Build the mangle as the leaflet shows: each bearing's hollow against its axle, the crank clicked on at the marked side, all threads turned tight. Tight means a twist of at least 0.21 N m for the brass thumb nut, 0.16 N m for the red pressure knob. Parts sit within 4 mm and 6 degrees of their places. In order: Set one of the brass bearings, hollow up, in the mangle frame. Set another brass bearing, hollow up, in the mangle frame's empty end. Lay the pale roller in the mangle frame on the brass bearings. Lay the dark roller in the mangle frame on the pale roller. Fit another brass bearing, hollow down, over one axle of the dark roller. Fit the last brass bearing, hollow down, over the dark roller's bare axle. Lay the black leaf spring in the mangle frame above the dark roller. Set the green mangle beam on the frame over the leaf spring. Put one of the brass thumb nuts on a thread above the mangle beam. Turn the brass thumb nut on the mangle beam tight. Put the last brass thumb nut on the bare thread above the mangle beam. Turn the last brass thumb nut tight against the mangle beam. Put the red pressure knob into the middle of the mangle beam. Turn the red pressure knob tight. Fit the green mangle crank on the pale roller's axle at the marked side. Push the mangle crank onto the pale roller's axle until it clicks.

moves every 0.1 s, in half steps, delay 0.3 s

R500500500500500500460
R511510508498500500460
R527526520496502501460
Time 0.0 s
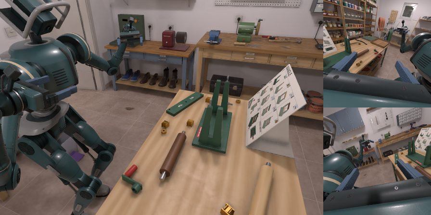C533 R420566392542510590590509457110e371631352 L456571516512518402401506488110e410626574

R548546533493502503460
R562562544489504504465
R571572551487504504500
R575574554487504504500
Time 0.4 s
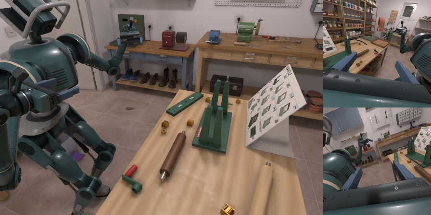C533 R425571396543513589589509456080e371633354 L456571516512518402401506488110e410626574

R575574554487506504500
R575574552487506504500
R575574554487506504500
R577574554487506504500
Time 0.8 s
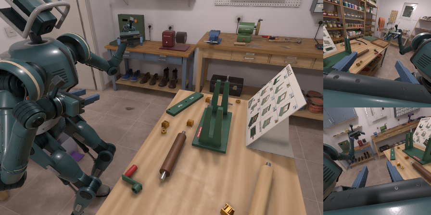C533 R440587407545522587588508452054e372636357 L456571516512518402401505488110e410626574

R575574552487506504500
R575574552487504504500e542514529
R575574554489504504500
R577574554489506504500
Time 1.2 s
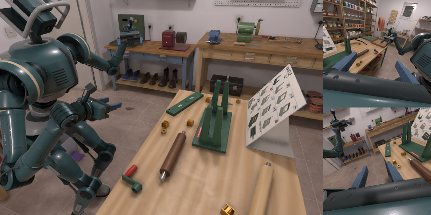C533 R456602418547531583586506449054e378638360 L456571516512518402401506488110e410626574

R575574552487506504500
R575572552487506504500
R575574552487504504500
R575574552487504504500
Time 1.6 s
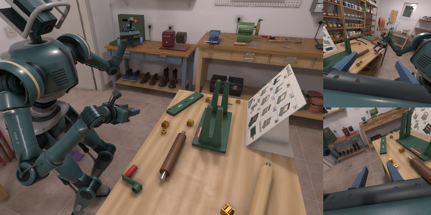C533 R472617430548539578584504446054e387640368 L456571516512518402401506488110e410626574

R577574552487506504500e550502554
R575572552487506506500e550500558
R564562546487504504500
R549550534491504503500
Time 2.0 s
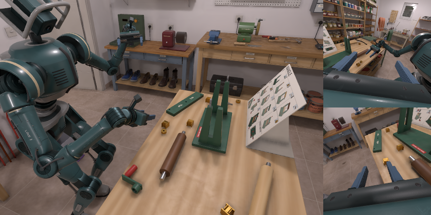C533 R488633441549547573582502443054e398641378 L456571516512518402401506488110e410626574

R533532521494504501500
R517516509
R506504503
hold
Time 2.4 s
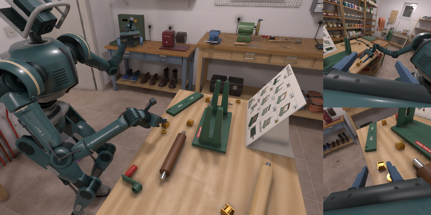C533 R499643448550553569581500441054e405640386 L456571516512518402401505488110e410626574

hold
R511516506
R521530511502500498500
R522538515
R518538517
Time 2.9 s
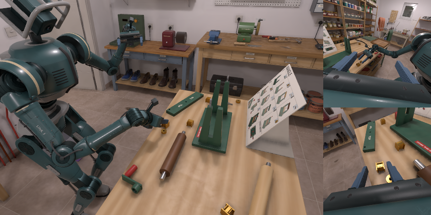C533 R500644449550553568581500441054e406640387 L456571516512518402401506488110e410626574

R514536516
R510530514
R505518509
hold
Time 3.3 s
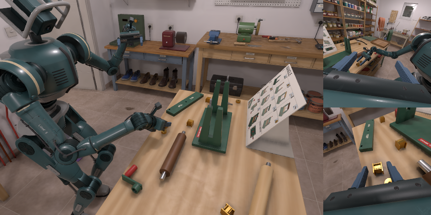C533 R504652452550552569581500441054e407640391 L456571516512518402401505488110e410626574

hold
hold
R500500498500500500460
R500500498500500500460
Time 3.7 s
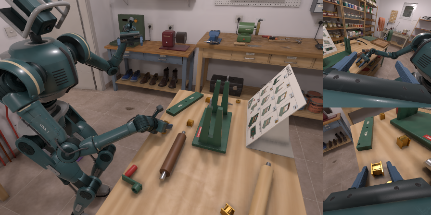C533 R505655454551552569581500441054e407641392 L456571516512518402401506488110e410626574

R500500500500500500460
R500500500500500500460
R500500500500500500466
hold
hold
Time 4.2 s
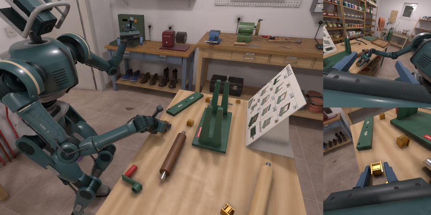C533 R505655454551552569581500441030e407641392 L456571516512518402401505488110e410626574

hold
R500476500
R500452500
R502440498e514490498
R500446500
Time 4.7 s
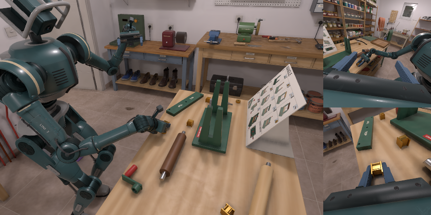C533 R505654454550553569581500441029e408640391 L456571516512518402401505488110e410626574

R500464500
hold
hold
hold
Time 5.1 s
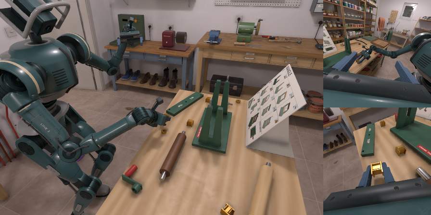C533 R505643453551552568581500441029e410638391 L456571516512518402401505488110e410626574

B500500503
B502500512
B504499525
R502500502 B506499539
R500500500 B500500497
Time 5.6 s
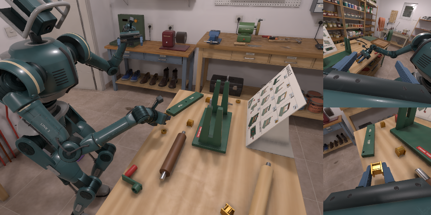C533 R505643454550552569581500441029e411638391 L456571517513518403401505488110e409626574

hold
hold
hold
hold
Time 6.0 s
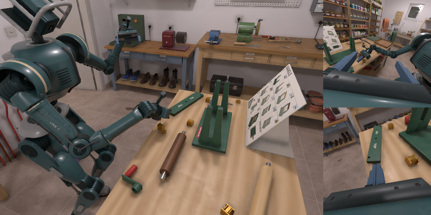C533 R507643459548553570583500444000e413638392 L456572520516518403401505485110e408626575

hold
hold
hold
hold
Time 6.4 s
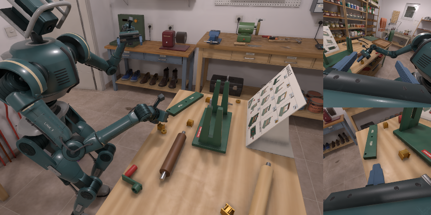C533 R506643458548552570582500443000e413638392 L456571519515518403401505486110e408626575

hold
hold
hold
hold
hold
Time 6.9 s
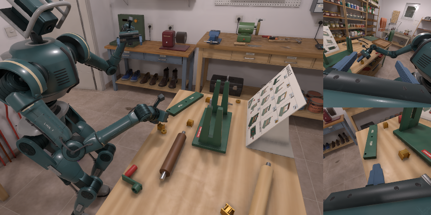C533 R506643457549552570582500443000e413638392 L456571519515518403401505486110e408626575

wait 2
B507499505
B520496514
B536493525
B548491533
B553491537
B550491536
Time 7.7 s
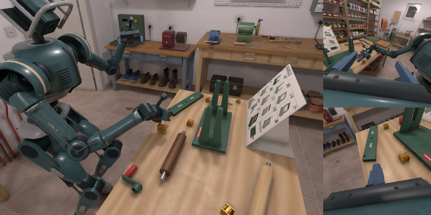C533 R513643461546552572584499446000e423638392 L460571520519518404402506482110e411626575

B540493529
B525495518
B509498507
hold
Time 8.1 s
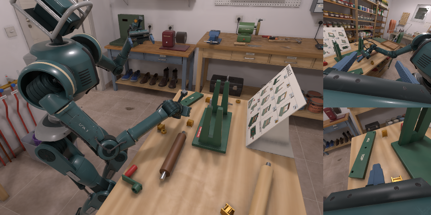C533 R534643471538552576589500455000e451638394 L476572525529518406404505472110e420626574

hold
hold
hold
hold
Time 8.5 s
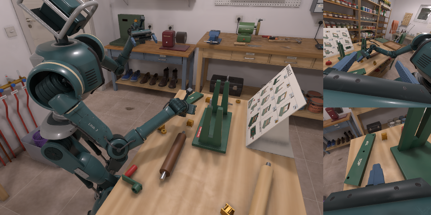C533 R536643473537552577590500456000e454638394 L476571526530518406404506471110e421626574

R489496478497514504540
R479492452493528509540
R467488426487542516540
R459484409485552520540e460520468
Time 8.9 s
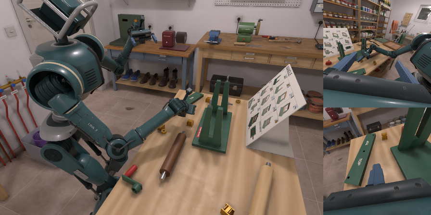C533 R534642470541554573587501450006e453639393 L477571526530518406404505471110e421626574

R459484395485558518535e460518472
R465486385487560516500e466512471
R478490379490556515500e473506468
R488494377490550511500e475502466
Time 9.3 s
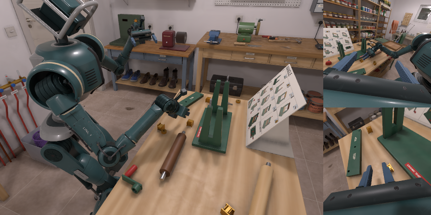C533 R527640453555565553567504426037e445643386 L477571526530518406404505471110e421626574

R499498376491544505500e475500462
R507502376493540503500e476498460
R511502374494538501500e478492456
R512500378494538499500e481480440
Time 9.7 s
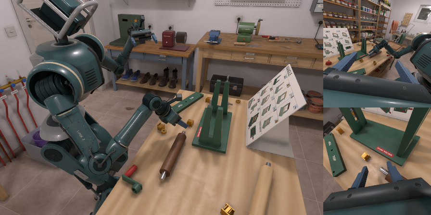C533 R524638428565571527535503406054e439644378 L477571526530518406404505471110e421626574

R510500378494538499500e483476441
R511500376494538501500e483472439
R510502378494538501500e485466439
R511502376494538499500e486458433
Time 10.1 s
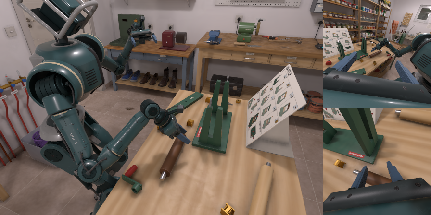C533 R527638402569572505508500400054e434641367 L477571526530518406405506471110e421626574

R516504379495542495500e491456440
R526504383493544493500e500454447
R536506396494546489500e515444454
R542508409492546487500e530418446
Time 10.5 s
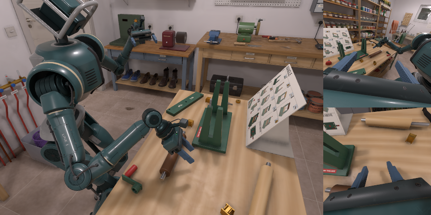C533 R529638376568571483480497402054e432632354 L477571526530518406405506471110e421626574

R542508421492542485500e542398448
R541508431492538485500e548400463
R537510441494536485500e553414484
R537510445494534487500e555432500
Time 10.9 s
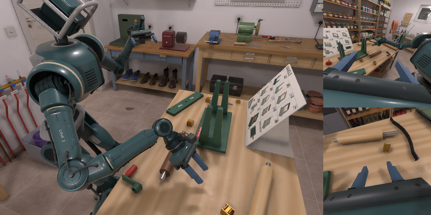C533 R538640357565564458449495414054e437616343 L477571526530518406405505471110e421626574

R534508449494532487500e549452511
R529506458494526489500e546468519
R518504476497516493500e526484514
R506502489e511496506
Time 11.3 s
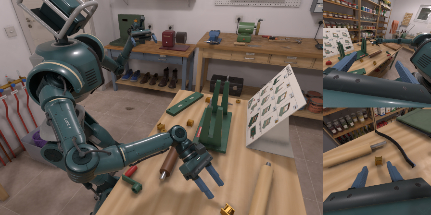C533 R546642344558555440428498430054e448602342 L477571526530518406405506471110e421626574

R500502498500502500500
hold
hold
hold
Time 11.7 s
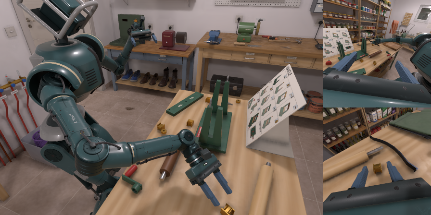C533 R548643340554553435423500436054e452600344 L477571526530518406405506471110e421626574

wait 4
R507518495500500498500
R516536488e509502509
R520546485e516500515
R519542485e514500514
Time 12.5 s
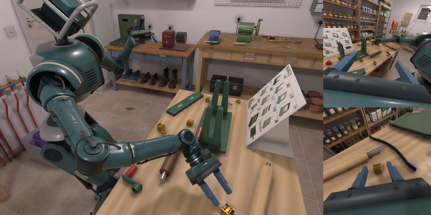C533 R549644340554553435423500436054e452600345 L477571526530518406405506471110e421626574

R514538486e512506514
R512530488e508506511
R507518493
hold
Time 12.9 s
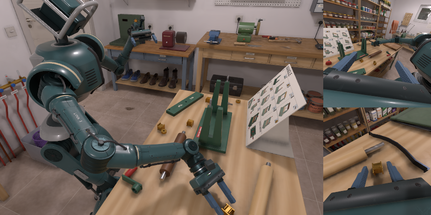C533 R552653337555552435423500436054e456601348 L477571526530518406405506471110e421626574

hold
hold
R500500500500500500460
R500500500500500500460
R500500500500500500460
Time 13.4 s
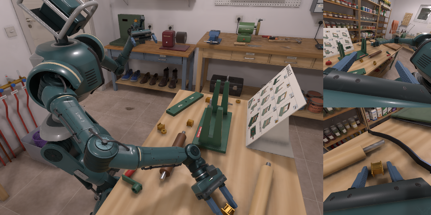C533 R553655336555553435423500436054e456602349 L477571526530518406405505471110e421626574

R500500500500500500460
R500500500500500500466
hold
hold
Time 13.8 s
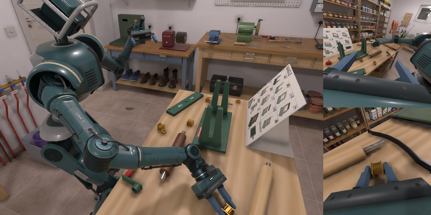C533 R553655336555553435423500436030e456602349 L477571526530518406405506471110e421626574

hold
R500480500
R500456500
R505428509502498498500
R509416524502496498500
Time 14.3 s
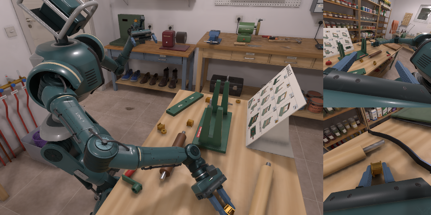C533 R553654336555553435423500436029e456601349 L477571526530518406405505471110e421626574

R515414545502494500500
R520418558502492500500
R522420568504490499500
R522420570504490499500
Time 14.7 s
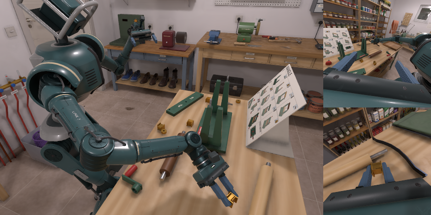C533 R555636343557554438426502433029e456596346 L477571526530518406405506471110e421626574

R519422572504490501500e526470518
R517424573502488500500e527468520
R515424575502488500500
R512426579502488498500
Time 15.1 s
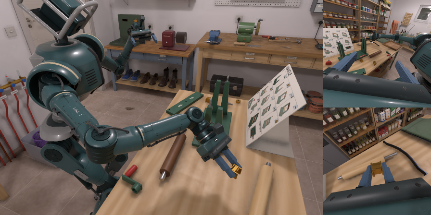C533 R559621355561555443430504429029e461591349 L477571526530518406405505471110e421626574

R510430582502486498500
R506434584500484500500
R501440587500484500500
R498446593500482500500
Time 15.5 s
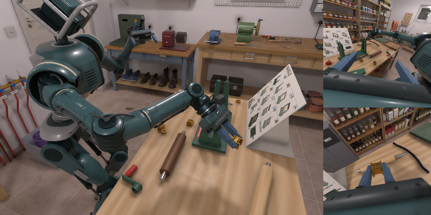C533 R561606372566555450437505422029e466585354 L477571526530518406405505471110e421626574

R493454598498480500500
R487462601498480500500
R480474602496480499500
R475484597494478499500e516486527
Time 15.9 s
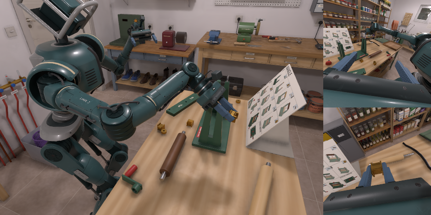C533 R561595391572555459448504415029e471581361 L477571526530518406404505471110e421626574

R476494577494482499500
R481496556496486499500
R489500531
R496500514
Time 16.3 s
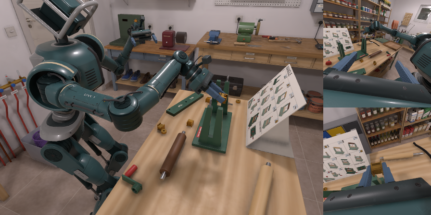C533 R556591411578553467461501408029e475579367 L477571526530518406404505471110e421626574

hold
hold
hold
hold
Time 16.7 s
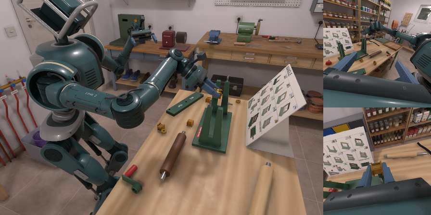C533 R554591415579553469464500407029e475579369 L477571526530518406405505471110e421626574

hold
R500500498
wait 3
R498512500500498498500
R496526497
R498536498500498498500
R500536500
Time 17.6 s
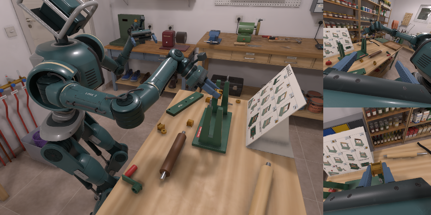C533 R554592415579553470464501407029e475579368 L477571526530518406405505471110e421626574

R500536502
R498528500
R498518500
R500508500
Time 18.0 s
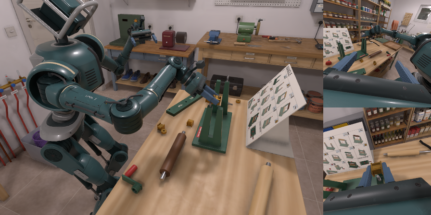C533 R554599415580552471465501406029e474583367 L477571526530518406405505471110e421626574

hold
hold
hold
hold
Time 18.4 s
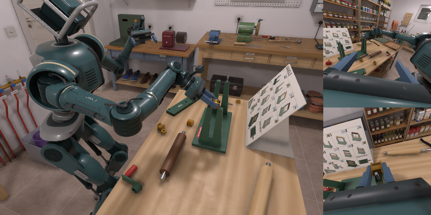C533 R554602415580552471465501406029e474584366 L477571526530518406405505471110e421626574

hold
hold
R500498502
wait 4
R498502502
R498508502
R498514502
R500510500
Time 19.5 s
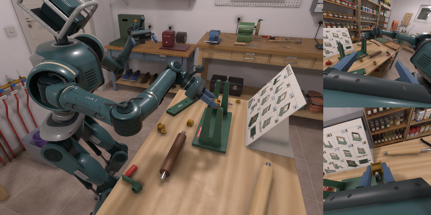C533 R554602415580552471465501406029e474584367 L477571526530518406405505471110e421626574

R500504500
hold
hold
R498524500
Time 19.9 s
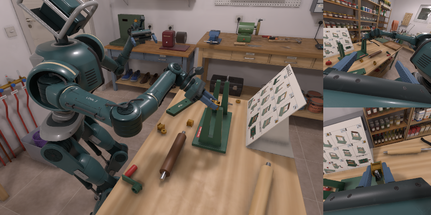C533 R554604415580552471465501406029e474585367 L477571526530518406405505471110e421626574

R498546502
R498562502
R498564502
R498568502
R498570502e497524504
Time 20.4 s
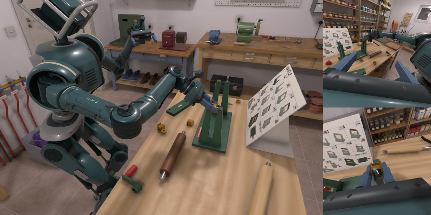C533 R554610415580552470465501406029e473589366 L477571526530518406405505471110e421626574

R497568504e501506504
R497568504e501508506
R497564504e501508506
R497560504500500500500e503506509
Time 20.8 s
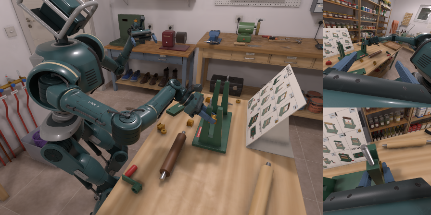C533 R554626415580552470465501407029e473594367 L477571526530518406405505471110e421626574

R497544504e505502509
R497526504
R497510504
hold
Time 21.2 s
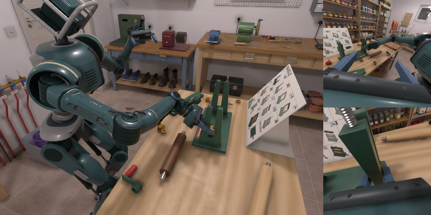C533 R554638415580552470464501407029e473595369 L477571526530518406405505471110e421626574

hold
R498500502500500500515
R500500500
hold
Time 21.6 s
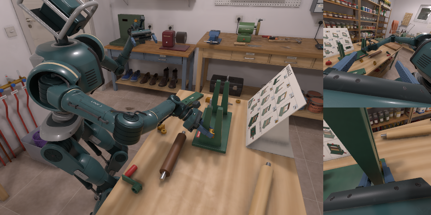C533 R554640415580552470464501407029e473595369 L477571526530518406405505471110e421626574

R500498498
hold
hold
hold
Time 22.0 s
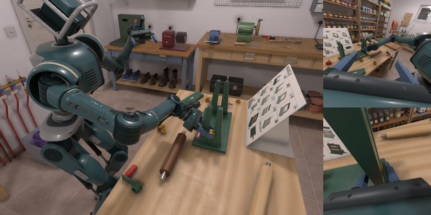C533 R554640415580552470464501407044e473595369 L477571526530518406405505471110e421626574

hold
R481492507 L505516483505498505460
R459484516 L510536461513494510460
R440474521500498500500 L513554439520490517460
R433468518500494500500 L517568426523488520460
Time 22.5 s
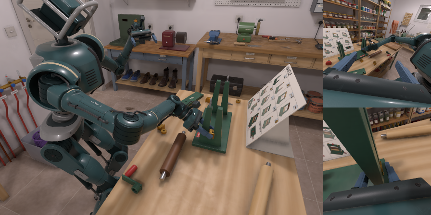C533 R552639416580552470464501407044e473595368 L477574523530521407405504470099e421626574

R424456509501480504500 L520574418525486522468
R420444494501468508500 L519576416527486522500e519482505
R418434483500458510500 L519576416527484522500e535482499
R420432478500454510500 L519574416525484522500e550486487
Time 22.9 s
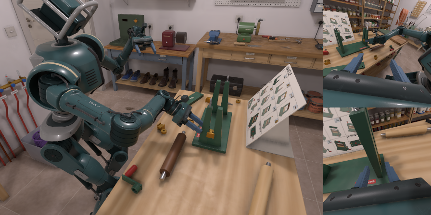C533 R539633419581553476471501404044e470593362 L481586510533538414407497463068e419624576

R427426473501454508500 L519576418525482520500e563492473
R436422470501454506500 L519574418527482520500e575500457
R445416465501454504500 L519574418527482520500
R451412460501454504500 L519574418527480520500
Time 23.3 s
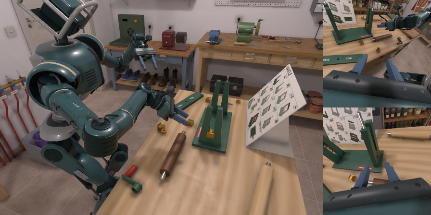C533 R522618415581558501501500400044e455583343 L485602492535559427413491451054e429622574

R456408459502454502500 L518574420528480518500
R460408459502452500500 L518574420526480516500
R470410459504448499500 L519574418526478516500
R486414461507442495500 L516574420528478516500
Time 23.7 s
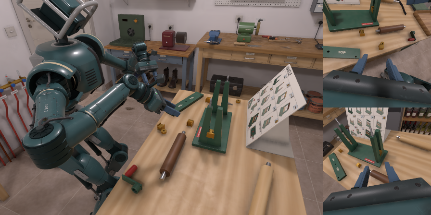C533 R511600407575560527533501406044e430576329 L489618476534576445422490438054e446623560

R513432470509438491500 L516572420528478516500
R534450477510440489500 L516568422526480514500e546484408
R539470486510450489500 L512554437521484511500e540470433
R532480491507464491500 L509538457515488506500e531468456
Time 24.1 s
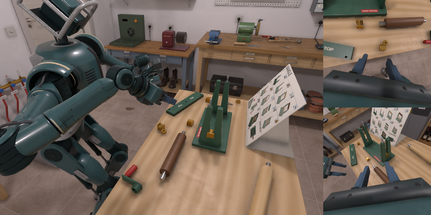C533 R508583399560556556567502426044e417576326 L493634459531589466434494425054e458624539

R517488496503480494500 L504522476508492503500e518480474
R506494499501492496500 L501510490
L501502496
hold
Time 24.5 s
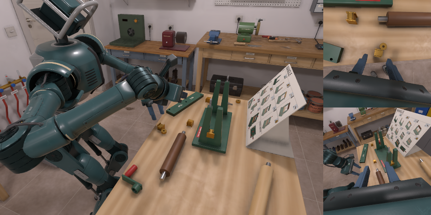C533 R514578396546550573585500447044e424575327 L495643449528594480442500419054e464618528

hold
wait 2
L505520497500500502500
L509542491500498502500
L510554487
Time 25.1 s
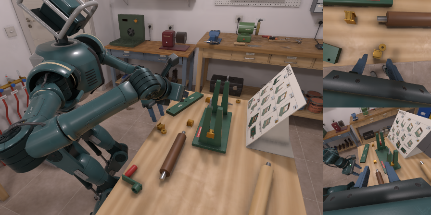C533 R514578396546550574585499448044e424575327 L495643448528594480442500418054e464618528

L508552489
R500500500 L507546493
L505538495
L503522496500500502500
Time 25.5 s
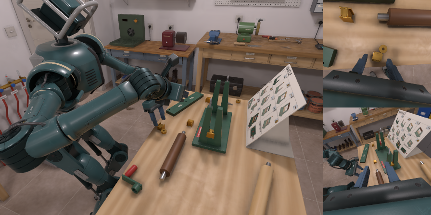C533 R514578396546550574585499448044e424575327 L497651446527594480443499418054e462622527

hold
hold
L500500500
L500500500500500500460
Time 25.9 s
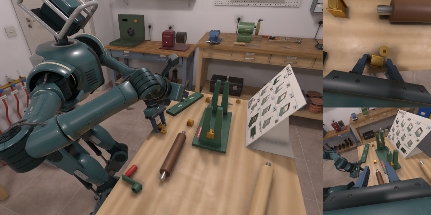C533 R514578396546550574585499448044e424575327 L498658446527594480443499418054e461623526

L500500500500500500460
L500500500500500500460
L500500500500500500460
L500500500500500500465
hold
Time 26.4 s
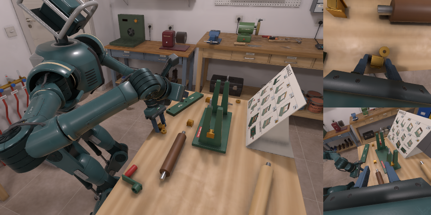C533 R514578396546550574585499448044e424575327 L498658445527594480443499418039e461623526

hold
hold
L500478500
L504454503500502500500
L522442513500514500500
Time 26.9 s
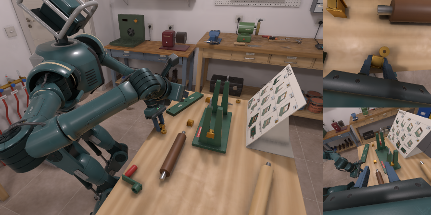C533 R514578396546550574585499448044e424575327 L498658445527594480443499418029e461623526

L544450529502528500500
L568472547502542500500
L581496555502550502500
L588508560502554502500
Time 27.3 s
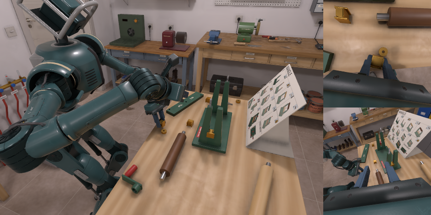C533 R514578396546550574585499448044e424575327 L501649447525594479437499422029e465617529

L588508560500556500500
L586508558498554498500e510476501
L584508557497554495500e514476488
L581510555497554495500
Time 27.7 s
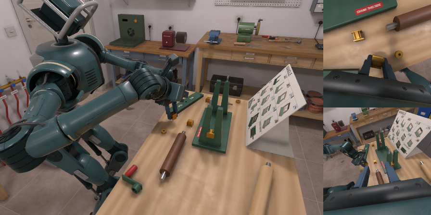C533 R514578396546550574585499447044e424575327 L518648459514595473414499449029e467610534

L577512552496550497500
L553526536496534497500
L526542518498518498500
R500500500 L507544505
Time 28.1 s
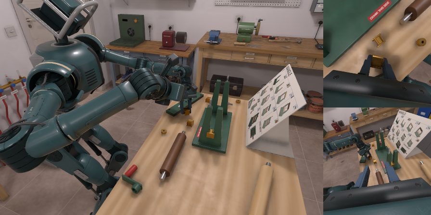C533 R514578396546550574585499447044e424575327 L535650471504594467401499486029e471604529

L502530502
L500516500
hold
hold
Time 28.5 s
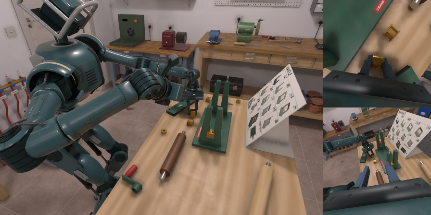C533 R514578396546550574585499447044e424575327 L541657475501594466400500498029e472604524

L500504500500500500524
L500500500
hold
hold
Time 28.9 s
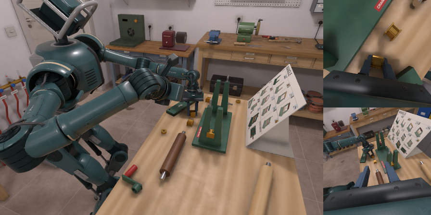C533 R514578396546550574585499448044e424575327 L541657475501594466400500498029e472604524

hold
hold
hold
hold
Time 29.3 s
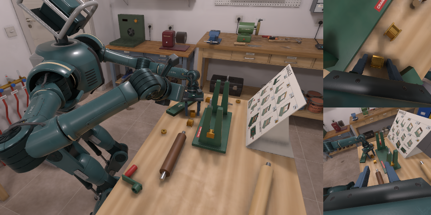C533 R514578396546550574585499448044e424575327 L541657475501594466400500498053e472604524

L499478504
L501454508
L500434512501506496500
L500434512503512490500
L499458508509528479500
L498486502515542470500
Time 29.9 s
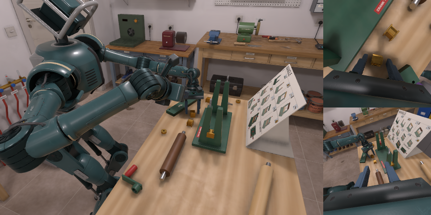C533 R514578396546550574585499448044e424575327 L541651476501594466400501498053e472601528

L496502497517548466500
L496502497519548467500
L496502499521548469500
L496500497521550469500
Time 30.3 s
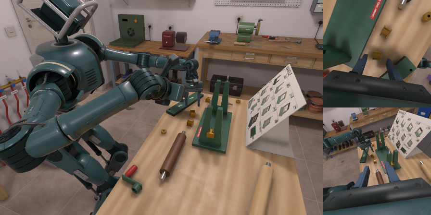C533 R514578396546550574585499448044e424575327 L540643477510596472404516522053e472600533

L496500497523550469500e496504516
L496500497525548471500
L494502499528548474500
L496500499530548474500
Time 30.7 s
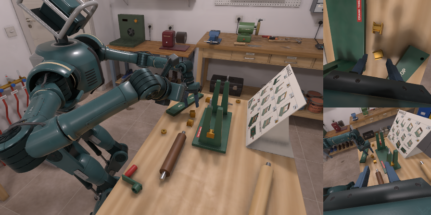C533 R514578396546550574585499448044e424575327 L540644477524595481424531557053e471600537

L496498497532546475500
L496498497534546477500
L496498497536546479500
L496500497536544479500
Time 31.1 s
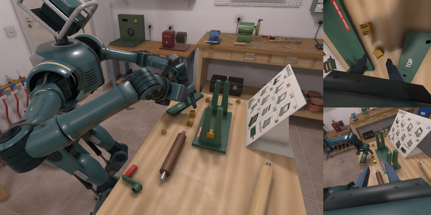C533 R514578396546550574585499448044e425575327 L538644476537592490455527585053e470598539

L496498497529536482500
L496500497520524489500
L500500500511514494500
L500500500
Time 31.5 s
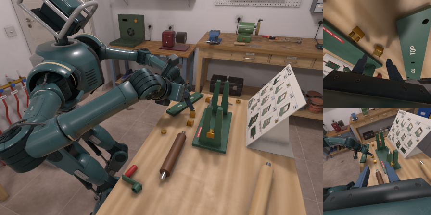C533 R514578396546550574585499448044e425575327 L538644476550587499489507599053e471595540

hold
L500500500500500500500
hold
hold
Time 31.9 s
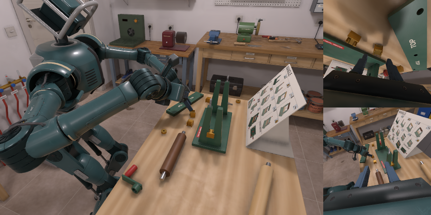C533 R514578396546550574585499448044e425575327 L537644476553585501498500600053e471594540

L506518501
L512538500
L514548500500502502500
L514544500
L512540502
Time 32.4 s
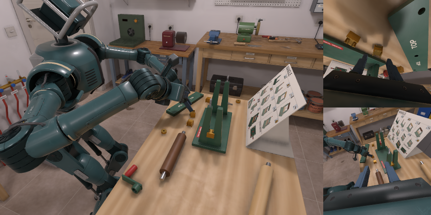C533 R514578396546550574585499448044e425575327 L539647476553585501498500600053e471596539

L510534500
L504520501
hold
hold
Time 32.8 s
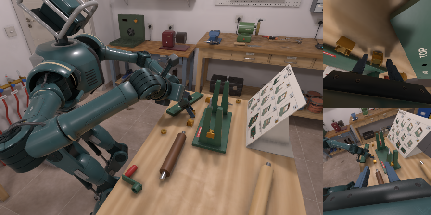C533 R514578396546550574585499448044e425575327 L541656476553585500499500600053e471600537

L502500500
hold
L500500500
L500500500500500500460
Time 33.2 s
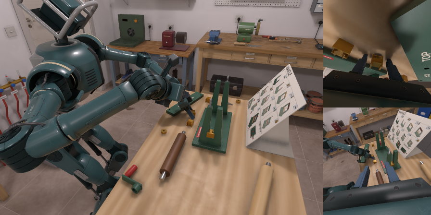C533 R514578396546550574585499448044e425575327 L542657476553585500499500600053e471600537

L500500500500500500460
L500500500500500500460
L500500500500500500460
L500500500500500500466
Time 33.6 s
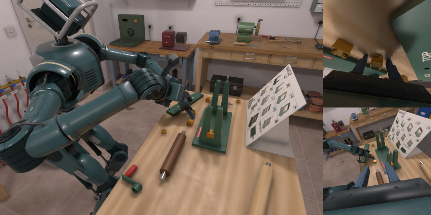C533 R514578396546550574585499448044e425575327 L542657476553585500499500600043e471600537

hold
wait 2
L500476500
L500452500
L506422499494494499500
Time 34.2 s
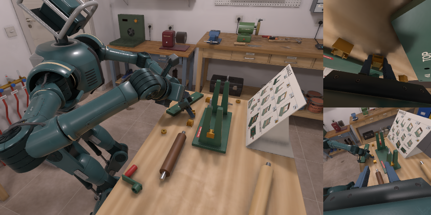C533 R514578396546550574585499448044e425575327 L542657476553585500499500600028e471600537

L510408498488484498500e505472505
L519398497476472496500
L525396496468462497500
L529392496464456497500
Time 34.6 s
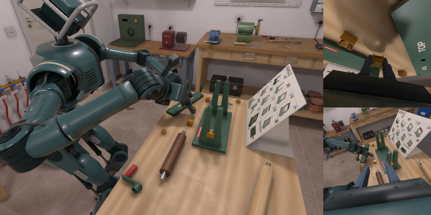C533 R514578396546550574585499448044e425576327 L542645476553585500496503600028e472594538

L529394494462456496500
L531396497460454498500
L531400497458454498500
L531404497458454498500
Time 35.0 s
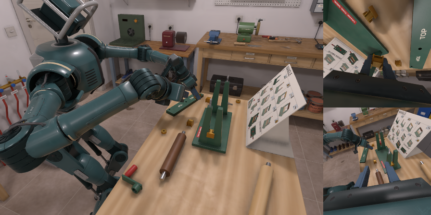C533 R514578396546550574585499448044e425576327 L547623475556583495469526591028e473588537

L529412496458456498500
L529420496458456500500
L529426496458456500500
L531436499458458500500
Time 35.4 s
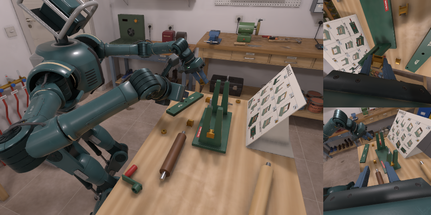C533 R514578396546550574585499448044e425576327 L554602474560580489443551564028e475581534

L528446500456458499500
L528458500455458501500
L528464500455458503500
Re500498500 L526474500453460503500e502506484
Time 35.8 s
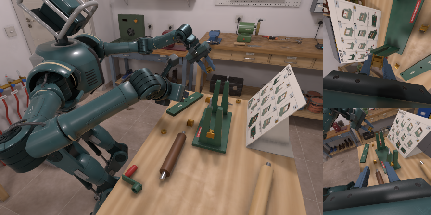C533 R514578396546550574585499448044e425576327 L560588473564575484429566525028e475577530

L526482500453460503500
L526494502453460503500
L526500502453462503500
L524510504451462505500
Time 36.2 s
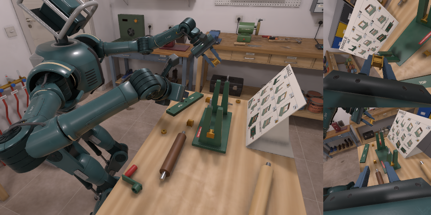C533 R514578396546550574585499448044e424575327 L565581473568570479427565480028e476577526

L524516504451464505500
L524522504451464505500
L522526503450464507500
L521530505448466506500
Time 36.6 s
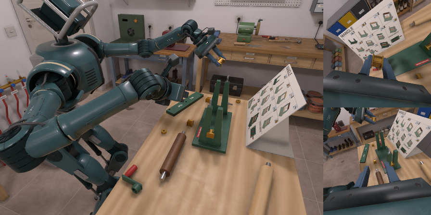C533 R514578396546550574585499448044e424575327 L571582474572564474436548440028e476582526

L521532505451468505500
L517528507461474504500
L512518504471482504500
L506510501484490502500
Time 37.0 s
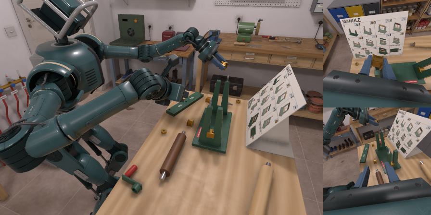C533 R514578396546550574585499448044e424575327 L576588475577556470456514411028e475590526

L502504500494496501500
hold
L498500500500500500500
hold
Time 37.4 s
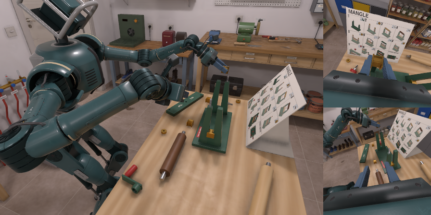C533 R514578396546550574585499448044e424575327 L578591476579553469464501407028e474593526

L500500500
L500502500
L498510500500498498500e496516497
L494522499499496496500
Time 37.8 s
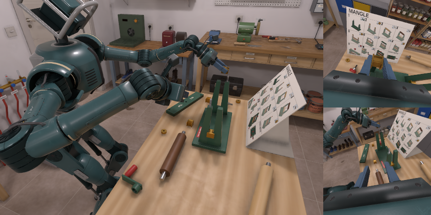C533 R514578396546550574585499448044e424575327 L578591476579553469464501407028e474593526

L496532499
L498536502500498498500
L500532502
L500526500
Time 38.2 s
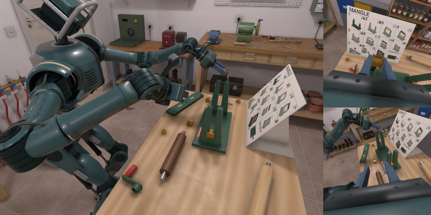C533 R514578396546550574585499448044e424575327 L577595475581551470465501406028e473598526

L500516500
hold
hold
hold
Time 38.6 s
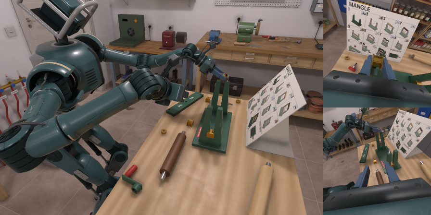C533 R514578396546550574585499448044e424575327 L577601475581551471466501406028e472601527

L500500500
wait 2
L500502500
L502504502500500502500
L502510502
L500512500
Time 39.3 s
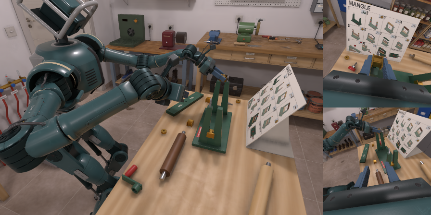C533 R514578396546550574585499448044e424575327 L577601475581551471466501406028e472601527

L500510500
hold
hold
hold
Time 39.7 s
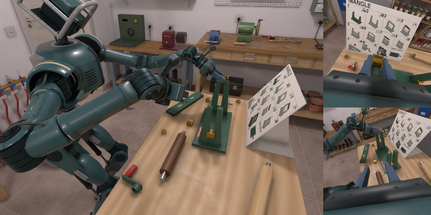C533 R514578396546550574585499448044e424575327 L578604476581552471466501406028e472602527

hold
hold
L498498500
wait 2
L498520502
L498544502
L500562502
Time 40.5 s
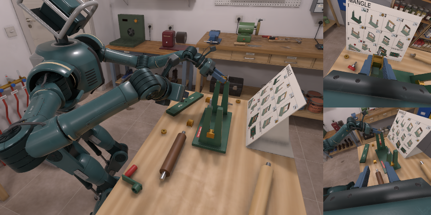C533 R515578396546550574585499448044e424575327 L578604476581552471466501406028e472602527

L498566502
L498570502
L498572502
L498570502
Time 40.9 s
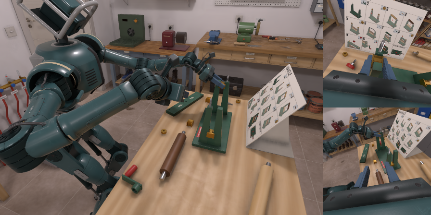C533 R514578396546550574585499448044e424575327 L578614476581551471465501406028e470607527

L498570502
L498568502502500500500
L498562502
L498546502
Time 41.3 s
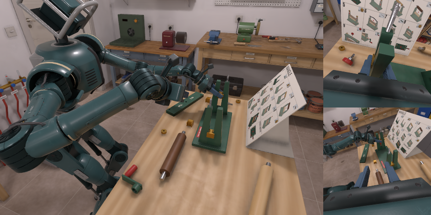C533 R514578396546550574585499448044e424575327 L578629476581551470465500406028e467613526

L498528502
L498512502
L498506502
hold
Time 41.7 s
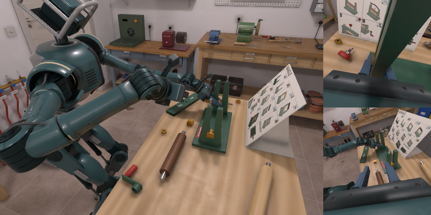C533 R515578396546550574585499448044e424575327 L578639476581551470465501406028e466616525

hold
L498500502500500500515
L498498500
hold
hold
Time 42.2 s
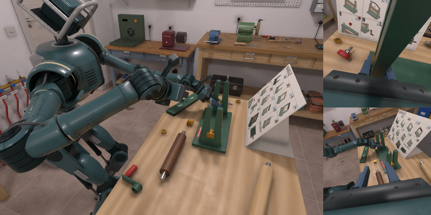C533 R515578396546550574585499448044e424575327 L578639476581551470465501406030e466616525

hold
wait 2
L483492507
L461482516
L443476528
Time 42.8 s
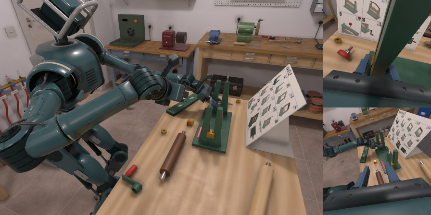C533 R514578396546550574585499448044e424575327 L578639476581551471465501406043e466616525

L434470533500502500500
L433458542500508500500
L433446553500514502500
L436438559500516502500
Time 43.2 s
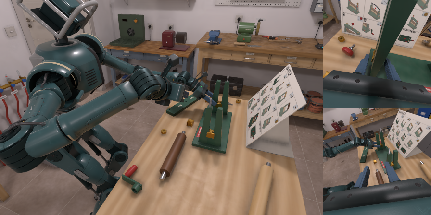C533 R514578396546550574585499448044e424575327 L569635479581551470465501406043e460622536

L436436561500518502500
L436436561500518500500
L436436563500518500500
L436436563500518502500
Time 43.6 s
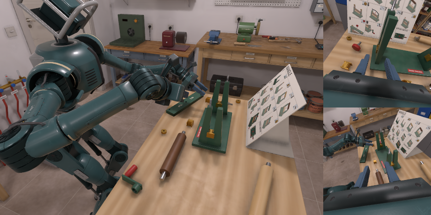C533 R514578396546550574585499448044e424575327 L555624490577552463457501410043e453620554

L436436563498520502500
L436434563498520500500
L436434563500518500500
L434434563500518500500
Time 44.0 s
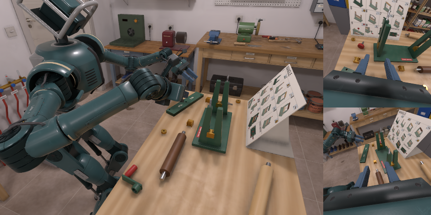C533 R514578396546550574585499448044e424575327 L541611503572552454446501416043e444613569

L434436561498518500500
L436436563498518500500
L436434563498520500500e452468535
L436434563498520500500
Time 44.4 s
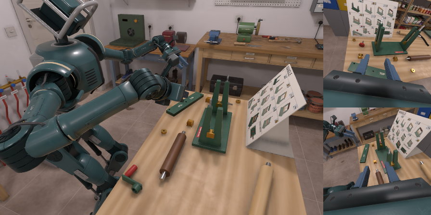C533 R514578396546550574585499448044e424575327 L527598516565552445435501424043e433605581

L436438559498518500500
L448448551498514498500
L462460539498510498500
L479478521498506500500
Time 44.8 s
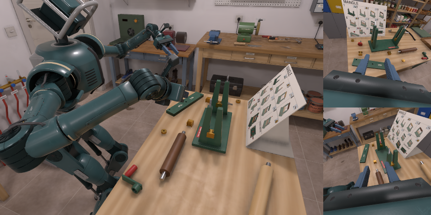C533 R514578396546550574585499448044e424575327 L513585529558551436426500433043e423598588

hold
L500498500
hold
B499500501
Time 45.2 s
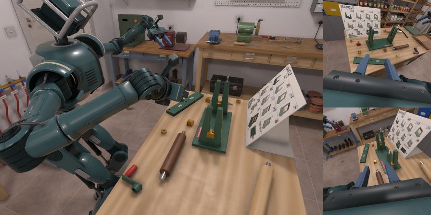C533 R514578396546550574585499448044e424575327 L506578535554550432422500438043e418596590

B498497508
B497491522
B495484539
B493478554
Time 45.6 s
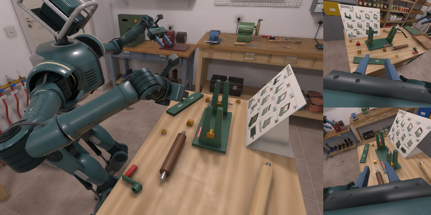C533 R515578397545550574586499448044e425575327 L505578536554550432422500437043e417596590

B491473564
B491471570
B491470572
B491471570
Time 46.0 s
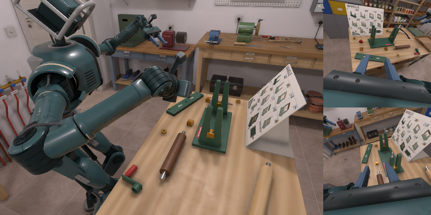C533 R519578405536550579591499459044e442575325 L494578542562550439430500428043e396596584

B492474564
B493479554
B495484541
B496490525
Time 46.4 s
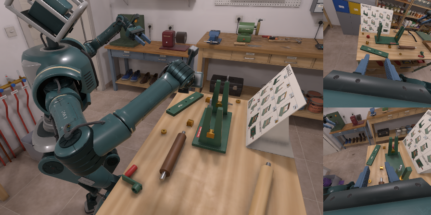C533 R526578422517550585598499481044e465575326 L469578549574550455448500414043e368596570

B498496511
B497497511
B493493524
B487487542
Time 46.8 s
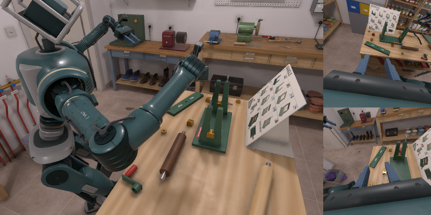C533 R527578429510550586599499489044e475575328 L460578551578550462456500410043e357596563

B483482555
B481478565
B480477571
B479477573
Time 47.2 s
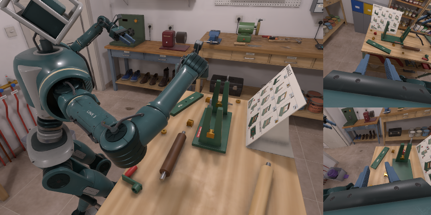C533 R525578436503550587600499497044e484575332 L449578552581550468464500407043e342596553

B480478570
B482479563
B485483552
B488488539
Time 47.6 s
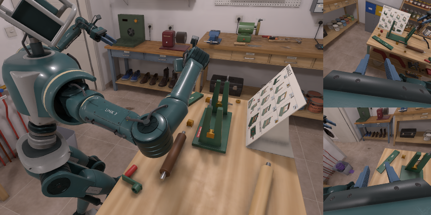C533 R519578451485550585598499518044e500575341 L420578549586550486484500401043e315596528

B493493523
hold
hold
hold
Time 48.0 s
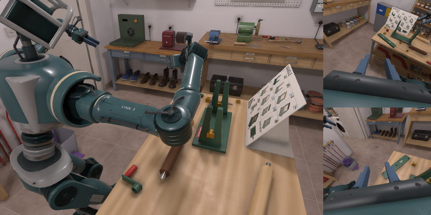C533 R513578461473550582595499532044e509575348 L401578544587550498498500400043e303596511

hold
hold
hold
R523504493499504496522
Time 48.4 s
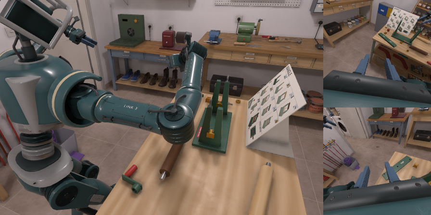C533 R513578462473550582595499532044e509575348 L401578544587550498498500400043e303596511

R548510487495508493500
R578516477492514489500
R595520472490518486500
R603524463490520486500
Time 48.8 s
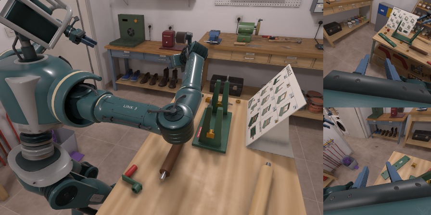C533 R518579460476552582596497529059e509575348 L401578544587550498498500400043e303596511

R602526457488520488500
R599530448485520490500
R596532444485520492500
R588534439485522494500
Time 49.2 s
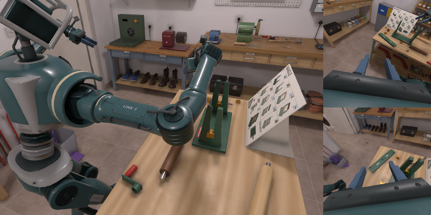C533 R539584453492559580598490517066e508576347 L401578544587550498498500400043e303596511

R583536432484522496500
R578538427484520498500
R573540422484520500500
R567542417482522501500
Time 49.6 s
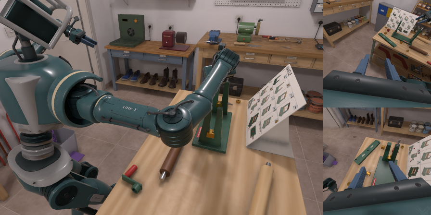C533 R558591440507568573599487503066e508576346 L401578544587550498498500400043e303596511

R562542414481522503500
R552542411483520504500
R546544408483520506500
R541544403481520505500
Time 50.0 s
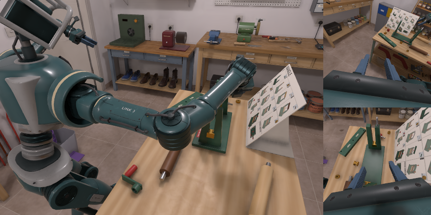C533 R573600423516576563599487490066e507577344 L401578544587550498498500400043e303596511

R535544402481520507500
R527544399482520509500
R522542398482522509500
R514540395482522509500
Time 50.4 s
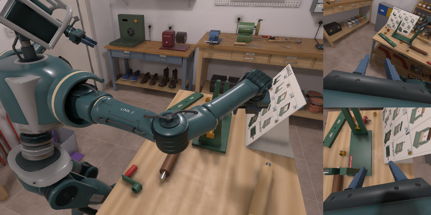C533 R582610401521585548596490475066e505577341 L401578544587550498498500400043e303596511

R508540396482520511500
R502538395484518514500
R496538394484520514500
R490536393484520514500
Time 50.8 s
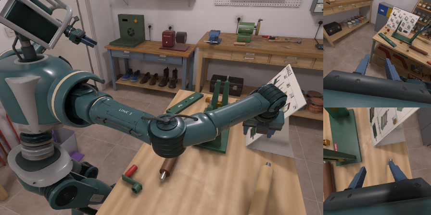C533 R585618381520591536593493464066e503577338 L401578544587550498498500400043e303596511

R485532399483518516500
R486524419488516512500
R489518442491512509500
R495510467495506505500
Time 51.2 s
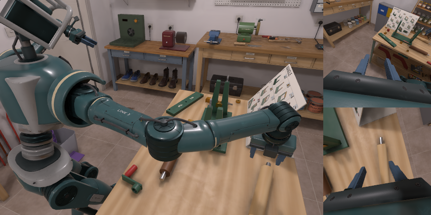C533 R584626359514596523587498452066e502577336 L401578544587550498498500400043e303596511

R498504486
hold
R500500500498500500500
hold
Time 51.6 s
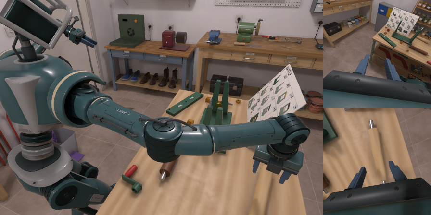C533 R582628351511598518585500447066e501577336 L401578544587550498498500400043e303596511

hold
hold
hold
R500502502
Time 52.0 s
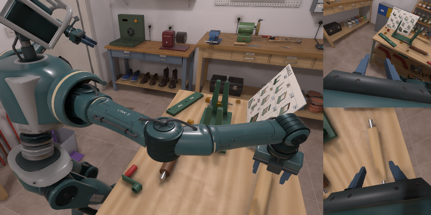C533 R582628351511598517585500447066e501577336 L401578544587550498498500400043e303596511

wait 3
R502520502
R505540505
R507556505
R509564505502502500500
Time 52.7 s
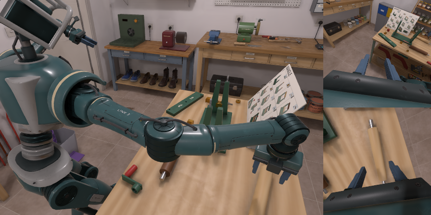C533 R582629351511598517585500447066e501577336 L401578544587550498498500400043e303596511

R509568507
R507566507
R505558505
R504548503
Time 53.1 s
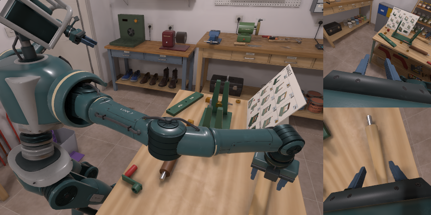C533 R584643353511598518584501446066e504579339 L401578544587550498498500400043e303596511

R502540502
R502534502
R500520500
hold
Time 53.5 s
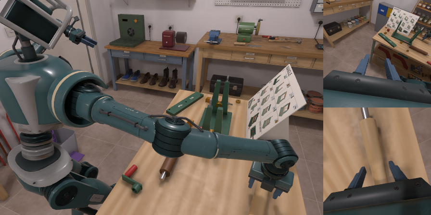C533 R585653353511598518584500446066e506582343 L401578544587550498498500400043e303596511

hold
hold
hold
hold
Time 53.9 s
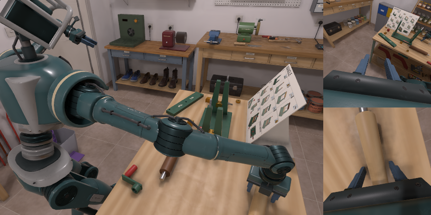C533 R585657353511598518584500446066e507583344 L401578544587550498498500400043e303596511

R500500500500500500460
R500500500500500500460
R500500500500500500460
R500500500500500500460
R500500502500500500460
R500500502500500500490
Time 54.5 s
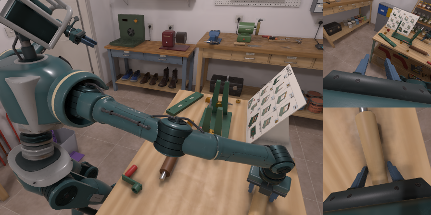C533 R585656353511598518584500446047e507583344 L401578544587550498498500400043e303596511

R500500502500500500490
R500500502500500500490
hold
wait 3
R500478500
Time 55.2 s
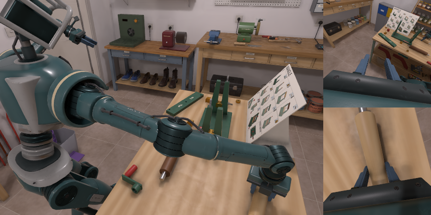C533 R585656353512598518584500446044e506583344 L401578544587550498498500400043e303596511

R500454500
R502436498
R500432500
R500454500
hold
R498494500
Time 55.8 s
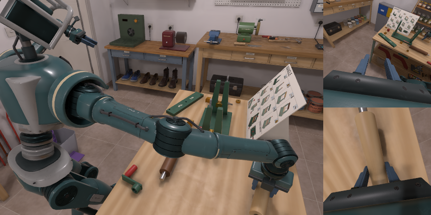C533 R585648353511598517584500446044e505580341 L401578544587550498498500400043e303596511

hold
hold
hold
hold
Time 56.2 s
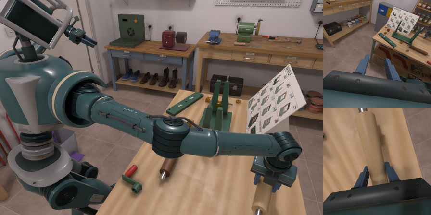C533 R585645354511598518584500446044e505580340 L401578544587550498498500400043e303596511

hold
R498492500
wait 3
R500480502
R500464502
R500456500
R498460500
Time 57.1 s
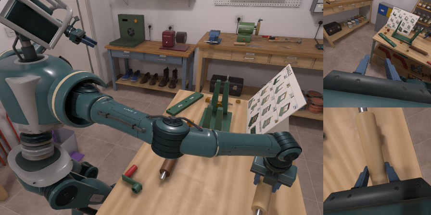C533 R585644353511598518584500446044e505579340 L401578544587550498498500400043e303596511

R498474500
hold
hold
hold
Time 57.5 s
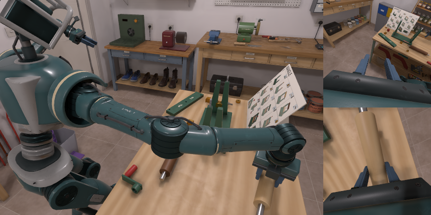C533 R585637354511598518584500446044e504578339 L401578544587550498498500400043e303596511

B502501496
B507504485
B515508469
B523511454
R500492502 B530514442
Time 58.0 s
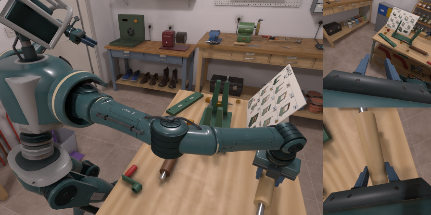C533 R585637352511598518584500446044e503578339 L402578544587550498497500400043e305596514

B534516433
B536517428
R498494500 B536516427
B534515431
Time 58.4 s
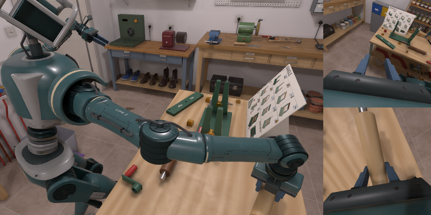C533 R576637333514598516574500432044e494578333 L428578553585550483481500402043e326596538

B530514439
B524512451
B517508465
B509504480
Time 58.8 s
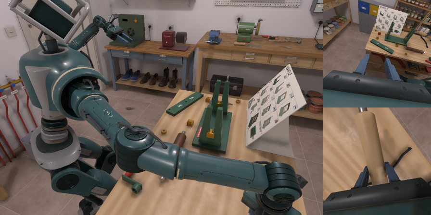C533 R563637313517598513560500420044e480578328 L458578556580550468463500407043e358596562

B504503490
B505507486
B510514471
B516520454
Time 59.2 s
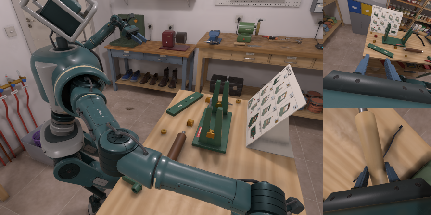C533 R555637304518598511552500415044e475578327 L473578556577550461455500411043e370596570

B521526441
B525530432
B527531428
B527531428
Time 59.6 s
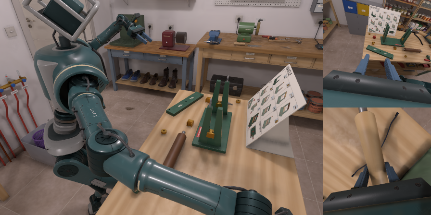C533 R542637297519598509544500410044e464578328 L485578556573550453446500416043e388596581

B525529432
B522526439
B517521451
B512515466
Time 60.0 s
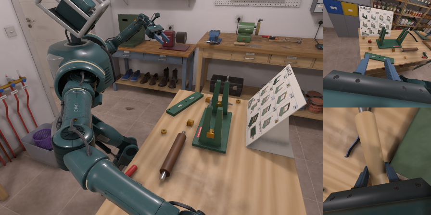C533 R514637287520598505524500403044e443578333 L512578552562550439430500429043e422596597

B506508482
hold
hold
hold
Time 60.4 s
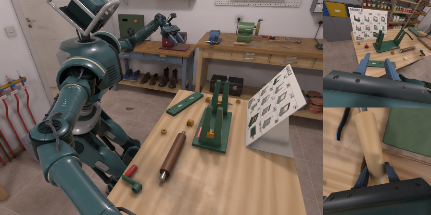C533 R496637284521598502511500401044e433578338 L528578546553550432421500438043e441596602

hold
hold
R516482515500496500500 L501502496
R534470529500492500500 L501504490498502500500
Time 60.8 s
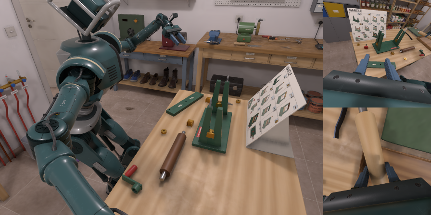C533 R496637283521598502511500401044e434578337 L528578546553550432421500439043e441596602

R558456547502488500500 L505506483
R568448559502486500500 L507510479498502500500
R575444566502484498500 L508510473498504498500
R575442566502484498500 L509512467496504497500
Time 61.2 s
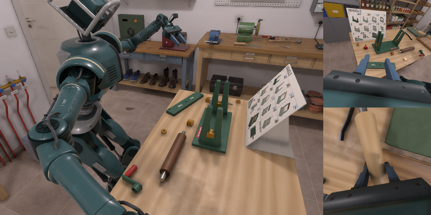C533 R502632288520598504516501401044e436579338 L528578544553549431421500439043e442597601

R575442568502484498500 L508512463496504497500
R572442570502484498500 L510514461496504497500
R568442571500484498500 L510514461496504497500
R566442573500484498500 L510514459496504497500
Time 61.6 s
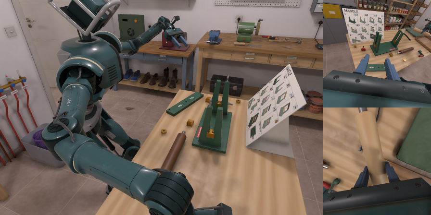C533 R517622302519598508527502404044e445578339 L530581537551547428419500441043e446599599

R565442577500484498500 L510514459496504497500
R563442576500482500500 L510514459494506497500
R561444578498482498500 L510514461
R558446582498484498500 L510514461496504499500
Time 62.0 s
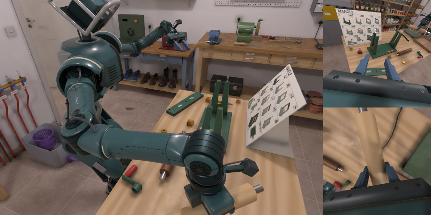C533 R532610318519598510538502408044e456577343 L533584528550545426417500444043e450603596

R554448583498484498500 L510514461496504497500
R554448585498482498500 L510514459496504497500
R553450589497482495500 L510514461496504497500
R549452592497482495500e541474535 L510514459496506497500
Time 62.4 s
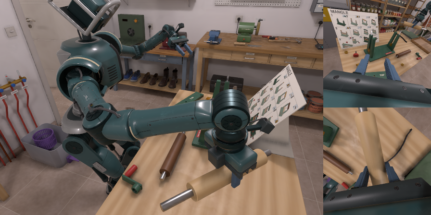C533 R544600334518598511550501413044e467573349 L535587519548542423415499447043e455606593

R546458594497482495500e537478536 L510514459496506497500
R544460596495482495500e537482538 L510512461494504497500
R540464599495482495500e535484538 L510512461494504497500
R537468601495482493500e535484538 L508516459
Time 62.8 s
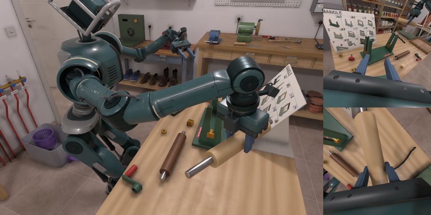C533 R554591353519598511560497420044e476569357 L538590510545539420413499451043e459610588

R533474602495480493500e531488537 L508514459496504497500
R529478603495480493500e532490539 L510512459496504497500
R524482607493482493500e525492536 L510514461496504497500
R522488609493482491500 L510514461496504497500
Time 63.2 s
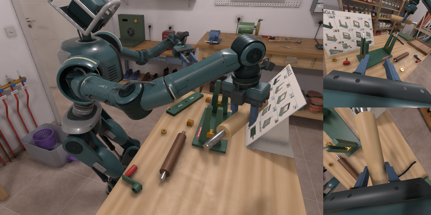C533 R563586375522597509570491430044e484566365 L540593502544536417412499453043e463613583

R516494610494480489500 L508514459496504497500
R512502609493480491500 L510514459496504497500
R506506608492482489500 L510512459496504497500
R502508608492482489500 L510512459496504497500
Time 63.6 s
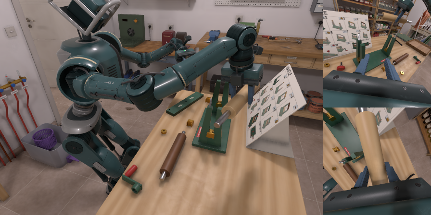C533 R567584398526596508579483441044e489565372 L543596493542533415410500456043e467616578

R496512607494482489500 L510512463496504497500
R492516606494482489500 L507512465496504497500
R486520605494482487500 L507510469496504499500
R485520601494482487500 L504508474
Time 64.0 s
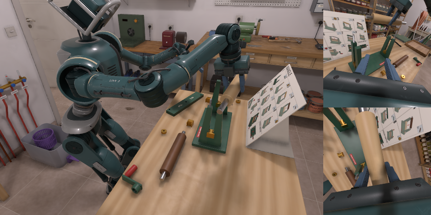C533 R568587420533594506584474453044e494567379 L545599484539530413409500459043e470619572

R485516583496486489500 L503506482498502498500
R489508559497490491500 L502504486
R491502531499494496500 L501502492
R496498512498498498500
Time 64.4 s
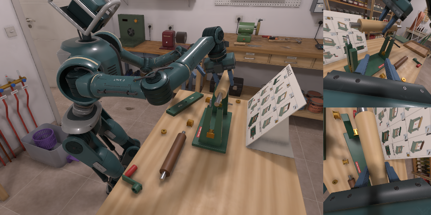C533 R566593441540591506587465464044e497569385 L547601479538528412408500461043e472620568

hold
hold
hold
hold
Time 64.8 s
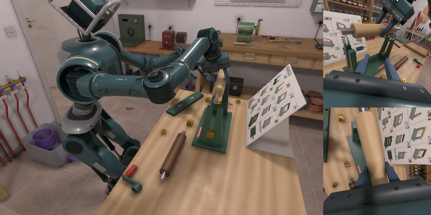C533 R565594445542591506587463467044e498569387 L547601478538528412408500461043e473621567

hold
R496492497
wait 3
R498514502
R496536501500502498500
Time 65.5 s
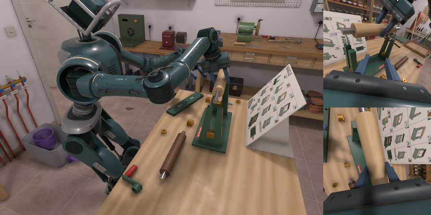C533 R565594445542591506587463467044e497569387 L547601478538528412408500461043e473621567

R496554499
R498552498
R498546500
R498540502
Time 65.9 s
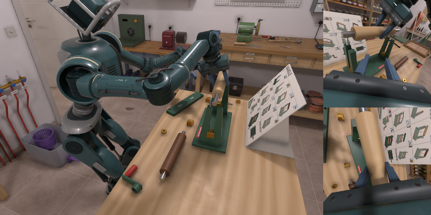C533 R564599445542591506586462466044e497573385 L547601478538528412408500461043e473621567

R498550500
R498566500
R496576499
R496574499
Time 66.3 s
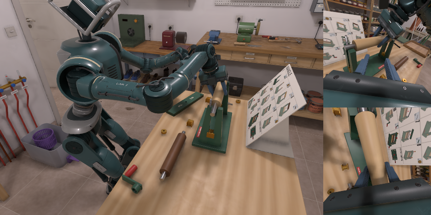C533 R565610445543590506586462466044e497578384 L547601478538528412408500461043e473621567

R496562499
R498548502
R498524502
R498508502
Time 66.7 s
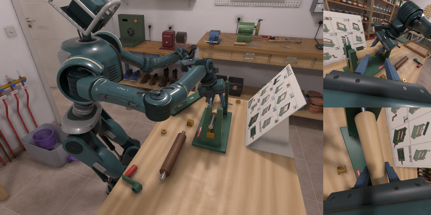C533 R565627445542591506586462466044e496586383 L547601478538528412408500461043e473621567

hold
hold
hold
R498496502
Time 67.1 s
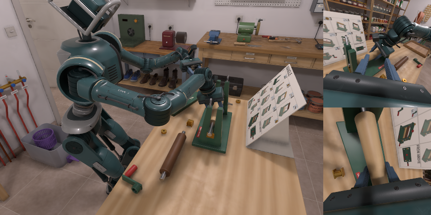C533 R565632445542590506586462466044e496588383 L547601478538528412408500461043e473621567

R498500502
R500504502
R500506502
R500508500
R498508500
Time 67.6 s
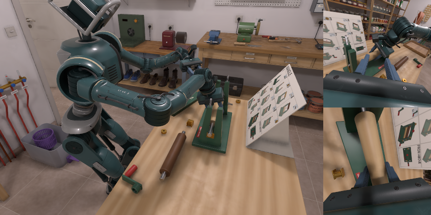C533 R565634445542591506586462466044e496588383 L547601478538528412408500461043e473621567

R498510500
R498508500
R498504500
hold
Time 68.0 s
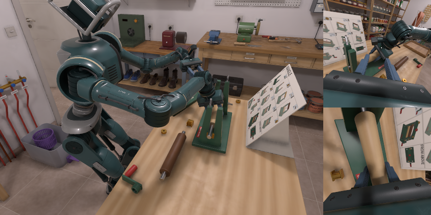C533 R565637445542591506586462466044e496590383 L547601478538528412408500461043e473621567

hold
R500502500500500500522
R498498500
hold
hold
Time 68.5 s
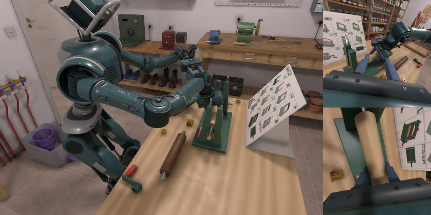C533 R565637445542590506586462466047e496590383 L547601478538528412408500461043e473621567

R500502500
hold
hold
hold
hold
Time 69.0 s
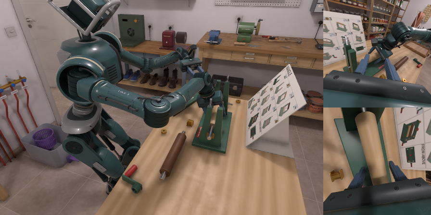C533 R565637445542590506586462466066e496590383 L547601478538528412408500461043e473621567

hold
R500502500
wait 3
R493478505
R483454507
R473434506
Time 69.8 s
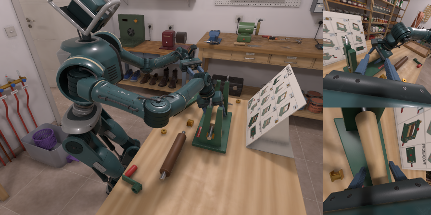C533 R565637445542590506586462466066e495590383 L547601478538528412408500461043e473621567

R459430502502500502500
R433444488505500505500 L500500498
R411462472509498507500
R399476458511498510500
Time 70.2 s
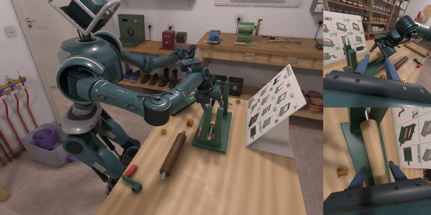C533 R560627446542590506586462466066e495585381 L547601478538528412408500461043e473621567

R396484452510498512500
R397492444510500512500
R403498435510500512500
R408502425510498512500 L500500500
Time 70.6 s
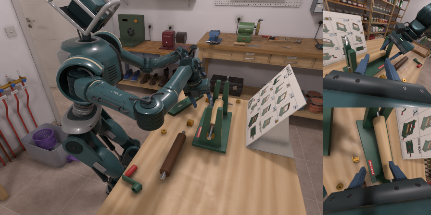C533 R542620440538592512588469465066e486584366 L547601478537528412408500461043e473621567

R415506420510498512500
R417510419510498512500
R423514418512498514500
R448524413514498516500
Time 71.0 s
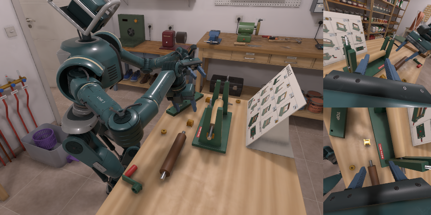C533 R522619426531593519590478464066e467584349 L547601478537528412408500461043e473621567

R479536414515498519500
R508538432516498517500
R523532455512498512500
R517520478507498507500
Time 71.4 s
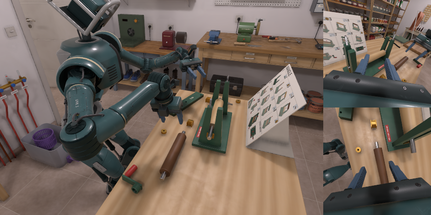C533 R509623408522594528592490463066e444580339 L547601478538528412408500461043e473621567

R507508491
hold
hold
hold
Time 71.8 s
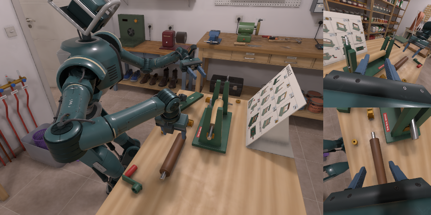C533 R512629400514592536593500464066e442581339 L547601478538528412408500461043e473621567

R500520500
R500542502500502500500
R500558502
R500564502
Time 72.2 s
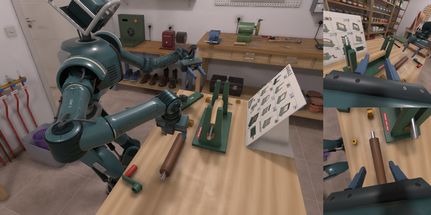C533 R512630400514593535593500464066e442581339 L547601478538528412408500461043e473621567

R500568500498502500500
R500566502
R499558504500502500500
R500548502
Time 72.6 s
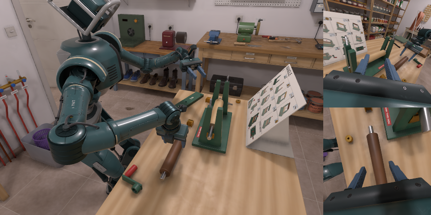C533 R512643400514593535593500463066e443583339 L547601478538528412408500461043e473621567

R500540502
R502534502e510500501
R500520502e506498501
R502504500
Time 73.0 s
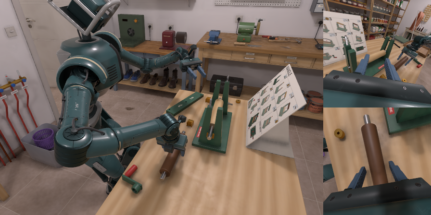C533 R513654401514593535593500462066e445586340 L547601478538528412408500461043e473621567

hold
hold
R500500500500500500460
R500500500500500500460
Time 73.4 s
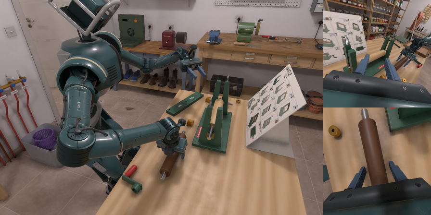C533 R513656401514593535593500462066e446586340 L547601478538528412408500461043e473621567

R500500500500500500460
R500500500500500500460
R500500500500500500460
R500500500500500500490
R500500500500500500490
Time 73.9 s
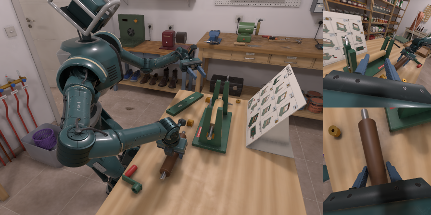C533 R513656401514593535593500462044e446586340 L547601478538528412408500461043e473621567

R500500500500500500490
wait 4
R500476500
R500454500
R504436501
R502436500
R502456500
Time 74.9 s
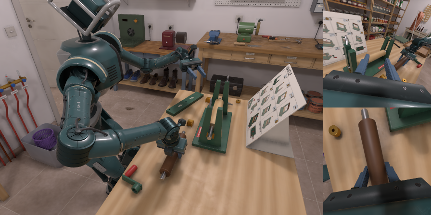C533 R512654401514593534593500462044e445585340 L547601478538528412408500461043e473621567

hold
hold
R500496500
R500492500
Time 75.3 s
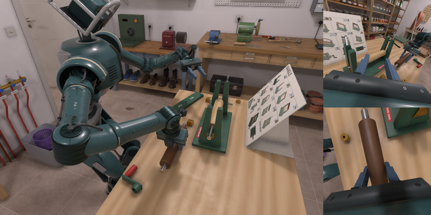C533 R513645401514593534593500462044e444583339 L547601478538528412408500461043e473621567

R503472505
R511448510
R518422515
R522404517
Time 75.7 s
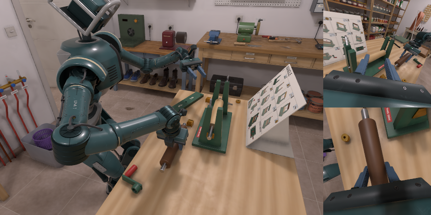C533 R513643401514593535593500462044e444583340 L547601478538528412408500461043e473621567

R525394520
R525390522
R525392522
R523392522e550476518
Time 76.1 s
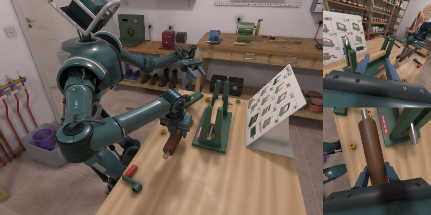C533 R517625405514593534593500462044e450582341 L547601478538528412408500461043e473621567

R523392522
R525394522
R534402529
R544414541
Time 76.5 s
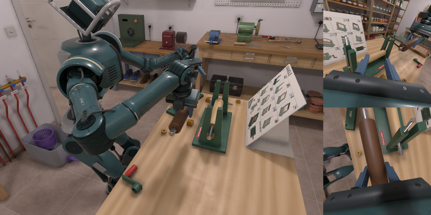C533 R522603409514593534593500462044e460578345 L547601478538528412408500461043e473621567

R560444556500498498500
R573472566
R578490571
R580496573
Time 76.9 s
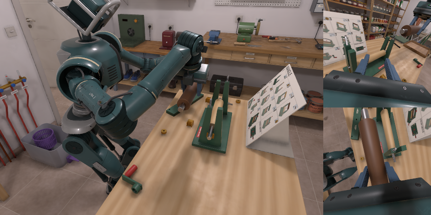C533 R531586417514593535593500463044e475572355 L547601478538528412408500461043e473621567

R580500573
R580508571
R577522568500498498500
R569534563
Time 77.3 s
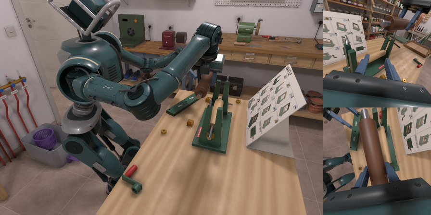C533 R548585433514593535593500463044e489570371 L547601478538528412408500461043e473621567

R553534549
R538526532
R522514517502500498500
R509506505
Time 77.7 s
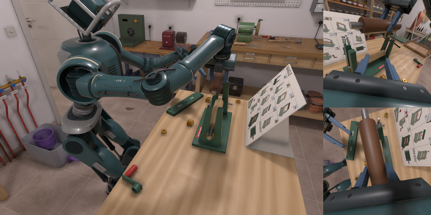C533 R562591446513593535593500464044e498569387 L547601478538528412408500461043e473621567

R502498500
hold
hold
R500494500500500500500
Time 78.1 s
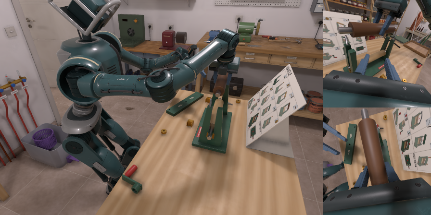C533 R565594448514593535593500464044e499570391 L547601478538528412408500461043e473621567

R498498498
R495514495500502500500
R491534491
R493552491500502500500
R497558495
R498550500
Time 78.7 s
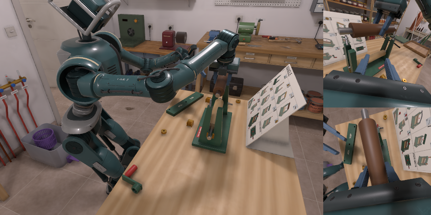C533 R565596448514593535593500463044e498573388 L547601478538528412408500461043e473621567

R498542500
R498550500
R498566500
R498564500
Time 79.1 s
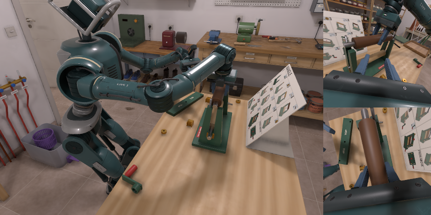C533 R564608447514593535593500463044e498579386 L547601478538528412408500461043e473621567

R498550500
R498524500
R498508500
hold
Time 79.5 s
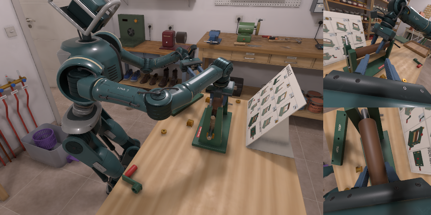C533 R564622447514593535593500463044e497585384 L547601478538528412408500461043e473621567

hold
hold
hold
hold
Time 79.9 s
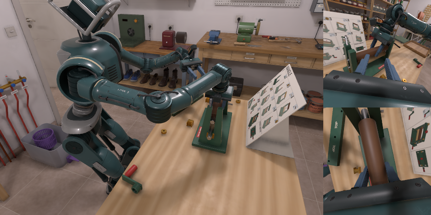C533 R564625447514593535593500463044e497586384 L547601478538528412408500461043e473621567

hold
R498492500
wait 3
R500498500
R500500502498502500500
R500504500
R500504500
R498502500
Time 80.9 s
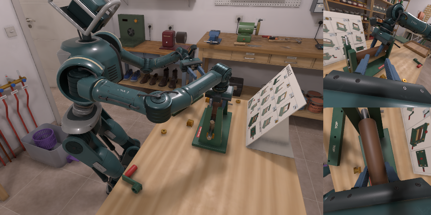C533 R564625447514593535593500463044e497586385 L547601478538528412408500461043e473621567

hold
hold
R500498500500500500518
hold
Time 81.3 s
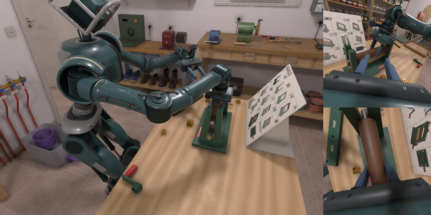C533 R565626447514593534593499463044e497586385 L547601478538528412408500461043e473621567

hold
hold
hold
hold
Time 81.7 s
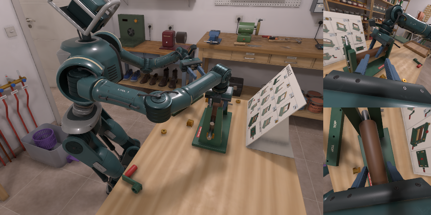C533 R565626447514593534593499463062e497586385 L547601478538528412408500461043e473621567

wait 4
R500502500
hold
hold
hold
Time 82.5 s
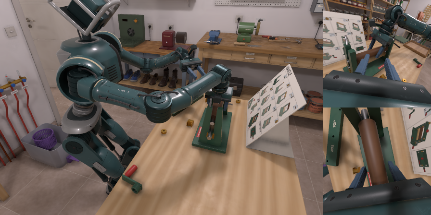C533 R565626447514593534593499463062e497586385 L547601478538528412408500461043e473621567

R500478500500500500479 L494492523502498502500
R500454500 L487484549504494503500
R500432500 L478474578506492503500
R500424502500502498500 L473470595507490505500
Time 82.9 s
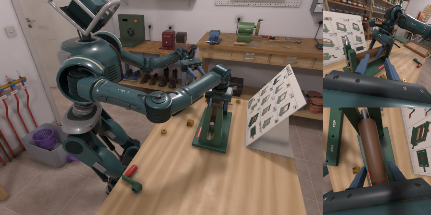C533 R565625447514593534593500463061e497586385 L546601479538528412408500461043e472620568

R500412500501504496500 L472466605509490505500
R494404497499504494500 L470466605511490506500
R486398496501506490500 L470464605511490508500
R476406496504508486500 L470464607509490507500
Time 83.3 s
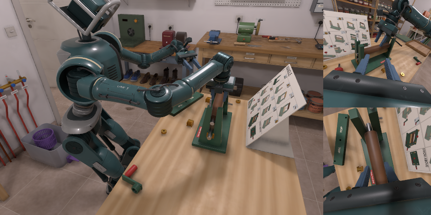C533 R564609447516593534592498462041e498579385 L541595498543534416411499454043e464615581

R456456499508508487500e475488450 L470464607509488505500e448462549
R439514505512506490500 L472466605509488505500
R438564507513504496500 L472468603509490505500
R448586506510502498500 L472468603509490505500
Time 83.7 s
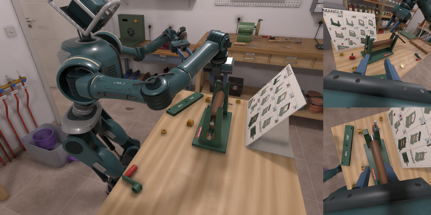C533 R559592446526590535590491457041e494572379 L535587520548542423415499447043e453606593

R454598507510500501500 L477474584507490505500
R456600508510498501500 L485480560506494503500
R458600508510498501500 L493490533504498503500
R458600508508500501500 L498496516
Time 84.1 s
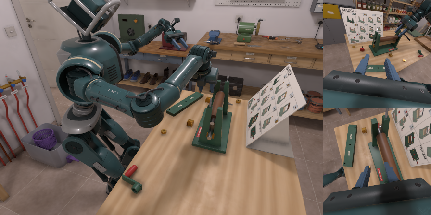C533 R547608448529586542589493454041e488582368 L529581541552548430420500440043e442598601

R458598508508500503500
R461594506510500503500
R467576505508500503500 L500502500500498500500
R475554504506500503500
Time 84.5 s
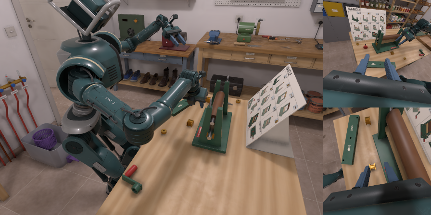C533 R538629449527584547589497454041e481592362 L528579545553550431421500439043e441596602

R487530504 L500500500
R496512501
hold
R500500500
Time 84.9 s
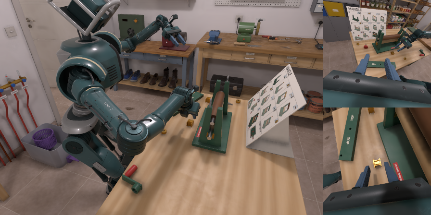C533 R533641450526582551589500454041e477598360 L528579545553550432421500438043e440596602

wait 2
R500500500
hold
R501510504e502498500
R504530511e505506507
R506546515502500500500
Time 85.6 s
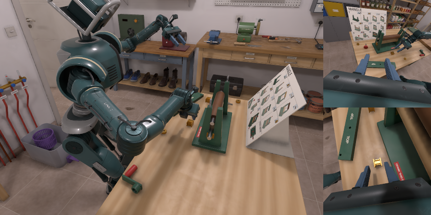C533 R533642450526582551589500454041e477598360 L528579545553550431421500439043e440596602

R506550515
R506546513
R504540511
R505528507
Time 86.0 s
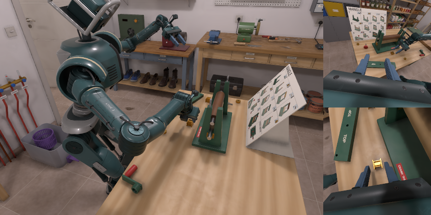C533 R535651453525582552589501454041e478601363 L528579545553550431421500439043e440596602

R501514504
hold
hold
hold
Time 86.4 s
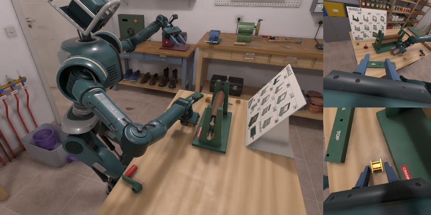C533 R535656455525582552589501455041e479604365 L528579545553550431421500439043e440596602

R500498500500500500460
hold
hold
hold
hold
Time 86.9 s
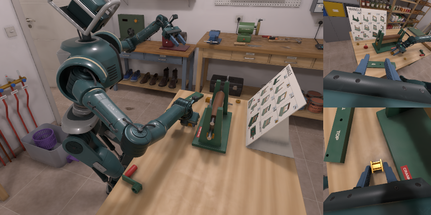C533 R535656455525582552589501454029e479604365 L528579545553550431421500439043e440596602

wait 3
R500476498 L500500490501504494510
R498448500502502500500 L497500477500508488500
R485422504510504512500 L496498461499512480500
R464412511518508525500 L495498451500516472500
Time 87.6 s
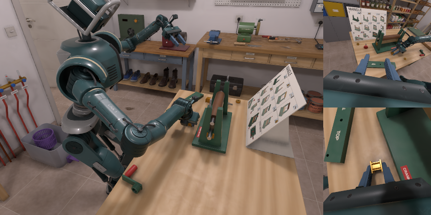C533 R535653455526582552589501454028e479603365 L528579544553549431420502440049e440596602

R445410514527512538500 L497498443501520468500
R435416518533514548500 L495498439501520466500
R438416523534516554500 L495498437501520464500
R445412526532514555500 L496498435501518464500
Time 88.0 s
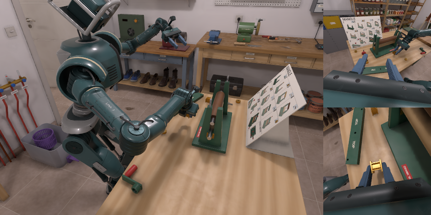C533 R528637456516579560585521451028e478598361 L527579535553539425416516449053e441601600

R461402529529512559500e510486503 L495500437499516464500
R473396532527508561500 L495500437499516464500
R484390536525506562500 L495498437500516462500
R492388537523506562500 L495498437500514462500
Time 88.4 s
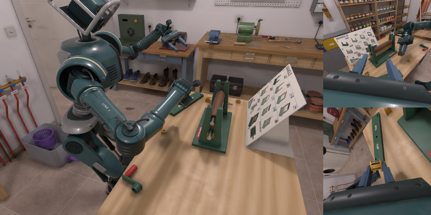C533 R517619461494565576563562453028e477596360 L526579521551526418417539460053e445609596

R503392535519504562500 L493498438500512462500
R511402532517500561500 L493498438500510462500
R524418528515498563500 L493498438498510459500
R537434526512496565500 L495498439498508461500
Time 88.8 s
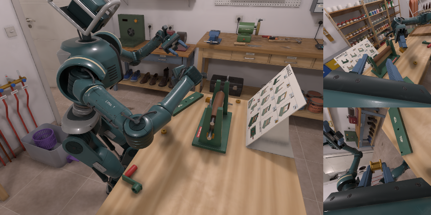C533 R515593469469541586521591464028e484594367 L525578506547510413430564470053e449618589

R549450522510492564500 L495498441497506463500
R556462519509490560500 L494498446499506465500
R549474513507490550500 L496498461500506474500
R535480509505494535500 L498500473499504482500
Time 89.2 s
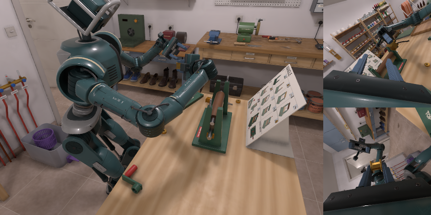C533 R522581474454518587483594471028e493594380 L524578494544498410446579472053e453626580

R519490507503496521500 L498500486
R508496503 L497500493
R504500501502500502500 L498500498500500500500
hold
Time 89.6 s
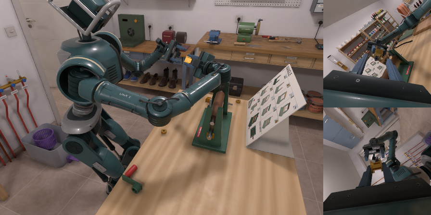C533 R530576476446500584459587473028e498594391 L523578488540491409458586473053e455630575

R500500500
hold
hold
hold
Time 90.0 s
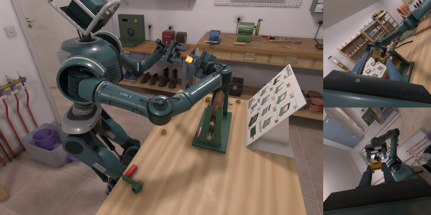C533 R530576476446500584458587474028e498594391 L523578488540491409458586473053e455630574

L511502483500500498500
L519504467499500496500
L523502457499500496500
L520500461
L517498466
L513498470
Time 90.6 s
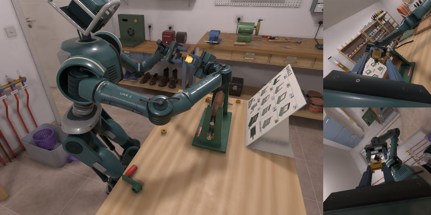C533 R530576476446500584458587474028e498594391 L526578483540490409459587472053e459631570

L509498481
hold
hold
hold
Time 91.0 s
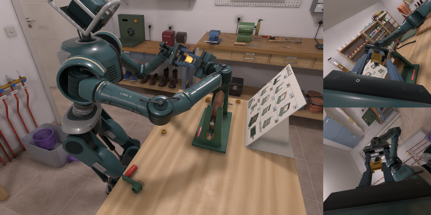C533 R530576476446500584458587474028e498594391 L529578476540490409460587472053e464631566

L498500502500500500460
L498500500500500500460
L500500500500500500460
L500500500500500500460
L500500500500500500464
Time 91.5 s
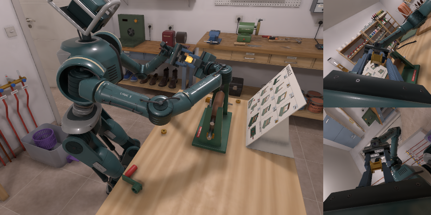C533 R530576476446500584458587474028e498594391 L529578476540490409460587472049e464631566

hold
hold
hold
hold
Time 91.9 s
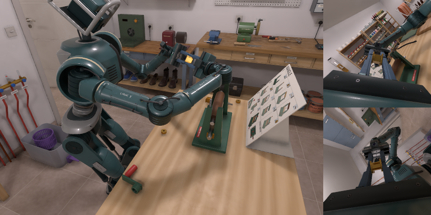C533 R530577476446500584459587473028e498594391 L529578476540490409460587472028e464631566

hold
R500498500500502500525
hold
R500500500
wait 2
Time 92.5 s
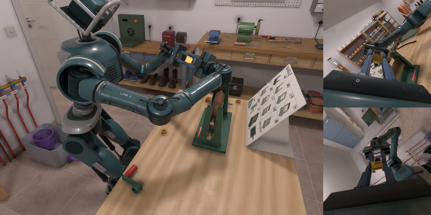C533 R530576476446500584459587473043e498594391 L529578476540490409459587473028e463631566

hold
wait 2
R513500478 L494500515
R529500454 L489502531500498502500
R542498434501502496500 L503506533502492514500
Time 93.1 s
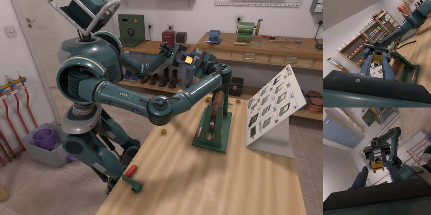C533 R530576476446500584458587473053e498594391 L529578476540490409460587473028e464631566

R546498426502506488500 L523510522501488531500e504486513
R531498430503512468500 L540510506502484541500e525480498
R509500441502518450500 L549510497503480545500e541476486
R494502446501520439500 L550510491503478547500
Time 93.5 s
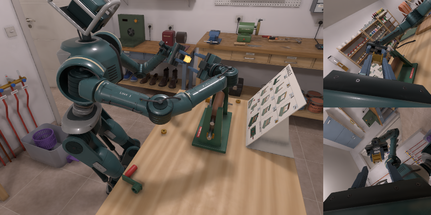C533 R537576466448501585460588474053e498591390 L529579481544494410454584472028e462629570

R493504442499520437500 L552510492501476547500
R495506439499520437500 L552510492501474547500
R495506437499518439500 L550510493501474545500
R494504434497516439500 L550510493499472544500
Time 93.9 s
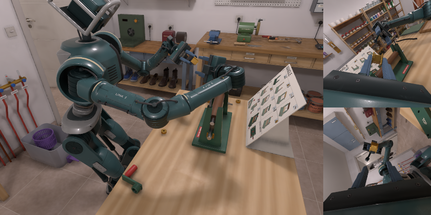C533 R539576451465519592497598479053e491590375 L541582481557514419432563463028e471624566

R494504434493516438500 L549510495498468542500
R494504434489514438500e439488438 L548510493498466540500
R494504434485510439500 L548510493498466538500
R494504432481508440500 L549510495496464538500
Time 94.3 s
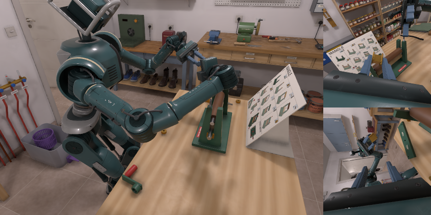C533 R538577439486530594532591476053e480590360 L550583480564532430424543450028e480618558

R494504432477508440500 L549510497497462536500
R492504432474506442500 L547510495497460534500
R492502432474506442500 L545510495497460530500
R496502433474506442500 L543508494498460528500
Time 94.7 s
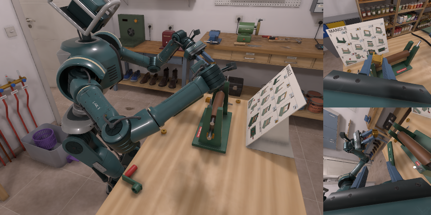C533 R537578425510542590566565462053e467587349 L561586479568549446431520431028e488610548

R495500437474506445500 L541508496498460528500
R496500457476504456500 L533506497499468522500
R499500480480502469500 L523504497498478514500e511464479
R503500494488502484500 L512502500499488506500e507476493
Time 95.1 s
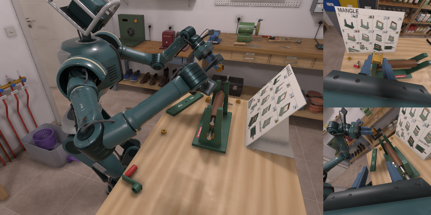C533 R535579411534549580583524450053e452584342 L571588478569564466451505413028e494600537

R502502498495500493500 L506500501500494502500e502490498
Le502494502
R500500500500500500500
hold
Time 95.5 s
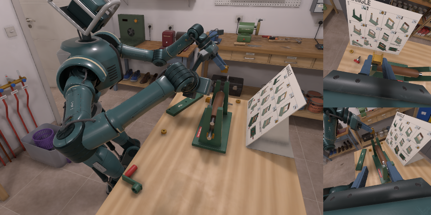C533 R535579407546550573585501447053e447582340 L575589478567570475465500406028e496595534

hold
L498512498
L499524496
L499534496
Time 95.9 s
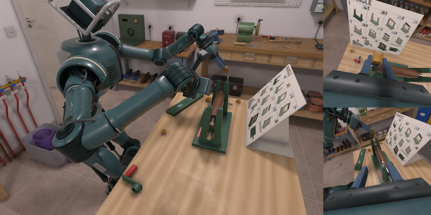C533 R535579407546550573585500447053e447582340 L575588478567570475465500406028e496595534

L500536498
L500532500
L500528500
L500516500
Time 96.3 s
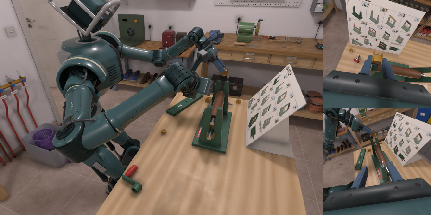C533 R535579407546550573585500447053e447582340 L575594477567570475465500406028e495599535

L500508500
hold
hold
hold
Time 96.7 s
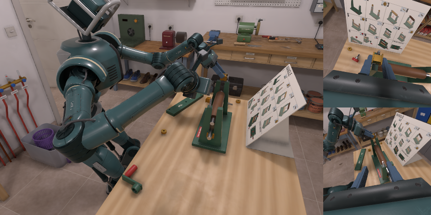C533 R535579407546550573585500447053e447582340 L575599477567570475465500406028e494601536

L500500500
L498502500
L498508500
L500510500
L500512500
L500512500
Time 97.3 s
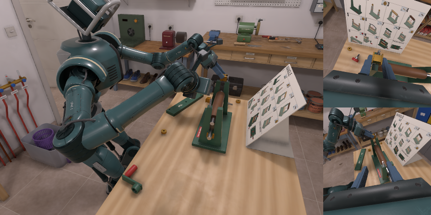C533 R535579407546550573585500447053e447582340 L575599477567570475465500406028e494602536

hold
hold
hold
L500522500e494518499
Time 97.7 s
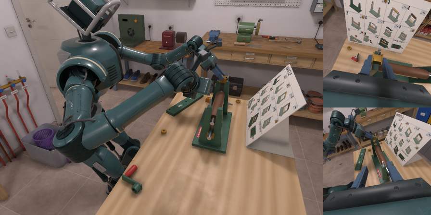C533 R535579407546550573585500447053e447582340 L575602477567570475465500406028e493603536

L500544500e488532500
L500560500e486532510
L500556502e490516523
L500544502e493510519
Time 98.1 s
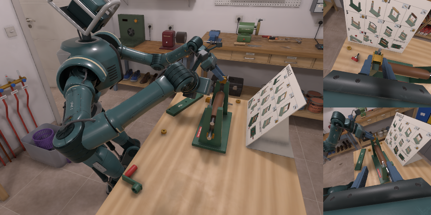C533 R535579407546550573585500447053e447583340 L575607477567570475465500406028e492606536

L500528502e495508509
hold
L500504502
hold
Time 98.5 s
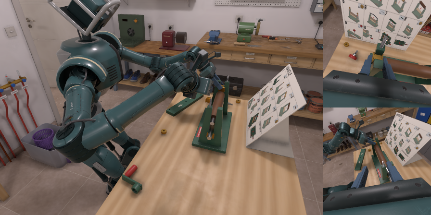C533 R535579407546550573585500447053e447582340 L575616477567570475465500406028e490609539

hold
R500500500 L500500500500500500513
L500498500
hold
hold
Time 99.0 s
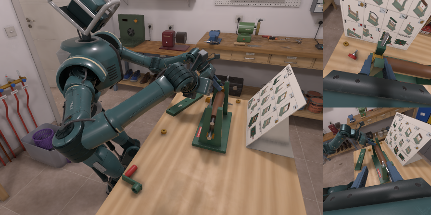C533 R535579407546550573585500447053e447582340 L575616477567570475465500406028e490609539

hold
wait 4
L500500498
hold
hold
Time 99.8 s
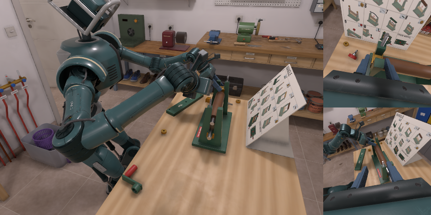C533 R535579407546550573585500447053e447582340 L575616477567570475465500406041e490609539

hold
L485484508
L470464514
L465436515
L470416512
L483398507
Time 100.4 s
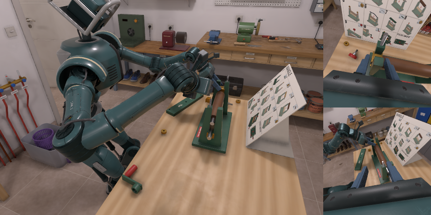C533 R535579407546550573585500447053e447582340 L572613478567570475465500406041e490609541

L493394503
L500406500
L500432500
L500462500
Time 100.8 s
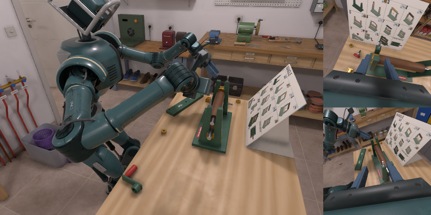C533 R535579407546550573585500447053e447582340 L568593480567570475465500406041e494599542

hold
hold
hold
hold
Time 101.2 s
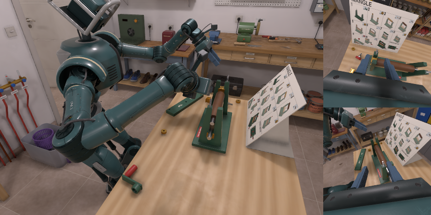C533 R535579407546550573585500447053e447582340 L568583480567570475465500406041e496592540

hold
B500502497
B501507491
B503514484
B505520477
B506524471
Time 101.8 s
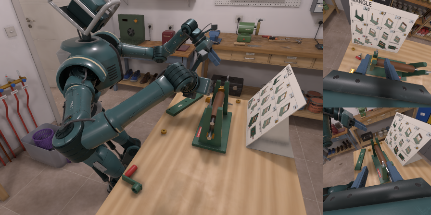C533 R535579407546550573585500447053e446582341 L568583479567570475464500407041e496593540

B507528466
B508531462
B508534459
B509536457
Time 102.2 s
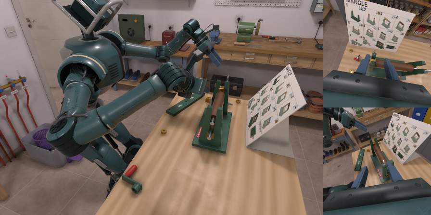C533 R531579406552550569580500440053e437582348 L570583476564570469456500410041e504593543

B509537456
B509537455
B509536456
B509534459
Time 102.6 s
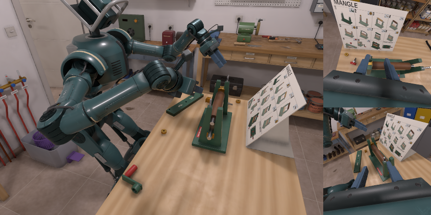C533 R526579407559550563573500431053e425582361 L572583472561570462447500415041e515593546

B508531462
B507528466
B505524471
L500500498 B504519477
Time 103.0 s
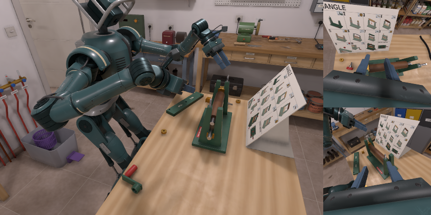C533 R521579408567550555563500423053e415582375 L575583467555570455437500423041e527593547

B503514483
B502508490
hold
hold
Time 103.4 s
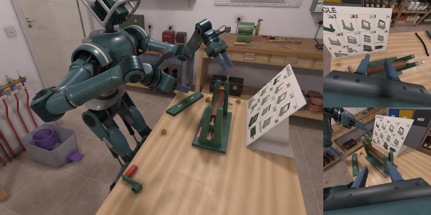C533 R517579409571550549557500418053e409582383 L576583463551570450430500428041e534593547

L504492511508510501512
L510484528517522505500
L515476547527536506500
L515476559531546509500
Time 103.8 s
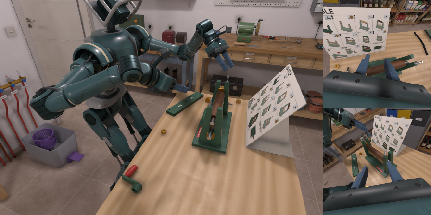C533 R516579409572550549556500417053e409582384 L576583462551570450429501429042e534592547

L512484567531554511500
L507500572526556512500
L500526577521558511500
L498548579514558512500e509500562
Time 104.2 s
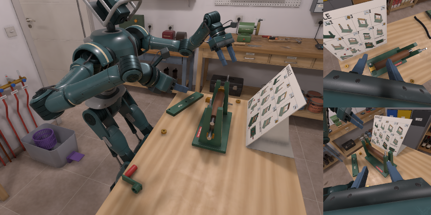C533 R516579409572550549556500417053e409582384 L579579473533582454413509452053e537581551

L495570574506554511500e507518574
L493584570502548510500
L489596561499542510500
L490598553495536507500
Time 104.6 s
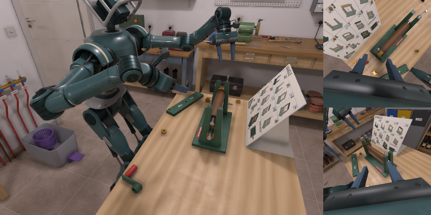C533 R516579409572550549556500417053e409582384 L579586489507590457400505493053e538581563

L491598549493532505500
L491598547493530505500
L491600545491526505500
L489602543489524504500
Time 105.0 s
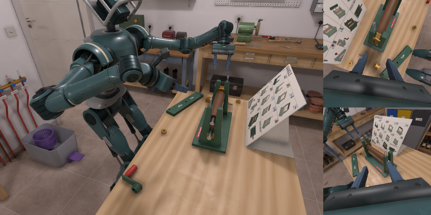C533 R516579409572550549556500417053e409582384 L576608502487589456403499525053e536594574

L489602543487524504500
L490596539487522504500
L493578533490518502500
L494556523494512501500
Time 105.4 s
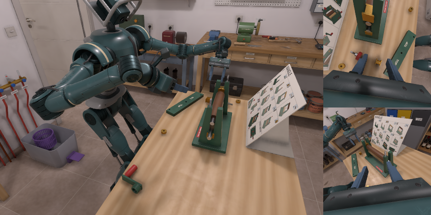C533 R516579409572550549556500417053e409582384 L575627510477586453409498541053e532605583

L498532512496506499500
L499514506
hold
L500500500
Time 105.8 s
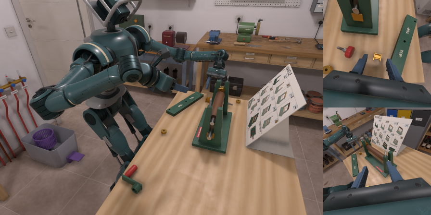C533 R516579409572550549556500417053e409582384 L573642517470582451414500551053e529610586

hold
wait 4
L502500500
hold
hold
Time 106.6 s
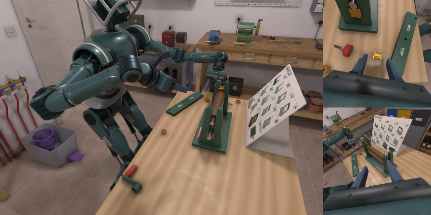C533 R516579409572550549556500417053e409582384 L573643517470582451414500552053e529610586

hold
L495518495
L490536488
L488546486502500498500
L490544488
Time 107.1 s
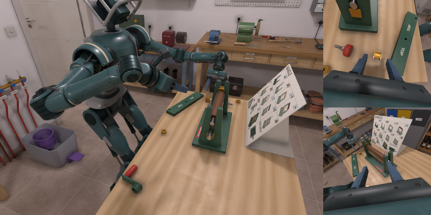C533 R516579409572550549556500417053e409582384 L574643517471582451414500552053e528611586

L492540489e487524494
L493534491
L497520495
hold
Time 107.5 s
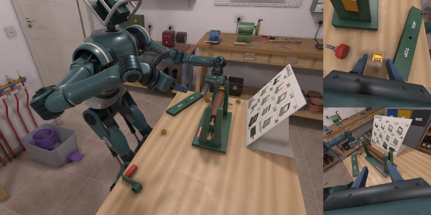C533 R516579409572550549556500417053e409582384 L571652514471583452414500552053e526615585

L500500500
hold
L500500500500498500460
L500500500500498500460
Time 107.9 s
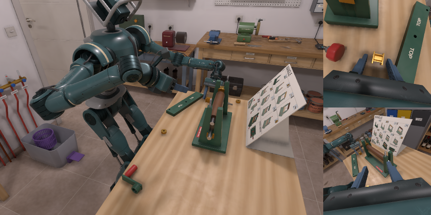C533 R516579409572550549556500417053e409582384 L571656513471582451414501552053e526616584

L500500500500500500460
L500500500500500500460
L500500500500500500467
hold
hold
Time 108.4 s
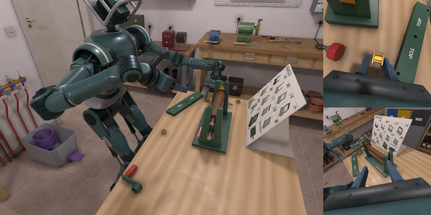C533 R516579409572550549556500417053e409582384 L571656513471582451414501551029e526617585

hold
R500498510506502503500 L500478500
R501496522511504508500 L498452498498502500500
R503492535516506513500 L491424491488506496500
R503490545522506515500 L480412483477512494500
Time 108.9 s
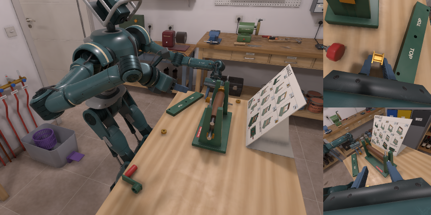C533 R517579410571550549555503417053e409582384 L571653513471582451414501551028e526616585

R504488553528508518500 L470412473461518492500
R503486559529510521500 L459420465451524489500
R505486561531510523500 L453426463445526488500
R505486561531508523500 L453424463444524485500
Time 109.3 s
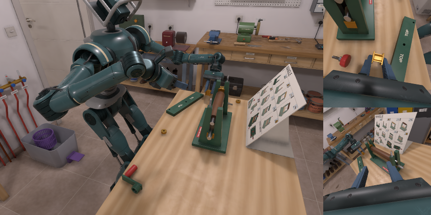C533 R517577419568550554551521416053e413583383 L567637510470575441419513557028e526614588

R505488559529508523500 L453424465444522483500
R503486559529510525500 L451424464444518481500
R503486561529510525500 L453424465444516479500
R505486561529508525500 L453422465444512479500
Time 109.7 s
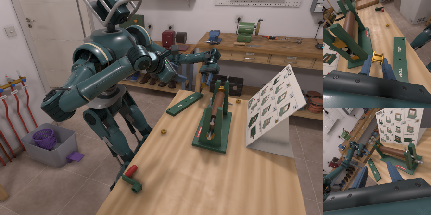C533 R518574432564548560540546421053e419584383 L557622502465551422433545559028e522620591

R505486559529508525500 L455422465445510477500e471544475
R505484561528508527500 L454422467443506477500
R503486561526508526500 L454422467443502477500
R503486561526508528500 L454422469443498475500
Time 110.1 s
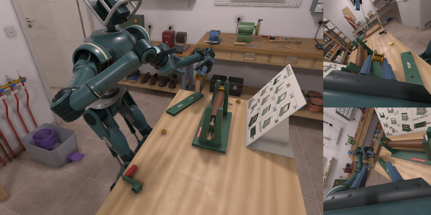C533 R519571444559546566524568431053e426584383 L546606494463523410448575541028e516628588

R503486559526508528500 L456424469443494475500
R505486559524508528500 L456424469445492475500
R504486555522508526500 L456424471445490475500
R503488549521506523500 L458426473447488476500
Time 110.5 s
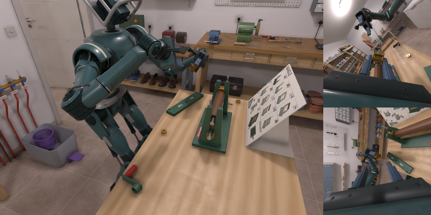C533 R519568457553545572505583445053e435582385 L537589487464491407464593505028e509637580

R503492537518504517500 L467440479456490481500
R502494527512504512500 L476458484470492487500
R502496514 L485478492483496493500
R501496506502500502500 L492490497
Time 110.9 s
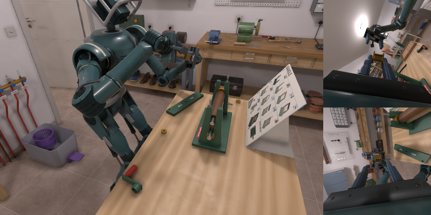C533 R520566468549542576488590458053e442581386 L528574482467463413481593468028e502644566

hold
R500500500 L500500500500500500500
L500500500
hold
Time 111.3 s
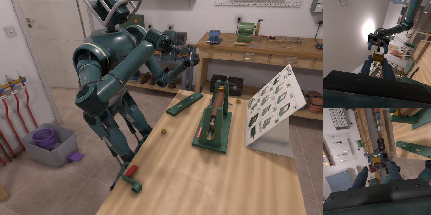C533 R520565470548542577485591460053e443581387 L526571481467458416484591461028e500645563

hold
R507508517
R515514533500502500500e521492507
R518518539
R519516537
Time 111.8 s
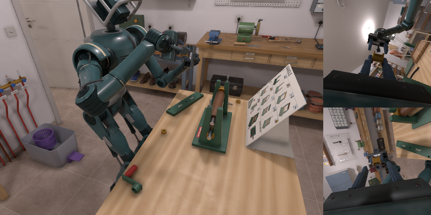C533 R521566471548542577485591460053e444581387 L526571481467458416484591461028e500645563

R518516531
R516514525
R510508514
hold
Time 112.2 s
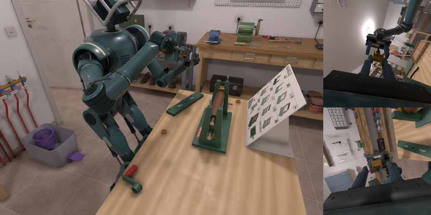C533 R525569478549542577485591461053e450580389 L526571481467458415484591461028e500645563

R500500500
hold
R500500500500500500460
R500500500500500500460
R498500500500500500460
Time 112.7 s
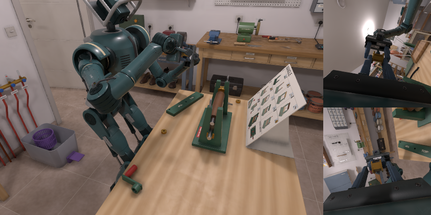C533 R526571480549542577485591461053e452580390 L526571481467458415484591461028e500645563

R498500500500500500460
R500500500
hold
hold
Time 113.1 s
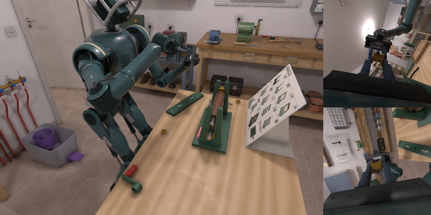C533 R526571480549542577485591461029e452580390 L526571481467458415484591461028e500645563

hold
L500500500500500500525
hold
hold
hold
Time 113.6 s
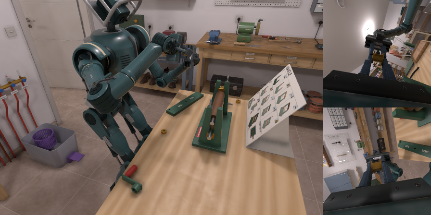C533 R526571480549542577485591461028e452580390 L526571481467458415484591461032e500645563

hold
hold
hold
hold
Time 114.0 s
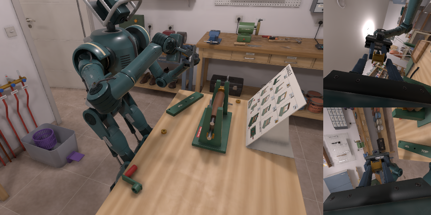C533 R526571480549542577485591460028e452580390 L526571481467458415484591461053e500645563

R493494491 L505510519
R489490480 L516520541
R487488466496502499500 L527530565502500502500
R493492454490504499500 L535534578507500507500
R509504443479508495500 L539526575521500521500
R525518439469512491500 L541512563535498536500
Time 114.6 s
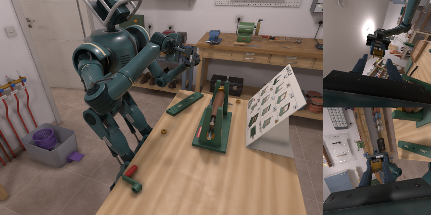C533 R524569476549542576485590460028e449580389 L529575488468458415484591461053e498646568

R534526436463514490500 L539502550540496542500
R536526437463514492500 L538500546540496544500
R536524435463514492500 L538500544540494544500
R534524436462514494500 L538498546538492546500
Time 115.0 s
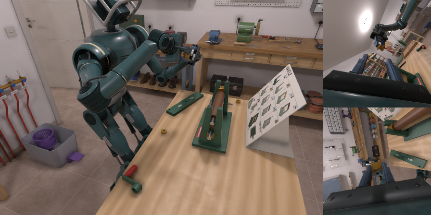C533 R528572464557553562485581444028e445577387 L538579502477471407464591480053e500642586

R532524436462514494500 L538500546538488546500
R532524434460514496500 L537500548535486548500
R532522434460512496500 L538500546533484548500
R534522436462512498500 L537500548531480547500e509434560
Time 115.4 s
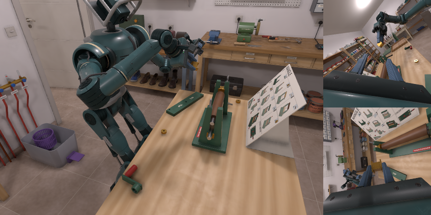C533 R536577450565565540482564425028e446574388 L546579512490493401436577501053e505630604

R532522436462512498500 L537500548531476547500
R530522434462512500500 L539500550529474547500
R530520434461510502500e517484509 L539498550527472547500
R530520436461510504500e517484509 L537500550526470544500
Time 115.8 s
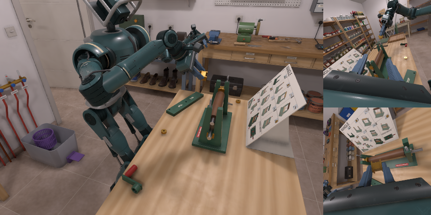C533 R543582437569571514476541412028e449572389 L553579522503515401413549505053e507615617

R527520439463510503500 L537500550524468544500
R525516445467510503500 L535500548524466542500
R518512458473508502500 L529500539519472533500
R512508474482504501500 L520500529513480524500
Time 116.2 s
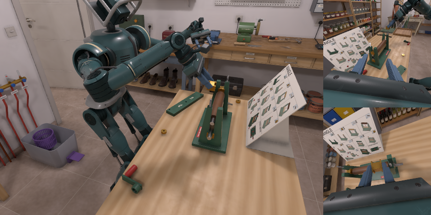C533 R549587423568573489468515406028e452569391 L561579533515537408402518491053e507601626

R506504485490502500500 L512500516508490515500
L505500507
L502502500502498500500
R500500500 L500500500
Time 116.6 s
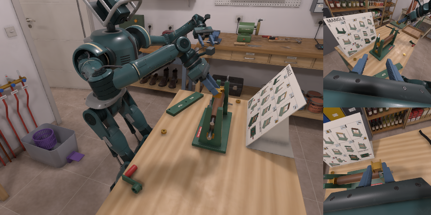C533 R552589416566571476464501407028e455569392 L566579539520549415403500477053e508594627

hold
hold
R498512502500500498500
R494524501499500496500
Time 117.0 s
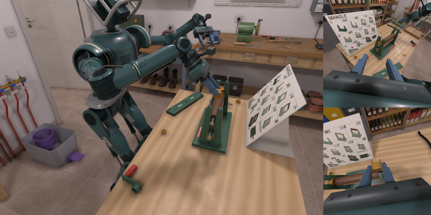C533 R553589416566571475464501407028e455569392 L566579540521550416403500476053e508594627

R494536501
R496538499
R500534500
R500528502
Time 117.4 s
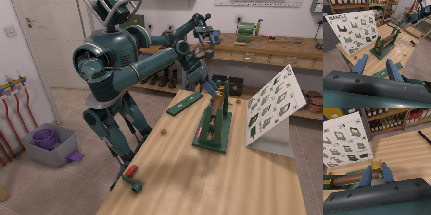C533 R552593416567570475464501407028e453571391 L566579539521550416403500476053e508594627

R500518502
R500508500
hold
hold
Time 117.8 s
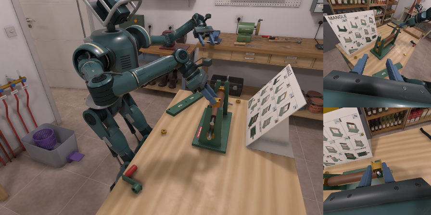C533 R552599416567570475464501407028e453574391 L566579539521550416403500476053e508594627

hold
R498502500
R498506498
R498512498
R500514500
R500510500
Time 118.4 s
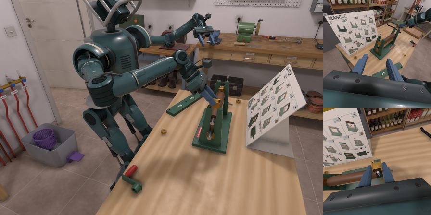C533 R552601416567570475464501407028e452574390 L566579539521550416403500476053e508594627

hold
hold
R500522500
R500544502
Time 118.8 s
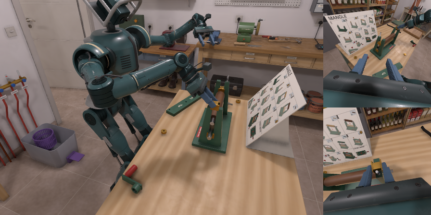C533 R552602416567570475464501407028e452575390 L566579539521550416403500476053e508594627

R500558502e494520497
R500556500e498518500
R500544500e498516500
R500530500e500508500
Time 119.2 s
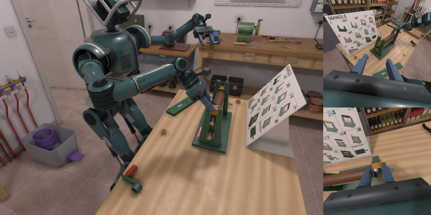C533 R552610416567570475464501407028e452578390 L566579539521550416403500476053e508594627

Re500502500
hold
hold
R500504500500500500513
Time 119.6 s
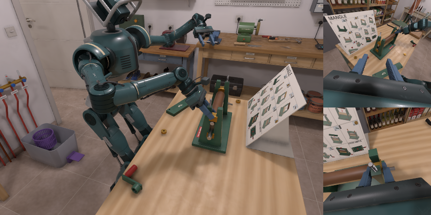C533 R552616416568569475464501407028e452580390 L566579540521550416403501476053e508594627

R500502500
R500500502
R502500502500500500500
hold
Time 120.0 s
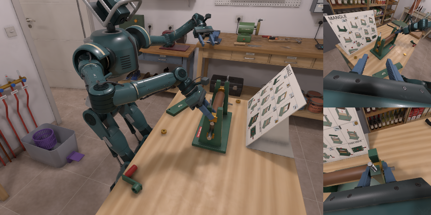C533 R552616416568569475464501407041e451580390 L566579539521550416403501476053e508594627

R500500500
hold
hold
R485484506
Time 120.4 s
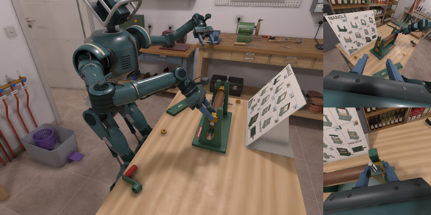C533 R552616416568569475464501407041e452581390 L566579540521550416403500476053e508594627

R468462511
R464434513
R468416511
R483400507
R495394503
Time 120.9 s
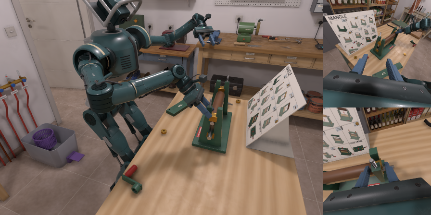C533 R548611418568569475464501407041e449578389 L566579539521550416403500476053e508594627

R502408500e509456507
R500432500
R500462498
hold
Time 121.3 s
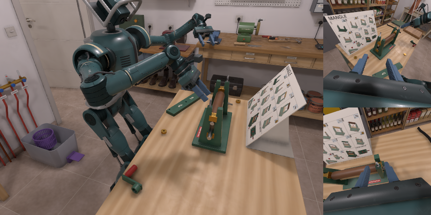C533 R544590419568569475464501407041e449569389 L566579539521550416403500476053e508594627

hold
hold
hold
B500498503
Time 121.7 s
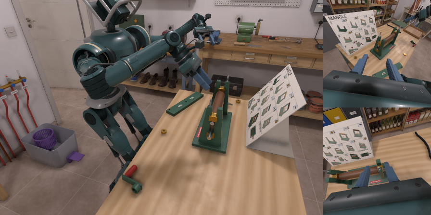C533 R544584419568569475464501407041e450567390 L566579539521550416403500476053e508594627

R500500500 B499493509
B497487516
B496481523
L498500500 B496476529
B496471535
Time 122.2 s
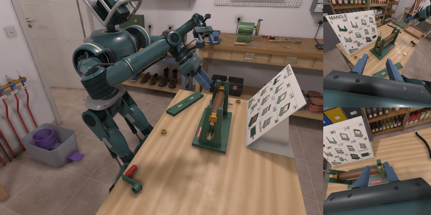C533 R545584419568569476466501406041e451567388 L565579540522550416403500474053e504594626

B495468539
B494465542
B494464544
B494463546
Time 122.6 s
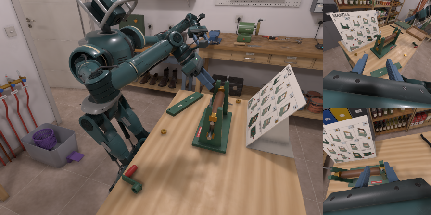C533 R549584421570569483476501403041e458567381 L556579544531550419407500464053e487594623

B494463546
B494463545
B495465544
B495467541
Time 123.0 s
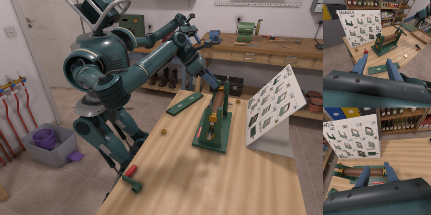C533 R553584424572569493489501401041e468567372 L544579547542550424412500452053e465594616

B495470536
B496475531
B497480526
B497485519
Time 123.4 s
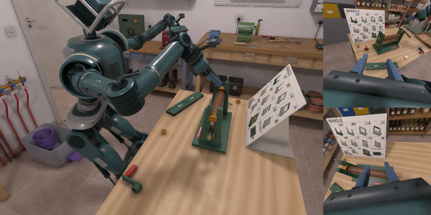C533 R556584427572569500500501400041e479567366 L534579548549550429418500443053e446594607

B498490512
B499495505
hold
hold
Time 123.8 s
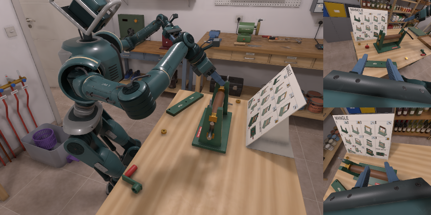C533 R558584429572569505506501400041e484567363 L527579548554550432422500438053e437594602

hold
hold
R500500500
hold
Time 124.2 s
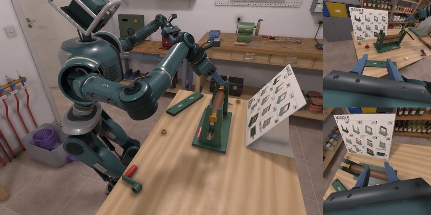C533 R558584429572569506507501400041e485567363 L527579548555550433422500437053e437594602

hold
R499508478500502500489
R497520451500504500500
R494532420500508500500
R492538404498510500500
R494540396498510500500
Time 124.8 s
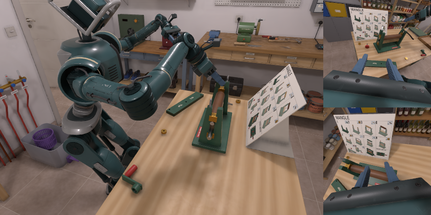C533 R558585426572569505506501400036e482569360 L527579548555550433422500437053e437594602

R494540394500512500500
R492542392500512498500
R492542394498510498500
R492542394498510500500
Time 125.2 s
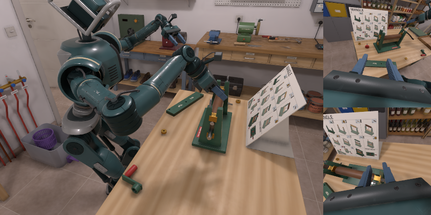C533 R557594403573569499498501400030e469574349 L527579548555550433422500437053e437594602

R494542394500512500500
R494542394500512500500
R494540396498510498500
R492540394498510498500
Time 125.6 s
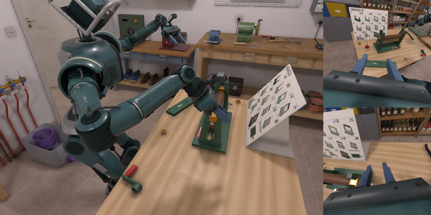C533 R556603380573568493490500401030e455578342 L527579548555550433422500437053e437594602

R492542394498512498500
R492542394498512498500
R492540394498510498500
R492540396500510498500
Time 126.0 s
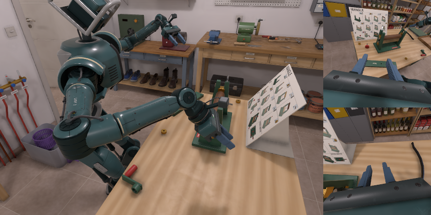C533 R554610361573567487483500401030e445579338 L527579548555550433422500437053e437594602

R492542396500510498500
R492542396498510498500
R492540394498512498500
R492540394498512498500
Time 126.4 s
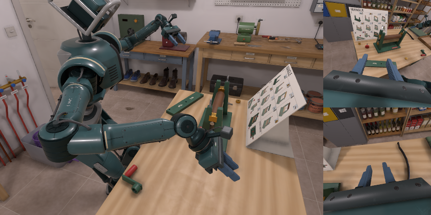C533 R553619339573566482475500403030e439579337 L527579548555550433422500437053e437594602

R493540400500510498500
R494532420500508498500
R495522441498506500500
R499512467498504500500
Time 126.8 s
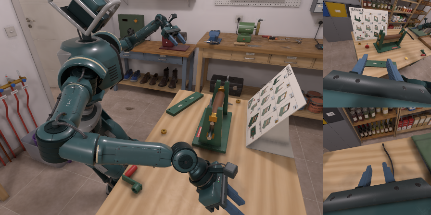C533 R552627316572565475468500405030e439579337 L527579548555550433422500437053e437594602

R500504486
hold
hold
hold
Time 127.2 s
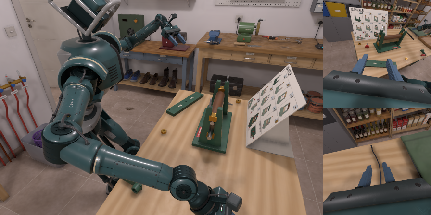C533 R551632305572564472464500407030e441580337 L527579548555550433422500437053e437594602

R504524499
R509548497
R513568496
R515572494
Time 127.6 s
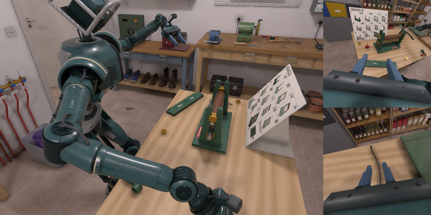C533 R552635305572564472464500407030e441581338 L527579548555550433422500437053e437594602

R515570494
R513562496
R509550495
R507540497
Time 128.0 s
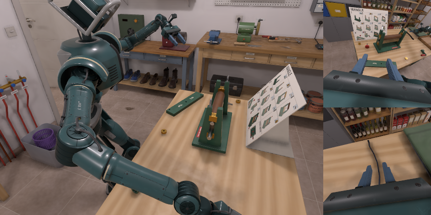C533 R555648304572564472464500407030e448585340 L527579548555550433422500437053e437594602

R502522498
R500508500
hold
hold
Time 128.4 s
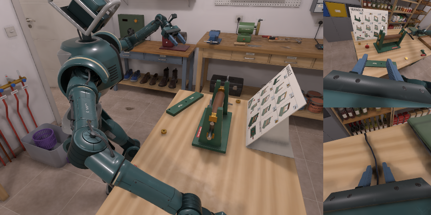C533 R556656303572564472464500407030e453589341 L527579548555550433422500437053e437594602

R500504498500500500469
hold
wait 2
R499502496
hold
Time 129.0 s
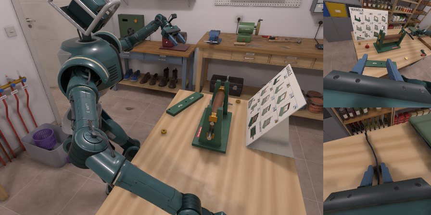C533 R556656304572563473464500407014e453589342 L527579548555550433422500437053e437594602

hold
hold
R500480498
R500456498
R502436500
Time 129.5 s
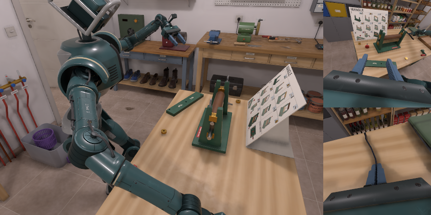C533 R556656303572563472464500407004e453589341 L527579548555550433422500437053e437594602

R502440502
R502464500
R502486500
R500498500
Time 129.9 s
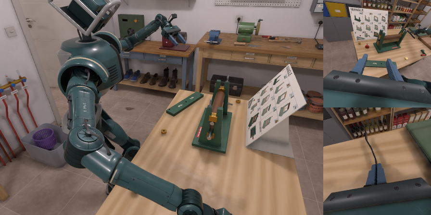C533 R556647303572564472464500407004e449586340 L527579548555550433422500437053e437594602

hold
R500496502 L500500500
R500478512496494497500 L503500496
R502454525492488497500 L507500491498502500500
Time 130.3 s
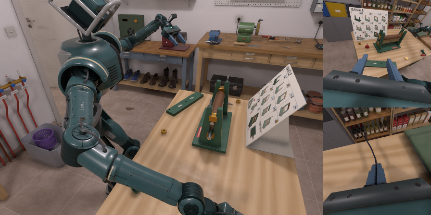C533 R556644303572564472464500407004e449585340 L527579548555550433422500437053e437594602

R506428539486480496500 L512500486
R509412550484474496500 L517500484498502498500
R508404556483472493500 L519498479496504497500
R505400557483472493500 L522498473496504497500
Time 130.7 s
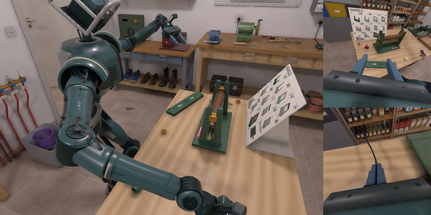C533 R557635308575561475472495404004e445583338 L528579546554549432422500438053e440595601

R505400557481472493500 L525498469496504497500
R507402558483472493500 L527500468496504497500
R507402558483472493500 L529498468496504497500
R507402560483472493500 L529498468496506497500
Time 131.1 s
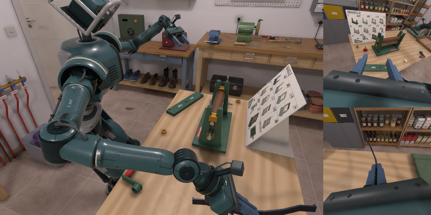C533 R558615320582555483491482402004e438579337 L533579540553547429420500440053e446598598

R507404564481472493500 L529498468494506497500
R505412572481472493500 L527500468494504497500
R507426584481472493500 L527498468496504497500
R508442594481472491500 L527498468496504497500
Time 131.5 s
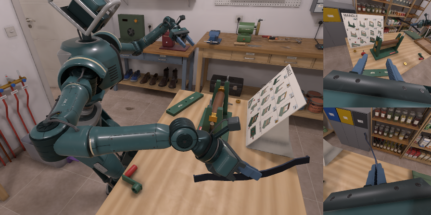C533 R559594332587549492509469405004e437577337 L539578534550544426417500444053e455600594

R508462604481474489500 L529498468496504497500
R508478610481478489500 L529500466494504497500
R507490612481480489500 L529498466494506497500
R509494613483480489500 L529498468496506497500
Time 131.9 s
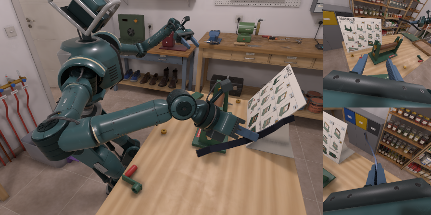C533 R560582352590543503525455414004e439577337 L545578527549541423416500446053e462601589

R507496612482480487500e531500507 L527498468496504497500e519498485
R507498612482480487500 L527498468494504497500e528502474
R507494612480478485500 L527498470494504497500e531508466
R507498614478478485500 L529500468496504497500
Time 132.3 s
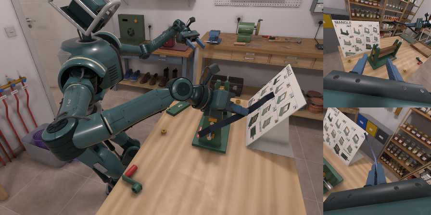C533 R561581376592537511532441426004e445578338 L552577520546537420414500450053e468601584

R507498612478478483500 L527498468496504497500
R505498612477478480500 L527498468496504497500
R507502614473476478500 L527498468494504497500
R505504612469476475500 L527500468494504497500
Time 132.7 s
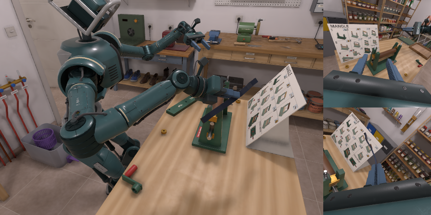C533 R563580399594529520535427441004e455579341 L557577513544534417412499453053e474602577

R503508598470478473500e547516525 L524498473496504497500
R502510583472480471500 L519498479
R503512575474480474500e536546528 L515498482498502498500
R503512563477484478500e529592535 L512500486
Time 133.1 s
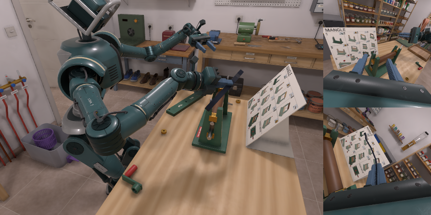C533 R564581422594517531528411464004e467583347 L563577507542530415410500456053e479602571

R503512547482488483500e518614541 L510500489498502500500
R501510536484490483500e507608546 L507498491
R501510536484488483500e505592547 L505500491498502500500
R502510541483488481500e505578547 L505500491
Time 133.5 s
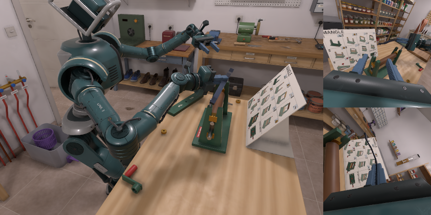C533 R564583436591508540516403483004e473599354 L566576503541529414410500457053e482601568

R501510545483488481500e505564547 L507500493
R501508536486492484500e504544537 L507498495
R499504520491496491500e501520518 L503498496498500498500
Re501508508
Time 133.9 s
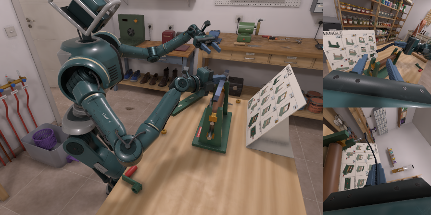C533 R564586444588502547504400496004e474615364 L567576502540528413409500458053e483601566

R500498502 L500500498
R500500502500498500500e499508506
Re499506504
hold
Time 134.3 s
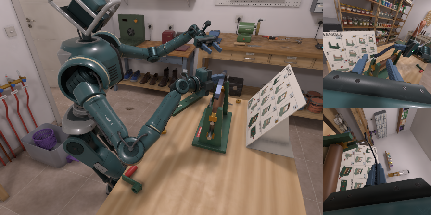C533 R564586447588500548500400500004e474618367 L568576501541527413409500458053e483601566

hold
hold
R498516500500500498500e488528514
R498536500503500496500e473556530
R498552500e464566537
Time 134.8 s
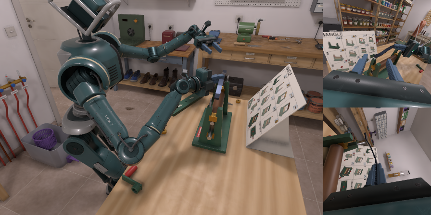C533 R564586447587500549500400500004e474619367 L568576501541527413409500458053e484601566

R498554498e465556533
R500546500e472542526
R500538500e479530519
R500536502e481524517
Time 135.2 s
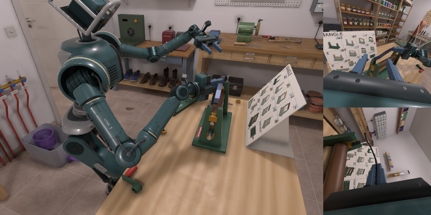C533 R564594447587498549498400499004e467631373 L568576501541527413409500458053e484601566

R500538502e479524517
R500526500e485518516
R500510500e492512511
R500502500
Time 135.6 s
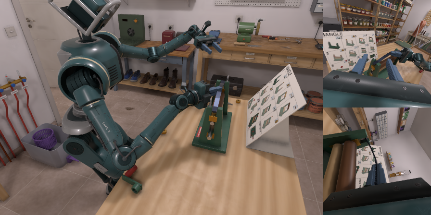C533 R564603447587498549498400499004e463637377 L568576501541527413409500458053e484601566

hold
hold
hold
hold
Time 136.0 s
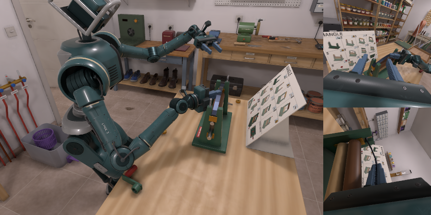C533 R564605447587498549498400499004e462638379 L568576501541527413409500458053e484601566

hold
R500498502
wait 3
R498500498
R498504498500502502500e495508509
R500510498e492512515
R500510500500500500500e490512513
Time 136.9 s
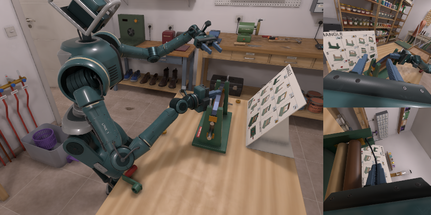C533 R564605447587498549498400499004e462638379 L568576501541527413409500458053e484601566

R500508500
hold
hold
hold
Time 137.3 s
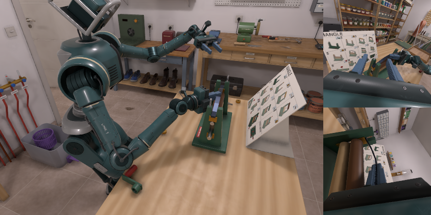C533 R564607447588498548499400499004e460640381 L568576501541527413409500458053e484601566

hold
R500500500500500500512
R500498500e499506510
hold
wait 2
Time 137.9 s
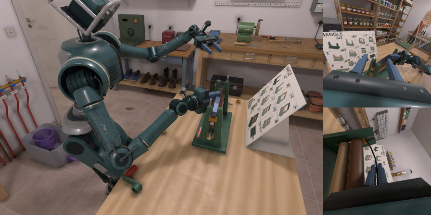C533 R564607447588498548499400499015e460641382 L568576501541527413409500458053e484601566

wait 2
R479500491e480508497
R459498478502500502500
R449480464507498509500
R451454460515494520500
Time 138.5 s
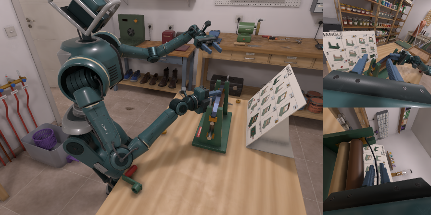C533 R563607446588498548499400499016e458642382 L568576501541527413409500458053e484601566

R463428462523492532500
R477410466530490541500
R481406463534490546500
R478410458535490550500
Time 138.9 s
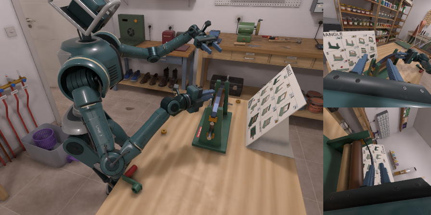C533 R553599438586505551513401489016e455637372 L568576501541527413409500458053e484601566

R475422452535492552500
R474432447532494553500
R472446447530496555500
R470454447530496555500
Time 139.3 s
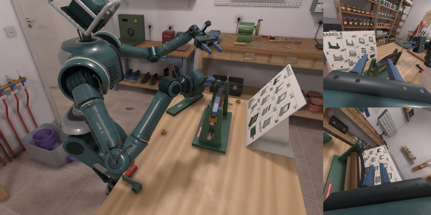C533 R548580430577521560547418468016e466624364 L568576501541527413409500458053e484601566

R471472449528498555500
R473492453526502557500
R474514458524504558500
R478530460520504558500
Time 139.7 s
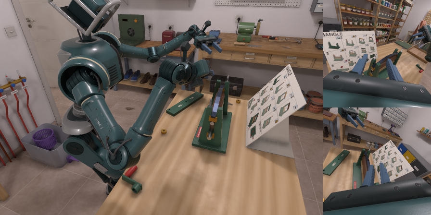C533 R542571418563536568575451456016e469613359 L568576501541527413409500458053e484601566

R482534469515504547500
R487526478511504534500
R492514489505502519500
hold
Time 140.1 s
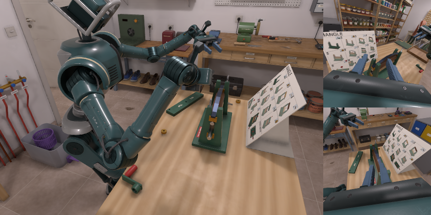C533 R538576410549548573586491449016e467609355 L568576501541527413409500458053e484601566

hold
R502500500500500500500
hold
R500500500
R500492500e503496505 L500492500e500490500
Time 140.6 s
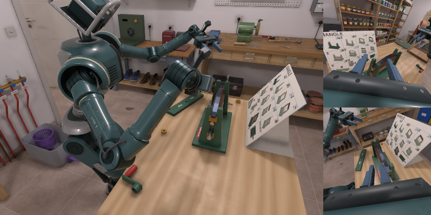C533 R536577409545550574585500448016e467609354 L568576501541527413409500458053e484601566

R500478500e503482505 L500478500e500476500
R500462500e502464502 L500462502e500462500
R498450500e502454500 L500450502e502452498
R500442500e506446499 L500442500e504446499
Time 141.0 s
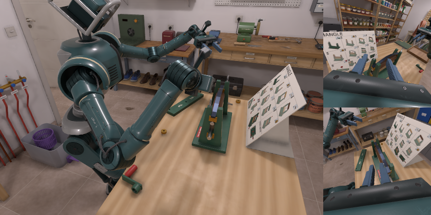C533 R537576408545550574585500448016e467607355 L568575501541527413409500458053e484599566

R500452502e502452498 L500450498e502452498
R500458500e500458500 L500458500e500456500
R500458500e500458500 L500458500e500456500
R500458500e500458500 L500458500e500456500
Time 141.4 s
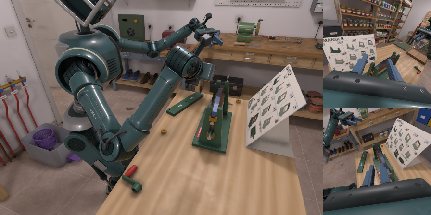C533 R537565408545550574586500448016e468597355 L568564501541527413409500458053e484589565

R500458500e500456500 L500458500e500456500
R500458500e498458500 L500460500e500458500
R500468500e494464499 L500468500e498462500
R500484500e492480499 L500482500
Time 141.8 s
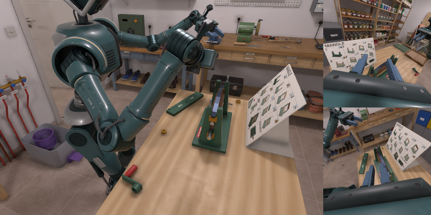C533 R536556409545550574585500448016e468588355 L568555501541527413409500458053e484579566

R500496500
L500502500
hold
hold
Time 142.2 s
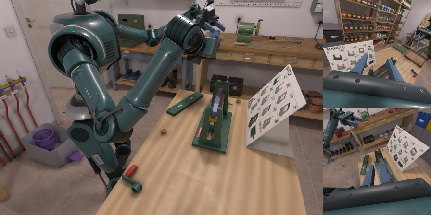C533 R536551409545550574586500448016e467583355 L568550501541527413409500458053e483574566

L494514501502494510526
L488534502507486523500
L480558501511478536500
L473570502513472545500
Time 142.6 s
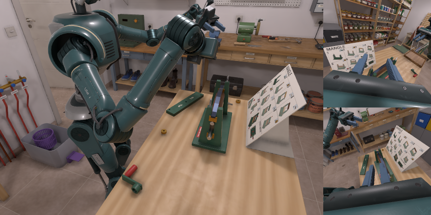C533 R536551409545550574586500448016e467583355 L568550501541528413409500458053e483575566

L471578502513468548500
L469580503513466548500
L467580503513466548500
L467580503513462547500
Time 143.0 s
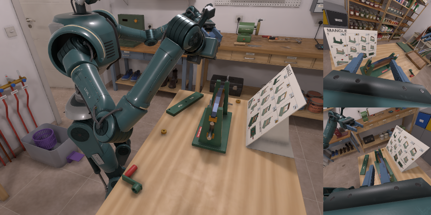C533 R536551409545550574586500448016e467583355 L563563501545546423421480442079e479575572

L469578503513460545500
L467578505514458541500
L467578505516454539500
L467578505517452537500e506514485
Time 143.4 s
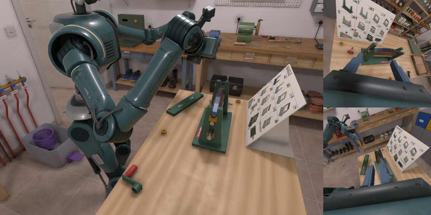C533 R536551409545550574586500448016e467583355 L556582502544570443454463419079e477575575

L467578503515450533500
L465578505516450531500
L467576505518448527500
L465576505519446523500
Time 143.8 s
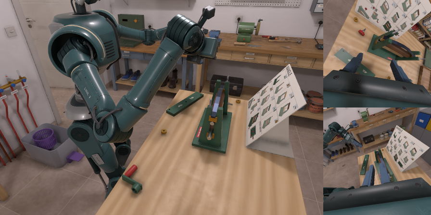C533 R536551409545550574586500448016e467583355 L550597503540584463489464407079e478578572

L465576505519446521500
L465574507520446517500
L465572507522446515500
L465568505520448513500
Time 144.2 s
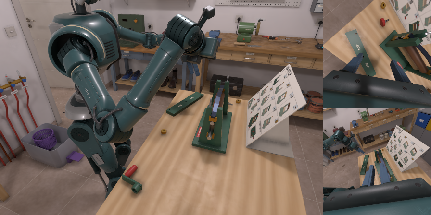C533 R537551409545550574585500448016e467583355 L543613504533594488531478408079e480582567

L473554504517456511500
L479540503513468508500e508506475
L490522500507484505500e508494489
L496508501502494502500e506488499
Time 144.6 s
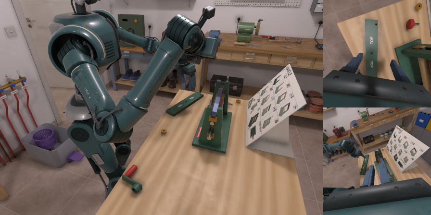C533 R537551409545550574585500448016e467583355 L536628506522597513565495424079e481587559

L498502500e504492503
hold
L500500500500500500500
hold
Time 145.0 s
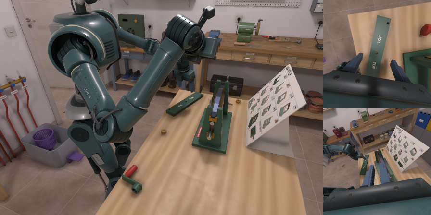C533 R537551408545550574585500448016e467583355 L534632506517597519574500432079e483586558

L500502500
L502518500
L504536503
L506552503
L506560503
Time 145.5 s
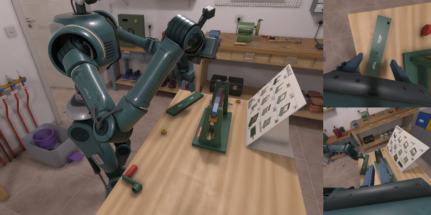C533 R536551409545550574586500448016e467583355 L534633506517597519574500432079e482586558

L506564503
L505562505
L505556505500500498500
L504546503
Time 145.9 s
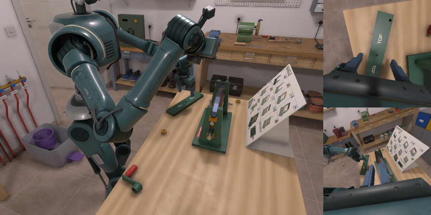C533 R536551409545550574585500448016e467583355 L535645507517597519574500432079e481590556

L502538500
L502530500
L500518500
L500506500500500500500
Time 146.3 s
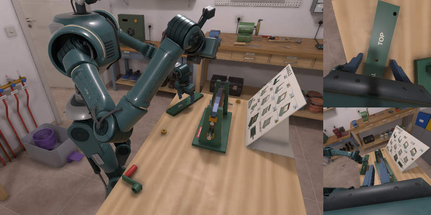C533 R536551409545550574585500448016e467583355 L536655507518596519574500432079e479594554

hold
hold
L500502500500500500460
L500502500500500500460
L500502502502500500460
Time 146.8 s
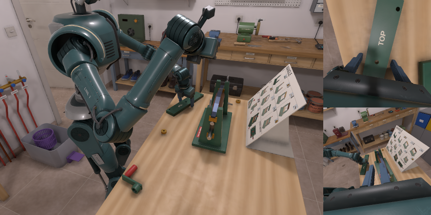C533 R536551409545550574585500448016e467583355 L536658507518597519574500432079e479594554

L500502502502500500460
L500502502500500502460
L500502502500500502490
L500502502500500500490
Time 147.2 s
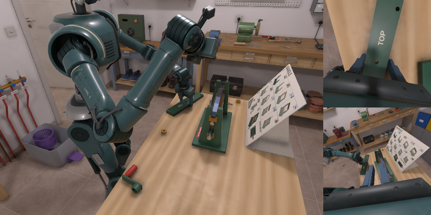C533 R536551408545550574585500448016e467583355 L536658507518596519574500432058e479594554

L500502502500500500490
hold
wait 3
L500478502
L500454502
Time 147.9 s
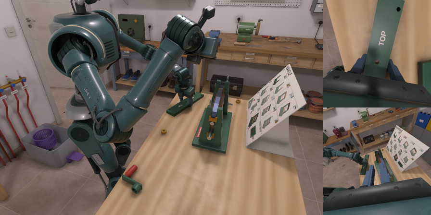C533 R536551408545550574586500448016e467583355 L536658507518597519574500432058e479594554

L507434497
L503432496
L502454498
hold
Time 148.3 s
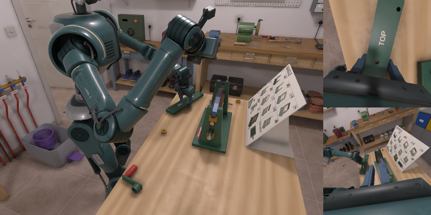C533 R537551409545550574586500448016e467583355 L536651508517597519574500432058e480592556

L500494500
hold
L498490498
L500472498
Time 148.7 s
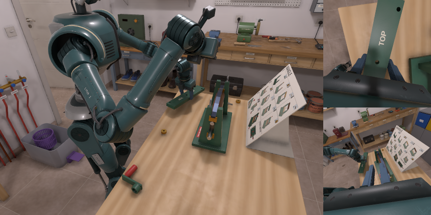C533 R537551409545550574586500448016e467583355 L536646508517597519574500433058e481590556

L500450498
L502422500
L500404500
L502392500
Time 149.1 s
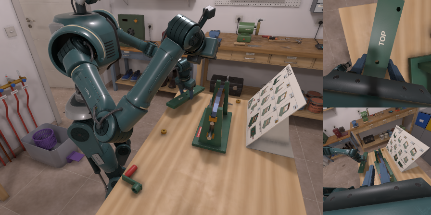C533 R537551409545550574586500448016e467583355 L536643507518597519574500432058e481589557

L500390498e527432508
L500390498e528412514
L500390500e526396514
L500392500e521392509
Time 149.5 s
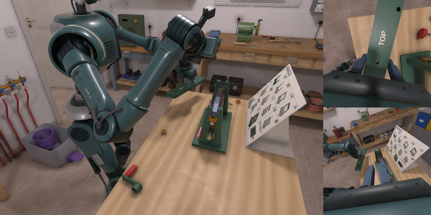C533 R537551409545550574586500448016e467583355 L536624507518597519574500432058e485579559

L500394500e513394506
L500412500e508408503
L500434500e502434500
L500464500e500466500
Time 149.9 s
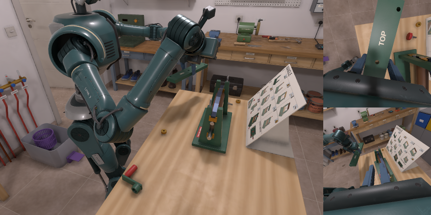C533 R537551409545550574586500448016e467583355 L536602507518597519574500433058e490558561

Le500482498
hold
hold
hold
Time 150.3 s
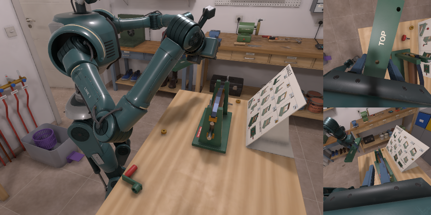C533 R537551409545550574585500448016e467583355 L536591507517597519574500433058e490549561

hold
hold
L498494500
hold
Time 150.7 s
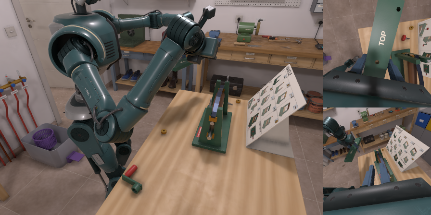C533 R537551409545550574586500448016e467583355 L536591507517597519574500433058e490549561

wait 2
L498496500 B500501497
B501504488
B501509475
B502514462
B502519451
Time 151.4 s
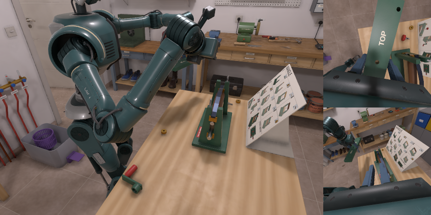C533 R535551407546550573584500446016e465583355 L537591506518597519573500431058e491549561

B503522441
B504525433
B505527426
B505528423
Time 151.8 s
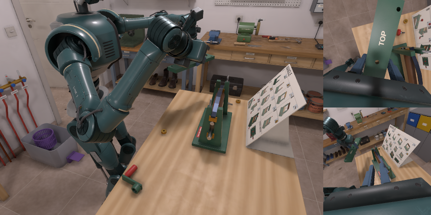C533 R527551399555550567577500436016e450583356 L541591496520597516563500423058e503549556

B505529421
B505528423
B505527426
B504525432
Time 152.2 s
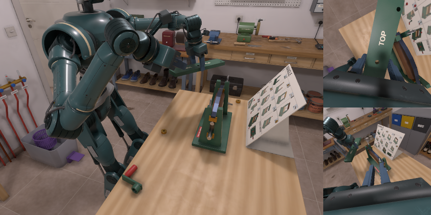C533 R510551386569550553561500421016e425583362 L545591479523597512544500410058e522549546

B504522440
B503518450
B502514462
B501509474
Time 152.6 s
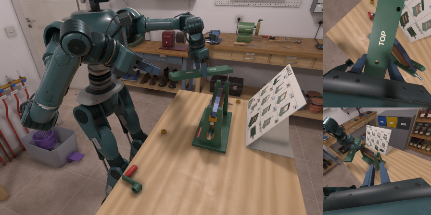C533 R492551379578550538543500410016e405583372 L546591462525597507525500403058e536549532

B501505487
B499503492
B497504486
B495508473
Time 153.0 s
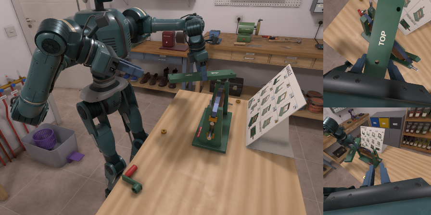C533 R485551377581550531536500407016e397583377 L545591455526597504517500401058e541549526

B493513460
B490517448
B489520438
B488523431
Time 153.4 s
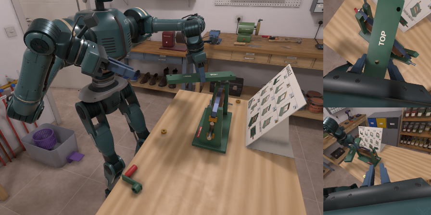C533 R476551376583550525529500404016e388583383 L542591450526597503510500401058e543549521

B487525426
B486526422
B487526421
B487525423
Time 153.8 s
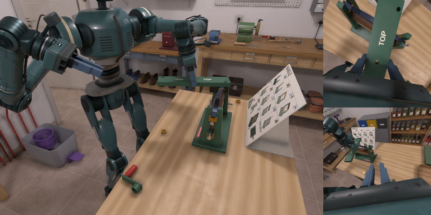C533 R452551379586550509510500400016e367583402 L530591438526597498491500400058e546549508

B488523427
B489521434
B490519442
B491516452
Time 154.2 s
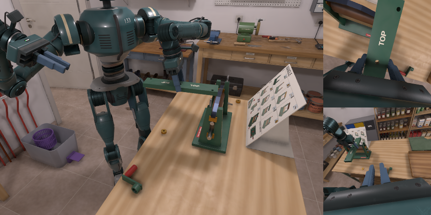C533 R425551387586550489487500401016e348583430 L515591428525597492468500405058e546549492

B493511463
B496507476
hold
hold
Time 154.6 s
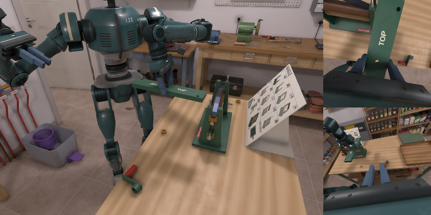C533 R408551397583550475472500404016e339583449 L503591423523597488454500411058e544549482

hold
hold
hold
R523508508499500496500 L510486501502508500500e507484507
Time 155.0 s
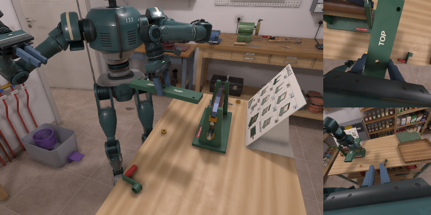C533 R407551397583550475471500404016e338583451 L503591422523597488453500412058e543549481

R551516514499498494500 L524476504504518503500e519470519
R578526520498496490500 L542462506507528507500e532472531
R595530525496496487500 L553454508509536507500e535480536
R605534528496496485500 L563450510507540507500e536484540
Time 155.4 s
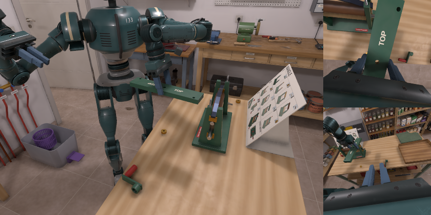C533 R412553398584548475472500404016e339585451 L505589423521597488448501415058e545546482

R605534528496496485500 L565452512505542507500e536486542
R605534528496496485500 L566458516505544507500e536494544
R605534528496496485500 L566466516503546507500e535496548
R605536530496496485500 L568476518501546506500e535502550
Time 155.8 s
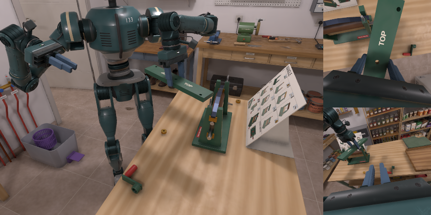C533 R433560404589539477475501403016e348595452 L517581425512599489425501434058e553543491

R603534528496498485500 L568484520499546506500e533504549
R605534530496498485500 L567494524497546506500e534510556
R605534530496496485500 L569504527495546503500e530514553
R605536528496496485500 L568514529494544501500e529516559
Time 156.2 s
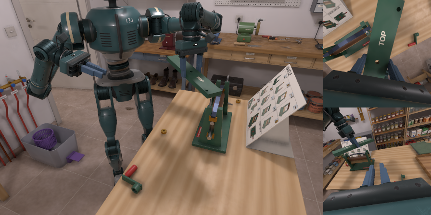C533 R456567409593529478477501403016e361605453 L532576429502599488407498463058e560543501

R603534528496496485500 L568522531492544501500
R603534528498496486500 L566530532490542499500
R603534528496496485500 L564532534488540498500
R603536528496496485500 L560536533490538497500
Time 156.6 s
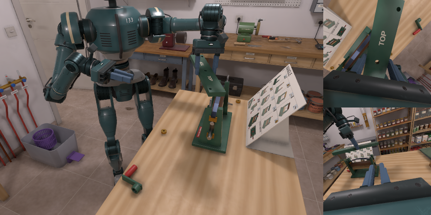C533 R478575415596518481480501402016e376613457 L546580434496599484400495497058e566547513

R599534527496496487500 L554534532491536495500
R580528522498498490500 L541526524493528495500
R556520517499498492500 L528516518494518497500
R529512508 L513506510496510499500
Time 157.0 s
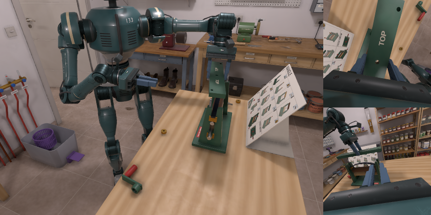C533 R500582421598507484484500401016e390617463 L559588441492597478403498526058e570551526

R512504504500500498500 L503498505
R502502500
L500494502
hold
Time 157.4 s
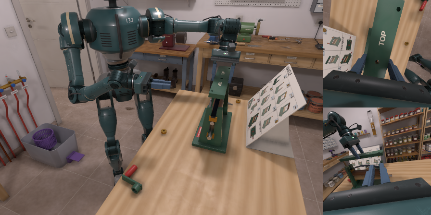C533 R508584423599504484484500401016e396618465 L563592443491597476406500535058e571553530

L500494500500502500500
hold
hold
hold
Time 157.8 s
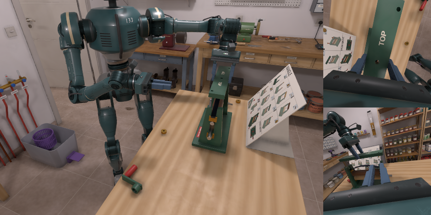C533 R508585423599503484484500401016e396618465 L563592444491597476406500535058e571553530

hold
hold
R498498500 L498494502
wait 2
R498500502
hold
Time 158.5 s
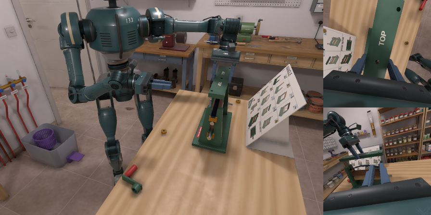C533 R508585423599503484484500401016e396618465 L563591443491597476407500535058e571553530

L502498502
L501506506
L502512510
L502514510
L503508509
L501502504500500498500
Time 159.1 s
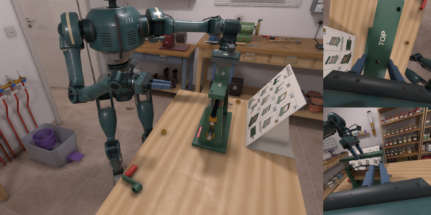C533 R508585423599503484484500401016e395618465 L563594445491597476406500535058e571553532

L500498502
hold
hold
hold
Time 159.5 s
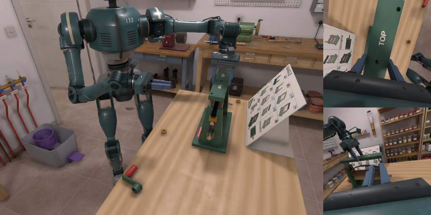C533 R508585423599504484484500401016e395618465 L564596445492597476406501535058e571554533

hold
L500498502
L500502500
L500504500
L498506500
L498506502
L500502502
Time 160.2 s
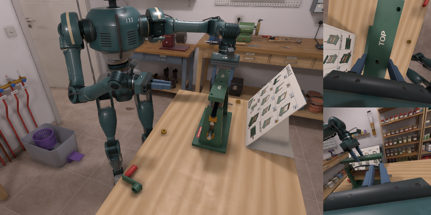C533 R508585423599504484484500401016e395618465 L564597445491597476406500535058e571554533

hold
hold
hold
L498504502
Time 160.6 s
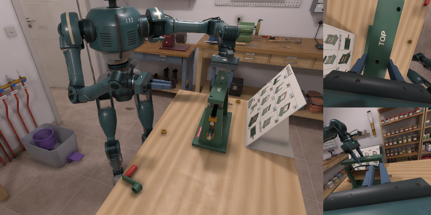C533 R508585423599504484484500401016e395618465 L564599445491597476406500535058e571554533

L498514502
L500522502
L500522500
L500518500
L500512500
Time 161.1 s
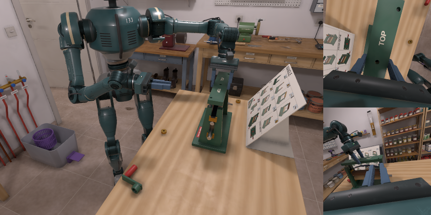C533 R508585423599504484484500401016e395618465 L563601445491597476406500535058e571555533

L500504502
hold
hold
L498500502500500500518
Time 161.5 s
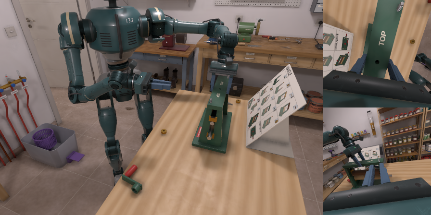C533 R508585423599503484484500401016e395618465 L564606445491597476406500535058e571556533

L498498500
hold
hold
hold
hold
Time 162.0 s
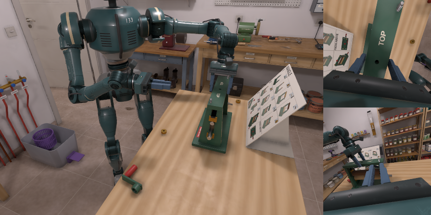C533 R508585423599503484484500401016e395618465 L563605445491597476406500535076e571556533

hold
hold
hold
L502502500
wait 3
R479498495500500502500 L503478507500500500472
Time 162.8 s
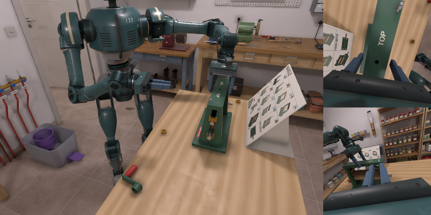C533 R508585423599503484484500401016e395618465 L564606445491597476406500535076e571556533

R453496489501502506500 L502452510500498500500
R424494480502504510500 L491430505504486503500
R407494476502504512500 L478424497510474503500
R397494472504504515500e425490489 L462426484513458506500
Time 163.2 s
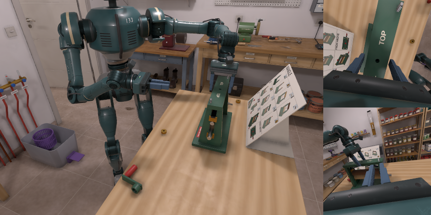C533 R503584422599505484484500401016e392618464 L564601446491597476406500535061e571555534

R395494474504502515500e425486491 L447438478517446507500
R395494474504502515500 L439452475517440507500
R395494474504504515500 L435468476516440504500
R395492474504504515500 L432486480514438504500
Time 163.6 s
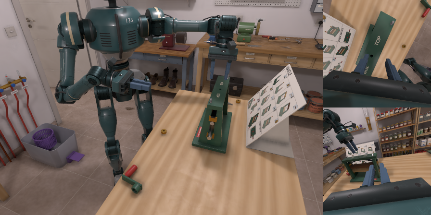C533 R483583417597516481481500402016e377616462 L557586444493598482400495507048e570551526

R395492474504504515500 L430506481514438504500
R395494474504504515500 L427530485512438502500
R395494474504502515500 L425554489512440502500
R395492474504502515500 L426572493508442501500
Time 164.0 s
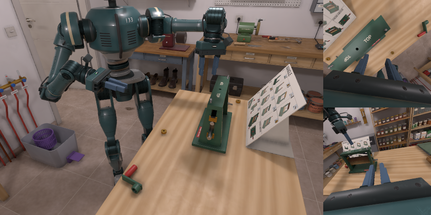C533 R460581412594526479478501403016e360611461 L543582439496599490407493463048e567549513

R395492474502504514500e437464513 L432584496506446501500
R395494474502504514500e443466516 L436590498506452501500
R395494474504504515500e447464516 L439592499504456501500
R395494474504504513500 L443594501504460501500
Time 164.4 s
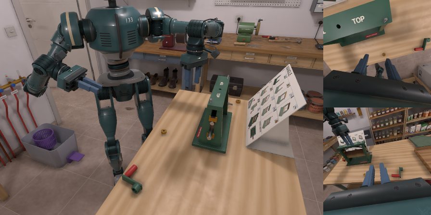C533 R438580406590537477475500403016e344603463 L527596437499600495431496428048e563554505

R400492477504504513500 L447598504502462500500
R420494482502502512500 L449598504502464498500
R444496485501502508500 L449598504502466500500e475542476
R469500491501502504500 L451598505502466500500e473544478
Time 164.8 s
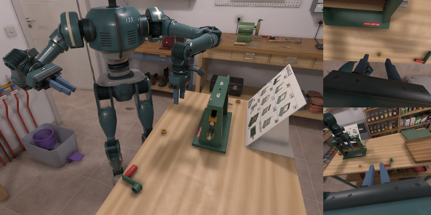C533 R416578401585546475472500404016e334595466 L515616437499600498455498411048e559562500

R486500496 L452594507500468500500e472548482
R496500497 L461576506500474500500e476540486
L473554504500482500500
L484530502500490500500
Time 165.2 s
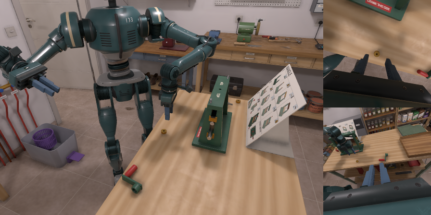C533 R408578399583549475471500404016e330592467 L505637438500600499479499402048e553572495

L494512501500496500500
L498502500
L500500500
hold
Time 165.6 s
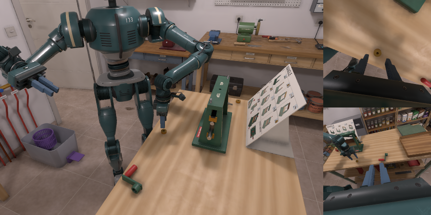C533 R408578399583550475471500404016e330592467 L501645439500600500487500401048e550576493

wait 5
L502520498
L502538498
L500548500
L500546498
L500542500
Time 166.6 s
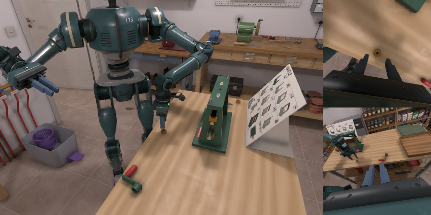C533 R408578399583550475471500404016e330592467 L501648439500600500488500401048e550578493

L500534500
L500520500
hold
hold
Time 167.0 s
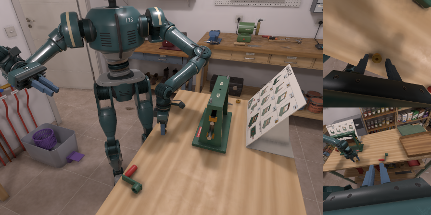C533 R408578399583550475471500404016e330592467 L501657438500600500487500401048e548582493

hold
L500500500500498500460
L500500500500498500460
L500500500500500500460
L500500500500500500466
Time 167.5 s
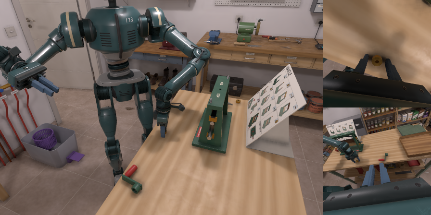C533 R408578399583550475471500404016e330592467 L501658438500600500487500401047e547582493

hold
hold
hold
hold
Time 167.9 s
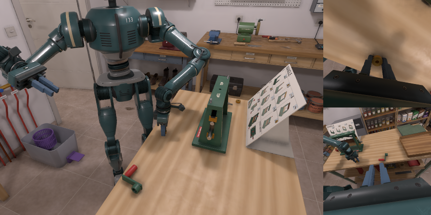C533 R408578399583550475471500404016e330592467 L501658438500600500488500401027e547582493

L500478500
L502454498
R500500500 L509430493500498500500
L518418489502496498500
L532410477503492496500
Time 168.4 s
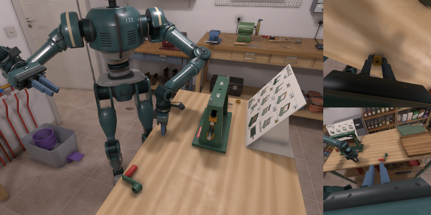C533 R408578399583550475471500404016e330592467 L501654438500600499488499401027e549580493

L545412468503488494500e510452489
L552414465501484494500e509452491
L552414465501484494500e507450491
L553414468501484494500e505456493
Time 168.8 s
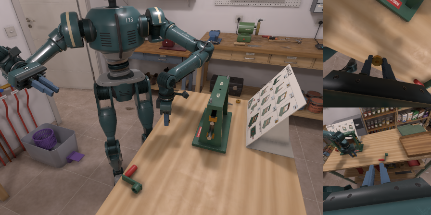C533 R408578399583550475471500404016e330592467 L509634433503600501495501400027e552572492

L555414468503484494500
L555418468503482496500
L557418468500480498500
L559422469500478500500
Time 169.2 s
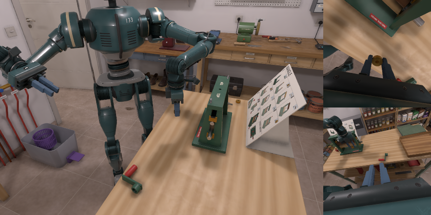C533 R408578399583549475471500404016e330592467 L519618427506600502506502400027e553562491

L565424469498476500500
L569432470498474502500
L573440473497472506500
L562458481495474507500
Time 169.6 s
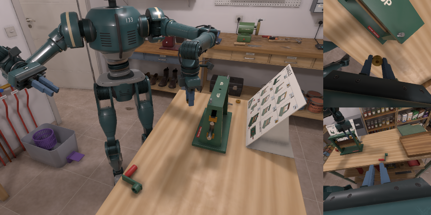C533 R408578399583550475471500404016e330592467 L533599420506600503524501403027e553554489

L546474489495480507500
L525488496497488504500
L510494498
hold
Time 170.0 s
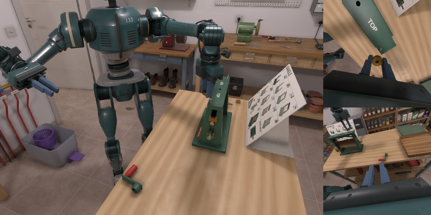C533 R408578399583550475471500404016e330592467 L544591417500600501539500408027e553550490

hold
hold
L508512503498500500500
L516522504
R502500500 L514524504
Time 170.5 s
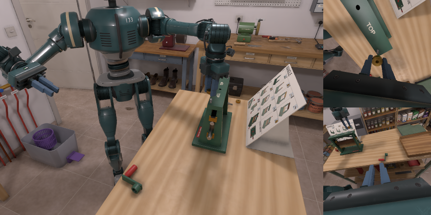C533 R408578399583550475471500404016e330592467 L546590416500600501541501409027e552550489

L506518501
L500514500
L500512500
L500512500
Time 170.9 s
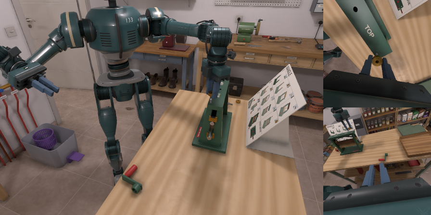C533 R408578399583550475471500404016e330592467 L548594417500600500541500409027e554552491

L500512500
hold
hold
hold
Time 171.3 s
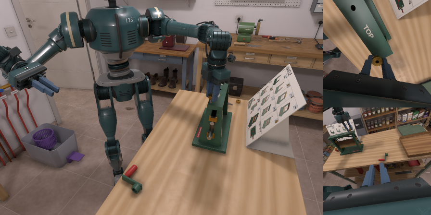C533 R408578399583550475471500404016e330592467 L548597417500600500541500409027e554553491

L498506498
L499504496
L501504496
L504504499
L506504503
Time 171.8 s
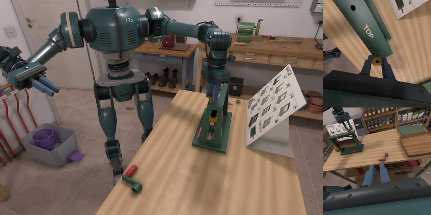C533 R408578399583550475471500404016e330592467 L548597417500600500541500409027e554553491

L503504507
L499504506
L495504503
L494504501
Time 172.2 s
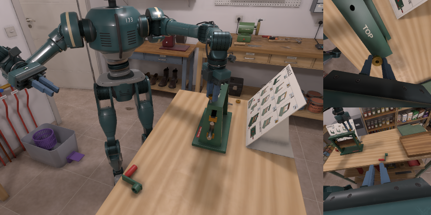C533 R408578399583549475471500404016e330592467 L548597417500600499541499409027e554553491

L494504497
L499502496
L502500498
L502500498
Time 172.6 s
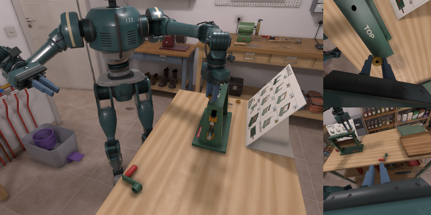C533 R408578399583550475471500404016e330592467 L548597417500600500541500409027e554553491

L502502498
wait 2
L502506498
L502512498
L502514498
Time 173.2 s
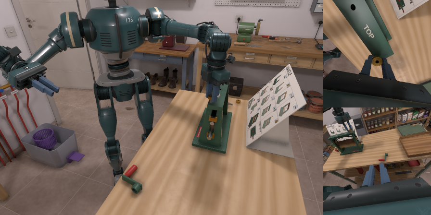C533 R408578399583550475471500404016e330592467 L548597417500600500541500409027e554553491

L502512498
L502508498
hold
hold
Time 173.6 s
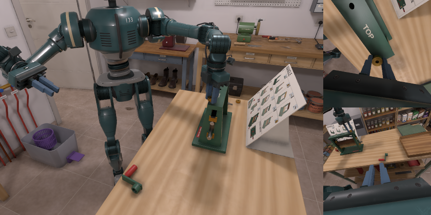C533 R408578399583550475471500404016e330592467 L548600417500600500541500409027e554554491

L502502498498542500500
L502502498498586500500
L502502498498606500500
L503502496498608500500
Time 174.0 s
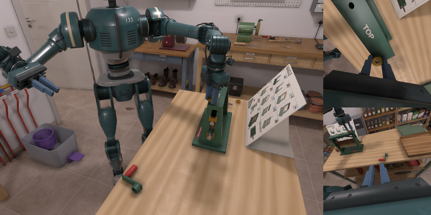C533 R408578399583549475471500404016e330592467 L548600417500600500531500405027e554554491

L503502496498610500500
L503502496498610500500
L503502496498608502500
L503502496498608502500
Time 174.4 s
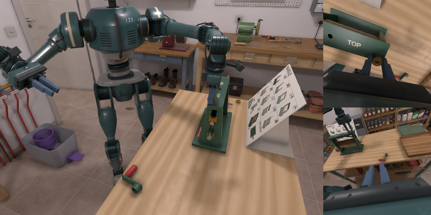C533 R408578399583549475471499404016e330592467 L548600418500600500456500410027e554554491

L503502496498610502500
L501502496498610502500
L501502496498610502500
L501502496498610502500
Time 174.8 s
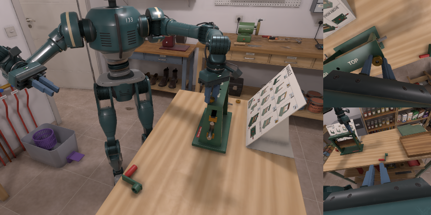C533 R408578399583549475471500404016e330592467 L548600418500600500405500468027e554553491

L501502496498608502500
L501502496498608502500
L501502496498610502500
L501502496498610502500
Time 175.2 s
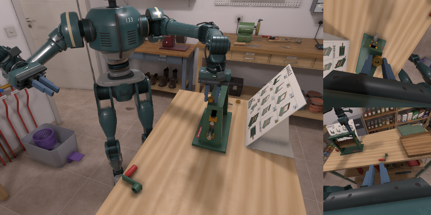C533 R408578399583549475471500404016e330592467 L548600418501600500410500544027e554553492

L501502496500610502500
L499502496500608500500
L499502496498610500500
L498500498500610502500
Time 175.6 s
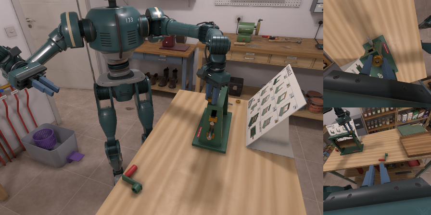C533 R408578399583549475471499404016e330592467 L548600417500600500477500597027e554553492

L500500498500610502500
L500500498498610502500
L500500498498608500500
L500500498498608500500
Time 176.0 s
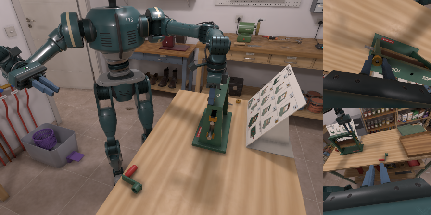C533 R408578399583550475471500404016e330592467 L548600417500600500552500585027e554553492

L500500498498608500500
L500500498500600500500
L500500498500564502500
L500500498500526502500
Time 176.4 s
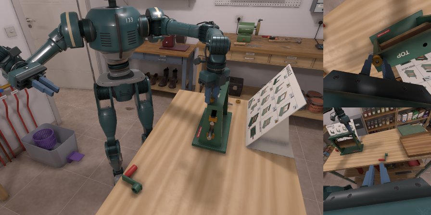C533 R408578399583550475471500404016e330592467 L548600417500600500595500532027e554553492

hold
hold
L500500498500498500510
L500500498500498500509
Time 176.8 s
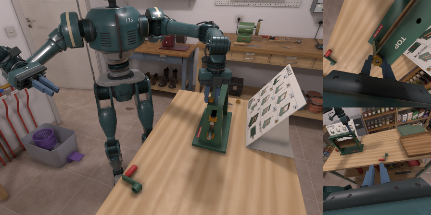C533 R408578399583550475471500404016e330592467 L548600417500600500600500503027e554553491

hold
hold
L500500502500498500500
L500498500500484500500
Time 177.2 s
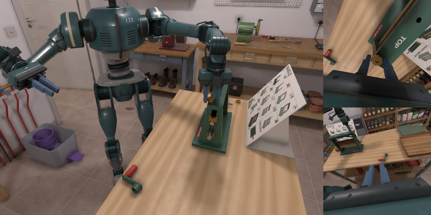C533 R408578399583550475471500404016e330592467 L548600417500600500600500504036e554552491

L500496500500466500500
L500496500500434500500
L500498500500406500500
L500500500500392500500
L500502500500390500500e502496500
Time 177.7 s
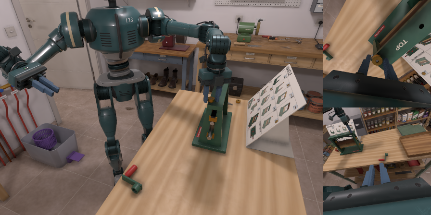C533 R408578399583550475471500404016e330592467 L548599417500600500596500530036e554552491

L500502500500390500500
L500500500500390500500
L500498500500390500500
L500500500500390500500
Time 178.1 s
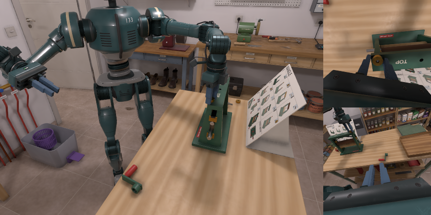C533 R408578399583550475471500404016e330592467 L548600417500600500546500589036e554552492

L500500500500390500500
L500500500500390500500
L500500500502390500500
L500500500502388500500
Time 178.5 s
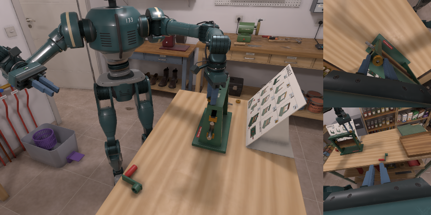C533 R408578399583550475471500404016e330592467 L548600417500600499468501595036e554552492

L500500500500388500500
L500500500500390500500
L500500500500390500500
L500500500500390498500
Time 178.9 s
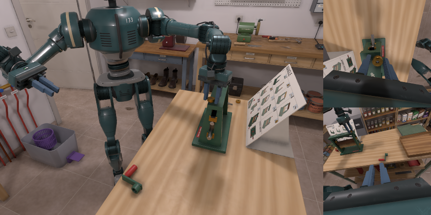C533 R408578399583550475471500404016e330592467 L548599417500600500406500534036e554553491

L500500500500390498500
L500500500500390500500
L500500500500390500500
L500500500502388500500e500494502
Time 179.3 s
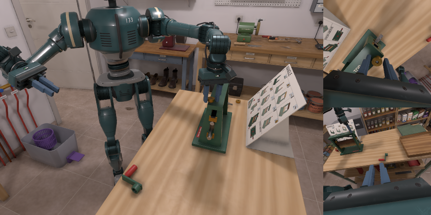C533 R408578399583550475471500404016e330592467 L548599417500600499410500456036e554553492

L500500500502390500500
L500500500500390500500
L500500500500390500500
L500500500500390500500
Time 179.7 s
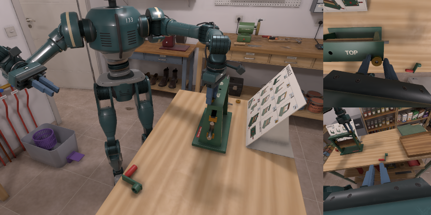C533 R408578399583550475471500404016e330592467 L548599417500600500460500408036e554553491

L500500500500390500500
L500500500502390500500
L500500500502390500500
L500500500500396500500
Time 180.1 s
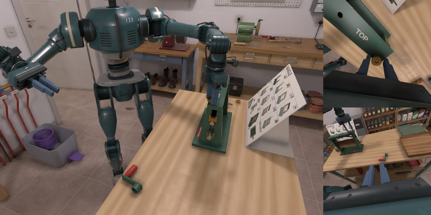C533 R408578399583550475471500404016e330592467 L548600417500600499538499408036e554554492

L500500500500434500500
L500500500500474500500
hold
hold
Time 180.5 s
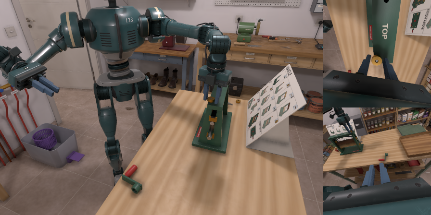C533 R408578399583550475471500404016e330592467 L548599417500600499588500452036e554554492

L500500500500502500464
hold
hold
hold
L502500500500506500500
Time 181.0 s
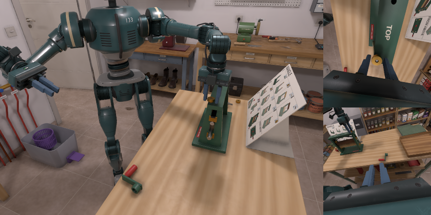C533 R408578399583550475471500404016e330592467 L548599417500600499589500454030e554554491

L502500500500546500500
L502500500500588500500
L502500500500608500500
L502500498500612500500
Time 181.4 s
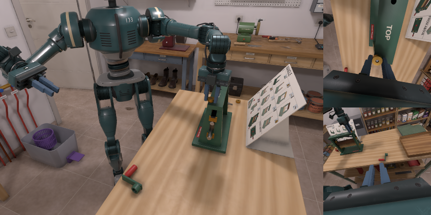C533 R408578399583550475471500404016e330592467 L548599417500600499586500449027e554554492

L504500499498614500500
L504500499498614500500
L504500499498616500500
L505500497498614500500
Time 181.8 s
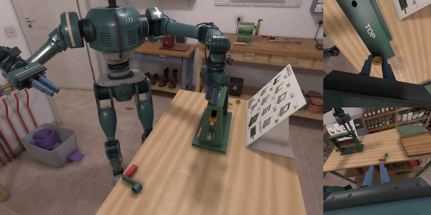C533 R408578399583549475471500404016e330592467 L548599417500600500526500403027e554554491

L505500497498614500500
L505500497498614500500
L503500494498614502500
L503500494498614502500
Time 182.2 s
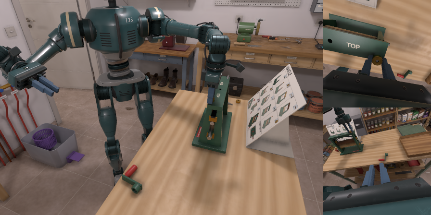C533 R408578399583549475471500404016e330592467 L548600418500600500438500421027e554553492

L503500494498614502500
L503500494496614501500
L501500494496614501500
L501500494498616502500
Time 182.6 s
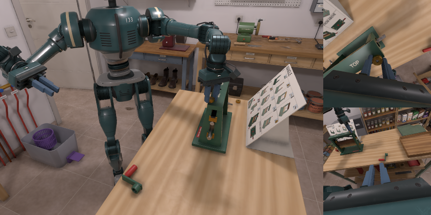C533 R408578399583549475471499404016e330592467 L548600418500600501402500482027e554553491

L501500494498616502500
L499498494498614502500
L499498496498614502500
L499498496498614502500
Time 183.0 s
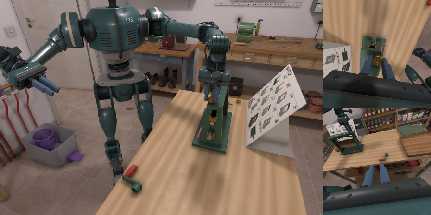C533 R408578399583549475471499404016e330592467 L548600418500600500420500560027e554553492

L499498496498614502500
L499498496498616502500
L498498498500616502500
L498498498498614500500
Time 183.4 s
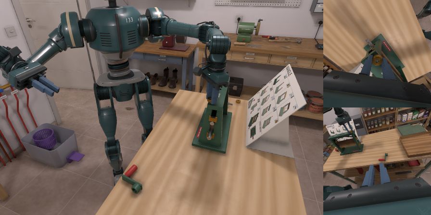C533 R408578399583550475471500404016e330592467 L548600417500600500499500600027e554553492

L498498498498614500500
L498498498500614502500
L498498498500614502500
L500498500498606502500
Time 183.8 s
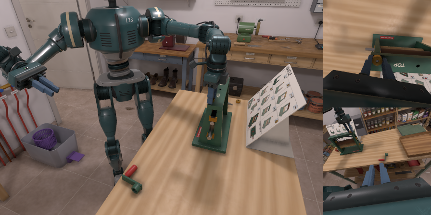C533 R408578399583550475471500404016e330592467 L548600417501600500566500575027e554552492

L500498500498568500500
L500498500500526500500
hold
hold
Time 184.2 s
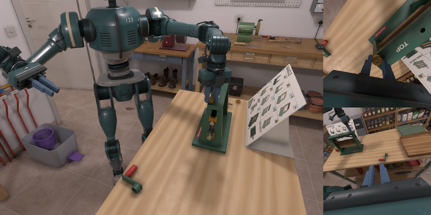C533 R408578399583550475471500404016e330592467 L548600417500600499600500505027e554552492

L500498500500500500510
L500498500500500500509
hold
hold
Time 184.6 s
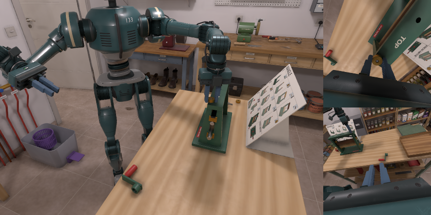C533 R408578399583550475471500404016e330592467 L548600417500600500600500503029e554552492

L500502500500498500500
L500502500500484500500
L500502500500466500500
L500502500500434500500
L500502500500406500500
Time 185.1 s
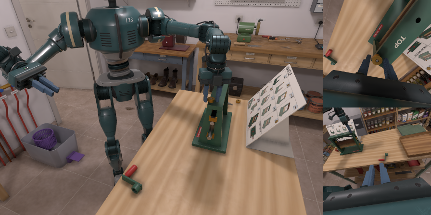C533 R408578399583550475471500404016e330592467 L548600417500600500600500507036e554552492

L500500500500392500500
L502500500500390500500e502494500
L502500500500390500500
L500500500502390500500
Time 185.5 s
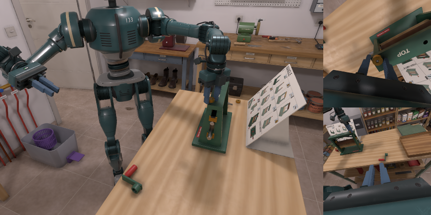C533 R408578399583550475471500404016e330592467 L548600417500600499571500570036e554553492

L500500500500390500500
L500500500500390500500
L500500500500390500500
L500500500500390500500
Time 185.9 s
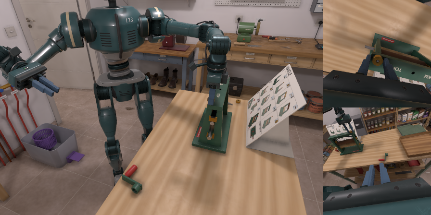C533 R408578399583550475471500404016e330592467 L548600417500600500509500600036e554552492

L498500500500390500500
L500500502500390500500
L500500502502388500500
L500500500502390500500
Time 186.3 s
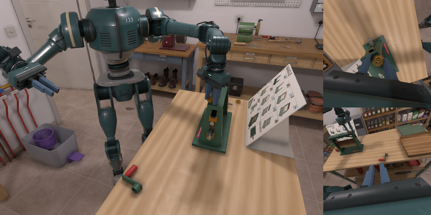C533 R408578399583550475471500404016e330592467 L548600417500600499435501576036e554553492

L500500498500390500500
L500500500500390500500
L500500500500390500500
L500500500500388498500
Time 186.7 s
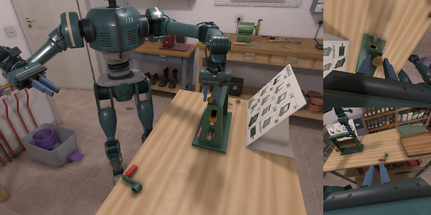C533 R408578399583550475471500404016e330592467 L548600417500600500400500505036e554553491

L500500500500390498500
L500500500500390500500
L500500500500390500500
L500500500502388500500
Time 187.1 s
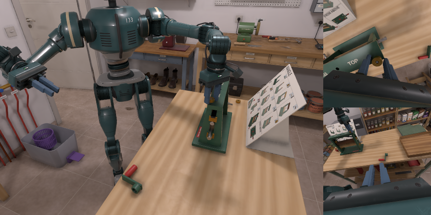C533 R408578399583550475471500404016e330592467 L548600417501600499427500432036e554554492

L500500500502390500500e500494502
L500500500500390500500
L500500500500390500500
L500500500500390500500
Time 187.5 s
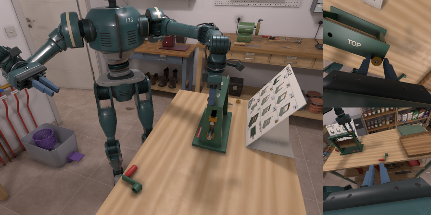C533 R408578399583550475471500404016e330592467 L548600417500600500508500400036e554554491

L500500500500390500500
L500500500500396500500
L500500500502434500500
L500500500502474500500
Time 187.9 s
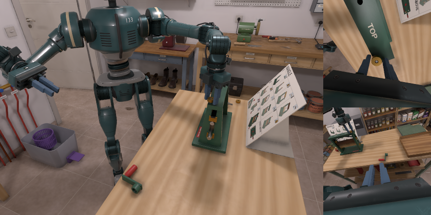C533 R408578399583550475471500404016e330592467 L548600417500600499570499429036e554554492

hold
hold
L500500500500502500464
hold
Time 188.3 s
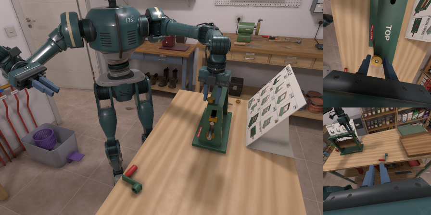C533 R408578399583550475471500404016e330592467 L548600417500600500588500453036e554554491

hold
hold
L502500498498506500500
L502500498498544500500
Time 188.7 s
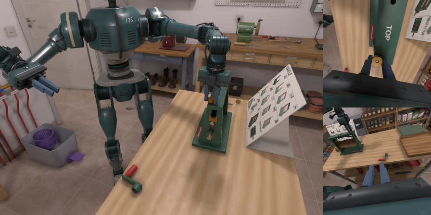C533 R408578399583549475471500404016e330592467 L548600417500600500588500452027e554554491

L502500498498588500500
L502500498498610500500
L502500498498614500500
L502500498498614500500
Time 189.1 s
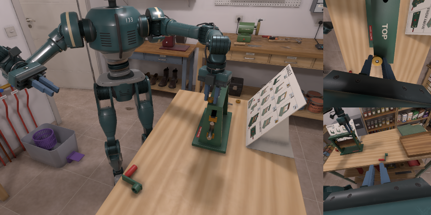C533 R408578399583549475471500404016e330592467 L548600417500600500569500428027e554554491

L502500498498614500500
L502500498498614500500
L503500496498614502500
L503500496498614502500
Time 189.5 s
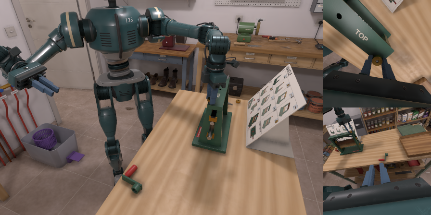C533 R408578399583549475471500404016e330592467 L548600417500600500495500400027e554554492

L503500496498616500500
L503500496498616500500
L503500496498614502500
L503500496498614502500
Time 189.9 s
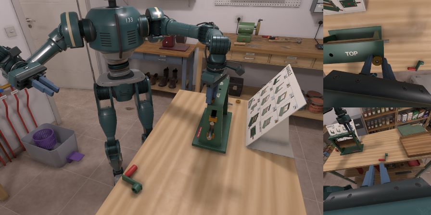C533 R408578399583549475471500404016e330592467 L548600418500600501423500436027e554553491

L503500496498614502500
L501500496498614502500
L501498496498616502500
L501498496498616502500
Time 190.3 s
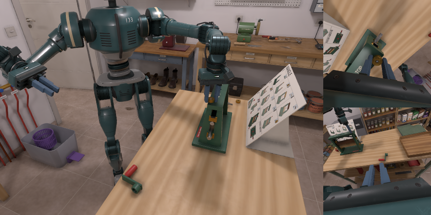C533 R408578399583549475471500404016e330592467 L548600418501600501401500513027e554553491

L501498496498614502500
L501498496498614502500
L501498496500616502500
L501498496500616502500
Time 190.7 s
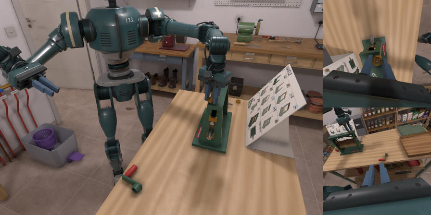C533 R408578399583550475471500404016e330592467 L548600418501600500442500581027e554553492

L500498498500614502500
L500498498500614502500
L500498498498614502500
L500498498498614500500
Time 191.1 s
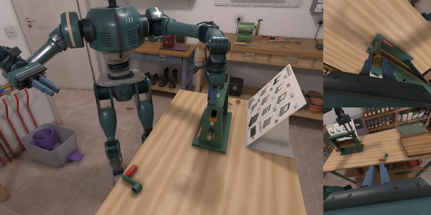C533 R408578399583550475471500404016e330592467 L548600417500600500530500595027e554553492

L500498498498614500500
L500498498498614500500
L500498498500606502500
L500498498500568502500
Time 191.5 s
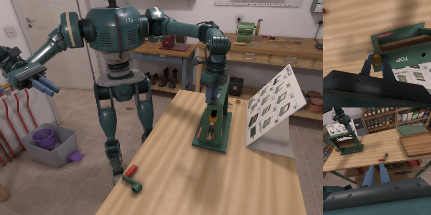C533 R408578399583550475471500404016e330592467 L548600417500600500586500552027e554553492

hold
L500498498498504500500
hold
hold
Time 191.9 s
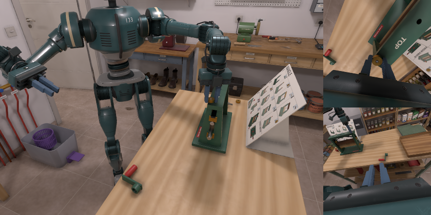C533 R408578399583550475471500404016e330592467 L548600417500600500600500503027e554552491

L502498498498500500510
L502498498498500500509
L500500500
hold
L500500502500496500500
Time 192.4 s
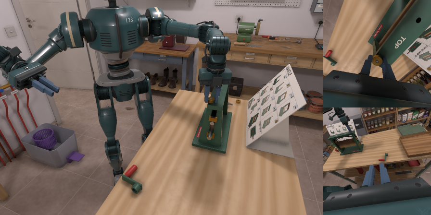C533 R408578399583550475471500404016e330592467 L548600417500600499600500503036e554552492

L500502500502484500500
L500502500502466500500
L498502500500434500500
L500500500500406500500
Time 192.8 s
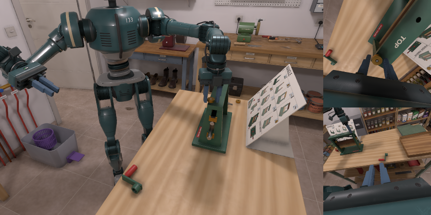C533 R408578399583550475471500404016e330592467 L548600417500600499600500505036e554552492

L500500500500392500500
L500500500500390500500
L500500500500390500500e502494500
L500500500500390500500
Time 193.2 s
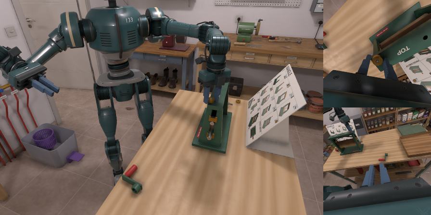C533 R408578399583550475471500404016e330592467 L548600417500600500584500555036e554553491

L500500500500390500500
L500500500500388500500
L500500500500388500500
L500500500500390500500
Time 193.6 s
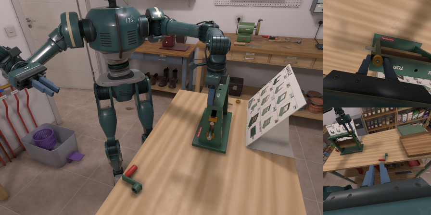C533 R408578399583550475471500404016e330592467 L548600417500600499519500598036e554552492

L500500500502390500500
L500500500502390500500
L500500500500390500500
L500500500500390500500
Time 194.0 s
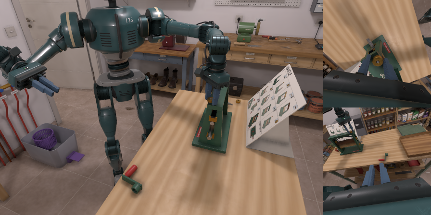C533 R408578399583550475471500404016e330592467 L548600417500600499442501582036e554553492

L500500500500390500500
L500500500500390500500
L500500500500390498500
L500500500502388500500
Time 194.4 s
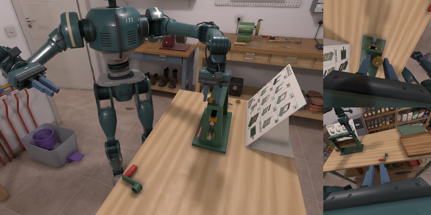C533 R408578399583550475471500404016e330592467 L548600417500600500401500515036e554553492

L500500500500388500500
L500500500500390500500
L500500500500390500500
L500500500502390500500
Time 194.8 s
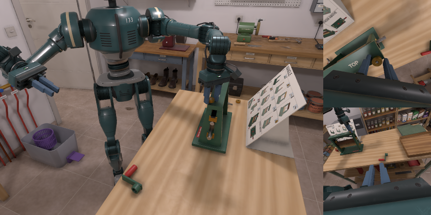C533 R408578399583550475471500404016e330592467 L548600417500600499427500432036e554554492

L500500500502390500500
L500500500502390500500e500498502
L500500500500390500500
L500500500500390498500
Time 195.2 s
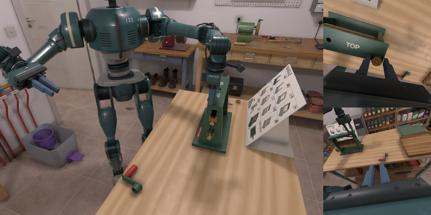C533 R408578399583550475471500404016e330592467 L548600417500600500488500401036e554554491

L500500500502390500500
L500500500502396500500
L500500500500434500500
L498500500500476500500
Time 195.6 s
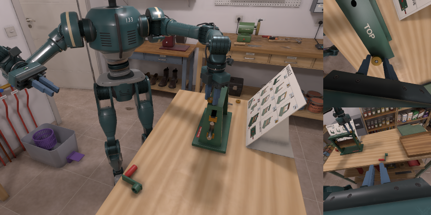C533 R408578399583550475471500404016e330592467 L548600417500600499563499422036e554554491

L500500500500496500500
hold
L500500500500500500464
hold
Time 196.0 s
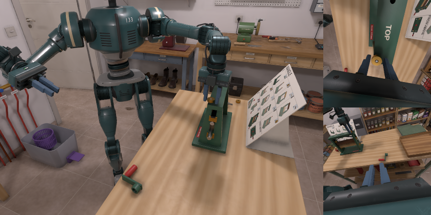C533 R408578399583550475471500404016e330592467 L548600417500600500588500453036e554555491

hold
hold
L502500500500508500500
L502500500500546500500
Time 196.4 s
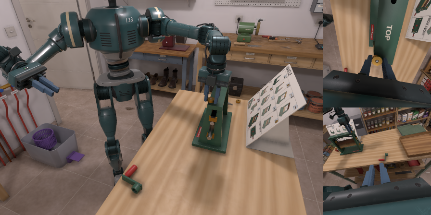C533 R408578399583549475471500404016e330592467 L548600417500600500588500453027e554555491

L502500500498588500500
L502500498498608500500
L502500498498612500500
L502500498498612500500
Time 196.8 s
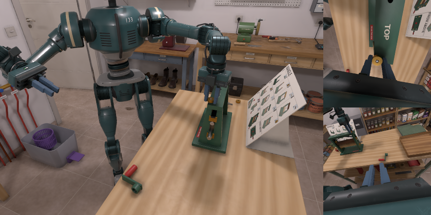C533 R408578399583549475471500404016e330592467 L548600417500600500576500435027e554555491

L502500498498614500500
L504500499498614500500
L503500496498614500500
L503500496498612500500
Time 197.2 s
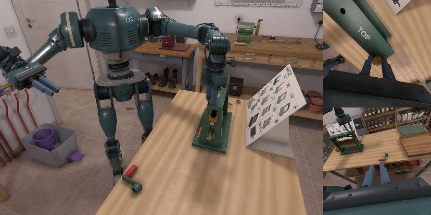C533 R408578399583549475471500404016e330592467 L548600417500600500505500400027e554554491

L503498496498612502500
L503498496498614502500
L503498496498614502500
L503498494498614502500
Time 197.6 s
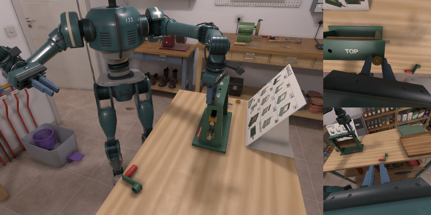C533 R408578399583549475471500404016e330592467 L548600418500600500430501428027e554554491

L501498494498612502500
L501498494496612501500
L501498494496614501500
L501498496498614502500
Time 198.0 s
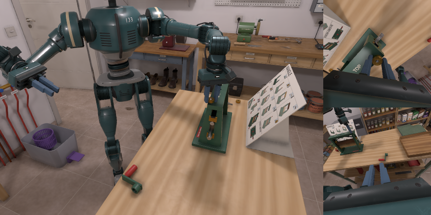C533 R408578399583549475471500404016e330592467 L548600418500600501400500503027e554553491

L499498496498612502500
L499498496498612502500
L499498496500614502500
L499498496500614502500
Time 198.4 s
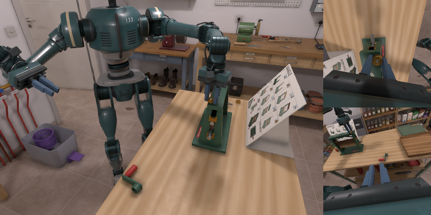C533 R408578399583550475471500404016e330592467 L548600418501600500434500575027e554553492

L499498496500612502500
L498498498500614502500
L498498498498614502500
L498498498498612502500
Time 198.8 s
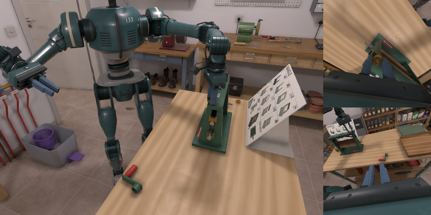C533 R408578399583550475471500404016e330592467 L548600417500600500510500600027e554553492

L498498498498612500500
L498498498498614500500
L500498500500608502500
L500498500500568502500
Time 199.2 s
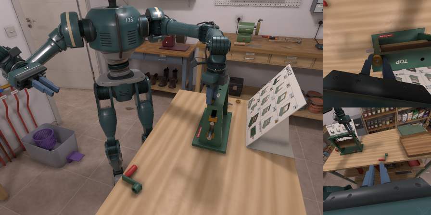C533 R408578399583550475471500404016e330592467 L548600417500600500585500553027e554553492

L500498500500526500500
hold
hold
hold
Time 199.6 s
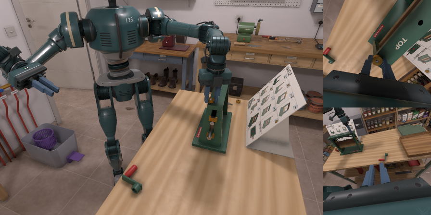C533 R408578399583550475471500404016e330592467 L548600417500600500600500504027e554553492

hold
L500496500
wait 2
L500494500500500500510
L500494500500500500509
L500498500
hold
L500504500500492500500
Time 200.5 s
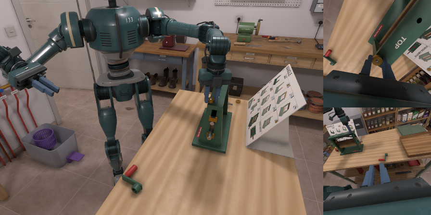C533 R408578399583550475471500404016e330592467 L548600417500600500600500504034e554552492

L500502500500476500500
L500502500500450500500
L500500500500418500500
L500500500500398500500
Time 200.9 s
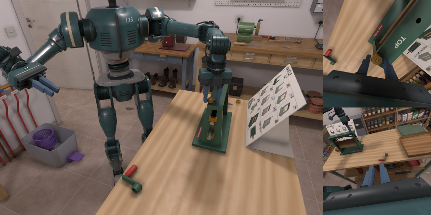C533 R408578399583550475471500404016e330592467 L548600417500600500600500508036e554552491

L500500502500390500500e502496500
L500500502500388500500
L500500500500388500500
L500500500500388500500
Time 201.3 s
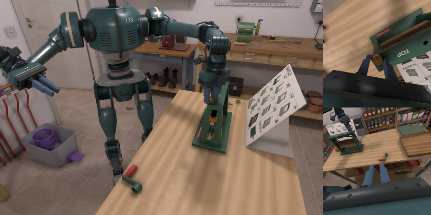C533 R408578399583550475471500404016e330592467 L548600417500600500577500564036e554553492

L500500500500388500500
L500500500500390500500
L500500500502388500500
L500500500502388500500
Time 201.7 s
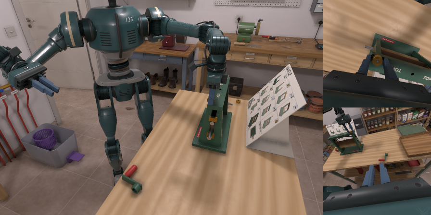C533 R408578399583550475471500404016e330592467 L548600417500600499507501600036e554553492

L500500500500388500500
L500500500500390500500
L500500500500390500500
L500500498500390500500
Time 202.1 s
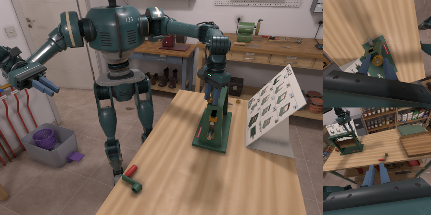C533 R408578399583550475471500404016e330592467 L548600417500600500432500573036e554553492

L500500500500388500500e502496500
L500500500500388500500
L500498500502388498500
L500498500502390500500
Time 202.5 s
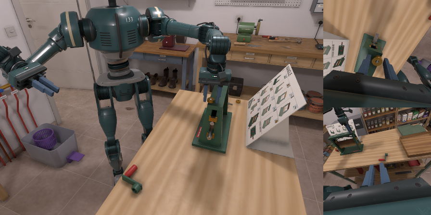C533 R408578399583550475471500404016e330592467 L548600417500600499400500492036e554553492

L500500500500390500500
L500502500500412500500
L500500500500456500500
L500500500
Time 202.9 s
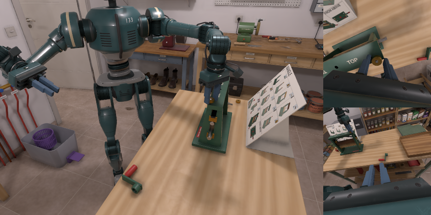C533 R408578399583550475471500404016e330592467 L548600417500600500430500429036e554553492

hold
hold
hold
hold
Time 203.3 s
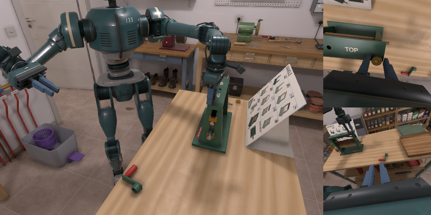C533 R408578399583550475471500404016e330592467 L548600417500600499453499412036e554554492

L500502500
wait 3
L500500500500500500464
hold
hold
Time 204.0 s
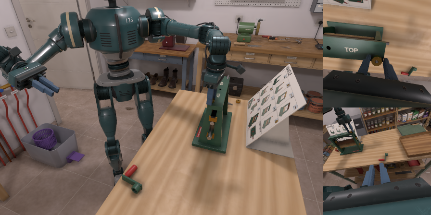C533 R408578399583550475471500404016e330592467 L548600417500600499453499412036e554554492

hold
L498500498500522500500
L498500498500562500500
L498500498500592500500
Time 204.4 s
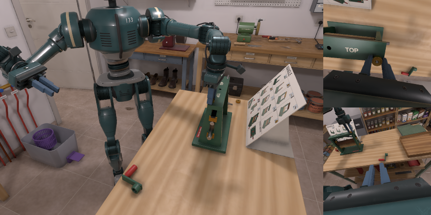C533 R408578399583550475471500404016e330592467 L548600417500600500452500412027e554554492

L500500498500602500500
L500500498498604500500
L500500498498604500500
L500500498498602500500
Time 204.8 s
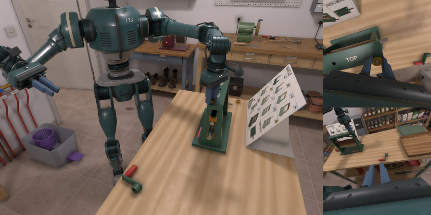C533 R408578399583550475471500404016e330592467 L548600417500600500409500459027e554554491

L500500498500602500500
L500500498500602502500
L500500498500604502500
L500500498498604502500
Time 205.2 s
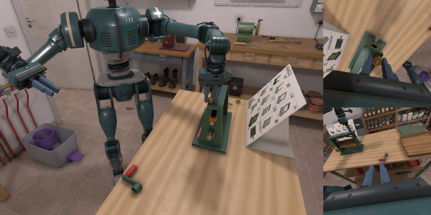C533 R408578399583550475471500404016e330592467 L548600417500600500403500523027e554553491

L500500498498604502500
L500500498500602502500
L502498498500602500500
L502498498500604500500
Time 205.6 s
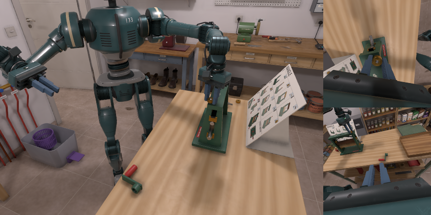C533 R408578399583550475471500404016e330592467 L548600417500600500445500583027e554553492

L502498498500604500500
L503498496498604500500
L503498496498602502500
L501498496500580502500
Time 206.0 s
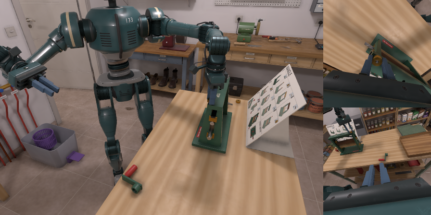C533 R408578399583550475471500404016e330592467 L548600417500600500516500599027e554553492

L498498498500542500500
hold
hold
L500500498500502500516
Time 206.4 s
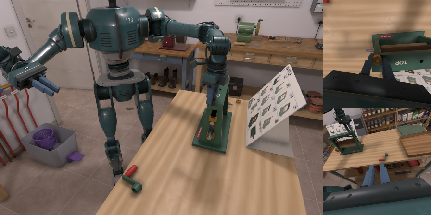C533 R408578399583550475471500404016e330592467 L548600417500600500564500576026e554553492

L500500498500500500500
hold
hold
R500500500
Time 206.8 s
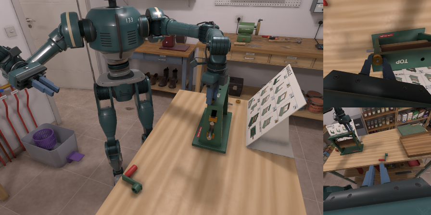C533 R408578399583550475471500404016e330592467 L548600417500600500565500576037e554553491

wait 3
L502478502500500500506
L503454505500496500500
L510444516500482500500
L520452529500464500500
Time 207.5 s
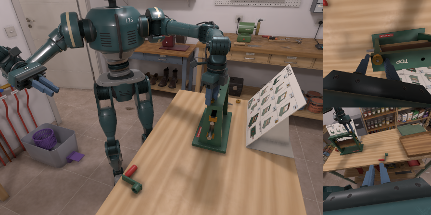C533 R408578399583550475471500404016e330592467 L548599417500600500565500576045e554552491

L530470539500450500500
L534488546500440500500
L535500548502436500500
L537502550502436500500e529496551
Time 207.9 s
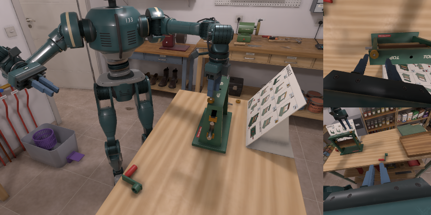C533 R408578399583549475471500404016e330592467 L551590421500600499551500586048e558548496

L537500552500438500500
L538498554500438500500
L545498561500436500500
L554500571500436500500
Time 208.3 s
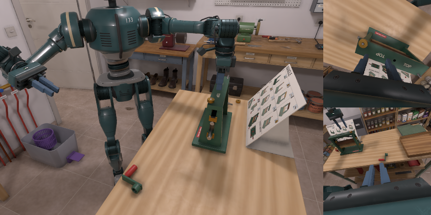C533 R408578399583550475471500404016e330592467 L559589433500600500501500600048e564548507

L560500582502442500500
L565500589502446500500
L567498591500448500500
L565498591500450500500
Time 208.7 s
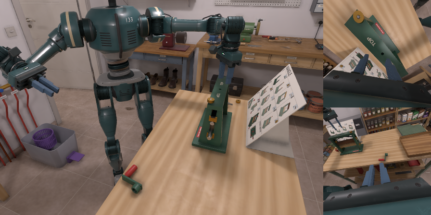C533 R408578399583549475471500404016e330592467 L568589445500600499462501592048e569549521

L565498591500450500500
L567500591502446498500
L567502591502442498500
L565508589500440500500
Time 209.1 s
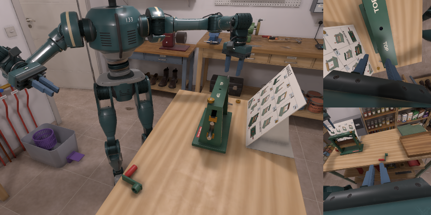C533 R408578399583549475471500404016e330592467 L582589465500600499430500572048e572550540

L562526584500438500500
L555546577500438500500
L545568563502442498500
L539586552502446498500
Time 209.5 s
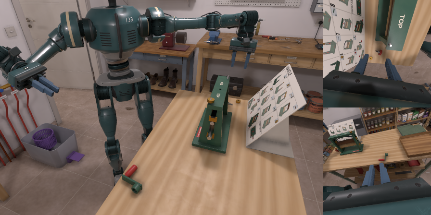C533 R408578399583549475471500404016e330592467 L597592486500600499405500531048e570551555

L532598541500450500500
L527602536498452500500
L525602536500452498500
L525602536500452498500
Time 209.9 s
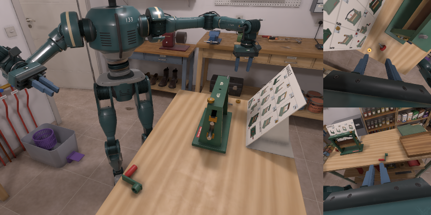C533 R408578399583550475471500404016e330592467 L606609498500600500400500490048e568551562

L523602534500454500500
L523600534498456500500
L520582527498464498500
L515556520500472498500
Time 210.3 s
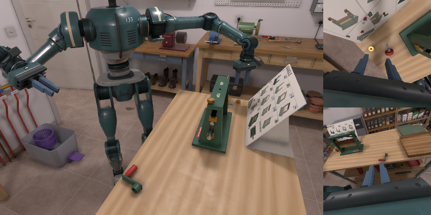C533 R408578399583550475471500404016e330592467 L610628504500600500408500460048e568552562

L507530509500484500500
L501514504
hold
hold
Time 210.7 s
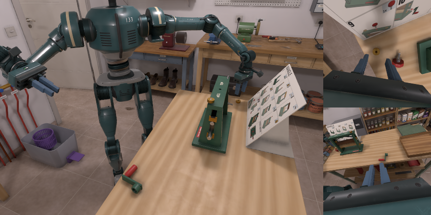C533 R408578399583550475471500404016e330592467 L614643509500600500421500439048e569555559

hold
L500520500
L500542498
L500554498
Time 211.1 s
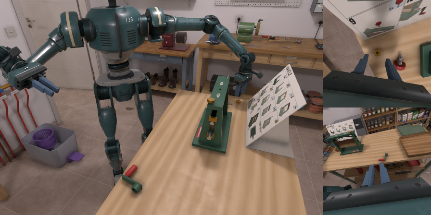C533 R408578399583550475471500404016e330592467 L614644510500600500421500439048e569555559

L500550498
L500544500
L498536502
L500520500
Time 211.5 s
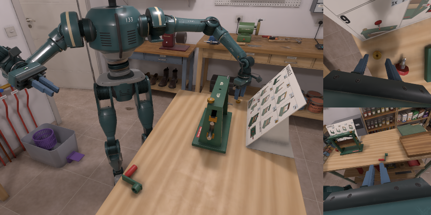C533 R408578399583550475471500404016e330592467 L614653509500600500421500439048e570558554

L500506500
hold
hold
L500500500500500500460
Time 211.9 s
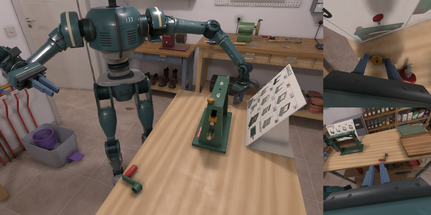C533 R408578399583550475471500404016e330592467 L614659509500600500421500439048e570560552

L500500500500500500460
L500500500500500500460
L500500500500500500463
hold
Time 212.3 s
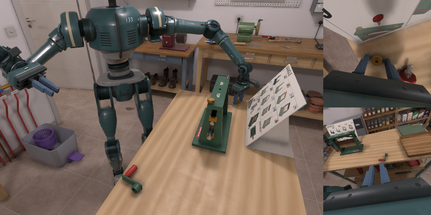C533 R408578399583550475471500404016e330592467 L614659509500600500421500439037e570560552

hold
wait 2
L500476500
L502452500
L502440500
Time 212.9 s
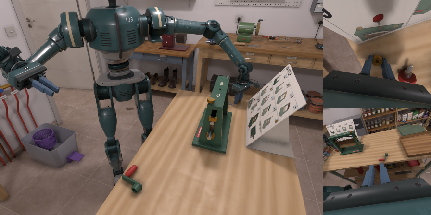C533 R408578399583550475471500404016e330592467 L614659509500600500421500439026e570560552

L500446500
L500466500
hold
hold
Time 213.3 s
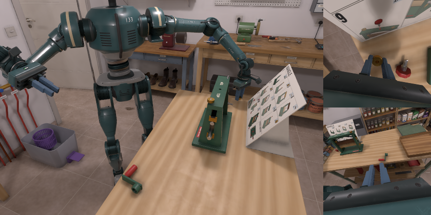C533 R408578399583550475471500404016e330592467 L614648509500600500421500439026e570556557

hold
B501499504
B504495515
B509489531
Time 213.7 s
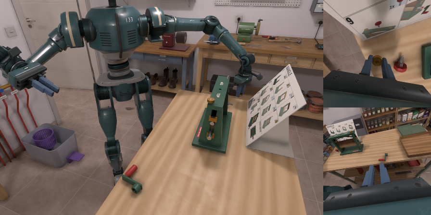C533 R408578399583550475471500404016e330592467 L614647509500600500421500439026e569556558

B513484546
B517481558
B519478567
B520477572
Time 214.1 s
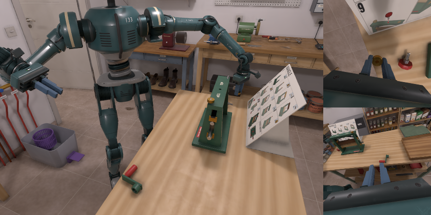C533 R417578393585550481479499402016e334592455 L613647520500600500426500433026e565556564

B520477572
B519478567
L500500498 B517481559
B514484548
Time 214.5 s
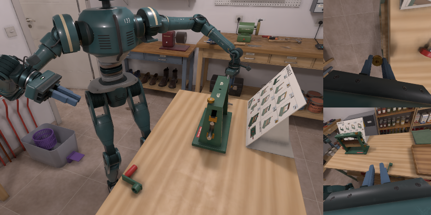C533 R440578381587550499499500400016e346592425 L606647545500600500442500419026e550556579

B509489533
B504495516
B501497509
B501493516
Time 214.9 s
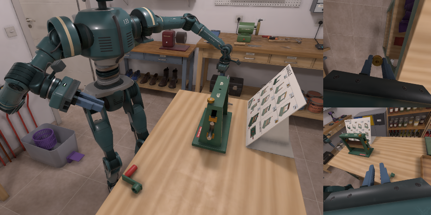C533 R458578375586550512514500401016e358592405 L598647561500600500454500411026e538556586

B503486533
B505479549
B507474560
B508471568
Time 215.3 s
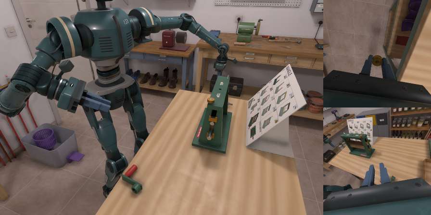C533 R465578374585550518521499402016e362592399 L592647570500600500460500408026e532556590

B509470572
B509470573
B508472568
B507475560
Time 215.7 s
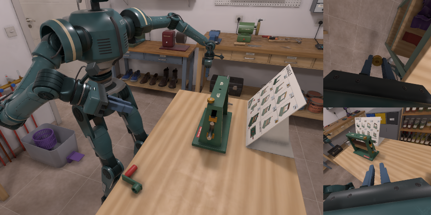C533 R482578373581550532538500407016e379592378 L573647588500600500477500403026e509556598

B505480548
B503486534
B501493518
hold
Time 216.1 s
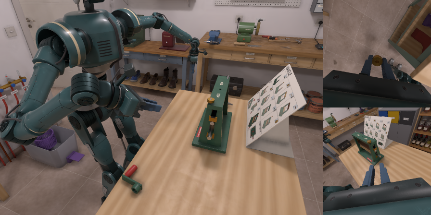C533 R500578376573550546554500416016e397592362 L552647604500600500495500400026e486556602

hold
hold
hold
L503498496
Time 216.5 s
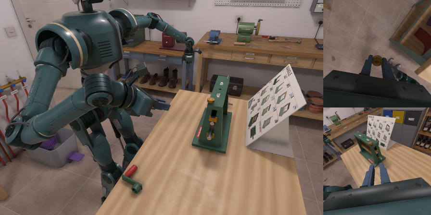C533 R503578377572550549556500417016e401592360 L547647606500600500498500400026e482556602

L513492482498494500500
L526482459498488502500
L542472436495484503500
L555464419495480503500
L558460414496476501500
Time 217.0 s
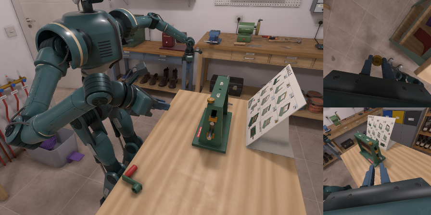C533 R503578377572550548556500417016e401592360 L549645604500600499501499400026e483556601

L556458409496476501500
L552456409495476503500
L550456409495476503500
L547456406495478503500
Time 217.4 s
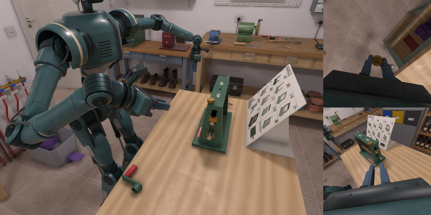C533 R503578377572550549556500417016e401592360 L560638587499600496516496401026e492558596

L545454406498478502500
L543452405500476502500
L538454407499476504500
L535454404499478504500e545488444
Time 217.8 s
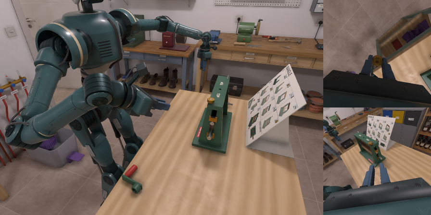C533 R503578377572550548556500417016e401592360 L571628568497600493532494406026e502559587

L533454402500476502500e541484443
L529454399500476502500e540484439
L525456399500476502500
L522456398502476502500
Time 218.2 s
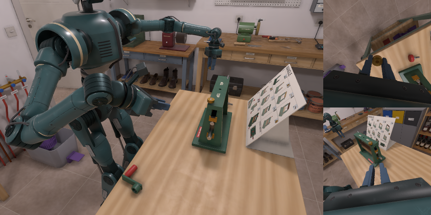C533 R503578377572550548556500417016e401592360 L579618548496600492548495412026e512557576

L518458397502476502500
L514460395502474502500
L510462396504474501500
L504464395504474501500
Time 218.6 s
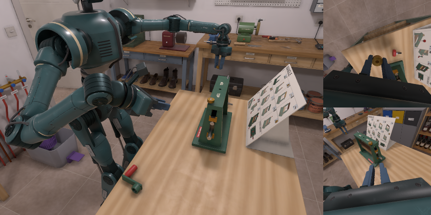C533 R503578377572550548556500417016e401592360 L584609527496600492563496423026e519554561

L498464394504472501500
L490466393506472499500
L486468395506472499500
L479470396506472499500
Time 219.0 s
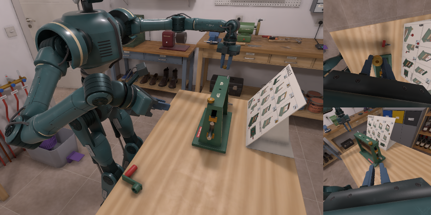C533 R503578377572550548556500417016e401592360 L586601505497600493577498436026e524551545

L477470401507472497500
L478478420507476497500
L482484443504482499500
L490492470500490500500
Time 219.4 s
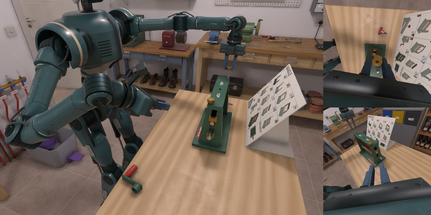C533 R503578377572550548556500417016e401592360 L583594482499600497589500454026e525547528

L496496487500496500500
hold
hold
hold
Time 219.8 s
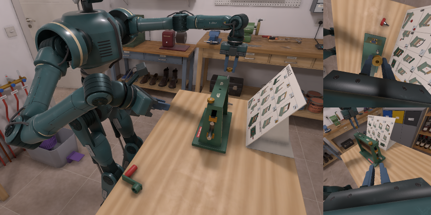C533 R503578377572550549556500417016e401592360 L580591472500600500593500464026e524545521

L502510510
L504520517498498498500
L504522515
L503516507
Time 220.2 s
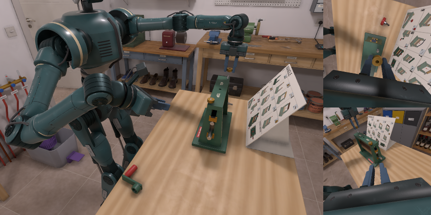C533 R503578377572550549556500417016e401592360 L580591472500600500593500464026e524545521

L500512500
L498512500
L500512500
L500512500
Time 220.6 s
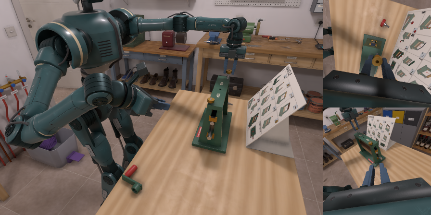C533 R503578377572550549556500417016e401592360 L580595474501600499594499465026e524547525

L500510500
hold
hold
L500506498
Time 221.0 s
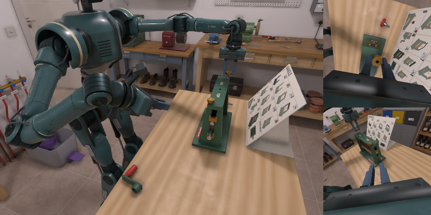C533 R503578377572549549556499417016e401592360 L580596474501600499594499465026e525548525

L499504496
L501504496
L504504499
L504502503
L503502505
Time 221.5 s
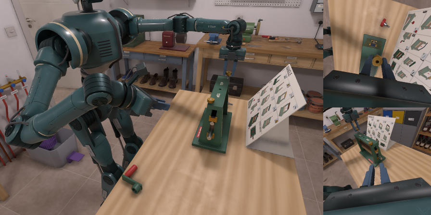C533 R503578377572550549556500417016e401592360 L580596474501600499594499465026e524548524

L499502506
L495502505
L494502501
L496500497
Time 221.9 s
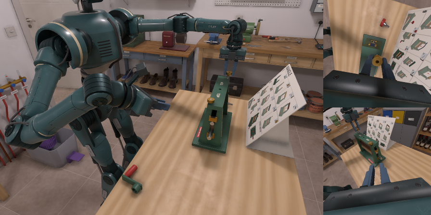C533 R503578377572550549556500417016e401592360 L581596474501600499594499465026e525548525

L499502496
hold
L500504498
L500504498
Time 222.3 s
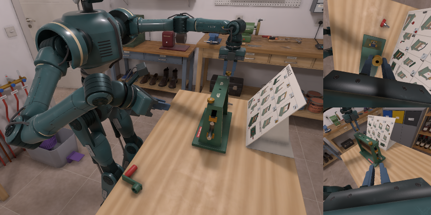C533 R503578377572550549556500417016e401592360 L580597475501600499594499465026e525548525

hold
hold
hold
L498504498
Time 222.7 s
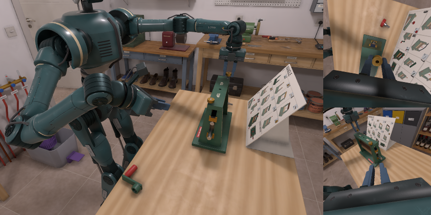C533 R503578377572550549556500417016e401592360 L580598474501600499594499465026e525549525

L500510500
L500512500
L500512500
hold
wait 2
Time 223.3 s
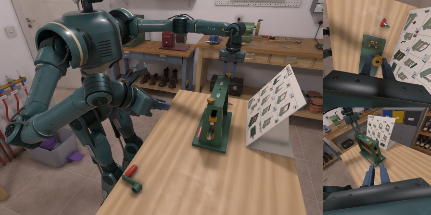C533 R503578377572550549556500417016e401592360 L580600475501600499594499465026e525550525

L500504498500546500500
L500504498500592500500
L500504498500612500500
L500504498500614500500
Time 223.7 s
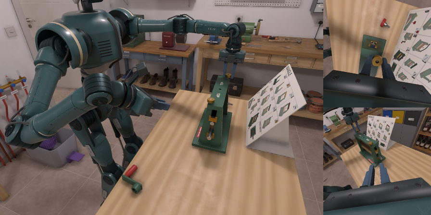C533 R503578377572550549556500417016e401592360 L580600475501600500589499454026e525550525

L500504498498616500500
L500504498498616500500
L501504496498616500500
L501502496498616500500
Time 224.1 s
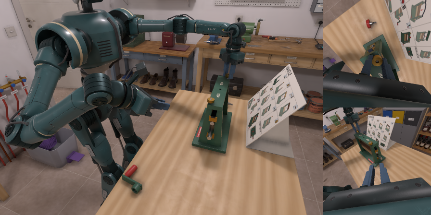C533 R503578377572550549556500417016e401592360 L580600475500600500518500402026e525550525

L501502496498616500500
L501502496498616500500
L501502494498616500500
L501502494496616499500
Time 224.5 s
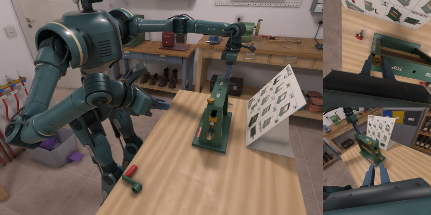C533 R503578377572550549556500417016e401592360 L580600475500600500448500414026e525550525

L501502494496616499500
L499502494498616500500
L499502494498616500500
L499502494498616502500
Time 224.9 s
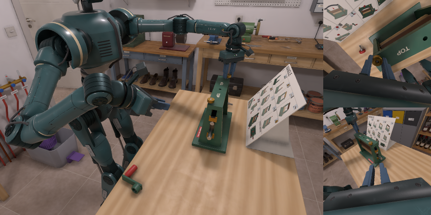C533 R503578377572550549556499417016e401592360 L581600475501600500402501480026e525550525

L499502494498616502500
L497502493498616500500
L497502493498616500500
L497502493498616502500
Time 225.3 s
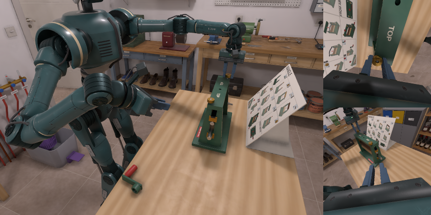C533 R503578377572550549556499417016e401592360 L581600475501600500420501559026e525549525

L497502495498616502500
L497502495498616502500
L497502495498616502500
L497502495498608500500
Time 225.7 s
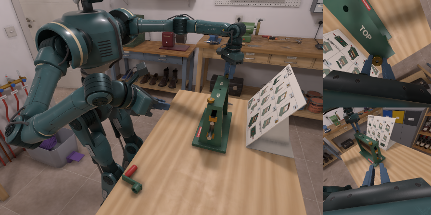C533 R503578377572550549556500417016e401592360 L581600475501600500500500600026e525549525

L496502497498570500500
L496502497498528502500
hold
hold
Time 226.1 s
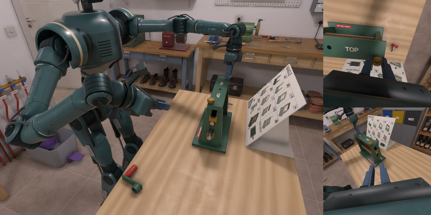C533 R503578377572550549556500417016e401592360 L581600475501600500557499582026e525549525

L496502497500502502510
hold
hold
hold
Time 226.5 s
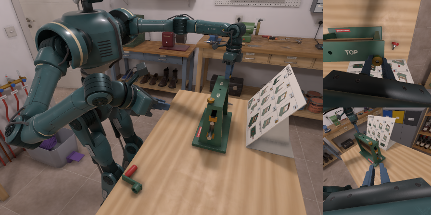C533 R503578377572550549556500417016e401592360 L581600475501600500558500582027e525549525

L500500500498496500500
L502496500500484500500
L504494503500466500500
L502494500500434500500
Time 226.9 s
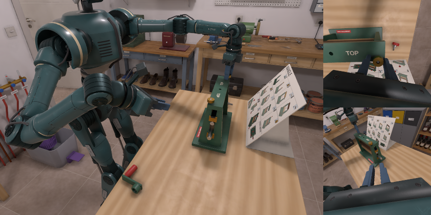C533 R503578377572550549556500417016e401592360 L580600474500600499558500582036e525550525

L500498500500406500500
L500500500502392500500
L500500500502390500500
L500500500500390500500
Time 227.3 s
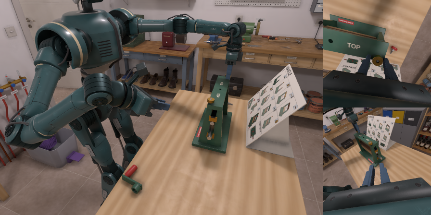C533 R503578377572550549556500417016e401592360 L581599474501600499517501599036e525549525

L500500500500390500500
L500500500500388502500
L500500500500388502500
L500500500500390500500
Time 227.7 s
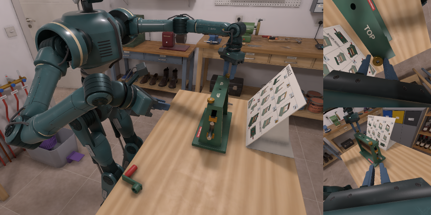C533 R503578377572550549556500417016e401592360 L581599475501600500433501574036e525549525

L500500500500390500500
L500500500500390500500
L500500500502390500500
L500500500502390502500
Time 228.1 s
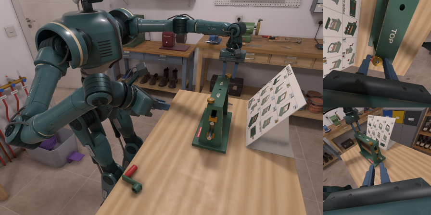C533 R503578377572550549556500417016e401592360 L581599475501600499401501513036e525549525

L500500500500390502500
L500500500500390500500
L500500500502388500500
L500500500502390500500
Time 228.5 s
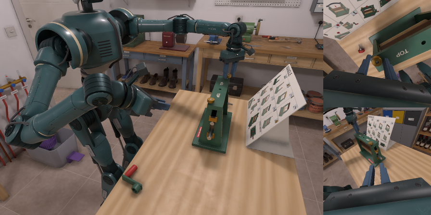C533 R503578377572550549556500417016e401592360 L581599474500600499421500438036e525549524

L500500500500390500500
L500500500500390500500
L500502502500390502500
L500500500502390502500
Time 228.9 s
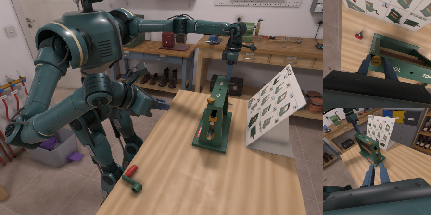C533 R503578377572550549556500417016e401592360 L581599474501600499490499400036e525550525

L500500500502388500500
L500500500502390500500
L500500500500390500500
L500500500500390500500
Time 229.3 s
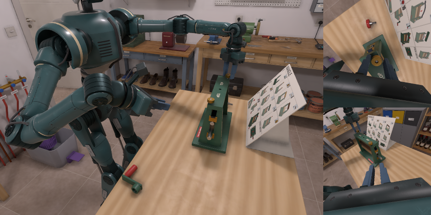C533 R503578377572550549556500417016e401592360 L581599474500600500565499424036e525550524

L500500500500390500500e500492502
L500500500500390502500
L500498500500398502500
L500500500500434502500
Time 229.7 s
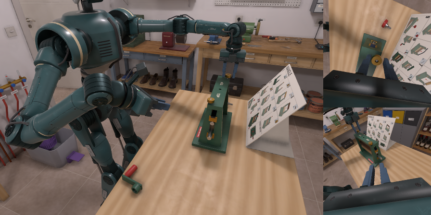C533 R503578377572550549556500417016e401592360 L581599475501600499600499494036e525549525

hold
L500500500500496500500
hold
L500500500
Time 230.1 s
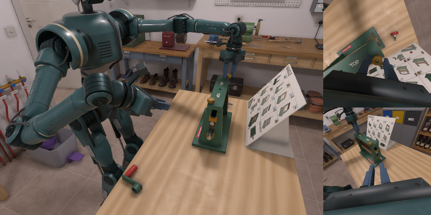C533 R503578377572550549556500417016e401592360 L581599475500600499591500542036e524549525

L500500500500500500464
hold
hold
hold
L500500500500508500500
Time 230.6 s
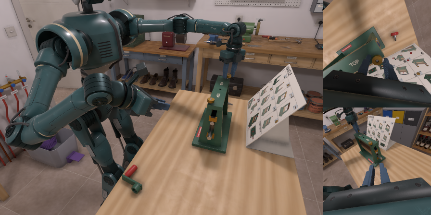C533 R503578377572550549556500417016e401592360 L581599475500600499591500542028e524549525

L500500500500546500500
L500500500500588498500
L500500500500608498500
L500500500500612498500
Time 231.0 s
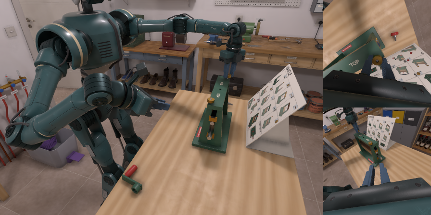C533 R503578377572550549556500417016e401592360 L581599475500600499593500537026e524549525

L502500500498614498500
L502500500498614498500
L502500500498612498500
L504500501498612498500
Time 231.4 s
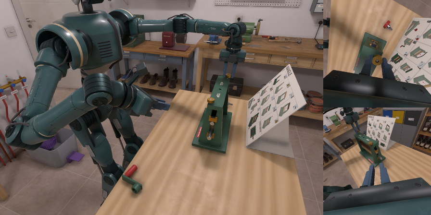C533 R503578377572550549556500417016e401592360 L580599475500600500592500461026e524549524

L504500499498614498500
L504500499498614498500
L504500499496614499500
L505500497496614499500
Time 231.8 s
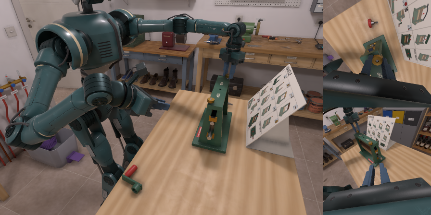C533 R503578377572549549556500417016e401592360 L580599475500600500535500406026e524549524

L505500497496612499500
L505500497496612497500
L505500495496614499500
L503500494496614499500
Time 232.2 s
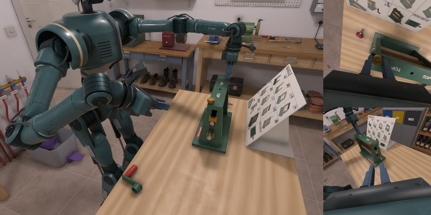C533 R503578377572549549556499417016e401592360 L580599475500600501455500411026e524549524

L503500494496614499500
L503500494496614499500
L501500494496614499500
L501500494496614499500
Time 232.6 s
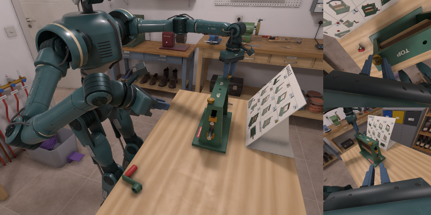C533 R503578377572550549556499417016e401592360 L580599475500600501404500472026e524549525

L501500494498612500500
L501498494498612500500
L499498494498614500500
L499498496498614500500
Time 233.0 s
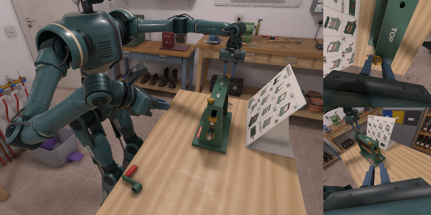C533 R503578377572550549556500417016e401592360 L581599475500600500414500552026e525549525

L499498496498614500500
L499498496498614500500
L499498496498614502500
L498498498498606502500
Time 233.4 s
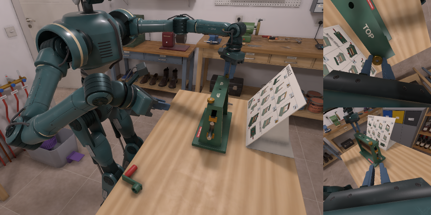C533 R503578377572550549556500417016e401592360 L581599475501600500479500598026e525549524

L498498498498568500500
hold
L498498498498504502500
hold
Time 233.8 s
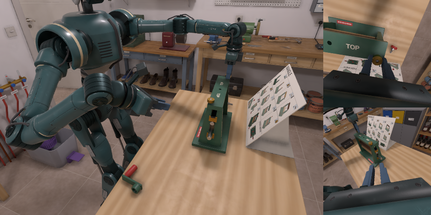C533 R503578377572550549556500417016e401592360 L581599475501600500556499583026e524549524

hold
L498498500498500500510
hold
hold
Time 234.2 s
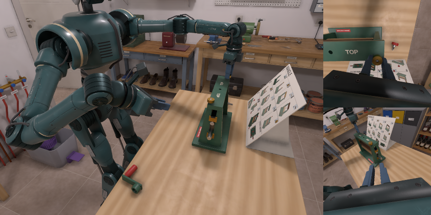C533 R503578377572550549556500417016e401592360 L581599475501600500557500582026e524549524

hold
L502502500500496502500
L502502500500484502500
L500502500500466500500
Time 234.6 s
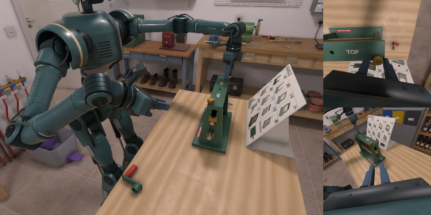C533 R503578377572550549556500417016e401592360 L581599474501600499557500582036e525549525

L500502502500434500500
L500502502502406500500
L500500500502394500500
L500500498500390500500
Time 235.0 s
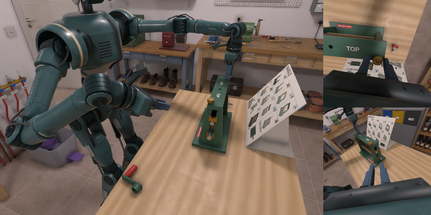C533 R503578377572550549556500417016e401592360 L581600475500600499534501594036e525550525

L500500500500388500500
L500500500500390502500
L500500500500390502500
L500500500500390500500
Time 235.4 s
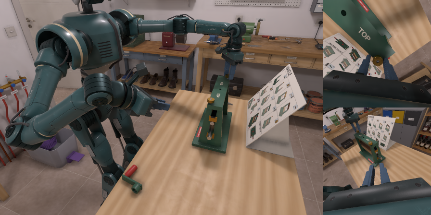C533 R503578377572550549556500417016e401592360 L581600475501600500448501586036e525550525

L500500500502388500500
L500500500502390500500
L500500500500390500500
L500500500500390500500
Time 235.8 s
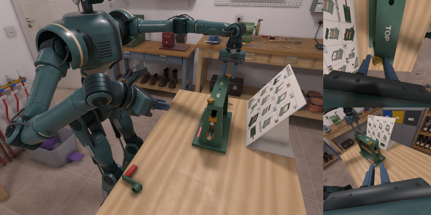C533 R503578377572550549556500417016e401592360 L581600475500600499405501532036e525550525

L500500500500390502500
L500500500500390502500
L500500500502390500500
L500500500502390500500
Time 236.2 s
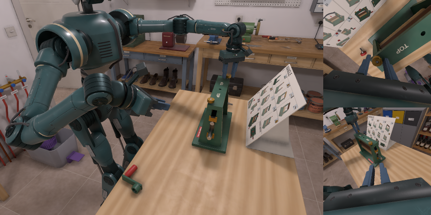C533 R503578377572550549556500417016e401592360 L581600475500600499411500454036e525550525

L500498500500390500500
L500500500500390500500
L500500500502388500500
L500500500502390502500
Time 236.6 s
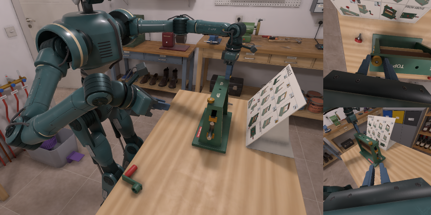C533 R503578377572550549556500417016e401592360 L581600475500600499471499404036e525550525

L500500500500390500500
L500500500500390500500
L500500500500390500500
L500500500500390502500
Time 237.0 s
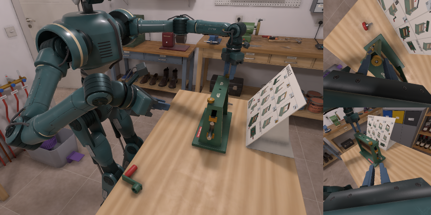C533 R503578377572550549556500417016e401592360 L581600475501600499549499413036e525550525

L500500500500388502500
L500500500502390502500
L500500500502390500500
L500500500502398500500
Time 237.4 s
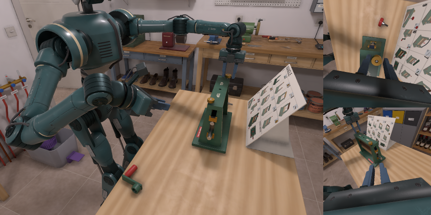C533 R503578377572550549556500417016e401592360 L581600475500600499597499475036e525550525

L500500500500434500500
hold
L500500500500496500500
hold
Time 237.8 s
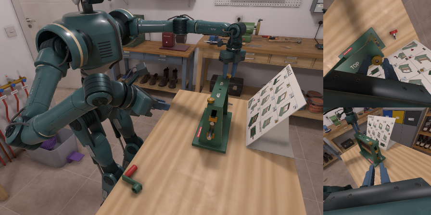C533 R503578377572550549556500417016e401592360 L581600475501600500591500542036e525550524

hold
L500500500500500500464
hold
hold
hold
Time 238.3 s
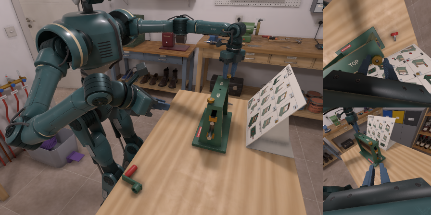C533 R503578377572550549556500417016e401592360 L581600475501600500590500543031e525550524

L500500500500508500500
L500500500500546500500
L500500500500588500500
L502500500498608500500
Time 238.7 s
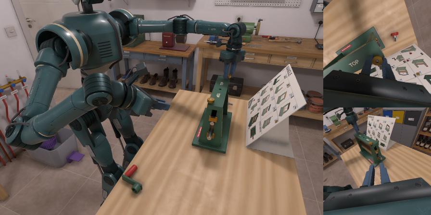C533 R503578377572550549556500417016e401592360 L581600475501600500593500538026e525550524

L502500500498612500500
L502500500498612500500
L502500500498614498500
L504500501498614498500
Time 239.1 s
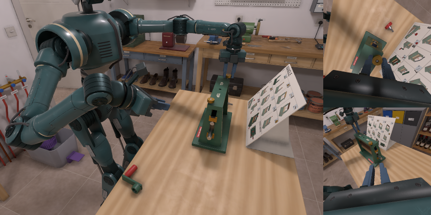C533 R503578377572549549556500417016e401592360 L580600475500600500596500472026e524550524

L504500501498614498500
L504500501498614498500
L504500499498612498500
L504500499498612500500
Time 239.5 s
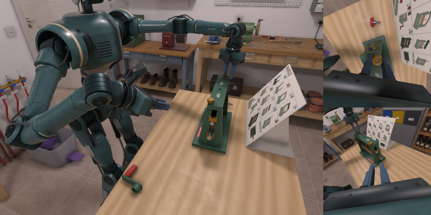C533 R503578377572549549556500417016e401592360 L580600475500600500544500410026e525550524

L504500499496614499500
L505500497496614499500
L505500497496614499500
L505500497496612499500
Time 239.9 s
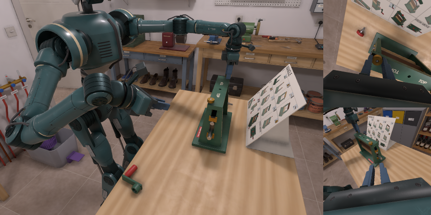C533 R503578377572549549556500417016e401592360 L580600475500600501465500406026e524550524

L505498497496612499500
L503498494496614499500
L503498494496614499500
L503498494496614499500
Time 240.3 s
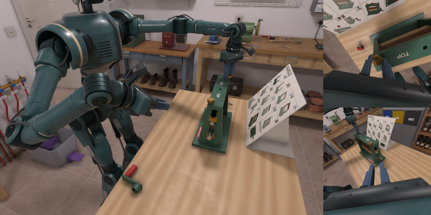C533 R503578377572550549556499417016e401592360 L580600475500600501408500462026e525550524

L503498494496614499500
L501498494498614500500
L501498494498614500500
L501498496498614500500
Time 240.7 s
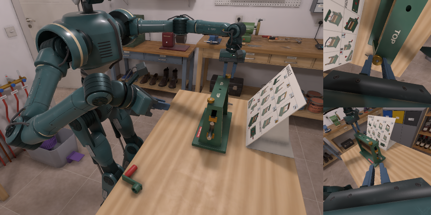C533 R503578377572550549556500417016e401592360 L581600475500600500409500542026e525550525

L499498496498614500500
L499498496498612500500
L499498496498612502500
L498498498498614502500
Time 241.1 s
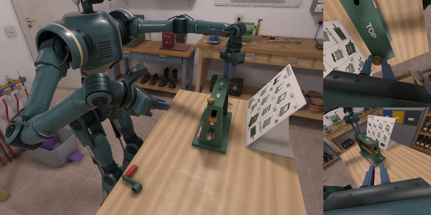C533 R503578377572550549556500417016e401592360 L581600475501600501470500595026e525550524

L498498498498606500500
L498498498498568500500
hold
L500498500498504502500
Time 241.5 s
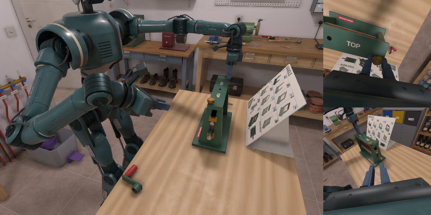C533 R503578377572550549556500417016e401592360 L581600475501600501547499588026e525550524

hold
hold
hold
hold
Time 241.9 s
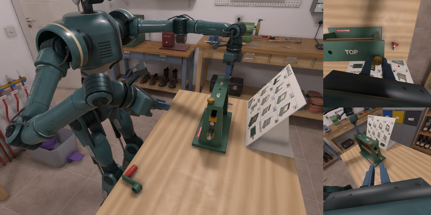C533 R503578377572550549556500417016e401592360 L581600475500600500557500582026e524550524

hold
L500496500
hold
hold
L500496500498500500510
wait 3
L500502500500492502500
L500504502500476500500
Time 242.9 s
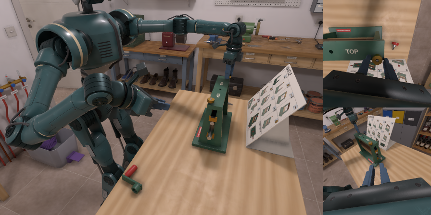C533 R503578377572550549556500417016e401592360 L581599475501600499557500582036e525550525

L500504502502450500500
L500502502502420500500
L500500498500398502500
L500500500500390500500
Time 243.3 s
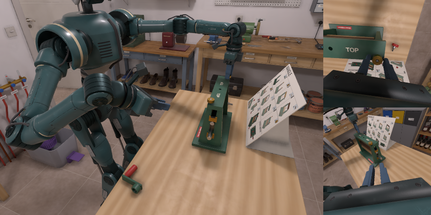C533 R503578377572550549556500417016e401592360 L581600475501600500541500591036e525550525

L500500500500390500500
L500500500500390500500
L500500500500390502500
L500500500502390502500
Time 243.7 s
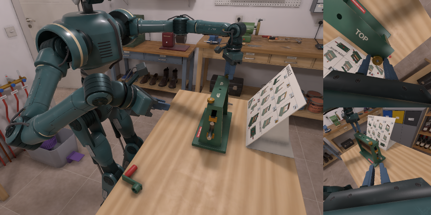C533 R503578377572550549556500417016e401592360 L581600475501600500466501594036e525550525

L500500500502390500500
L500500500500390500500
L500500500500390500500
L500500500500388500500
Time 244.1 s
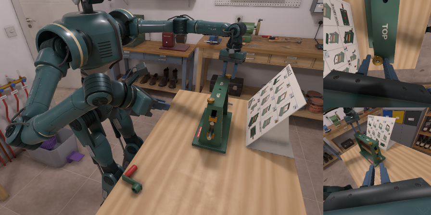C533 R503578377572550549556500417016e401592360 L581600475501600500405501532036e524550524

L498500500502390500500e500492500
L500500500500390502500
L500500500500390500500
L500502500500388500500
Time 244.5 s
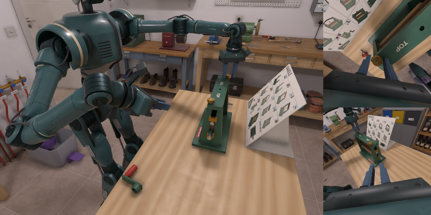C533 R503578377572550549556500417016e401592360 L581600475501600500407500463036e525550525

L500500500502390500500
L500498500500390502500
L500498500500390500500
L500500500500390500500
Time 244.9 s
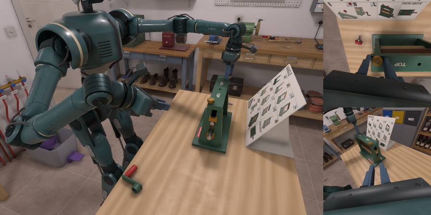C533 R503578377572550549556500417016e401592360 L581600475501600500462500407036e525549525

L500502500502390500500
L500500500502390502500
L500500500500390502500
L500500500500390500500
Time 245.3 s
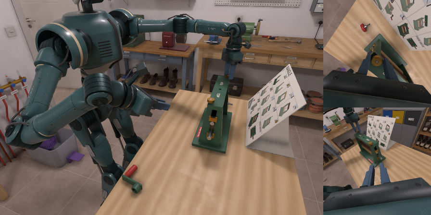C533 R503578377572550549556500417016e401592360 L581600475501600499540499408036e525549525

L500500500502390500500
L500500500502388500500
L500500500500390500500
L500500500500390500500
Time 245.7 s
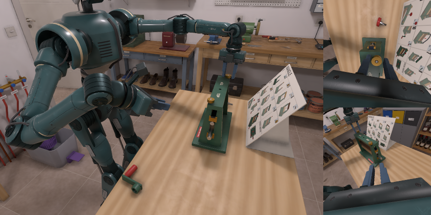C533 R503578377572550549556500417016e401592360 L581600475501600500594499465036e525549525

L500500500500414502500
L500500500500456502500
L500500500500488500500
hold
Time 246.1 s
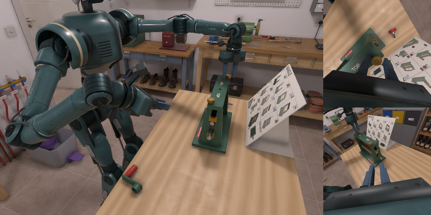C533 R503578377572550549556500417016e401592360 L581600475501600500593500538036e525549525

hold
L500500500500500500464
hold
hold
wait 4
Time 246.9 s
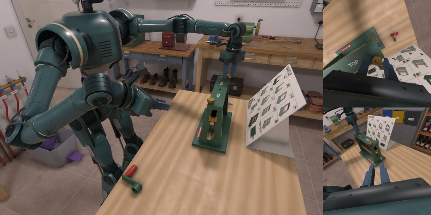C533 R503578377572550549556500417016e401592360 L581600475501600499590500543036e525549525

hold
L502500500500524500500
L502500500500568500500
L502500500498602500500
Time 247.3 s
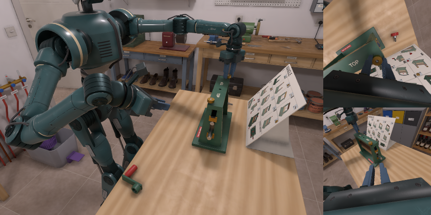C533 R503578377572550549556500417016e401592360 L581600475500600499590500543026e525549525

L502500500498614500500
L502500500498614498500
L502500500498614498500
L504500501498614498500
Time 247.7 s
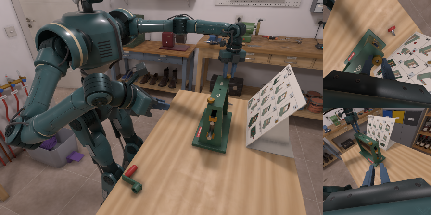C533 R503578377572549549556500417016e401592360 L581600475500600500600500492026e525550524

L504500501498612498500
L504500501498614498500
L504500501498614498500
L504500501498614498500
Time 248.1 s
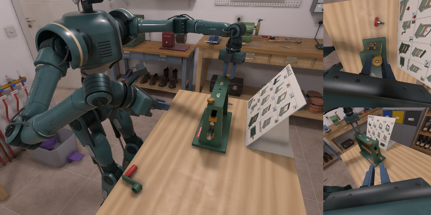C533 R503578377572549549556500417016e401592360 L580600475500600500562500422026e525550524

L504500499496612497500
L504498499496614499500
L504498499496614499500
L504498499496614499500
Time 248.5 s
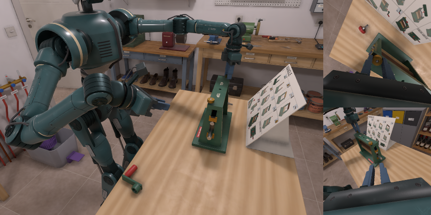C533 R503578377572549549556500417016e401592360 L580600475500600501485501401026e525550525

L504498499496612499500
L504498499496614499500
L502498498498614500500
L502498498498614500500
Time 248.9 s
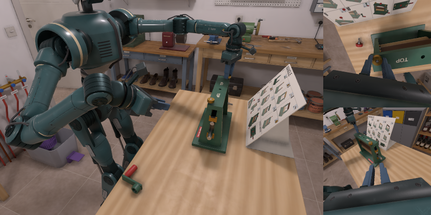C533 R503578377572550549556500417016e401592360 L580600475500600500412500453026e525550525

L502498498498614500500
L502498498498612500500
L502498498498614500500
L502498498496614499500
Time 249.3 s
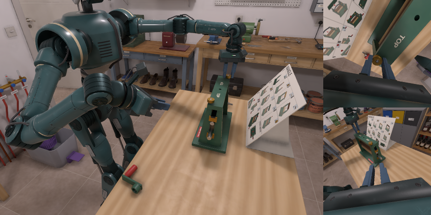C533 R503578377572550549556500417016e401592360 L581600475500600500403500523026e525550525

L502498498496614499500
L500498498498614500500
L500498498498612498500
L500498498498614498500
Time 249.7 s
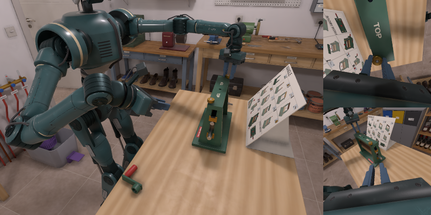C533 R503578377572550549556500417016e401592360 L581600475500600500450500587026e525550524

L500498500498614500500
L500498500498588500500
L502498500498544500500
hold
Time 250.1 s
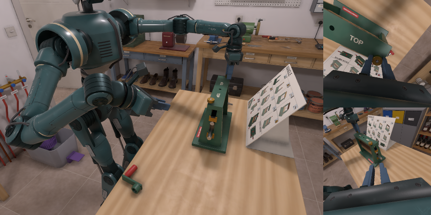C533 R503578377572550549556500417016e401592360 L581600475500600500530500595026e525550524

L502498500498502500500
hold
hold
L502498500498498500510
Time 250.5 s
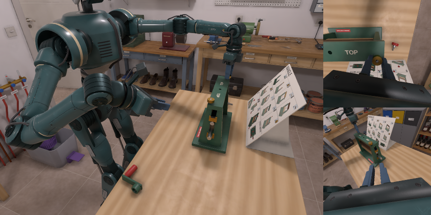C533 R503578377572550549556500417016e401592360 L581600475500600500557500582026e525550524

hold
hold
hold
L498502500500492500500
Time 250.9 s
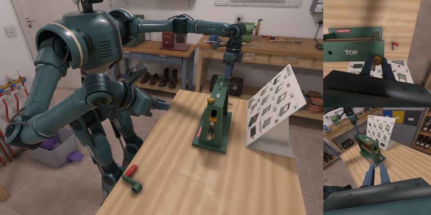C533 R503578377572550549556500417016e401592360 L581600475501600500557500582030e525549525

L498504500500476500500
L500504500500450500500
L500502500500418502500
L500500500500398502500
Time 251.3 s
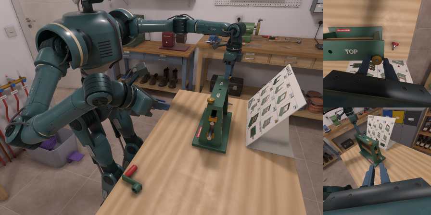C533 R503578377572550549556500417016e401592360 L581600475501600499553500585036e525550525

L500500500502390500500
L500500500502388500500
L500500500500388500500
L500500500500388500500
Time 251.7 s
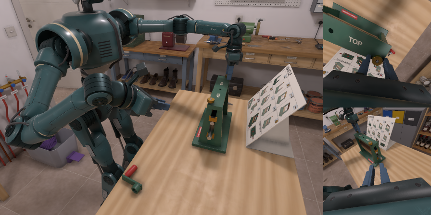C533 R503578377572550549556500417016e401592360 L581600475500600499496501600036e525550525

L500500500500388502500
L500500500500390502500
L500500500500390500500
L500500500502390500500
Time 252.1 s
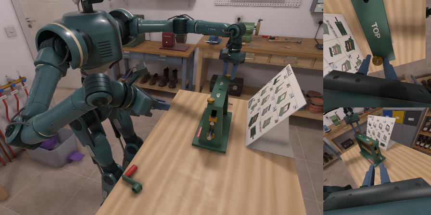C533 R503578377572550549556500417016e401592360 L581600475501600500424501565036e525550525

L500500500502388500500
L500500500500388500500
L500500500500388500500
L500500500500388502500
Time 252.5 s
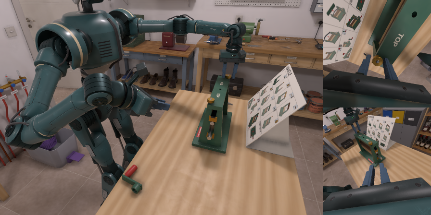C533 R503578377572550549556500417016e401592360 L581600475500600500400500491036e525550524

L500500498500390502500
L500500500502390500500
L500500500502390500500
L500500500500388500500
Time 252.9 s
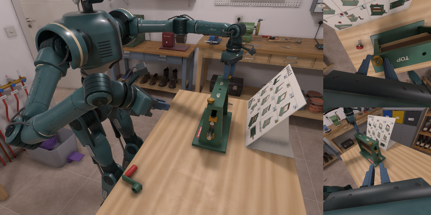C533 R503578377572550549556500417016e401592360 L581600475500600499439499421036e525550525

L500500500500388500500
L500500500502412500500
L498500500500456500500
L500500500500488500500
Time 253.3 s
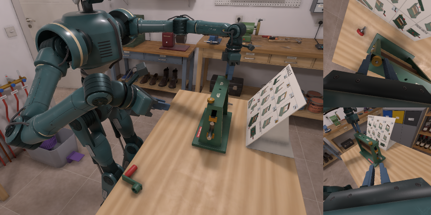C533 R503578377572550549556500417016e401592360 L581600475501600499514499401036e525550525

hold
L500500500
hold
L500500500500500500464
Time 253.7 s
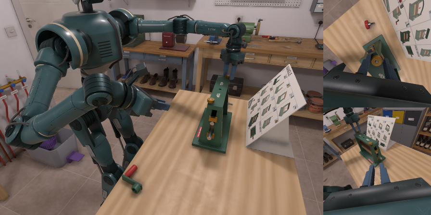C533 R503578377572550549556500417016e401592360 L581600475501600499543499410036e525550525

hold
L500500500
hold
L500500498500508500500
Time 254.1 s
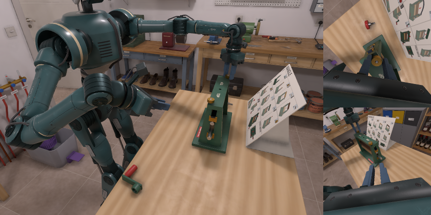C533 R503578377572550549556500417016e401592360 L581600475501600500543499410026e525550525

L500500498500544500500
L500500498498582500500
L500500498498604500500
L500500500498608500500
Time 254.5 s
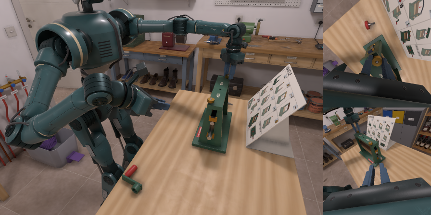C533 R503578377572550549556500417016e401592360 L581600475501600500532500405026e525550525

L500500500498608500500
L500500500498606500500
L500500500498606500500
L500500500498606500500
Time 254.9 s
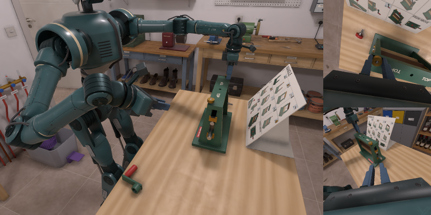C533 R503578377572550549556500417016e401592360 L581600475500600500457500410026e525550524

L500500500498608500500
L502500502498608500500
L502500502498608500500
L502500502498606500500
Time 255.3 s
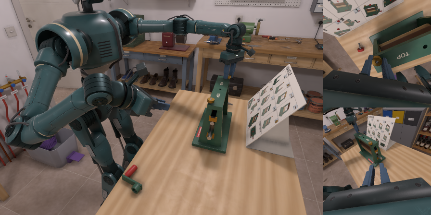C533 R503578377572550549556500417016e401592360 L581600475501600500406501466026e525550524

L502500502498608500500
L504500503498608500500
L504500501498608500500
L504498501498606500500
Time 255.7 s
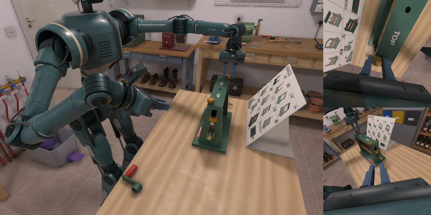C533 R503578377572549549556500417016e401592360 L580600475500600500409501542026e525550525

L504498501498608498500
L504498501498602498500
L504498501498566498500
hold
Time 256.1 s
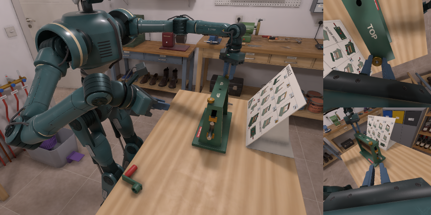C533 R503578377572550549556500417016e401592360 L580600475500600499464500593026e525550525

hold
L500498500500502500500
hold
hold
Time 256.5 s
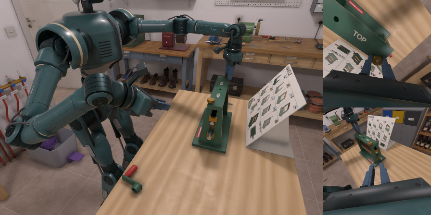C533 R503578377572550549556500417016e401592360 L581600475500600499492501600027e525550525

L500498500500502500515
L500498500500500500500
hold
hold
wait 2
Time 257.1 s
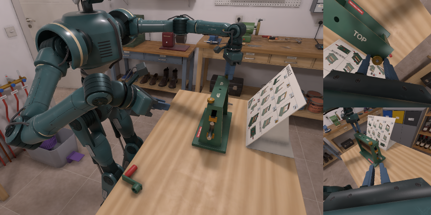C533 R503578377572550549556500417016e401592360 L581600475500600499492501600042e525550525

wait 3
L500502500
hold
L500502500
hold
hold
L500478500500500500524
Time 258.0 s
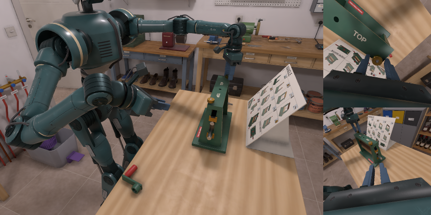C533 R503578377572550549556500417016e401592360 L581600475500600499492501600042e525550525

L502456500500498498500
L509452505497484495500
L519470511493466493500
L530496517489452490500
L536520518488444488500
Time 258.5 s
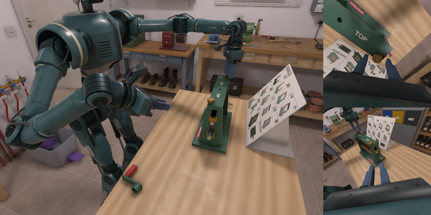C533 R503578377572550549556500417016e401592360 L581595475501600499491501600058e524547525

L535534522486440488500
L531534521484440487500
L529534523479442489500
L527534522477442490500
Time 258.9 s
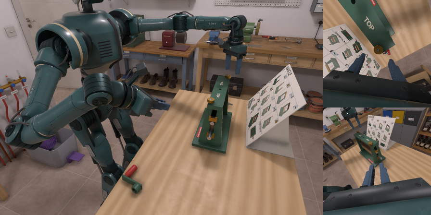C533 R503578377572550549556500417016e401592360 L588596479512599492452512587066e525549532

L522536526477442490500
L518538525475444492500
L516540527473444494500e492520551
L514542526471446494500
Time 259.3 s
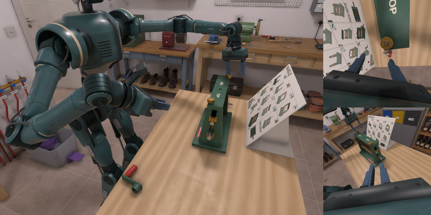C533 R503578377572550549556500417016e401592360 L593602483522596485425527561066e524554542

L510544526468446495500
L506548527466446497500
L504550527464448497500
L500552528464450499500
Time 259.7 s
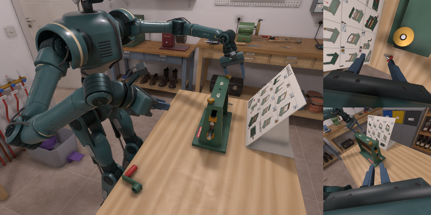C533 R503578377572550549556500417016e401592360 L596611489535591477410539520066e522559553

L496554528462452500500
L492556525457454502500
L488558526455456503500
L484558526455458505500
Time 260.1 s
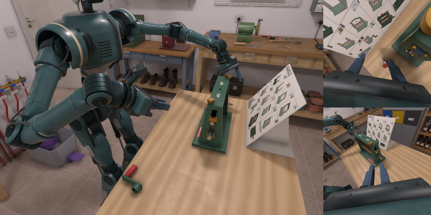C533 R503578377572550549556500417016e401592360 L597623495547582469413539470066e517566563

L478556523452460507500
L475554520452464509500
L477544519460472508500
L484532514471482506500
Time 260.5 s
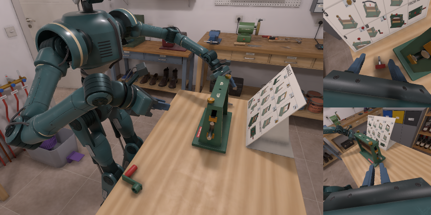C533 R503578377572550549556500417016e401592360 L594634500555573460424523439066e510574572

L491518507483490504500
L495508503494494501500
hold
hold
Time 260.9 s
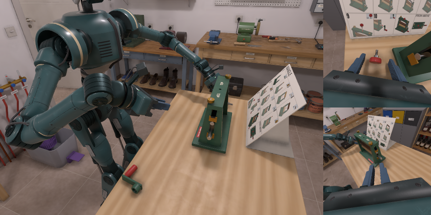C533 R503578377572550549556500417016e401592360 L590642503559564452436501423066e505580576

hold
L507520495
L514538488
L516548486
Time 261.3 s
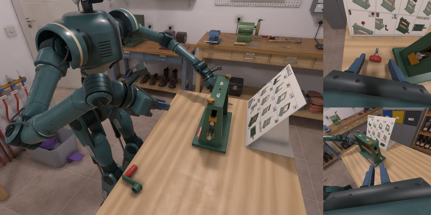C533 R503578377572550549556500417016e401592360 L589643503560564452438500422066e505580576

L516544488
L514538490
L512532490
L507518493e509502481
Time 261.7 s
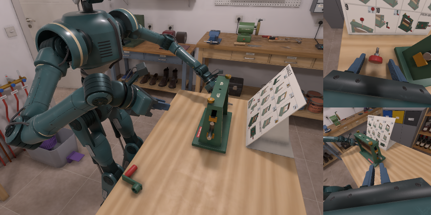C533 R503578377572550549556500417016e401592360 L592650501560564452437500422066e507584570

L502506498
hold
hold
L500502500500498502460
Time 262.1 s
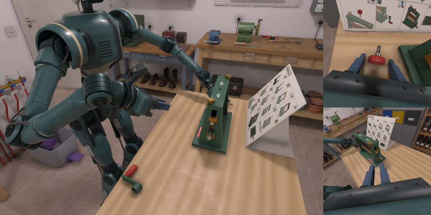C533 R503578377572550549556500417016e401592360 L594655499560564452437500422066e509585566

L500500500500498502460
L500500500500500500460
L500500500500500500460
L500500500500500500460
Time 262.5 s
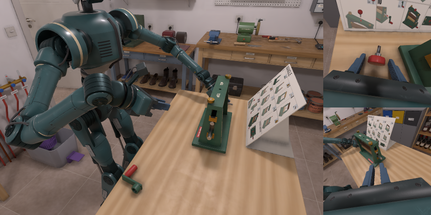C533 R503578377572550549556500417016e401592360 L594656499560564452438500421056e509585566

L500500500500500500490
L500500500500500500490
L500500500500500500490
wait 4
L500478500
L500452500500502498500
L501424496505506495500
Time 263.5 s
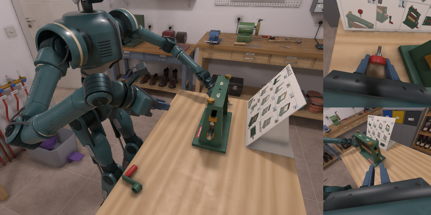C533 R503578377572550549556500417016e401592360 L594655499560564452438500422042e509585566

L497408491511512492500
L494396485520522487500e508446528
L489394480527530480500e511440522
L487394476530534476500
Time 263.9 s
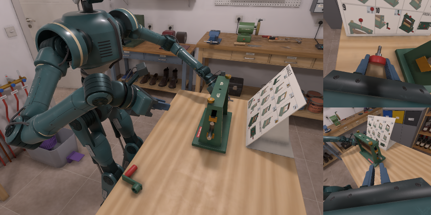C533 R503578377572550549556500417016e401592360 L594644499560564452436503423042e508580571

L489392476530536476500
L489394476530536478500
L489394476530536476500
L489394476530536476500
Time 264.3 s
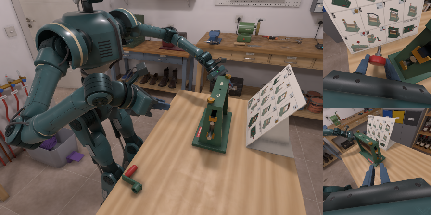C533 R503578377572550549556500417016e401592360 L592622495560565452424527441042e510568575

L489394476532536477500
L488396474532536477500
L484402469532538475500
L480420461532540473500e515460480
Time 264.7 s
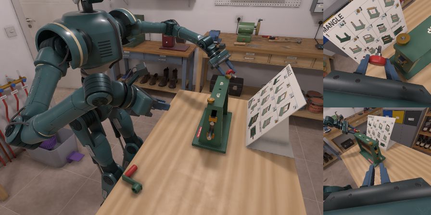C533 R503578377572550549556500417016e401592360 L589600490558565452419551471042e512559575

L475444452534540473500
L472470443535542471500
L469488439535542471500
L467498438534542473500
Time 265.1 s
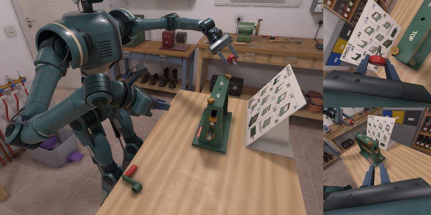C533 R503578377572550549556500417016e401592360 L586581483557566452427568508042e515551571

L469500441534542473500
L470500443532542473500
L472500447532544473500
L475500452532544473500
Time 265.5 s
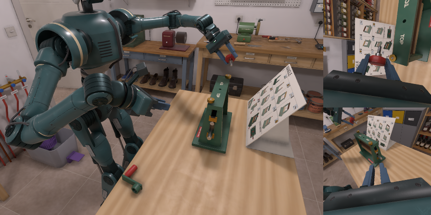C533 R503578377572550549556500417016e401592360 L579578470556567452451574546042e518549564

L476504456533542471500
L478508460533542471500
L479510462533542471500e506480471
L483514467532544473500
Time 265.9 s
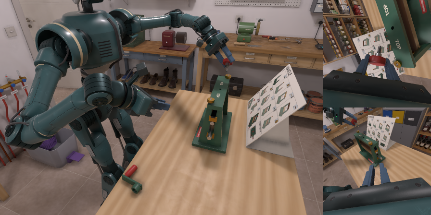C533 R503578377572550549556500417016e401592360 L574579459554568451485565574042e521546557

L484516471532544473500
L486518476532544473500
L487520476533544471500
L487518476533542471500
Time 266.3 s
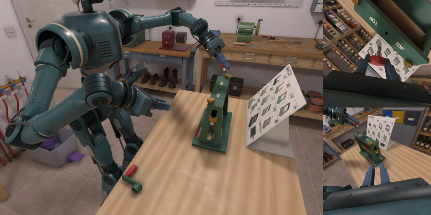C533 R503578377572550549556500417016e401592360 L570581452553569451522545587042e522543551

L487518478531540472500
L489514482526534478500
L492512487519524485500
L497506493509514491500
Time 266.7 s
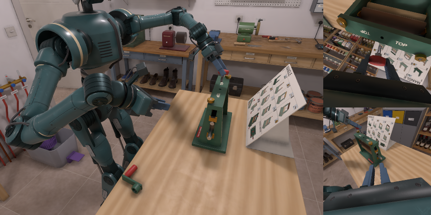C533 R503578377572550549556500417016e401592360 L567585447552570451556516582042e523541546

L499502496505506497500
hold
hold
hold
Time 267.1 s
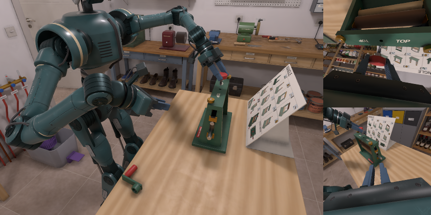C533 R503578377572550549556500417016e401592360 L566588444552570451569500573042e523541544

L500510502498500502500
L500520502496500501500
L502522502
L502516502
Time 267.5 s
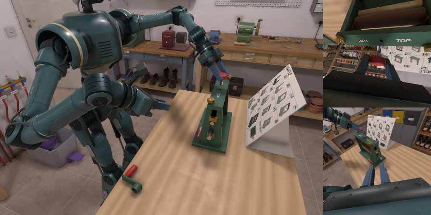C533 R503578377572550549556500417016e401592360 L566588444551570451569500573042e523541544

L500510500
L500510500
L500512500
L500512502
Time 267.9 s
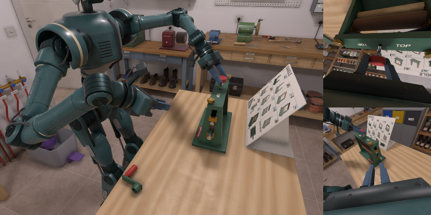C533 R503578377572550549556500417016e401592360 L566592444551570450569502573042e524543545

L500508500
hold
L500500500
hold
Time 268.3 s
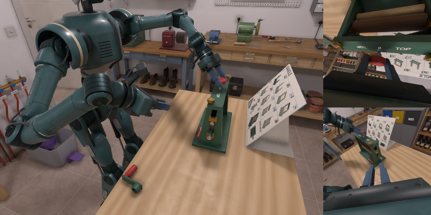C533 R503578377572550549556500417016e401592360 L566594445551570450569502573042e524544544

hold
L500506500
L500514500
L500518500
L500516500
hold
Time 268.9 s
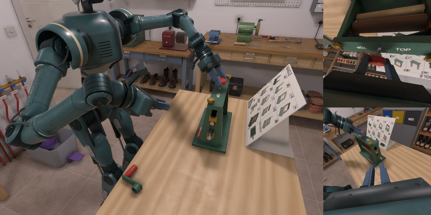C533 R503578377572550549556500417016e401592360 L566595445551570450569502573042e524545544

L498504500
hold
hold
L498502500500500500516
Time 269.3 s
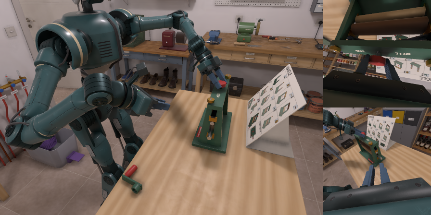C533 R503578377572550549556500417016e401592360 L566597445551570450568502573042e524546544

L498500500
L500500500
hold
hold
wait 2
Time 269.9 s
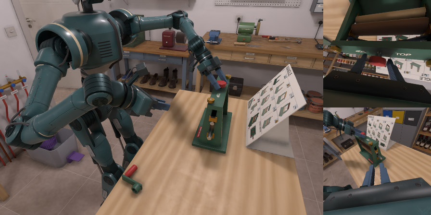C533 R503578377572550549556500417016e401592360 L566597445551570450568502573058e524546544

hold
L502476500
L508450501501494504500
L532426505504476513500
L551420508507458521500
L551424508508448528500
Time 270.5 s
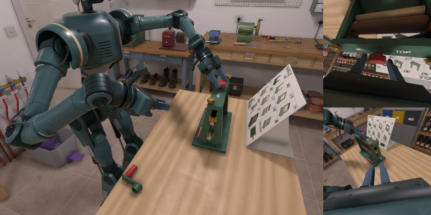C533 R503578377572550549556500417016e401592360 L567592445551570451567502574058e524544544

L539438508507446531500
L523458508507446535500
L509480507506448537500
L489506504508450540500
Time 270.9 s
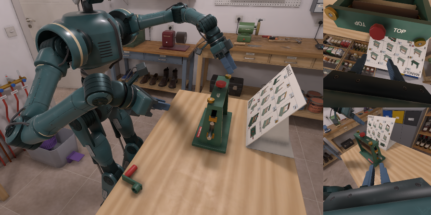C533 R503578377572550548556500417016e401592360 L576577447550582472537508592058e523535532

L475530502508454544500
L460552498507456546500
L452564497507460546500
L452560495506468539500
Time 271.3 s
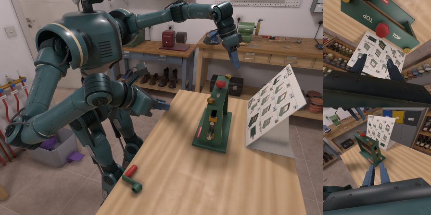C533 R503578377572550548556500417016e401592360 L575577447530595492499509600058e521534516

L462548494504478529500
L478526497502488516500
L490510499
L498502500
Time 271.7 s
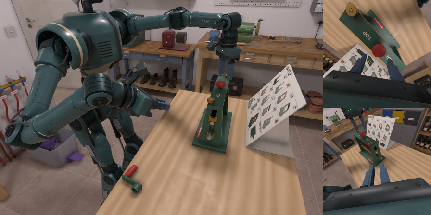C533 R503578377572550549556500417016e401592360 L566589446503600500473501596058e520541507

L500502500502500500500
hold
L500500500500500500500
hold
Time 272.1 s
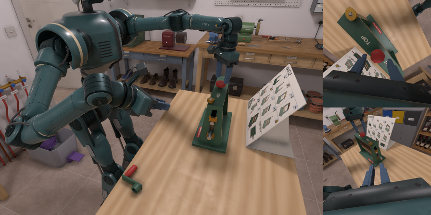C533 R503578377572550549556500417016e401592360 L565590446500600500471500596058e519541506

hold
L500514502500506500500
L499528504500510500500
L499536504
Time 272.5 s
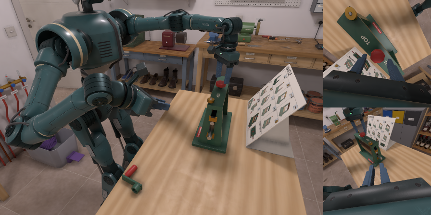C533 R503578377572550549556500417016e401592360 L565590446500600500472500596058e519542506

L500532500
L498522500
hold
hold
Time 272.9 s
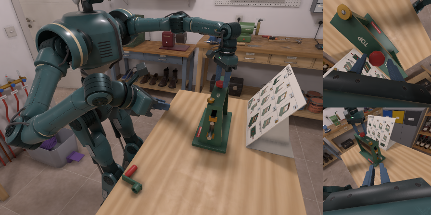C533 R503578377572550549556500417016e401592360 L565596447500600500476500597058e520545507

hold
hold
L500500498500500500495
hold
L500500500
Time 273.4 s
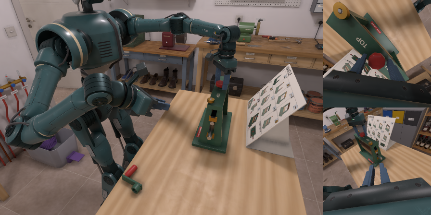C533 R503578377572550549556500417016e401592360 L564598447500600500476500597058e520545507

hold
L500500500500498500500
L500500500500484500500
L500500500500466500500
L500500502500432500500
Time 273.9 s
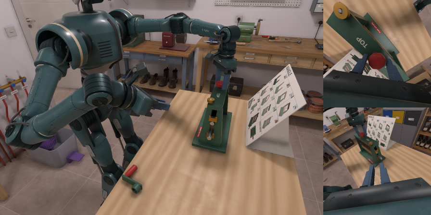C533 R503578377572550549556500417016e401592360 L565598447500600500475500597053e520545507

L500500500500404500500
L500500500502388500500
L500500500502386500500
L500500500502386500500
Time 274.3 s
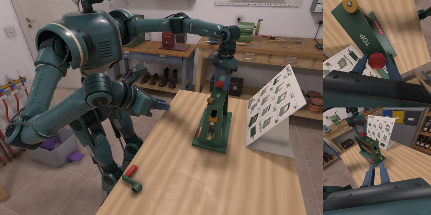C533 R503578377572550549556500417016e401592360 L564598447500600500443500582053e521545508

L500500500500386500500e500488502
L500500500500386500500
L500500500502386500500
L500500500502386500500
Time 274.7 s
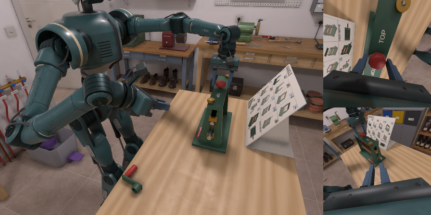C533 R503578377572550549556500417016e401592360 L564598447500600500401500514053e520544507

L500500500502386500500
L500500500500386500500
L500500500500386500500
L500500500502386500500
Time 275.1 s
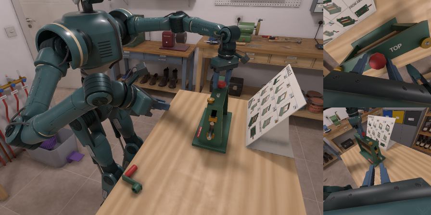C533 R503578377572550549556500417016e401592360 L564598447500600500423500436053e520543507

L500500500502386500500
L500500500502386500500
L500500502502386500500
L500500500502386500500
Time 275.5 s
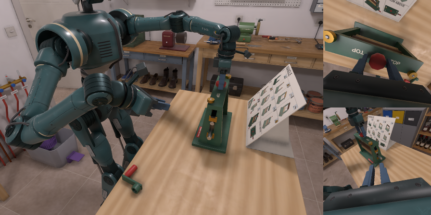C533 R503578377572550549556500417016e401592360 L564598447500600500495500400053e520542507

L500500500502384500500
L500500500500386500500
L500500500500386500500
L500500500502386500500
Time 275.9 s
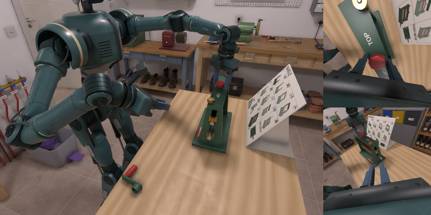C533 R503578377572550549556500417016e401592360 L565598447500600500571500429053e520542507

L500498500502394500500
L500498500500432500500
L500500500500474500500
hold
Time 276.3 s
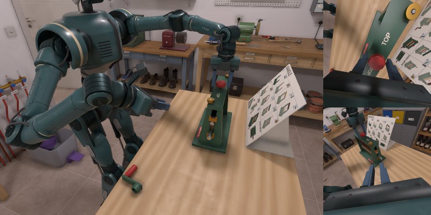C533 R503578377572550549556500417016e401592360 L564598447500600500599500513053e520541507

L500502500500500500500
L500500500
hold
L500500500500500500460
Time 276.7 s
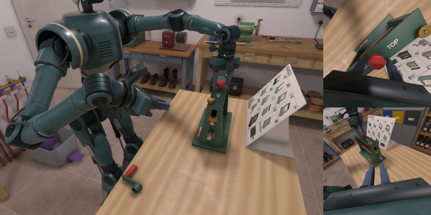C533 R503578377572550549556500417016e401592360 L564598447500600500597500524053e520541507

L500500500500500500460
L500500500500500500460
L500500500500500500490
L500500500500508500490
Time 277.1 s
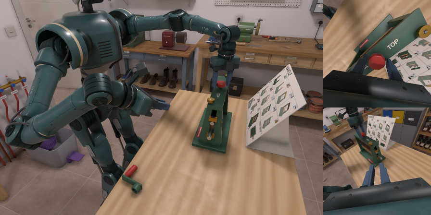C533 R503578377572550549556500417016e401592360 L564598447500600500597500525043e520541507

L500500500500546500490
L500500500500588500500
L500500500498608500500
L500500500498612500500
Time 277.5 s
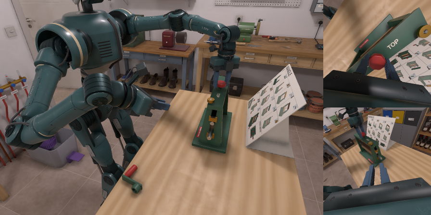C533 R503578377572550549556500417016e401592360 L564598447500600500598500519042e520541507

L500500500498614500500
L500500500498614500500
L500500500498614500500
L500500502498612500500
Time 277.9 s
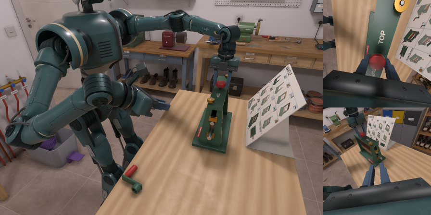C533 R503578377572550549556500417016e401592360 L565598447500600500583500445042e520542507

L500500502498614500500
L498500502496614501500
L498500502496614501500
L498500502496612501500
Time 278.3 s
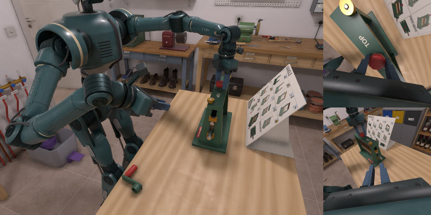C533 R503578377572550549556500417016e401592360 L565598447500600501516501401042e520543506

L500498502496612501500
L499498504497614504500
L499498504497614504500
L499498504497612504500
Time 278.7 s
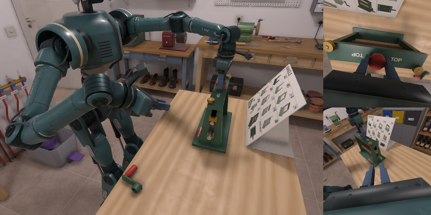C533 R503578377572550549556500417016e401592360 L565598446501600501439501421042e520544507

L499498504497612504500
L499498504497614504500
L499498504499614504500
L501498504499612504500
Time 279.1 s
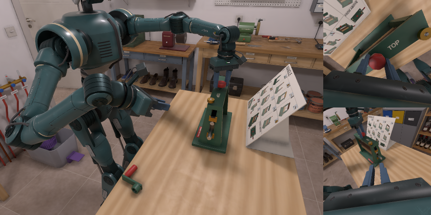C533 R503578377572550549556500417016e401592360 L564598446502600500400502491042e520544507

L501498504500614502500
L501498504502614502500
L501498504502612500500
L501498504500612500500
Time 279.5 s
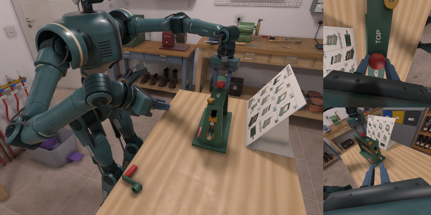C533 R503578377572549549556500417016e401592360 L564598446500600499426501567042e521545508

L502498502500614500500
L502498502500614500500
L502498502498612500500
L502498502498606500500
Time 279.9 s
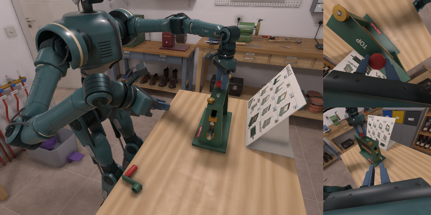C533 R503578377572550549556500417016e401592360 L564598446500600500499500600042e521546507

L502498502498568500500
L502498502498526500500
hold
hold
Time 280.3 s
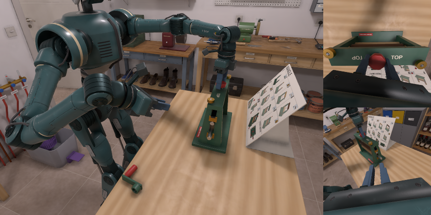C533 R503578377572550549556500417016e401592360 L564598447500600501569500572042e520546507

L502498500498500500511
hold
hold
hold
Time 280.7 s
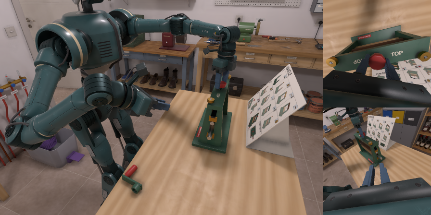C533 R503578377572550549556500417016e401592360 L564598447500600500573500569047e521546507

L498500500500490500500
L500502498500476500500
L502504498502450500500
L500504498502418502500
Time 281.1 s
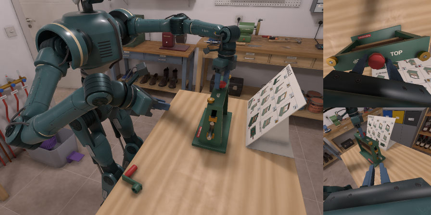C533 R503578377572550549556500417016e401592360 L564598447500600500571500571053e521546508

L500500500502398500500e498492498
L500500502500392500500
L500500500500390500500
L500500500502388500500
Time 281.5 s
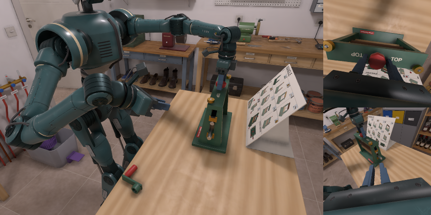C533 R503578377572550549556500417016e401592360 L565598446500600500525500597053e520546506

L500500498502390500500
L500498500502390500500
L500500502500390500500
L500500500500390500500
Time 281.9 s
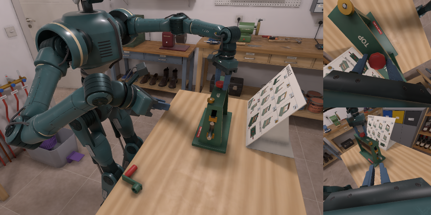C533 R503578377572550549556500417016e401592360 L565598446500600500448500585053e520545506

L500500500502390500500
L500498498502390500500
L500500500502390500500
L500500500502390500500
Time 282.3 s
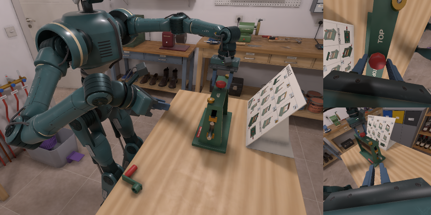C533 R503578377572550549556500417016e401592360 L565598447500600500403500522053e520545507

L500500500502390500500
L500500500502390500500
L500500500502390500500
L500500500502388498500
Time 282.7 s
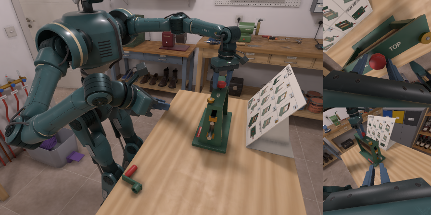C533 R503578377572550549556500417016e401592360 L565598446500600500416500445053e520544506

L500500500502390498500e498488502
L500500500500390500500
L500500500500390500500
L500500500502390500500
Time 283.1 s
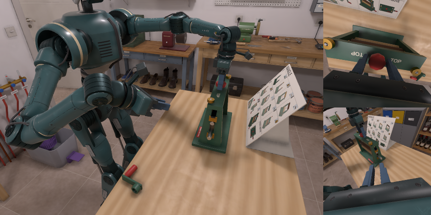C533 R503578377572550549556500417016e401592360 L565598447500600500481500402053e520543506

L500500500502390500500
L500500500502390500500
L500500500500390500500
L500500500500390500500
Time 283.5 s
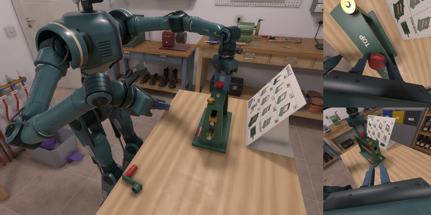C533 R503578377572550549556500417016e401592360 L565598446500600500558500418053e520542506

L500500500502390500500
L500500500502388500500
L500500500500414500500
L500500500500456500500
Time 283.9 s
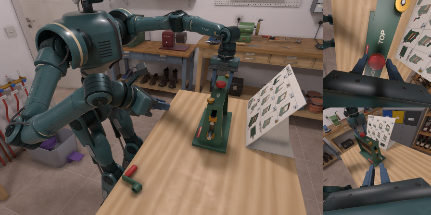C533 R503578377572550549556500417016e401592360 L565598447500600500599500485053e520542506

hold
hold
L500500500500502500460
L500500500500500500460
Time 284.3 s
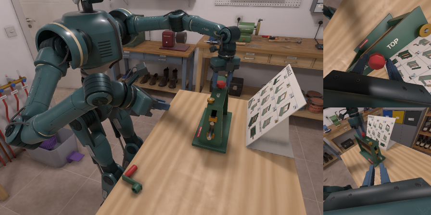C533 R503578377572550549556500417016e401592360 L565598446500600500597500524053e520541506

L500500500500500500460
L502500500500500500460
L502500500500508500490
L502500500498546500490
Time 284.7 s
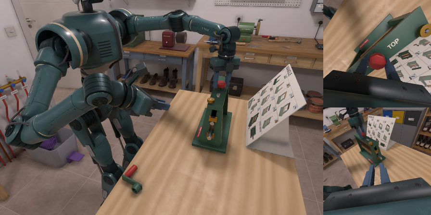C533 R503578377572550549556500417016e401592360 L564598446500600500597500524042e520541506

L502500500498588500490
L502500500498610500500
L502500500498612500500
L502500500498612500500
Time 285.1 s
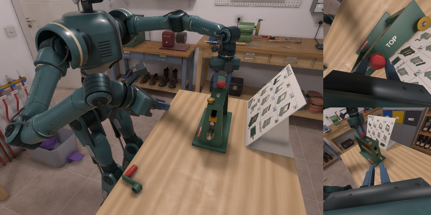C533 R503578377572550549556500417016e401592360 L564598446500600500600500492042e520542506

L502500500498614500500
L502498500498614500500
L502498500498614500500
L502498500498614500500
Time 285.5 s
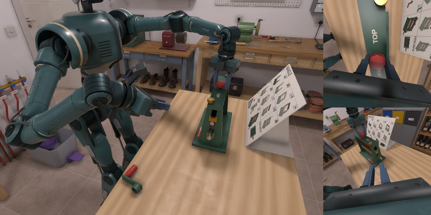C533 R503578377572550549556500417016e401592360 L564598446500600500563500422042e520543506

L502498500496614499500
L502498500496612499500
L502498500496612499500
L502498500496614501500
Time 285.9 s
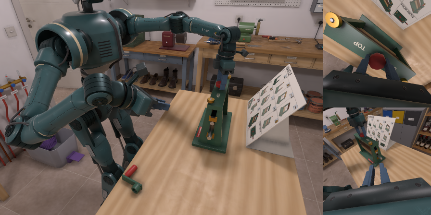C533 R503578377572550549556500417016e401592360 L564598446500600501485501401042e520544506

L502498500496614501500
L502498500495614503500
L502498500495612503500
L502498500495612503500
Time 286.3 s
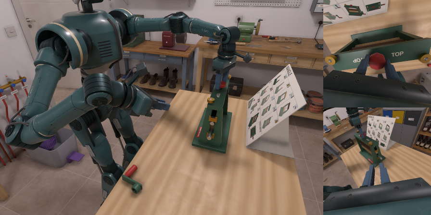C533 R503578377572549549556500417016e401592360 L564598447501600502417502444042e520544506

L502498500495612503500
L502498500497614504500
L502498500499614504500
L502498500499614504500
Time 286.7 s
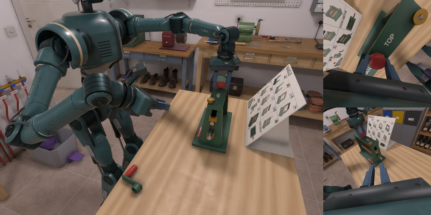C533 R503578377572549549556500417016e401592360 L564598447502600500402502522042e521545508

L502498500500614502500
L502498500500614502500
L500498500500612500500
L502498500500612500500
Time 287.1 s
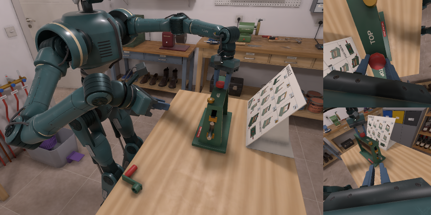C533 R503578377572550549556500417016e401592360 L565598446500600499451501587042e521546508

L502498500500612500500
L502498500498614500500
L502498500498606500500
L502498500498568500500
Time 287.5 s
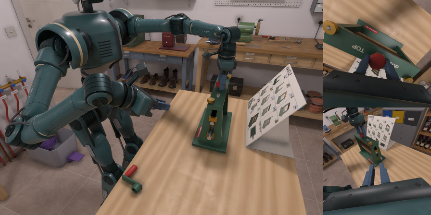C533 R503578377572550549556500417016e401592360 L565598446499600500529500596042e520546507

hold
L502496500498504500500
hold
L502496502498500500511
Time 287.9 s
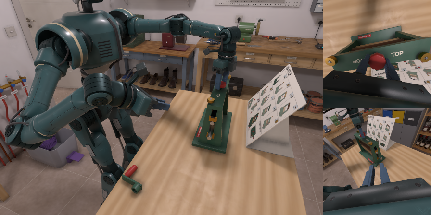C533 R503578377572550549556500417016e401592360 L564598446500600501572500569042e520546506

hold
L500498500
hold
L498502498500496500500
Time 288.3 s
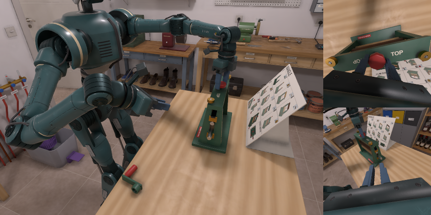C533 R503578377572550549556500417016e401592360 L565598447500600500573500569053e520546507

L500502500500484500500
L500502500500466500500
L500502500500434500500
L500500500502406500500
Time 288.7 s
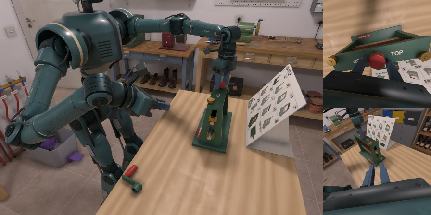C533 R503578377572550549556500417016e401592360 L565598446500600500569500572053e520546507

L500500500502392500500
L500500500502390500500e499490496
L500500500500390500500
L500498500500390500500
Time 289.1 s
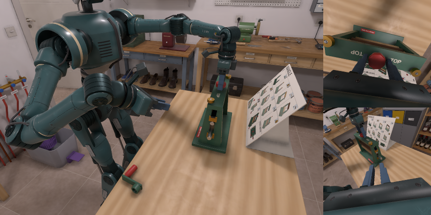C533 R503578377572550549556500417016e401592360 L565598446500600500506500600053e520546507

L500500500502388500500
L500500500502388500500
L500500500502390500500
L500500500500390500500
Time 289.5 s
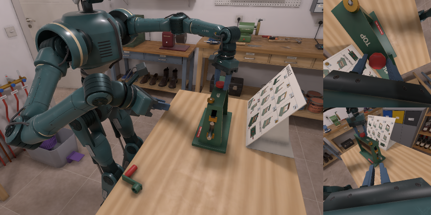C533 R503578377572550549556500417016e401592360 L565598446500600500432500573053e520545507

L500500500500390500500
L500500500502390500500
L500500500502390500500
L500500500502390500500
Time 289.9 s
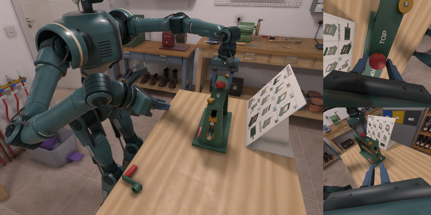C533 R503578377572550549556500417016e401592360 L565598446500600500401500512053e520544507

L500500500502390500500
L500500500502390500500
L500500500500390500500
L500500500500390500500
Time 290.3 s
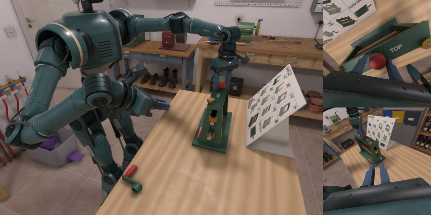C533 R503578377572550549556500417016e401592360 L565598446500600500422500437053e520544506

L500500500502390500500
L500500500502390500500
L500500500502390500500
L500500500502388500500
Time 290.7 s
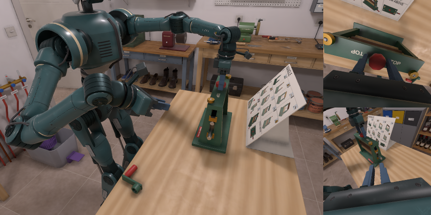C533 R503578377572550549556500417016e401592360 L565598446500600500501500400053e520544507

L500498500502390500500
L500498500502390500500
L500500500502390500500
L500500500502388500500e496488497
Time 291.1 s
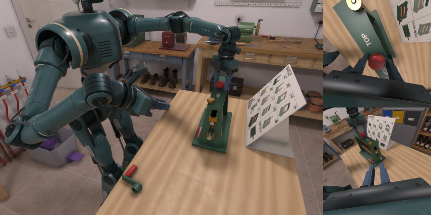C533 R503578377572550549556500417016e401592360 L565598446500600500565500424053e520543506

L500500500502388500500
L500500500500398500500
L500500500500436500500
L500500500500474500500
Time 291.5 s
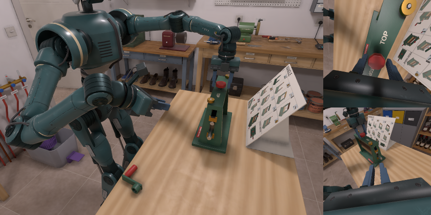C533 R503578377572550549556500417016e401592360 L565598447500600500600500495053e520541506

hold
hold
L500500500500502500460
L500500500500500500460
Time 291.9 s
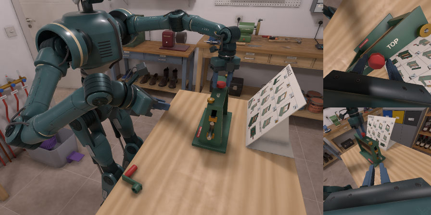C533 R503578377572550549556500417016e401592360 L565598446500600500597500524053e520541506

L500500500500500500460
L502500500500500500490
L502500500500508500490
L502500500500546500490
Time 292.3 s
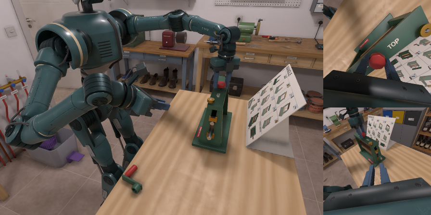C533 R503578377572550549556500417016e401592360 L564598446500600500597500524042e520541506

L502500500500588500500
L502500500498608500500
L502500500498614500500
L504500501498614500500
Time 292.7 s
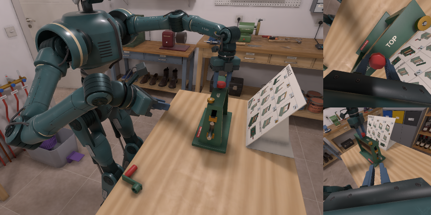C533 R503578377572550549556500417016e401592360 L564598446500600500600500492042e519541506

L504500501498614500500
L504500501498614500500
L504500501498616498500
L504500501496614497500
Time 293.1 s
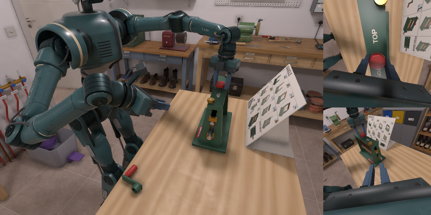C533 R503578377572549549556500417016e401592360 L564598446499600500555501416042e520543506

L504500501496614499500
L504500499496614499500
L504500499494614501500
L504500499494616501500
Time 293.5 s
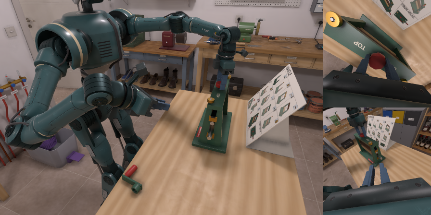C533 R503578377572549549556500417016e401592360 L564598447500600502486501401042e520543506

L504498499494614501500
L504498499493614503500
L502498498495614503500
L502498498495614503500
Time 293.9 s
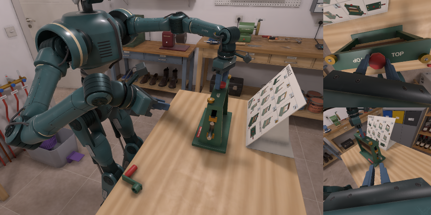C533 R503578377572549549556500417016e401592360 L564598447501600502418502443042e520544506

L502498498495616503500
L502498498497614504500
L502498498499614504500
L502498498499614504500
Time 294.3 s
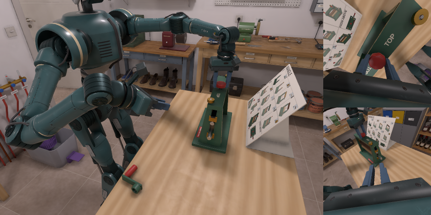C533 R503578377572550549556500417016e401592360 L564598447501600500402501522042e520545508

L500498498500616502500
L500498498500614502500
L500498500500614500500
L500498500500616500500
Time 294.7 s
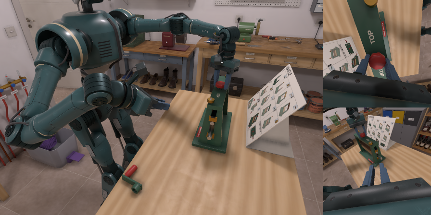C533 R503578377572550549556500417016e401592360 L565599447500600499450501586042e521546507

L500498500500614500500
L500498500498612500500
L500498500498606500500
L502498500498568500500
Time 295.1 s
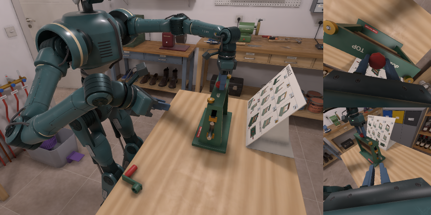C533 R503578377572550549556500417016e401592360 L565599446500600500529500596042e520546507

L502498500498526500500
hold
hold
L502498502498500500511
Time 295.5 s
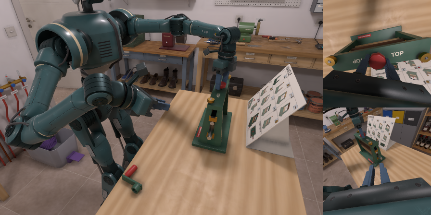C533 R503578377572550549556500417016e401592360 L565599446500600501572500569042e520546506

hold
L500498500
L498500498500500502500
L498502498500492502500
L498504500500476500500
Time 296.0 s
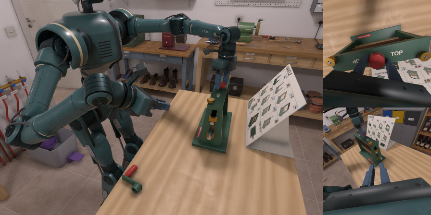C533 R503578377572550549556500417016e401592360 L565598447501600500572500569053e521546507

L500504500500450500500
L500502500502418500500
L500500500502398500500
L500498500502392500500
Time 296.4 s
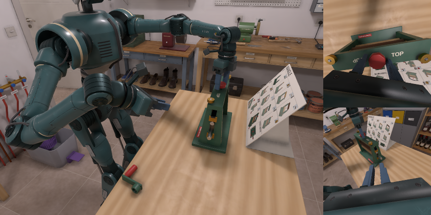C533 R503578377572550549556500417016e401592360 L565599446500600500563500577053e520546507

L500500500500390500500
L500500500500388500500
L500500500502388500500e498490498
L500500500502390500500
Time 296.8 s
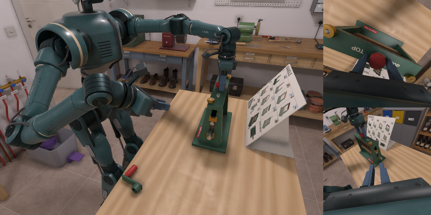C533 R503578377572550549556500417016e401592360 L565599446500600500496500600053e520546507

L500500500502390500500
L500500500500390500500
L500498500500390500500
L500498500502390500500
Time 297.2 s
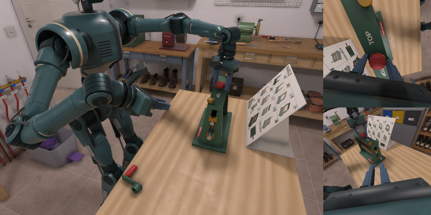C533 R503578377572550549556500417016e401592360 L565599446500600500425500566053e520545507

L500500500502390500500
L500500500502390500500
L500500500502390500500
L500500500502390500500
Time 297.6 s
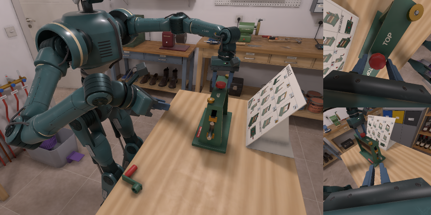C533 R503578377572550549556500417016e401592360 L565599446500600500400500492053e520544506

L500500500500390500500
L500500500500390500500
L500500500502390500500
L500500500502390500500
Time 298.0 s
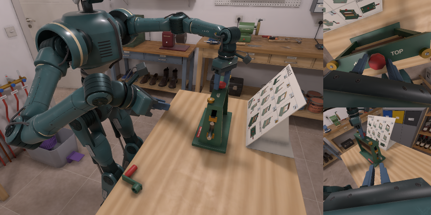C533 R503578377572550549556500417016e401592360 L565599446500600500445500417053e520544507

L500500500502390500500
L500500500502390500500
L500500500502390500500
L500500500502388500500
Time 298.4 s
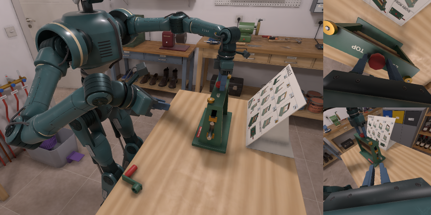C533 R503578377572550549556500417016e401592360 L565599446500600500511500401053e520544507

L500500500502390500500
L500500500502390500500
L500500500502390500500
L500500500500388500500e500488500
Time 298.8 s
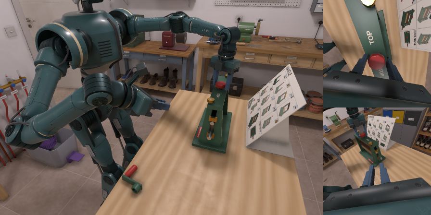C533 R503578377572550549556500417016e401592360 L565599446500600500580500439053e520543506

L500500500500412500500
L500500500500456500500
hold
hold
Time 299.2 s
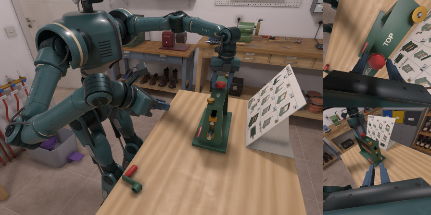C533 R503578377572550549556500417016e401592360 L565599446500600500598500519053e520541506

L500500500500502500460
L500500500500502500460
L500500500500500500460
L502500500500500500490
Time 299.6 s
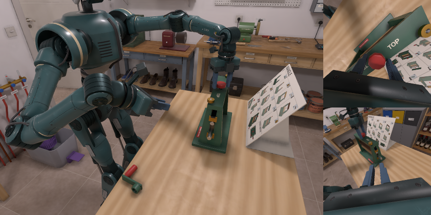C533 R503578377572550549556500417016e401592360 L565599446500600500597500524049e520541506

L502500500500508500490
L502500500500546500490
L502500500500586500500
L502500500498608500500
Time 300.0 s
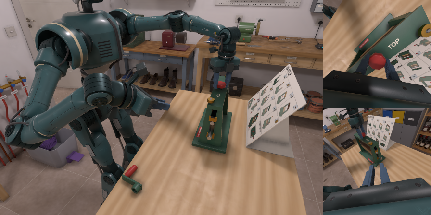C533 R503578377572550549556500417016e401592360 L564599446500600500597500523042e520541506

L502500500498614500500
L502500500498616500500
L502498500498616500500
L502498500498614500500
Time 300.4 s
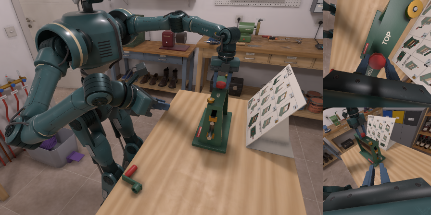C533 R503578377572550549556500417016e401592360 L564599446499600500593501464042e520542506

L504498501496614499500
L504498501496614499500
L504498501496614499500
L504498499494614499500
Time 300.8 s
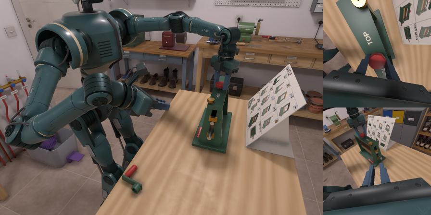C533 R503578377572550549556500417016e401592360 L564599446499600501536501407042e520543506

L504498499494614499500
L504498499494614501500
L502498498493614503500
L502498498493614503500
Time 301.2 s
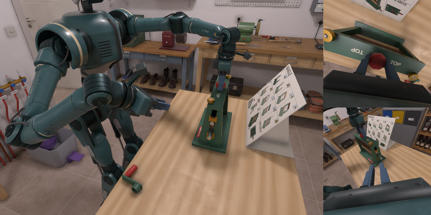C533 R503578377572549549556500417016e401592360 L564599447500600502457502410042e520544506

L502498498495616503500
L502498498495614503500
L502498498497614504500
L502498498497614504500
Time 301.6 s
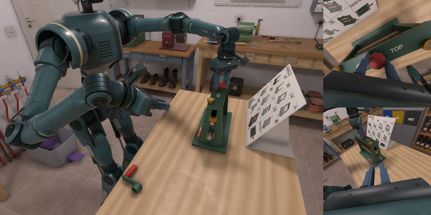C533 R503578377572550549556500417016e401592360 L564599447501600501404502471042e520545507

L500498498499616504500
L500498498499614504500
L500498498500614502500
L500498498500614502500
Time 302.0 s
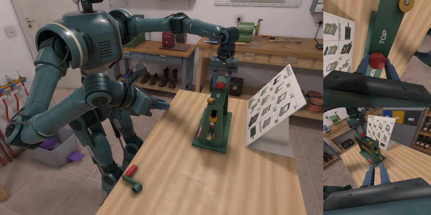C533 R503578377572550549556500417016e401592360 L565599447501600500414501550042e521545508

L500498498500616500500
L500498500500614500500
L500498500500614500500
L500498500498614500500
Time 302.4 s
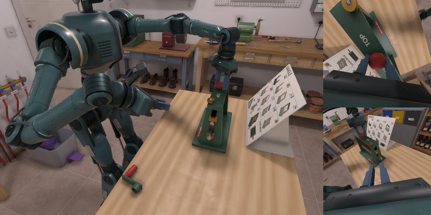C533 R503578377572550549556500417016e401592360 L565599446500600500478500598042e521546507

L500498500498606500500
L500498500498568500500
hold
hold
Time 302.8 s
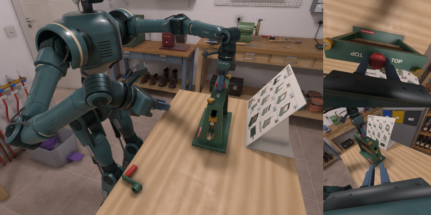C533 R503578377572550549556500417016e401592360 L565599446500600500557500582042e520547507

hold
L500496500500500502511
hold
hold
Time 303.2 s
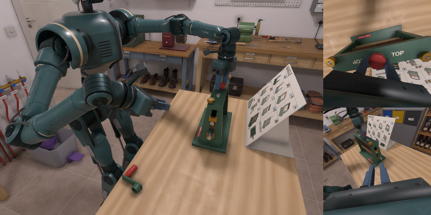C533 R503578377572550549556500417016e401592360 L565599446500600500572500569042e520547507

hold
L500502502500492500500
L500504500500476500500
L500504500500452500500
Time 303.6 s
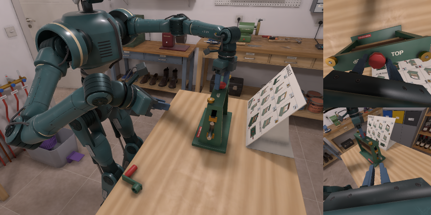C533 R503578377572550549556500417016e401592360 L565598446500600500572500570053e520546506

L500502500500424500500
L500500500502404500500
L500500500502398500500
L498500500502396500500
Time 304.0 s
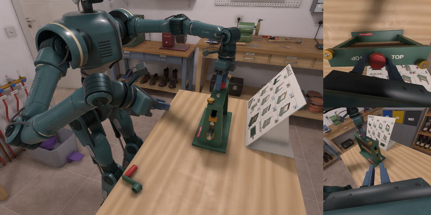C533 R503578377572550549556500417016e401592360 L565599446500600500545500589053e520547507

L500500500500396500500
L500500500500398500500
L500500500502398500500e498490500
L500500500502398500500
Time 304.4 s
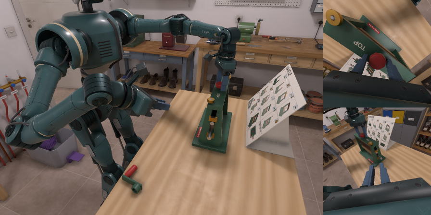C533 R503578377572550549556500417016e401592360 L565599446500600500472500596053e520546507

L500498498502398500500
L500498500502396500500
L500500500502396500500
L500500500500396498500
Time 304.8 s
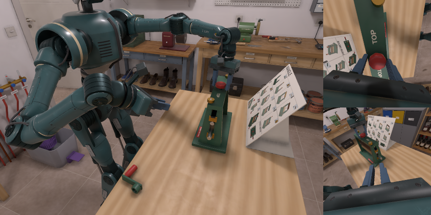C533 R503578377572550549556500417016e401592360 L565599446500600500415500552053e520545506

L500500500500396498500
L500500500502398500500
L500500500502398502500
L500500500500420500500
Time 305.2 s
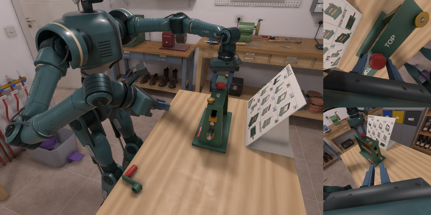C533 R503578377572550549556500417016e401592360 L565599446500600500405500470053e520544507

L500500500500458500500
hold
L500500500
hold
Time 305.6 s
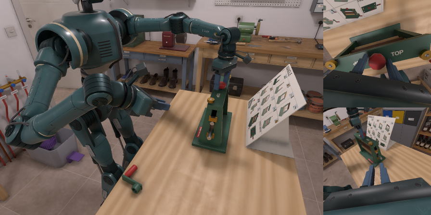C533 R503578377572550549556500417016e401592360 L565599446500600500428500430053e520544507

L500500500500502500460
L500500500500500500460
L500500500500500500460
L500500500500500500460
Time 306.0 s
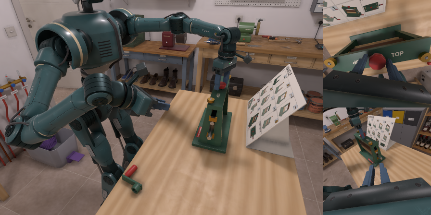C533 R503578377572550549556500417016e401592360 L565599446499600500428500431048e520544507

L500500500500500500490
L500500500500500500490
L500500500500522498490
L500500500500562500500
L500500500498592500500
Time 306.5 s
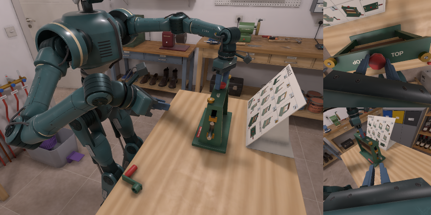C533 R503578377572550549556500417016e401592360 L565599446499600500428499431042e520544507

L500500500498600500500
L502500500498602500500
L502500500498602500500
L502500500498602500500
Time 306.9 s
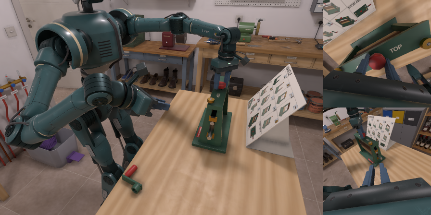C533 R503578377572550549556500417016e401592360 L564599446500600500404500471042e520545506

L502500500498604500500
L502500500498604500500
L502500500498602500500
L502500500498602500500
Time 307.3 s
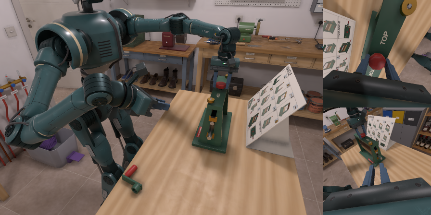C533 R503578377572550549556500417016e401592360 L564599446500600500410499544042e520545506

L502500500496602499500
L502500500496580499500
L502500500496542499500
hold
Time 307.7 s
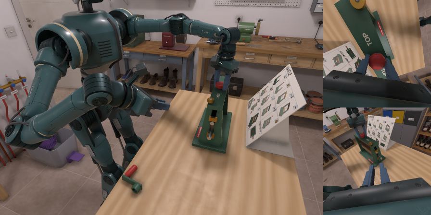C533 R503578377572550549556500417016e401592360 L564599446500600501472499596042e520546506

L500500500500508500500
hold
hold
hold
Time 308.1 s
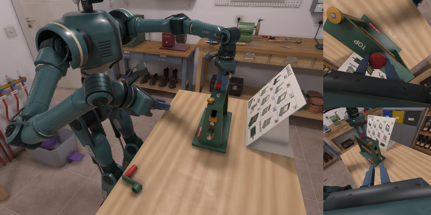C533 R503578377572550549556500417016e401592360 L565599446500600500487500599042e520546507

L500500500500502500516
hold
L500500500500500500500
hold
hold
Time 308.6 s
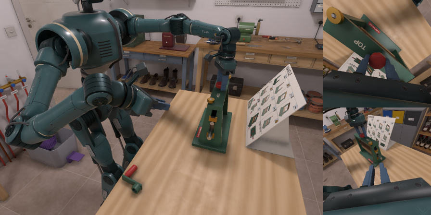C533 R503578377572550549556500417016e401592360 L565599446500600500487500599047e520546507

hold
hold
R501496508506506511532 L500476500
R503490519513512524500 L499452504498498500500
R504482529518518539500 L497440520490486500500
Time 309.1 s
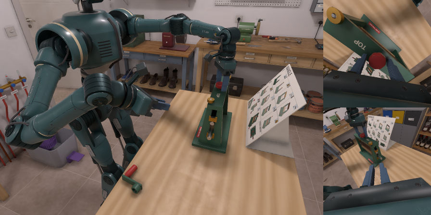C533 R503578377572550549556500417016e401592360 L565599446500600500488500599058e520546507

R503480535521524548500 L494448540480470501500
R501480536522530552500 L494466556471456502500
R497484534520532552500 L490482565467448503500e515498642
R494488529519534551500 L488490569465444507500
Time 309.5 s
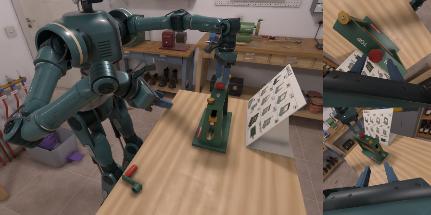C533 R504575382564561547543523412048e407585356 L564589450501600493477507597058e523541517

R490494525517538551500 L488490569464444509500
R487500522513542548500 L490492569464446511500
R483506518509544548500 L490492569463448515500
R480514515505544545500 L490490569463450517500
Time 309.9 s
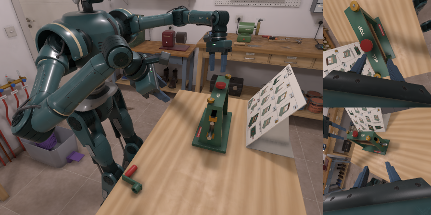C533 R502573388549576542507545411048e417578353 L561586464505595469442528577058e523542547

R478520511504548543500e515470494 L490490569462452521500
R475530506500550540500e501462490 L490490569462452525500
R471536502496552540500e499470492 L488488569460456526500
R470546497494552538500e497476493 L488488569459458528500
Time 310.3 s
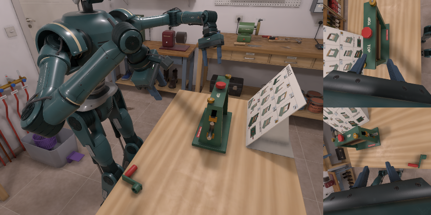C533 R498576392534588533463545418048e423573353 L559584479510584447416536541058e515548571

R470554496491554533500e489480492 L489488571459460530500
R467562489490556529500 L489488571459462532500
R466568487486558526500 L490488569461464532500
R462576484484558526500 L492490555468472525500
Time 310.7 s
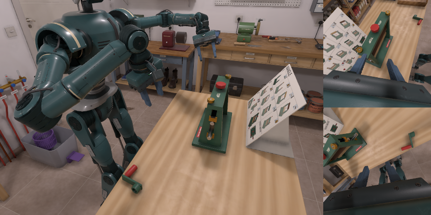C533 R492585391519596519425527439048e422567351 L556582493515568428403524502058e500552590

R462580482481558521500 L494492540477480519500
R461586478479558519500 L497496522486490512500
R461590474478558515500 L499500508493496505500
R460594472474558510500
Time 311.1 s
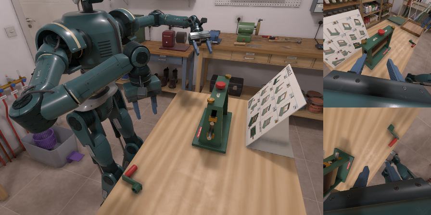C533 R485601388506600503404506474048e419569351 L554579505520552417403503478058e486552600

R458596471472558508500 L500500500
R458596469471558506500
R460594470471554504500
R467576475476544500500
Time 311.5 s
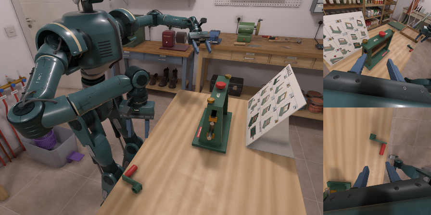C533 R476621382495599485401497517048e416575352 L554579506521550416403500476058e485552601

R474554482482532499500
R485530490490518500500
R495514495496508501500
hold
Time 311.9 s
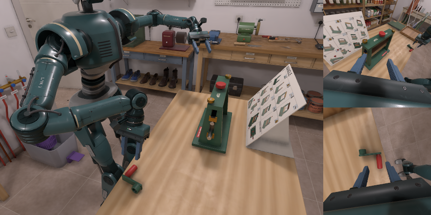C533 R470637377486595472412502548048e413580354 L554579506521550416403500476058e485552601

hold
hold
R500518502
R498538502500502500500
R498554502
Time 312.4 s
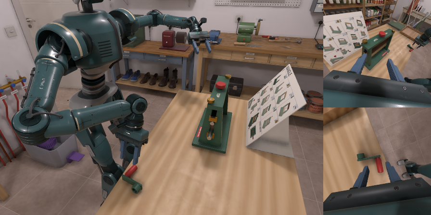C533 R469639376484594470414502551048e413581354 L554579506521550416403500476058e485552601

R498558502498504498500
R498554500
R498544500
R498536500
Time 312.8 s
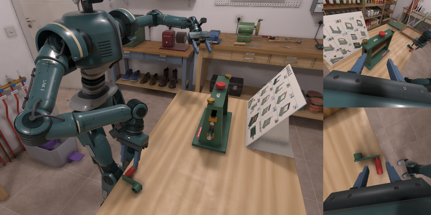C533 R469647376484594470415502552048e413585356 L554579506521550416403500476058e485552601

R498532498
R500518498
R500506500
hold
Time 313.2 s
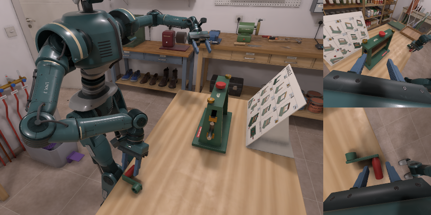C533 R468656376484594470415503553048e413588357 L554579506521550416403500476058e485552601

hold
R500504500500500500460
R500504500500500500460
R502502500500500498460
R507502497500500498463
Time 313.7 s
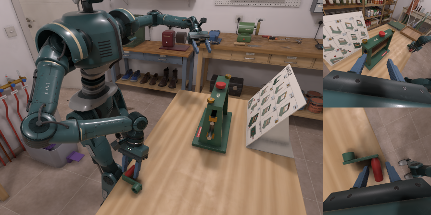C533 R468658376484594470415503553048e413588358 L554579506521550416403500476058e485552601

hold
hold
hold
hold
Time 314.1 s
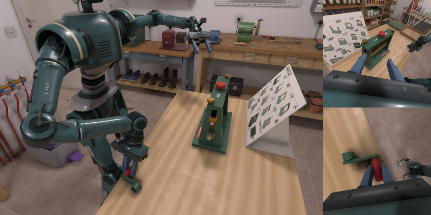C533 R468658376484594471415502553023e413588358 L554579506521550416403500476058e485552601

R500478498 L495502493
R500452500500498498500 L490504484
R493434507504482501500 L482508473
R481434515506464503500 L477510466500498500500
R474452522510448503500e474458482 L472512459
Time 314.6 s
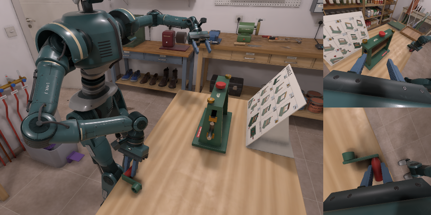C533 R468655376484594471415502553023e413586357 L553579505521550416403500476058e485552600

R470472526512440504500 L470512455500498500500
R469480528513438506500 L469512451500498500500
R469480528513438506500 L469514451500496500500
R474480526514436504500 L467514451
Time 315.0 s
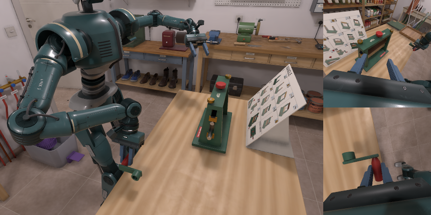C533 R464643380491596472404499526023e407578353 L548581498522550416403500475058e487553599

R482482526512436504500 L467514451500498500500
R501484522510436503500 L467512451500498500500
R520482517506436501500 L469512453
R541482510504436499500 L469514453500498500500e530498478
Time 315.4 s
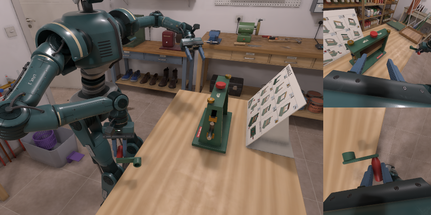C533 R458639386500598479402495480023e400572351 L542584487523550417404500473058e491554597

R558484505503436496500 L469514451500496500500
R575486501501436496500 L469512451
R583486500499434496500 L467514451500498502500
R587486501499434494500 L469514453
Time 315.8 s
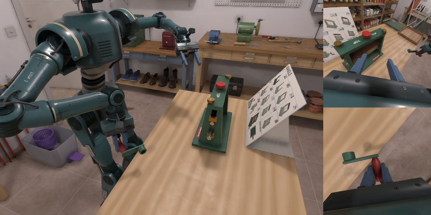C533 R463636389508598484422496437023e402572351 L535587477525550417404500472058e497554592

R587484501499434494500e542500500 L469512451500496500500
R587484501499434494500 L469512451
R587486501499434494500 L467514451
R589488499499434494500 L469514453500498500500
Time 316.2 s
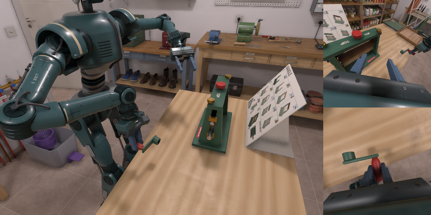C533 R481633389518598490459497409023e412574351 L529590467526550417405500470058e504558585

R592488496497436491500 L469512453500496500500
R595492490494436489500 L467512451e528532446
R599496485492436489500 L467514451498498500500e525530439
R604500479490436486500 L469514451500498500500
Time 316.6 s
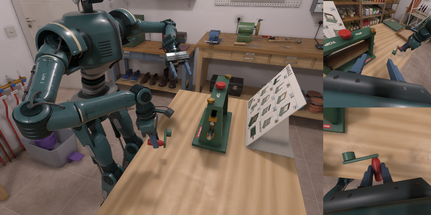C533 R499630389524597498506497400023e422574353 L522593456527550418405500468058e511565575

R607504478488436484500 L469514453500498502500
R609506476488438484500 L467512452500498500500
R609506474487438482500 L469512453500496500500
R609506474487438482500 L472512457
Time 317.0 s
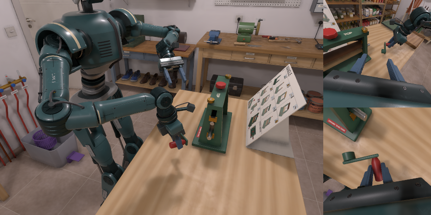C533 R524630385533594506554486417023e435575357 L514596444529550418406500467058e516572562

R605506475489440482500 L475510462e507520451
R588504481490450486500 L480508473e506510462
R563502485492464489500 L487504482
R536500491495480493500 L493502491500498500500
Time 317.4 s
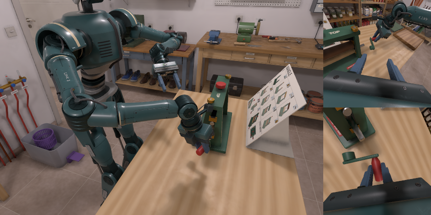C533 R544631380539591512579473445023e450576366 L509598436530550419406500465058e518578550

R513500496498492498500 L497502495
R502500498
hold
hold
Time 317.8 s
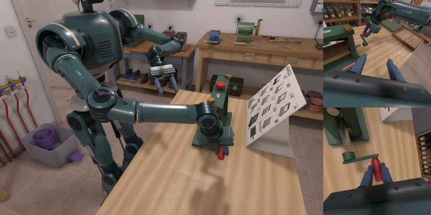C533 R556631378542589517587465466023e458576373 L507599433531550419407500464058e519579546

hold
hold
hold
R498500500
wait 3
R504494511501500496500
R507490521503500494500
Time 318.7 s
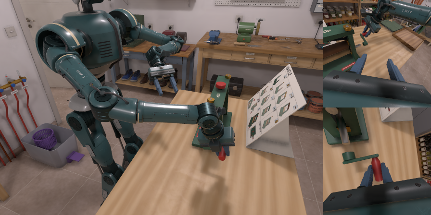C533 R556631378542589517587465466023e458576373 L507599433531550419407500464058e519579546

R506492517
R503496509500500498500
R502498502500500498500
hold
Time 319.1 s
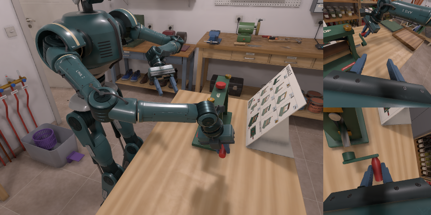C533 R557630380544588518587464466023e458576373 L507599433531550419407500464058e519579546

hold
hold
R502500502
R503500505
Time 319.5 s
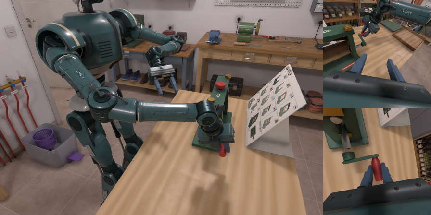C533 R557630381545588518586463466023e457576372 L507599433531550419407500464058e519579546

R505500509
R506498511
R506498513
R506498513
R503500509
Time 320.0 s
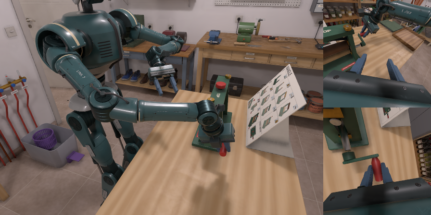C533 R558630382545588518586463466023e458576373 L507599433531550419407500464058e519579546

hold
hold
R503498509500500500505
R506500517
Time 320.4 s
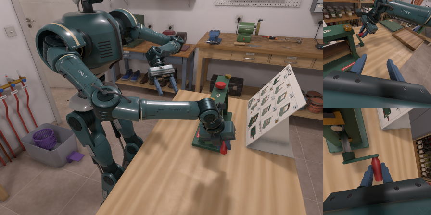C533 R559630384545588518586463466023e459576374 L507599433531550419407500464058e519579546

R510510516
R509524509
R506540503
R501548504500500500505
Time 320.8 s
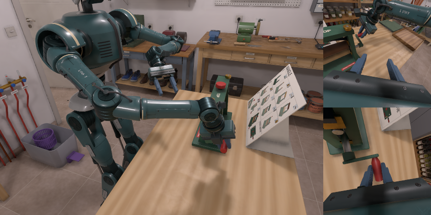C533 R560631386545588518586463466023e460576376 L507599433531550419407500464058e519579546

R495550505
R489548508
R480544511
R473542516
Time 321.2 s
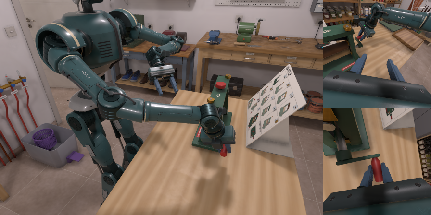C533 R561639387545588518586463465023e462580379 L507599432531550419407500464058e519579546

R467536519
R462530521
R461524520
R459518520
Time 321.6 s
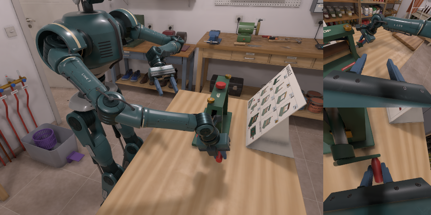C533 R557648388545588517586463465023e458584378 L507600432531550419407500464058e519579546

R459510520
R461506518
R476504513
hold
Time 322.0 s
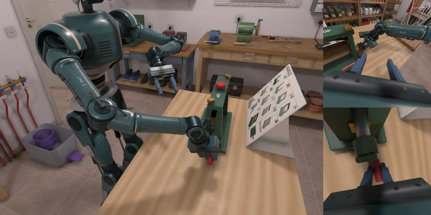C533 R549652392544588518586463465024e452587373 L507599432531550419407500464058e519579546

R497500504
hold
R498500502500500500517
R500500502
R500498500
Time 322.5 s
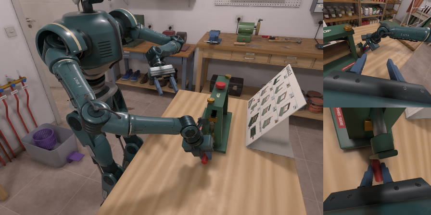C533 R546653393544588518586464465023e449587371 L507599433531550419407500464058e519579546

R498488498
R494478499
R491474503
R491476503
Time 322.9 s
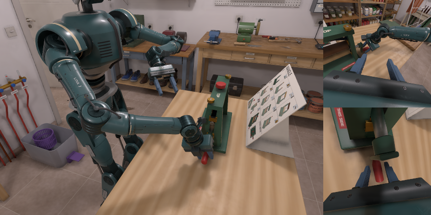C533 R545652393544588518586464465040e449587371 L507599433531550419407500464058e519579546

R494484501
hold
hold
hold
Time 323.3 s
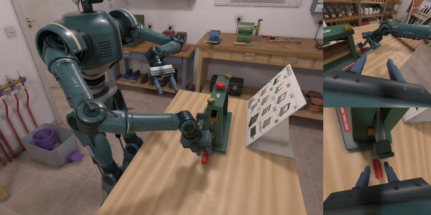C533 R544647394544588518586463465040e447585368 L507599433531550419407500464058e519579546

hold
R502492500511494496460
R504484501524490491500
R507476497537486485500
R506468499543482482500
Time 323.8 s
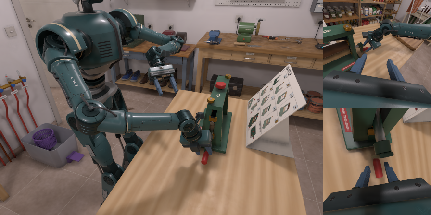C533 R544647394545587521587463466040e447585368 L507599433531550419407500464058e519579546

R507466497545480481500
R506466499543482482500
R509476509530488488500 L500500500
R511486520515492492500
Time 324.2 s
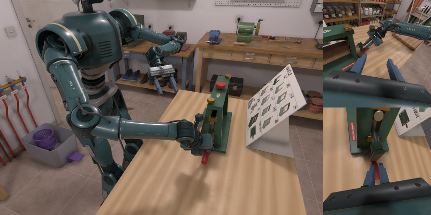C533 R545639393550568553586463465000e444589368 L507599433531550419407500464058e519579546

R508496526507496497500
R507498521
R507500517
R508500515
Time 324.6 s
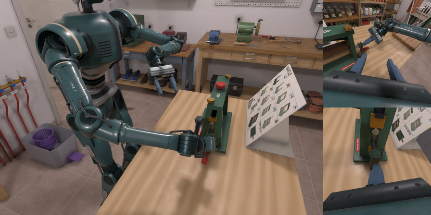C533 R547637396550560563587463466000e446591372 L507599433531550419407500464058e519579546

R507498521
R508498528
R507498523
hold
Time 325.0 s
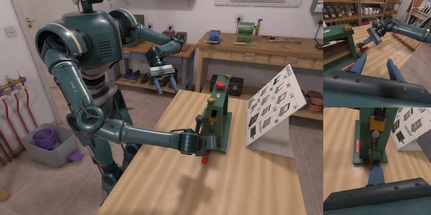C533 R548637398550560562586463465000e446591372 L507599432531550419407500464058e519579545

hold
hold
R508498528
R509496532
hold
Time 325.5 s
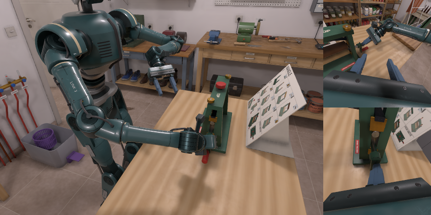C533 R548637398551561561586464465000e446591372 L506599432531550419407500464058e519579545

R509496532
hold
hold
R503498523
R500498512
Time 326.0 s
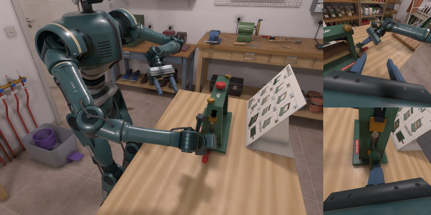C533 R548637398551561561586463465000e446591372 L506599432531550419407500464058e519579545

R498498502
R495498493
R495500493
R497502493
hold
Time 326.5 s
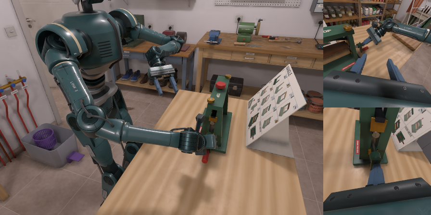C533 R548637398550560563587463466000e446591372 L507599433531550419407500464058e519579546

hold
R500500500500500500540
R500500500500500500540
R500500500500500500540
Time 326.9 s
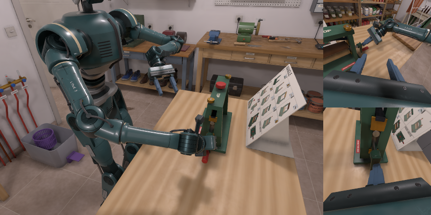C533 R547637397550560563587463466000e446591372 L507599433531550419407500464058e519579546

R500500500500500500533
hold
hold
hold
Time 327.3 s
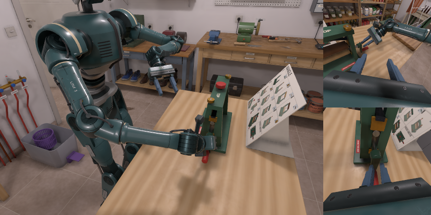C533 R547637397550560563587463466026e446591372 L507599433531550419407500464058e519579546

hold
R502500500
R503500507497502506500
R504500513492504511500
R507498519489504517500
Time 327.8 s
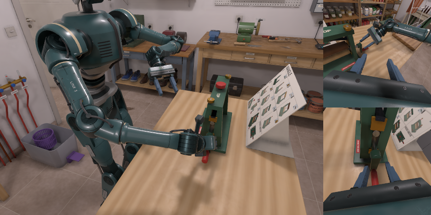C533 R547637397550560563587463466046e446591372 L507599433531550419407500464058e519579546

R509498524489504521500
R510498528488504523500
R508498526488504523500
R507498521491504519500
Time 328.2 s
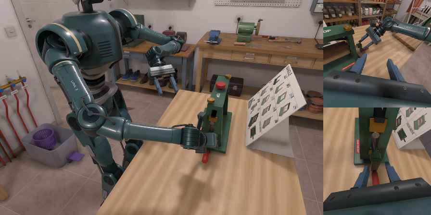C533 R548637400545569557589471465046e450588372 L507599433531550419407500464058e519579546

R506498517494502515500
R504498511497502510500
hold
hold
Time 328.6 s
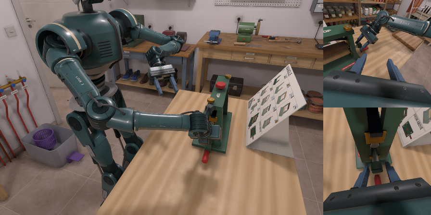C533 R550636405537577552591481464046e456584375 L507599433531550419407500464058e519579546

R500500500500500498460
R500500500500500498460
R500500500500500500460
R500500500500500500466
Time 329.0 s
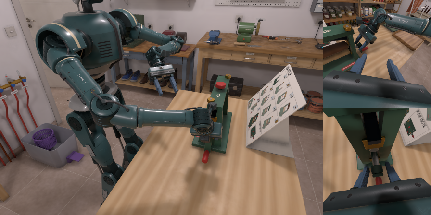C533 R550636406535579551592483464046e456583375 L507599433531550419407500464058e519579546

R500500498
hold
hold
hold
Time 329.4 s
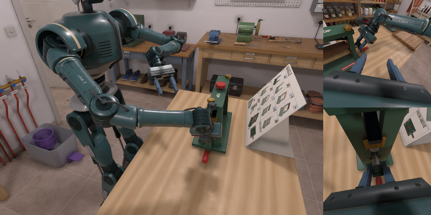C533 R550636406535579551592482464029e456583375 L507599433531550419407500464058e519579546

R499500496
R497500493
R496500489
R494500485
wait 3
R499500496500500500513
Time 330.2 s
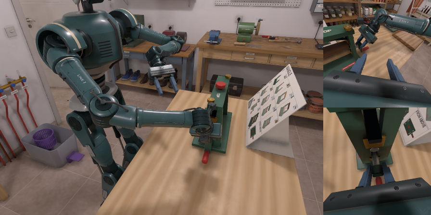C533 R550636405535578551592482464029e456583375 L507599433531550419407500464058e519579546

R500500500
hold
R501498506
hold
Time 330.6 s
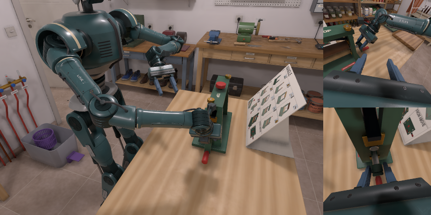C533 R549636404535579551592482464042e456583375 L507599432531550419407500464058e519579545

hold
hold
hold
R494486489
R485470478
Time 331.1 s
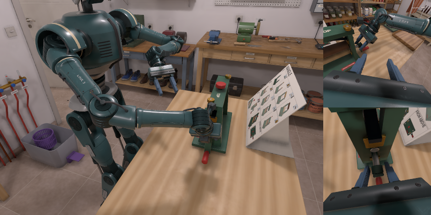C533 R550636405535578551592482464042e456583375 L507599433531550419407500464058e519579546

R479454464
R472450455
R469452441
R466458430
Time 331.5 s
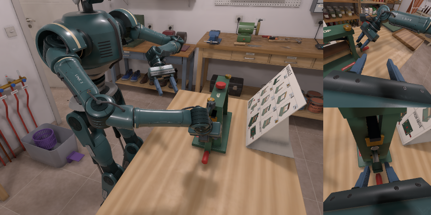C533 R547631401535578551592482464042e453581371 L507599433531550419407500464058e519579546

R471466439502498500500
R480476459
R489488478
R495496491
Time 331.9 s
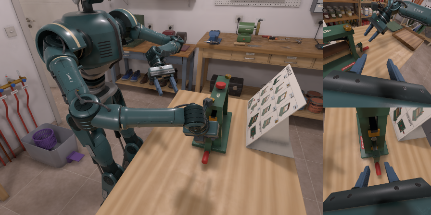C533 R540621387535578552592482464042e446577364 L507599432531550419407500464058e519579546

R499500496
hold
R500500500
hold
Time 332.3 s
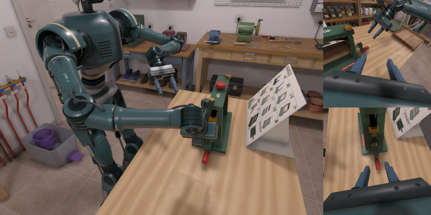C533 R539620385535578552592482465042e445576363 L507599433531550419407500464058e519579546

hold
hold
hold
hold
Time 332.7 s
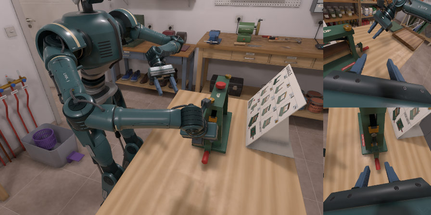C533 R539620385535578552592482465042e445576363 L507599433531550419407500464058e519579546

hold
hold
hold
hold
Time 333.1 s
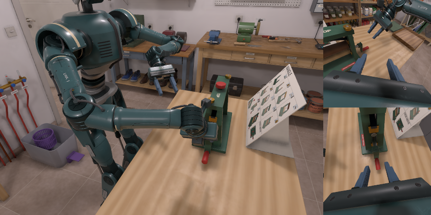C533 R539620385535578552592482465042e445576363 L507599433531550419407500464058e519579546

done
